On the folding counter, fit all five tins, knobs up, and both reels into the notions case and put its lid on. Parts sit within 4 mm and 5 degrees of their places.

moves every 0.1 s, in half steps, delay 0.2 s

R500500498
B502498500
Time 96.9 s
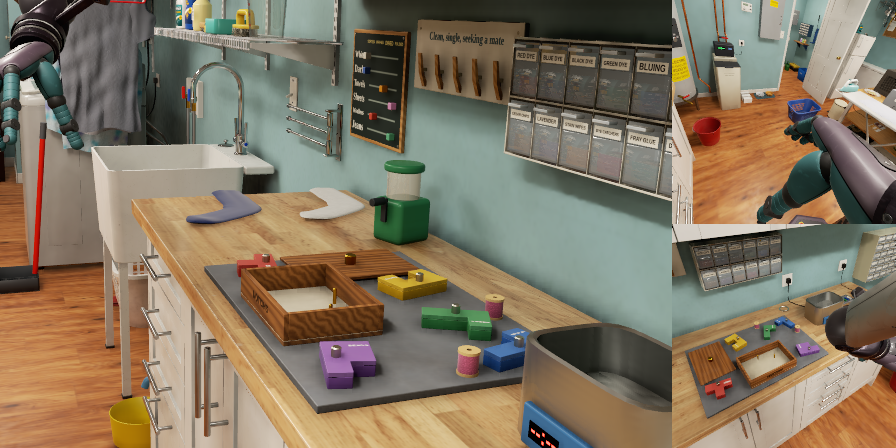C514 R414540495536589470461485409096t515488623i521606624m504606625r487607622l472604602e349432530

B509492500
B518484500
R506502499 B526476500
B533469500
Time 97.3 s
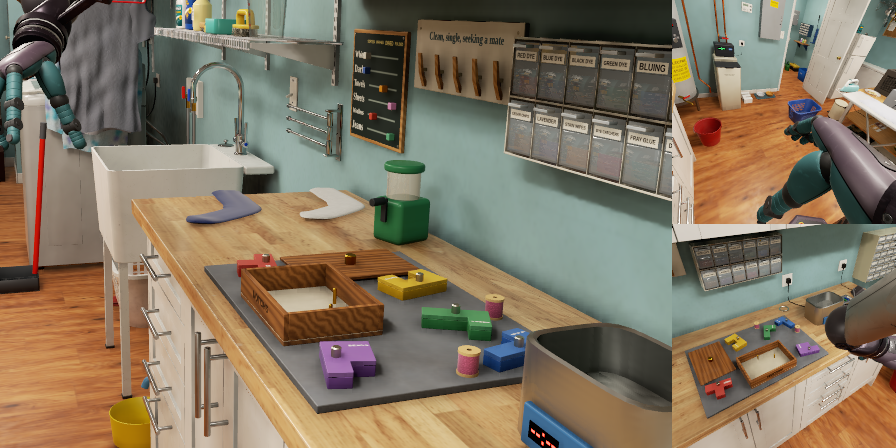C514 R416540495536588470461485409096t515488623i521606624m504606625r487607622l472604602e351432530

B539464499
B544460499
B547457500
B549455500
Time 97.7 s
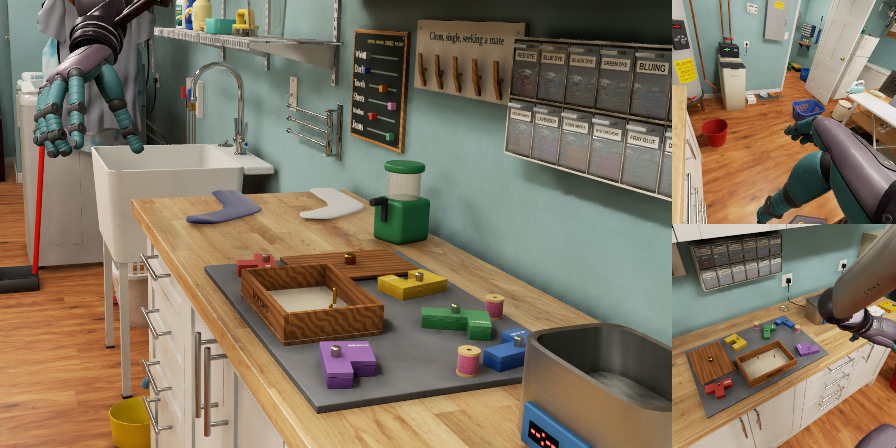C514 R434540492536588470461485409096t515488623i521606624m504606625r487607622l472604602e369432527

B548456500
B546457499
B543461500
B538465500
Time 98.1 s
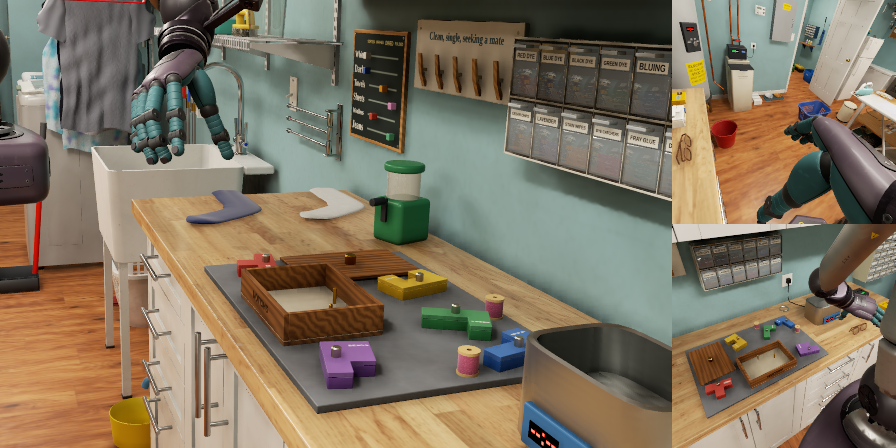C514 R466540487535589470461485409096t515488623i521606624m504606625r487607622l472604602e397432523

B532471500
B525477499
B517485500
B508493500
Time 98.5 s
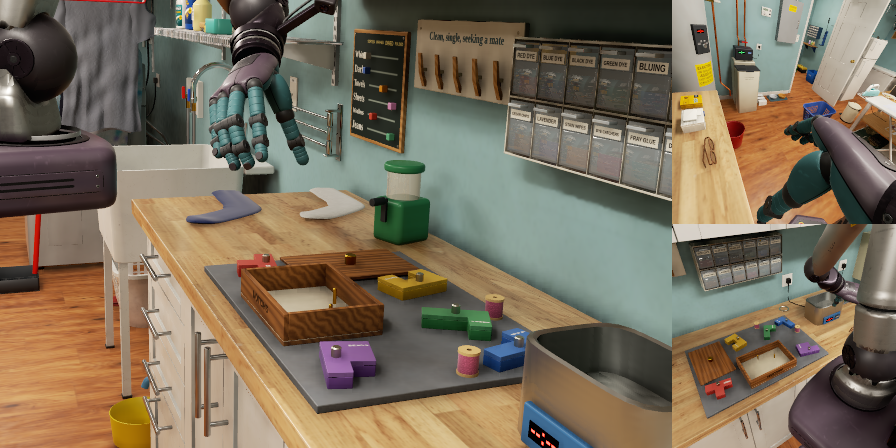C514 R485540484535589470461485409096t515488623i521606624m504606625r487607622l472604602e420432520

hold
hold
hold
hold
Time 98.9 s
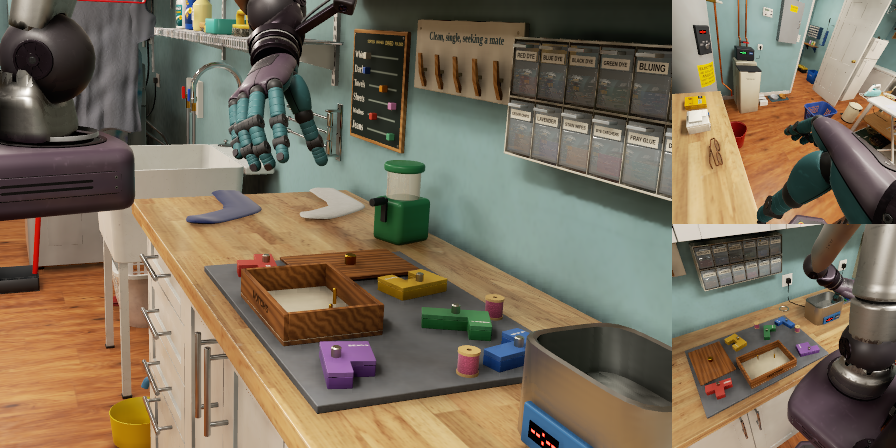C514 R490540483535589470461485409096t515488623i521606624m504606625r487607622l472604602e425432519

hold
hold
hold
hold
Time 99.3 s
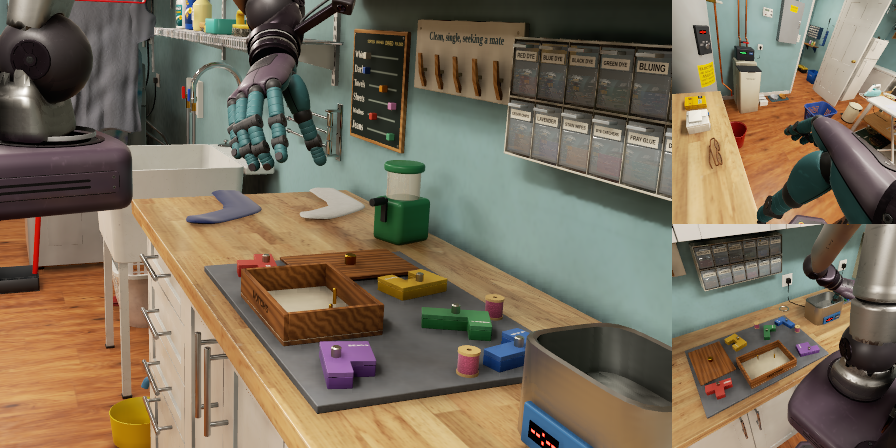C514 R491540483535589470461485409096t515488623i521606624m504606625r487607622l472604602e426432519

hold
Ri501500500r500487501l500497502
Ri502500500m501500500r500460494l502476507
Rm502500500r502439468l506444494
Ri502500500m502500500r503448450l507438465
Rr502474452l505460454
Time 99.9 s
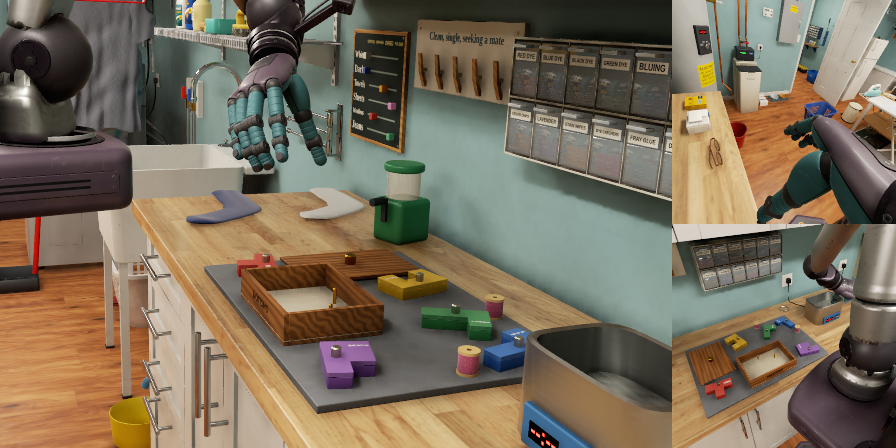C514 R491540483535589470461485409096t515488623i522605624m504606625r487591622l472598605e426432519

Rr501494473l502489463
Rl500500487
Rt500502501i500497501m500498500r500500497l500501494
R502500501t500512501i500485501m500488500
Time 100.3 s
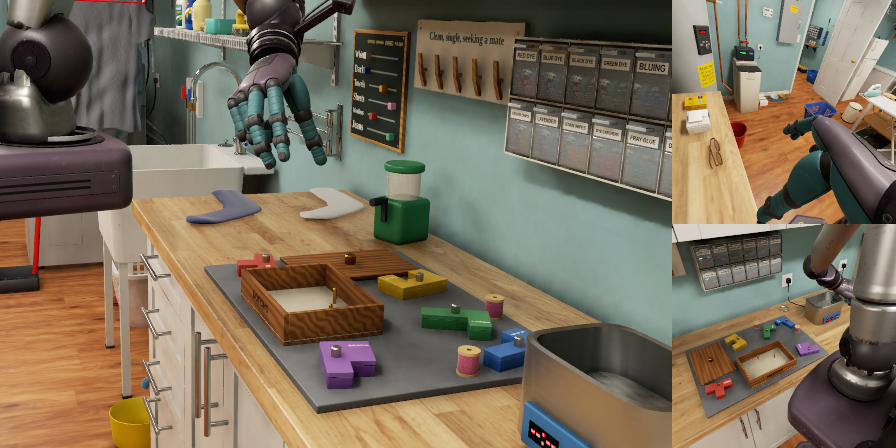C514 R491540483535589470461485409096t515488623i524605624m506606625r490540569l479538565e426432519

R510500506502498500500
R531500519502494501500t500514501i500489500m500488500
R557500533506488501500t500512500i500490500m500488500
R582504550508482500500t500513500i500489500m500488500
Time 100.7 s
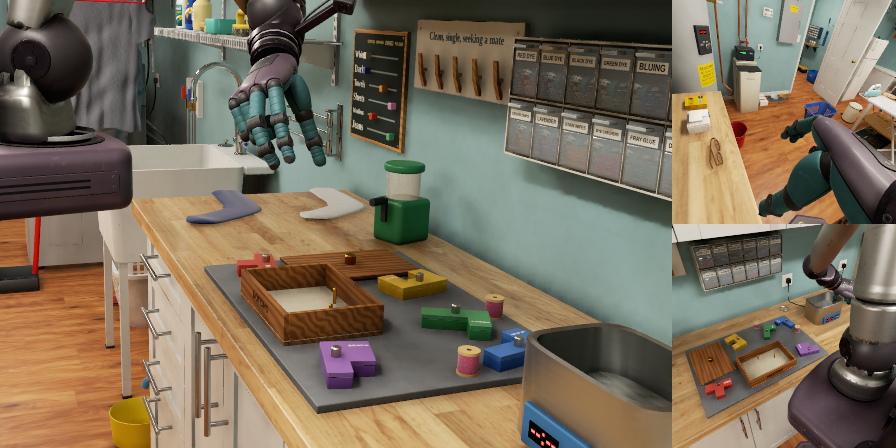C514 R491540484535589470461485409088t515494624i524596626m506600625r490540566l478539560e426432519

R599514560508478500500t500512500i500489500m500488500
R606536565508478500500t500511500i500491500m500488500
R609560568510476500500t500505500i500498500m500497500r500500499
R609584568510476500500t500498500i500498500m500499500r501500500
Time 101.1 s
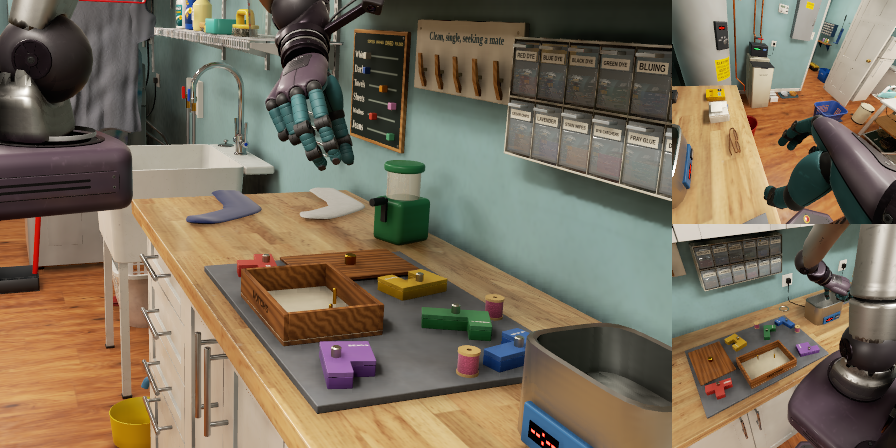C514 R504541492537590477469489405055t515512624i524581626m506583625r490540566l478539560e433434520

R609596568510476498500t500501500i500497500m500498500
R609604566510476498500t501512498i499491499m500492498r500500498l501500498
R604606563509478496500t500501500i500499500m500499500r499500500l501500500
R589600555509480496500t500501500i500501500m500499500
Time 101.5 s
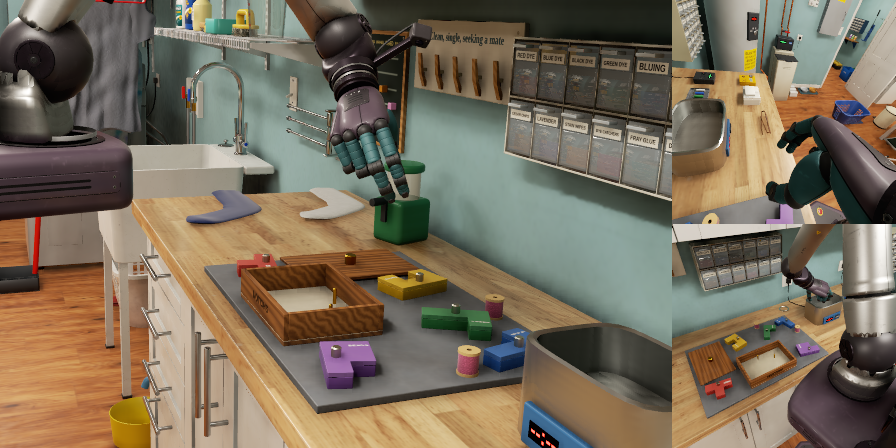C514 R523554505539591487483494402047t515515625i524576626m506578625r491540566l478539559e452442522

R568592543507484496500l500500501
R542568527r500500501
R519544512
R505520503
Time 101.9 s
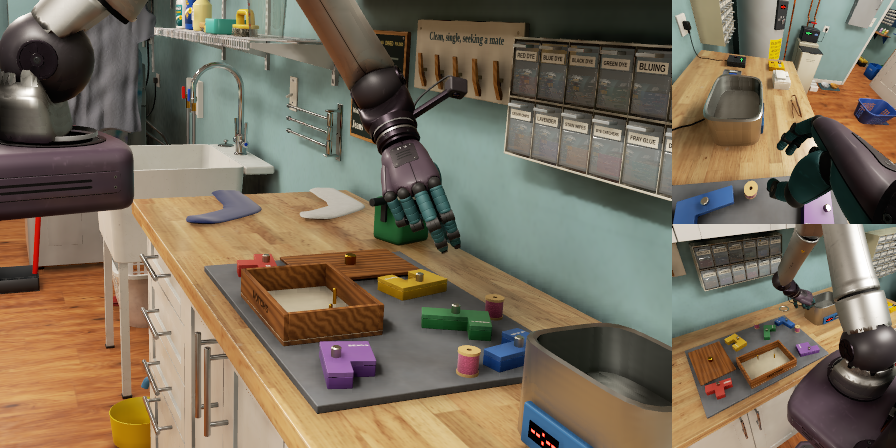C514 R540572516542591497495499400040t515519624i524574626m506575625r490540566l479539559e469455526

hold
hold
hold
hold
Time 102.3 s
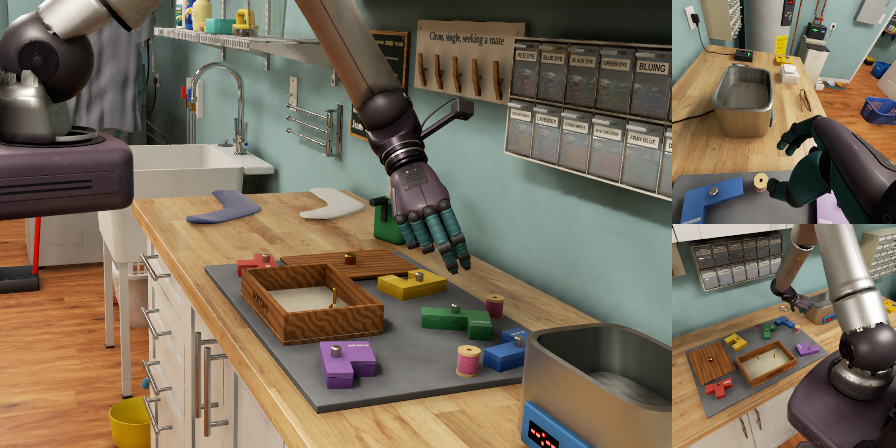C514 R543578517542591499497500400040t515519624i524575626m506575625r490540566l479539559e473460528

hold
R497498497500498500500
R495498497
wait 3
R500502500
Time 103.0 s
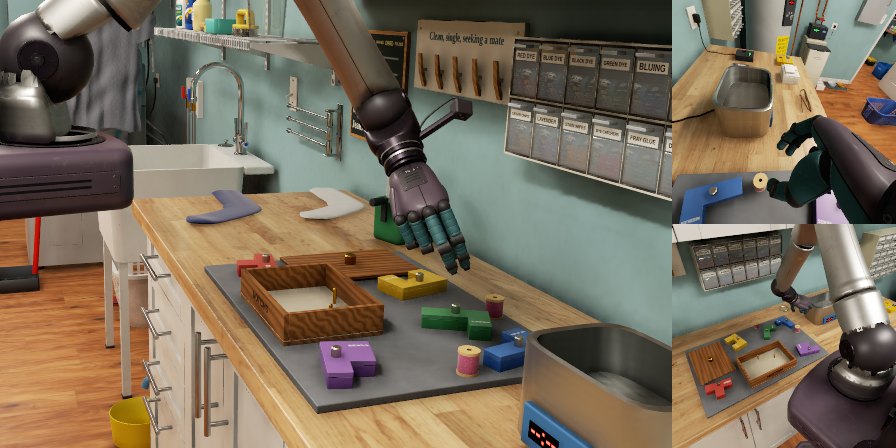C514 R543578517542591499498500400040t515519624i524575626m506575625r490540566l479539559e473460528

R504508499
R510522498
R516540496
R519560495
R521572495
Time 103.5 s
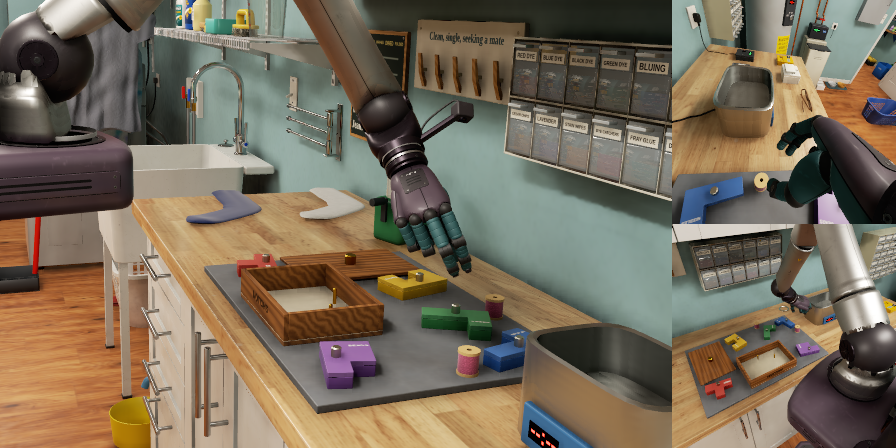C514 R543579517542591499498500400040t515519624i524575626m506575625r490540566l479539559e474461528

R521580495
R517582496
R512582497
R506580499
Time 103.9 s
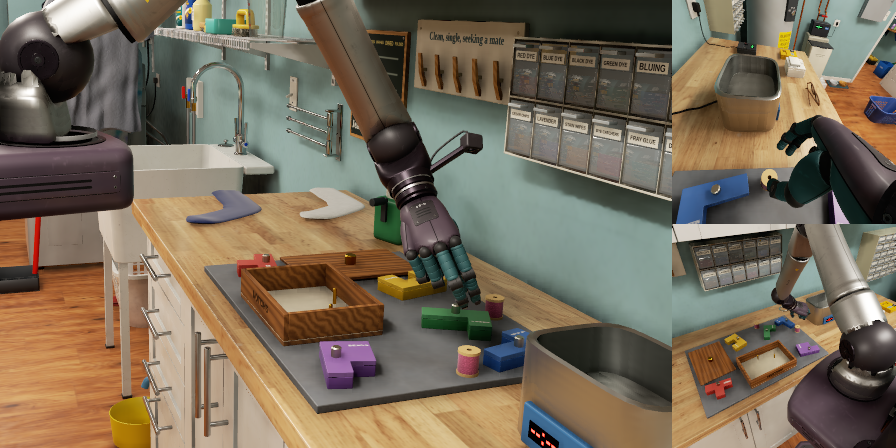C514 R548591517542591499498500400040t515519624i524575626m506575625r490540566l479539559e481471529

R500572500
R498560500
R498540499
R498522499
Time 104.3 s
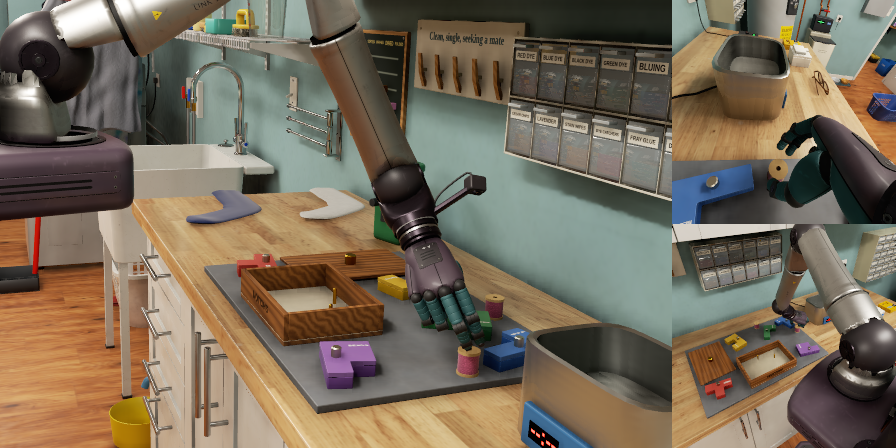C514 R550606516542591499498500400040t515519624i524575626m506575625r490540566l479539559e487482531

R498508499
hold
hold
hold
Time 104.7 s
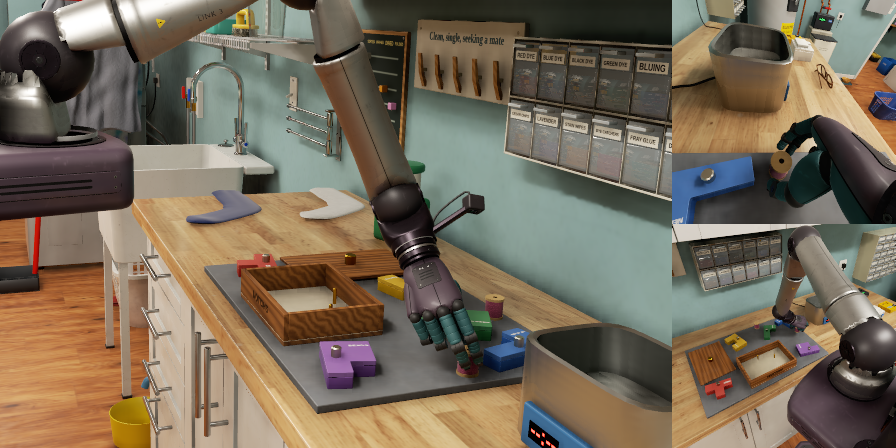C514 R550611516542591499498500400040t515519624i524575626m506575625r490540566l479539559e489487532

R498500499t500505500i500494500m500495500
R497502497
Rt500505500i500494500
Rt500504500i500494500m500495500
Rt500504500i500494500m500495500
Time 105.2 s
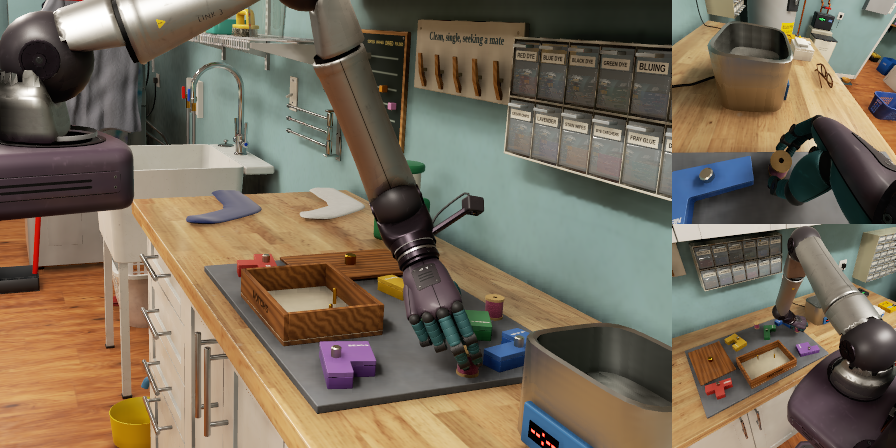C514 R549612516542591499498500400032t515523624i524570626m506570625r490540566l479539559e489487532

Rt500504500i500494500
Rt500499500i500499500
Rt500508498i499496498m500498499r500500499
Rt501516496i499493498m500495498r500500497l501500498
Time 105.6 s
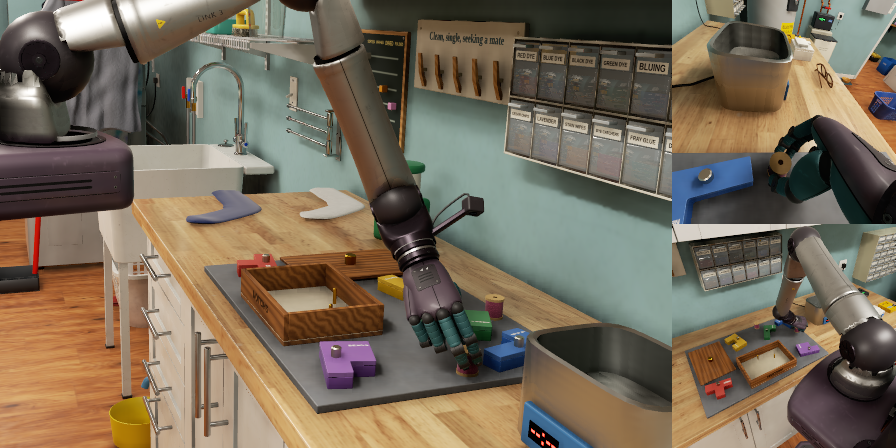C514 R549612516542591499498500400026t515525625i524565626m506567625r490540566l479539559e489487532

Rt502522494i499490497m500492497l501500497
Ri499490497r500500497
R500496500i498488496m500490496r500500497l501500497
R500486498r500500497
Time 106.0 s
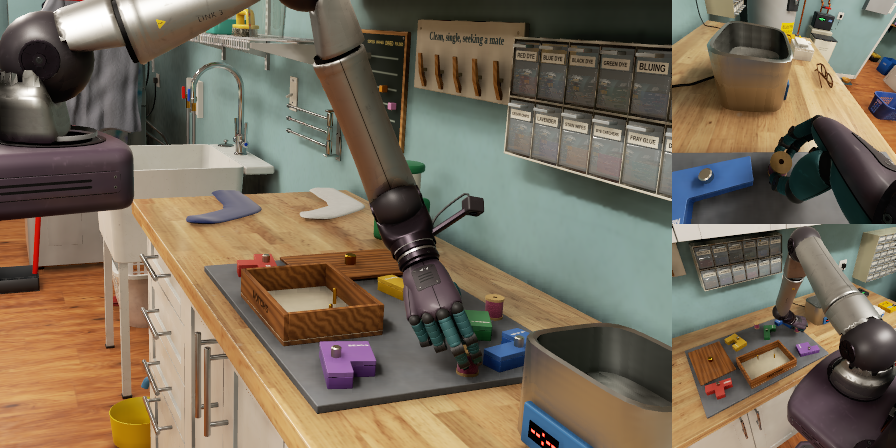C514 R549612516542591499498500400023t515527624i524565626m506566625r490540564l479539558e489487532

R498470500r500500497l500500498
R487444507t502520494i498489497m500491497r500500497l500500498
R472424521500498500500
R443430547500494500500r500501497l500501498
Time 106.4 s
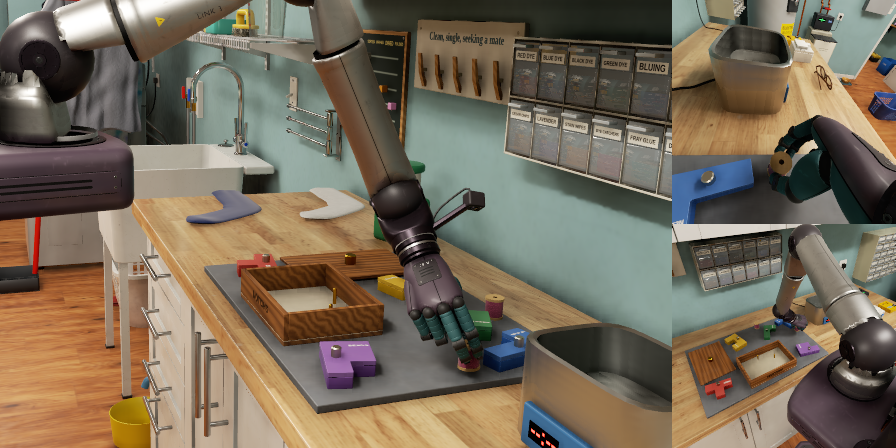C514 R549609516542591499498500400023t515527624i524564625m506565625r490540560l479539555e488486532

R416452572498490500500
R394476591498488500500
R384490600500486500500r500501499l500501499
R378496601500484500500
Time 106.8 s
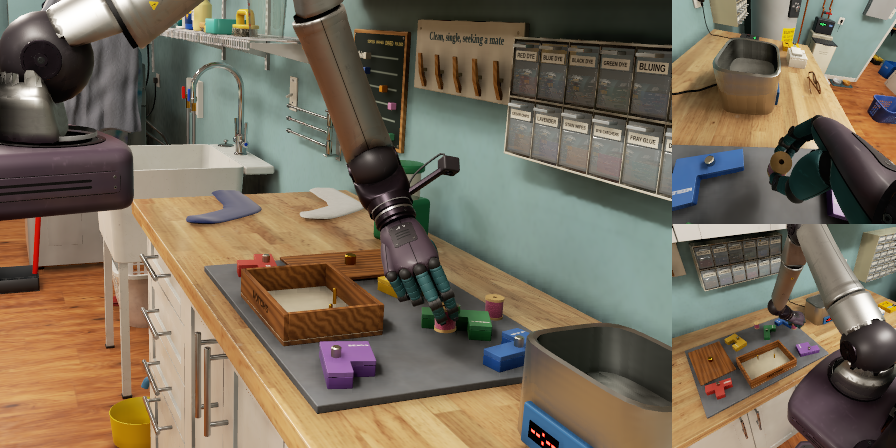C514 R539598525542591500502499400023t515527624i524564626m506566625r490540557l479540552e482474534

R376500602500484500500
R378500601500486500500r500501499l500501499
R385502596502486500500
R407508576502488501500
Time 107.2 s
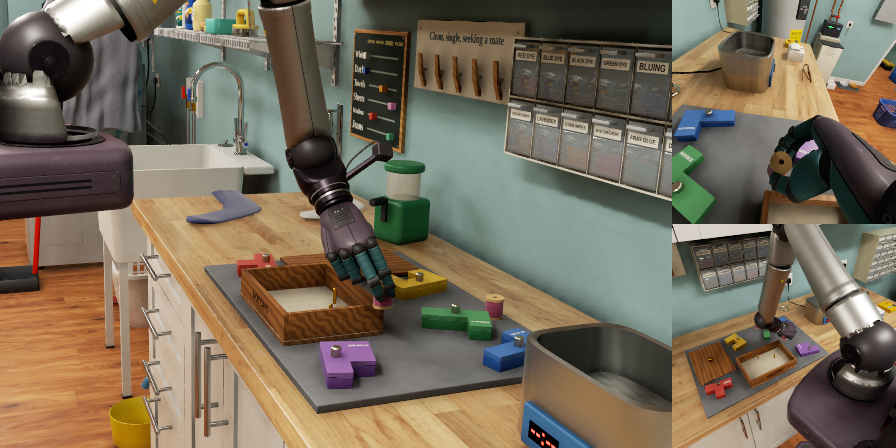C514 R518597543542590504511499401023t515527624i524564626m506566625r490541557l478541552e475469546

R433514553t503520494r499502499
R464518529500496500500
R484518512500498500500
R496512501
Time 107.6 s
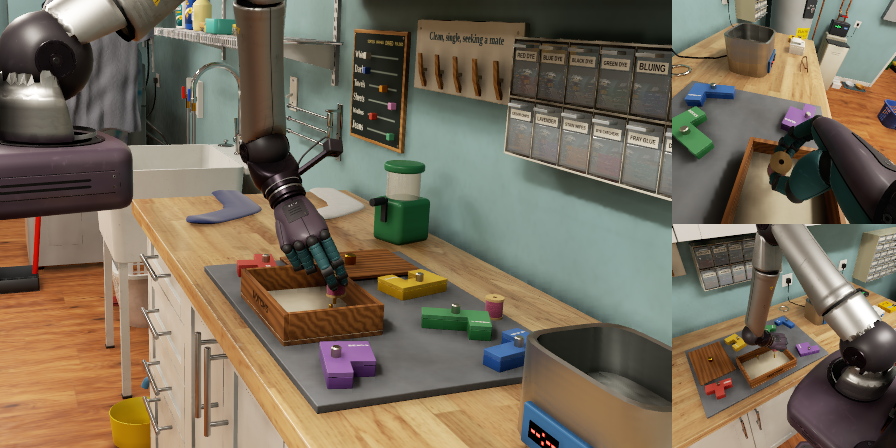C514 R503599555542591507517500401023t515527624i524564626m506566625r490542556l478542551e470469556

hold
hold
hold
hold
hold
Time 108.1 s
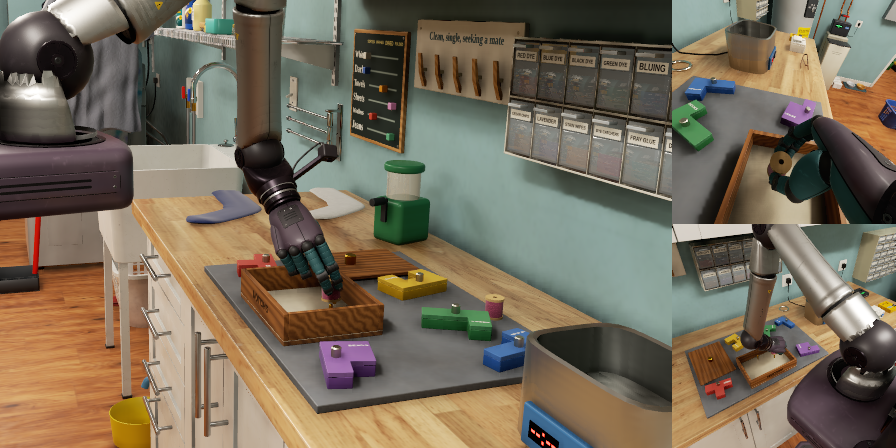C514 R501601557542591507518500402023t516527624i524564626m506565625r490543555l478542551e471471558

hold
R500500498
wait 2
R501500498500500502500
R501502498
R501504498499500504500
R501506498499500506500
R501506498
R500508498
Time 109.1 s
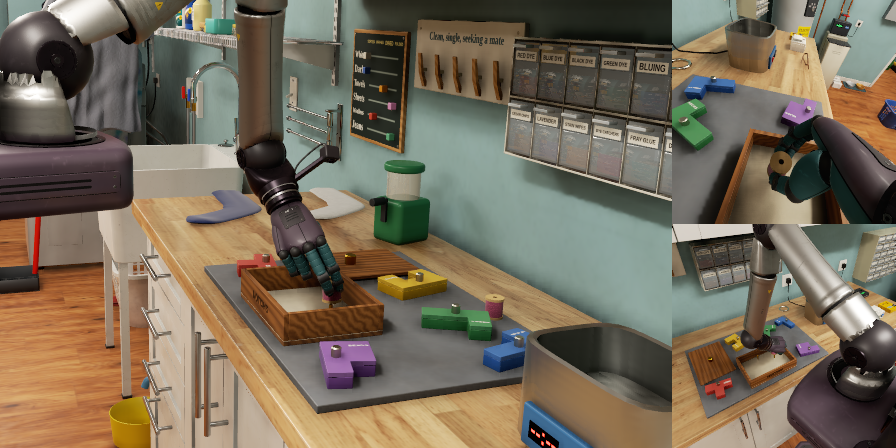C514 R502602557541591507518500402023t516527624i524564626m506565625r490543555l478542551e471472558

R497508497
R497508497
R500504498
R500502498
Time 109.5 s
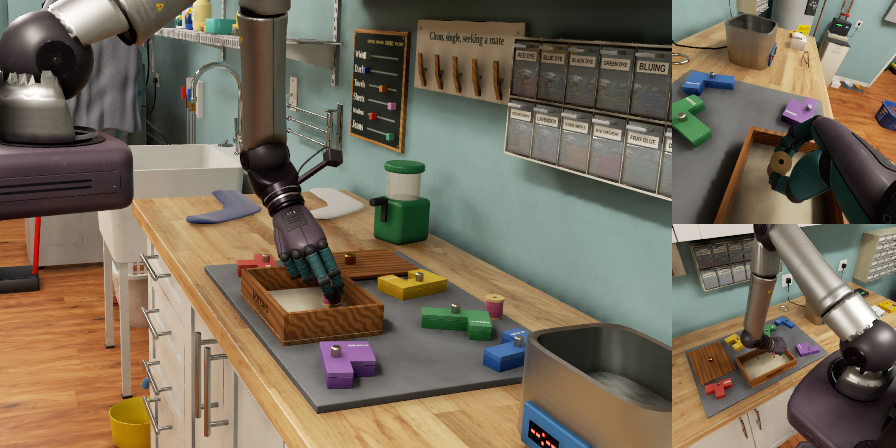C514 R502603557539592507518500402023t516527624i524564626m506565625r490543555l478542551e472473557

hold
hold
R500504498
R500510498
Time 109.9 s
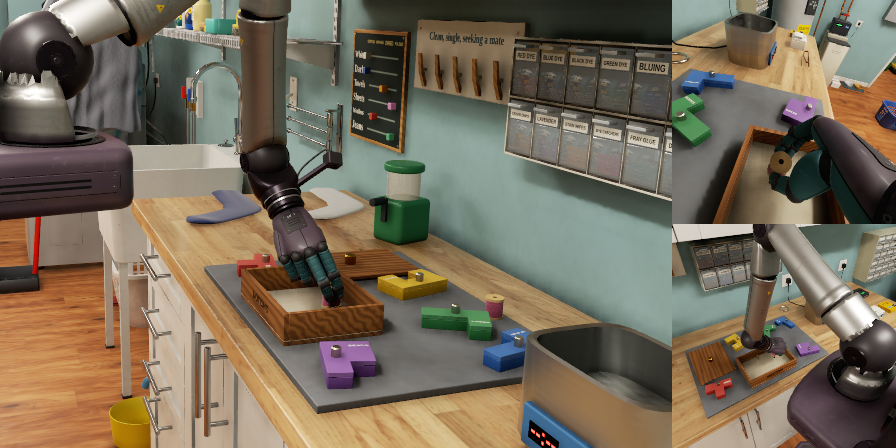C514 R502604557539592507518500402023t516527624i524565626m506565625r490543555l478542551e472473558

R500520498
R498528499
R498528499500500498500
R498520499
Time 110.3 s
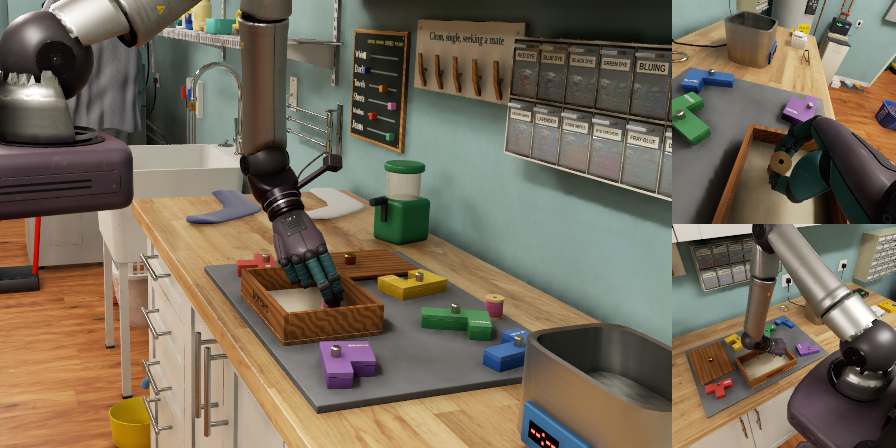C514 R502606557539592507518500402023t516527624i524565626m506565625r490543555l478542551e473475558

hold
R500504498
hold
hold
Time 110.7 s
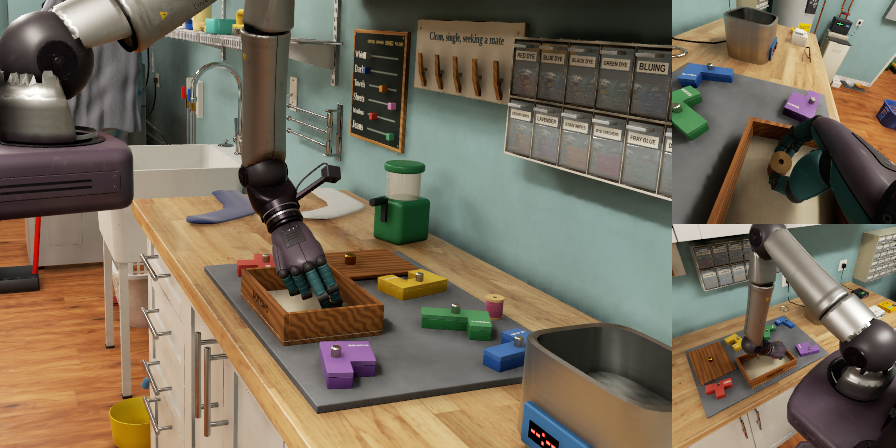C514 R502610557539592507518500402023t516527624i524565626m506565625r490543555l478542551e474479560

hold
Rt501510498i499494499m500495499
Rt499500500i500499500m500499500
Rt500498500i500502500m500502500
Rt500496500i500504500m500504500
Rt500495500i500508500m500507500r500499502l500499501
Rt500495500m500506500r501496504l501497503
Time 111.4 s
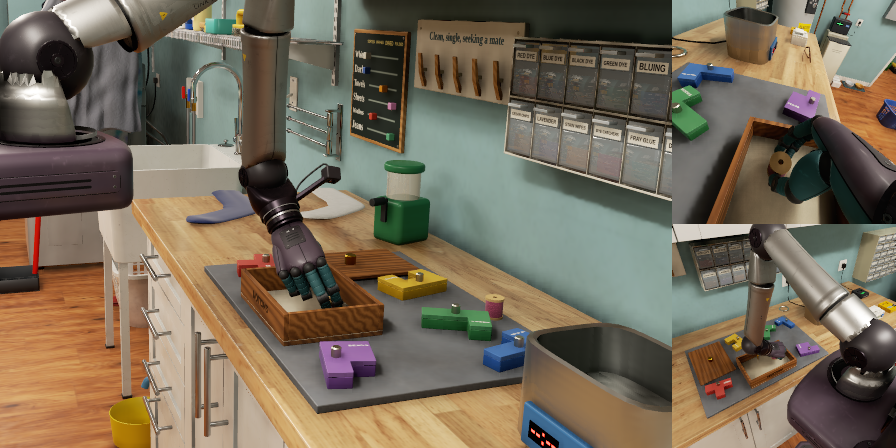C514 R502610557539592507518500402026t516525625i524566626m506566625r490543555l478542551e474479560

Rt500498500i500504500m500503500r500499505l500499504
Rr500497505l501499503
R499492496i499499499r500500506l500501504
R499480496t499501500l501499505
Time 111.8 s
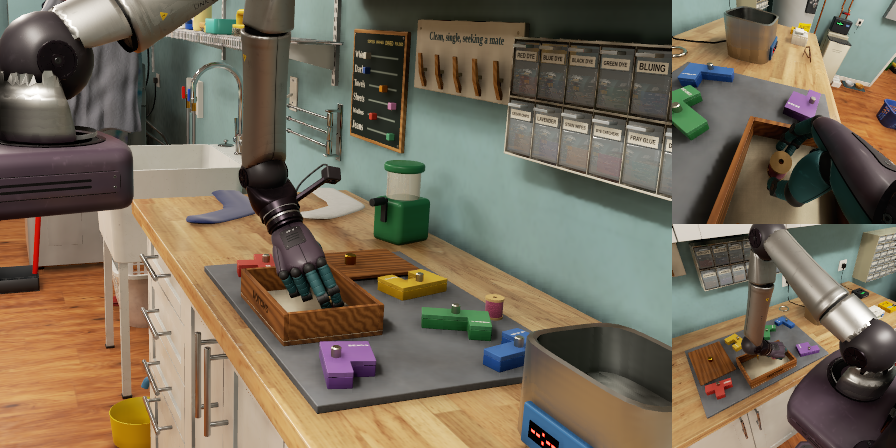C514 R502610557539592507518500402038t516520625i524573626m507573625r490541559l478539553e474479561

R506458499r500501503
R519432502500498500500r500500502
R549428509500494500500
R586444516502492500500
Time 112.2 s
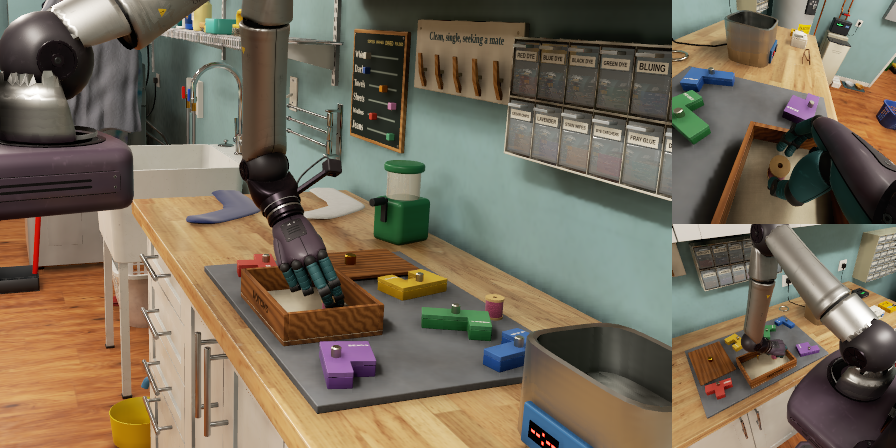C514 R502606557539592507518500402036t515521625i523572625m507573625r490541565l479539559e473476559

R621470522504488499500
R642488527506486499500
R651496529505484497500
R653498529505484497500
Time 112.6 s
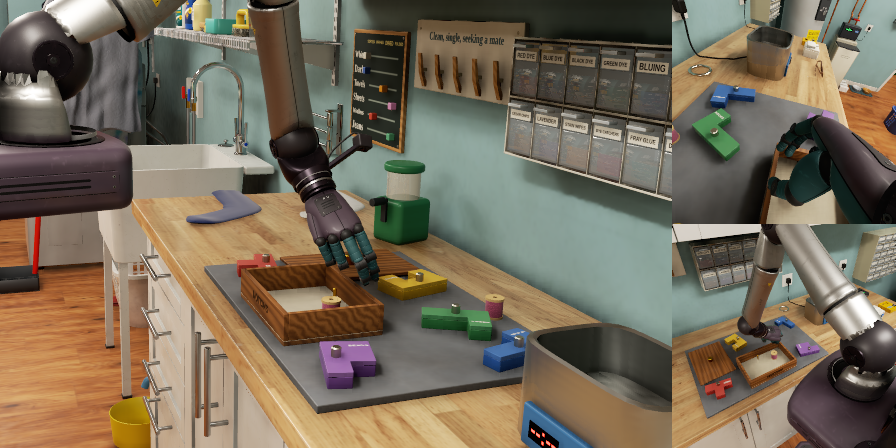C514 R518597561539592510523501403036t515521625i523572625m507573625r490540566l479539559e472469553

R653498529501486496500
R652498531499486496500
R634498527497488497500
R606500522497490497500
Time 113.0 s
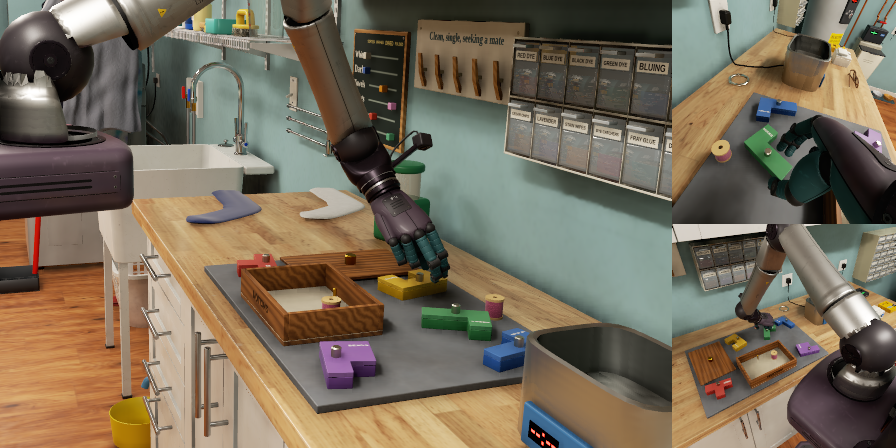C514 R542597566539591515531503405036t515521625i523572625m507573625r490540566l479539559e479476549

R571500512
R535502508
hold
hold
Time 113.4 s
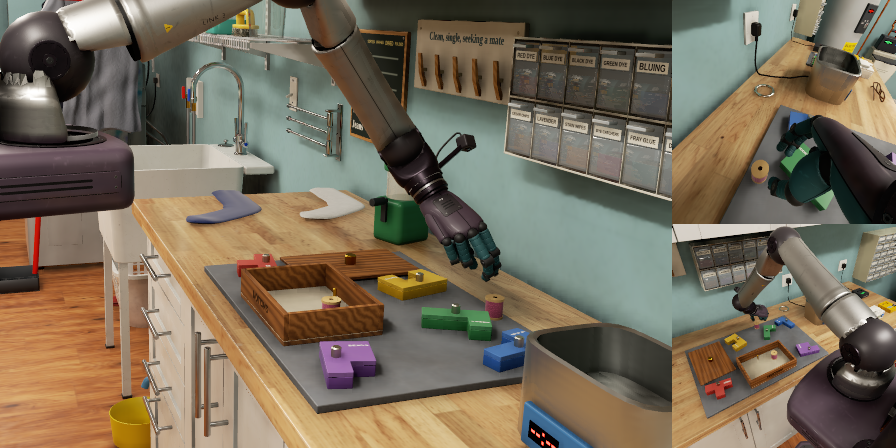C514 R562597571539591516537500407036t515521625i523572625m507573625r490540566l479539559e484486548

hold
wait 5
R502500500t500497500i500503500m500502500
R507506502
R514518505
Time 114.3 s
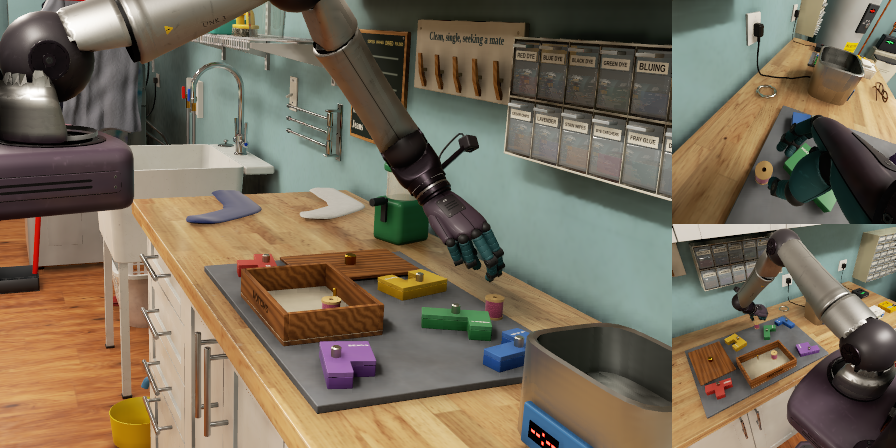C514 R564597571539591516537500407036t515521625i523572625m507573625r490540566l479539559e484488548

R521530509
R523544509
R520552507
R513552503
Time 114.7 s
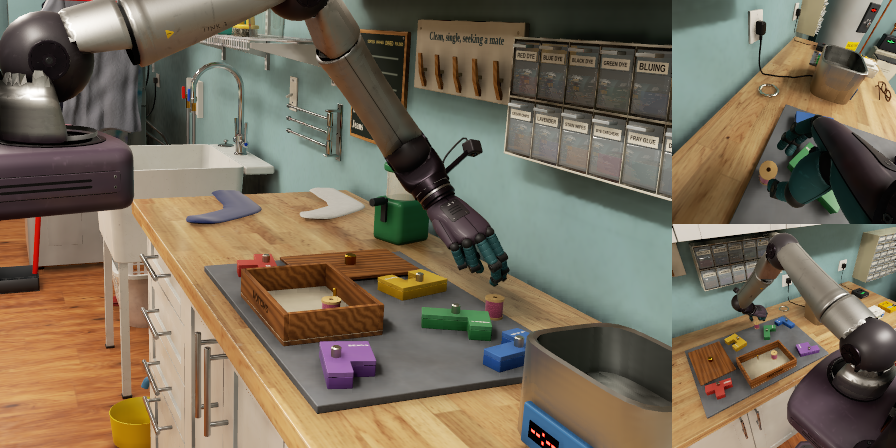C514 R566599572539591516537500407041t515519624i523575625m507575625r490540566l479539559e486492549

R504544501
R500528500
R498516499
hold
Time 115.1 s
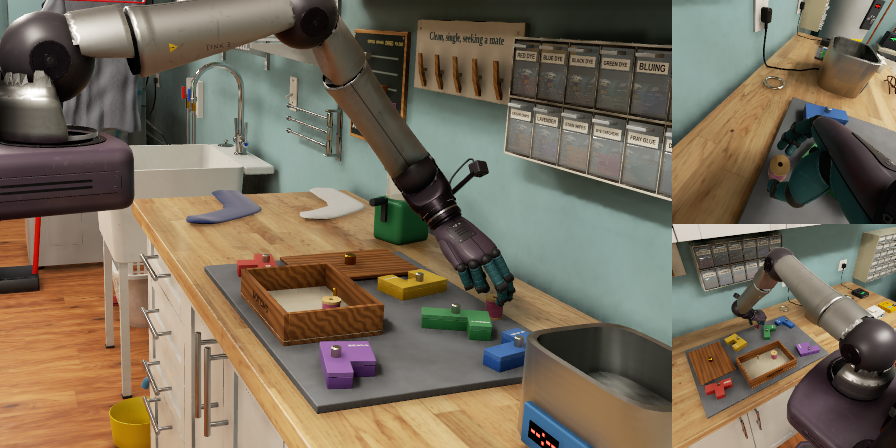C514 R569609574539591516537500407041t515519624i523575625m507575625r490540566l479539559e487501551

hold
hold
Rt500506500i500496500m500495500
hold
Rt500506500i500496500m500495500
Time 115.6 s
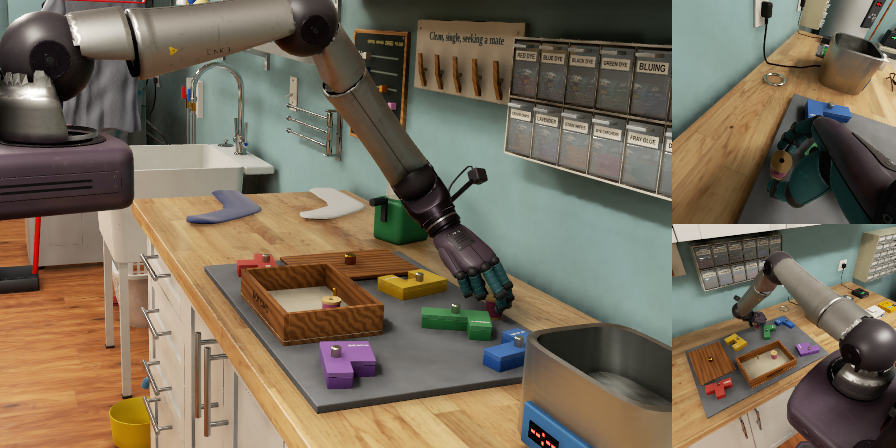C514 R569611574539591516537500407041t515519624i523575625m507575625r490540566l479539559e488503551

Rt500505500i500496500m500495500
Rt500505500i500496500m500495500
Ri500496500m500495500
Rt500499500i500496501m500500499
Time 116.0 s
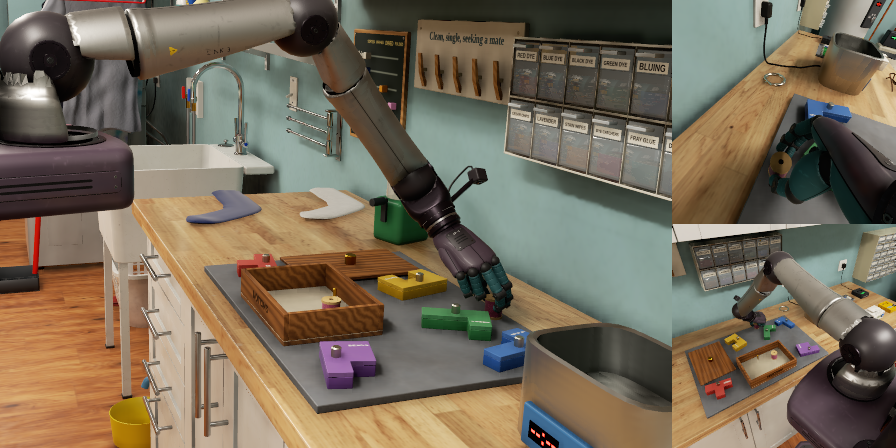C514 R569611574539591516537500407030t515525625i523571625m507570625r490540566l479539559e488503551

Ri500496500
Rt500505499i500499500m500497499
Rt501514497i500497499m500493499r500500498l500501498
R500498498t501516496r500500497l501500497
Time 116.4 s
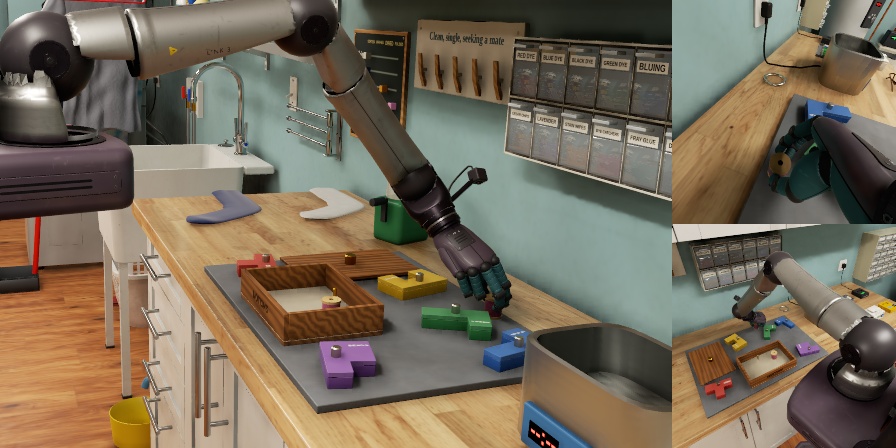C514 R569611574539591516537500407027t515525625i524566626m507568625r490540566l479539559e488503551

R500488498t501512497
R500472498t501513497i499495498m499493497r500500497l501501497
R498446499t501514496i499493497m499491496r500500497l501500498
R491424498i499493498l500500498
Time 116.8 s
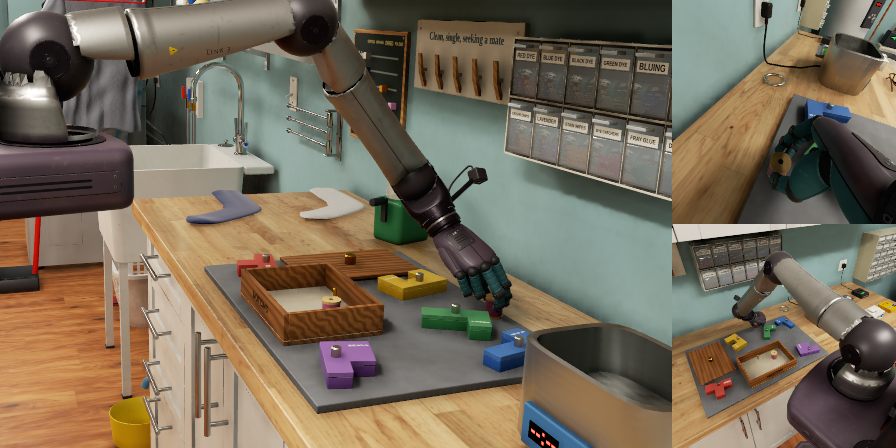C514 R569611574539591516537500407024t515528624i524567626m507567626r490540564l479539557e488503551

R471428501t501515496r500500497l500500498
R443448503l500500498e475432506
R405474507
R375488510t501516496r500501498l500501498
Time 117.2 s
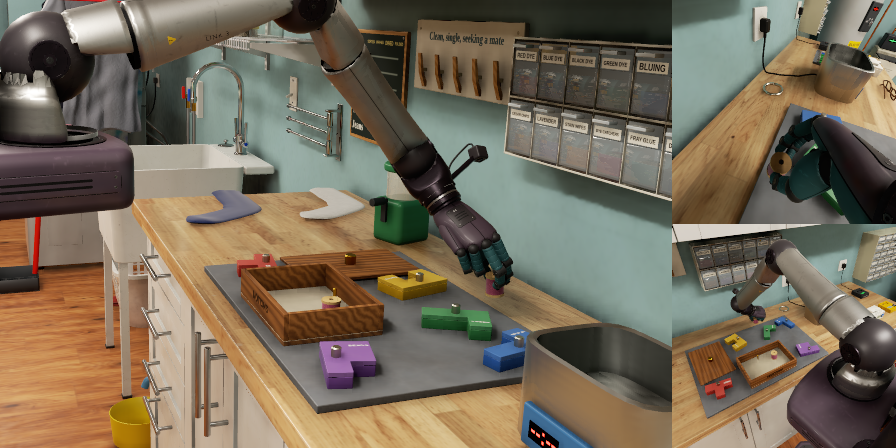C514 R568600573540590516537500407023t515528624i524566625m506566625r490540560l479539554e486493549

R354496509m500491497
R346498508t502518495i499492498m500490497
R344500509t502520494i498491497m500489496r499501499l500501499
R344500511
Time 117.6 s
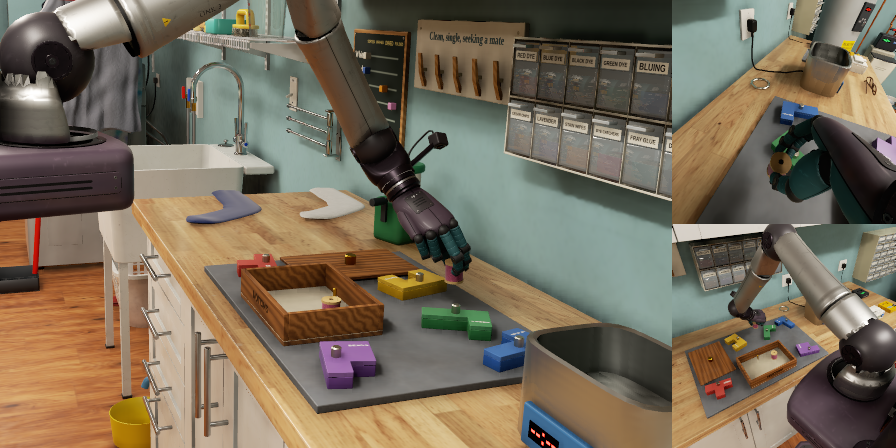C514 R552597575540590516537500407023t515528624i524566625m506566625r490540558l479540552e479481553

R346500510l500501499
R354500510r500501499
R382500506
R412502503
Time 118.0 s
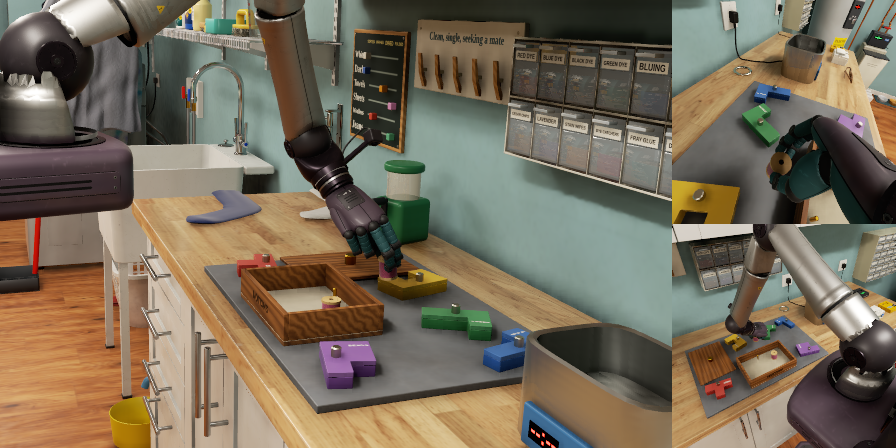C514 R521597577540590516537500407023t515528624i523566625m506566625r490541557l478541551e471473558

R451502500
R477504499
hold
hold
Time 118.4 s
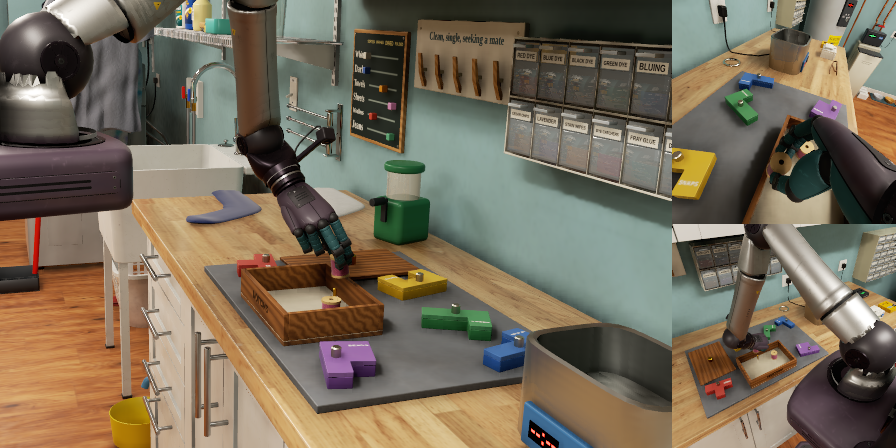C514 R504597578540590516537500407023t515528624i523566625m506566625r490542556l478542551e466470563

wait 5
R501498496
hold
hold
hold
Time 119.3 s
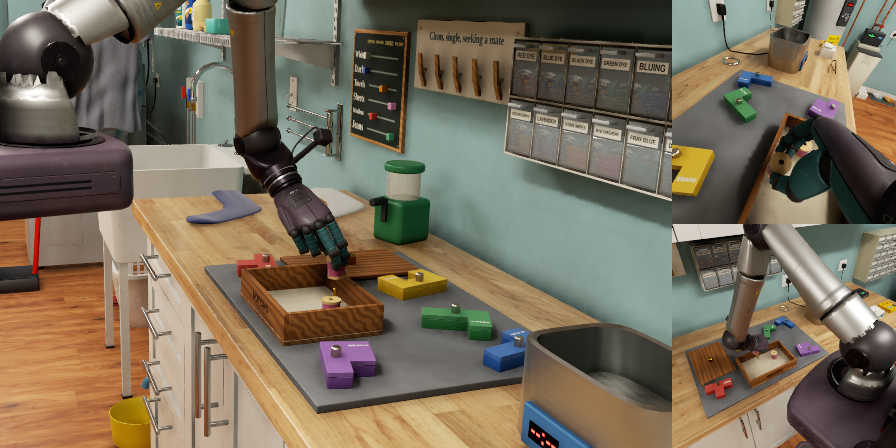C514 R503598578539591516537500407023t515528624i523566625m506566625r490542556l478542551e466470563

R500502498
R500506498
R499512496499500502500
R499518496499500504500
R499518494499500504500
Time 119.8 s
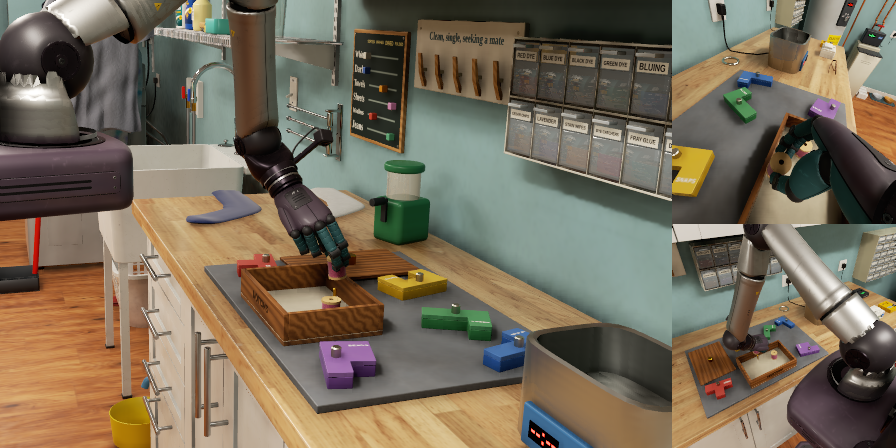C514 R503598578539591516537500407023t515528624i523566625m506566625r490542556l478542551e467471563

R501516496t501520494i499492498m499488495r500501499
R501512496
R499510496
R499508496
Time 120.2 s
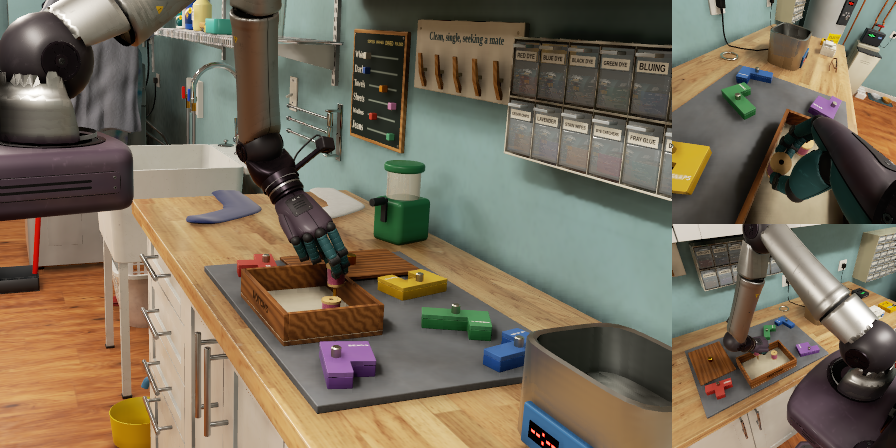C514 R503601577537591515537500407023t515528624i523566625m506566625r490542556l478542551e468473564

R499508496
R500506498500500502500
hold
hold
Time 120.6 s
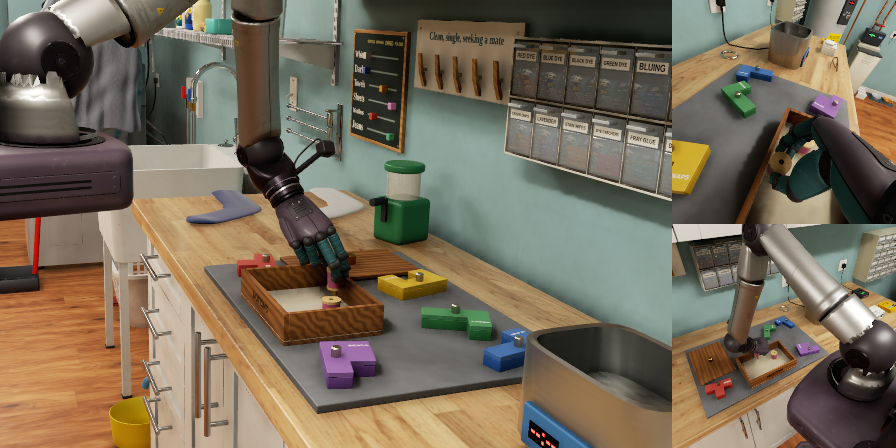C514 R503603577538591515537500407023t515528624i523566625m506565625r490543556l478542551e469474564

Rt499520494m500489496
hold
R497504497
R497502497
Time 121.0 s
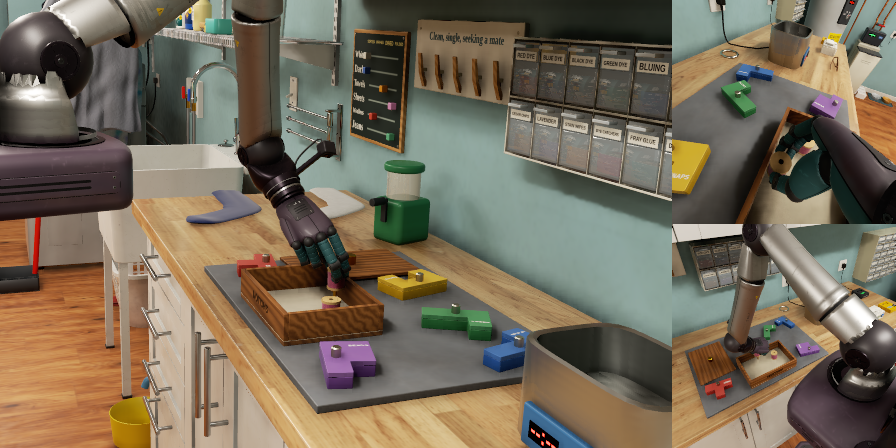C514 R504603577537592515537500407023t516528624i523566625m506565625r490543556l478542551e469474564

R497498497
R498496499
R500494498
hold
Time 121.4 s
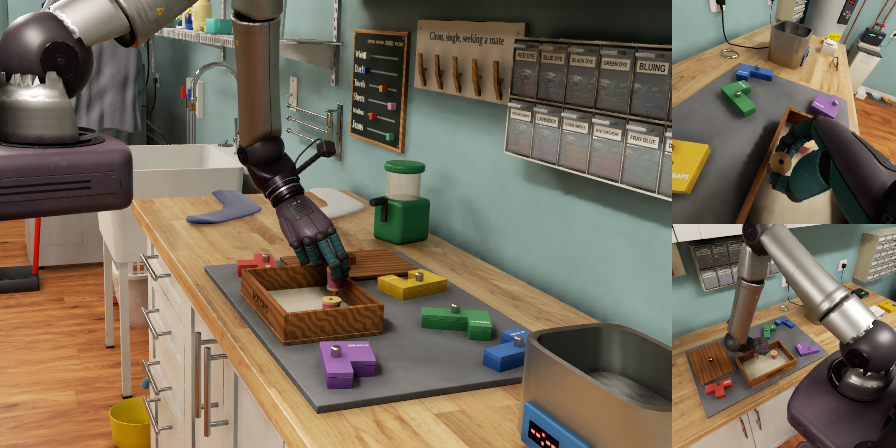C514 R503603577537592515537500407023t515528624i523566625m506565625r490543556l478542551e469474564

hold
hold
hold
R499498496
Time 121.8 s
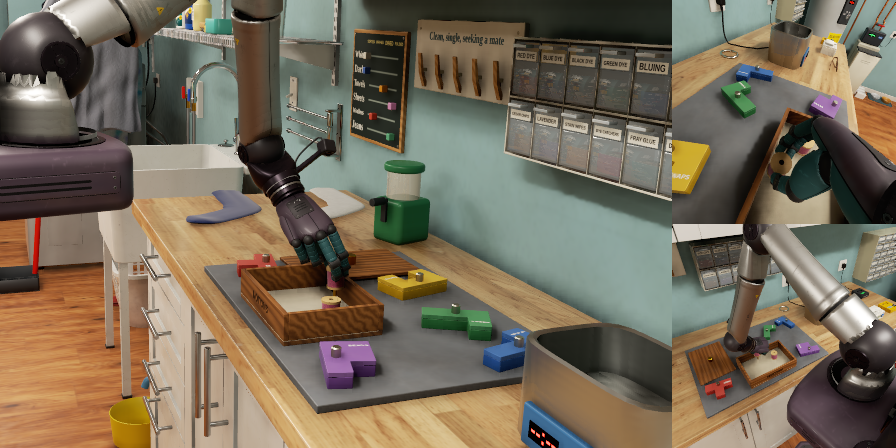C514 R503602577537592515537501407023t514528624i523566625m506566625r490543556l478542551e468474564

R499498496498500500500
R499496496499500502500
R499498496499500502500
R499500496499500502500
R500504498
R500504498
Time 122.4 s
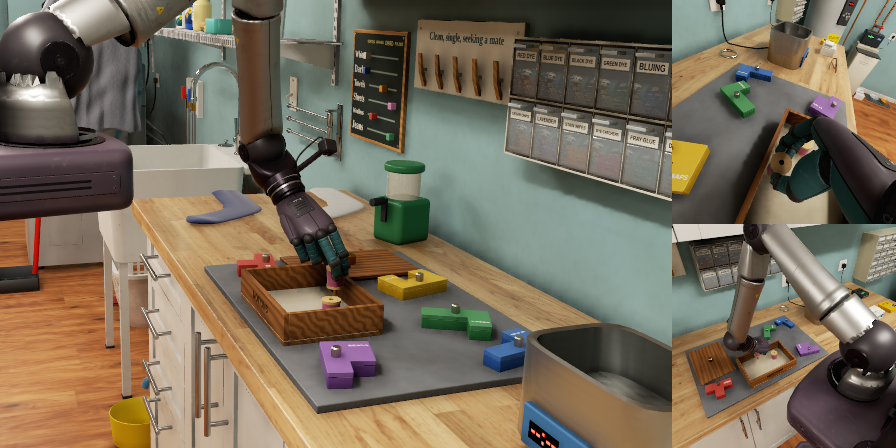C514 R503602577536592514537500407023t514528624i523566625m506566625r490543556l478542551e469473563

R499504496
R499502496
R500500498
R500500500
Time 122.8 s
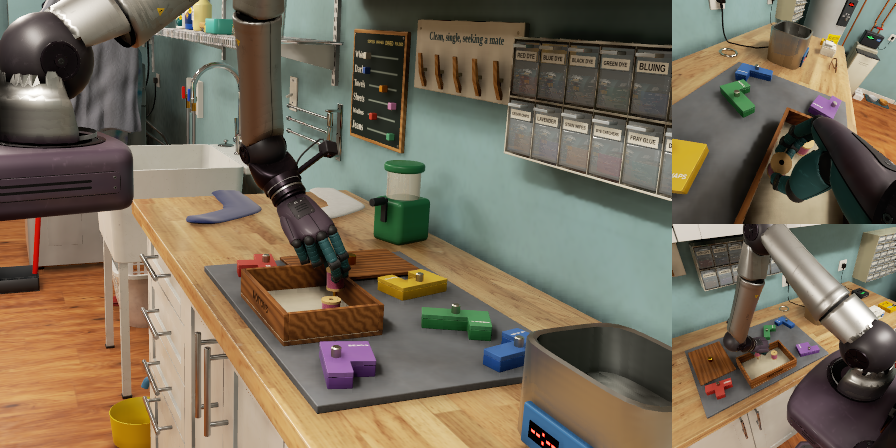C514 R503602577535593514537500407023t514528624i523566625m506566625r490543556l478542551e469474564

R498500500
R496500499
R497500497t502519494m500488495
hold
R499500496
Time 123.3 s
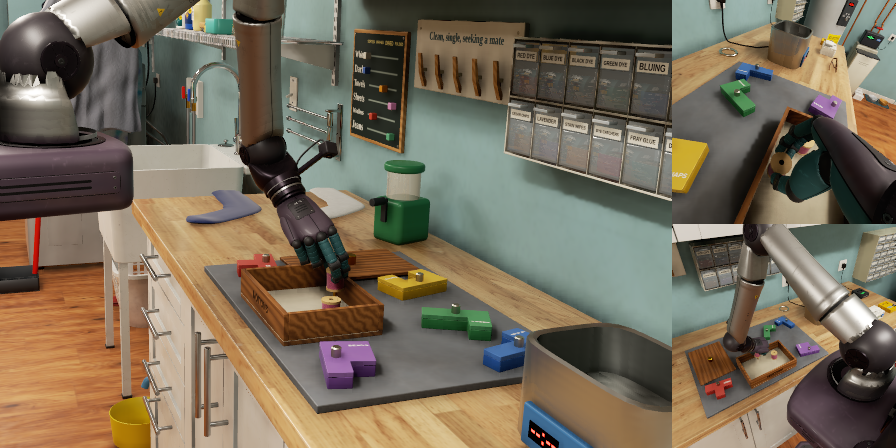C514 R503603577535593514537500407023t514528624i523566625m506566625r490543556l478542551e469474564

R499502496
hold
R501500498
hold
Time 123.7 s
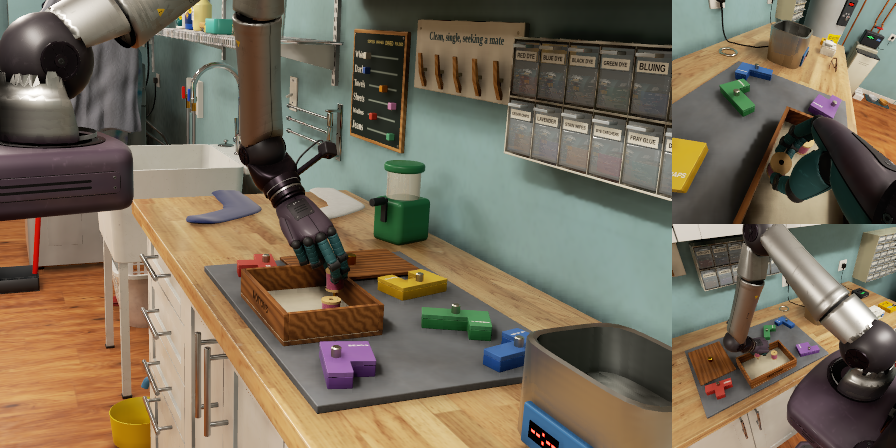C514 R503603577535593514537500407023t514528624i523566625m506566625r490543556l478542551e469475564

hold
hold
R499504496
R497510497
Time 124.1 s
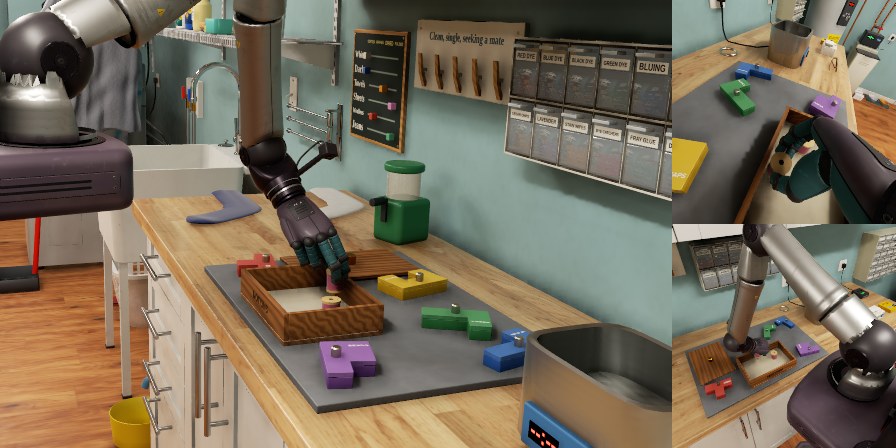C514 R503603577535593514537500407023t514528624i523566625m506566625r490543556l478542551e469475564

R497522497501500498500
R500528498503500497500
R500526498
R500520498501500498500
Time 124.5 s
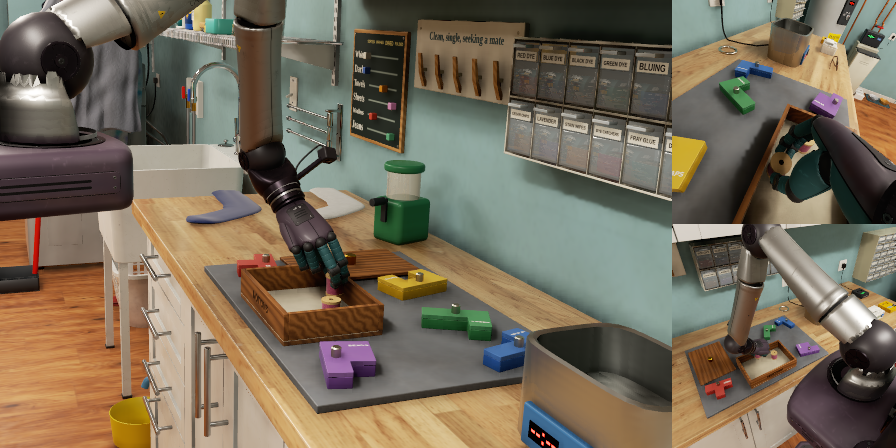C514 R503605577535593514537500407023t514528624i523566625m506566625r490543556l478542551e470476565

hold
hold
hold
Rt501515496i499494498m500491496
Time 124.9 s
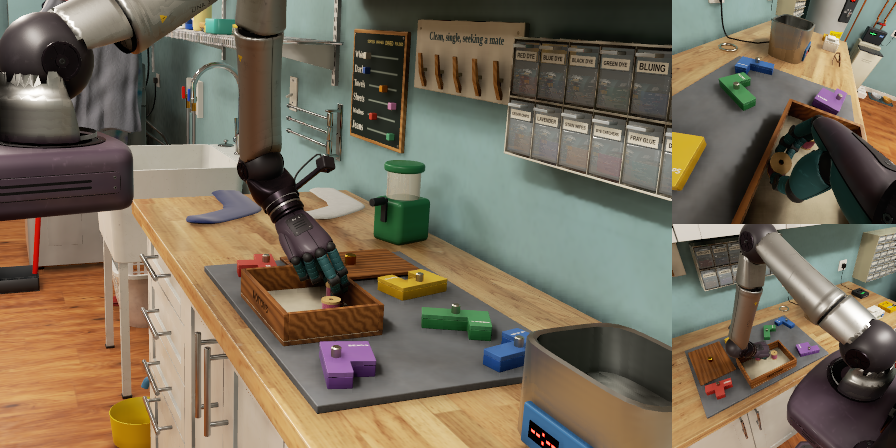C514 R503609577537592515537500407023t514528624i523566625m506566625r490543556l478542551e470480567

Rt500505499i500498500m500497499
Rt500499500i500501500m500501500
Rt500497500i500503500m500503500
Rt500495500i500505500m500505500
Rt500494500i500507500m500506500r500498504l500498504
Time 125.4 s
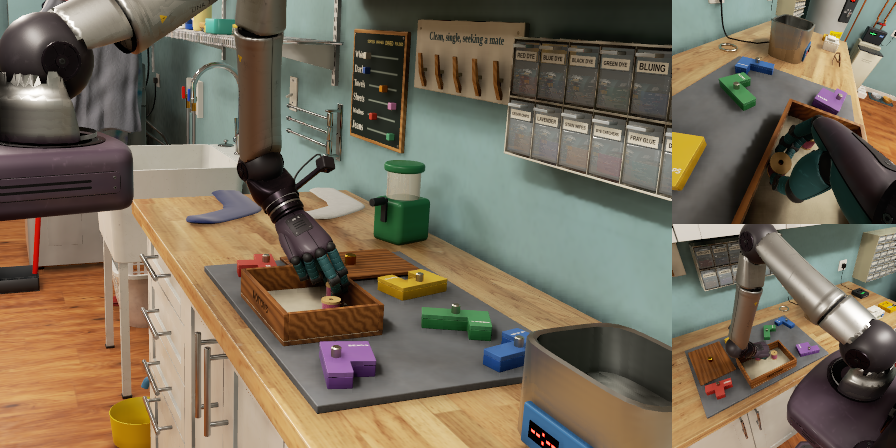C514 R503609577537592515537500407025t514526625i524567625m506566625r490543556l478542551e470480567

Rt500496500i500504500m500504500r500499503l500499503
Rt501499500i500501500r500498507l501498506
Rr500499504l501499503
R499486496l500500502
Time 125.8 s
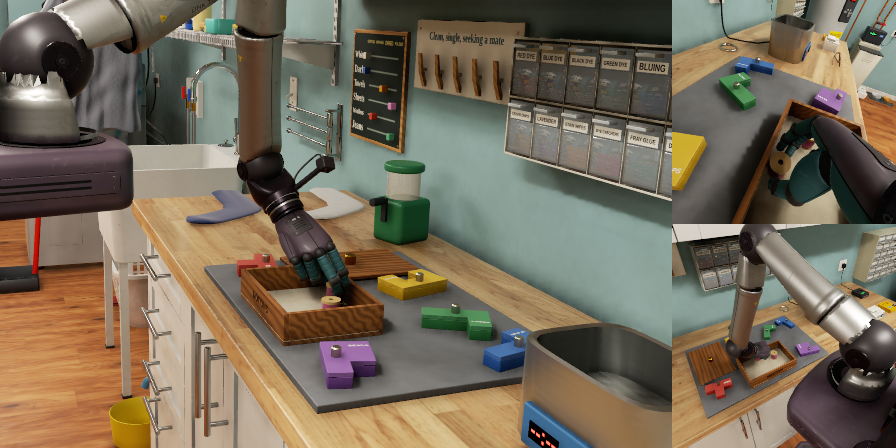C514 R503609577537592515537500407037t514521625i524573625m506572625r490541558l478540553e470480567

R499468494r500500502l500500502
R497442478r500500502
R494426456498498499500r500500502
R492436416491498498500r500500502l500500502
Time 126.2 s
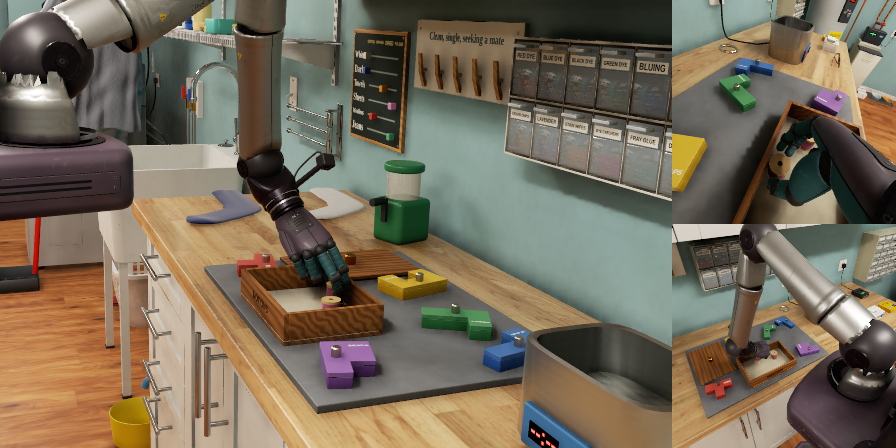C514 R503607577537592515537500407036t515521625i524572625m506573625r490541562l478540556e470478566

R489460377483498496500r500500502
R487484351476500494500
R486494339473500492500l501500501
R485498335478500493500
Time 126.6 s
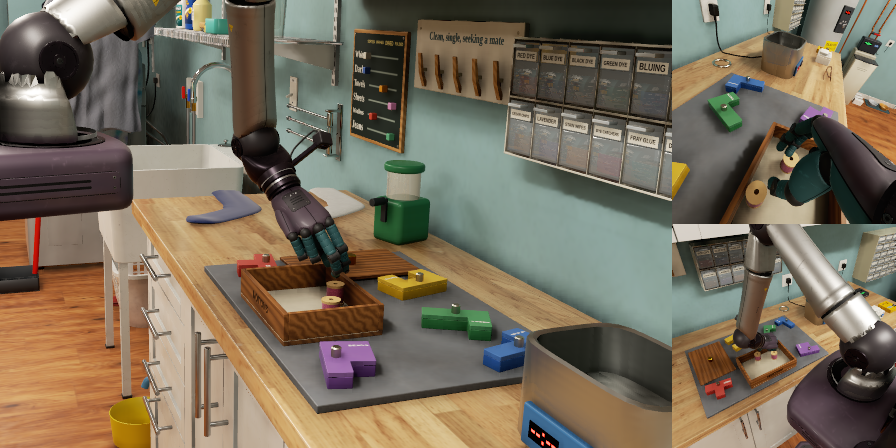C514 R502597565538592511538495408036t515521625i524572625m506573625r490540565l478539559e467468559

R484500333485498496500
R484500339489496497500
R485500353
R488498392
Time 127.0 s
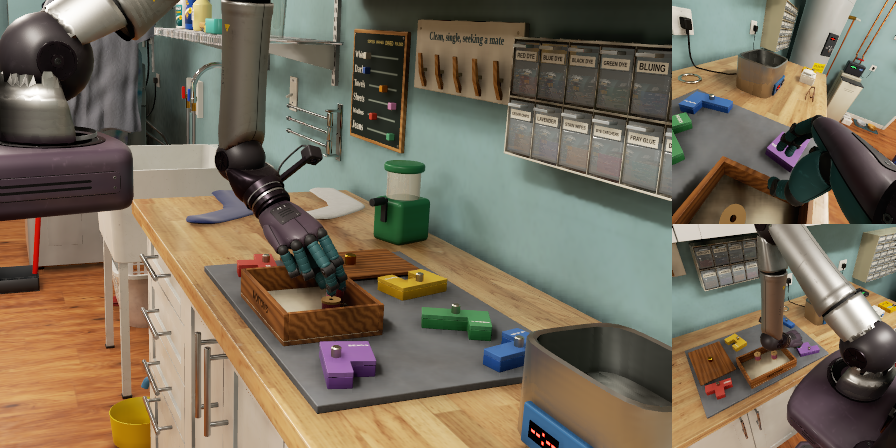C514 R501596539541591500538482409036t515521625i524572625m506573625r490541566l479539560e469468556

R492498432500498500500
R494498468
hold
hold
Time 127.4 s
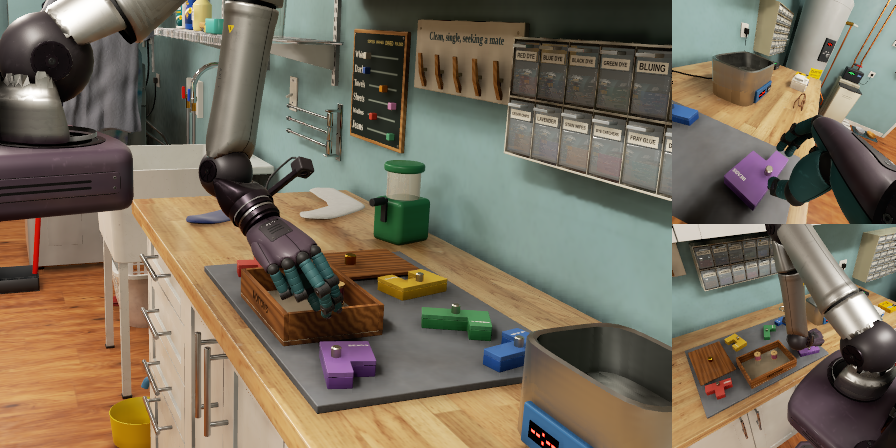C514 R499596515542591498540479411036t515521625i524572625m506573625r490541566l479539560e475470549

hold
R503500497499502506500t500505500i500496500m500496500
R510502498500502516500
R521508495501502539500t500505500i500496500m500496500
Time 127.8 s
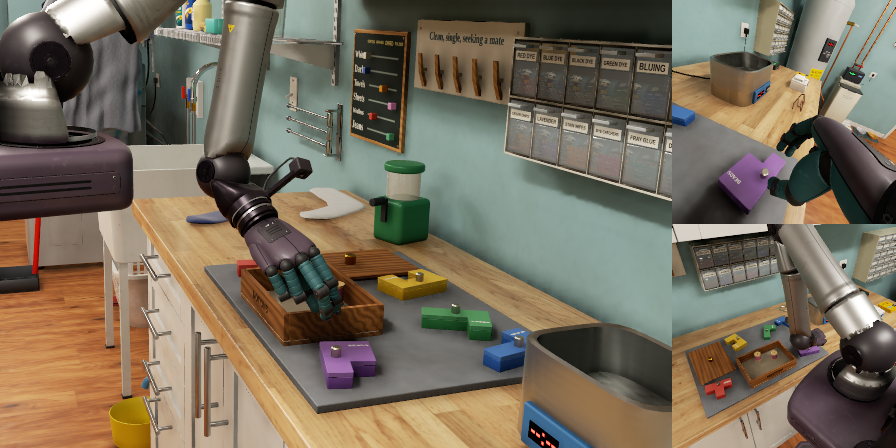C514 R499596514542591498540479411036t515521625i524572625m506573625r490541566l479539560e475470548

R532518494503500557500t500504500i500496500m500496500
R536532495506500560500t500504499i500499500m500498500l500500499e489480490
R533544500506498550500t500502500i500498500m500497500l500499500
R521550503504498532500t500506498i500498499m500498499r500500499l500500499
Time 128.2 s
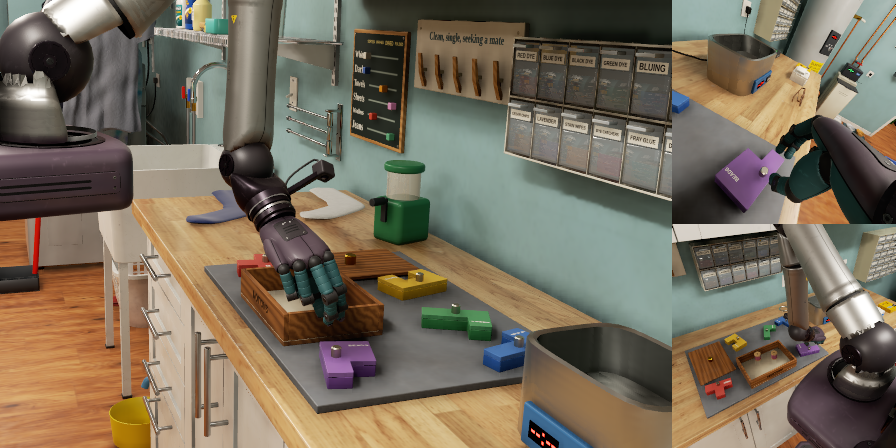C514 R500597513529596497542484410027t515526625i524568625m506569625r490541566l479539560e472465545

R508548500t500499500i500501500m500501500r500499500l500500501
R500536498501500506500t500505499i500498500m500498500r500500499l500500499
R498522499500500502500t500508498i499496499m500496499r500500497l500500497
Rt501511497i499494499m500494498l501500497
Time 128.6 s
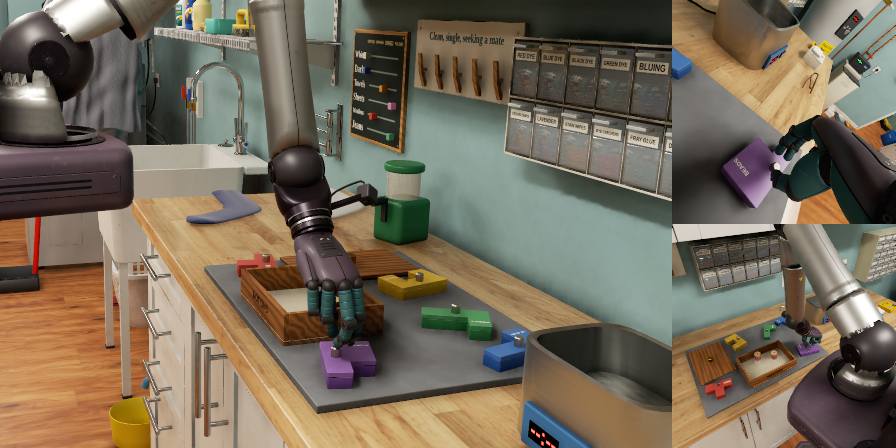C514 R505605513502600500544499410019t516531624i524565625m506565624r490540566l479539559e475468545

Rt499495502i500501501m500501501r500500501l500500501
Rt499490502l500500502
Rt499488503m500504502
Rt500495500m500502500l500500501
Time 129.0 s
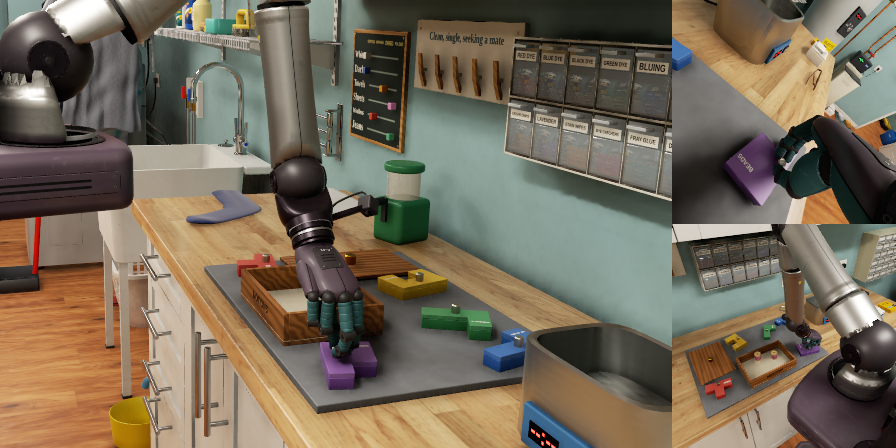C514 R505609513500600500544500410010t516537622i523562624m506562624r490540563l479539557e477471545

Rt500499500
Rt500502500
R498500499m500499500
hold
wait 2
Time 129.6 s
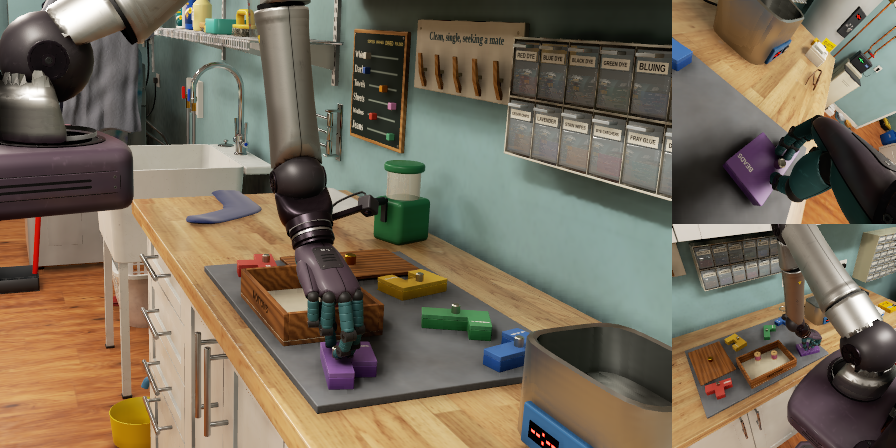C514 R505609513500600500544500410022t515528625i523565626m506566625r490540566l478539560e477471545

R498496499
R498494499
R500492498
R499494496
R499498496
R499504496
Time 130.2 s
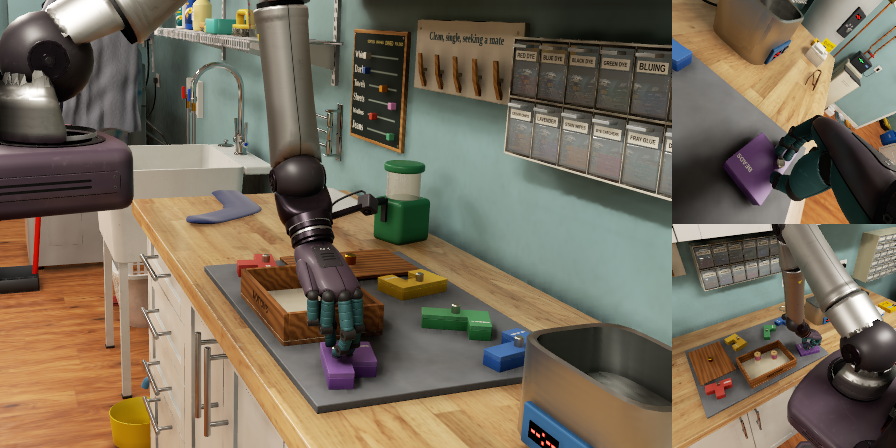C514 R504609513500600500544500410021t515529625i523565626m506565625r490540566l478539560e476470545

R499506496
R500506498
hold
hold
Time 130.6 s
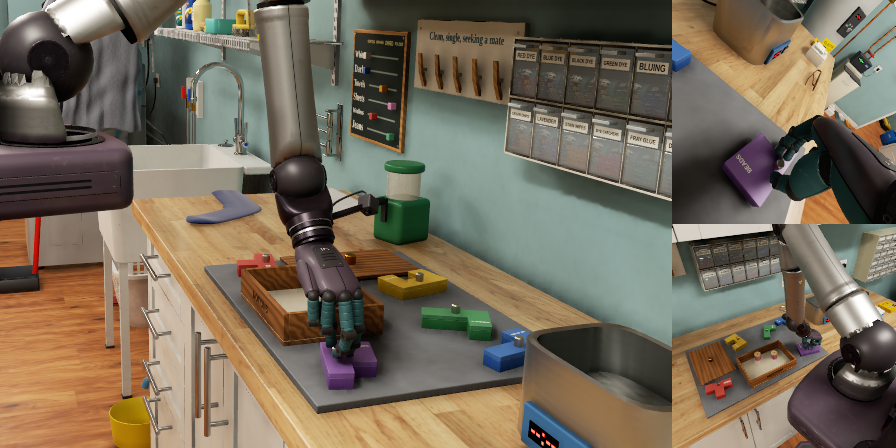C514 R505609513500600500544500410021t515529625i523565626m506565625r490540566l478539560e477471545

hold
R498500499t500506500i500494500m500495500
R498502499
Rt500506500i500494500m500495500
Rt500505500i500495500m500495500
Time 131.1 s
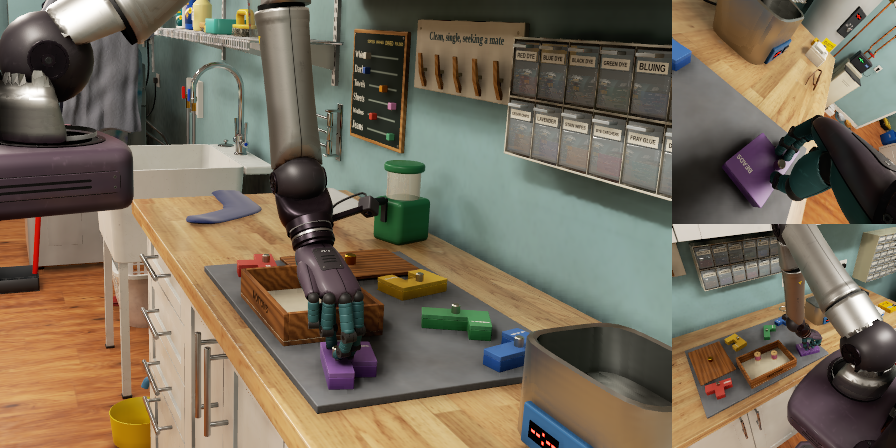C514 R505609513500600500544500410021t515529625i523565626m506565625r490540566l478539560e477471545

Rt500504499i500497499m500498500
R500500498t501511496i499494498m500496498r500500498l501500498
Rt502516494i499493497m499493496r500500497
Rt501511496i499496498m500495497l501501497
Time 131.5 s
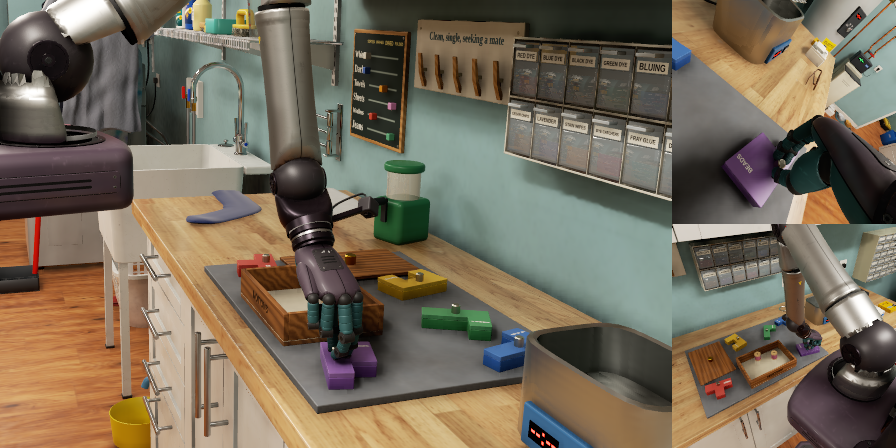C514 R505609513500600500544500410008t515535625i524558626m506559626r490540566l478539560e477471545

Ri499495498m500494497r500500497l501500497
Rt501511496i499495498m500493497r500500497
Rt501512496i499494498l500500498
R498496499r500500497l500500498
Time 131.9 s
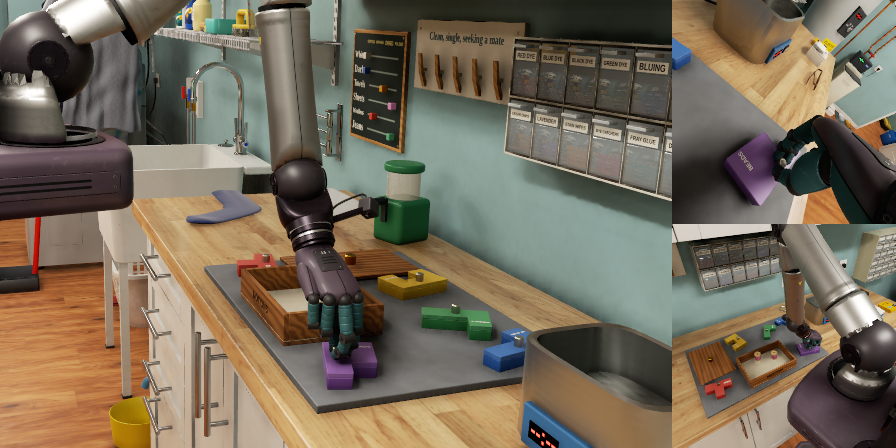C514 R505610513500600500544500410005t515537624i523557625m506559625r490540563l479540556e477472545

R498486499l500500498
R498472500
R497442511500506500500r500501498l500501498
R492416527500514500500
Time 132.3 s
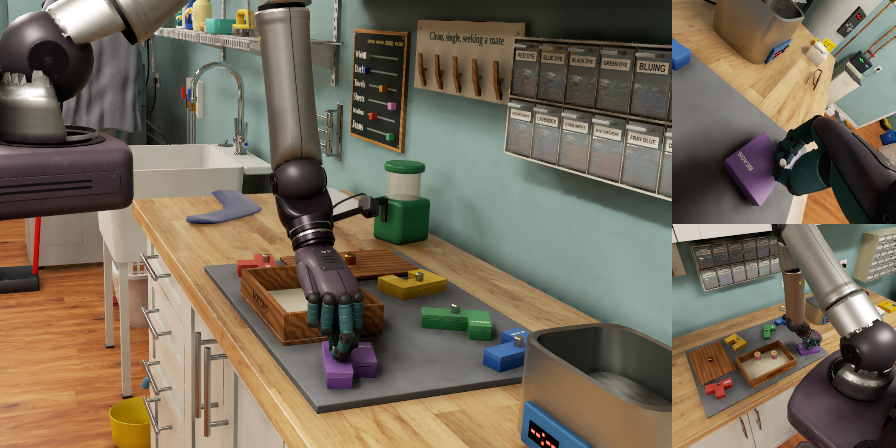C514 R505609512500600500544500410005t515537624i524556625m506559625r491540560l479539554e477471545

R486418563500532498500t501514495i499494498m499492497
R478438598500550500500t501516494i498493497m499491496r499501499l500501499
R470468631500566500500t501518493i498492497m499490496r499501499
R466486650502574501500l500501499
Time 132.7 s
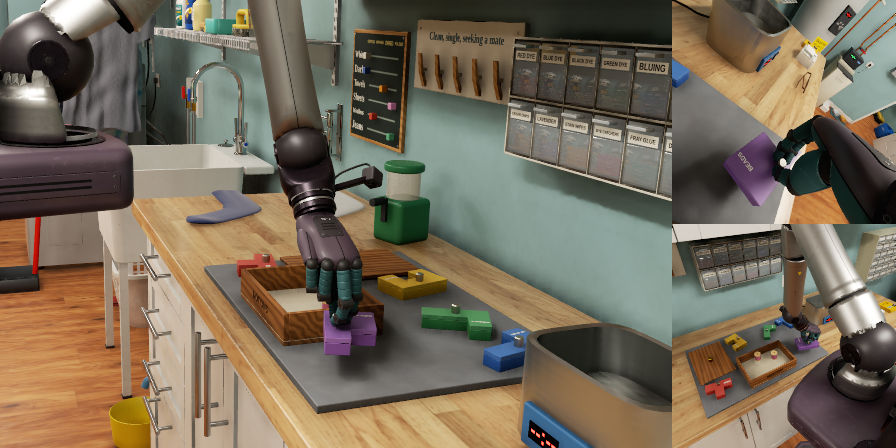C514 R504597517501600499537499407005t515537624i524556625m506559625r491541557l479540552e470460542

R462498657502578501500r500501499
R462500659502580501500
R460502658500580502500e535558526
R462502657500580502500e552570504
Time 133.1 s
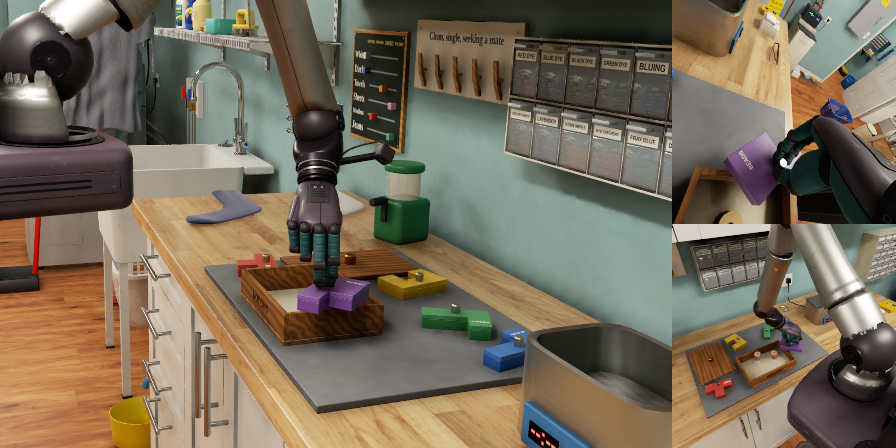C514 R499593541501600499496500400004t515538624i523556625m505558625r490542556l478541551e469461547

R465502654500578502500e565584486
R469502645500574502500t501516494i499493498r500501500e565590480
R475504619500562500500e552582485
R482506587500548500500e538568489
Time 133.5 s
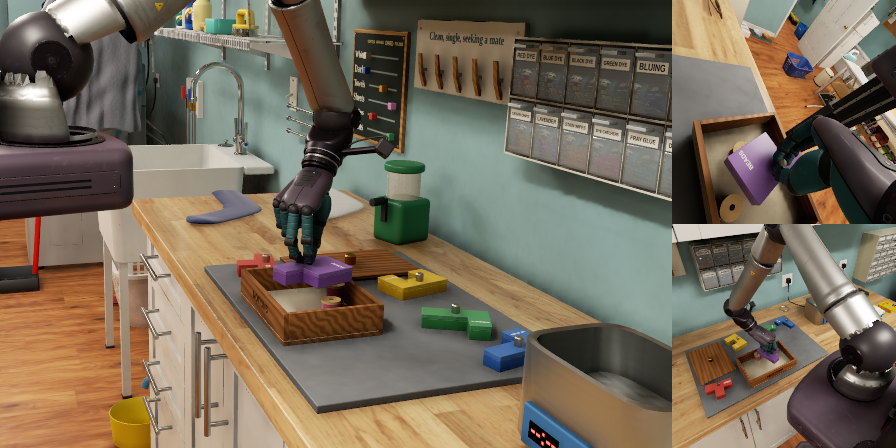C514 R492593569500600499450499413004t515538624i523556625m505558625r490542556l478541551e476472549

R489510548502528500500e525548492
R495510520502514500500t500515495i499495498m501492496e518532489
R497508505t500514495
hold
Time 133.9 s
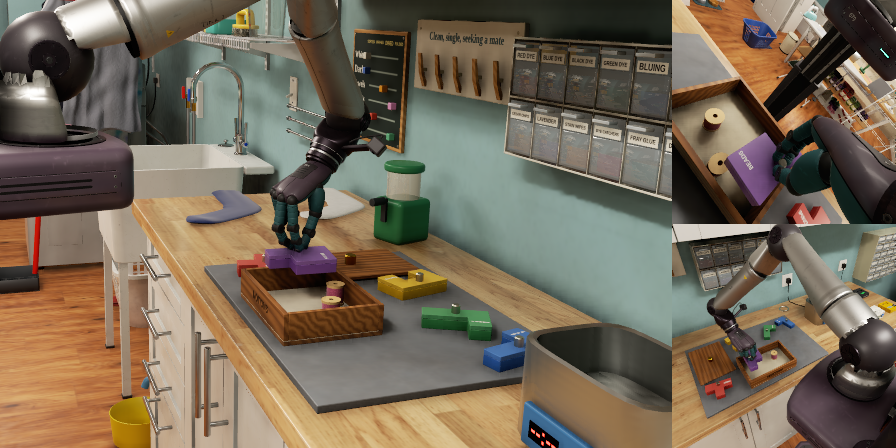C514 R488594587499600499426499433004t515538624i524555625m505558625r490543556l478541551e483484548

R500500498t500513495
Ri498496498
Rt500512496m499492497
hold
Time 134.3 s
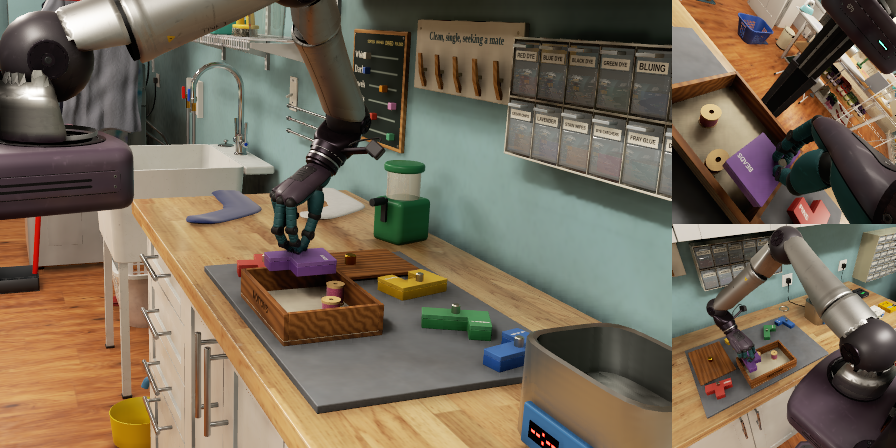C514 R488595588500600500425499434004t515537624i524555625m507559625r490543556l478541551e484486547

R500500498499498502500t500513495m499492496
R501502498497498503500t501514495e508520498
R501506498497496503500e512528497
R501508498t501515495i499494498m500491496e513528493
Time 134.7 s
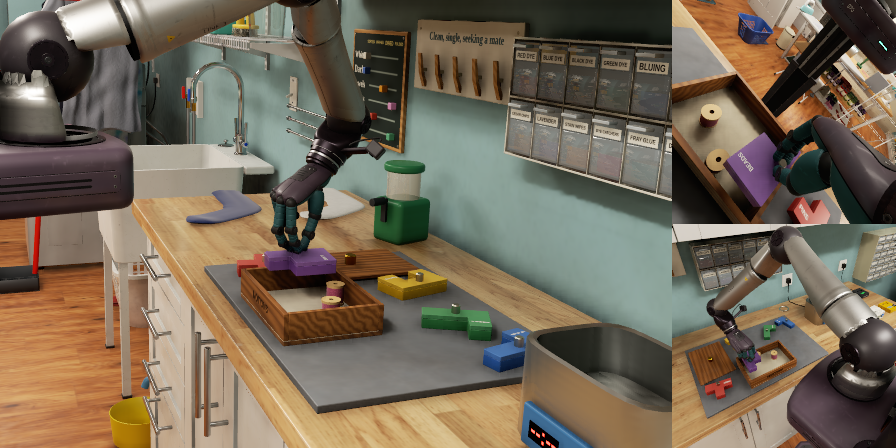C514 R488595588499600500425499434005t515537624i523555625m506559625r490543556l478541551e485486547

R500512498t501516494
R500514498m500490496
R500510502500500500500t501515494
R504504509
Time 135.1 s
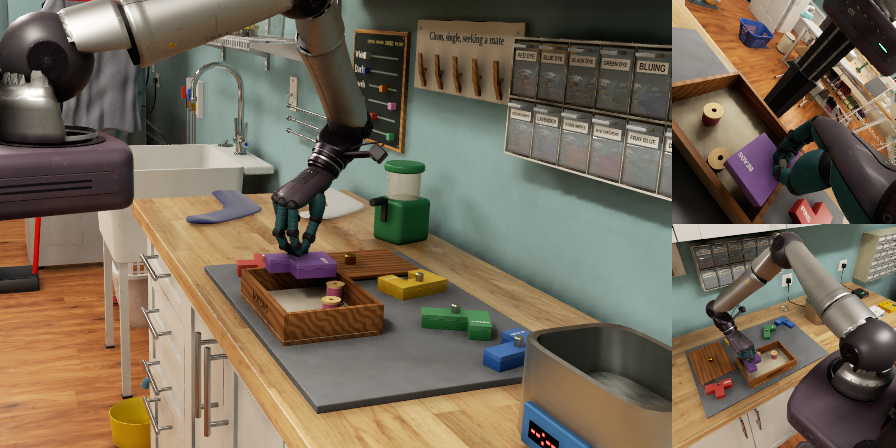C514 R488597588498600498426497433004t515538624i523555625m506559625r490543556l478541551e486490546

R505500513
R506500515t501514495i499495498m499491495
R505504511
R504508507
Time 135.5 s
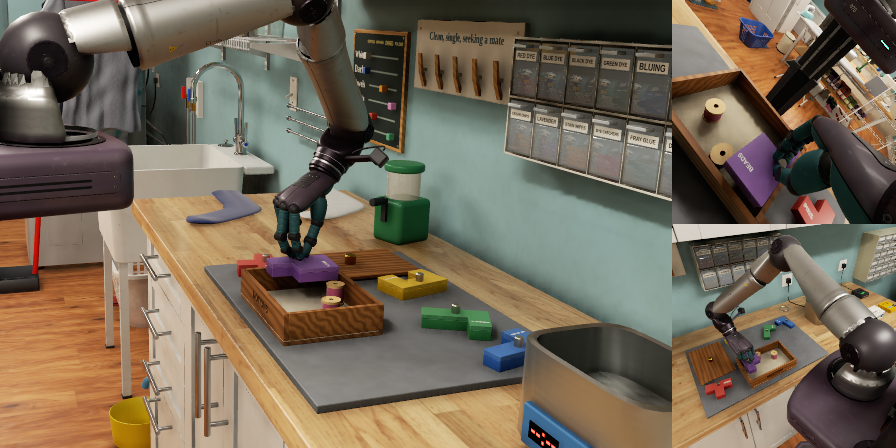C514 R489598589498600498426497433004t515538624i523555625m507559625r490543556l478541551e487492547

R501514504
R500516500
R500522498t501516494i499495498m500490495
R500528498
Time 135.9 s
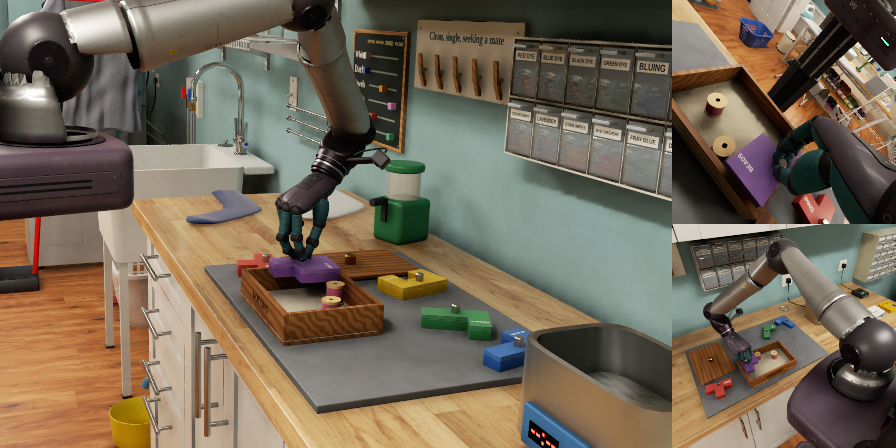C514 R490600591498600498426497433004t515538624i524555625m506559625r490543556l478541551e487495549

R498530499
R500528498
R500520498
R500512498
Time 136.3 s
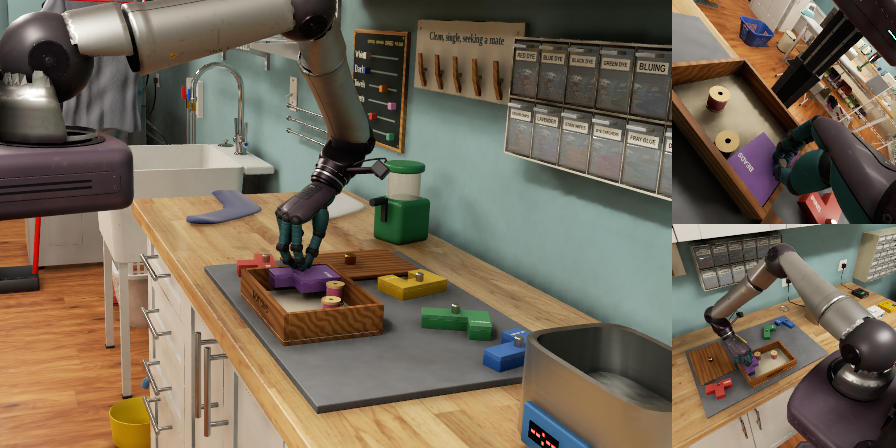C514 R490604591498600498426497433004t515538624i524555625m507559625r490543556l478541551e487498550

hold
R500502498
hold
hold
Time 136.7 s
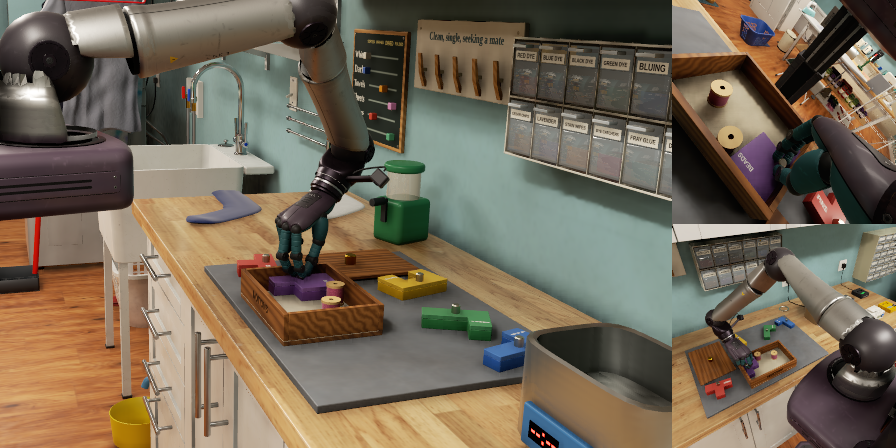C514 R490607591498600498426497433004t515538624i524555625m507559625r490543556l478541551e487500550

Rt501512496i499496499m499492497
Rt500504499i499499500m500497499
Rt500499500i500501500m500501500
Rt500497500i500503500m500503500
Rt500495500i500504500m500504500
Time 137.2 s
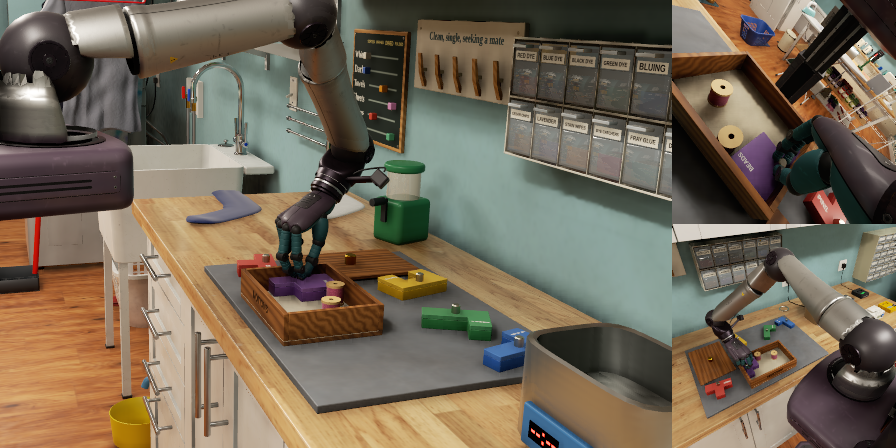C514 R490608591498600498426497433005t515538624i524556625m506560625r490543556l478541551e487500550

Ri500504500
hold
Rm500499500
hold
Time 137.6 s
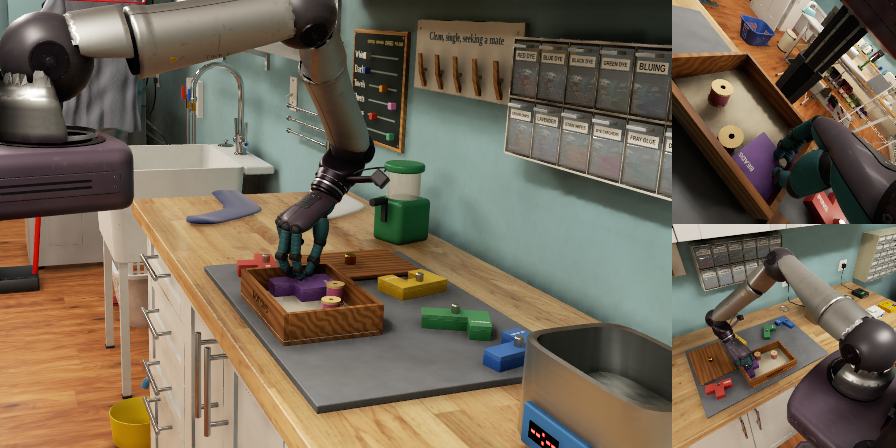C514 R490608591498600498426497433012t515534624i524559625m506563625r490543556l478541551e487500550

R498488499t500498500i500501500r500499502l500499501
R498472499500502500500
R493452504502512500500i500502500r500498504l501498503e504478474
R488440509503526497500m500501500r500499504l501499505e510476454
R476450520517550492500t500499500l500499504e520482419
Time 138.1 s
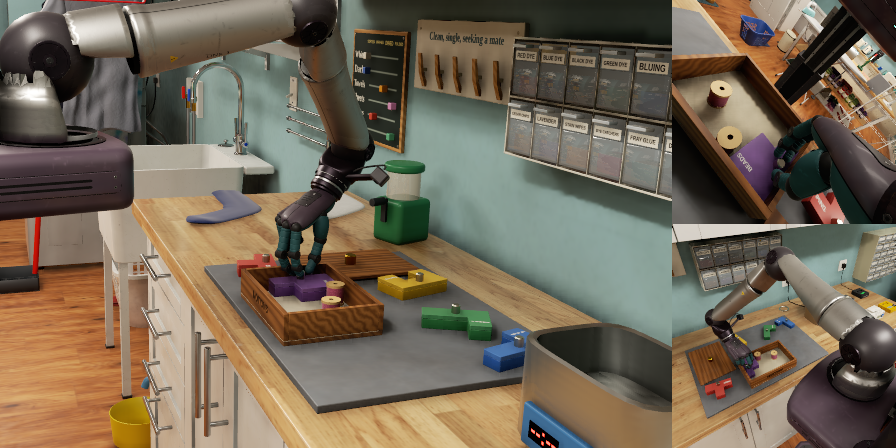C514 R490606591498600498426497433016t515532624i524561625m506563625r490542558l478541552e487499550

R464470529530572487500i500501500l500500502e525490383
R454488538548590484500r500500502l500500502e524496354
R448496541558600486500e516504338
R447498546558602494500r500500502e508512354
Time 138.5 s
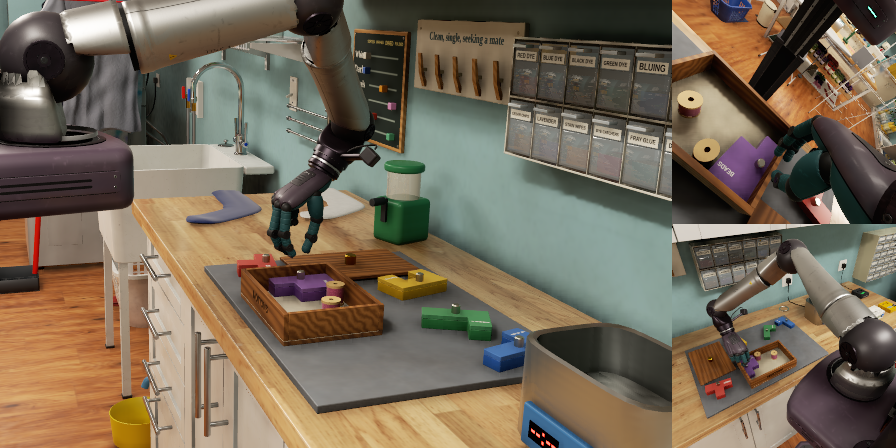C514 R486598595503600506411505454018t514530624i524563625m506564625r490541561l478539556e490495538

R448498550553602506500r500500502l500500502e503530378
R449496553544600518500e502538413
R451498553534598529500r500500502e501538446
R453498551528590532500r500499501l501500501e501522479
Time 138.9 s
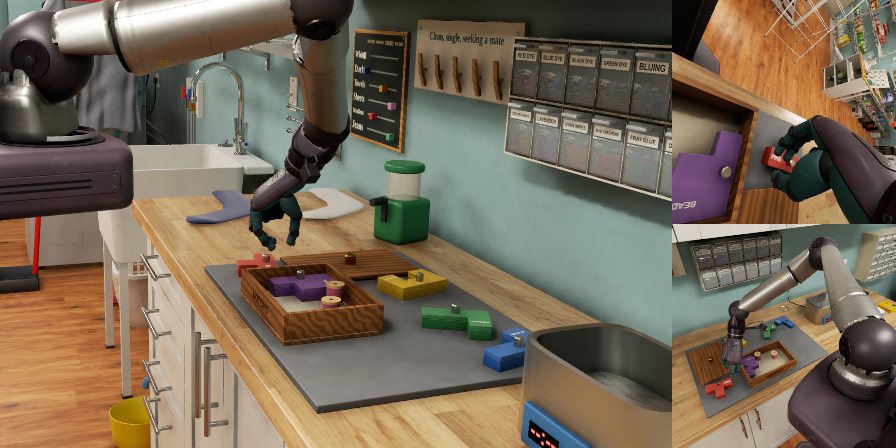C514 R479598603518594529402516508018t514530624i524563625m506564625r490541563l478539558e492496513

R457498545524580531500r500499501e501502506
R469498532518558522500e501492520
R480500519510536514500e501492522
hold
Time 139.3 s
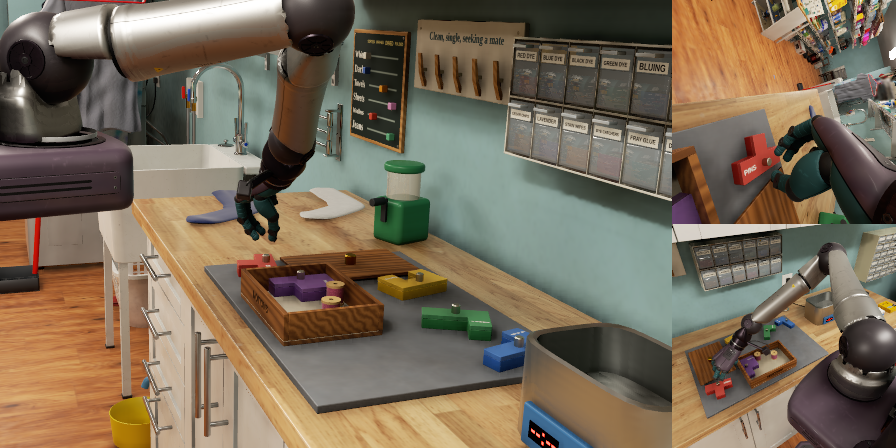C514 R471597613522591535426492566018t514530624i524564625m506564625r490540566l479539559e493500508

R494500501502506501500
hold
hold
hold
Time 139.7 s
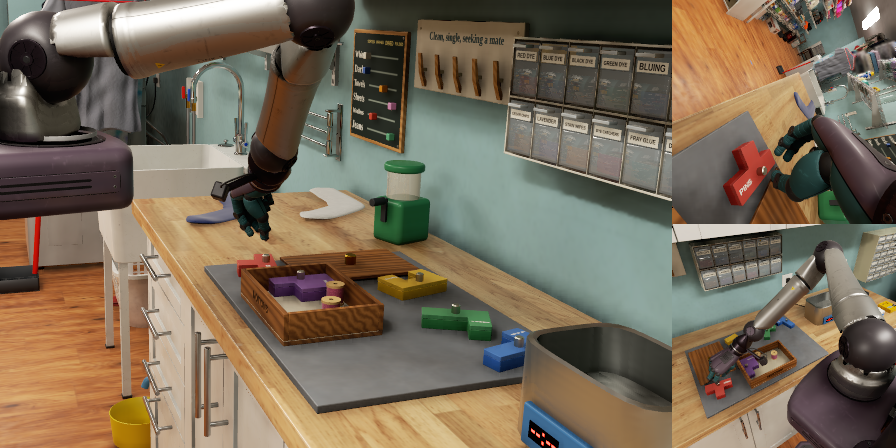C514 R468597616522591536438485577018t514530624i524564625m506564625r490540566l479539560e493498511

R501498504495500503500t501498500i500502500m500502500
R504500509486500510500
R511506520468500520500m500501500e502494549
R517514529454500530500e505512565
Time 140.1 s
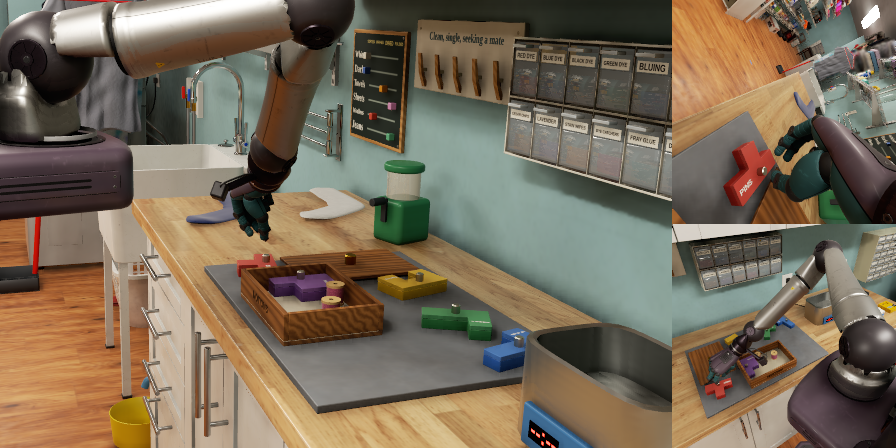C514 R468597616521591534438486577020t515529624i524564625m506565625r490540566l479539560e493498511

R520530530450500533500
R517542527455500527500
R508548515471500517500
R501544506
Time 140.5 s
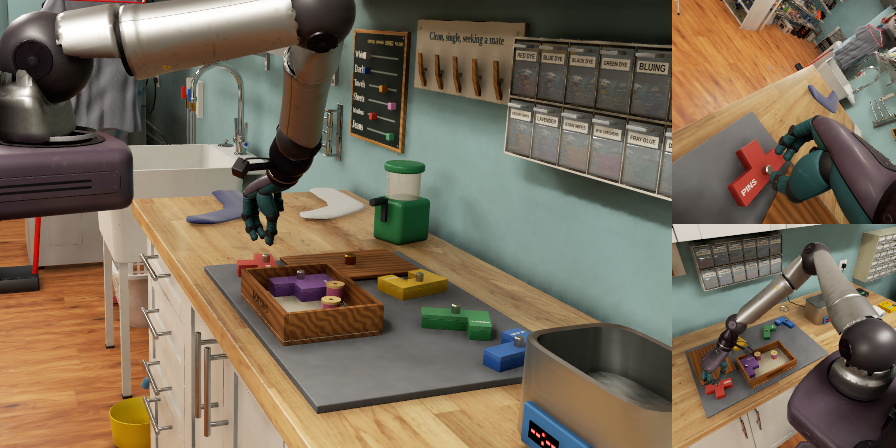C514 R471601620505599509440496580022t515528624i524565625m506565625r490540566l479539560e493500521

R498534499497500503500
R500520498
hold
R500502498
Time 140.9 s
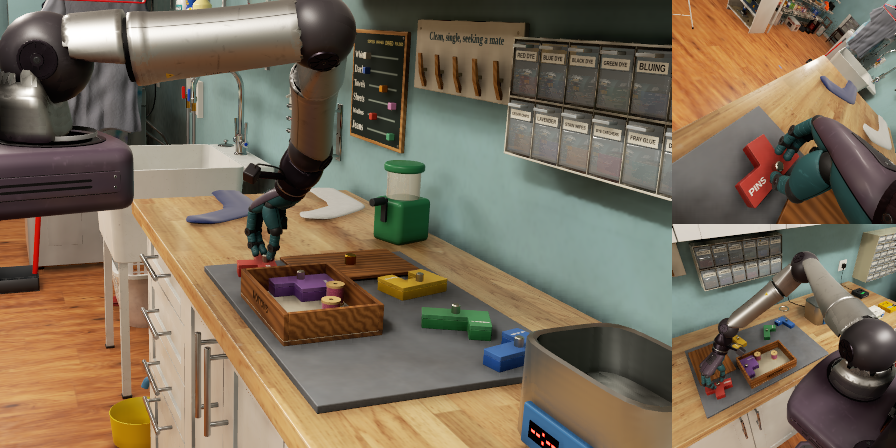C514 R471608621500600500440500580022t515528624i524565625m506565625r490540566l479539560e494506529

hold
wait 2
R498500499t500504500i500496500m500495500
hold
Rm500495500
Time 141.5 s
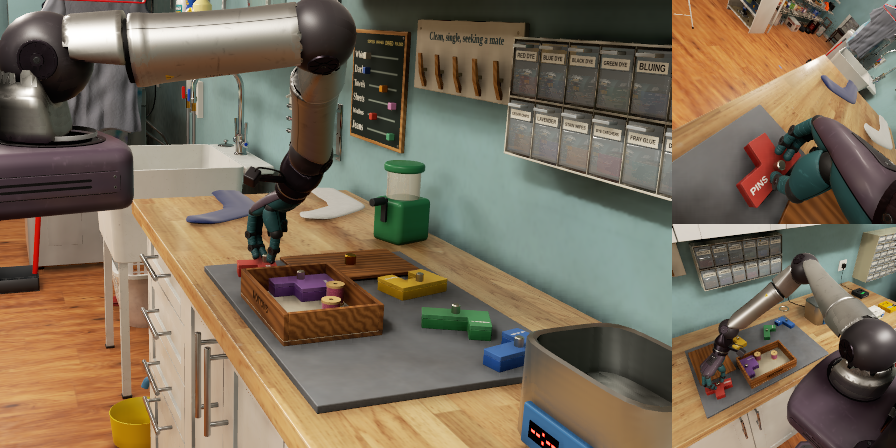C514 R471610621500600500440500580022t515528624i524565625m506565625r490540566l479539560e494507529

R500500498t500503500i499496500m500495500
Ri500496500m500495500
Rt500502500i500496500
Rt500499500i500499500m500499500
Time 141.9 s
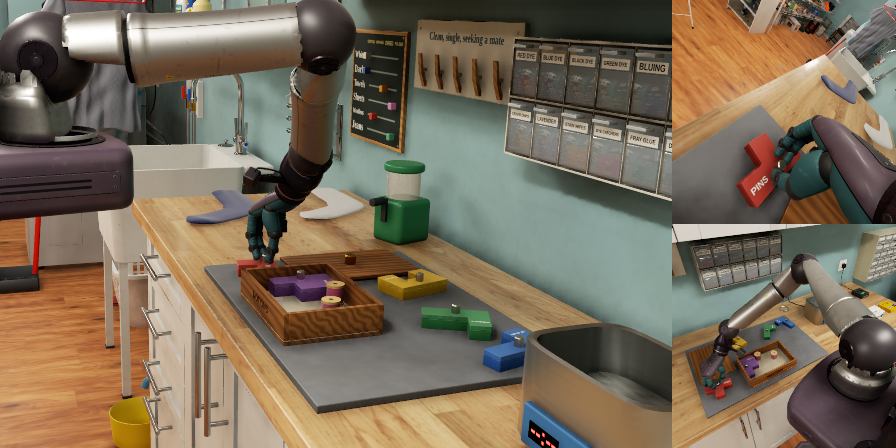C514 R471610621500600500440500580013t515532624i524561625m506559625r490540566l479539560e494507529

Rt500506498i499498499m500497498r500500499l500500499
Rt501514496i499495498m499494497r500500497l500500497
Rt501519493i498493497m499491495
Rt501517494r500500497
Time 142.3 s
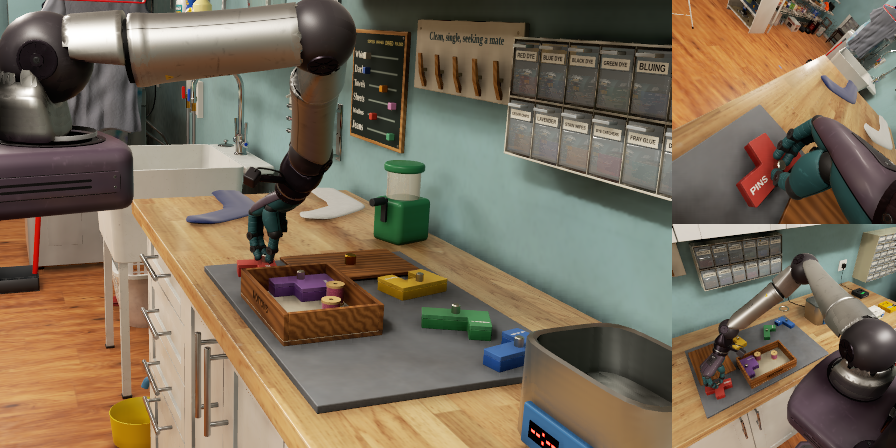C514 R471610621500600500440500580010t516533624i524558625m507557625r490540566l479539559e494507529

R498496499i499494498m500490495r500500497l501501498
R498486499t500512496i500496499m500491497l501501498
R498472499t500509497i500497499m500493497r500500497l501501498
R499442496500494500500r500500497l500500498e498476484
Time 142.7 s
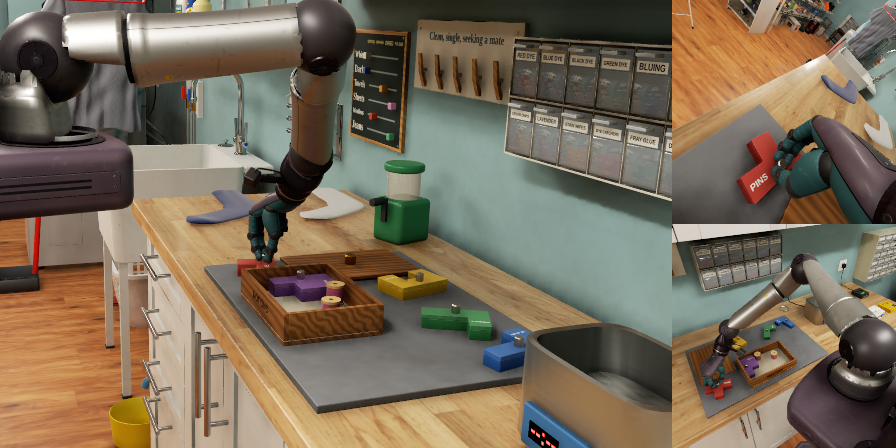C514 R471610621500600500440500580005t516536623i523556624m506557625r491540562l479539556e494507529

R502418489500482500500t499510497l500500498e499476469
R503418479500460500500t499511497m499492497r499501497l500500498e502498467
R504436466500436500500t500513496i499496499m499491496l500501498
R506464457500414500500t500515494i499495498
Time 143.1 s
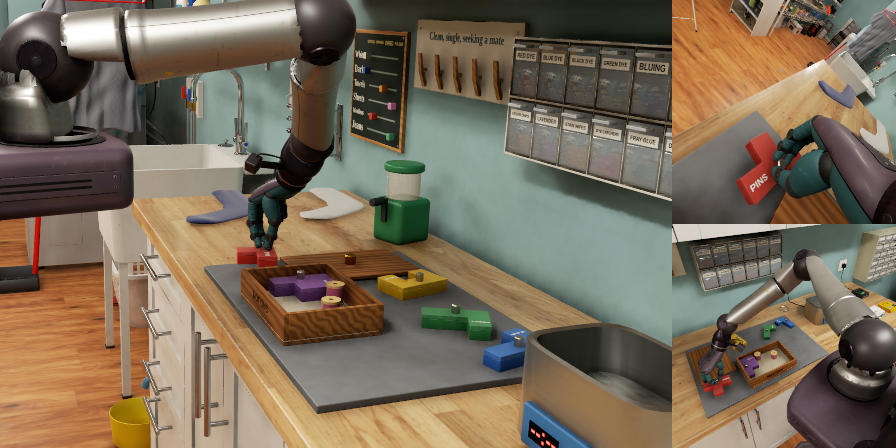C514 R471602621500600500437500577005t516536623i523556624m506557625r491540559l479540554e494503526

R507484451500402500500t500516494i499494498m500490495r500501499l500501499
R506496449500396500500t500516494i499493498m500489495r500502499l500501499
R506498447498396500500
R506498449498396500500
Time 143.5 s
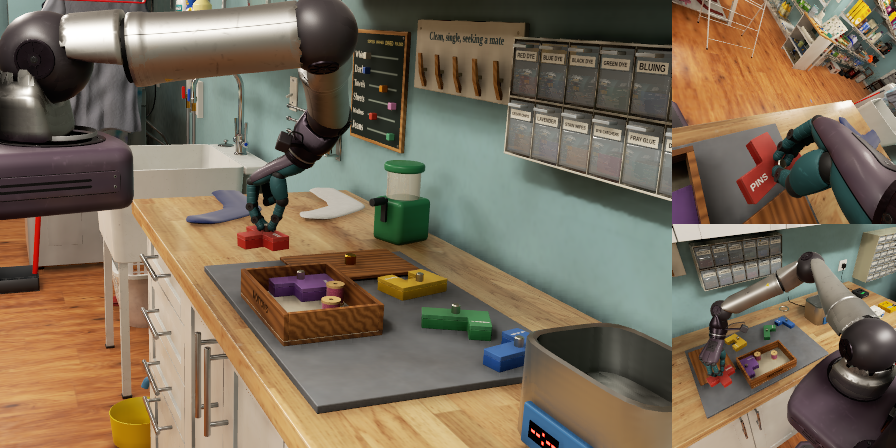C514 R472593614500600500409500541005t516536623i523555624m506557625r490541557l478541552e494507525

R506498449498396500500
R504500450498394500500
R504500448498394500500e487476550
R506500447498394499500t500515495i498495498e488474544
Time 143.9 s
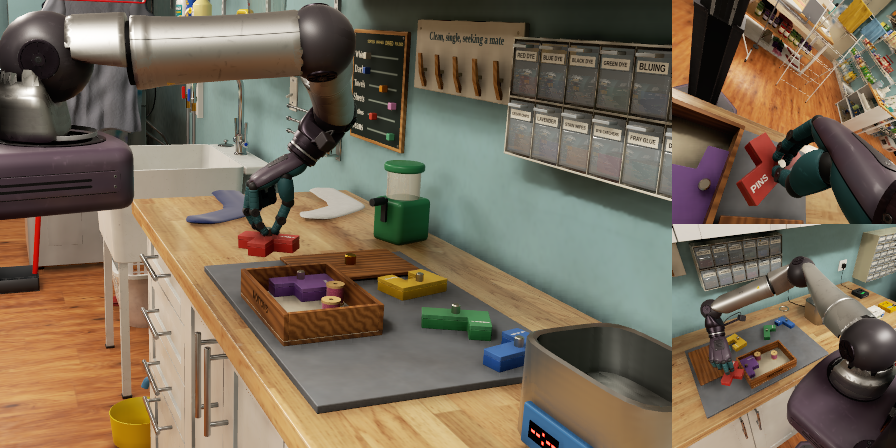C514 R474593606500600501401500487004t516536623i524555624m507557626r490543556l478542551e494510532

R508500447498394499500e488470536
R506500447500394500500e491474523
R506500447500396500500
R506500447498396500500t500514495m499490495
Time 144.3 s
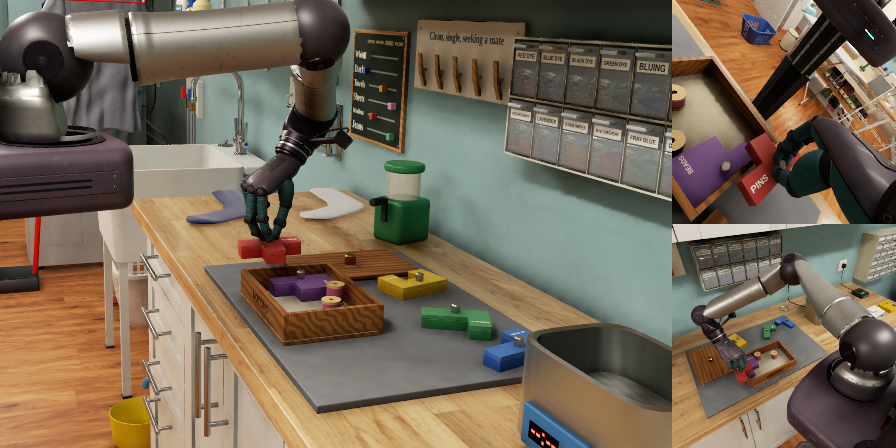C514 R475593598500600500428500431005t516536624i523555624m507557625r490543556l478542551e492506539

R506498447498396499500i499496498
R506498447498396499500
R506498449500396500500e496458474
R506498449500398500500e496460466
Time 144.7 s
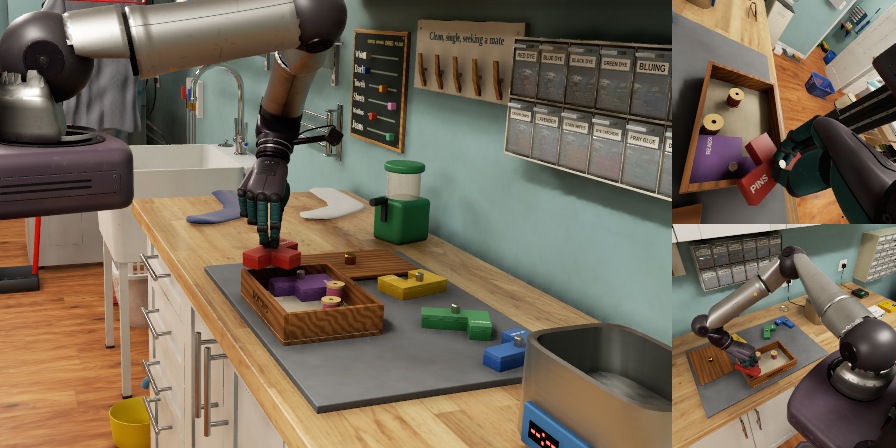C514 R477593587500600500492500400005t516536624i523555624m507557625r490543556l478542551e491500540

R505498452500404500500t499515495i499495498m499489495e496460460
R503502460500422498500e496468468
R503504468500442498500
R500508482500466500500
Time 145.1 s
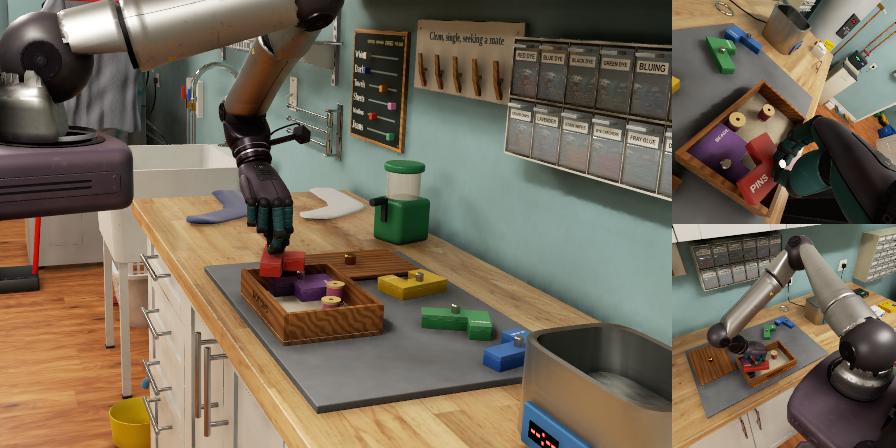C514 R478593580500600500545500411005t516536624i523555624m507557625r490543556l478542551e490492535

R500508492
R499506496
hold
hold
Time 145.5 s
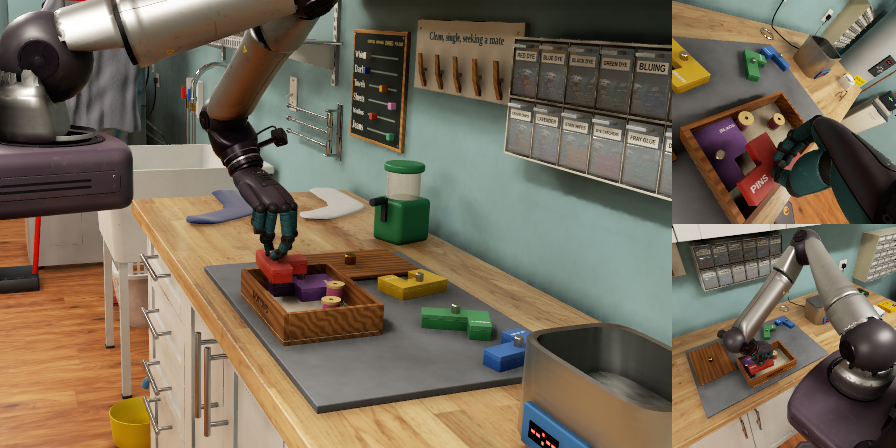C514 R478595575500600500573500431005t516536624i523555624m507557626r490543556l478542551e490489531

hold
R500500498497498497500
R500502498497494495500
R500506498497494495500
R499510496497494497500
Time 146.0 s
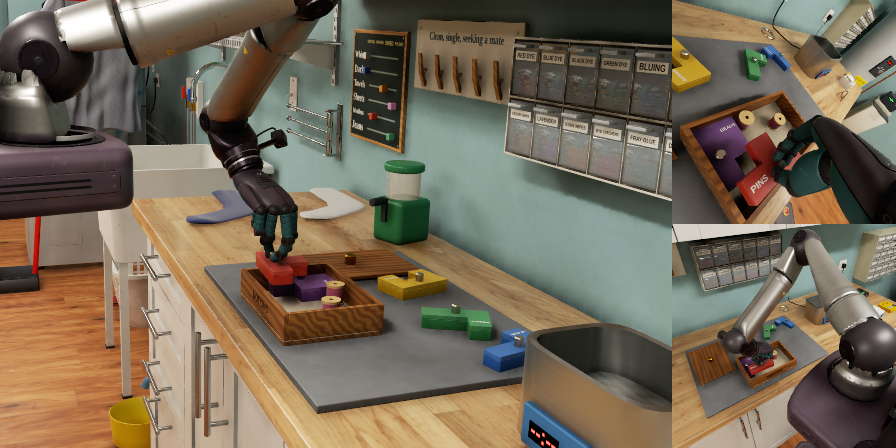C514 R479595575500600500573500431005t516536624i523555624m507557626r490543556l478542551e490490532

R499518496
R497524497
R496520499
R490514502
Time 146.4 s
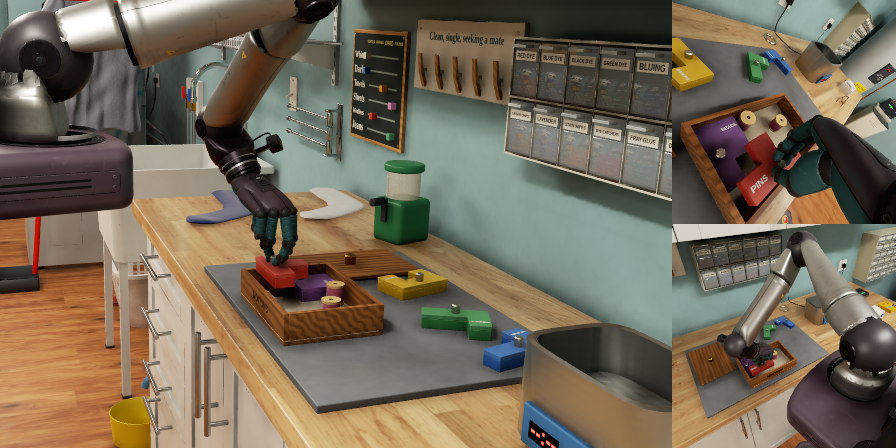C514 R479597575503600498575496434005t516536624i523555624m507557626r490543556l478542551e490491534

R483506506
R477502508
R481500507
R488500503
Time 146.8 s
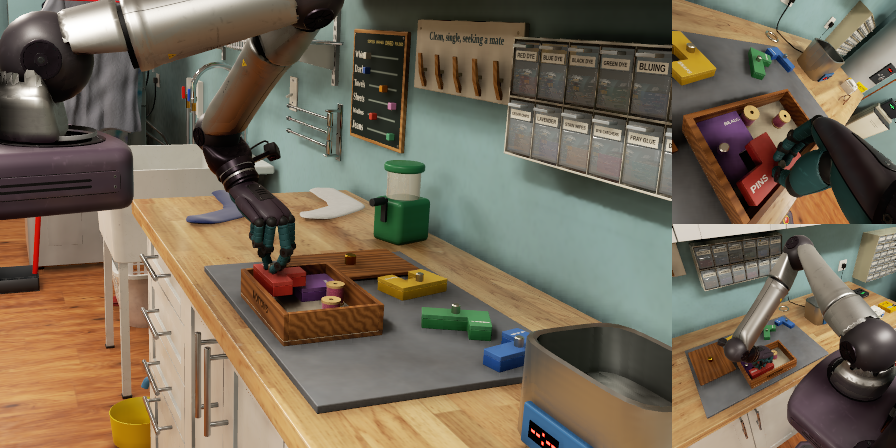C514 R478600575503600498575496434005t516536624i523555624m507557626r490543556l478542551e490493537

R496504499
R498510499
R500512498
R500508498t499514495i500496499
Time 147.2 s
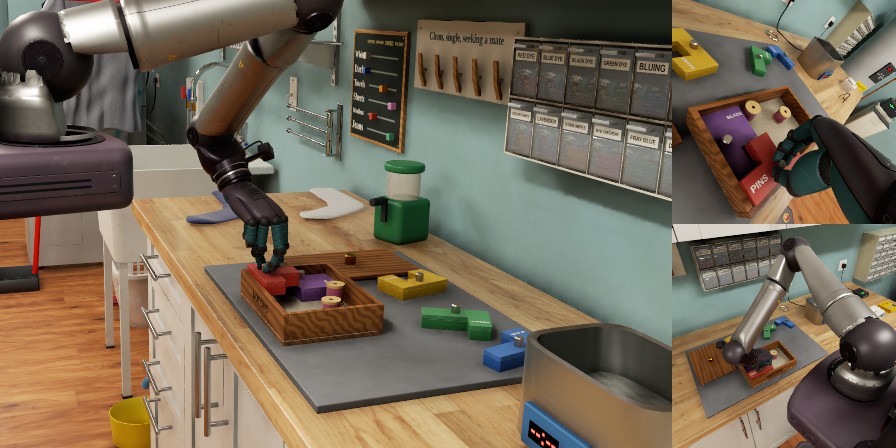C514 R475601576503600498575496434005t516536624i523555624m507557626r490543556l478542551e490494539

R500504498
hold
hold
Rt499513495
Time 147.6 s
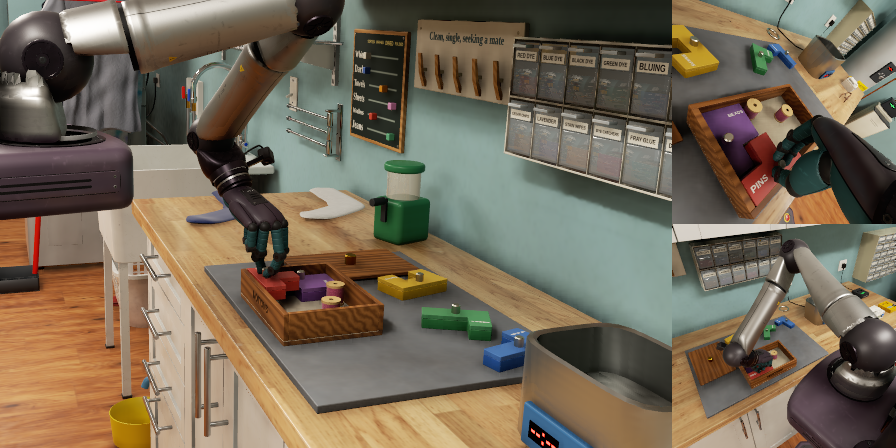C514 R475602576503600498575496434005t516536624i523555624m507557626r490543556l478542551e490495539

Ri499497499
Rt499512496
R498502499
R498508499
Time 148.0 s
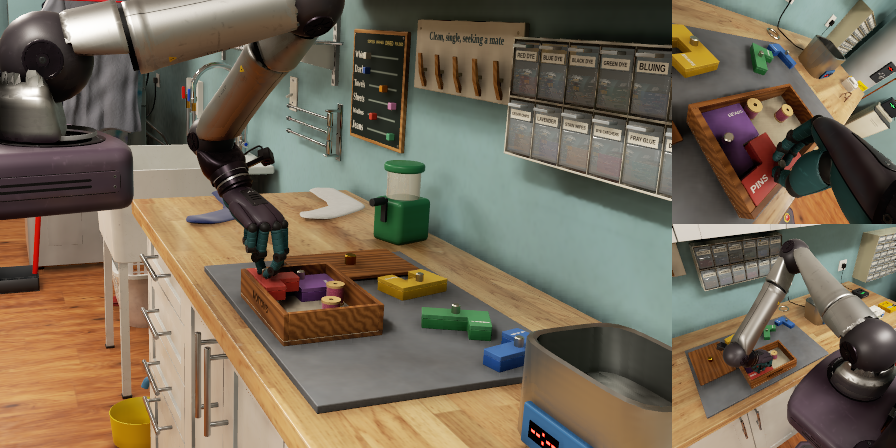C514 R475603576503600498575496434005t516536624i524555625m507557626r490543556l478542551e490496539

R498518499501502498500e505522503
R496524499
R496524499
R498516499
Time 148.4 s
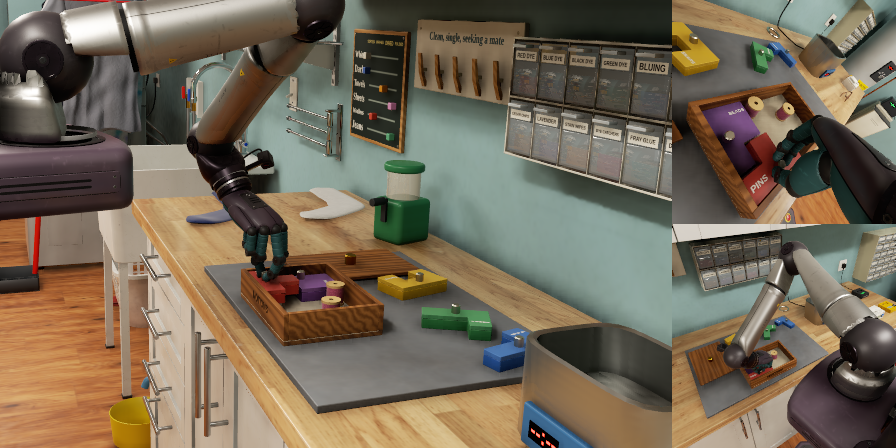C514 R475604576503600498575496434005t516536624i524555625m507557626r490543556l478542551e490497540

R498508499502500500500
hold
hold
hold
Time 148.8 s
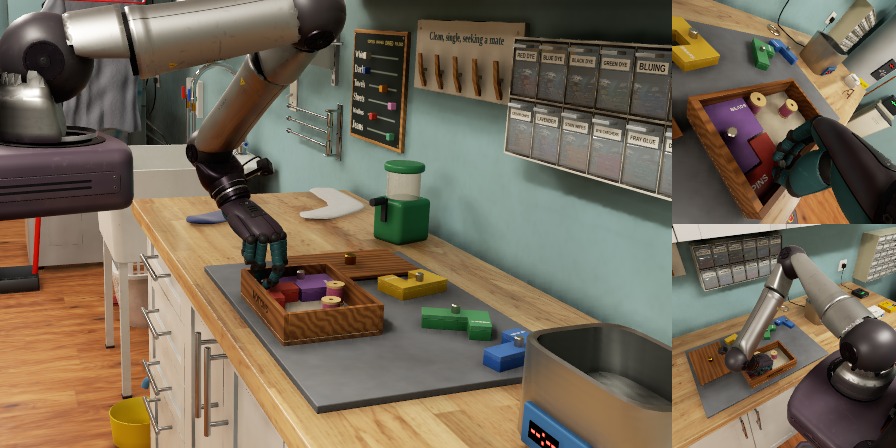C514 R475607576504600498575496434005t516536624i524555625m507557626r490543556l478542551e491500541

Rt500506498i499498499m499494497
Rt500501500i500499500m500499500
Rt500498500i500502500m500502500
R498500499t500496500i500504500m500504500
Rt500495500i500505500m500505500
Rt500497500m500503500
Rt500499500
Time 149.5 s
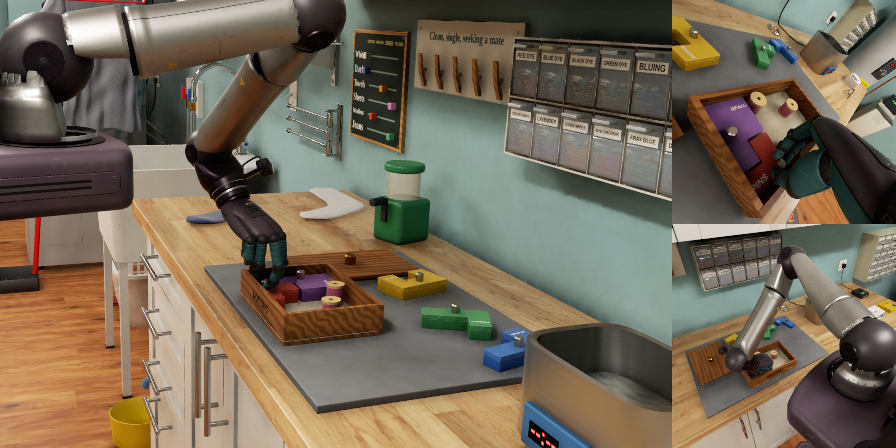C514 R475608576504600499575496434011t516533624i524558625m507560626r490543556l478542551e491500541

hold
R500492498
R500480498
R507462496500502498500i500501500m500502499r500499502l500499502
R523444492501508498500t499499500i500502500r500499504
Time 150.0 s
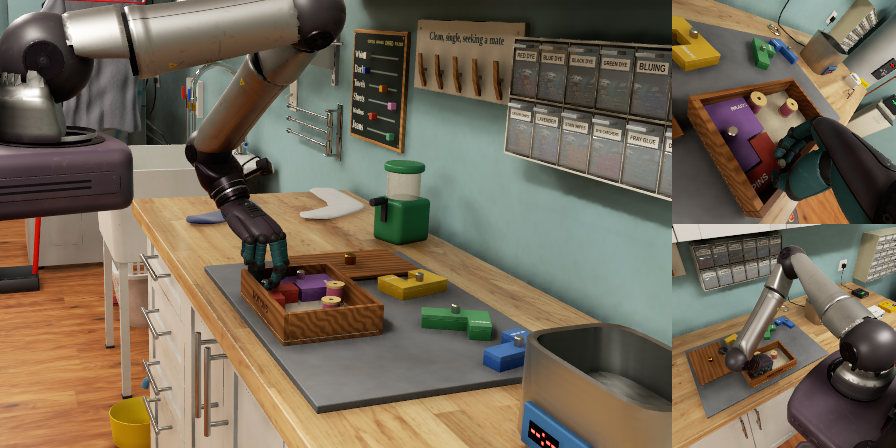C514 R475607576504600499575496434015t516531624i524561625m507562626r490543556l478542551e491500541

R555444482506516490500r500497505l501498506
R590462472511526479500i500502500r500499506l500499503e500466449
R621482463516534465500l501497504e504484450
R636494457522538456500r500500504l501499503e507500451
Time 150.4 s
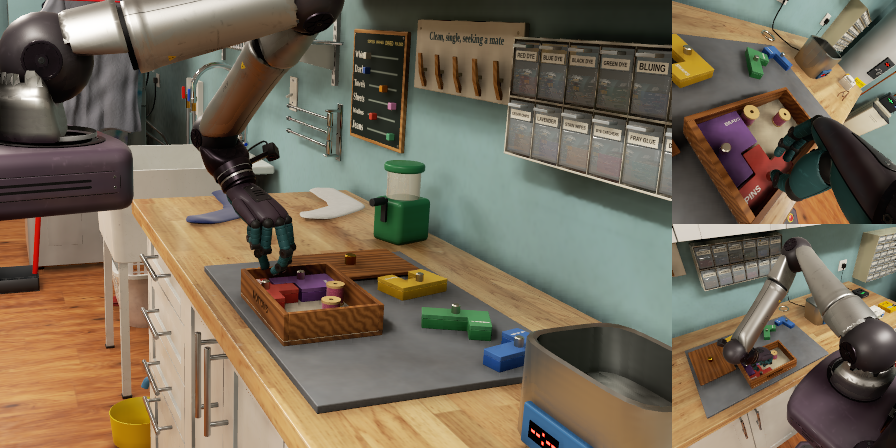C514 R479599576506600500572495431017t515531624i524562625m507564625r490541559l478541554e490493536

R643498455526538455500r500500502
R648500456526538463500r500500502
R650500456523540476500l500500501
R652500457520540489500l500500501
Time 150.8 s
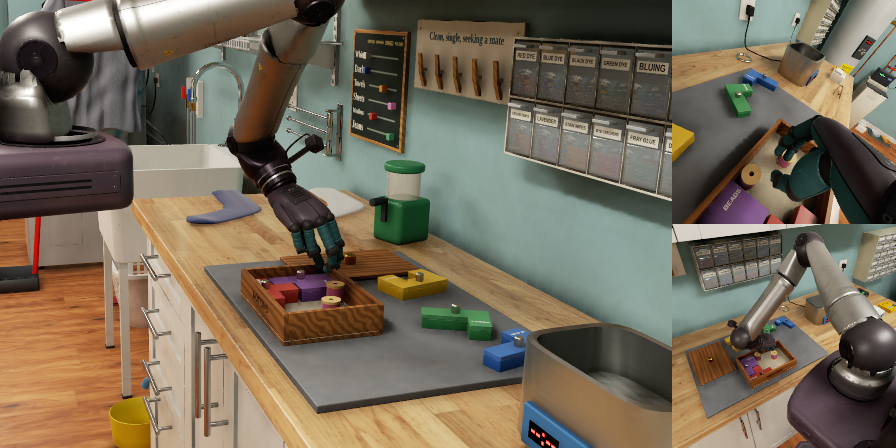C514 R499597570526596507556491418018t515530624i524564625m507564625r490540564l479539558e491491527

R648498458518538498500e507522451
R639498462515534503500e507528459
R610496469513526503500
R573498478509518502500
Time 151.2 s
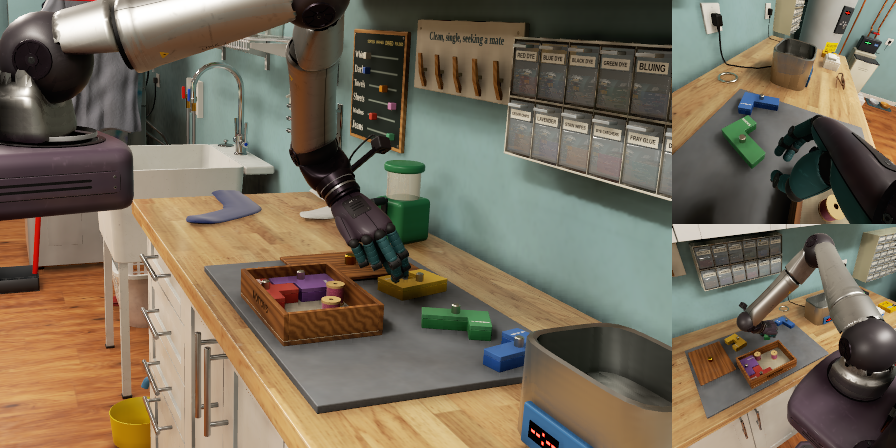C514 R527597563541591511534497406018t515530624i524564625m507564625r490540566l479539559e492493518

R536496489
R513498495502504500500
hold
hold
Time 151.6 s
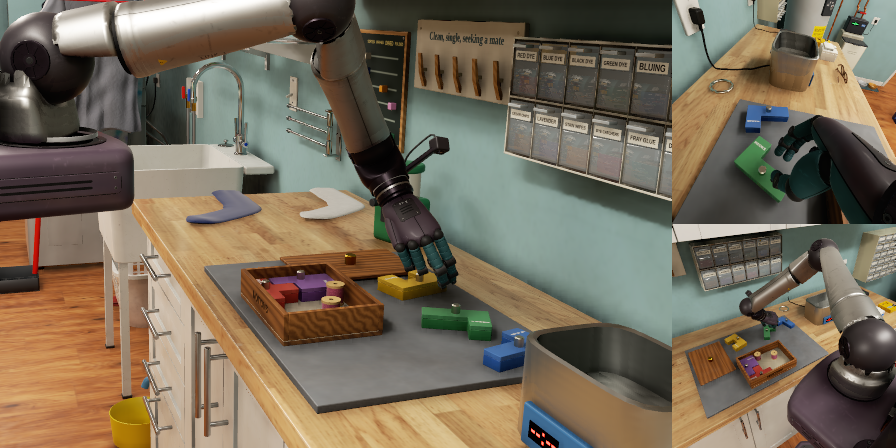C514 R545597559541591511519504402018t515530624i524564625m507564625r490540566l479539559e493497515

hold
R502498501498500507500t500498500i500502500m500501500
R509500502496500515500
R522506507490500535500
R533514510486500553500
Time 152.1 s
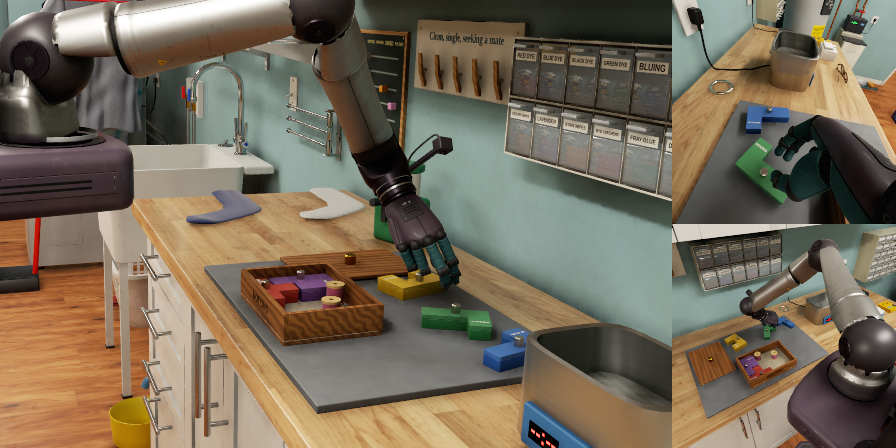C514 R546597558540591511518504402019t515530624i524564625m507564625r490540566l479539559e493497515

R534530512485500557500
R527544510487500550500
R514550505491500533500
R506546501
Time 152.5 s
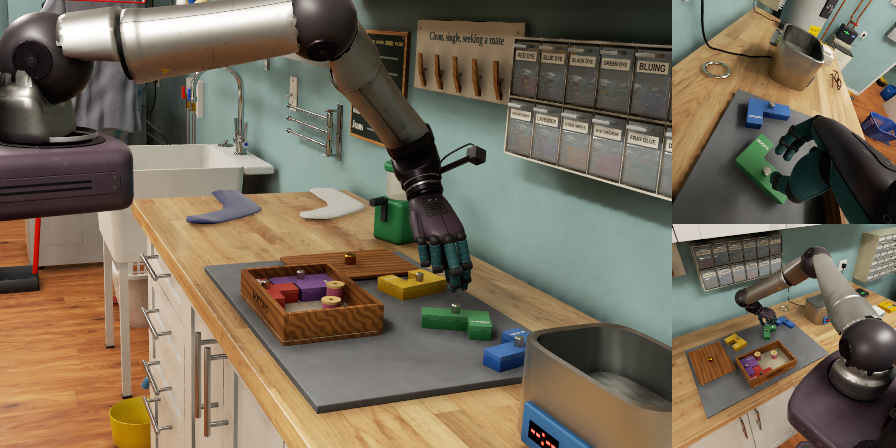C514 R551600560515599504516501401022t515528624i524566625m507565625r490540566l479539559e494504521

R500534498
R500520498
hold
hold
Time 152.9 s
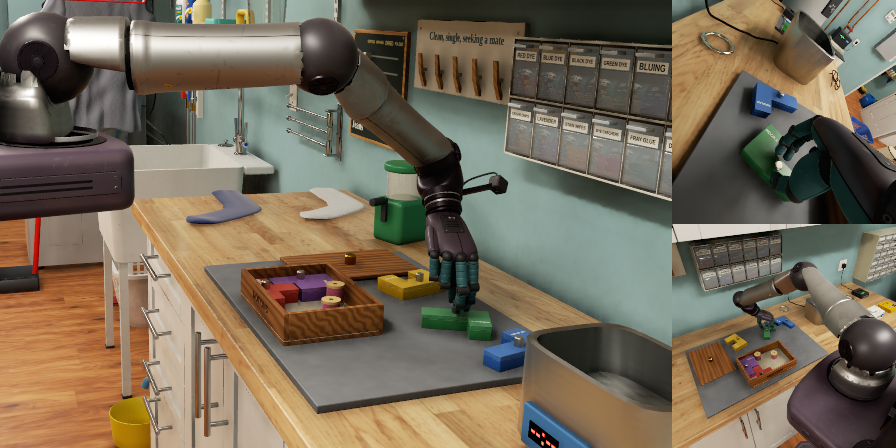C514 R552608560500600500516500401022t515528624i524566625m507565625r490540566l479539559e495514528

hold
R498500500t500504500i500496500m500495500
hold
hold
R498500499t500503500i500496500m500495500
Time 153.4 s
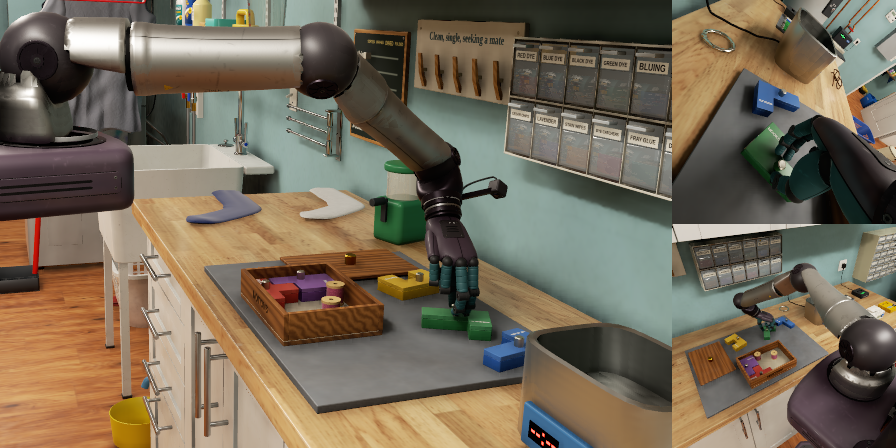C514 R552610560500600500516500401021t515529624i524565625m507564625r490540566l479539559e495515528

Ri500496500m500495500
Rt500503500i500496500
Rt500501500i500496500m499500500
Rt501506498i499498499m499497498
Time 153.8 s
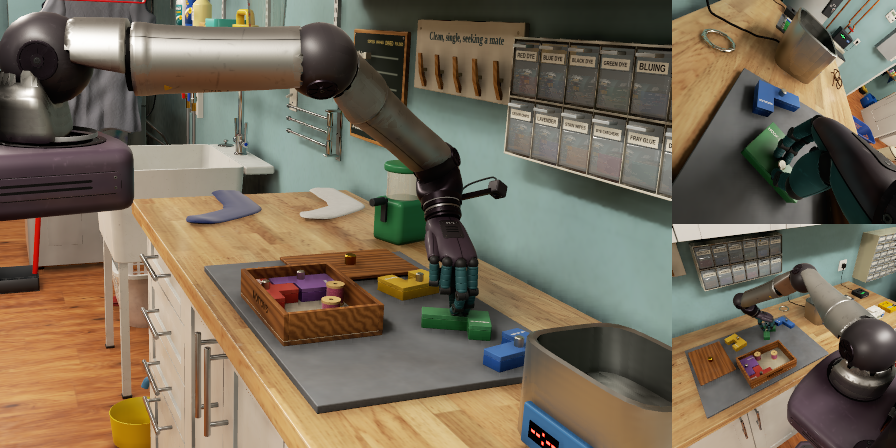C514 R552610560500600500516500401011t515533624i524560625m507558625r490540566l479539559e495515529

Rt501513496i499496498m499494497r500500497l500500498
Rt502518493i498494497m500491495l501500497
Rm500491496r500500497
R500498498i499494498m500490496r500500497l501501497
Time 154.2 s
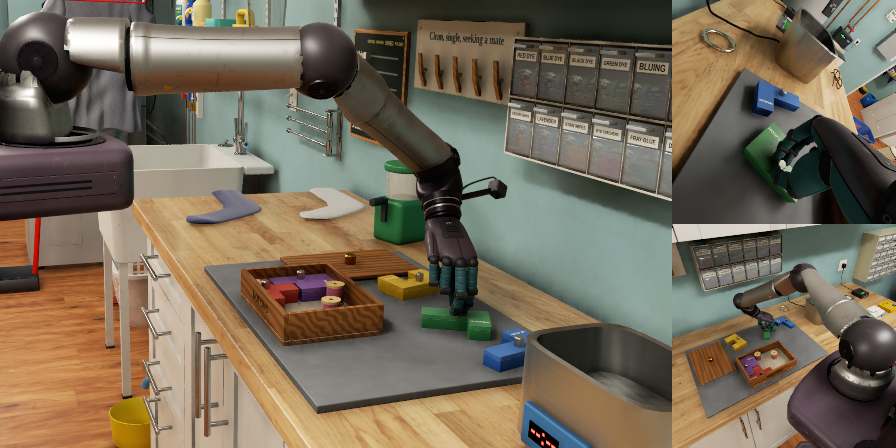C514 R552610561500600500516500401008t515534624i523556625m506557625r490540566l479539559e495515529

R498488499t500515495r500500497
R498472499500498500500l500500498
R489440498500492500500r500500497l500500498
R479416499500482500500
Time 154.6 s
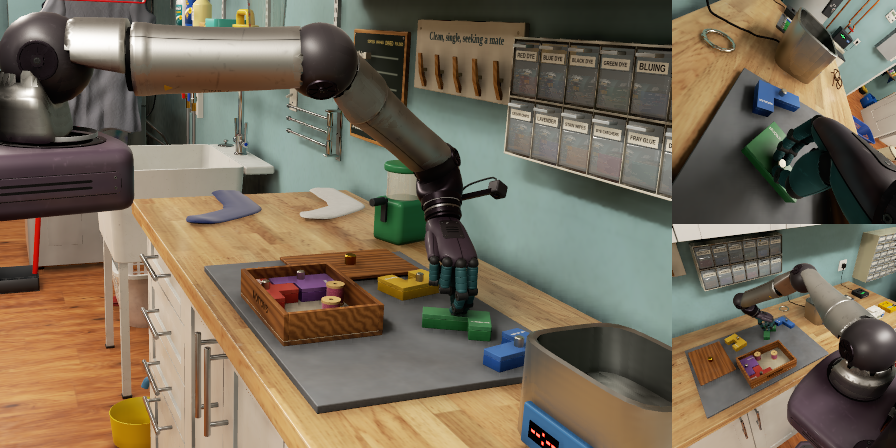C514 R552610560500600500516500401005t516536623i523556624m507557625r490540561l479540555e495515529

R455416501500458500500r500501497l500501498
R431436502500434500500e485406430
R406464502500414500500
R394484503500404502500r499501499l500501499
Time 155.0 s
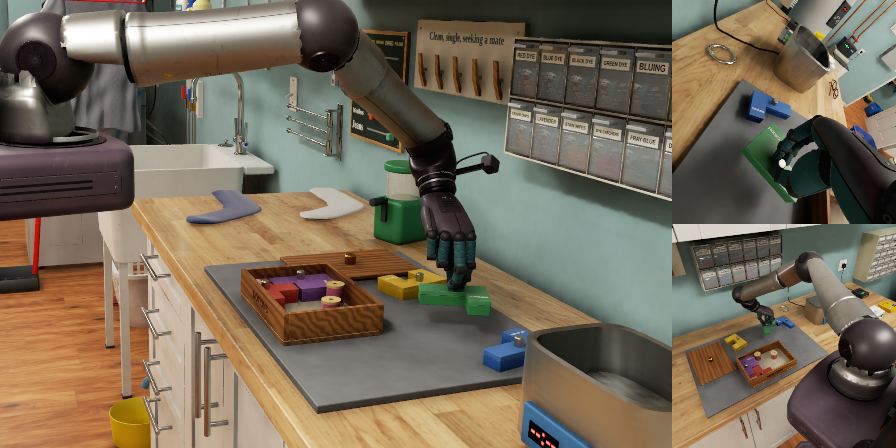C514 R549598561501600500527500404005t516536623i524556624m507557625r490540558l479540553e494504523

R386496505500398502500
R385500503500396502500e468438436
R384500503500396500500r500501499l500501499e466446436
R384500503500396500500e466454436
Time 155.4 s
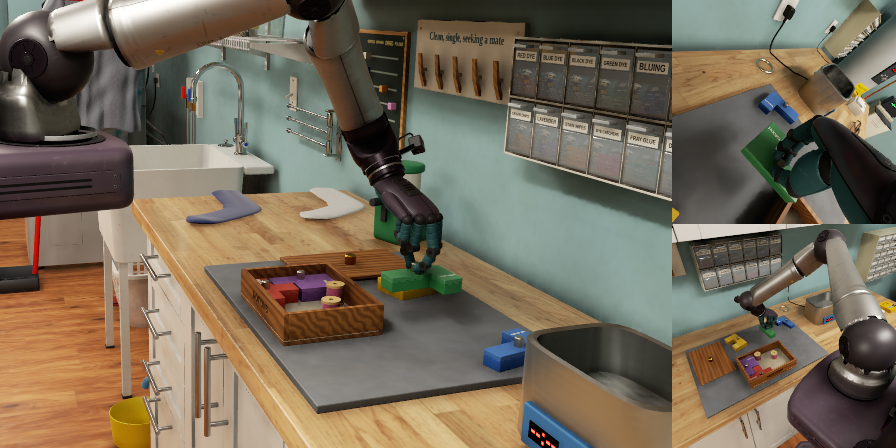C514 R533593561501600500574499433005t516536623i524556624m507557625r490542557l478541552e490489510

R384498503500396502500e464460437
R386498505500396502500e466466434
R390500504500398502500e466474436
R396502503500404500500e467482440
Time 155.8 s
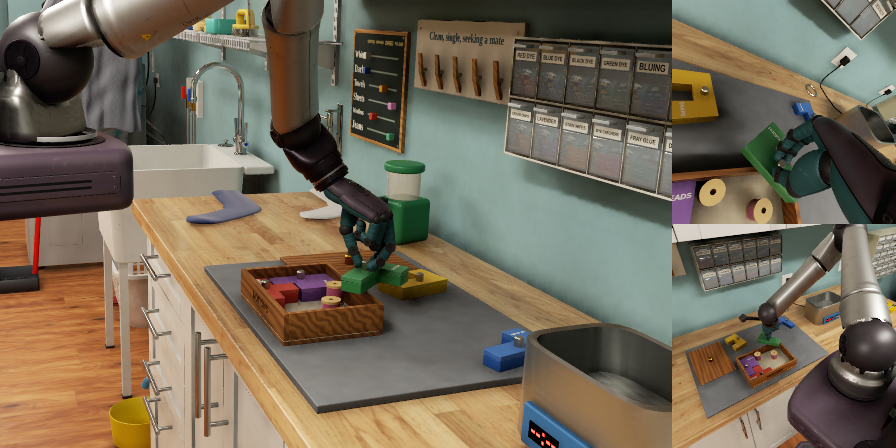C514 R513593562501600500600499490005t516536623i524556624m507557625r490542556l478542551e484480499

R414506502500422500500e476496450
R436510501502442500500e487508462
R465514500502468500500e498514476
R484514500e505518486
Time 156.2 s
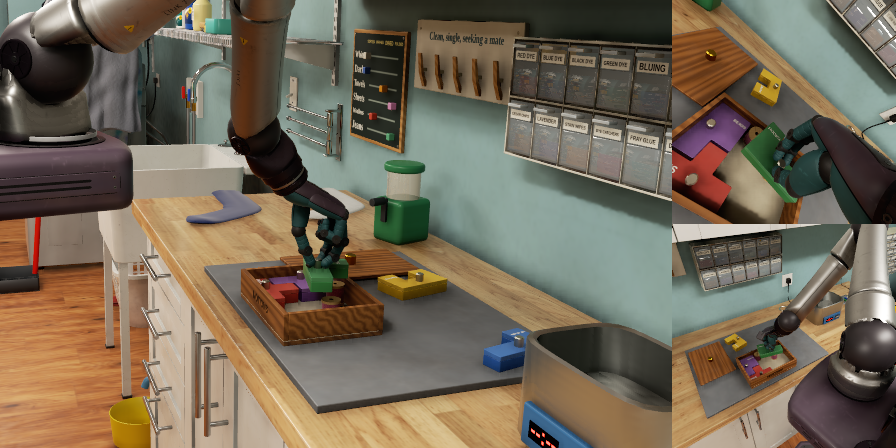C514 R495594562500600499588500547005t516536623i524556624m507557625r490542556l478542551e479476489

R496510501500496502500e505514495
Re501506498
hold
Rt499515495m498490495r500501500
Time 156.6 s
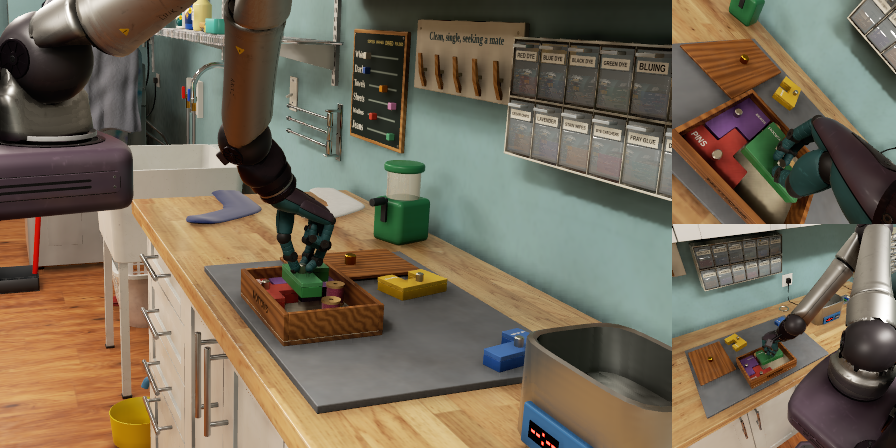C514 R490596562500600500581500559005t516536623i524556624m507557625r490542556l478542551e479479486

R498498499
hold
R498500499501498498500
R499500496
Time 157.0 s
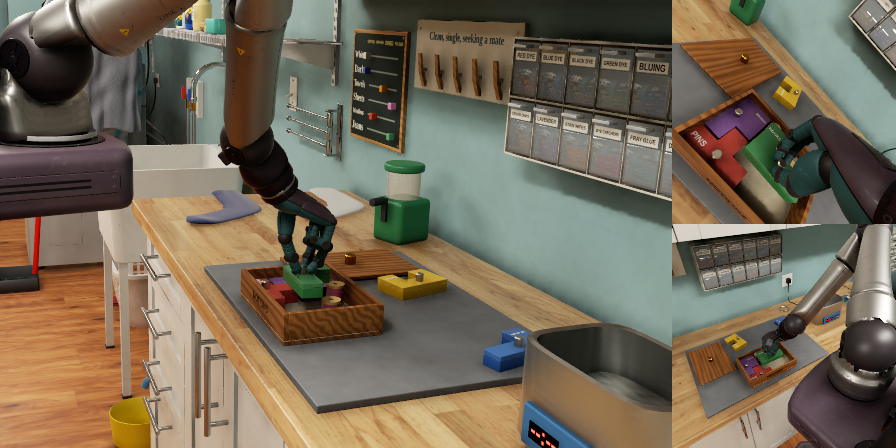C514 R490596562500600500580500559005t516536623i524556624m506557625r490543556l478542551e479479485

R499502496501496498500
R499502494501496498500
R499502496502496500500
R497502497502498500500
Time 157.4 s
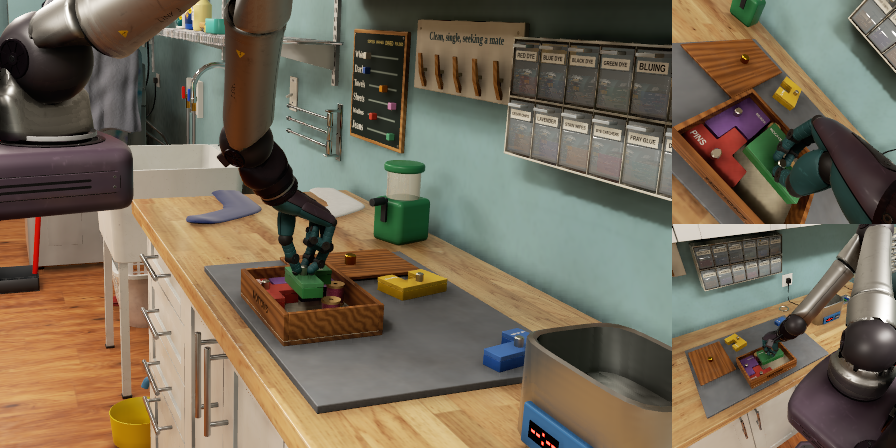C514 R491597562501600501580499560004t515537623i523555624m505557625r490543556l478542551e479480484

R498508499
R498514500t499514494
R498514500
R498510500t498515494i499494498m500488494
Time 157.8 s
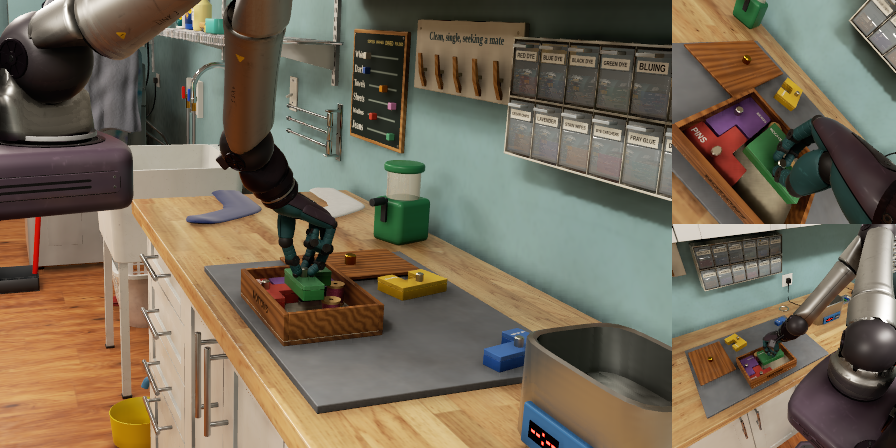C514 R491598562501600502579498562004t515537623i523555624m505557625r490543556l478542551e479481483

hold
hold
hold
R498500499502500500500
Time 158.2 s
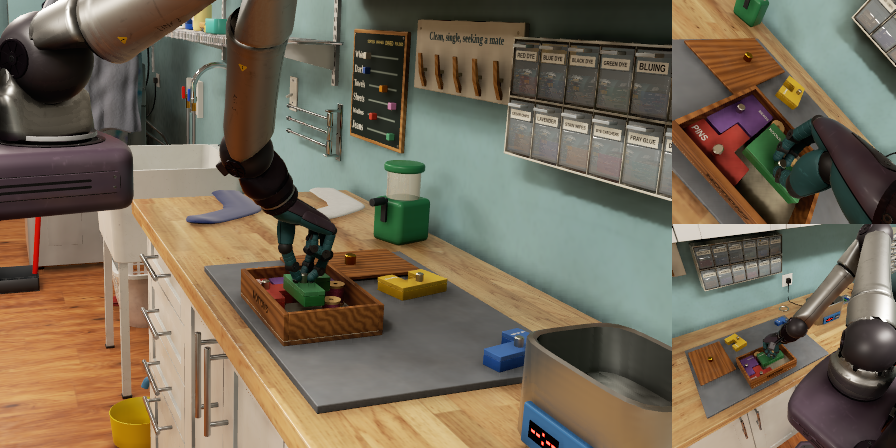C514 R491600562501600502579498562004t514537623i524554624m505557625r490543556l478542551e480484482

R498500499504500499500
R496500499506500501500
R496500499508500500500
hold
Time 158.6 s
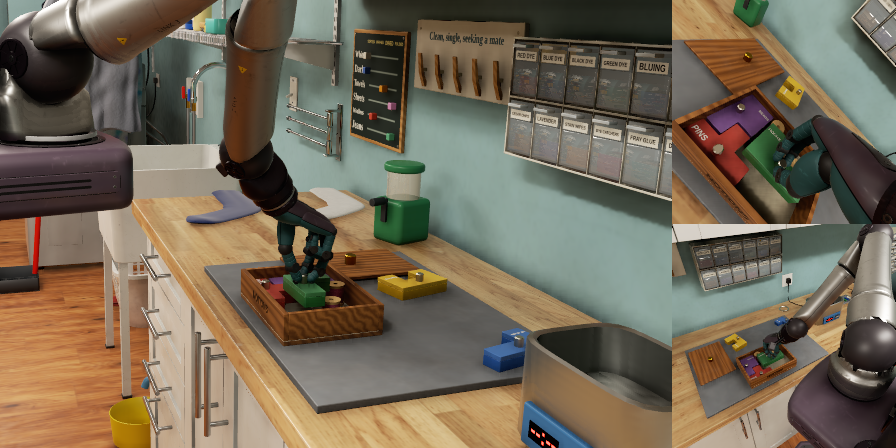C514 R491600562501600502579498562004t514537623i524554624m505557625r490543556l478542551e480485481

R498502500
R498506500
R498512500
R498510499
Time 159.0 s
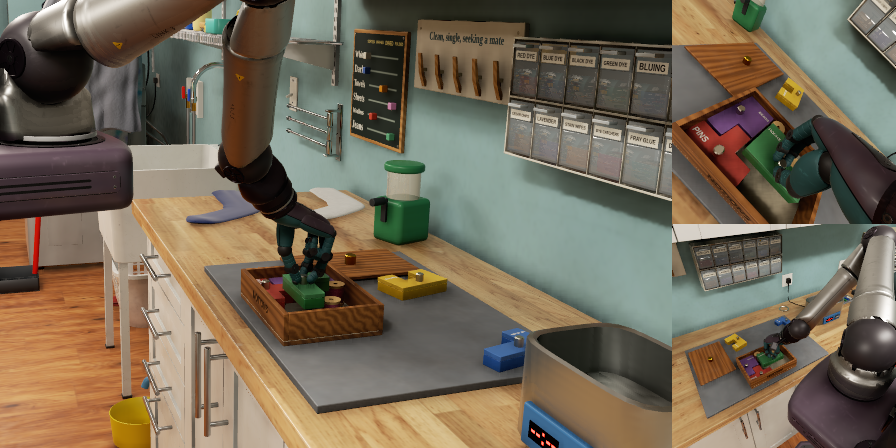C514 R490600562501600506579495561004t514537623i524554624m505557625r490543556l478542551e479487478

R498508499
hold
hold
hold
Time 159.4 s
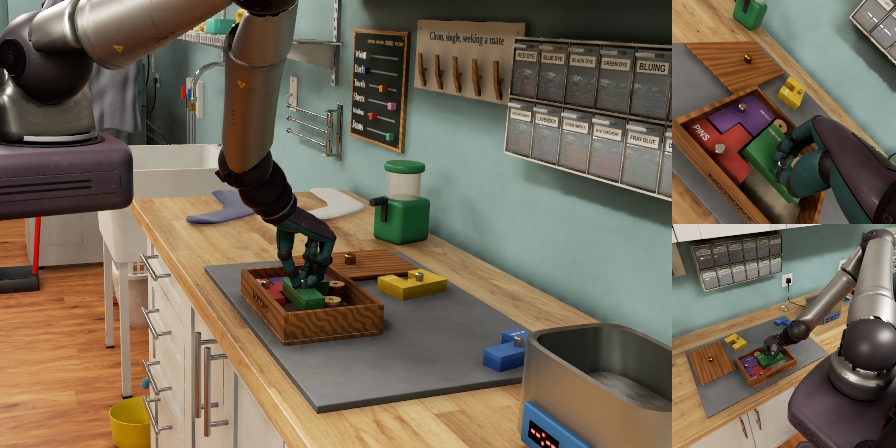C514 R490602562501600506579495561004t514537623i524554624m505557625r490543556l478542551e480489478

R498502500
R498506500
R498516500
R496522501
R496522501
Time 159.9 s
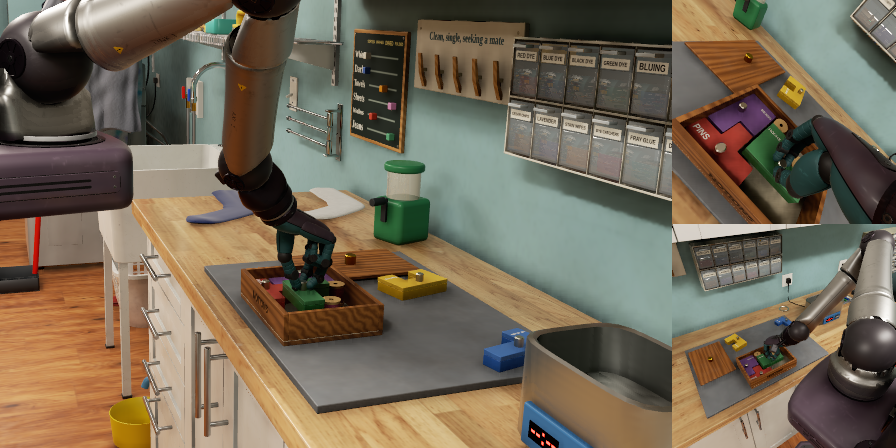C514 R490603562501600506579495561004t514537623i524554624m505557625r490543556l478542551e480490478

R496516501
R496510501
R492506502
hold
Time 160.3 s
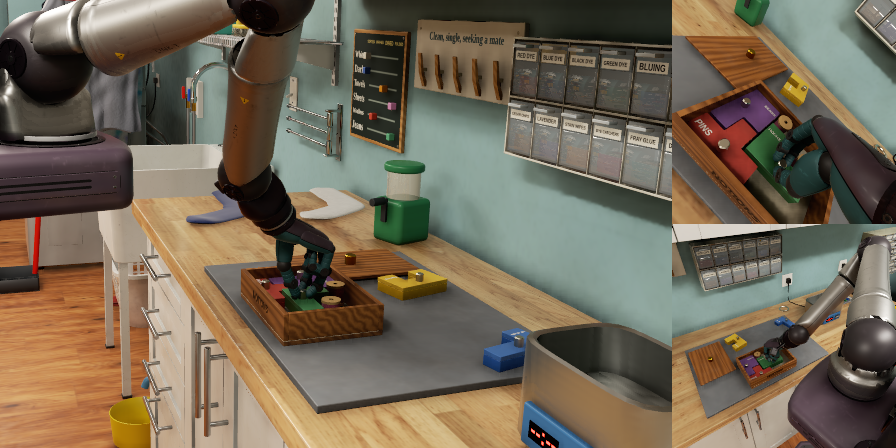C514 R490607562501600506579495561004t514537623i524554624m505557625r490543556l478542551e482494478

R494500501
hold
hold
Rt500515495m500487494
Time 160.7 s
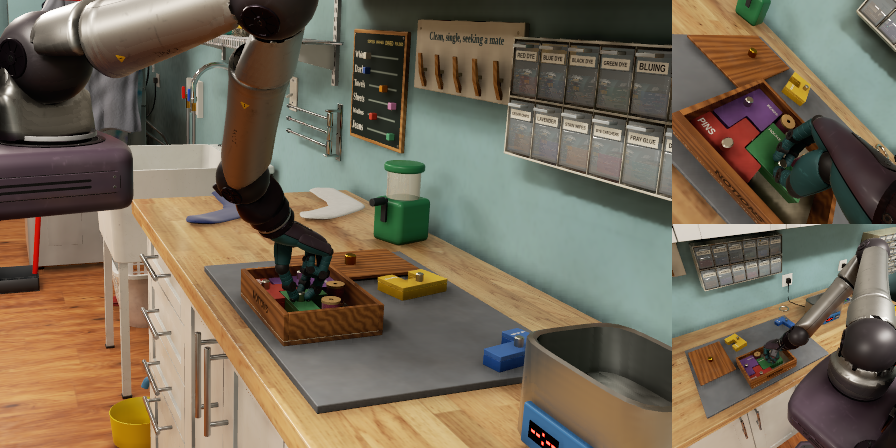C514 R490608562501600506579495561004t514537623i524554624m505557625r490543556l478542551e482496478

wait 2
Rt500508498i499497499m501494497
Rt500500499i500501500m501500500
Rt500498500i500502500m500502500
Rt500496500i500504500m499504500
Ri500504500
hold
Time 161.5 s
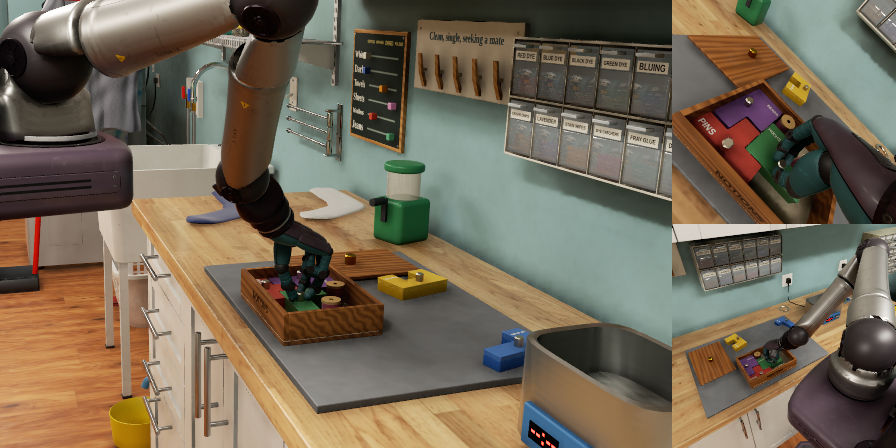C514 R489608563501600506579495561006t515535623i524555624m505557625r490543556l478542551e482496479

Rt500497500
Rm500501500
R498492500
R498478500e493482496
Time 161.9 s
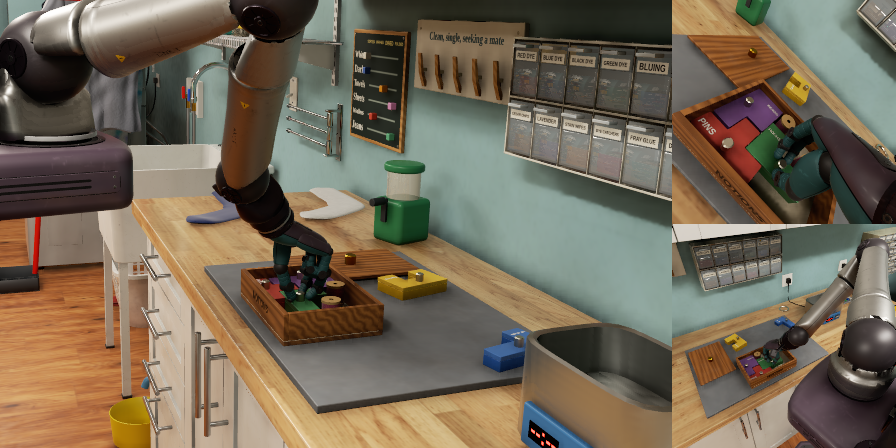C514 R489608563501600506579495561013t514532623i524559624m504561625r490543556l478542551e482496479

R506458507i500502500m501502500r500499502l500499501
R523436517t500500501i500503501r500500504l501497503
R550436537498498500500i500503501m501502500r500498506l500499504
R585456562496498501500t501500501i500503501m501501500r500499503l500499503
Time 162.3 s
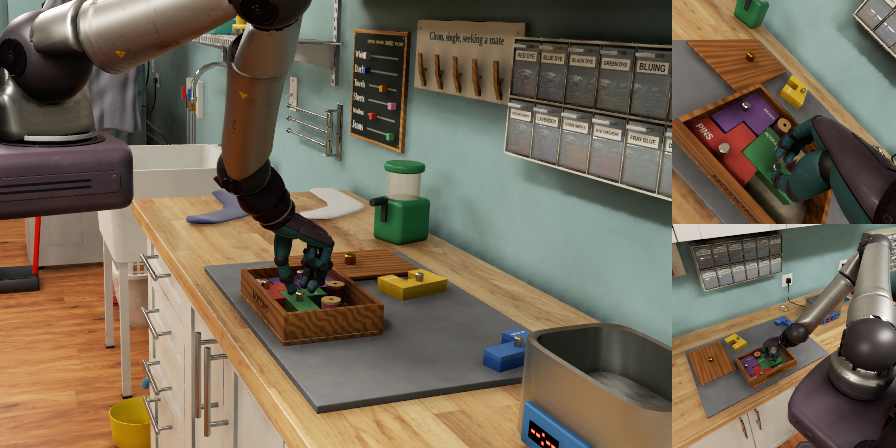C514 R490605563501600506579495561015t514531623i524560624m505562625r490543556l478542551e481493478

R613478584494496501500t501499500r500497504l500499506e521446620
R628492597492496500500r500498503e524462640
R634494601492496500500e519470654
R635496599494496499500r500500502
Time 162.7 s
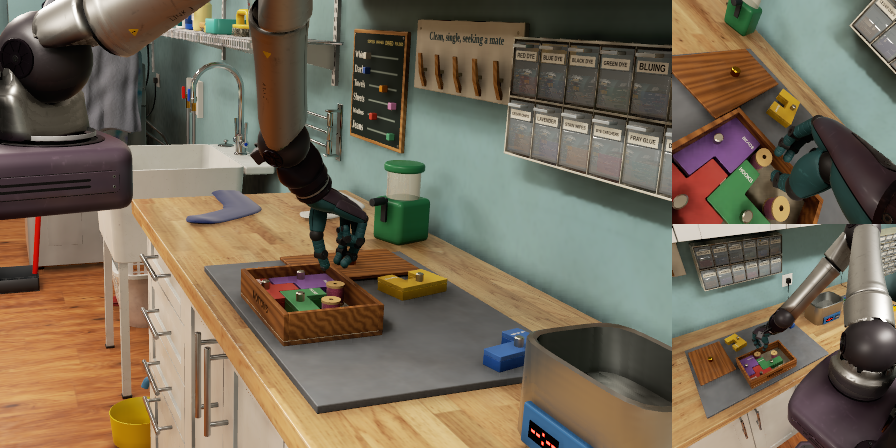C514 R506597574500600503578498563018t515530624i524563625m506564625r490540562l478539557e482479493

R628494595
R617494585500498498500r500501501
R598494573501498498500r500501501l501500500
R570494553501498498500
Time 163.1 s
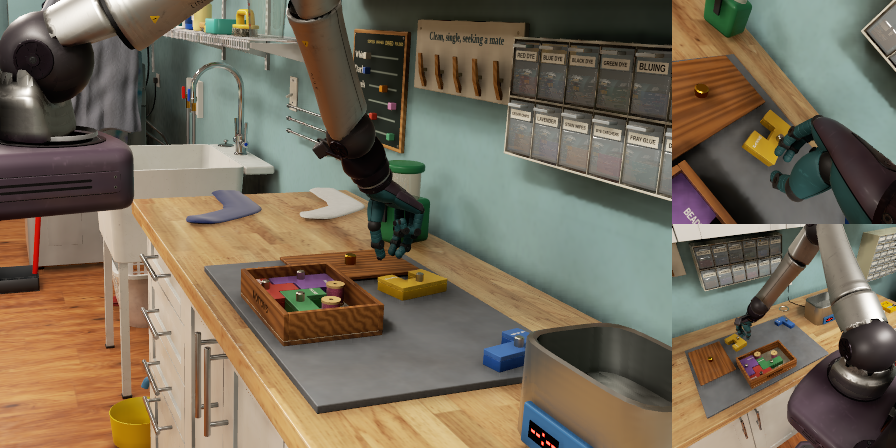C514 R529597591499600500576501564019t515530624i524564625m506564625r490540565l478539559e484474521

R543494533
hold
hold
hold
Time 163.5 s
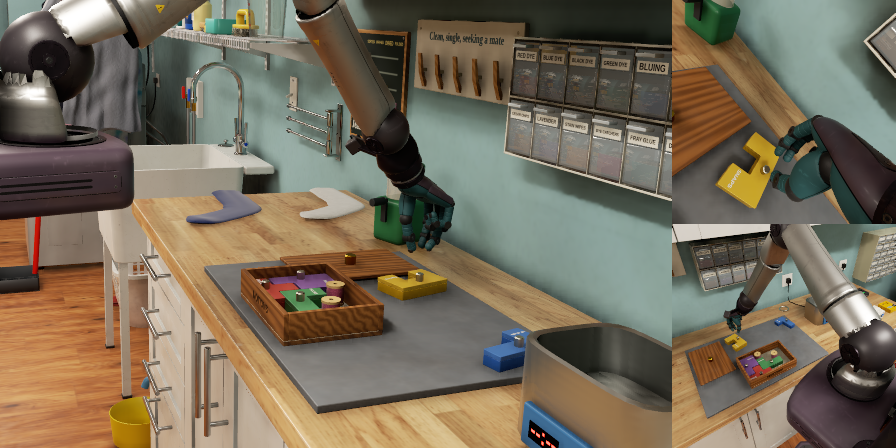C514 R541596601500600500576500565019t515530624i524564625m506564625r490540566l479539559e479474546

hold
hold
R500502498t500499500i500502500m500502500
R500506498
R500516498
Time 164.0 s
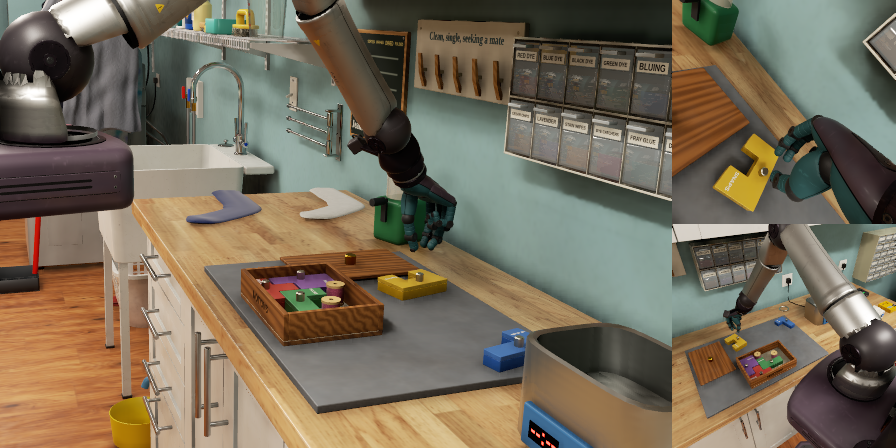C514 R541596601500600500576500565019t515530624i524564625m506564625r490540566l479539559e478475547

R500528498500498500500
R498544499
R498552499
R497550497
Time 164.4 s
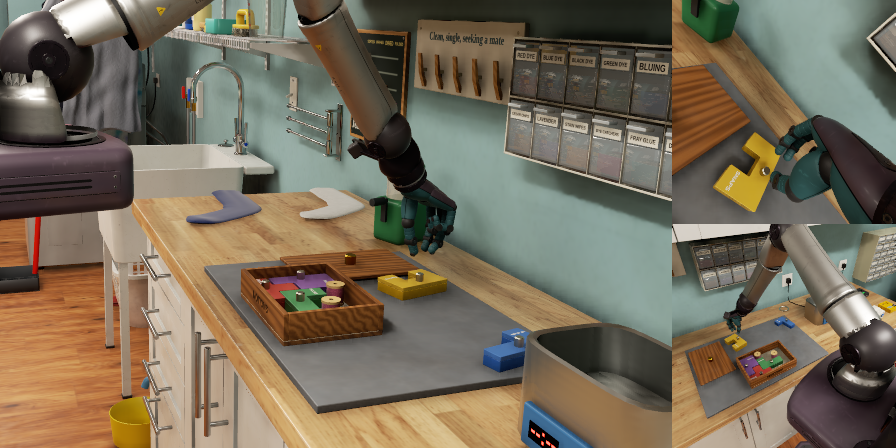C514 R542598601500600500576500565021t515529624i524565625m506565625r490540566l479539559e480477546

R500542498
R498530499
R498518499
hold
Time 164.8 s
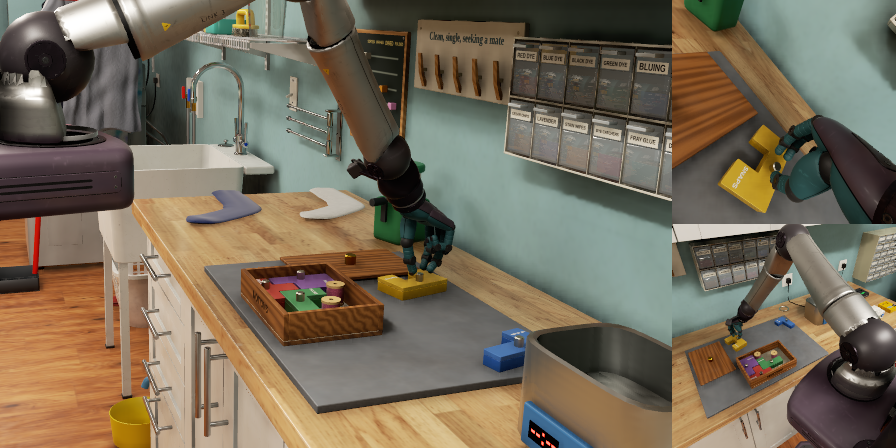C514 R542607601500600500575500566022t515529624i524566625m506566625r490540566l479539559e486485541

hold
hold
R500500498t500504500i500495500m500495500
hold
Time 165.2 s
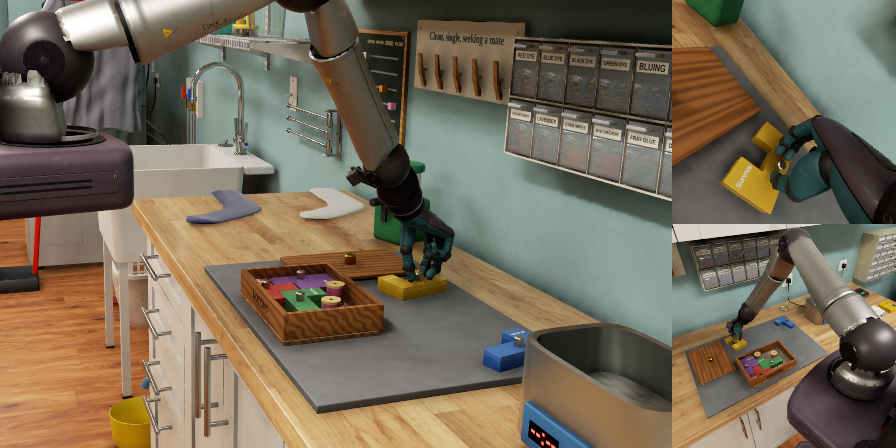C514 R541610601500600500575500566022t515529624i524565625m506566625r490540566l479539559e487488540

Rm500495500
R498502499t500504500i500495500m500495500
Ri500495500m500495500
Rt500504500
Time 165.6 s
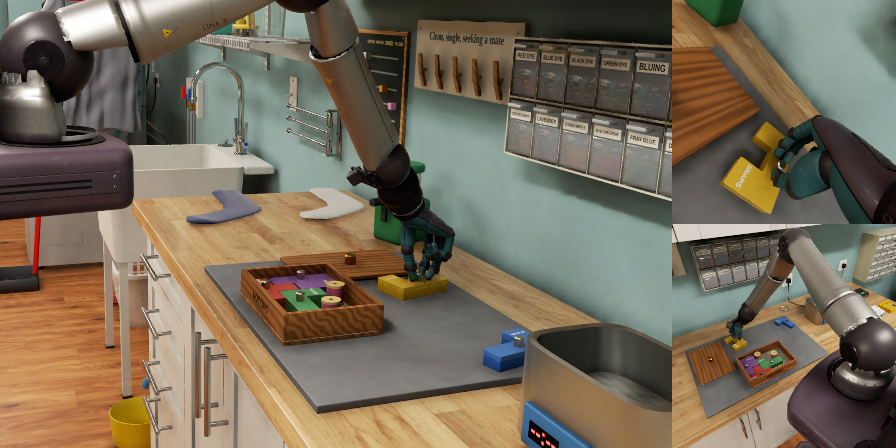C514 R542610601500600500575500566013t515532624i524561625m506560625r490540566l479539559e487488540

Rt500502500m500499500
Rt500507498i499498499m500497498
Rt501514495i499495497m500493496r500500497l500500498
Rt502518493i498493497m499491495l501500497
Rm499491496
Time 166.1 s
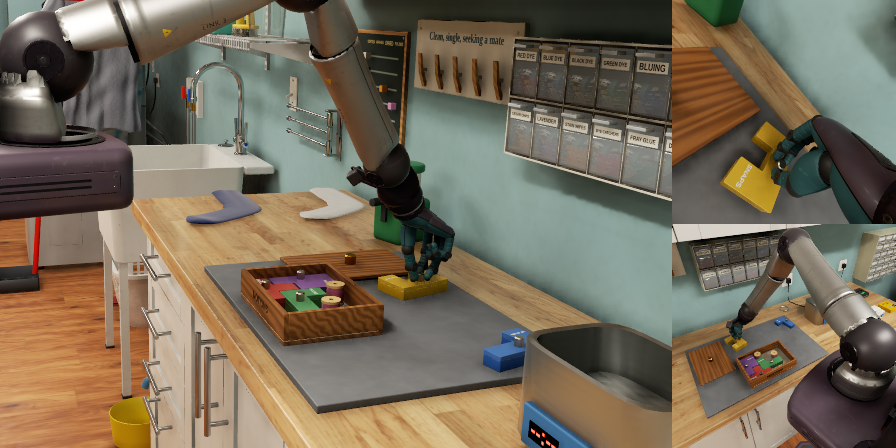C514 R542610601500600500575500566008t515534624i524556625m506558626r490540566l479539559e487488540

R498498499t502517494i499493498m499490496r500500497l501501497
R500488498
R500472498500502500500t501517494r500500497l500500498
R497440497500508500500t500511497i499497499m500493497r500500497l500500498
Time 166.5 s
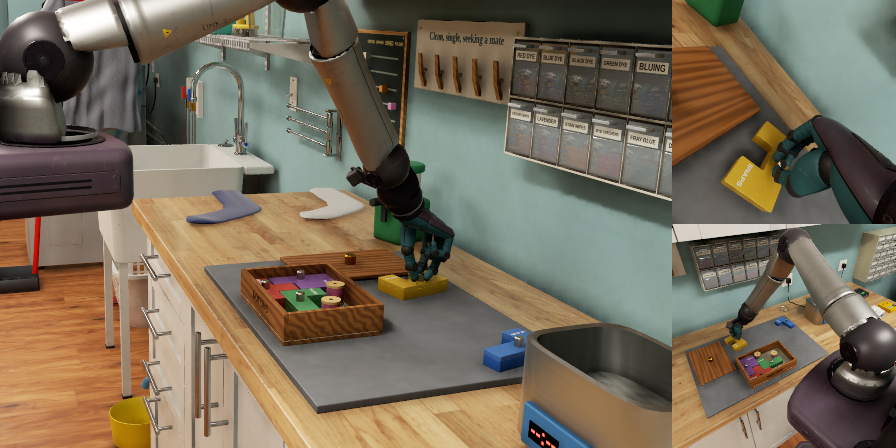C514 R541610601500600500575500566005t515536623i523555624m506557625r490540562l479539556e487488540

R490416494500518500500t500510497l500500498
R487416487500542500500r500501497l500501498e440420549
R481436480500566500500t500512496i499496498m500492496l500501498e444436549
R475466473500588500500t500514495i499494498m500490496e454460548
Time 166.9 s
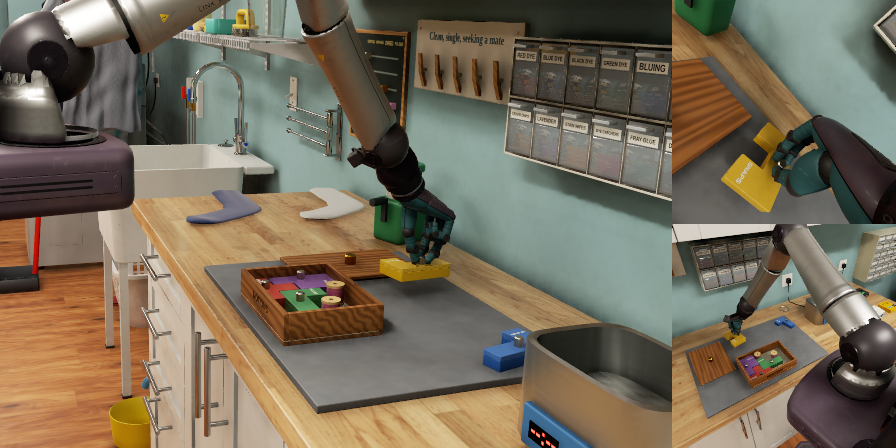C514 R541600600500600500580500561005t516536624i523554625m506557625r491540559l479540553e482479544

R473486472500598500500r499501499l500501499
R470498470498604500500l500501499
R472500468498604500500i499495499m500491496r499501499
R470500468498606500500t500513496i499496499m500492496r500501499
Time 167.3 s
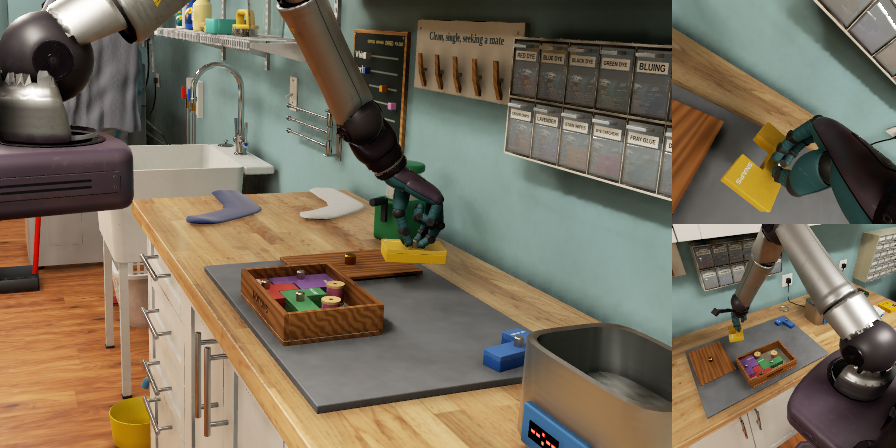C514 R538593596500600501599500513004t516536624i524554625m506557626r490541557l479541552e474470552

R472500468498606500500t500512496
R470500470498606500500t499510497i499497499m500493497
R470502470500606500500t499509497i499498499r500501500
R472500470500606500500m500494497
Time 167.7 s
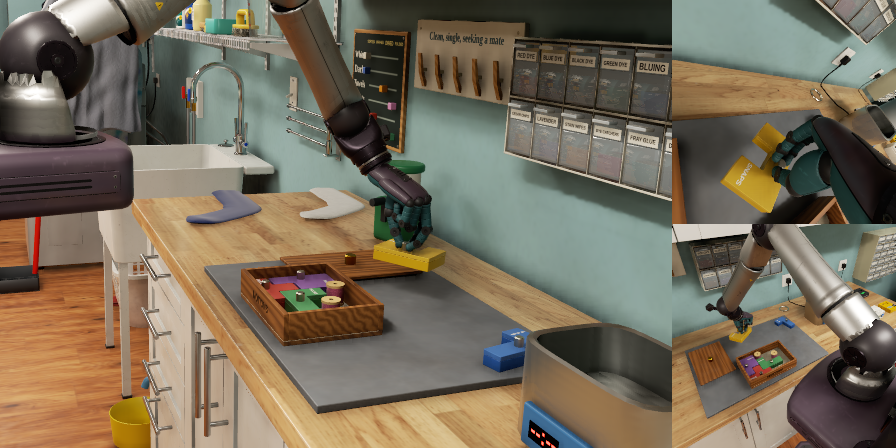C514 R534593592500600501591500458004t515536624i524554625m506557626r490542556l478542551e472472558

R472500470500606500500t500508497e517546519
R474500469499606502500t500508498i499498499e519548512
R474500469500606502500
R474500469500606502500t500510497m499492497
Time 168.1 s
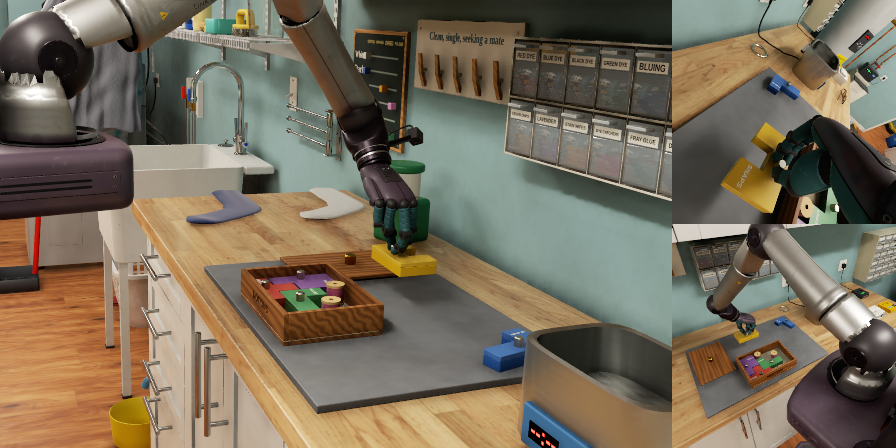C514 R529593587501600501547500412005t515535624i524554625m507557626r490543556l478542551e473478561

R474500467500604500500t500511497e541548467
R474500469500604500500m499493497e552550442
R474500467500604502500t500510497e557550420
R474500467500606502500e556548406
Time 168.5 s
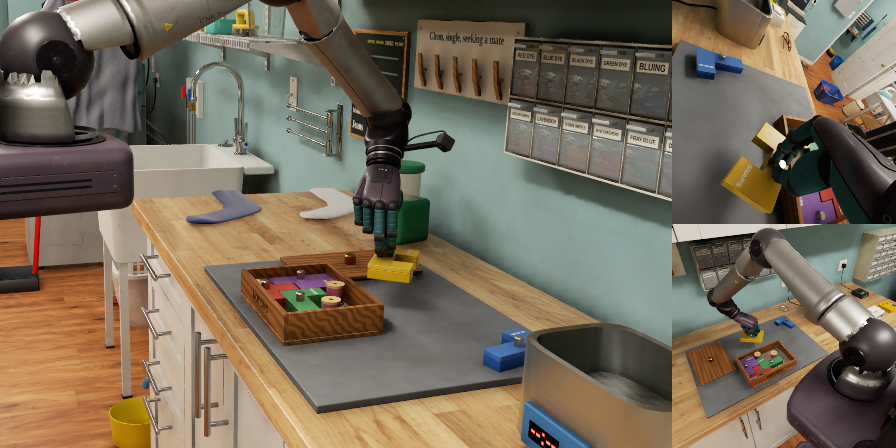C514 R524593582501600500485500401005t515535624i523554625m506557626r490543556l478542551e478486560

R473500465500606502500t500508497e550542393
R474498467500606500500m500494497e545538380
R474498467500604500500e539540363
R474498469500604500500m500493497e530546351
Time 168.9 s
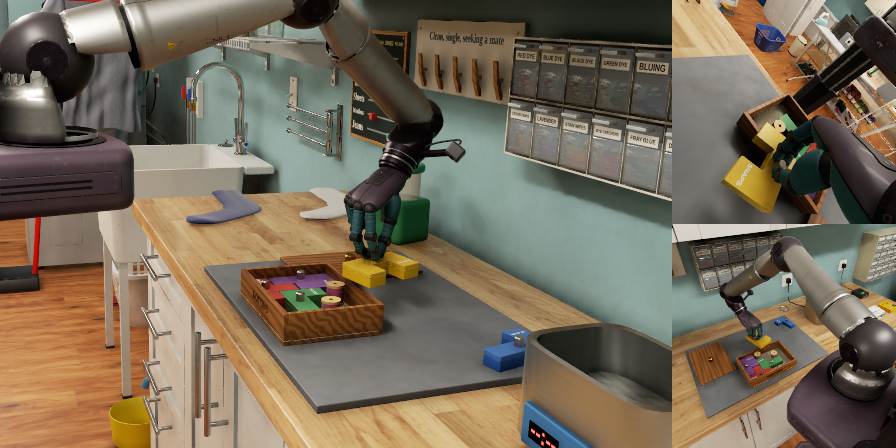C514 R519594576500600500423500436005t515535624i523554625m506557626r490543556l478542551e488493545

R474498469502606500500t500510497i499497499m500492496e517544340
R474498469502606500500t500511496e502542337
R474498469502606500500t500512496e488538338
R472498470502606501500e473526346
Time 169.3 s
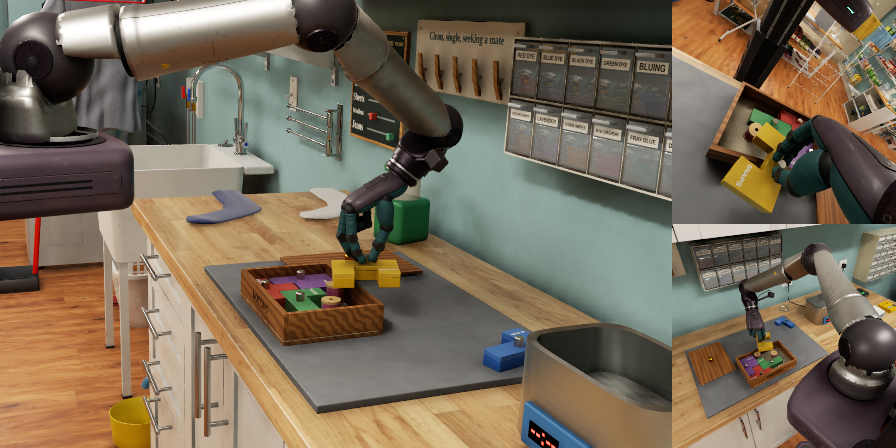C514 R515594571501600499400501495005t515535624i523554625m506557626r490543556l478542551e493500519

R473498472502606501500e461516355
R473498472500604500500i499496498m499491496e453498372
R473498474500598500500e445490382
R476500479500580500500e451492407
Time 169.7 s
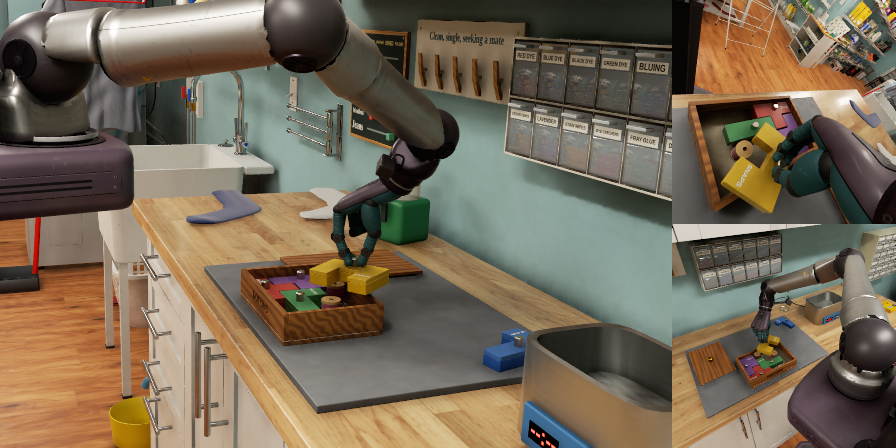C514 R511594565500600500417500556005t515536624i523554625m506557625r490543556l478542551e490504492

R482504484502560500500t500513496e461496433
R490508492502534500500t500514496
R495510495500516500500
hold
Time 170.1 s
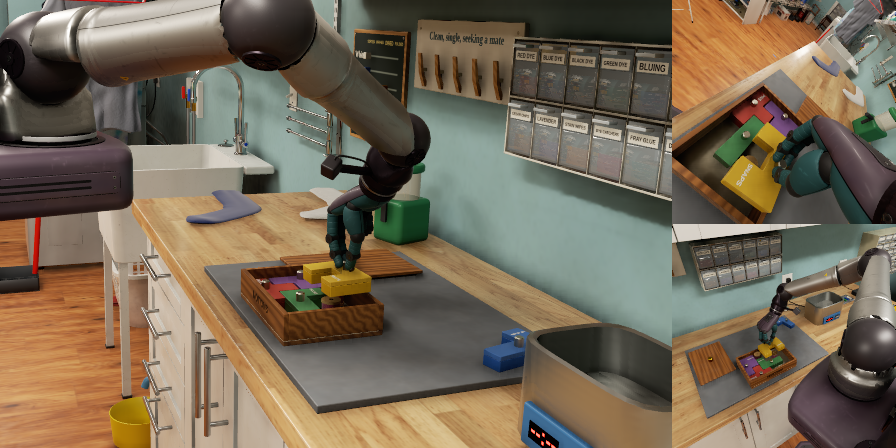C514 R507594562500600500451500587005t515536624i523554624m505557625r490543556l478542551e482503474

hold
Rt500511496
Ri500497499m500492496
Rt499510496
hold
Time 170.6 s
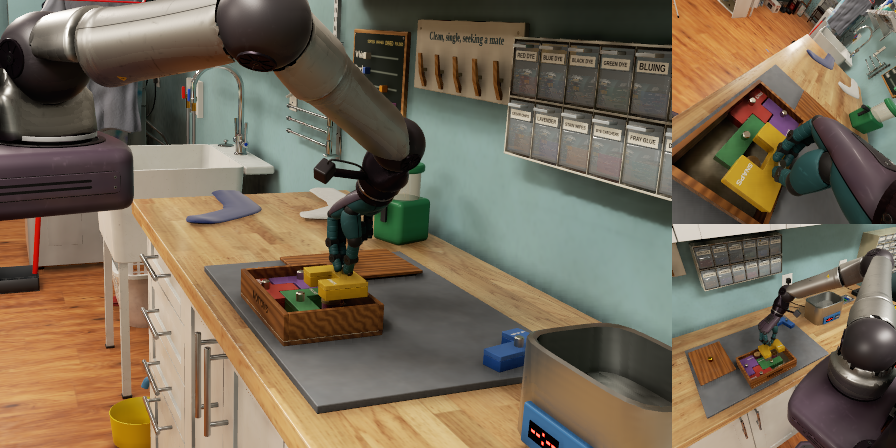C514 R507595561500600500455500589004t515536624i523554624m505557626r490543556l478542551e481503473

R496500501502498501500t499510497
R497502503503496503500t500512496m500491496
R497506503503494503500t500513496i499497499
R499510502503496503500
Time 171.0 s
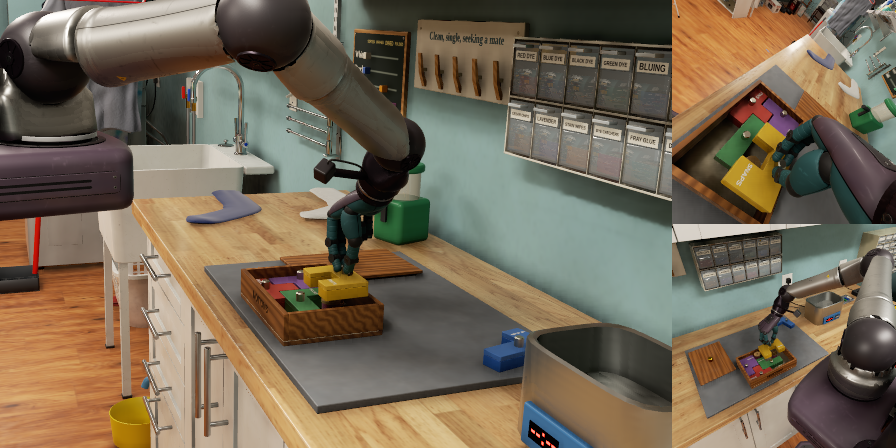C514 R507595561500600500454500589005t515536624i524554624m506557625r490543556l478542551e481503472

R498514500
R500514498t500512496
R505508497
R513504493
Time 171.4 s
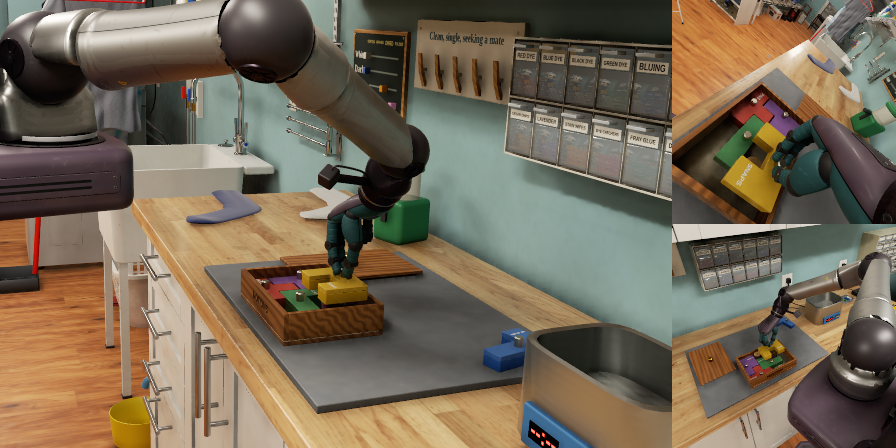C514 R507597562498600502452498588004t515536624i524554625m506557626r490543556l478542551e481507473

R515500492t499511496
R513500493
R509504496
R505510497
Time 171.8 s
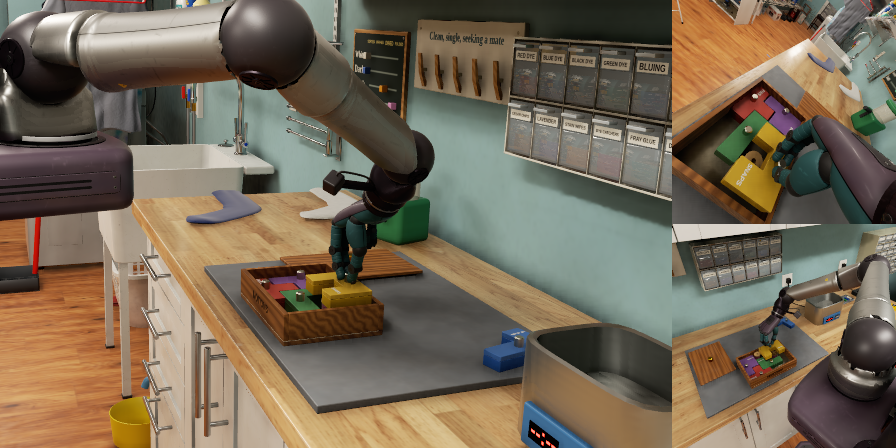C514 R509599561498600502452497588005t515536624i524554625m506557626r490543556l478542551e482508473

R501514498
R500516498
R498514500
R498510500
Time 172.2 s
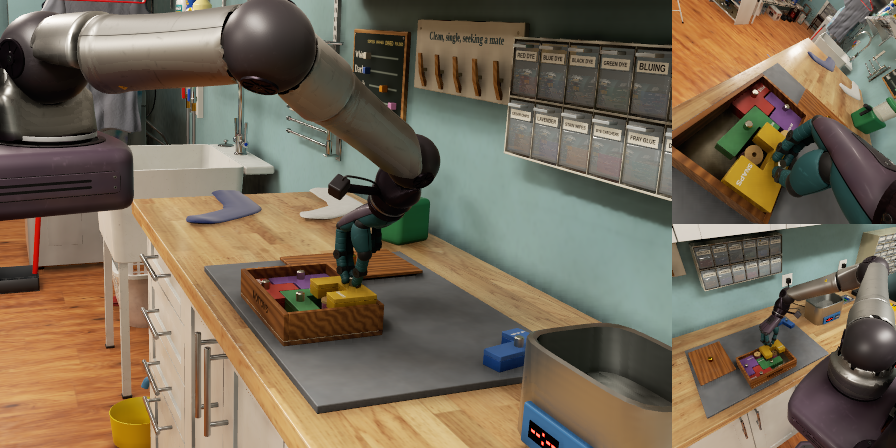C514 R510600560497600502452497588005t515536624i524554625m506557626r490543556l478542551e482510473

R498506500
hold
hold
hold
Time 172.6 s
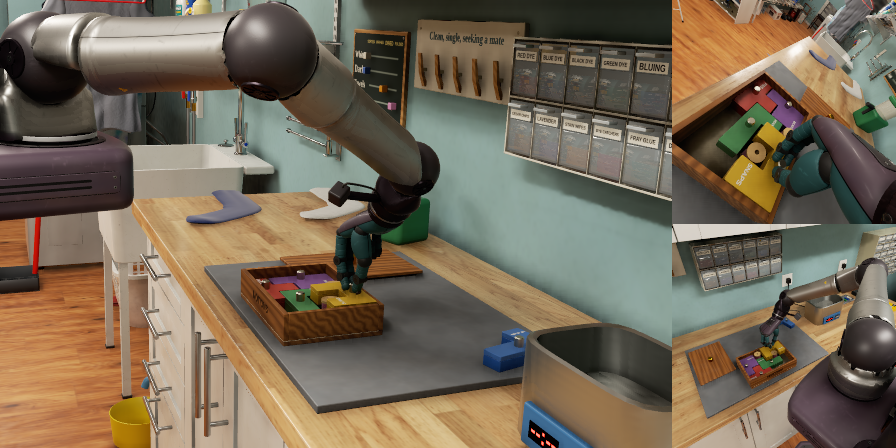C514 R511603560497600502452497588005t515536624i524554625m506557626r490543556l478542551e482511474

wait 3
R496496501
hold
hold
R498498500
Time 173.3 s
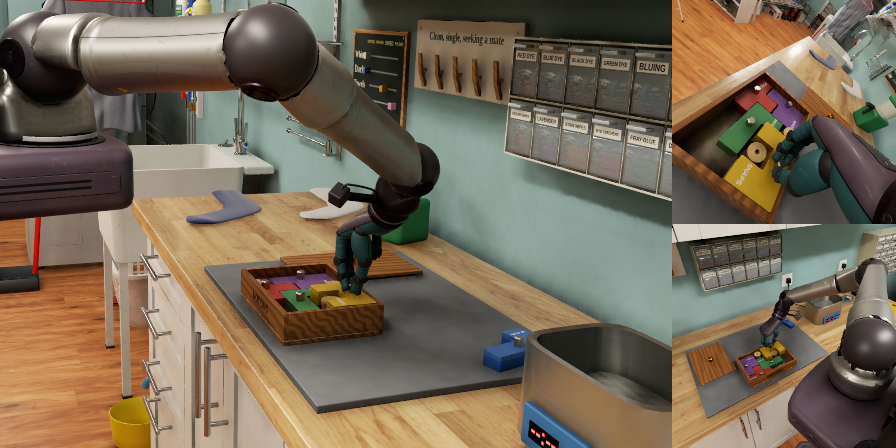C514 R511603560498600502452497588005t515536624i524554625m506557626r490543556l478542551e482511474

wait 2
R498502500
R498504500
R498512500
R498518500
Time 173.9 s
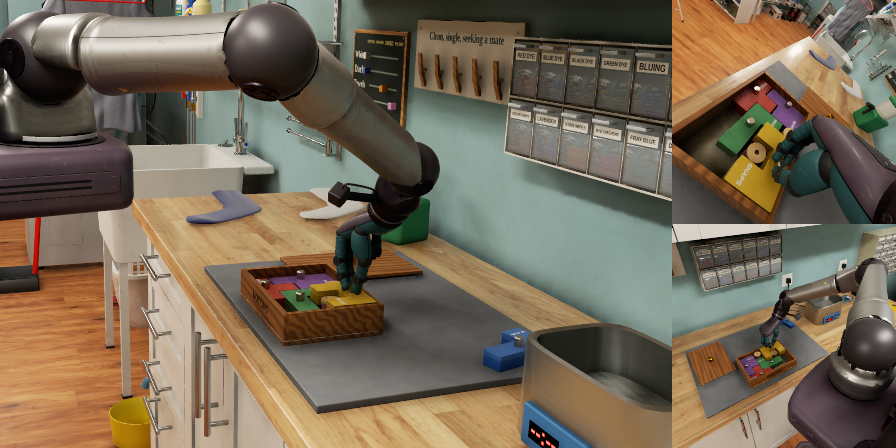C514 R511603560497600502452497588005t515536624i524554625m506557626r490543556l478542551e482511474

R500522500
R500520500
R500514500m500490495
R500510498
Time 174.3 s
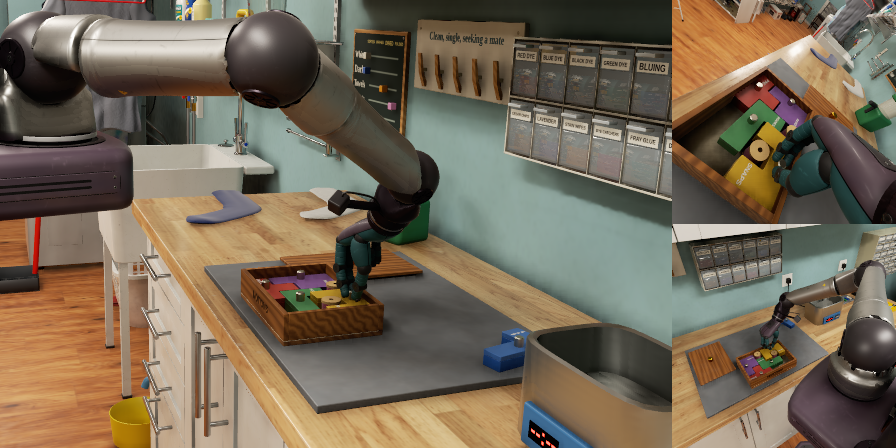C514 R511606560497600502452497588005t515536624i524554625m506557626r490543556l478542551e483513474

hold
hold
Rt499512496
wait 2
Rt499506499i499498500m499495498
Rt500499500i500499500m500499500
Rt500498500i500502500m500502500
Rt500496500i500504500m501504500
Rt500494500i501509500m500507499r500499502l500499501
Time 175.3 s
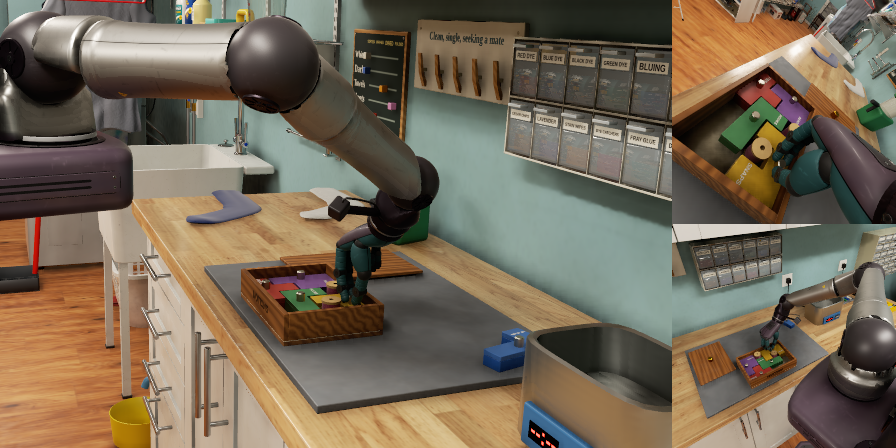C514 R511608560498600502452497588006t515535624i524555625m506557626r490543556l478542551e483514474

Rt499493501i500508500m500507500r500500504l501497503
Rt499492501r500499504l500498505
Ri499502500m500501500r500498506
R498494499t499492501m500499500r500498505l500500502
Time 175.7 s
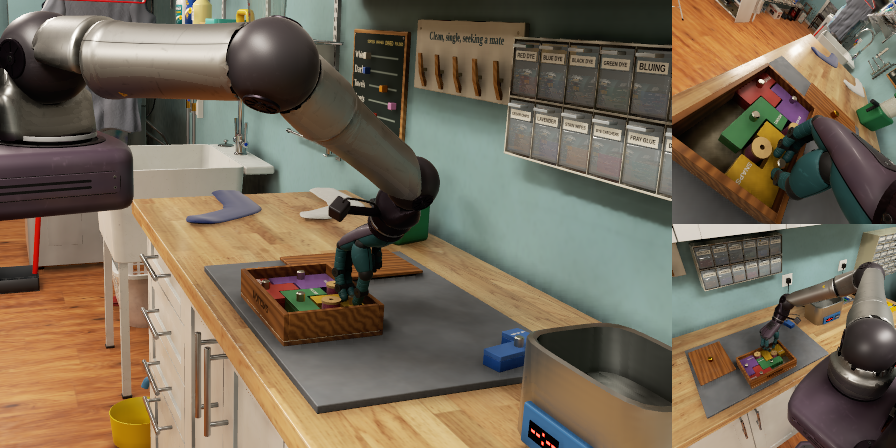C514 R511608560498600502452497588013t516533624i524561625m507562625r490542557l478541551e483514474

R498482499r500499504l501500502
R507462494500504500500
R521440485500512498500t500503500r500500502
R548442468501526487500t500505500l500500502
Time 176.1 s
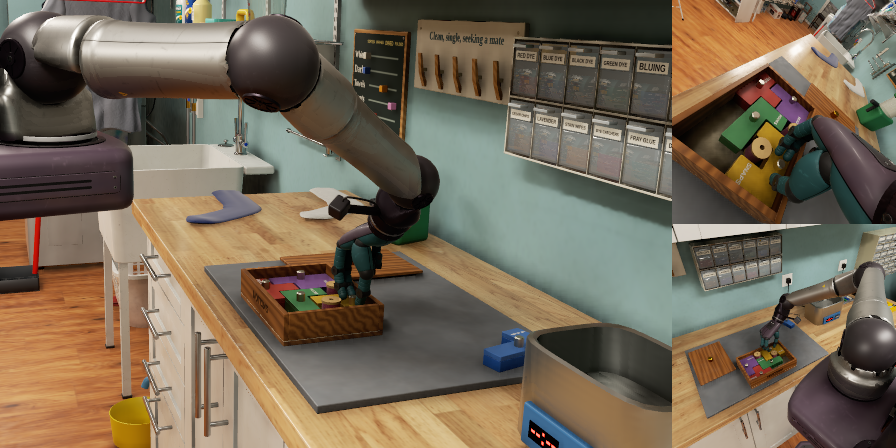C514 R511607560498600502452497588024t515525625i524564625m507564625r490540564l478539556e483514474

R579460446503542470500
R606482427508554455500l500500502
R620494416511562444500
R625500412515564445500
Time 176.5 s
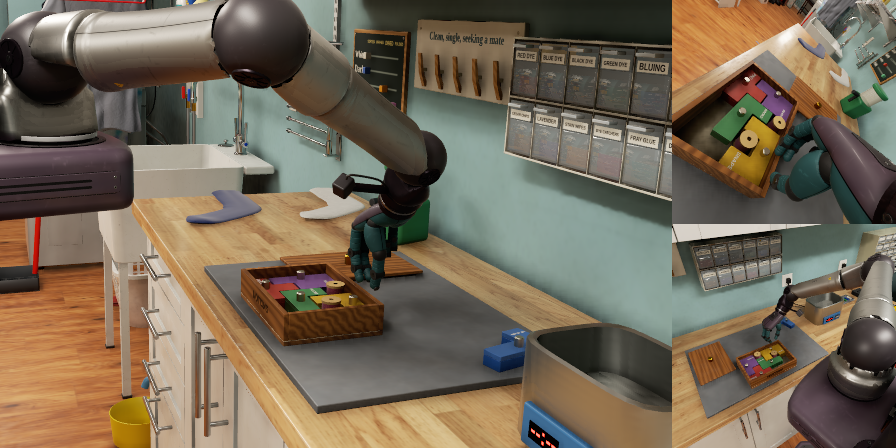C514 R517599557502600502461499592021t515528625i524564625m507564625r490540566l479539558e479507469

R629500413520564456500
R630500415524560472500
R625500420523556484500
R601500434519546493500
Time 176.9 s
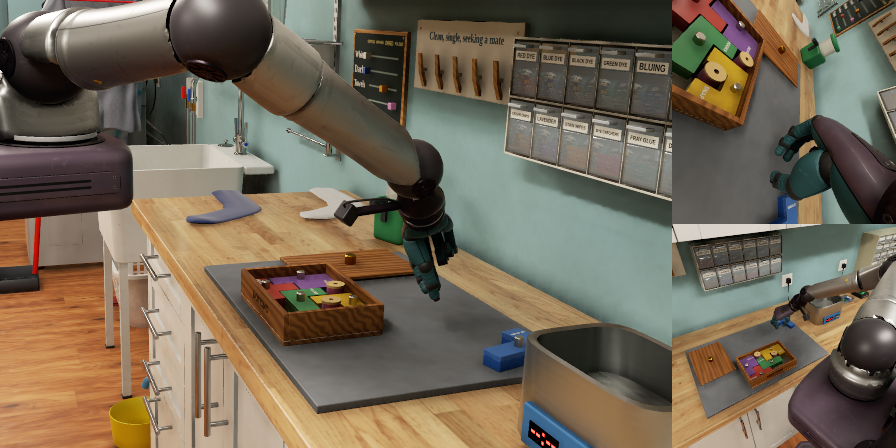C514 R542597541536593503502496600020t515529625i524564625m507564625r490540566l479539559e470506459

R568500457514530497500
R536500477508516498500
hold
hold
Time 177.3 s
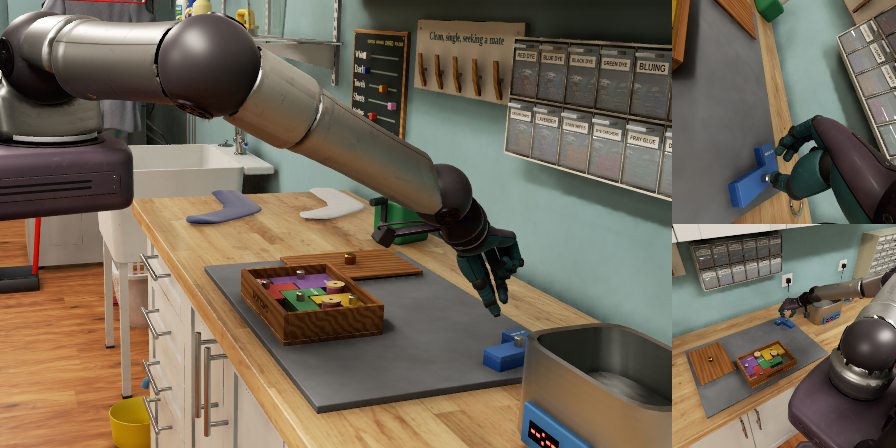C514 R560597529542591503528485595020t515529625i524564625m507564625r490540566l479539559e469515456

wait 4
R497498503
hold
hold
hold
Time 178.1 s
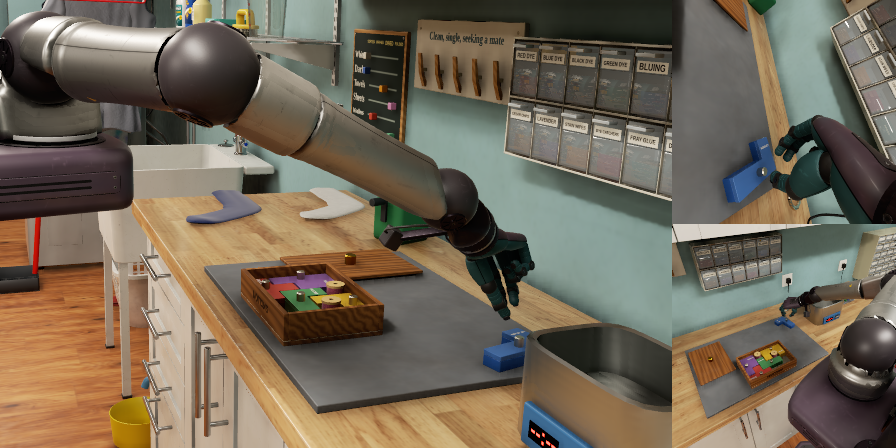C514 R564598528542590503532482593020t515529625i524564625m507564625r490540566l479539559e469516456

R500498500499500506500t500499500i500501500m500501500
R506498501500500516500
R521504501499500537500e544494547
R533514502497502556500e563512573
R536528504496502561500
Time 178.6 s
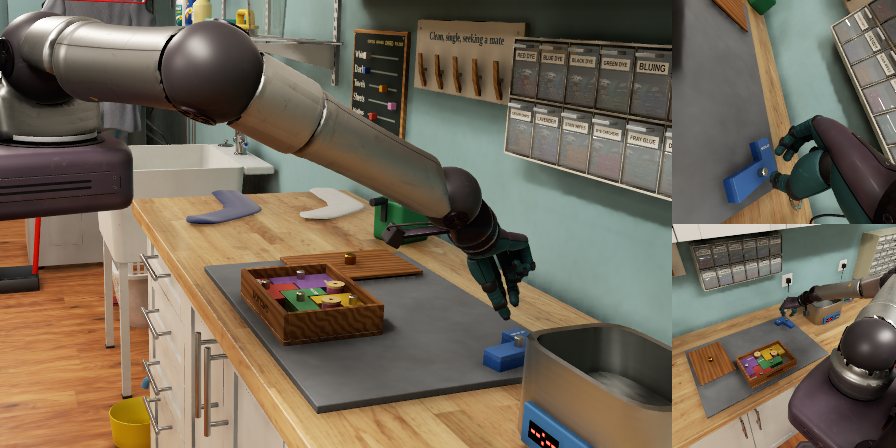C514 R564598528539592503532483593021t515529625i524565625m507565625r490540566l479539559e470516458

R528540504496500552500
R515546501498500533500e541558566
R504544499
R498534499
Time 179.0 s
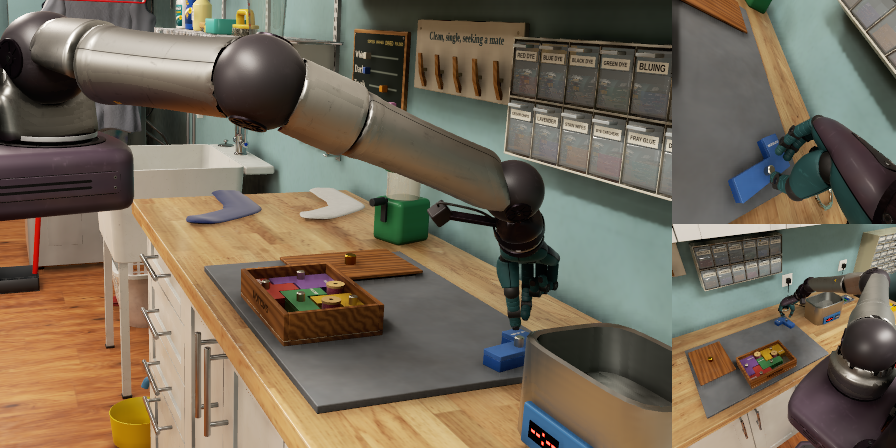C514 R569603528507600501536497593021t515528625i524565625m507565625r490540566l479539559e481520472

R498520499
hold
hold
hold
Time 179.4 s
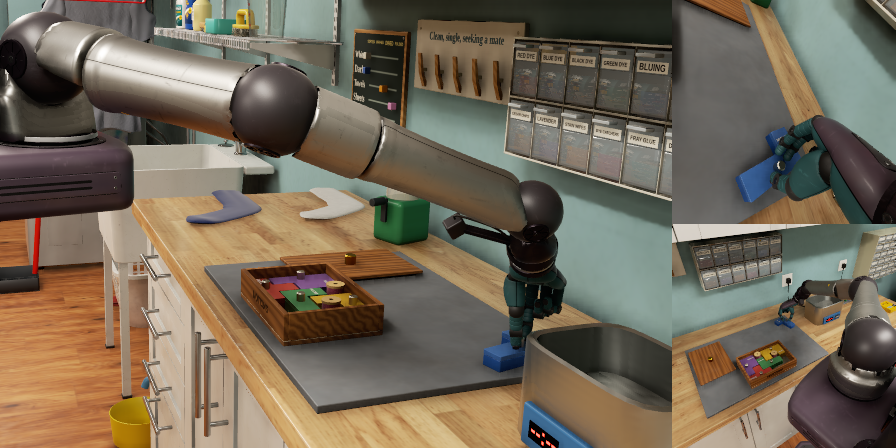C514 R569609528500600500536500593021t515528625i524565625m507565625r490540566l479539559e484527476

Rt500506500i500496500m500495500
R496500501500500500500
Rt500507500m500495500
Rt500507499i500496500m500495500
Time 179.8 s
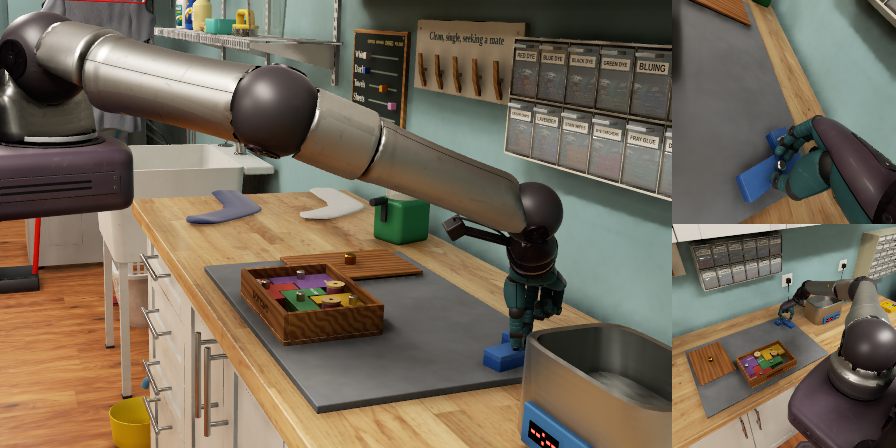C514 R570610528500600500536500593018t515530625i524563625m507563625r490540566l479539559e484527476

Ri500496500m500495500
Rt500501499i500496500
Rt501505499i500499500m500498499
Rt501513496i499497499m499495497r500500498l500500498
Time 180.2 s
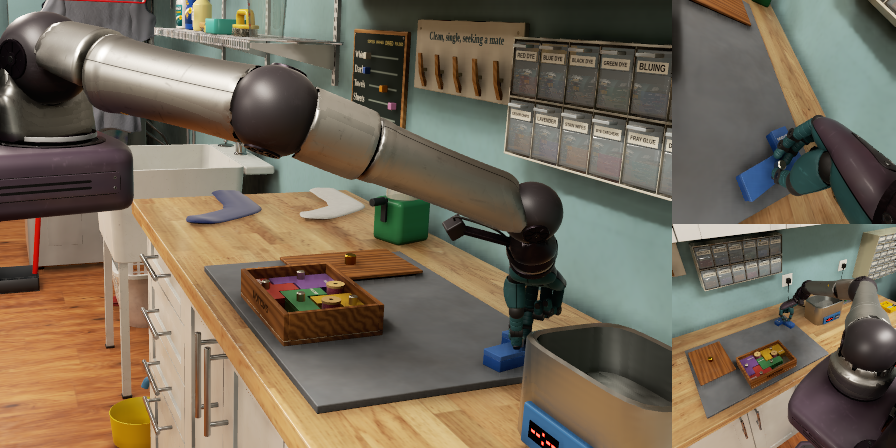C514 R569610528500600500536500593009t515534625i524558625m507558626r490540566l479539559e484527476

Rt502520493i499495497m499492496r500500497
Rm499491496l501500497
R499496502i499495498m499490496r500500497
R498486500t501518493m499489495r500500497l501501497
R496470501500498500500i499495498
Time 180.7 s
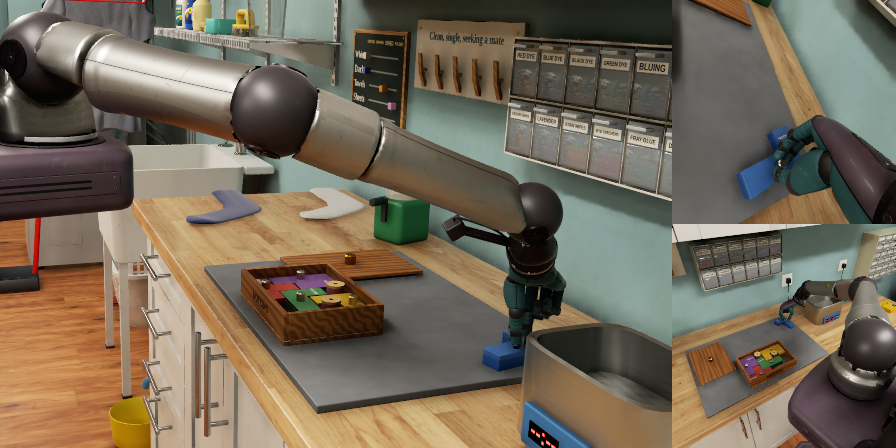C514 R569610528500600500536500593005t515537624i523556624m506559625r490540563l479539557e484527476

R492438502500492500500i499494498m500488494r500500497l500500498
R483412506500480500500r500500497l500500498
R467414510500454500500
R450438514500428500500
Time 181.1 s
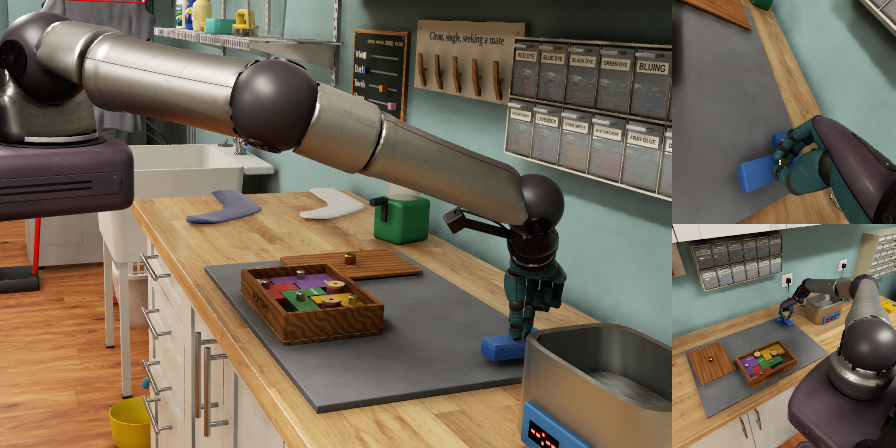C514 R569605528500600500535500594004t516538624i523556624m505558626r490540560l479540554e483524476

R439468519500408500500t499517494i499495498r499501498l500501498
R431486523500396500500
R428496524500392500500
R428498524500390502500
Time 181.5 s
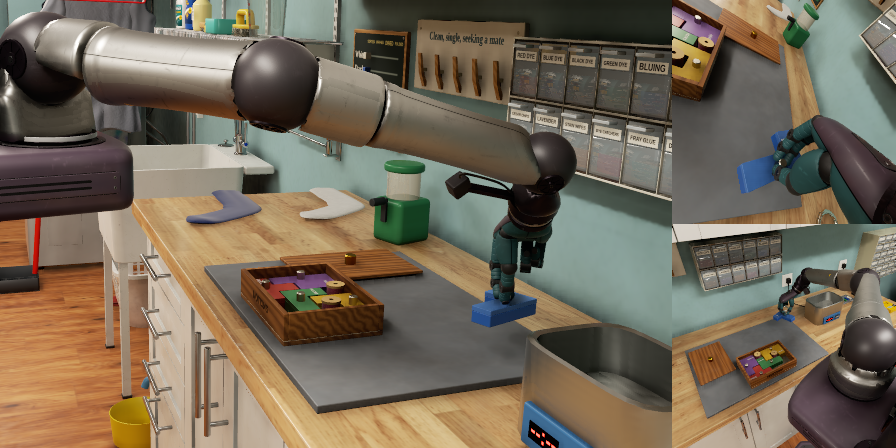C514 R562594530500600500499500600004t516538624i523556624m506558625r490540558l479540552e485520477

R428498524500390502500t498515494i499496498m500489495r500502499l500501500
R428498524500390502500
R426498524500390500500t498514495i499496499
R426498524498390500500
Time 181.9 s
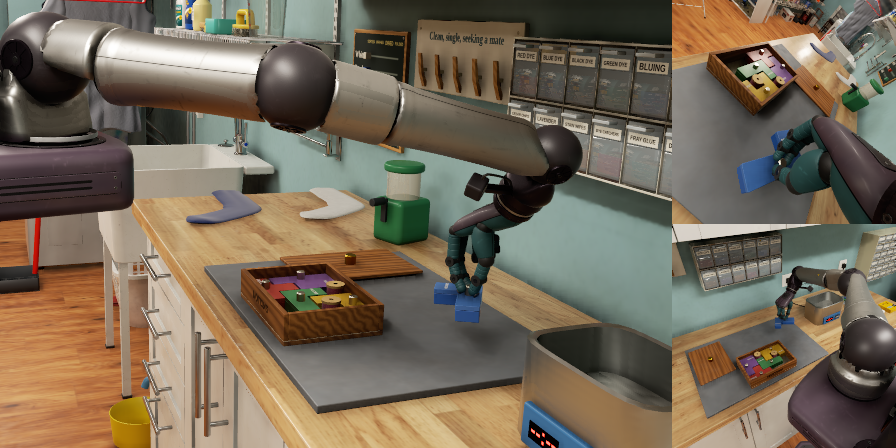C514 R552593533501600500445500583004t516538624i523556624m506558625r490541557l478541551e489521487

R426498524498390500500
R428500524499390502500t498513495m500490495
R428500524499390502500i499497499m500491496
R428498524500390500500t497512496e507454527
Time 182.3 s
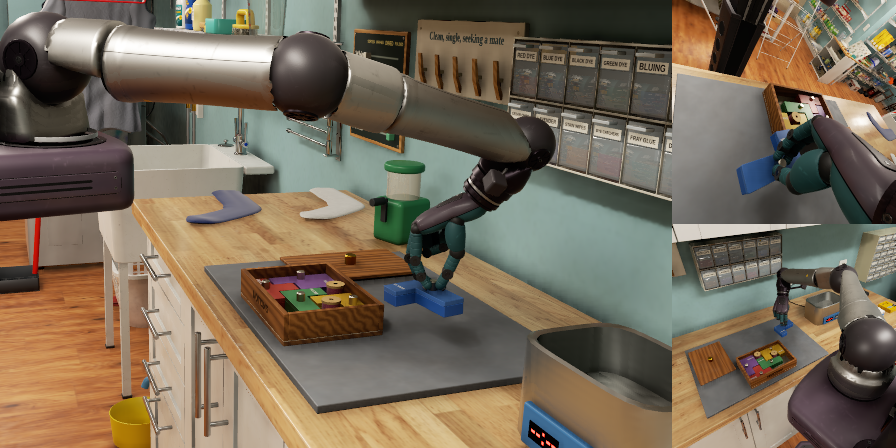C514 R538593538501600500403501523004t516538624i523556624m506559626r490543556l478542551e491518494

R428498524500392500500i500498499e503438528
R427498522500392500500t497511496
R427498522498392500500m499491496
R427498522498392500500t498511496
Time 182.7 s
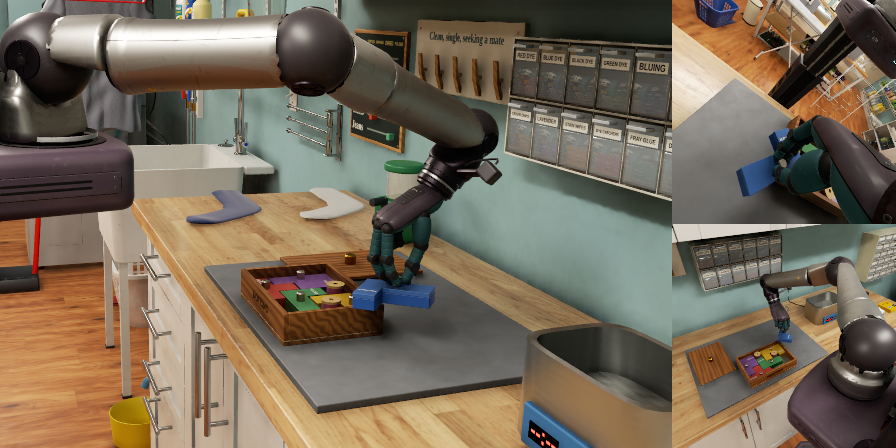C514 R526593542501600501410501457005t515537624i523556624m507559626r490543556l478542551e492510498

R428498524498392500500
R429498521498392500500m500490495e495462514
R429498521500392500500
R429498521500392502500
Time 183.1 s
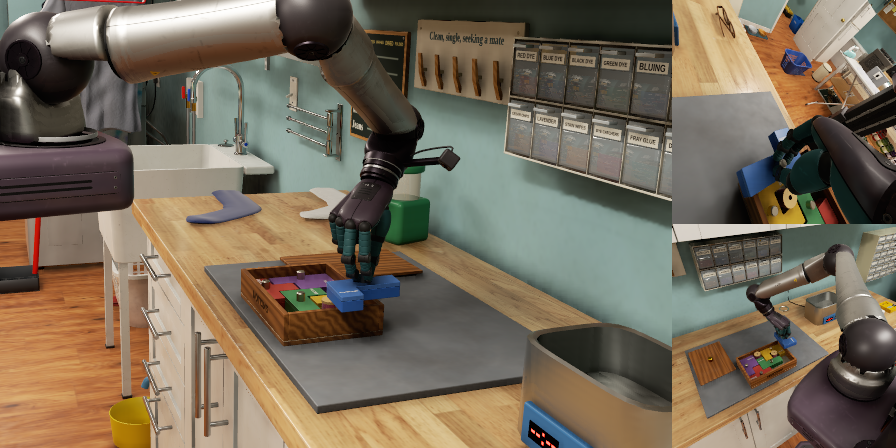C514 R513593546501600500455500411005t515537624i524555624m506559626r490543556l478542551e492500501

R427498522500392502500
R427498522498394500500e493464512
R429498521500394500500e490468511
R433498520500400500500e491472506
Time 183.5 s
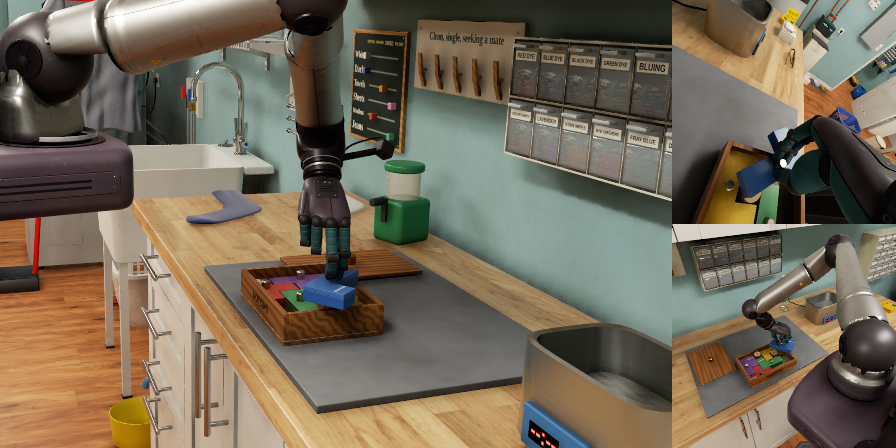C514 R503593549500600500512500401005t514537624i524555624m507559626r490543556l478542551e490493503

R443502518500416500500e493478506
R456506513500436500500e497488505
R475510506500462500500
R488510503
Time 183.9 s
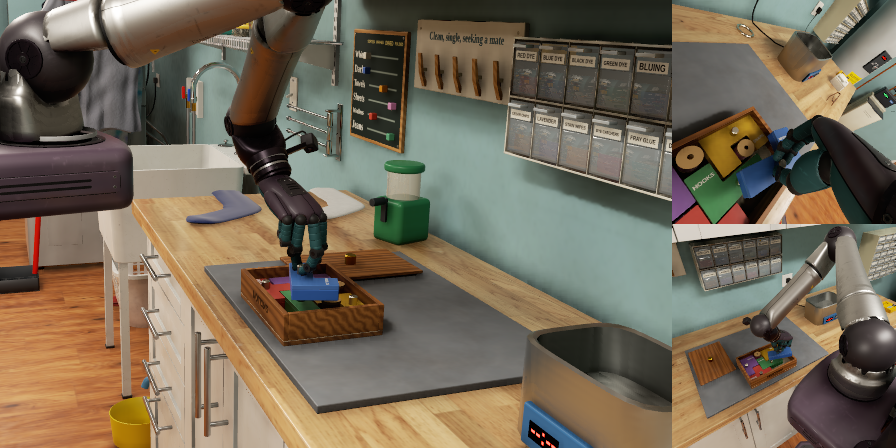C514 R489593553500600500573500432005t514537624i524555624m507559626r490543556l478542551e489488505

hold
hold
hold
hold
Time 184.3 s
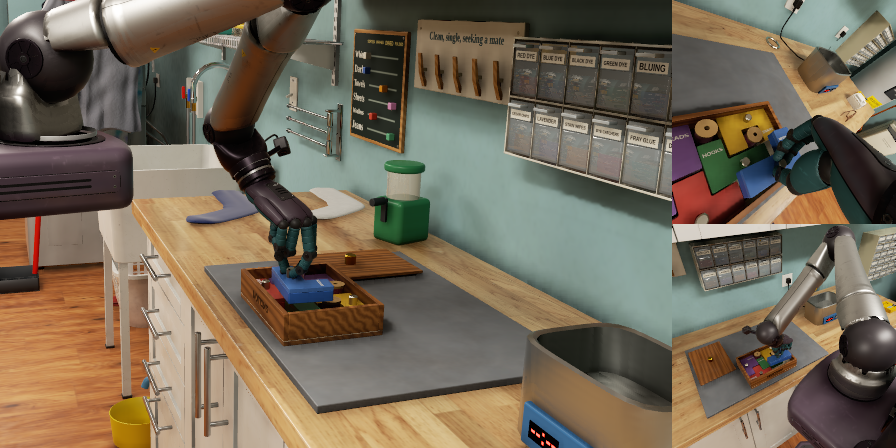C514 R486595554500600500584500445005t514537624i524555624m507559626r490543556l478542551e489488505

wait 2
R499500496
hold
R499500496t499512496i499499500m499489495
R500498498
hold
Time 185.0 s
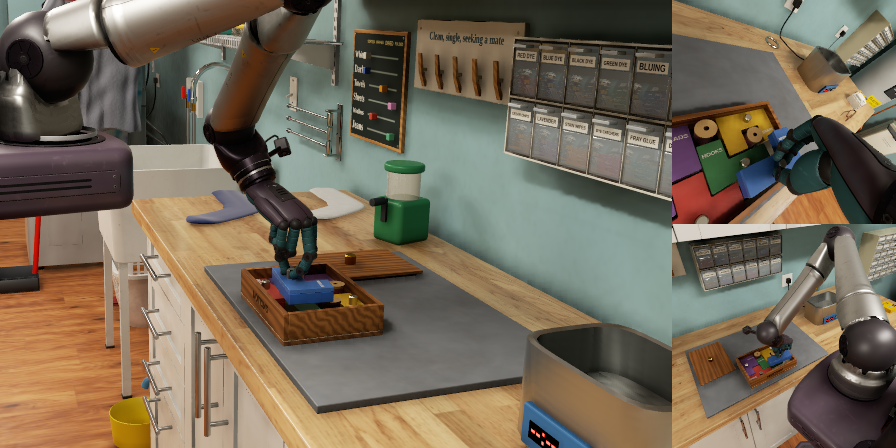C514 R486595554500600500583500445005t514537624i524555624m507559626r490543556l478542551e489488505

hold
R498500499501492496500
R498504499502486491500
R496508499502484491500t499511496m499490495
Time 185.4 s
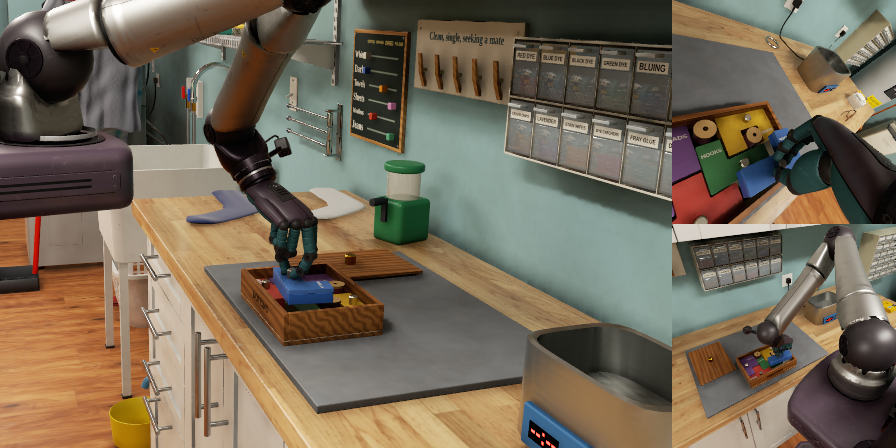C514 R487595554500600500583500445005t515537624i523556624m506559626r490543556l478542551e489488505

R495510497501488494500
R496512499
R497512497m500489494
R496510493t499512496
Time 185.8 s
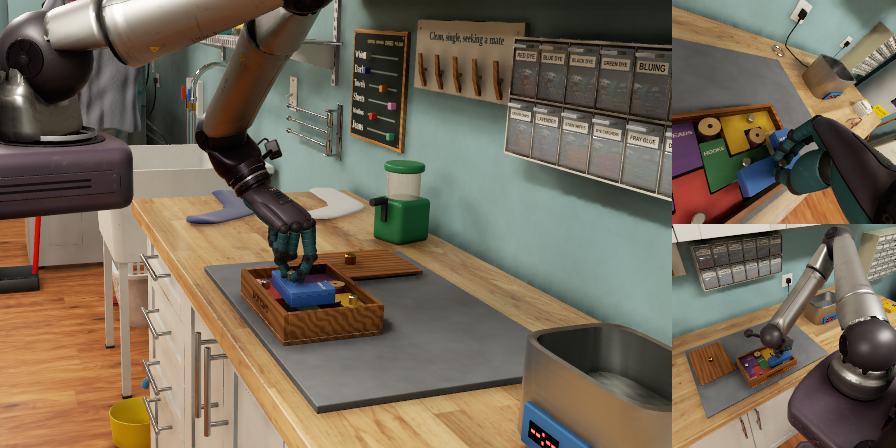C514 R486596554504600501587497452005t515537624i523556624m506559626r490543556l478542551e489488506

R493504487i500498499
R492502485
R492502485t499513496
R495506489t499513495
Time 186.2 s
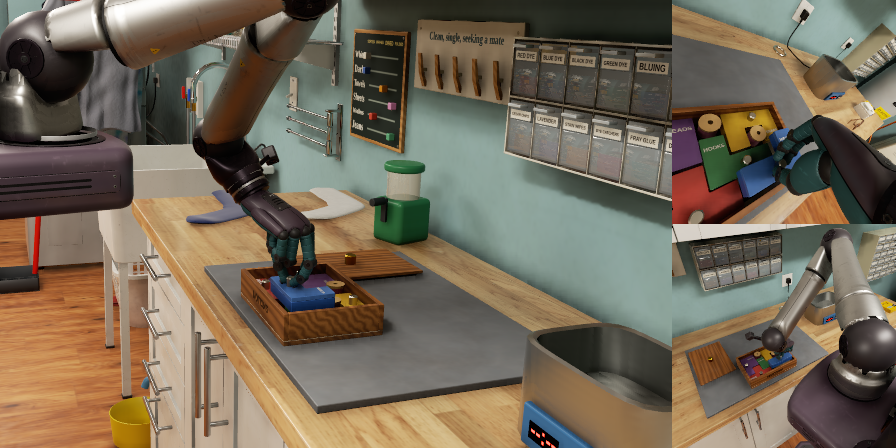C514 R486598553505600501588496452005t515537624i523556624m507559625r490543556l478542551e490490506

R496510491
R497514495
R497516497t499514495m499488494
R498514499t499515495i499498499e506520499
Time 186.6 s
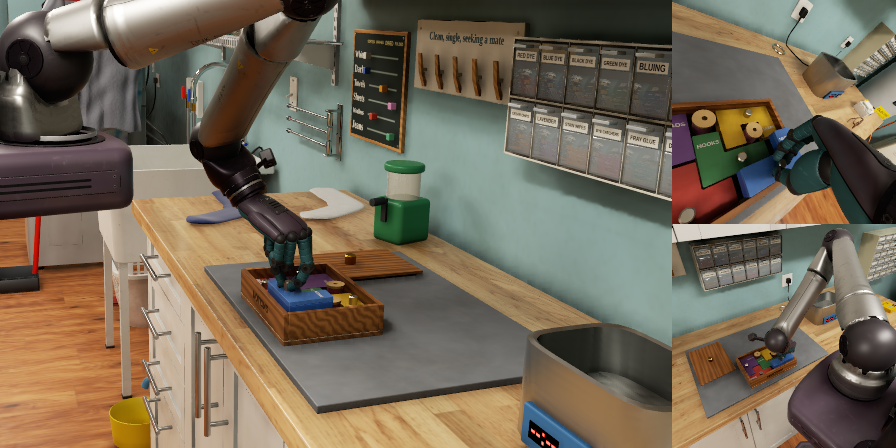C514 R485600551505600501588496452005t515537624i523555624m507559625r490543556l478542551e490490505

R498510499t499516494i499497499e504516499
Rm499487494
hold
hold
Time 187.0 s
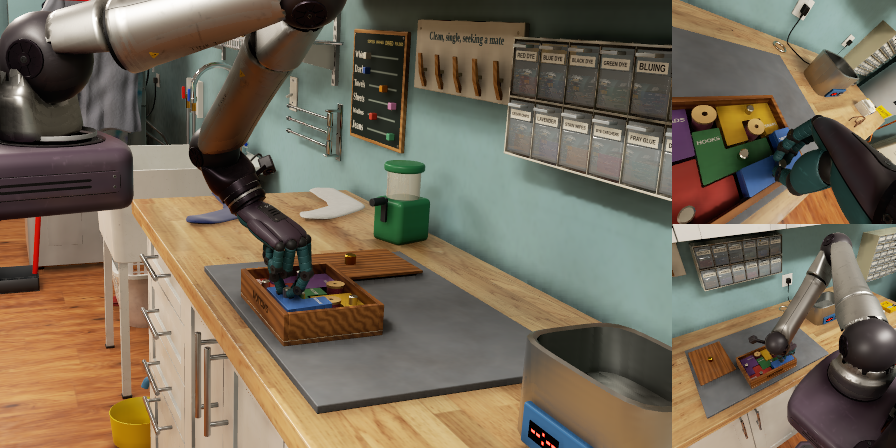C514 R485602551505600501588496452005t515537624i523555624m507559625r490543556l478542551e491493506

R500502498
R500506498
R498512499
R498518499502500501500
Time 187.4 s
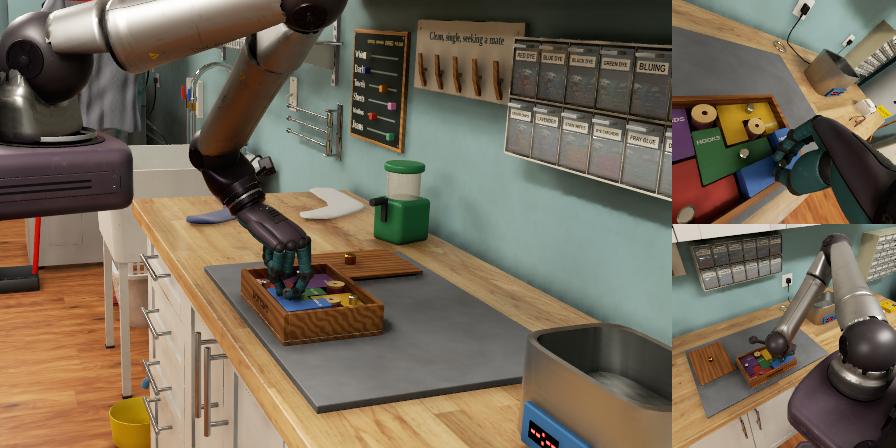C514 R485603551505600501588496452005t515537624i523555624m507558625r490543556l478542551e491493506

R498522499t499515495i500498499m499488494
R499522496
R499516496
R500510498502500500500
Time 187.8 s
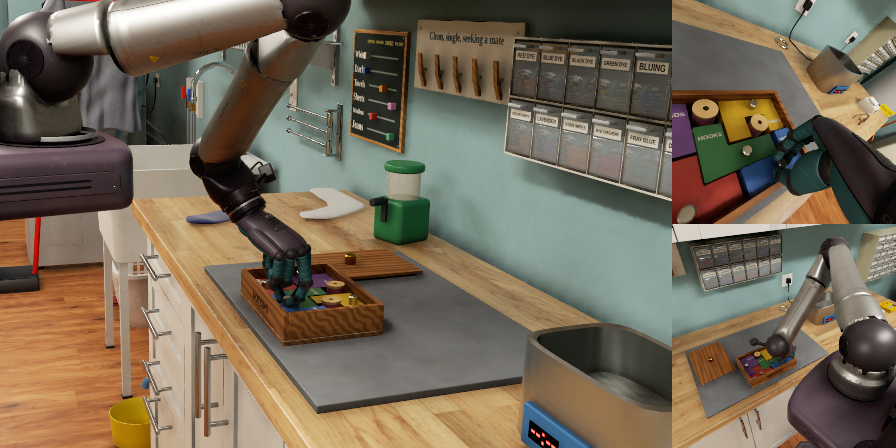C514 R485606551504600502588497452005t515537624i523555624m507558625r490543556l478542551e491496506

hold
hold
hold
Rt499507498i500499500m499494498
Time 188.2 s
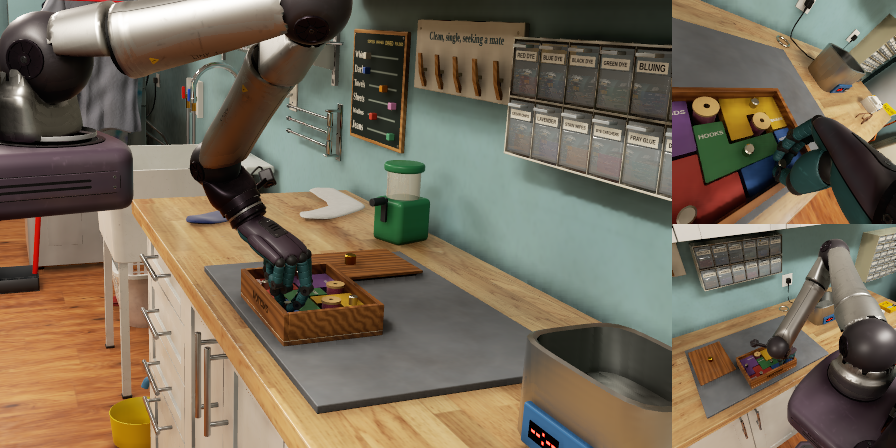C514 R485608551504600503588498452005t515537624i524555624m507558625r490543556l478542551e492497506

Rt499500500i499500500m500499500
Rt500498500i500502500m500502500
Rt500496500i500504500m501504500
Rt500495500i501505500m500505500
hold
Ri500501500m500503500
Rt499495500i500499500m500503500
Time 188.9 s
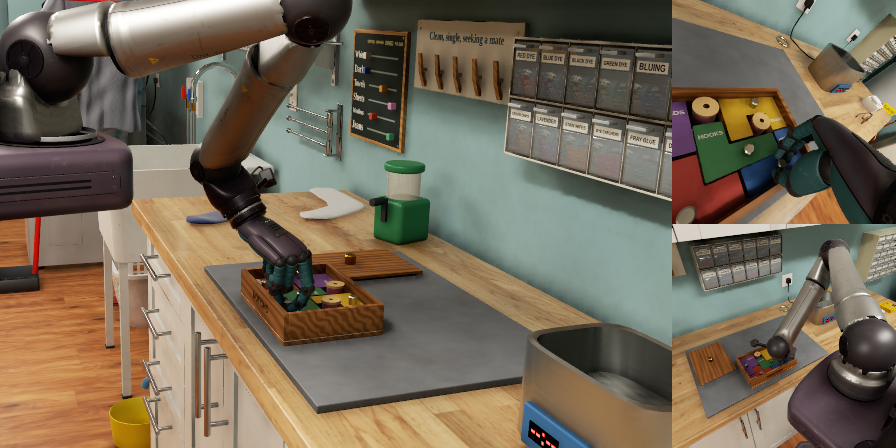C514 R485608551504600503588498452009t515535624i524558624m507561625r490543556l478542551e492497506

R496494499
R496482499t499495501m500501500
R496462509t498495501m500499500e492472494
R502442524502496500500t498495501e486458495
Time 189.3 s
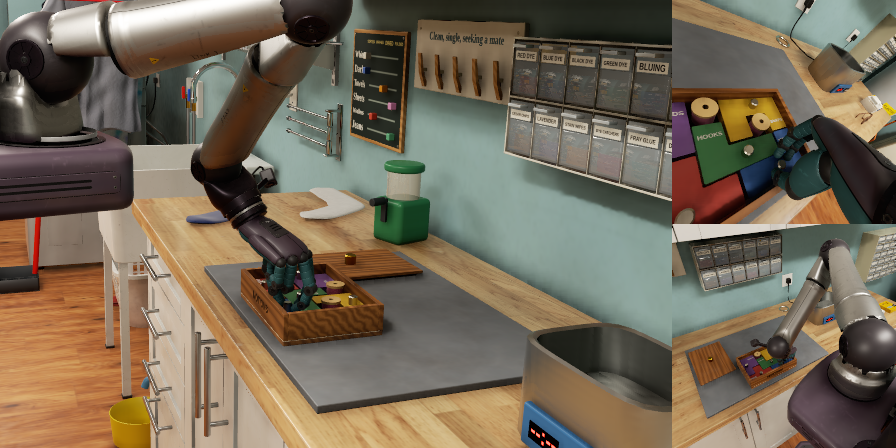C514 R486607551504600503588498452014t516533623i524560624m507565625r490543556l478542551e492497506

R513442554506492492500
R526460590517486484500t500499500i500502500r500498504l500500502
R532482624526482473500t501501500i500503501r500499504l500499503
R536494641535478465500t501502500i500503501r500497504e517546580
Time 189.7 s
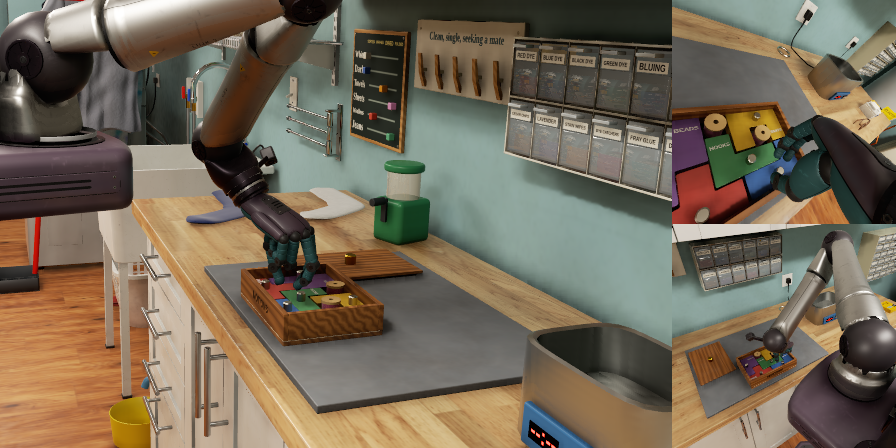C514 R487599557506600505589497455019t514528625i524559624m507564625r490543556l478542551e490491506

R538500647532478463500i500502501r500499505l501498505e517556588
R538500649527478467500r500499505l501499503e513552587
R541500651515478476500i500501500l500500503e503538596
R543500652506478484500r500500502l500500502e494526596
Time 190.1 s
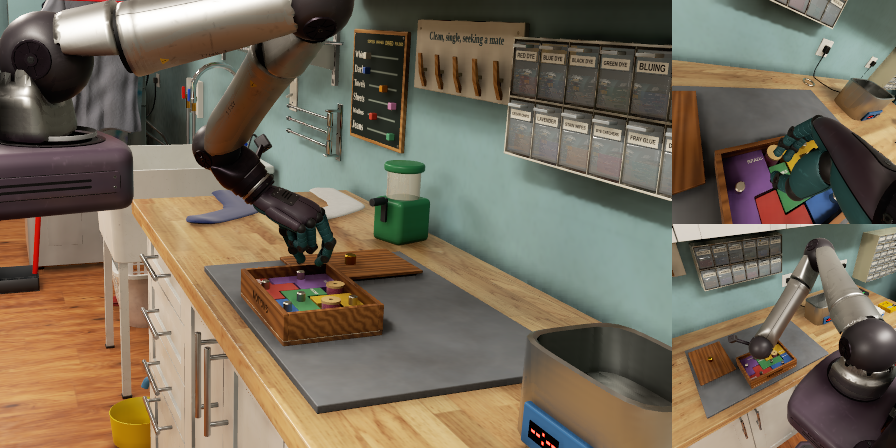C514 R494597582523594525593486465019t515529624i524563625m507564625r490540562l478540556e493496518

R543498654500478490500r500500502e488518595
R543498652496478491500e485518590
R539498635494480493500l501500501e484516578
R532500607495486495500e486518561
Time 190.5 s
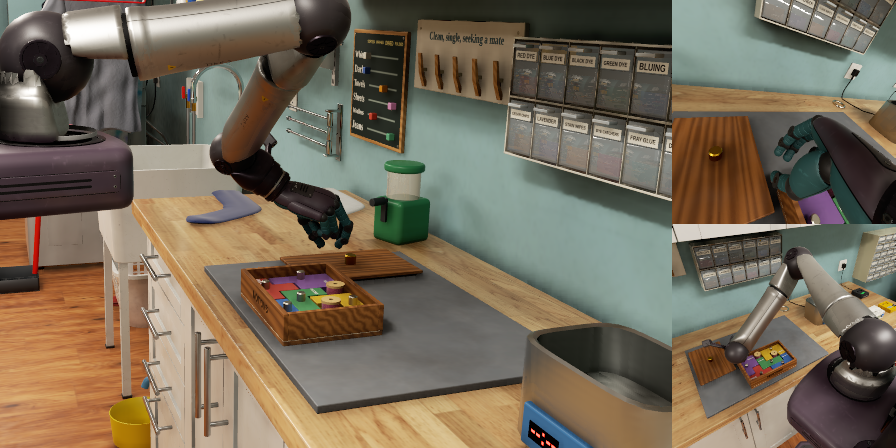C514 R502597610528591531595478477019t515530625i524563625m507564625r490540566l478540558e492502535

R521498571497490497500l500499501
R511500536
hold
hold
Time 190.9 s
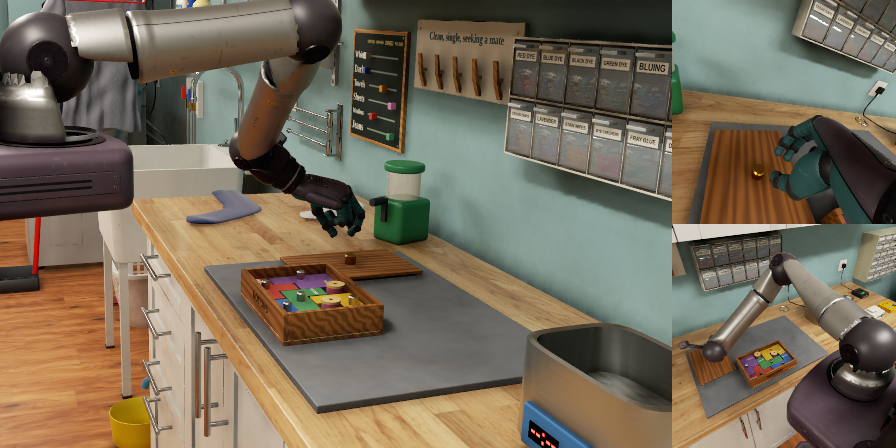C514 R507598628528591531596475485019t515530625i524563625m507564625r490540566l479539559e489505547

R500500498l501500500
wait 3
R502500500499500504500t500495500i500505500m500505500
R507504502496498509500
R517516510491498523500
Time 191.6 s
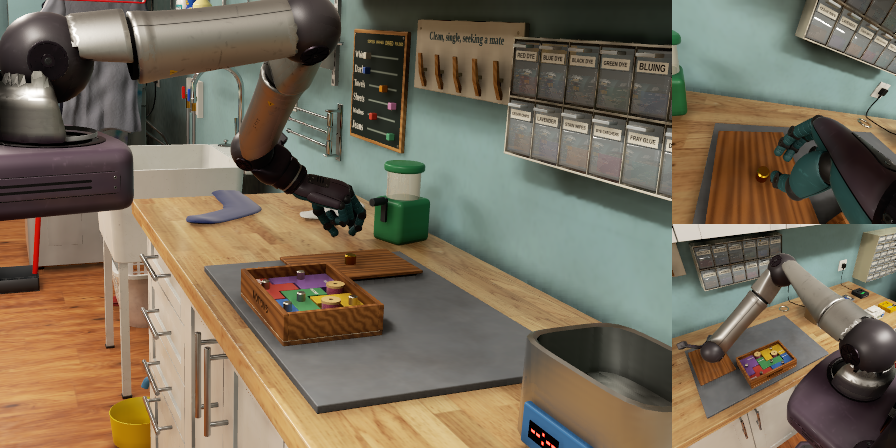C514 R507598629528591531596475486019t515530625i524563625m507564625r490540566l479539560e489505548

R523528517486496534500
R524542521484496537500
R521550518487496532500
R511550512493498520500
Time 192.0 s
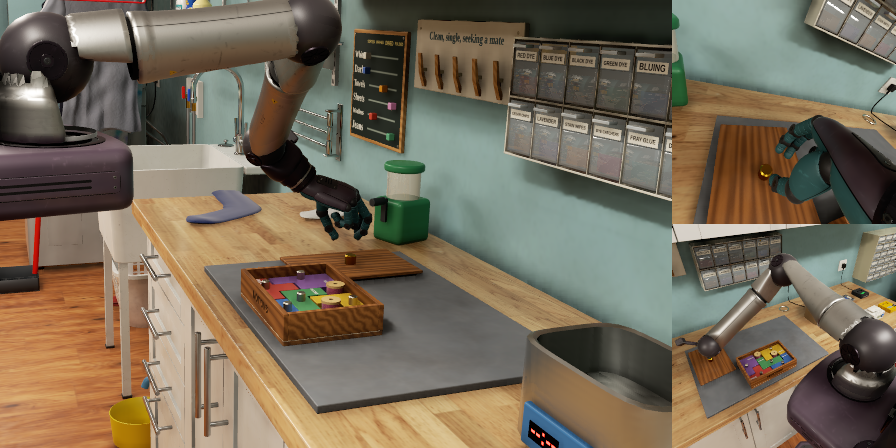C514 R509601631517595527598485488028t515525625i524568625m507569625r490540566l479539560e489505547

R505542503
R500530498
R499516496
R500506498
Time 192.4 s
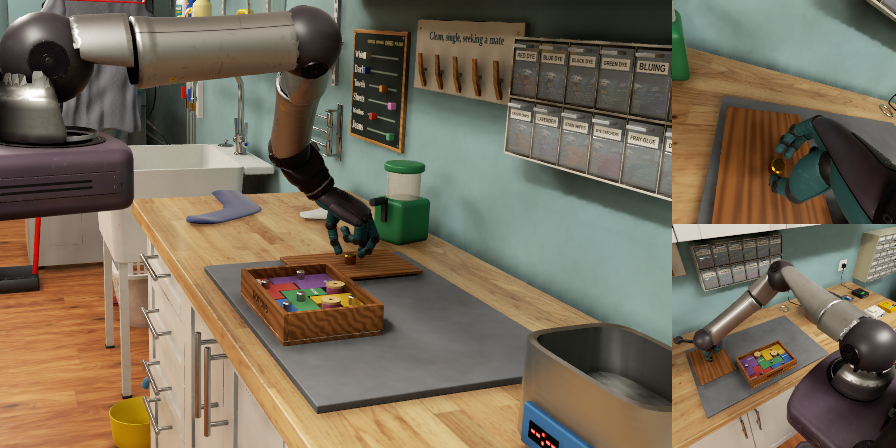C514 R511610633503598521599500490029t515525624i524568625m507569625r490540566l479539560e489511549

hold
hold
hold
Rt500506500i500496500m500495500
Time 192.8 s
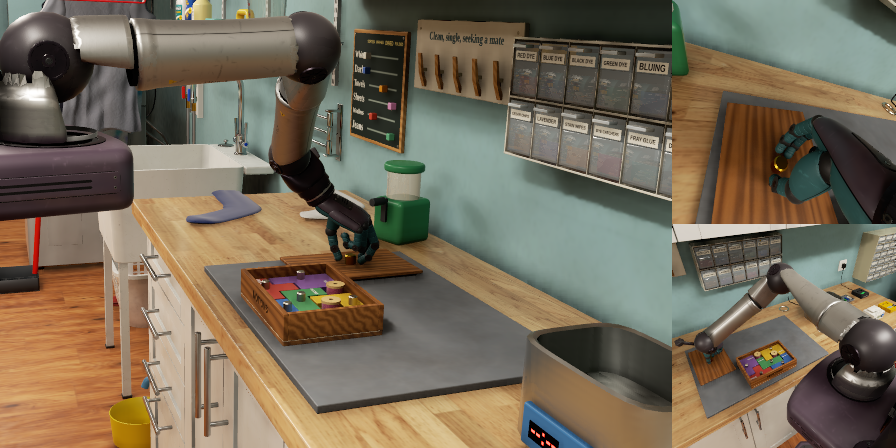C514 R511612633503598521599499490029t515525624i524568625m507569625r490540566l479539560e489512550

R499498496
hold
Rt500505500i500496500m500495500
Rt500505500i500496500m500495500
Rt500500499i500496500m500495500
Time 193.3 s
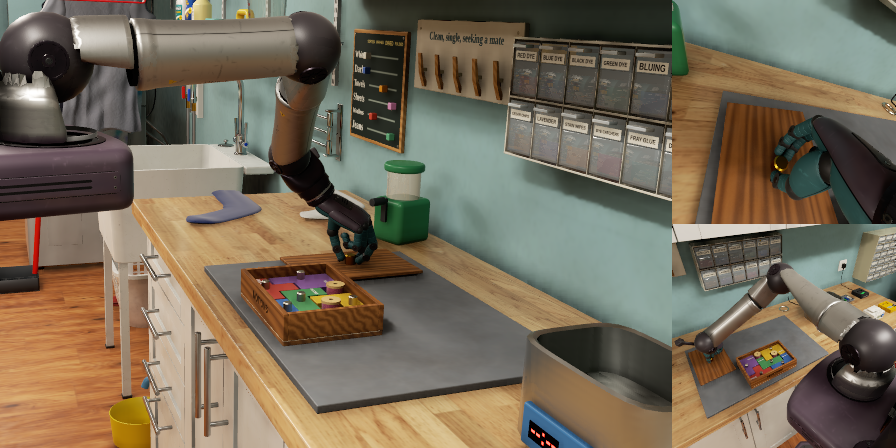C514 R511612633503598521599499490020t515530625i524565625m507565625r490540566l479539560e489512550

Rt500502499i499500500m500499499
Rt501512497i499497499m499495498r500500498l500500499
Rt502523493i498493498m499492496r500500497l500500497
Rt503528490i498489496m499488495l501500497
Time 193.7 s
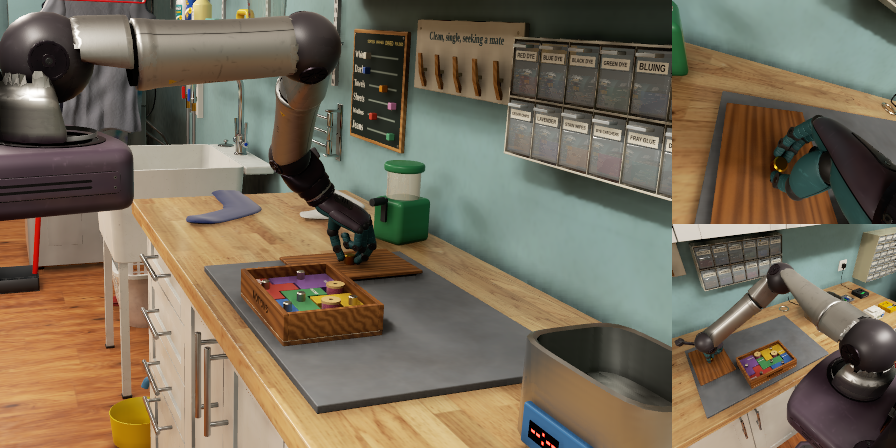C514 R511612633503598521599499490017t515530625i524562625m507562625r490540566l479539560e489512550

Rt503525490r500500497
Rt503525490i498488496m500487494r500500497l501501497
hold
Rt502525490r500500497
Rr500500497l500500498
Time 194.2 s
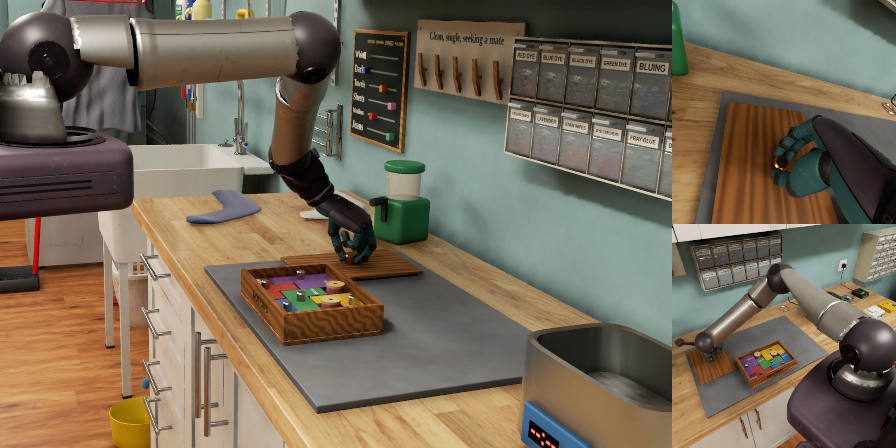C514 R511612633503598521599499490013t515533624i523562625m506562625r490540563l479539557e489512550

hold
Rr500501497l500500498
hold
hold
Rr500501499l500501499
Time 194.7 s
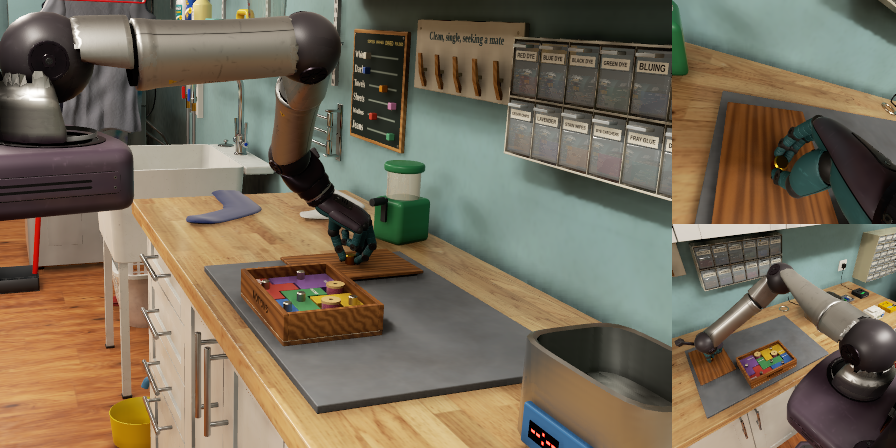C514 R511612633503598521599499490013t515533624i523562625m507562625r490540558l479540552e489512550

hold
R499488496
R499474496r499501499l500501499e503492489
R497442488500506502500
R492418475501514504500
R482414443499536506500
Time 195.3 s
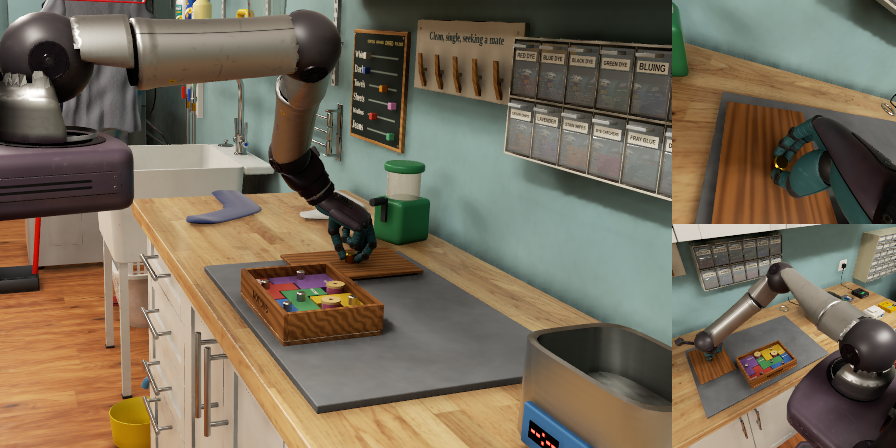C514 R511611633503598521599499490013t515533624i523562625m507562625r490541557l479541551e489511549

R470430411496556507500
R461458380494578508500
R455478365491590506500e506490472
R453492355490598502500
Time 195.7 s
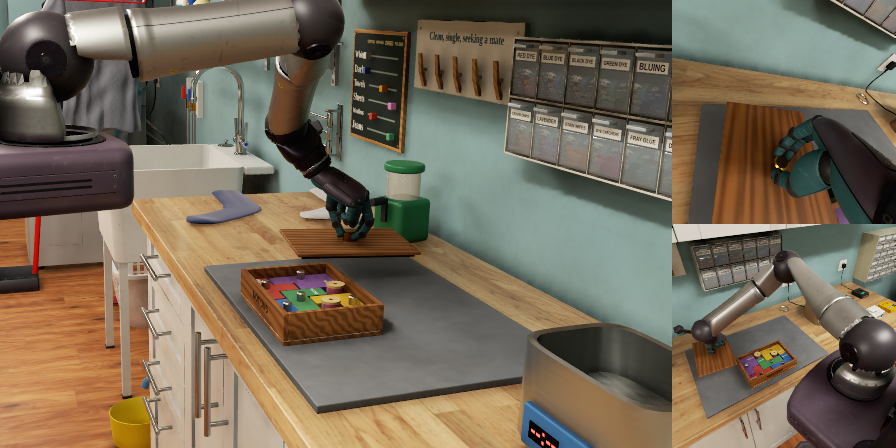C514 R509597625504598520596502472013t515533624i523562625m507562625r490542556l478542551e490502544

R452498351492598500500
R452500351493600498500
R452500351495600495500
R451500356497598495500e508496440
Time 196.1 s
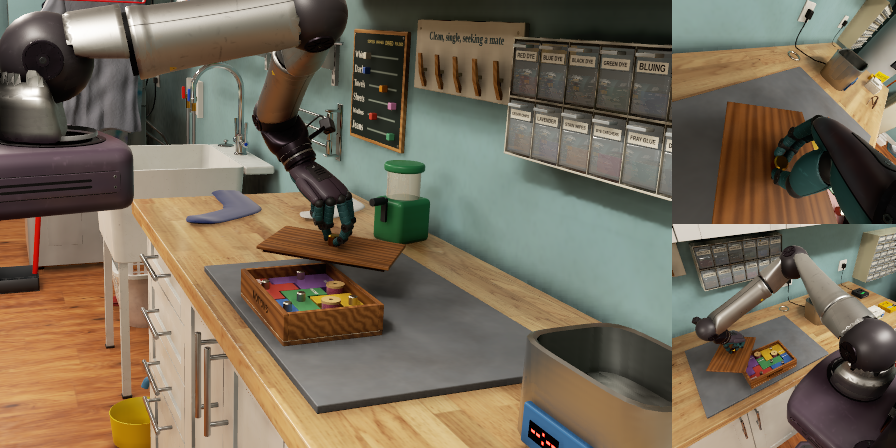C514 R502595600510599512566502425013t515533624i523562625m507562625r490542556l478542551e491500538

R454500361498592492500e504482433
R462502386500576492500
R471504414501556494500
R482506451499534496500
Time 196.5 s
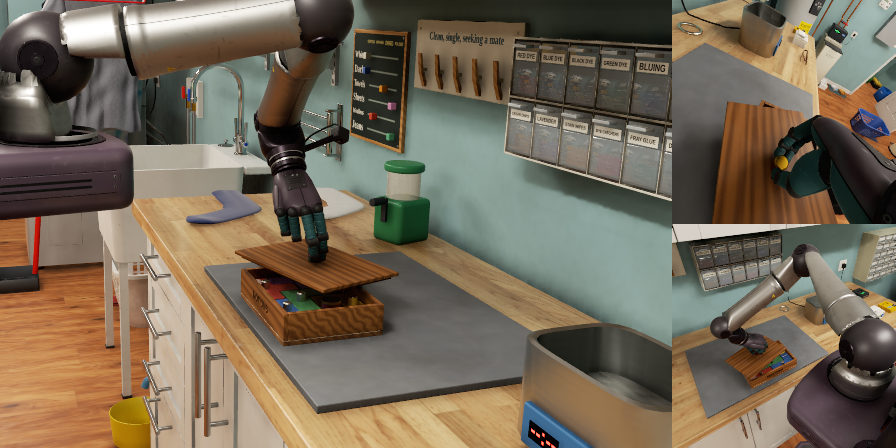C514 R494595575518598502514500401013t515533624i523562625m507562625r490542556l478542551e493500528

hold
R496504493
hold
hold
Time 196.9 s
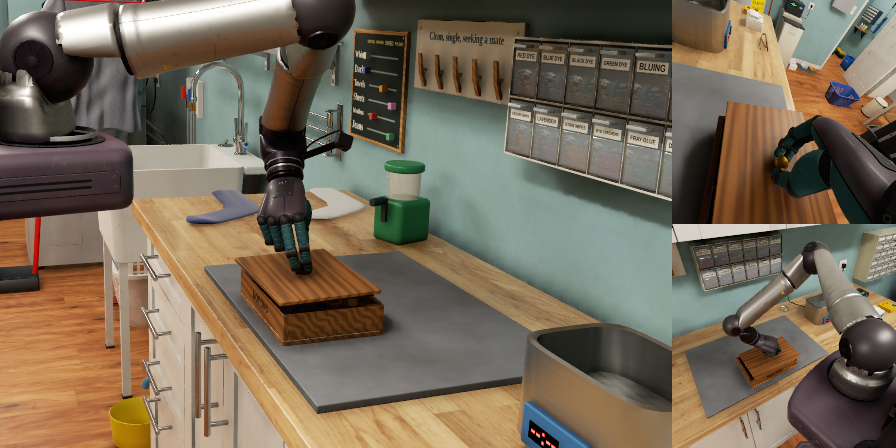C514 R491596564521598497488500401013t515533624i523562625m507562625r490542556l478542551e493499521

hold
R500500502499502502500
R502502508495502505500
R503506514494502508500
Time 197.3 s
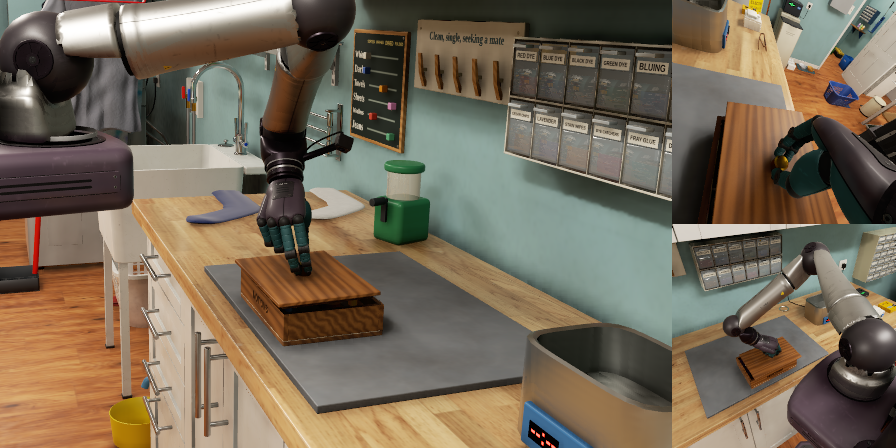C514 R491596564521598497488499401013t515533624i523562625m507562625r490542556l478542551e493499521

R504508516492502510500
R503510512
R501510506
R503506503t501524491m499486494r500501500
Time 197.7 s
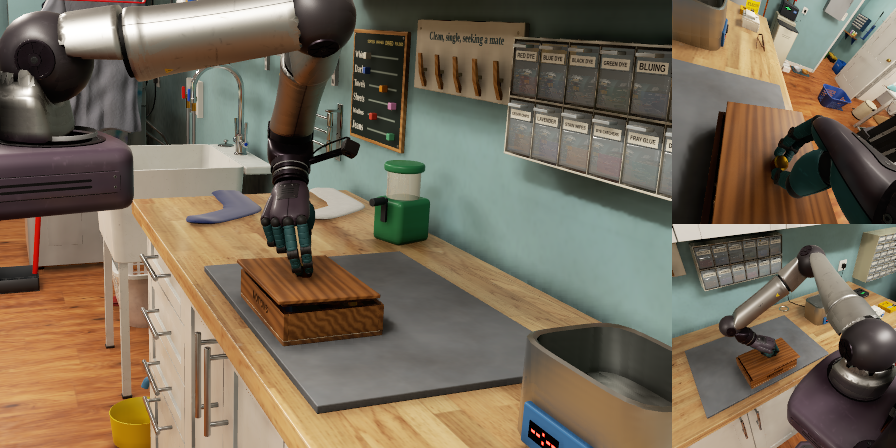C514 R491598566516598493487495401013t515533624i523562625m507562625r490542556l478542551e493501524

R504502509
R507498513
R508498515
R505500511
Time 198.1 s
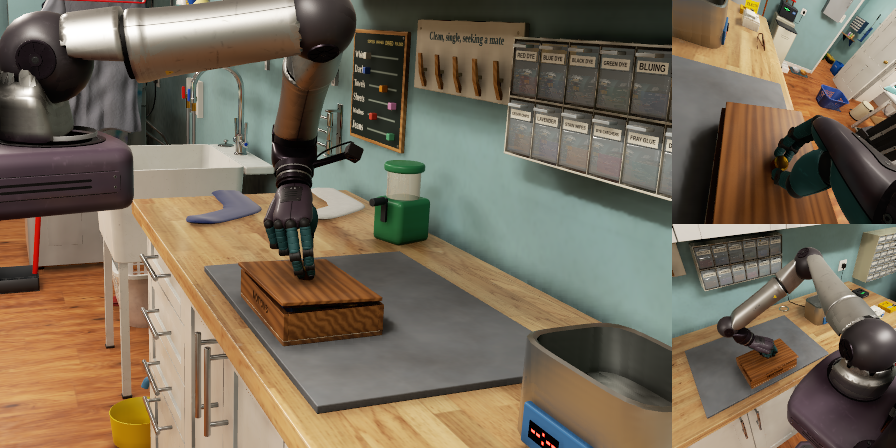C514 R492599567515598492486494401013t515533624i523562625m507562625r490542556l478542551e494503526

R501502504502500500500
R498504499503500497500
R497508497507500496500
R497508497507500494500
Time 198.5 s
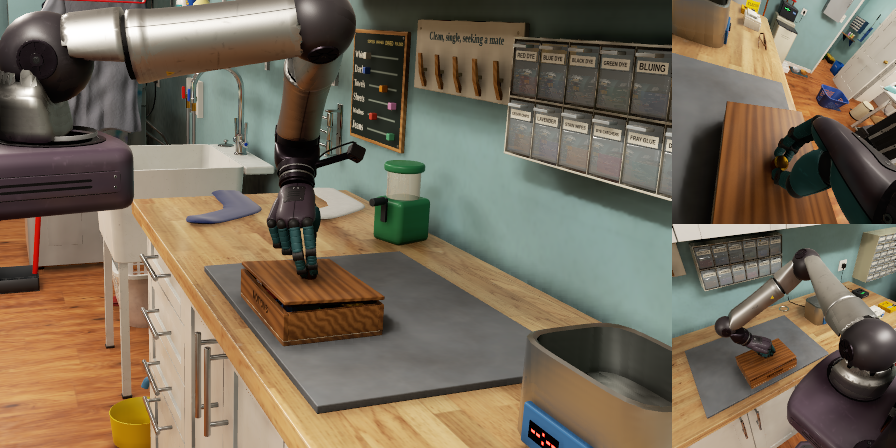C514 R493599569515599492486494401013t515533624i523562625m507562625r490543556l478542551e494504528

R497506497
hold
R498500499
hold
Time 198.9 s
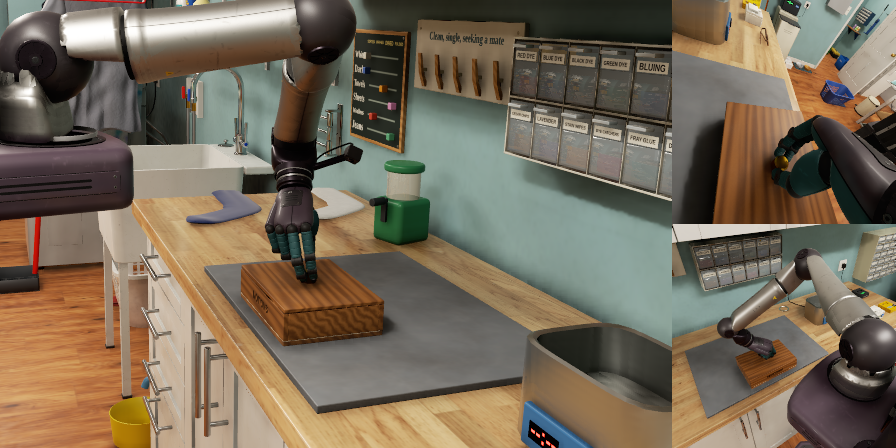C514 R493601569518598496486498401013t515533624i523562625m507562625r490543556l478542551e494504527

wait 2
Rt501518493i499491497m499489495
Rt500506498i500497499m500496498
Rt500499500i500501500m500501500
Rt500497500i499503500m500503500
Rt500495500i500505500m500505500
R500500498t500493500i500506500m500506500r500500503l500499504
Rt500495500i500505500m500503500r500499504l500499503
Ri500501500r500498507l501498506
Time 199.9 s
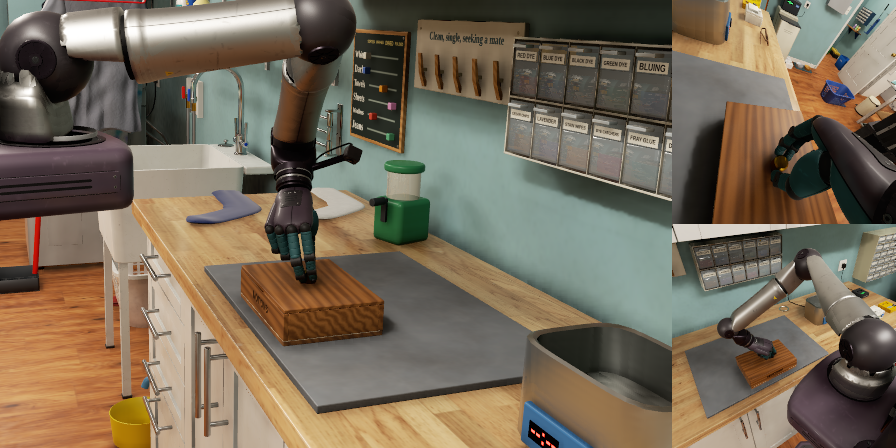C514 R493601569518598496486498401020t515530624i523565625m507565625r490543556l478542551e494504527

R500498498l500499503
R498492499r500500503
R498480499r500500502l500500502
R498452499r500500502
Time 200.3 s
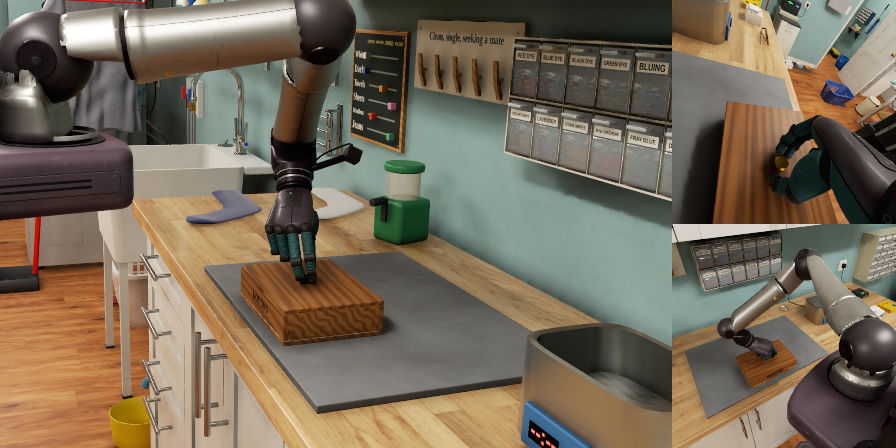C514 R493601569518598496486498401028t515525624i524568625m507569626r490541562l478540556e494504527

R495422497502500500500
R483396490507498496500r500500502l501500502e477406473
R468382479512498491500r500499501e465386457
R444384462519498485500e455380435
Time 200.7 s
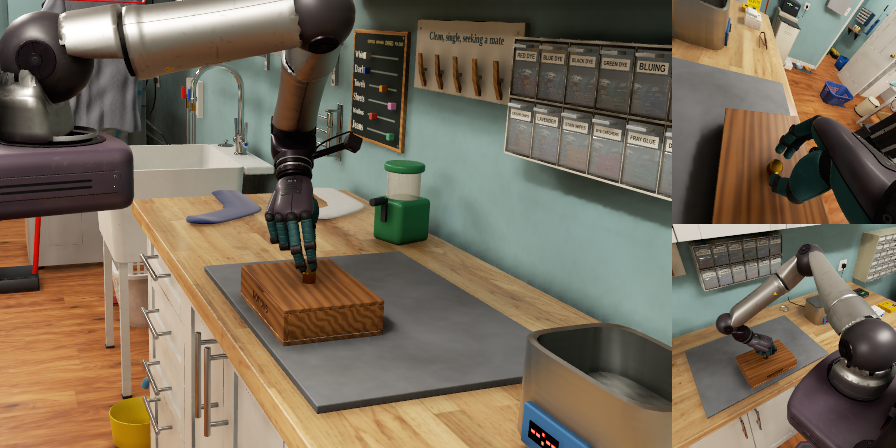C514 R493596569518598496486498401028t515525624i524568625m507569626r490541565l478539558e493499525

R422398451526498479500e449392416
R415428446529498476500e451414415
R420458449528498479500
R442482463521498485500
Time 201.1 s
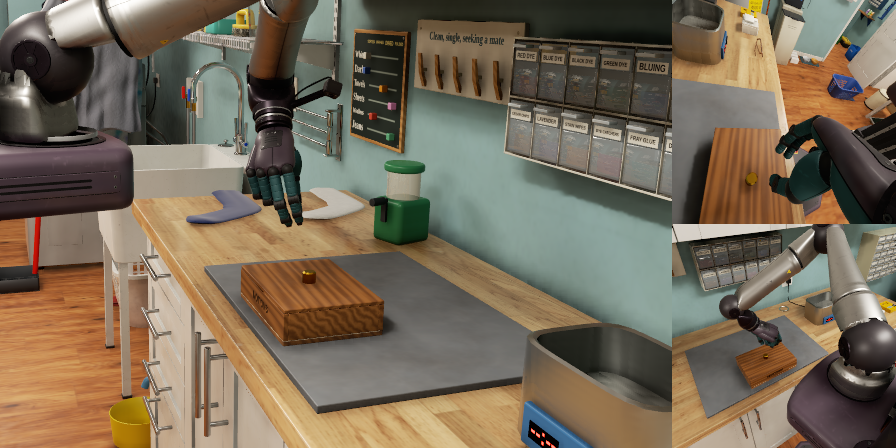C514 R485574564526596507488510401028t515525624i524568625m507568626r490540566l479539559e486479514

R464494478514498490500
R483500490
R493500496
hold
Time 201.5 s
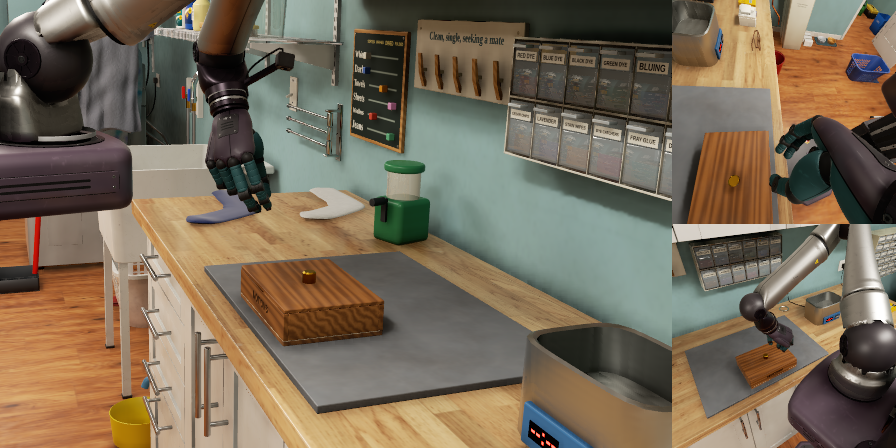C514 R474569558536591521491525404028t515525624i524568625m507568626r490540566l479539559e480470505

hold
hold
hold
hold
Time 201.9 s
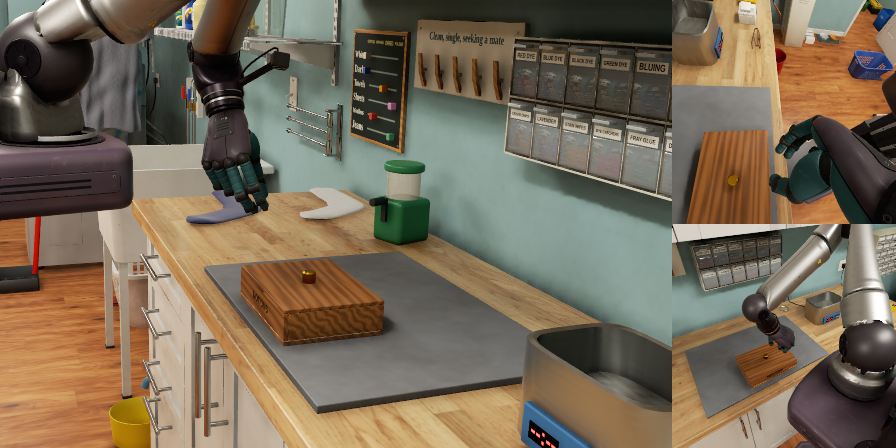C514 R474569557537590522492526404028t515525624i524568625m507568626r490540566l479539559e479469504

hold
hold
hold
hold
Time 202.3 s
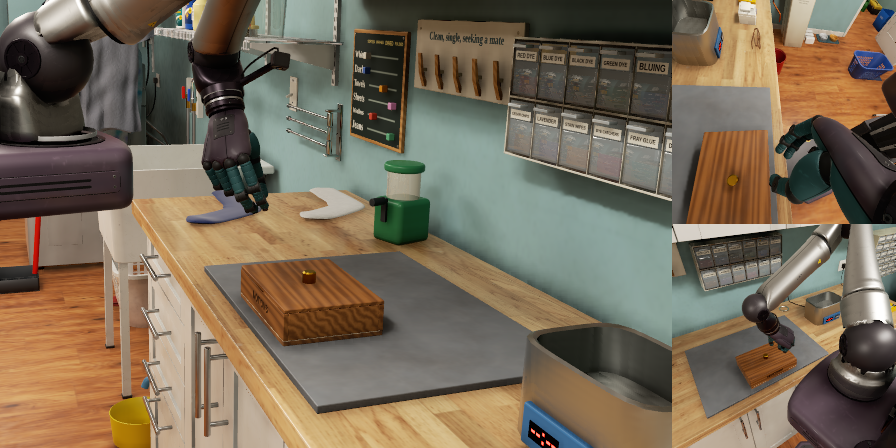C514 R474569557537591522492526404028t515525624i524568625m507568626r490540566l479539559e479469504

done
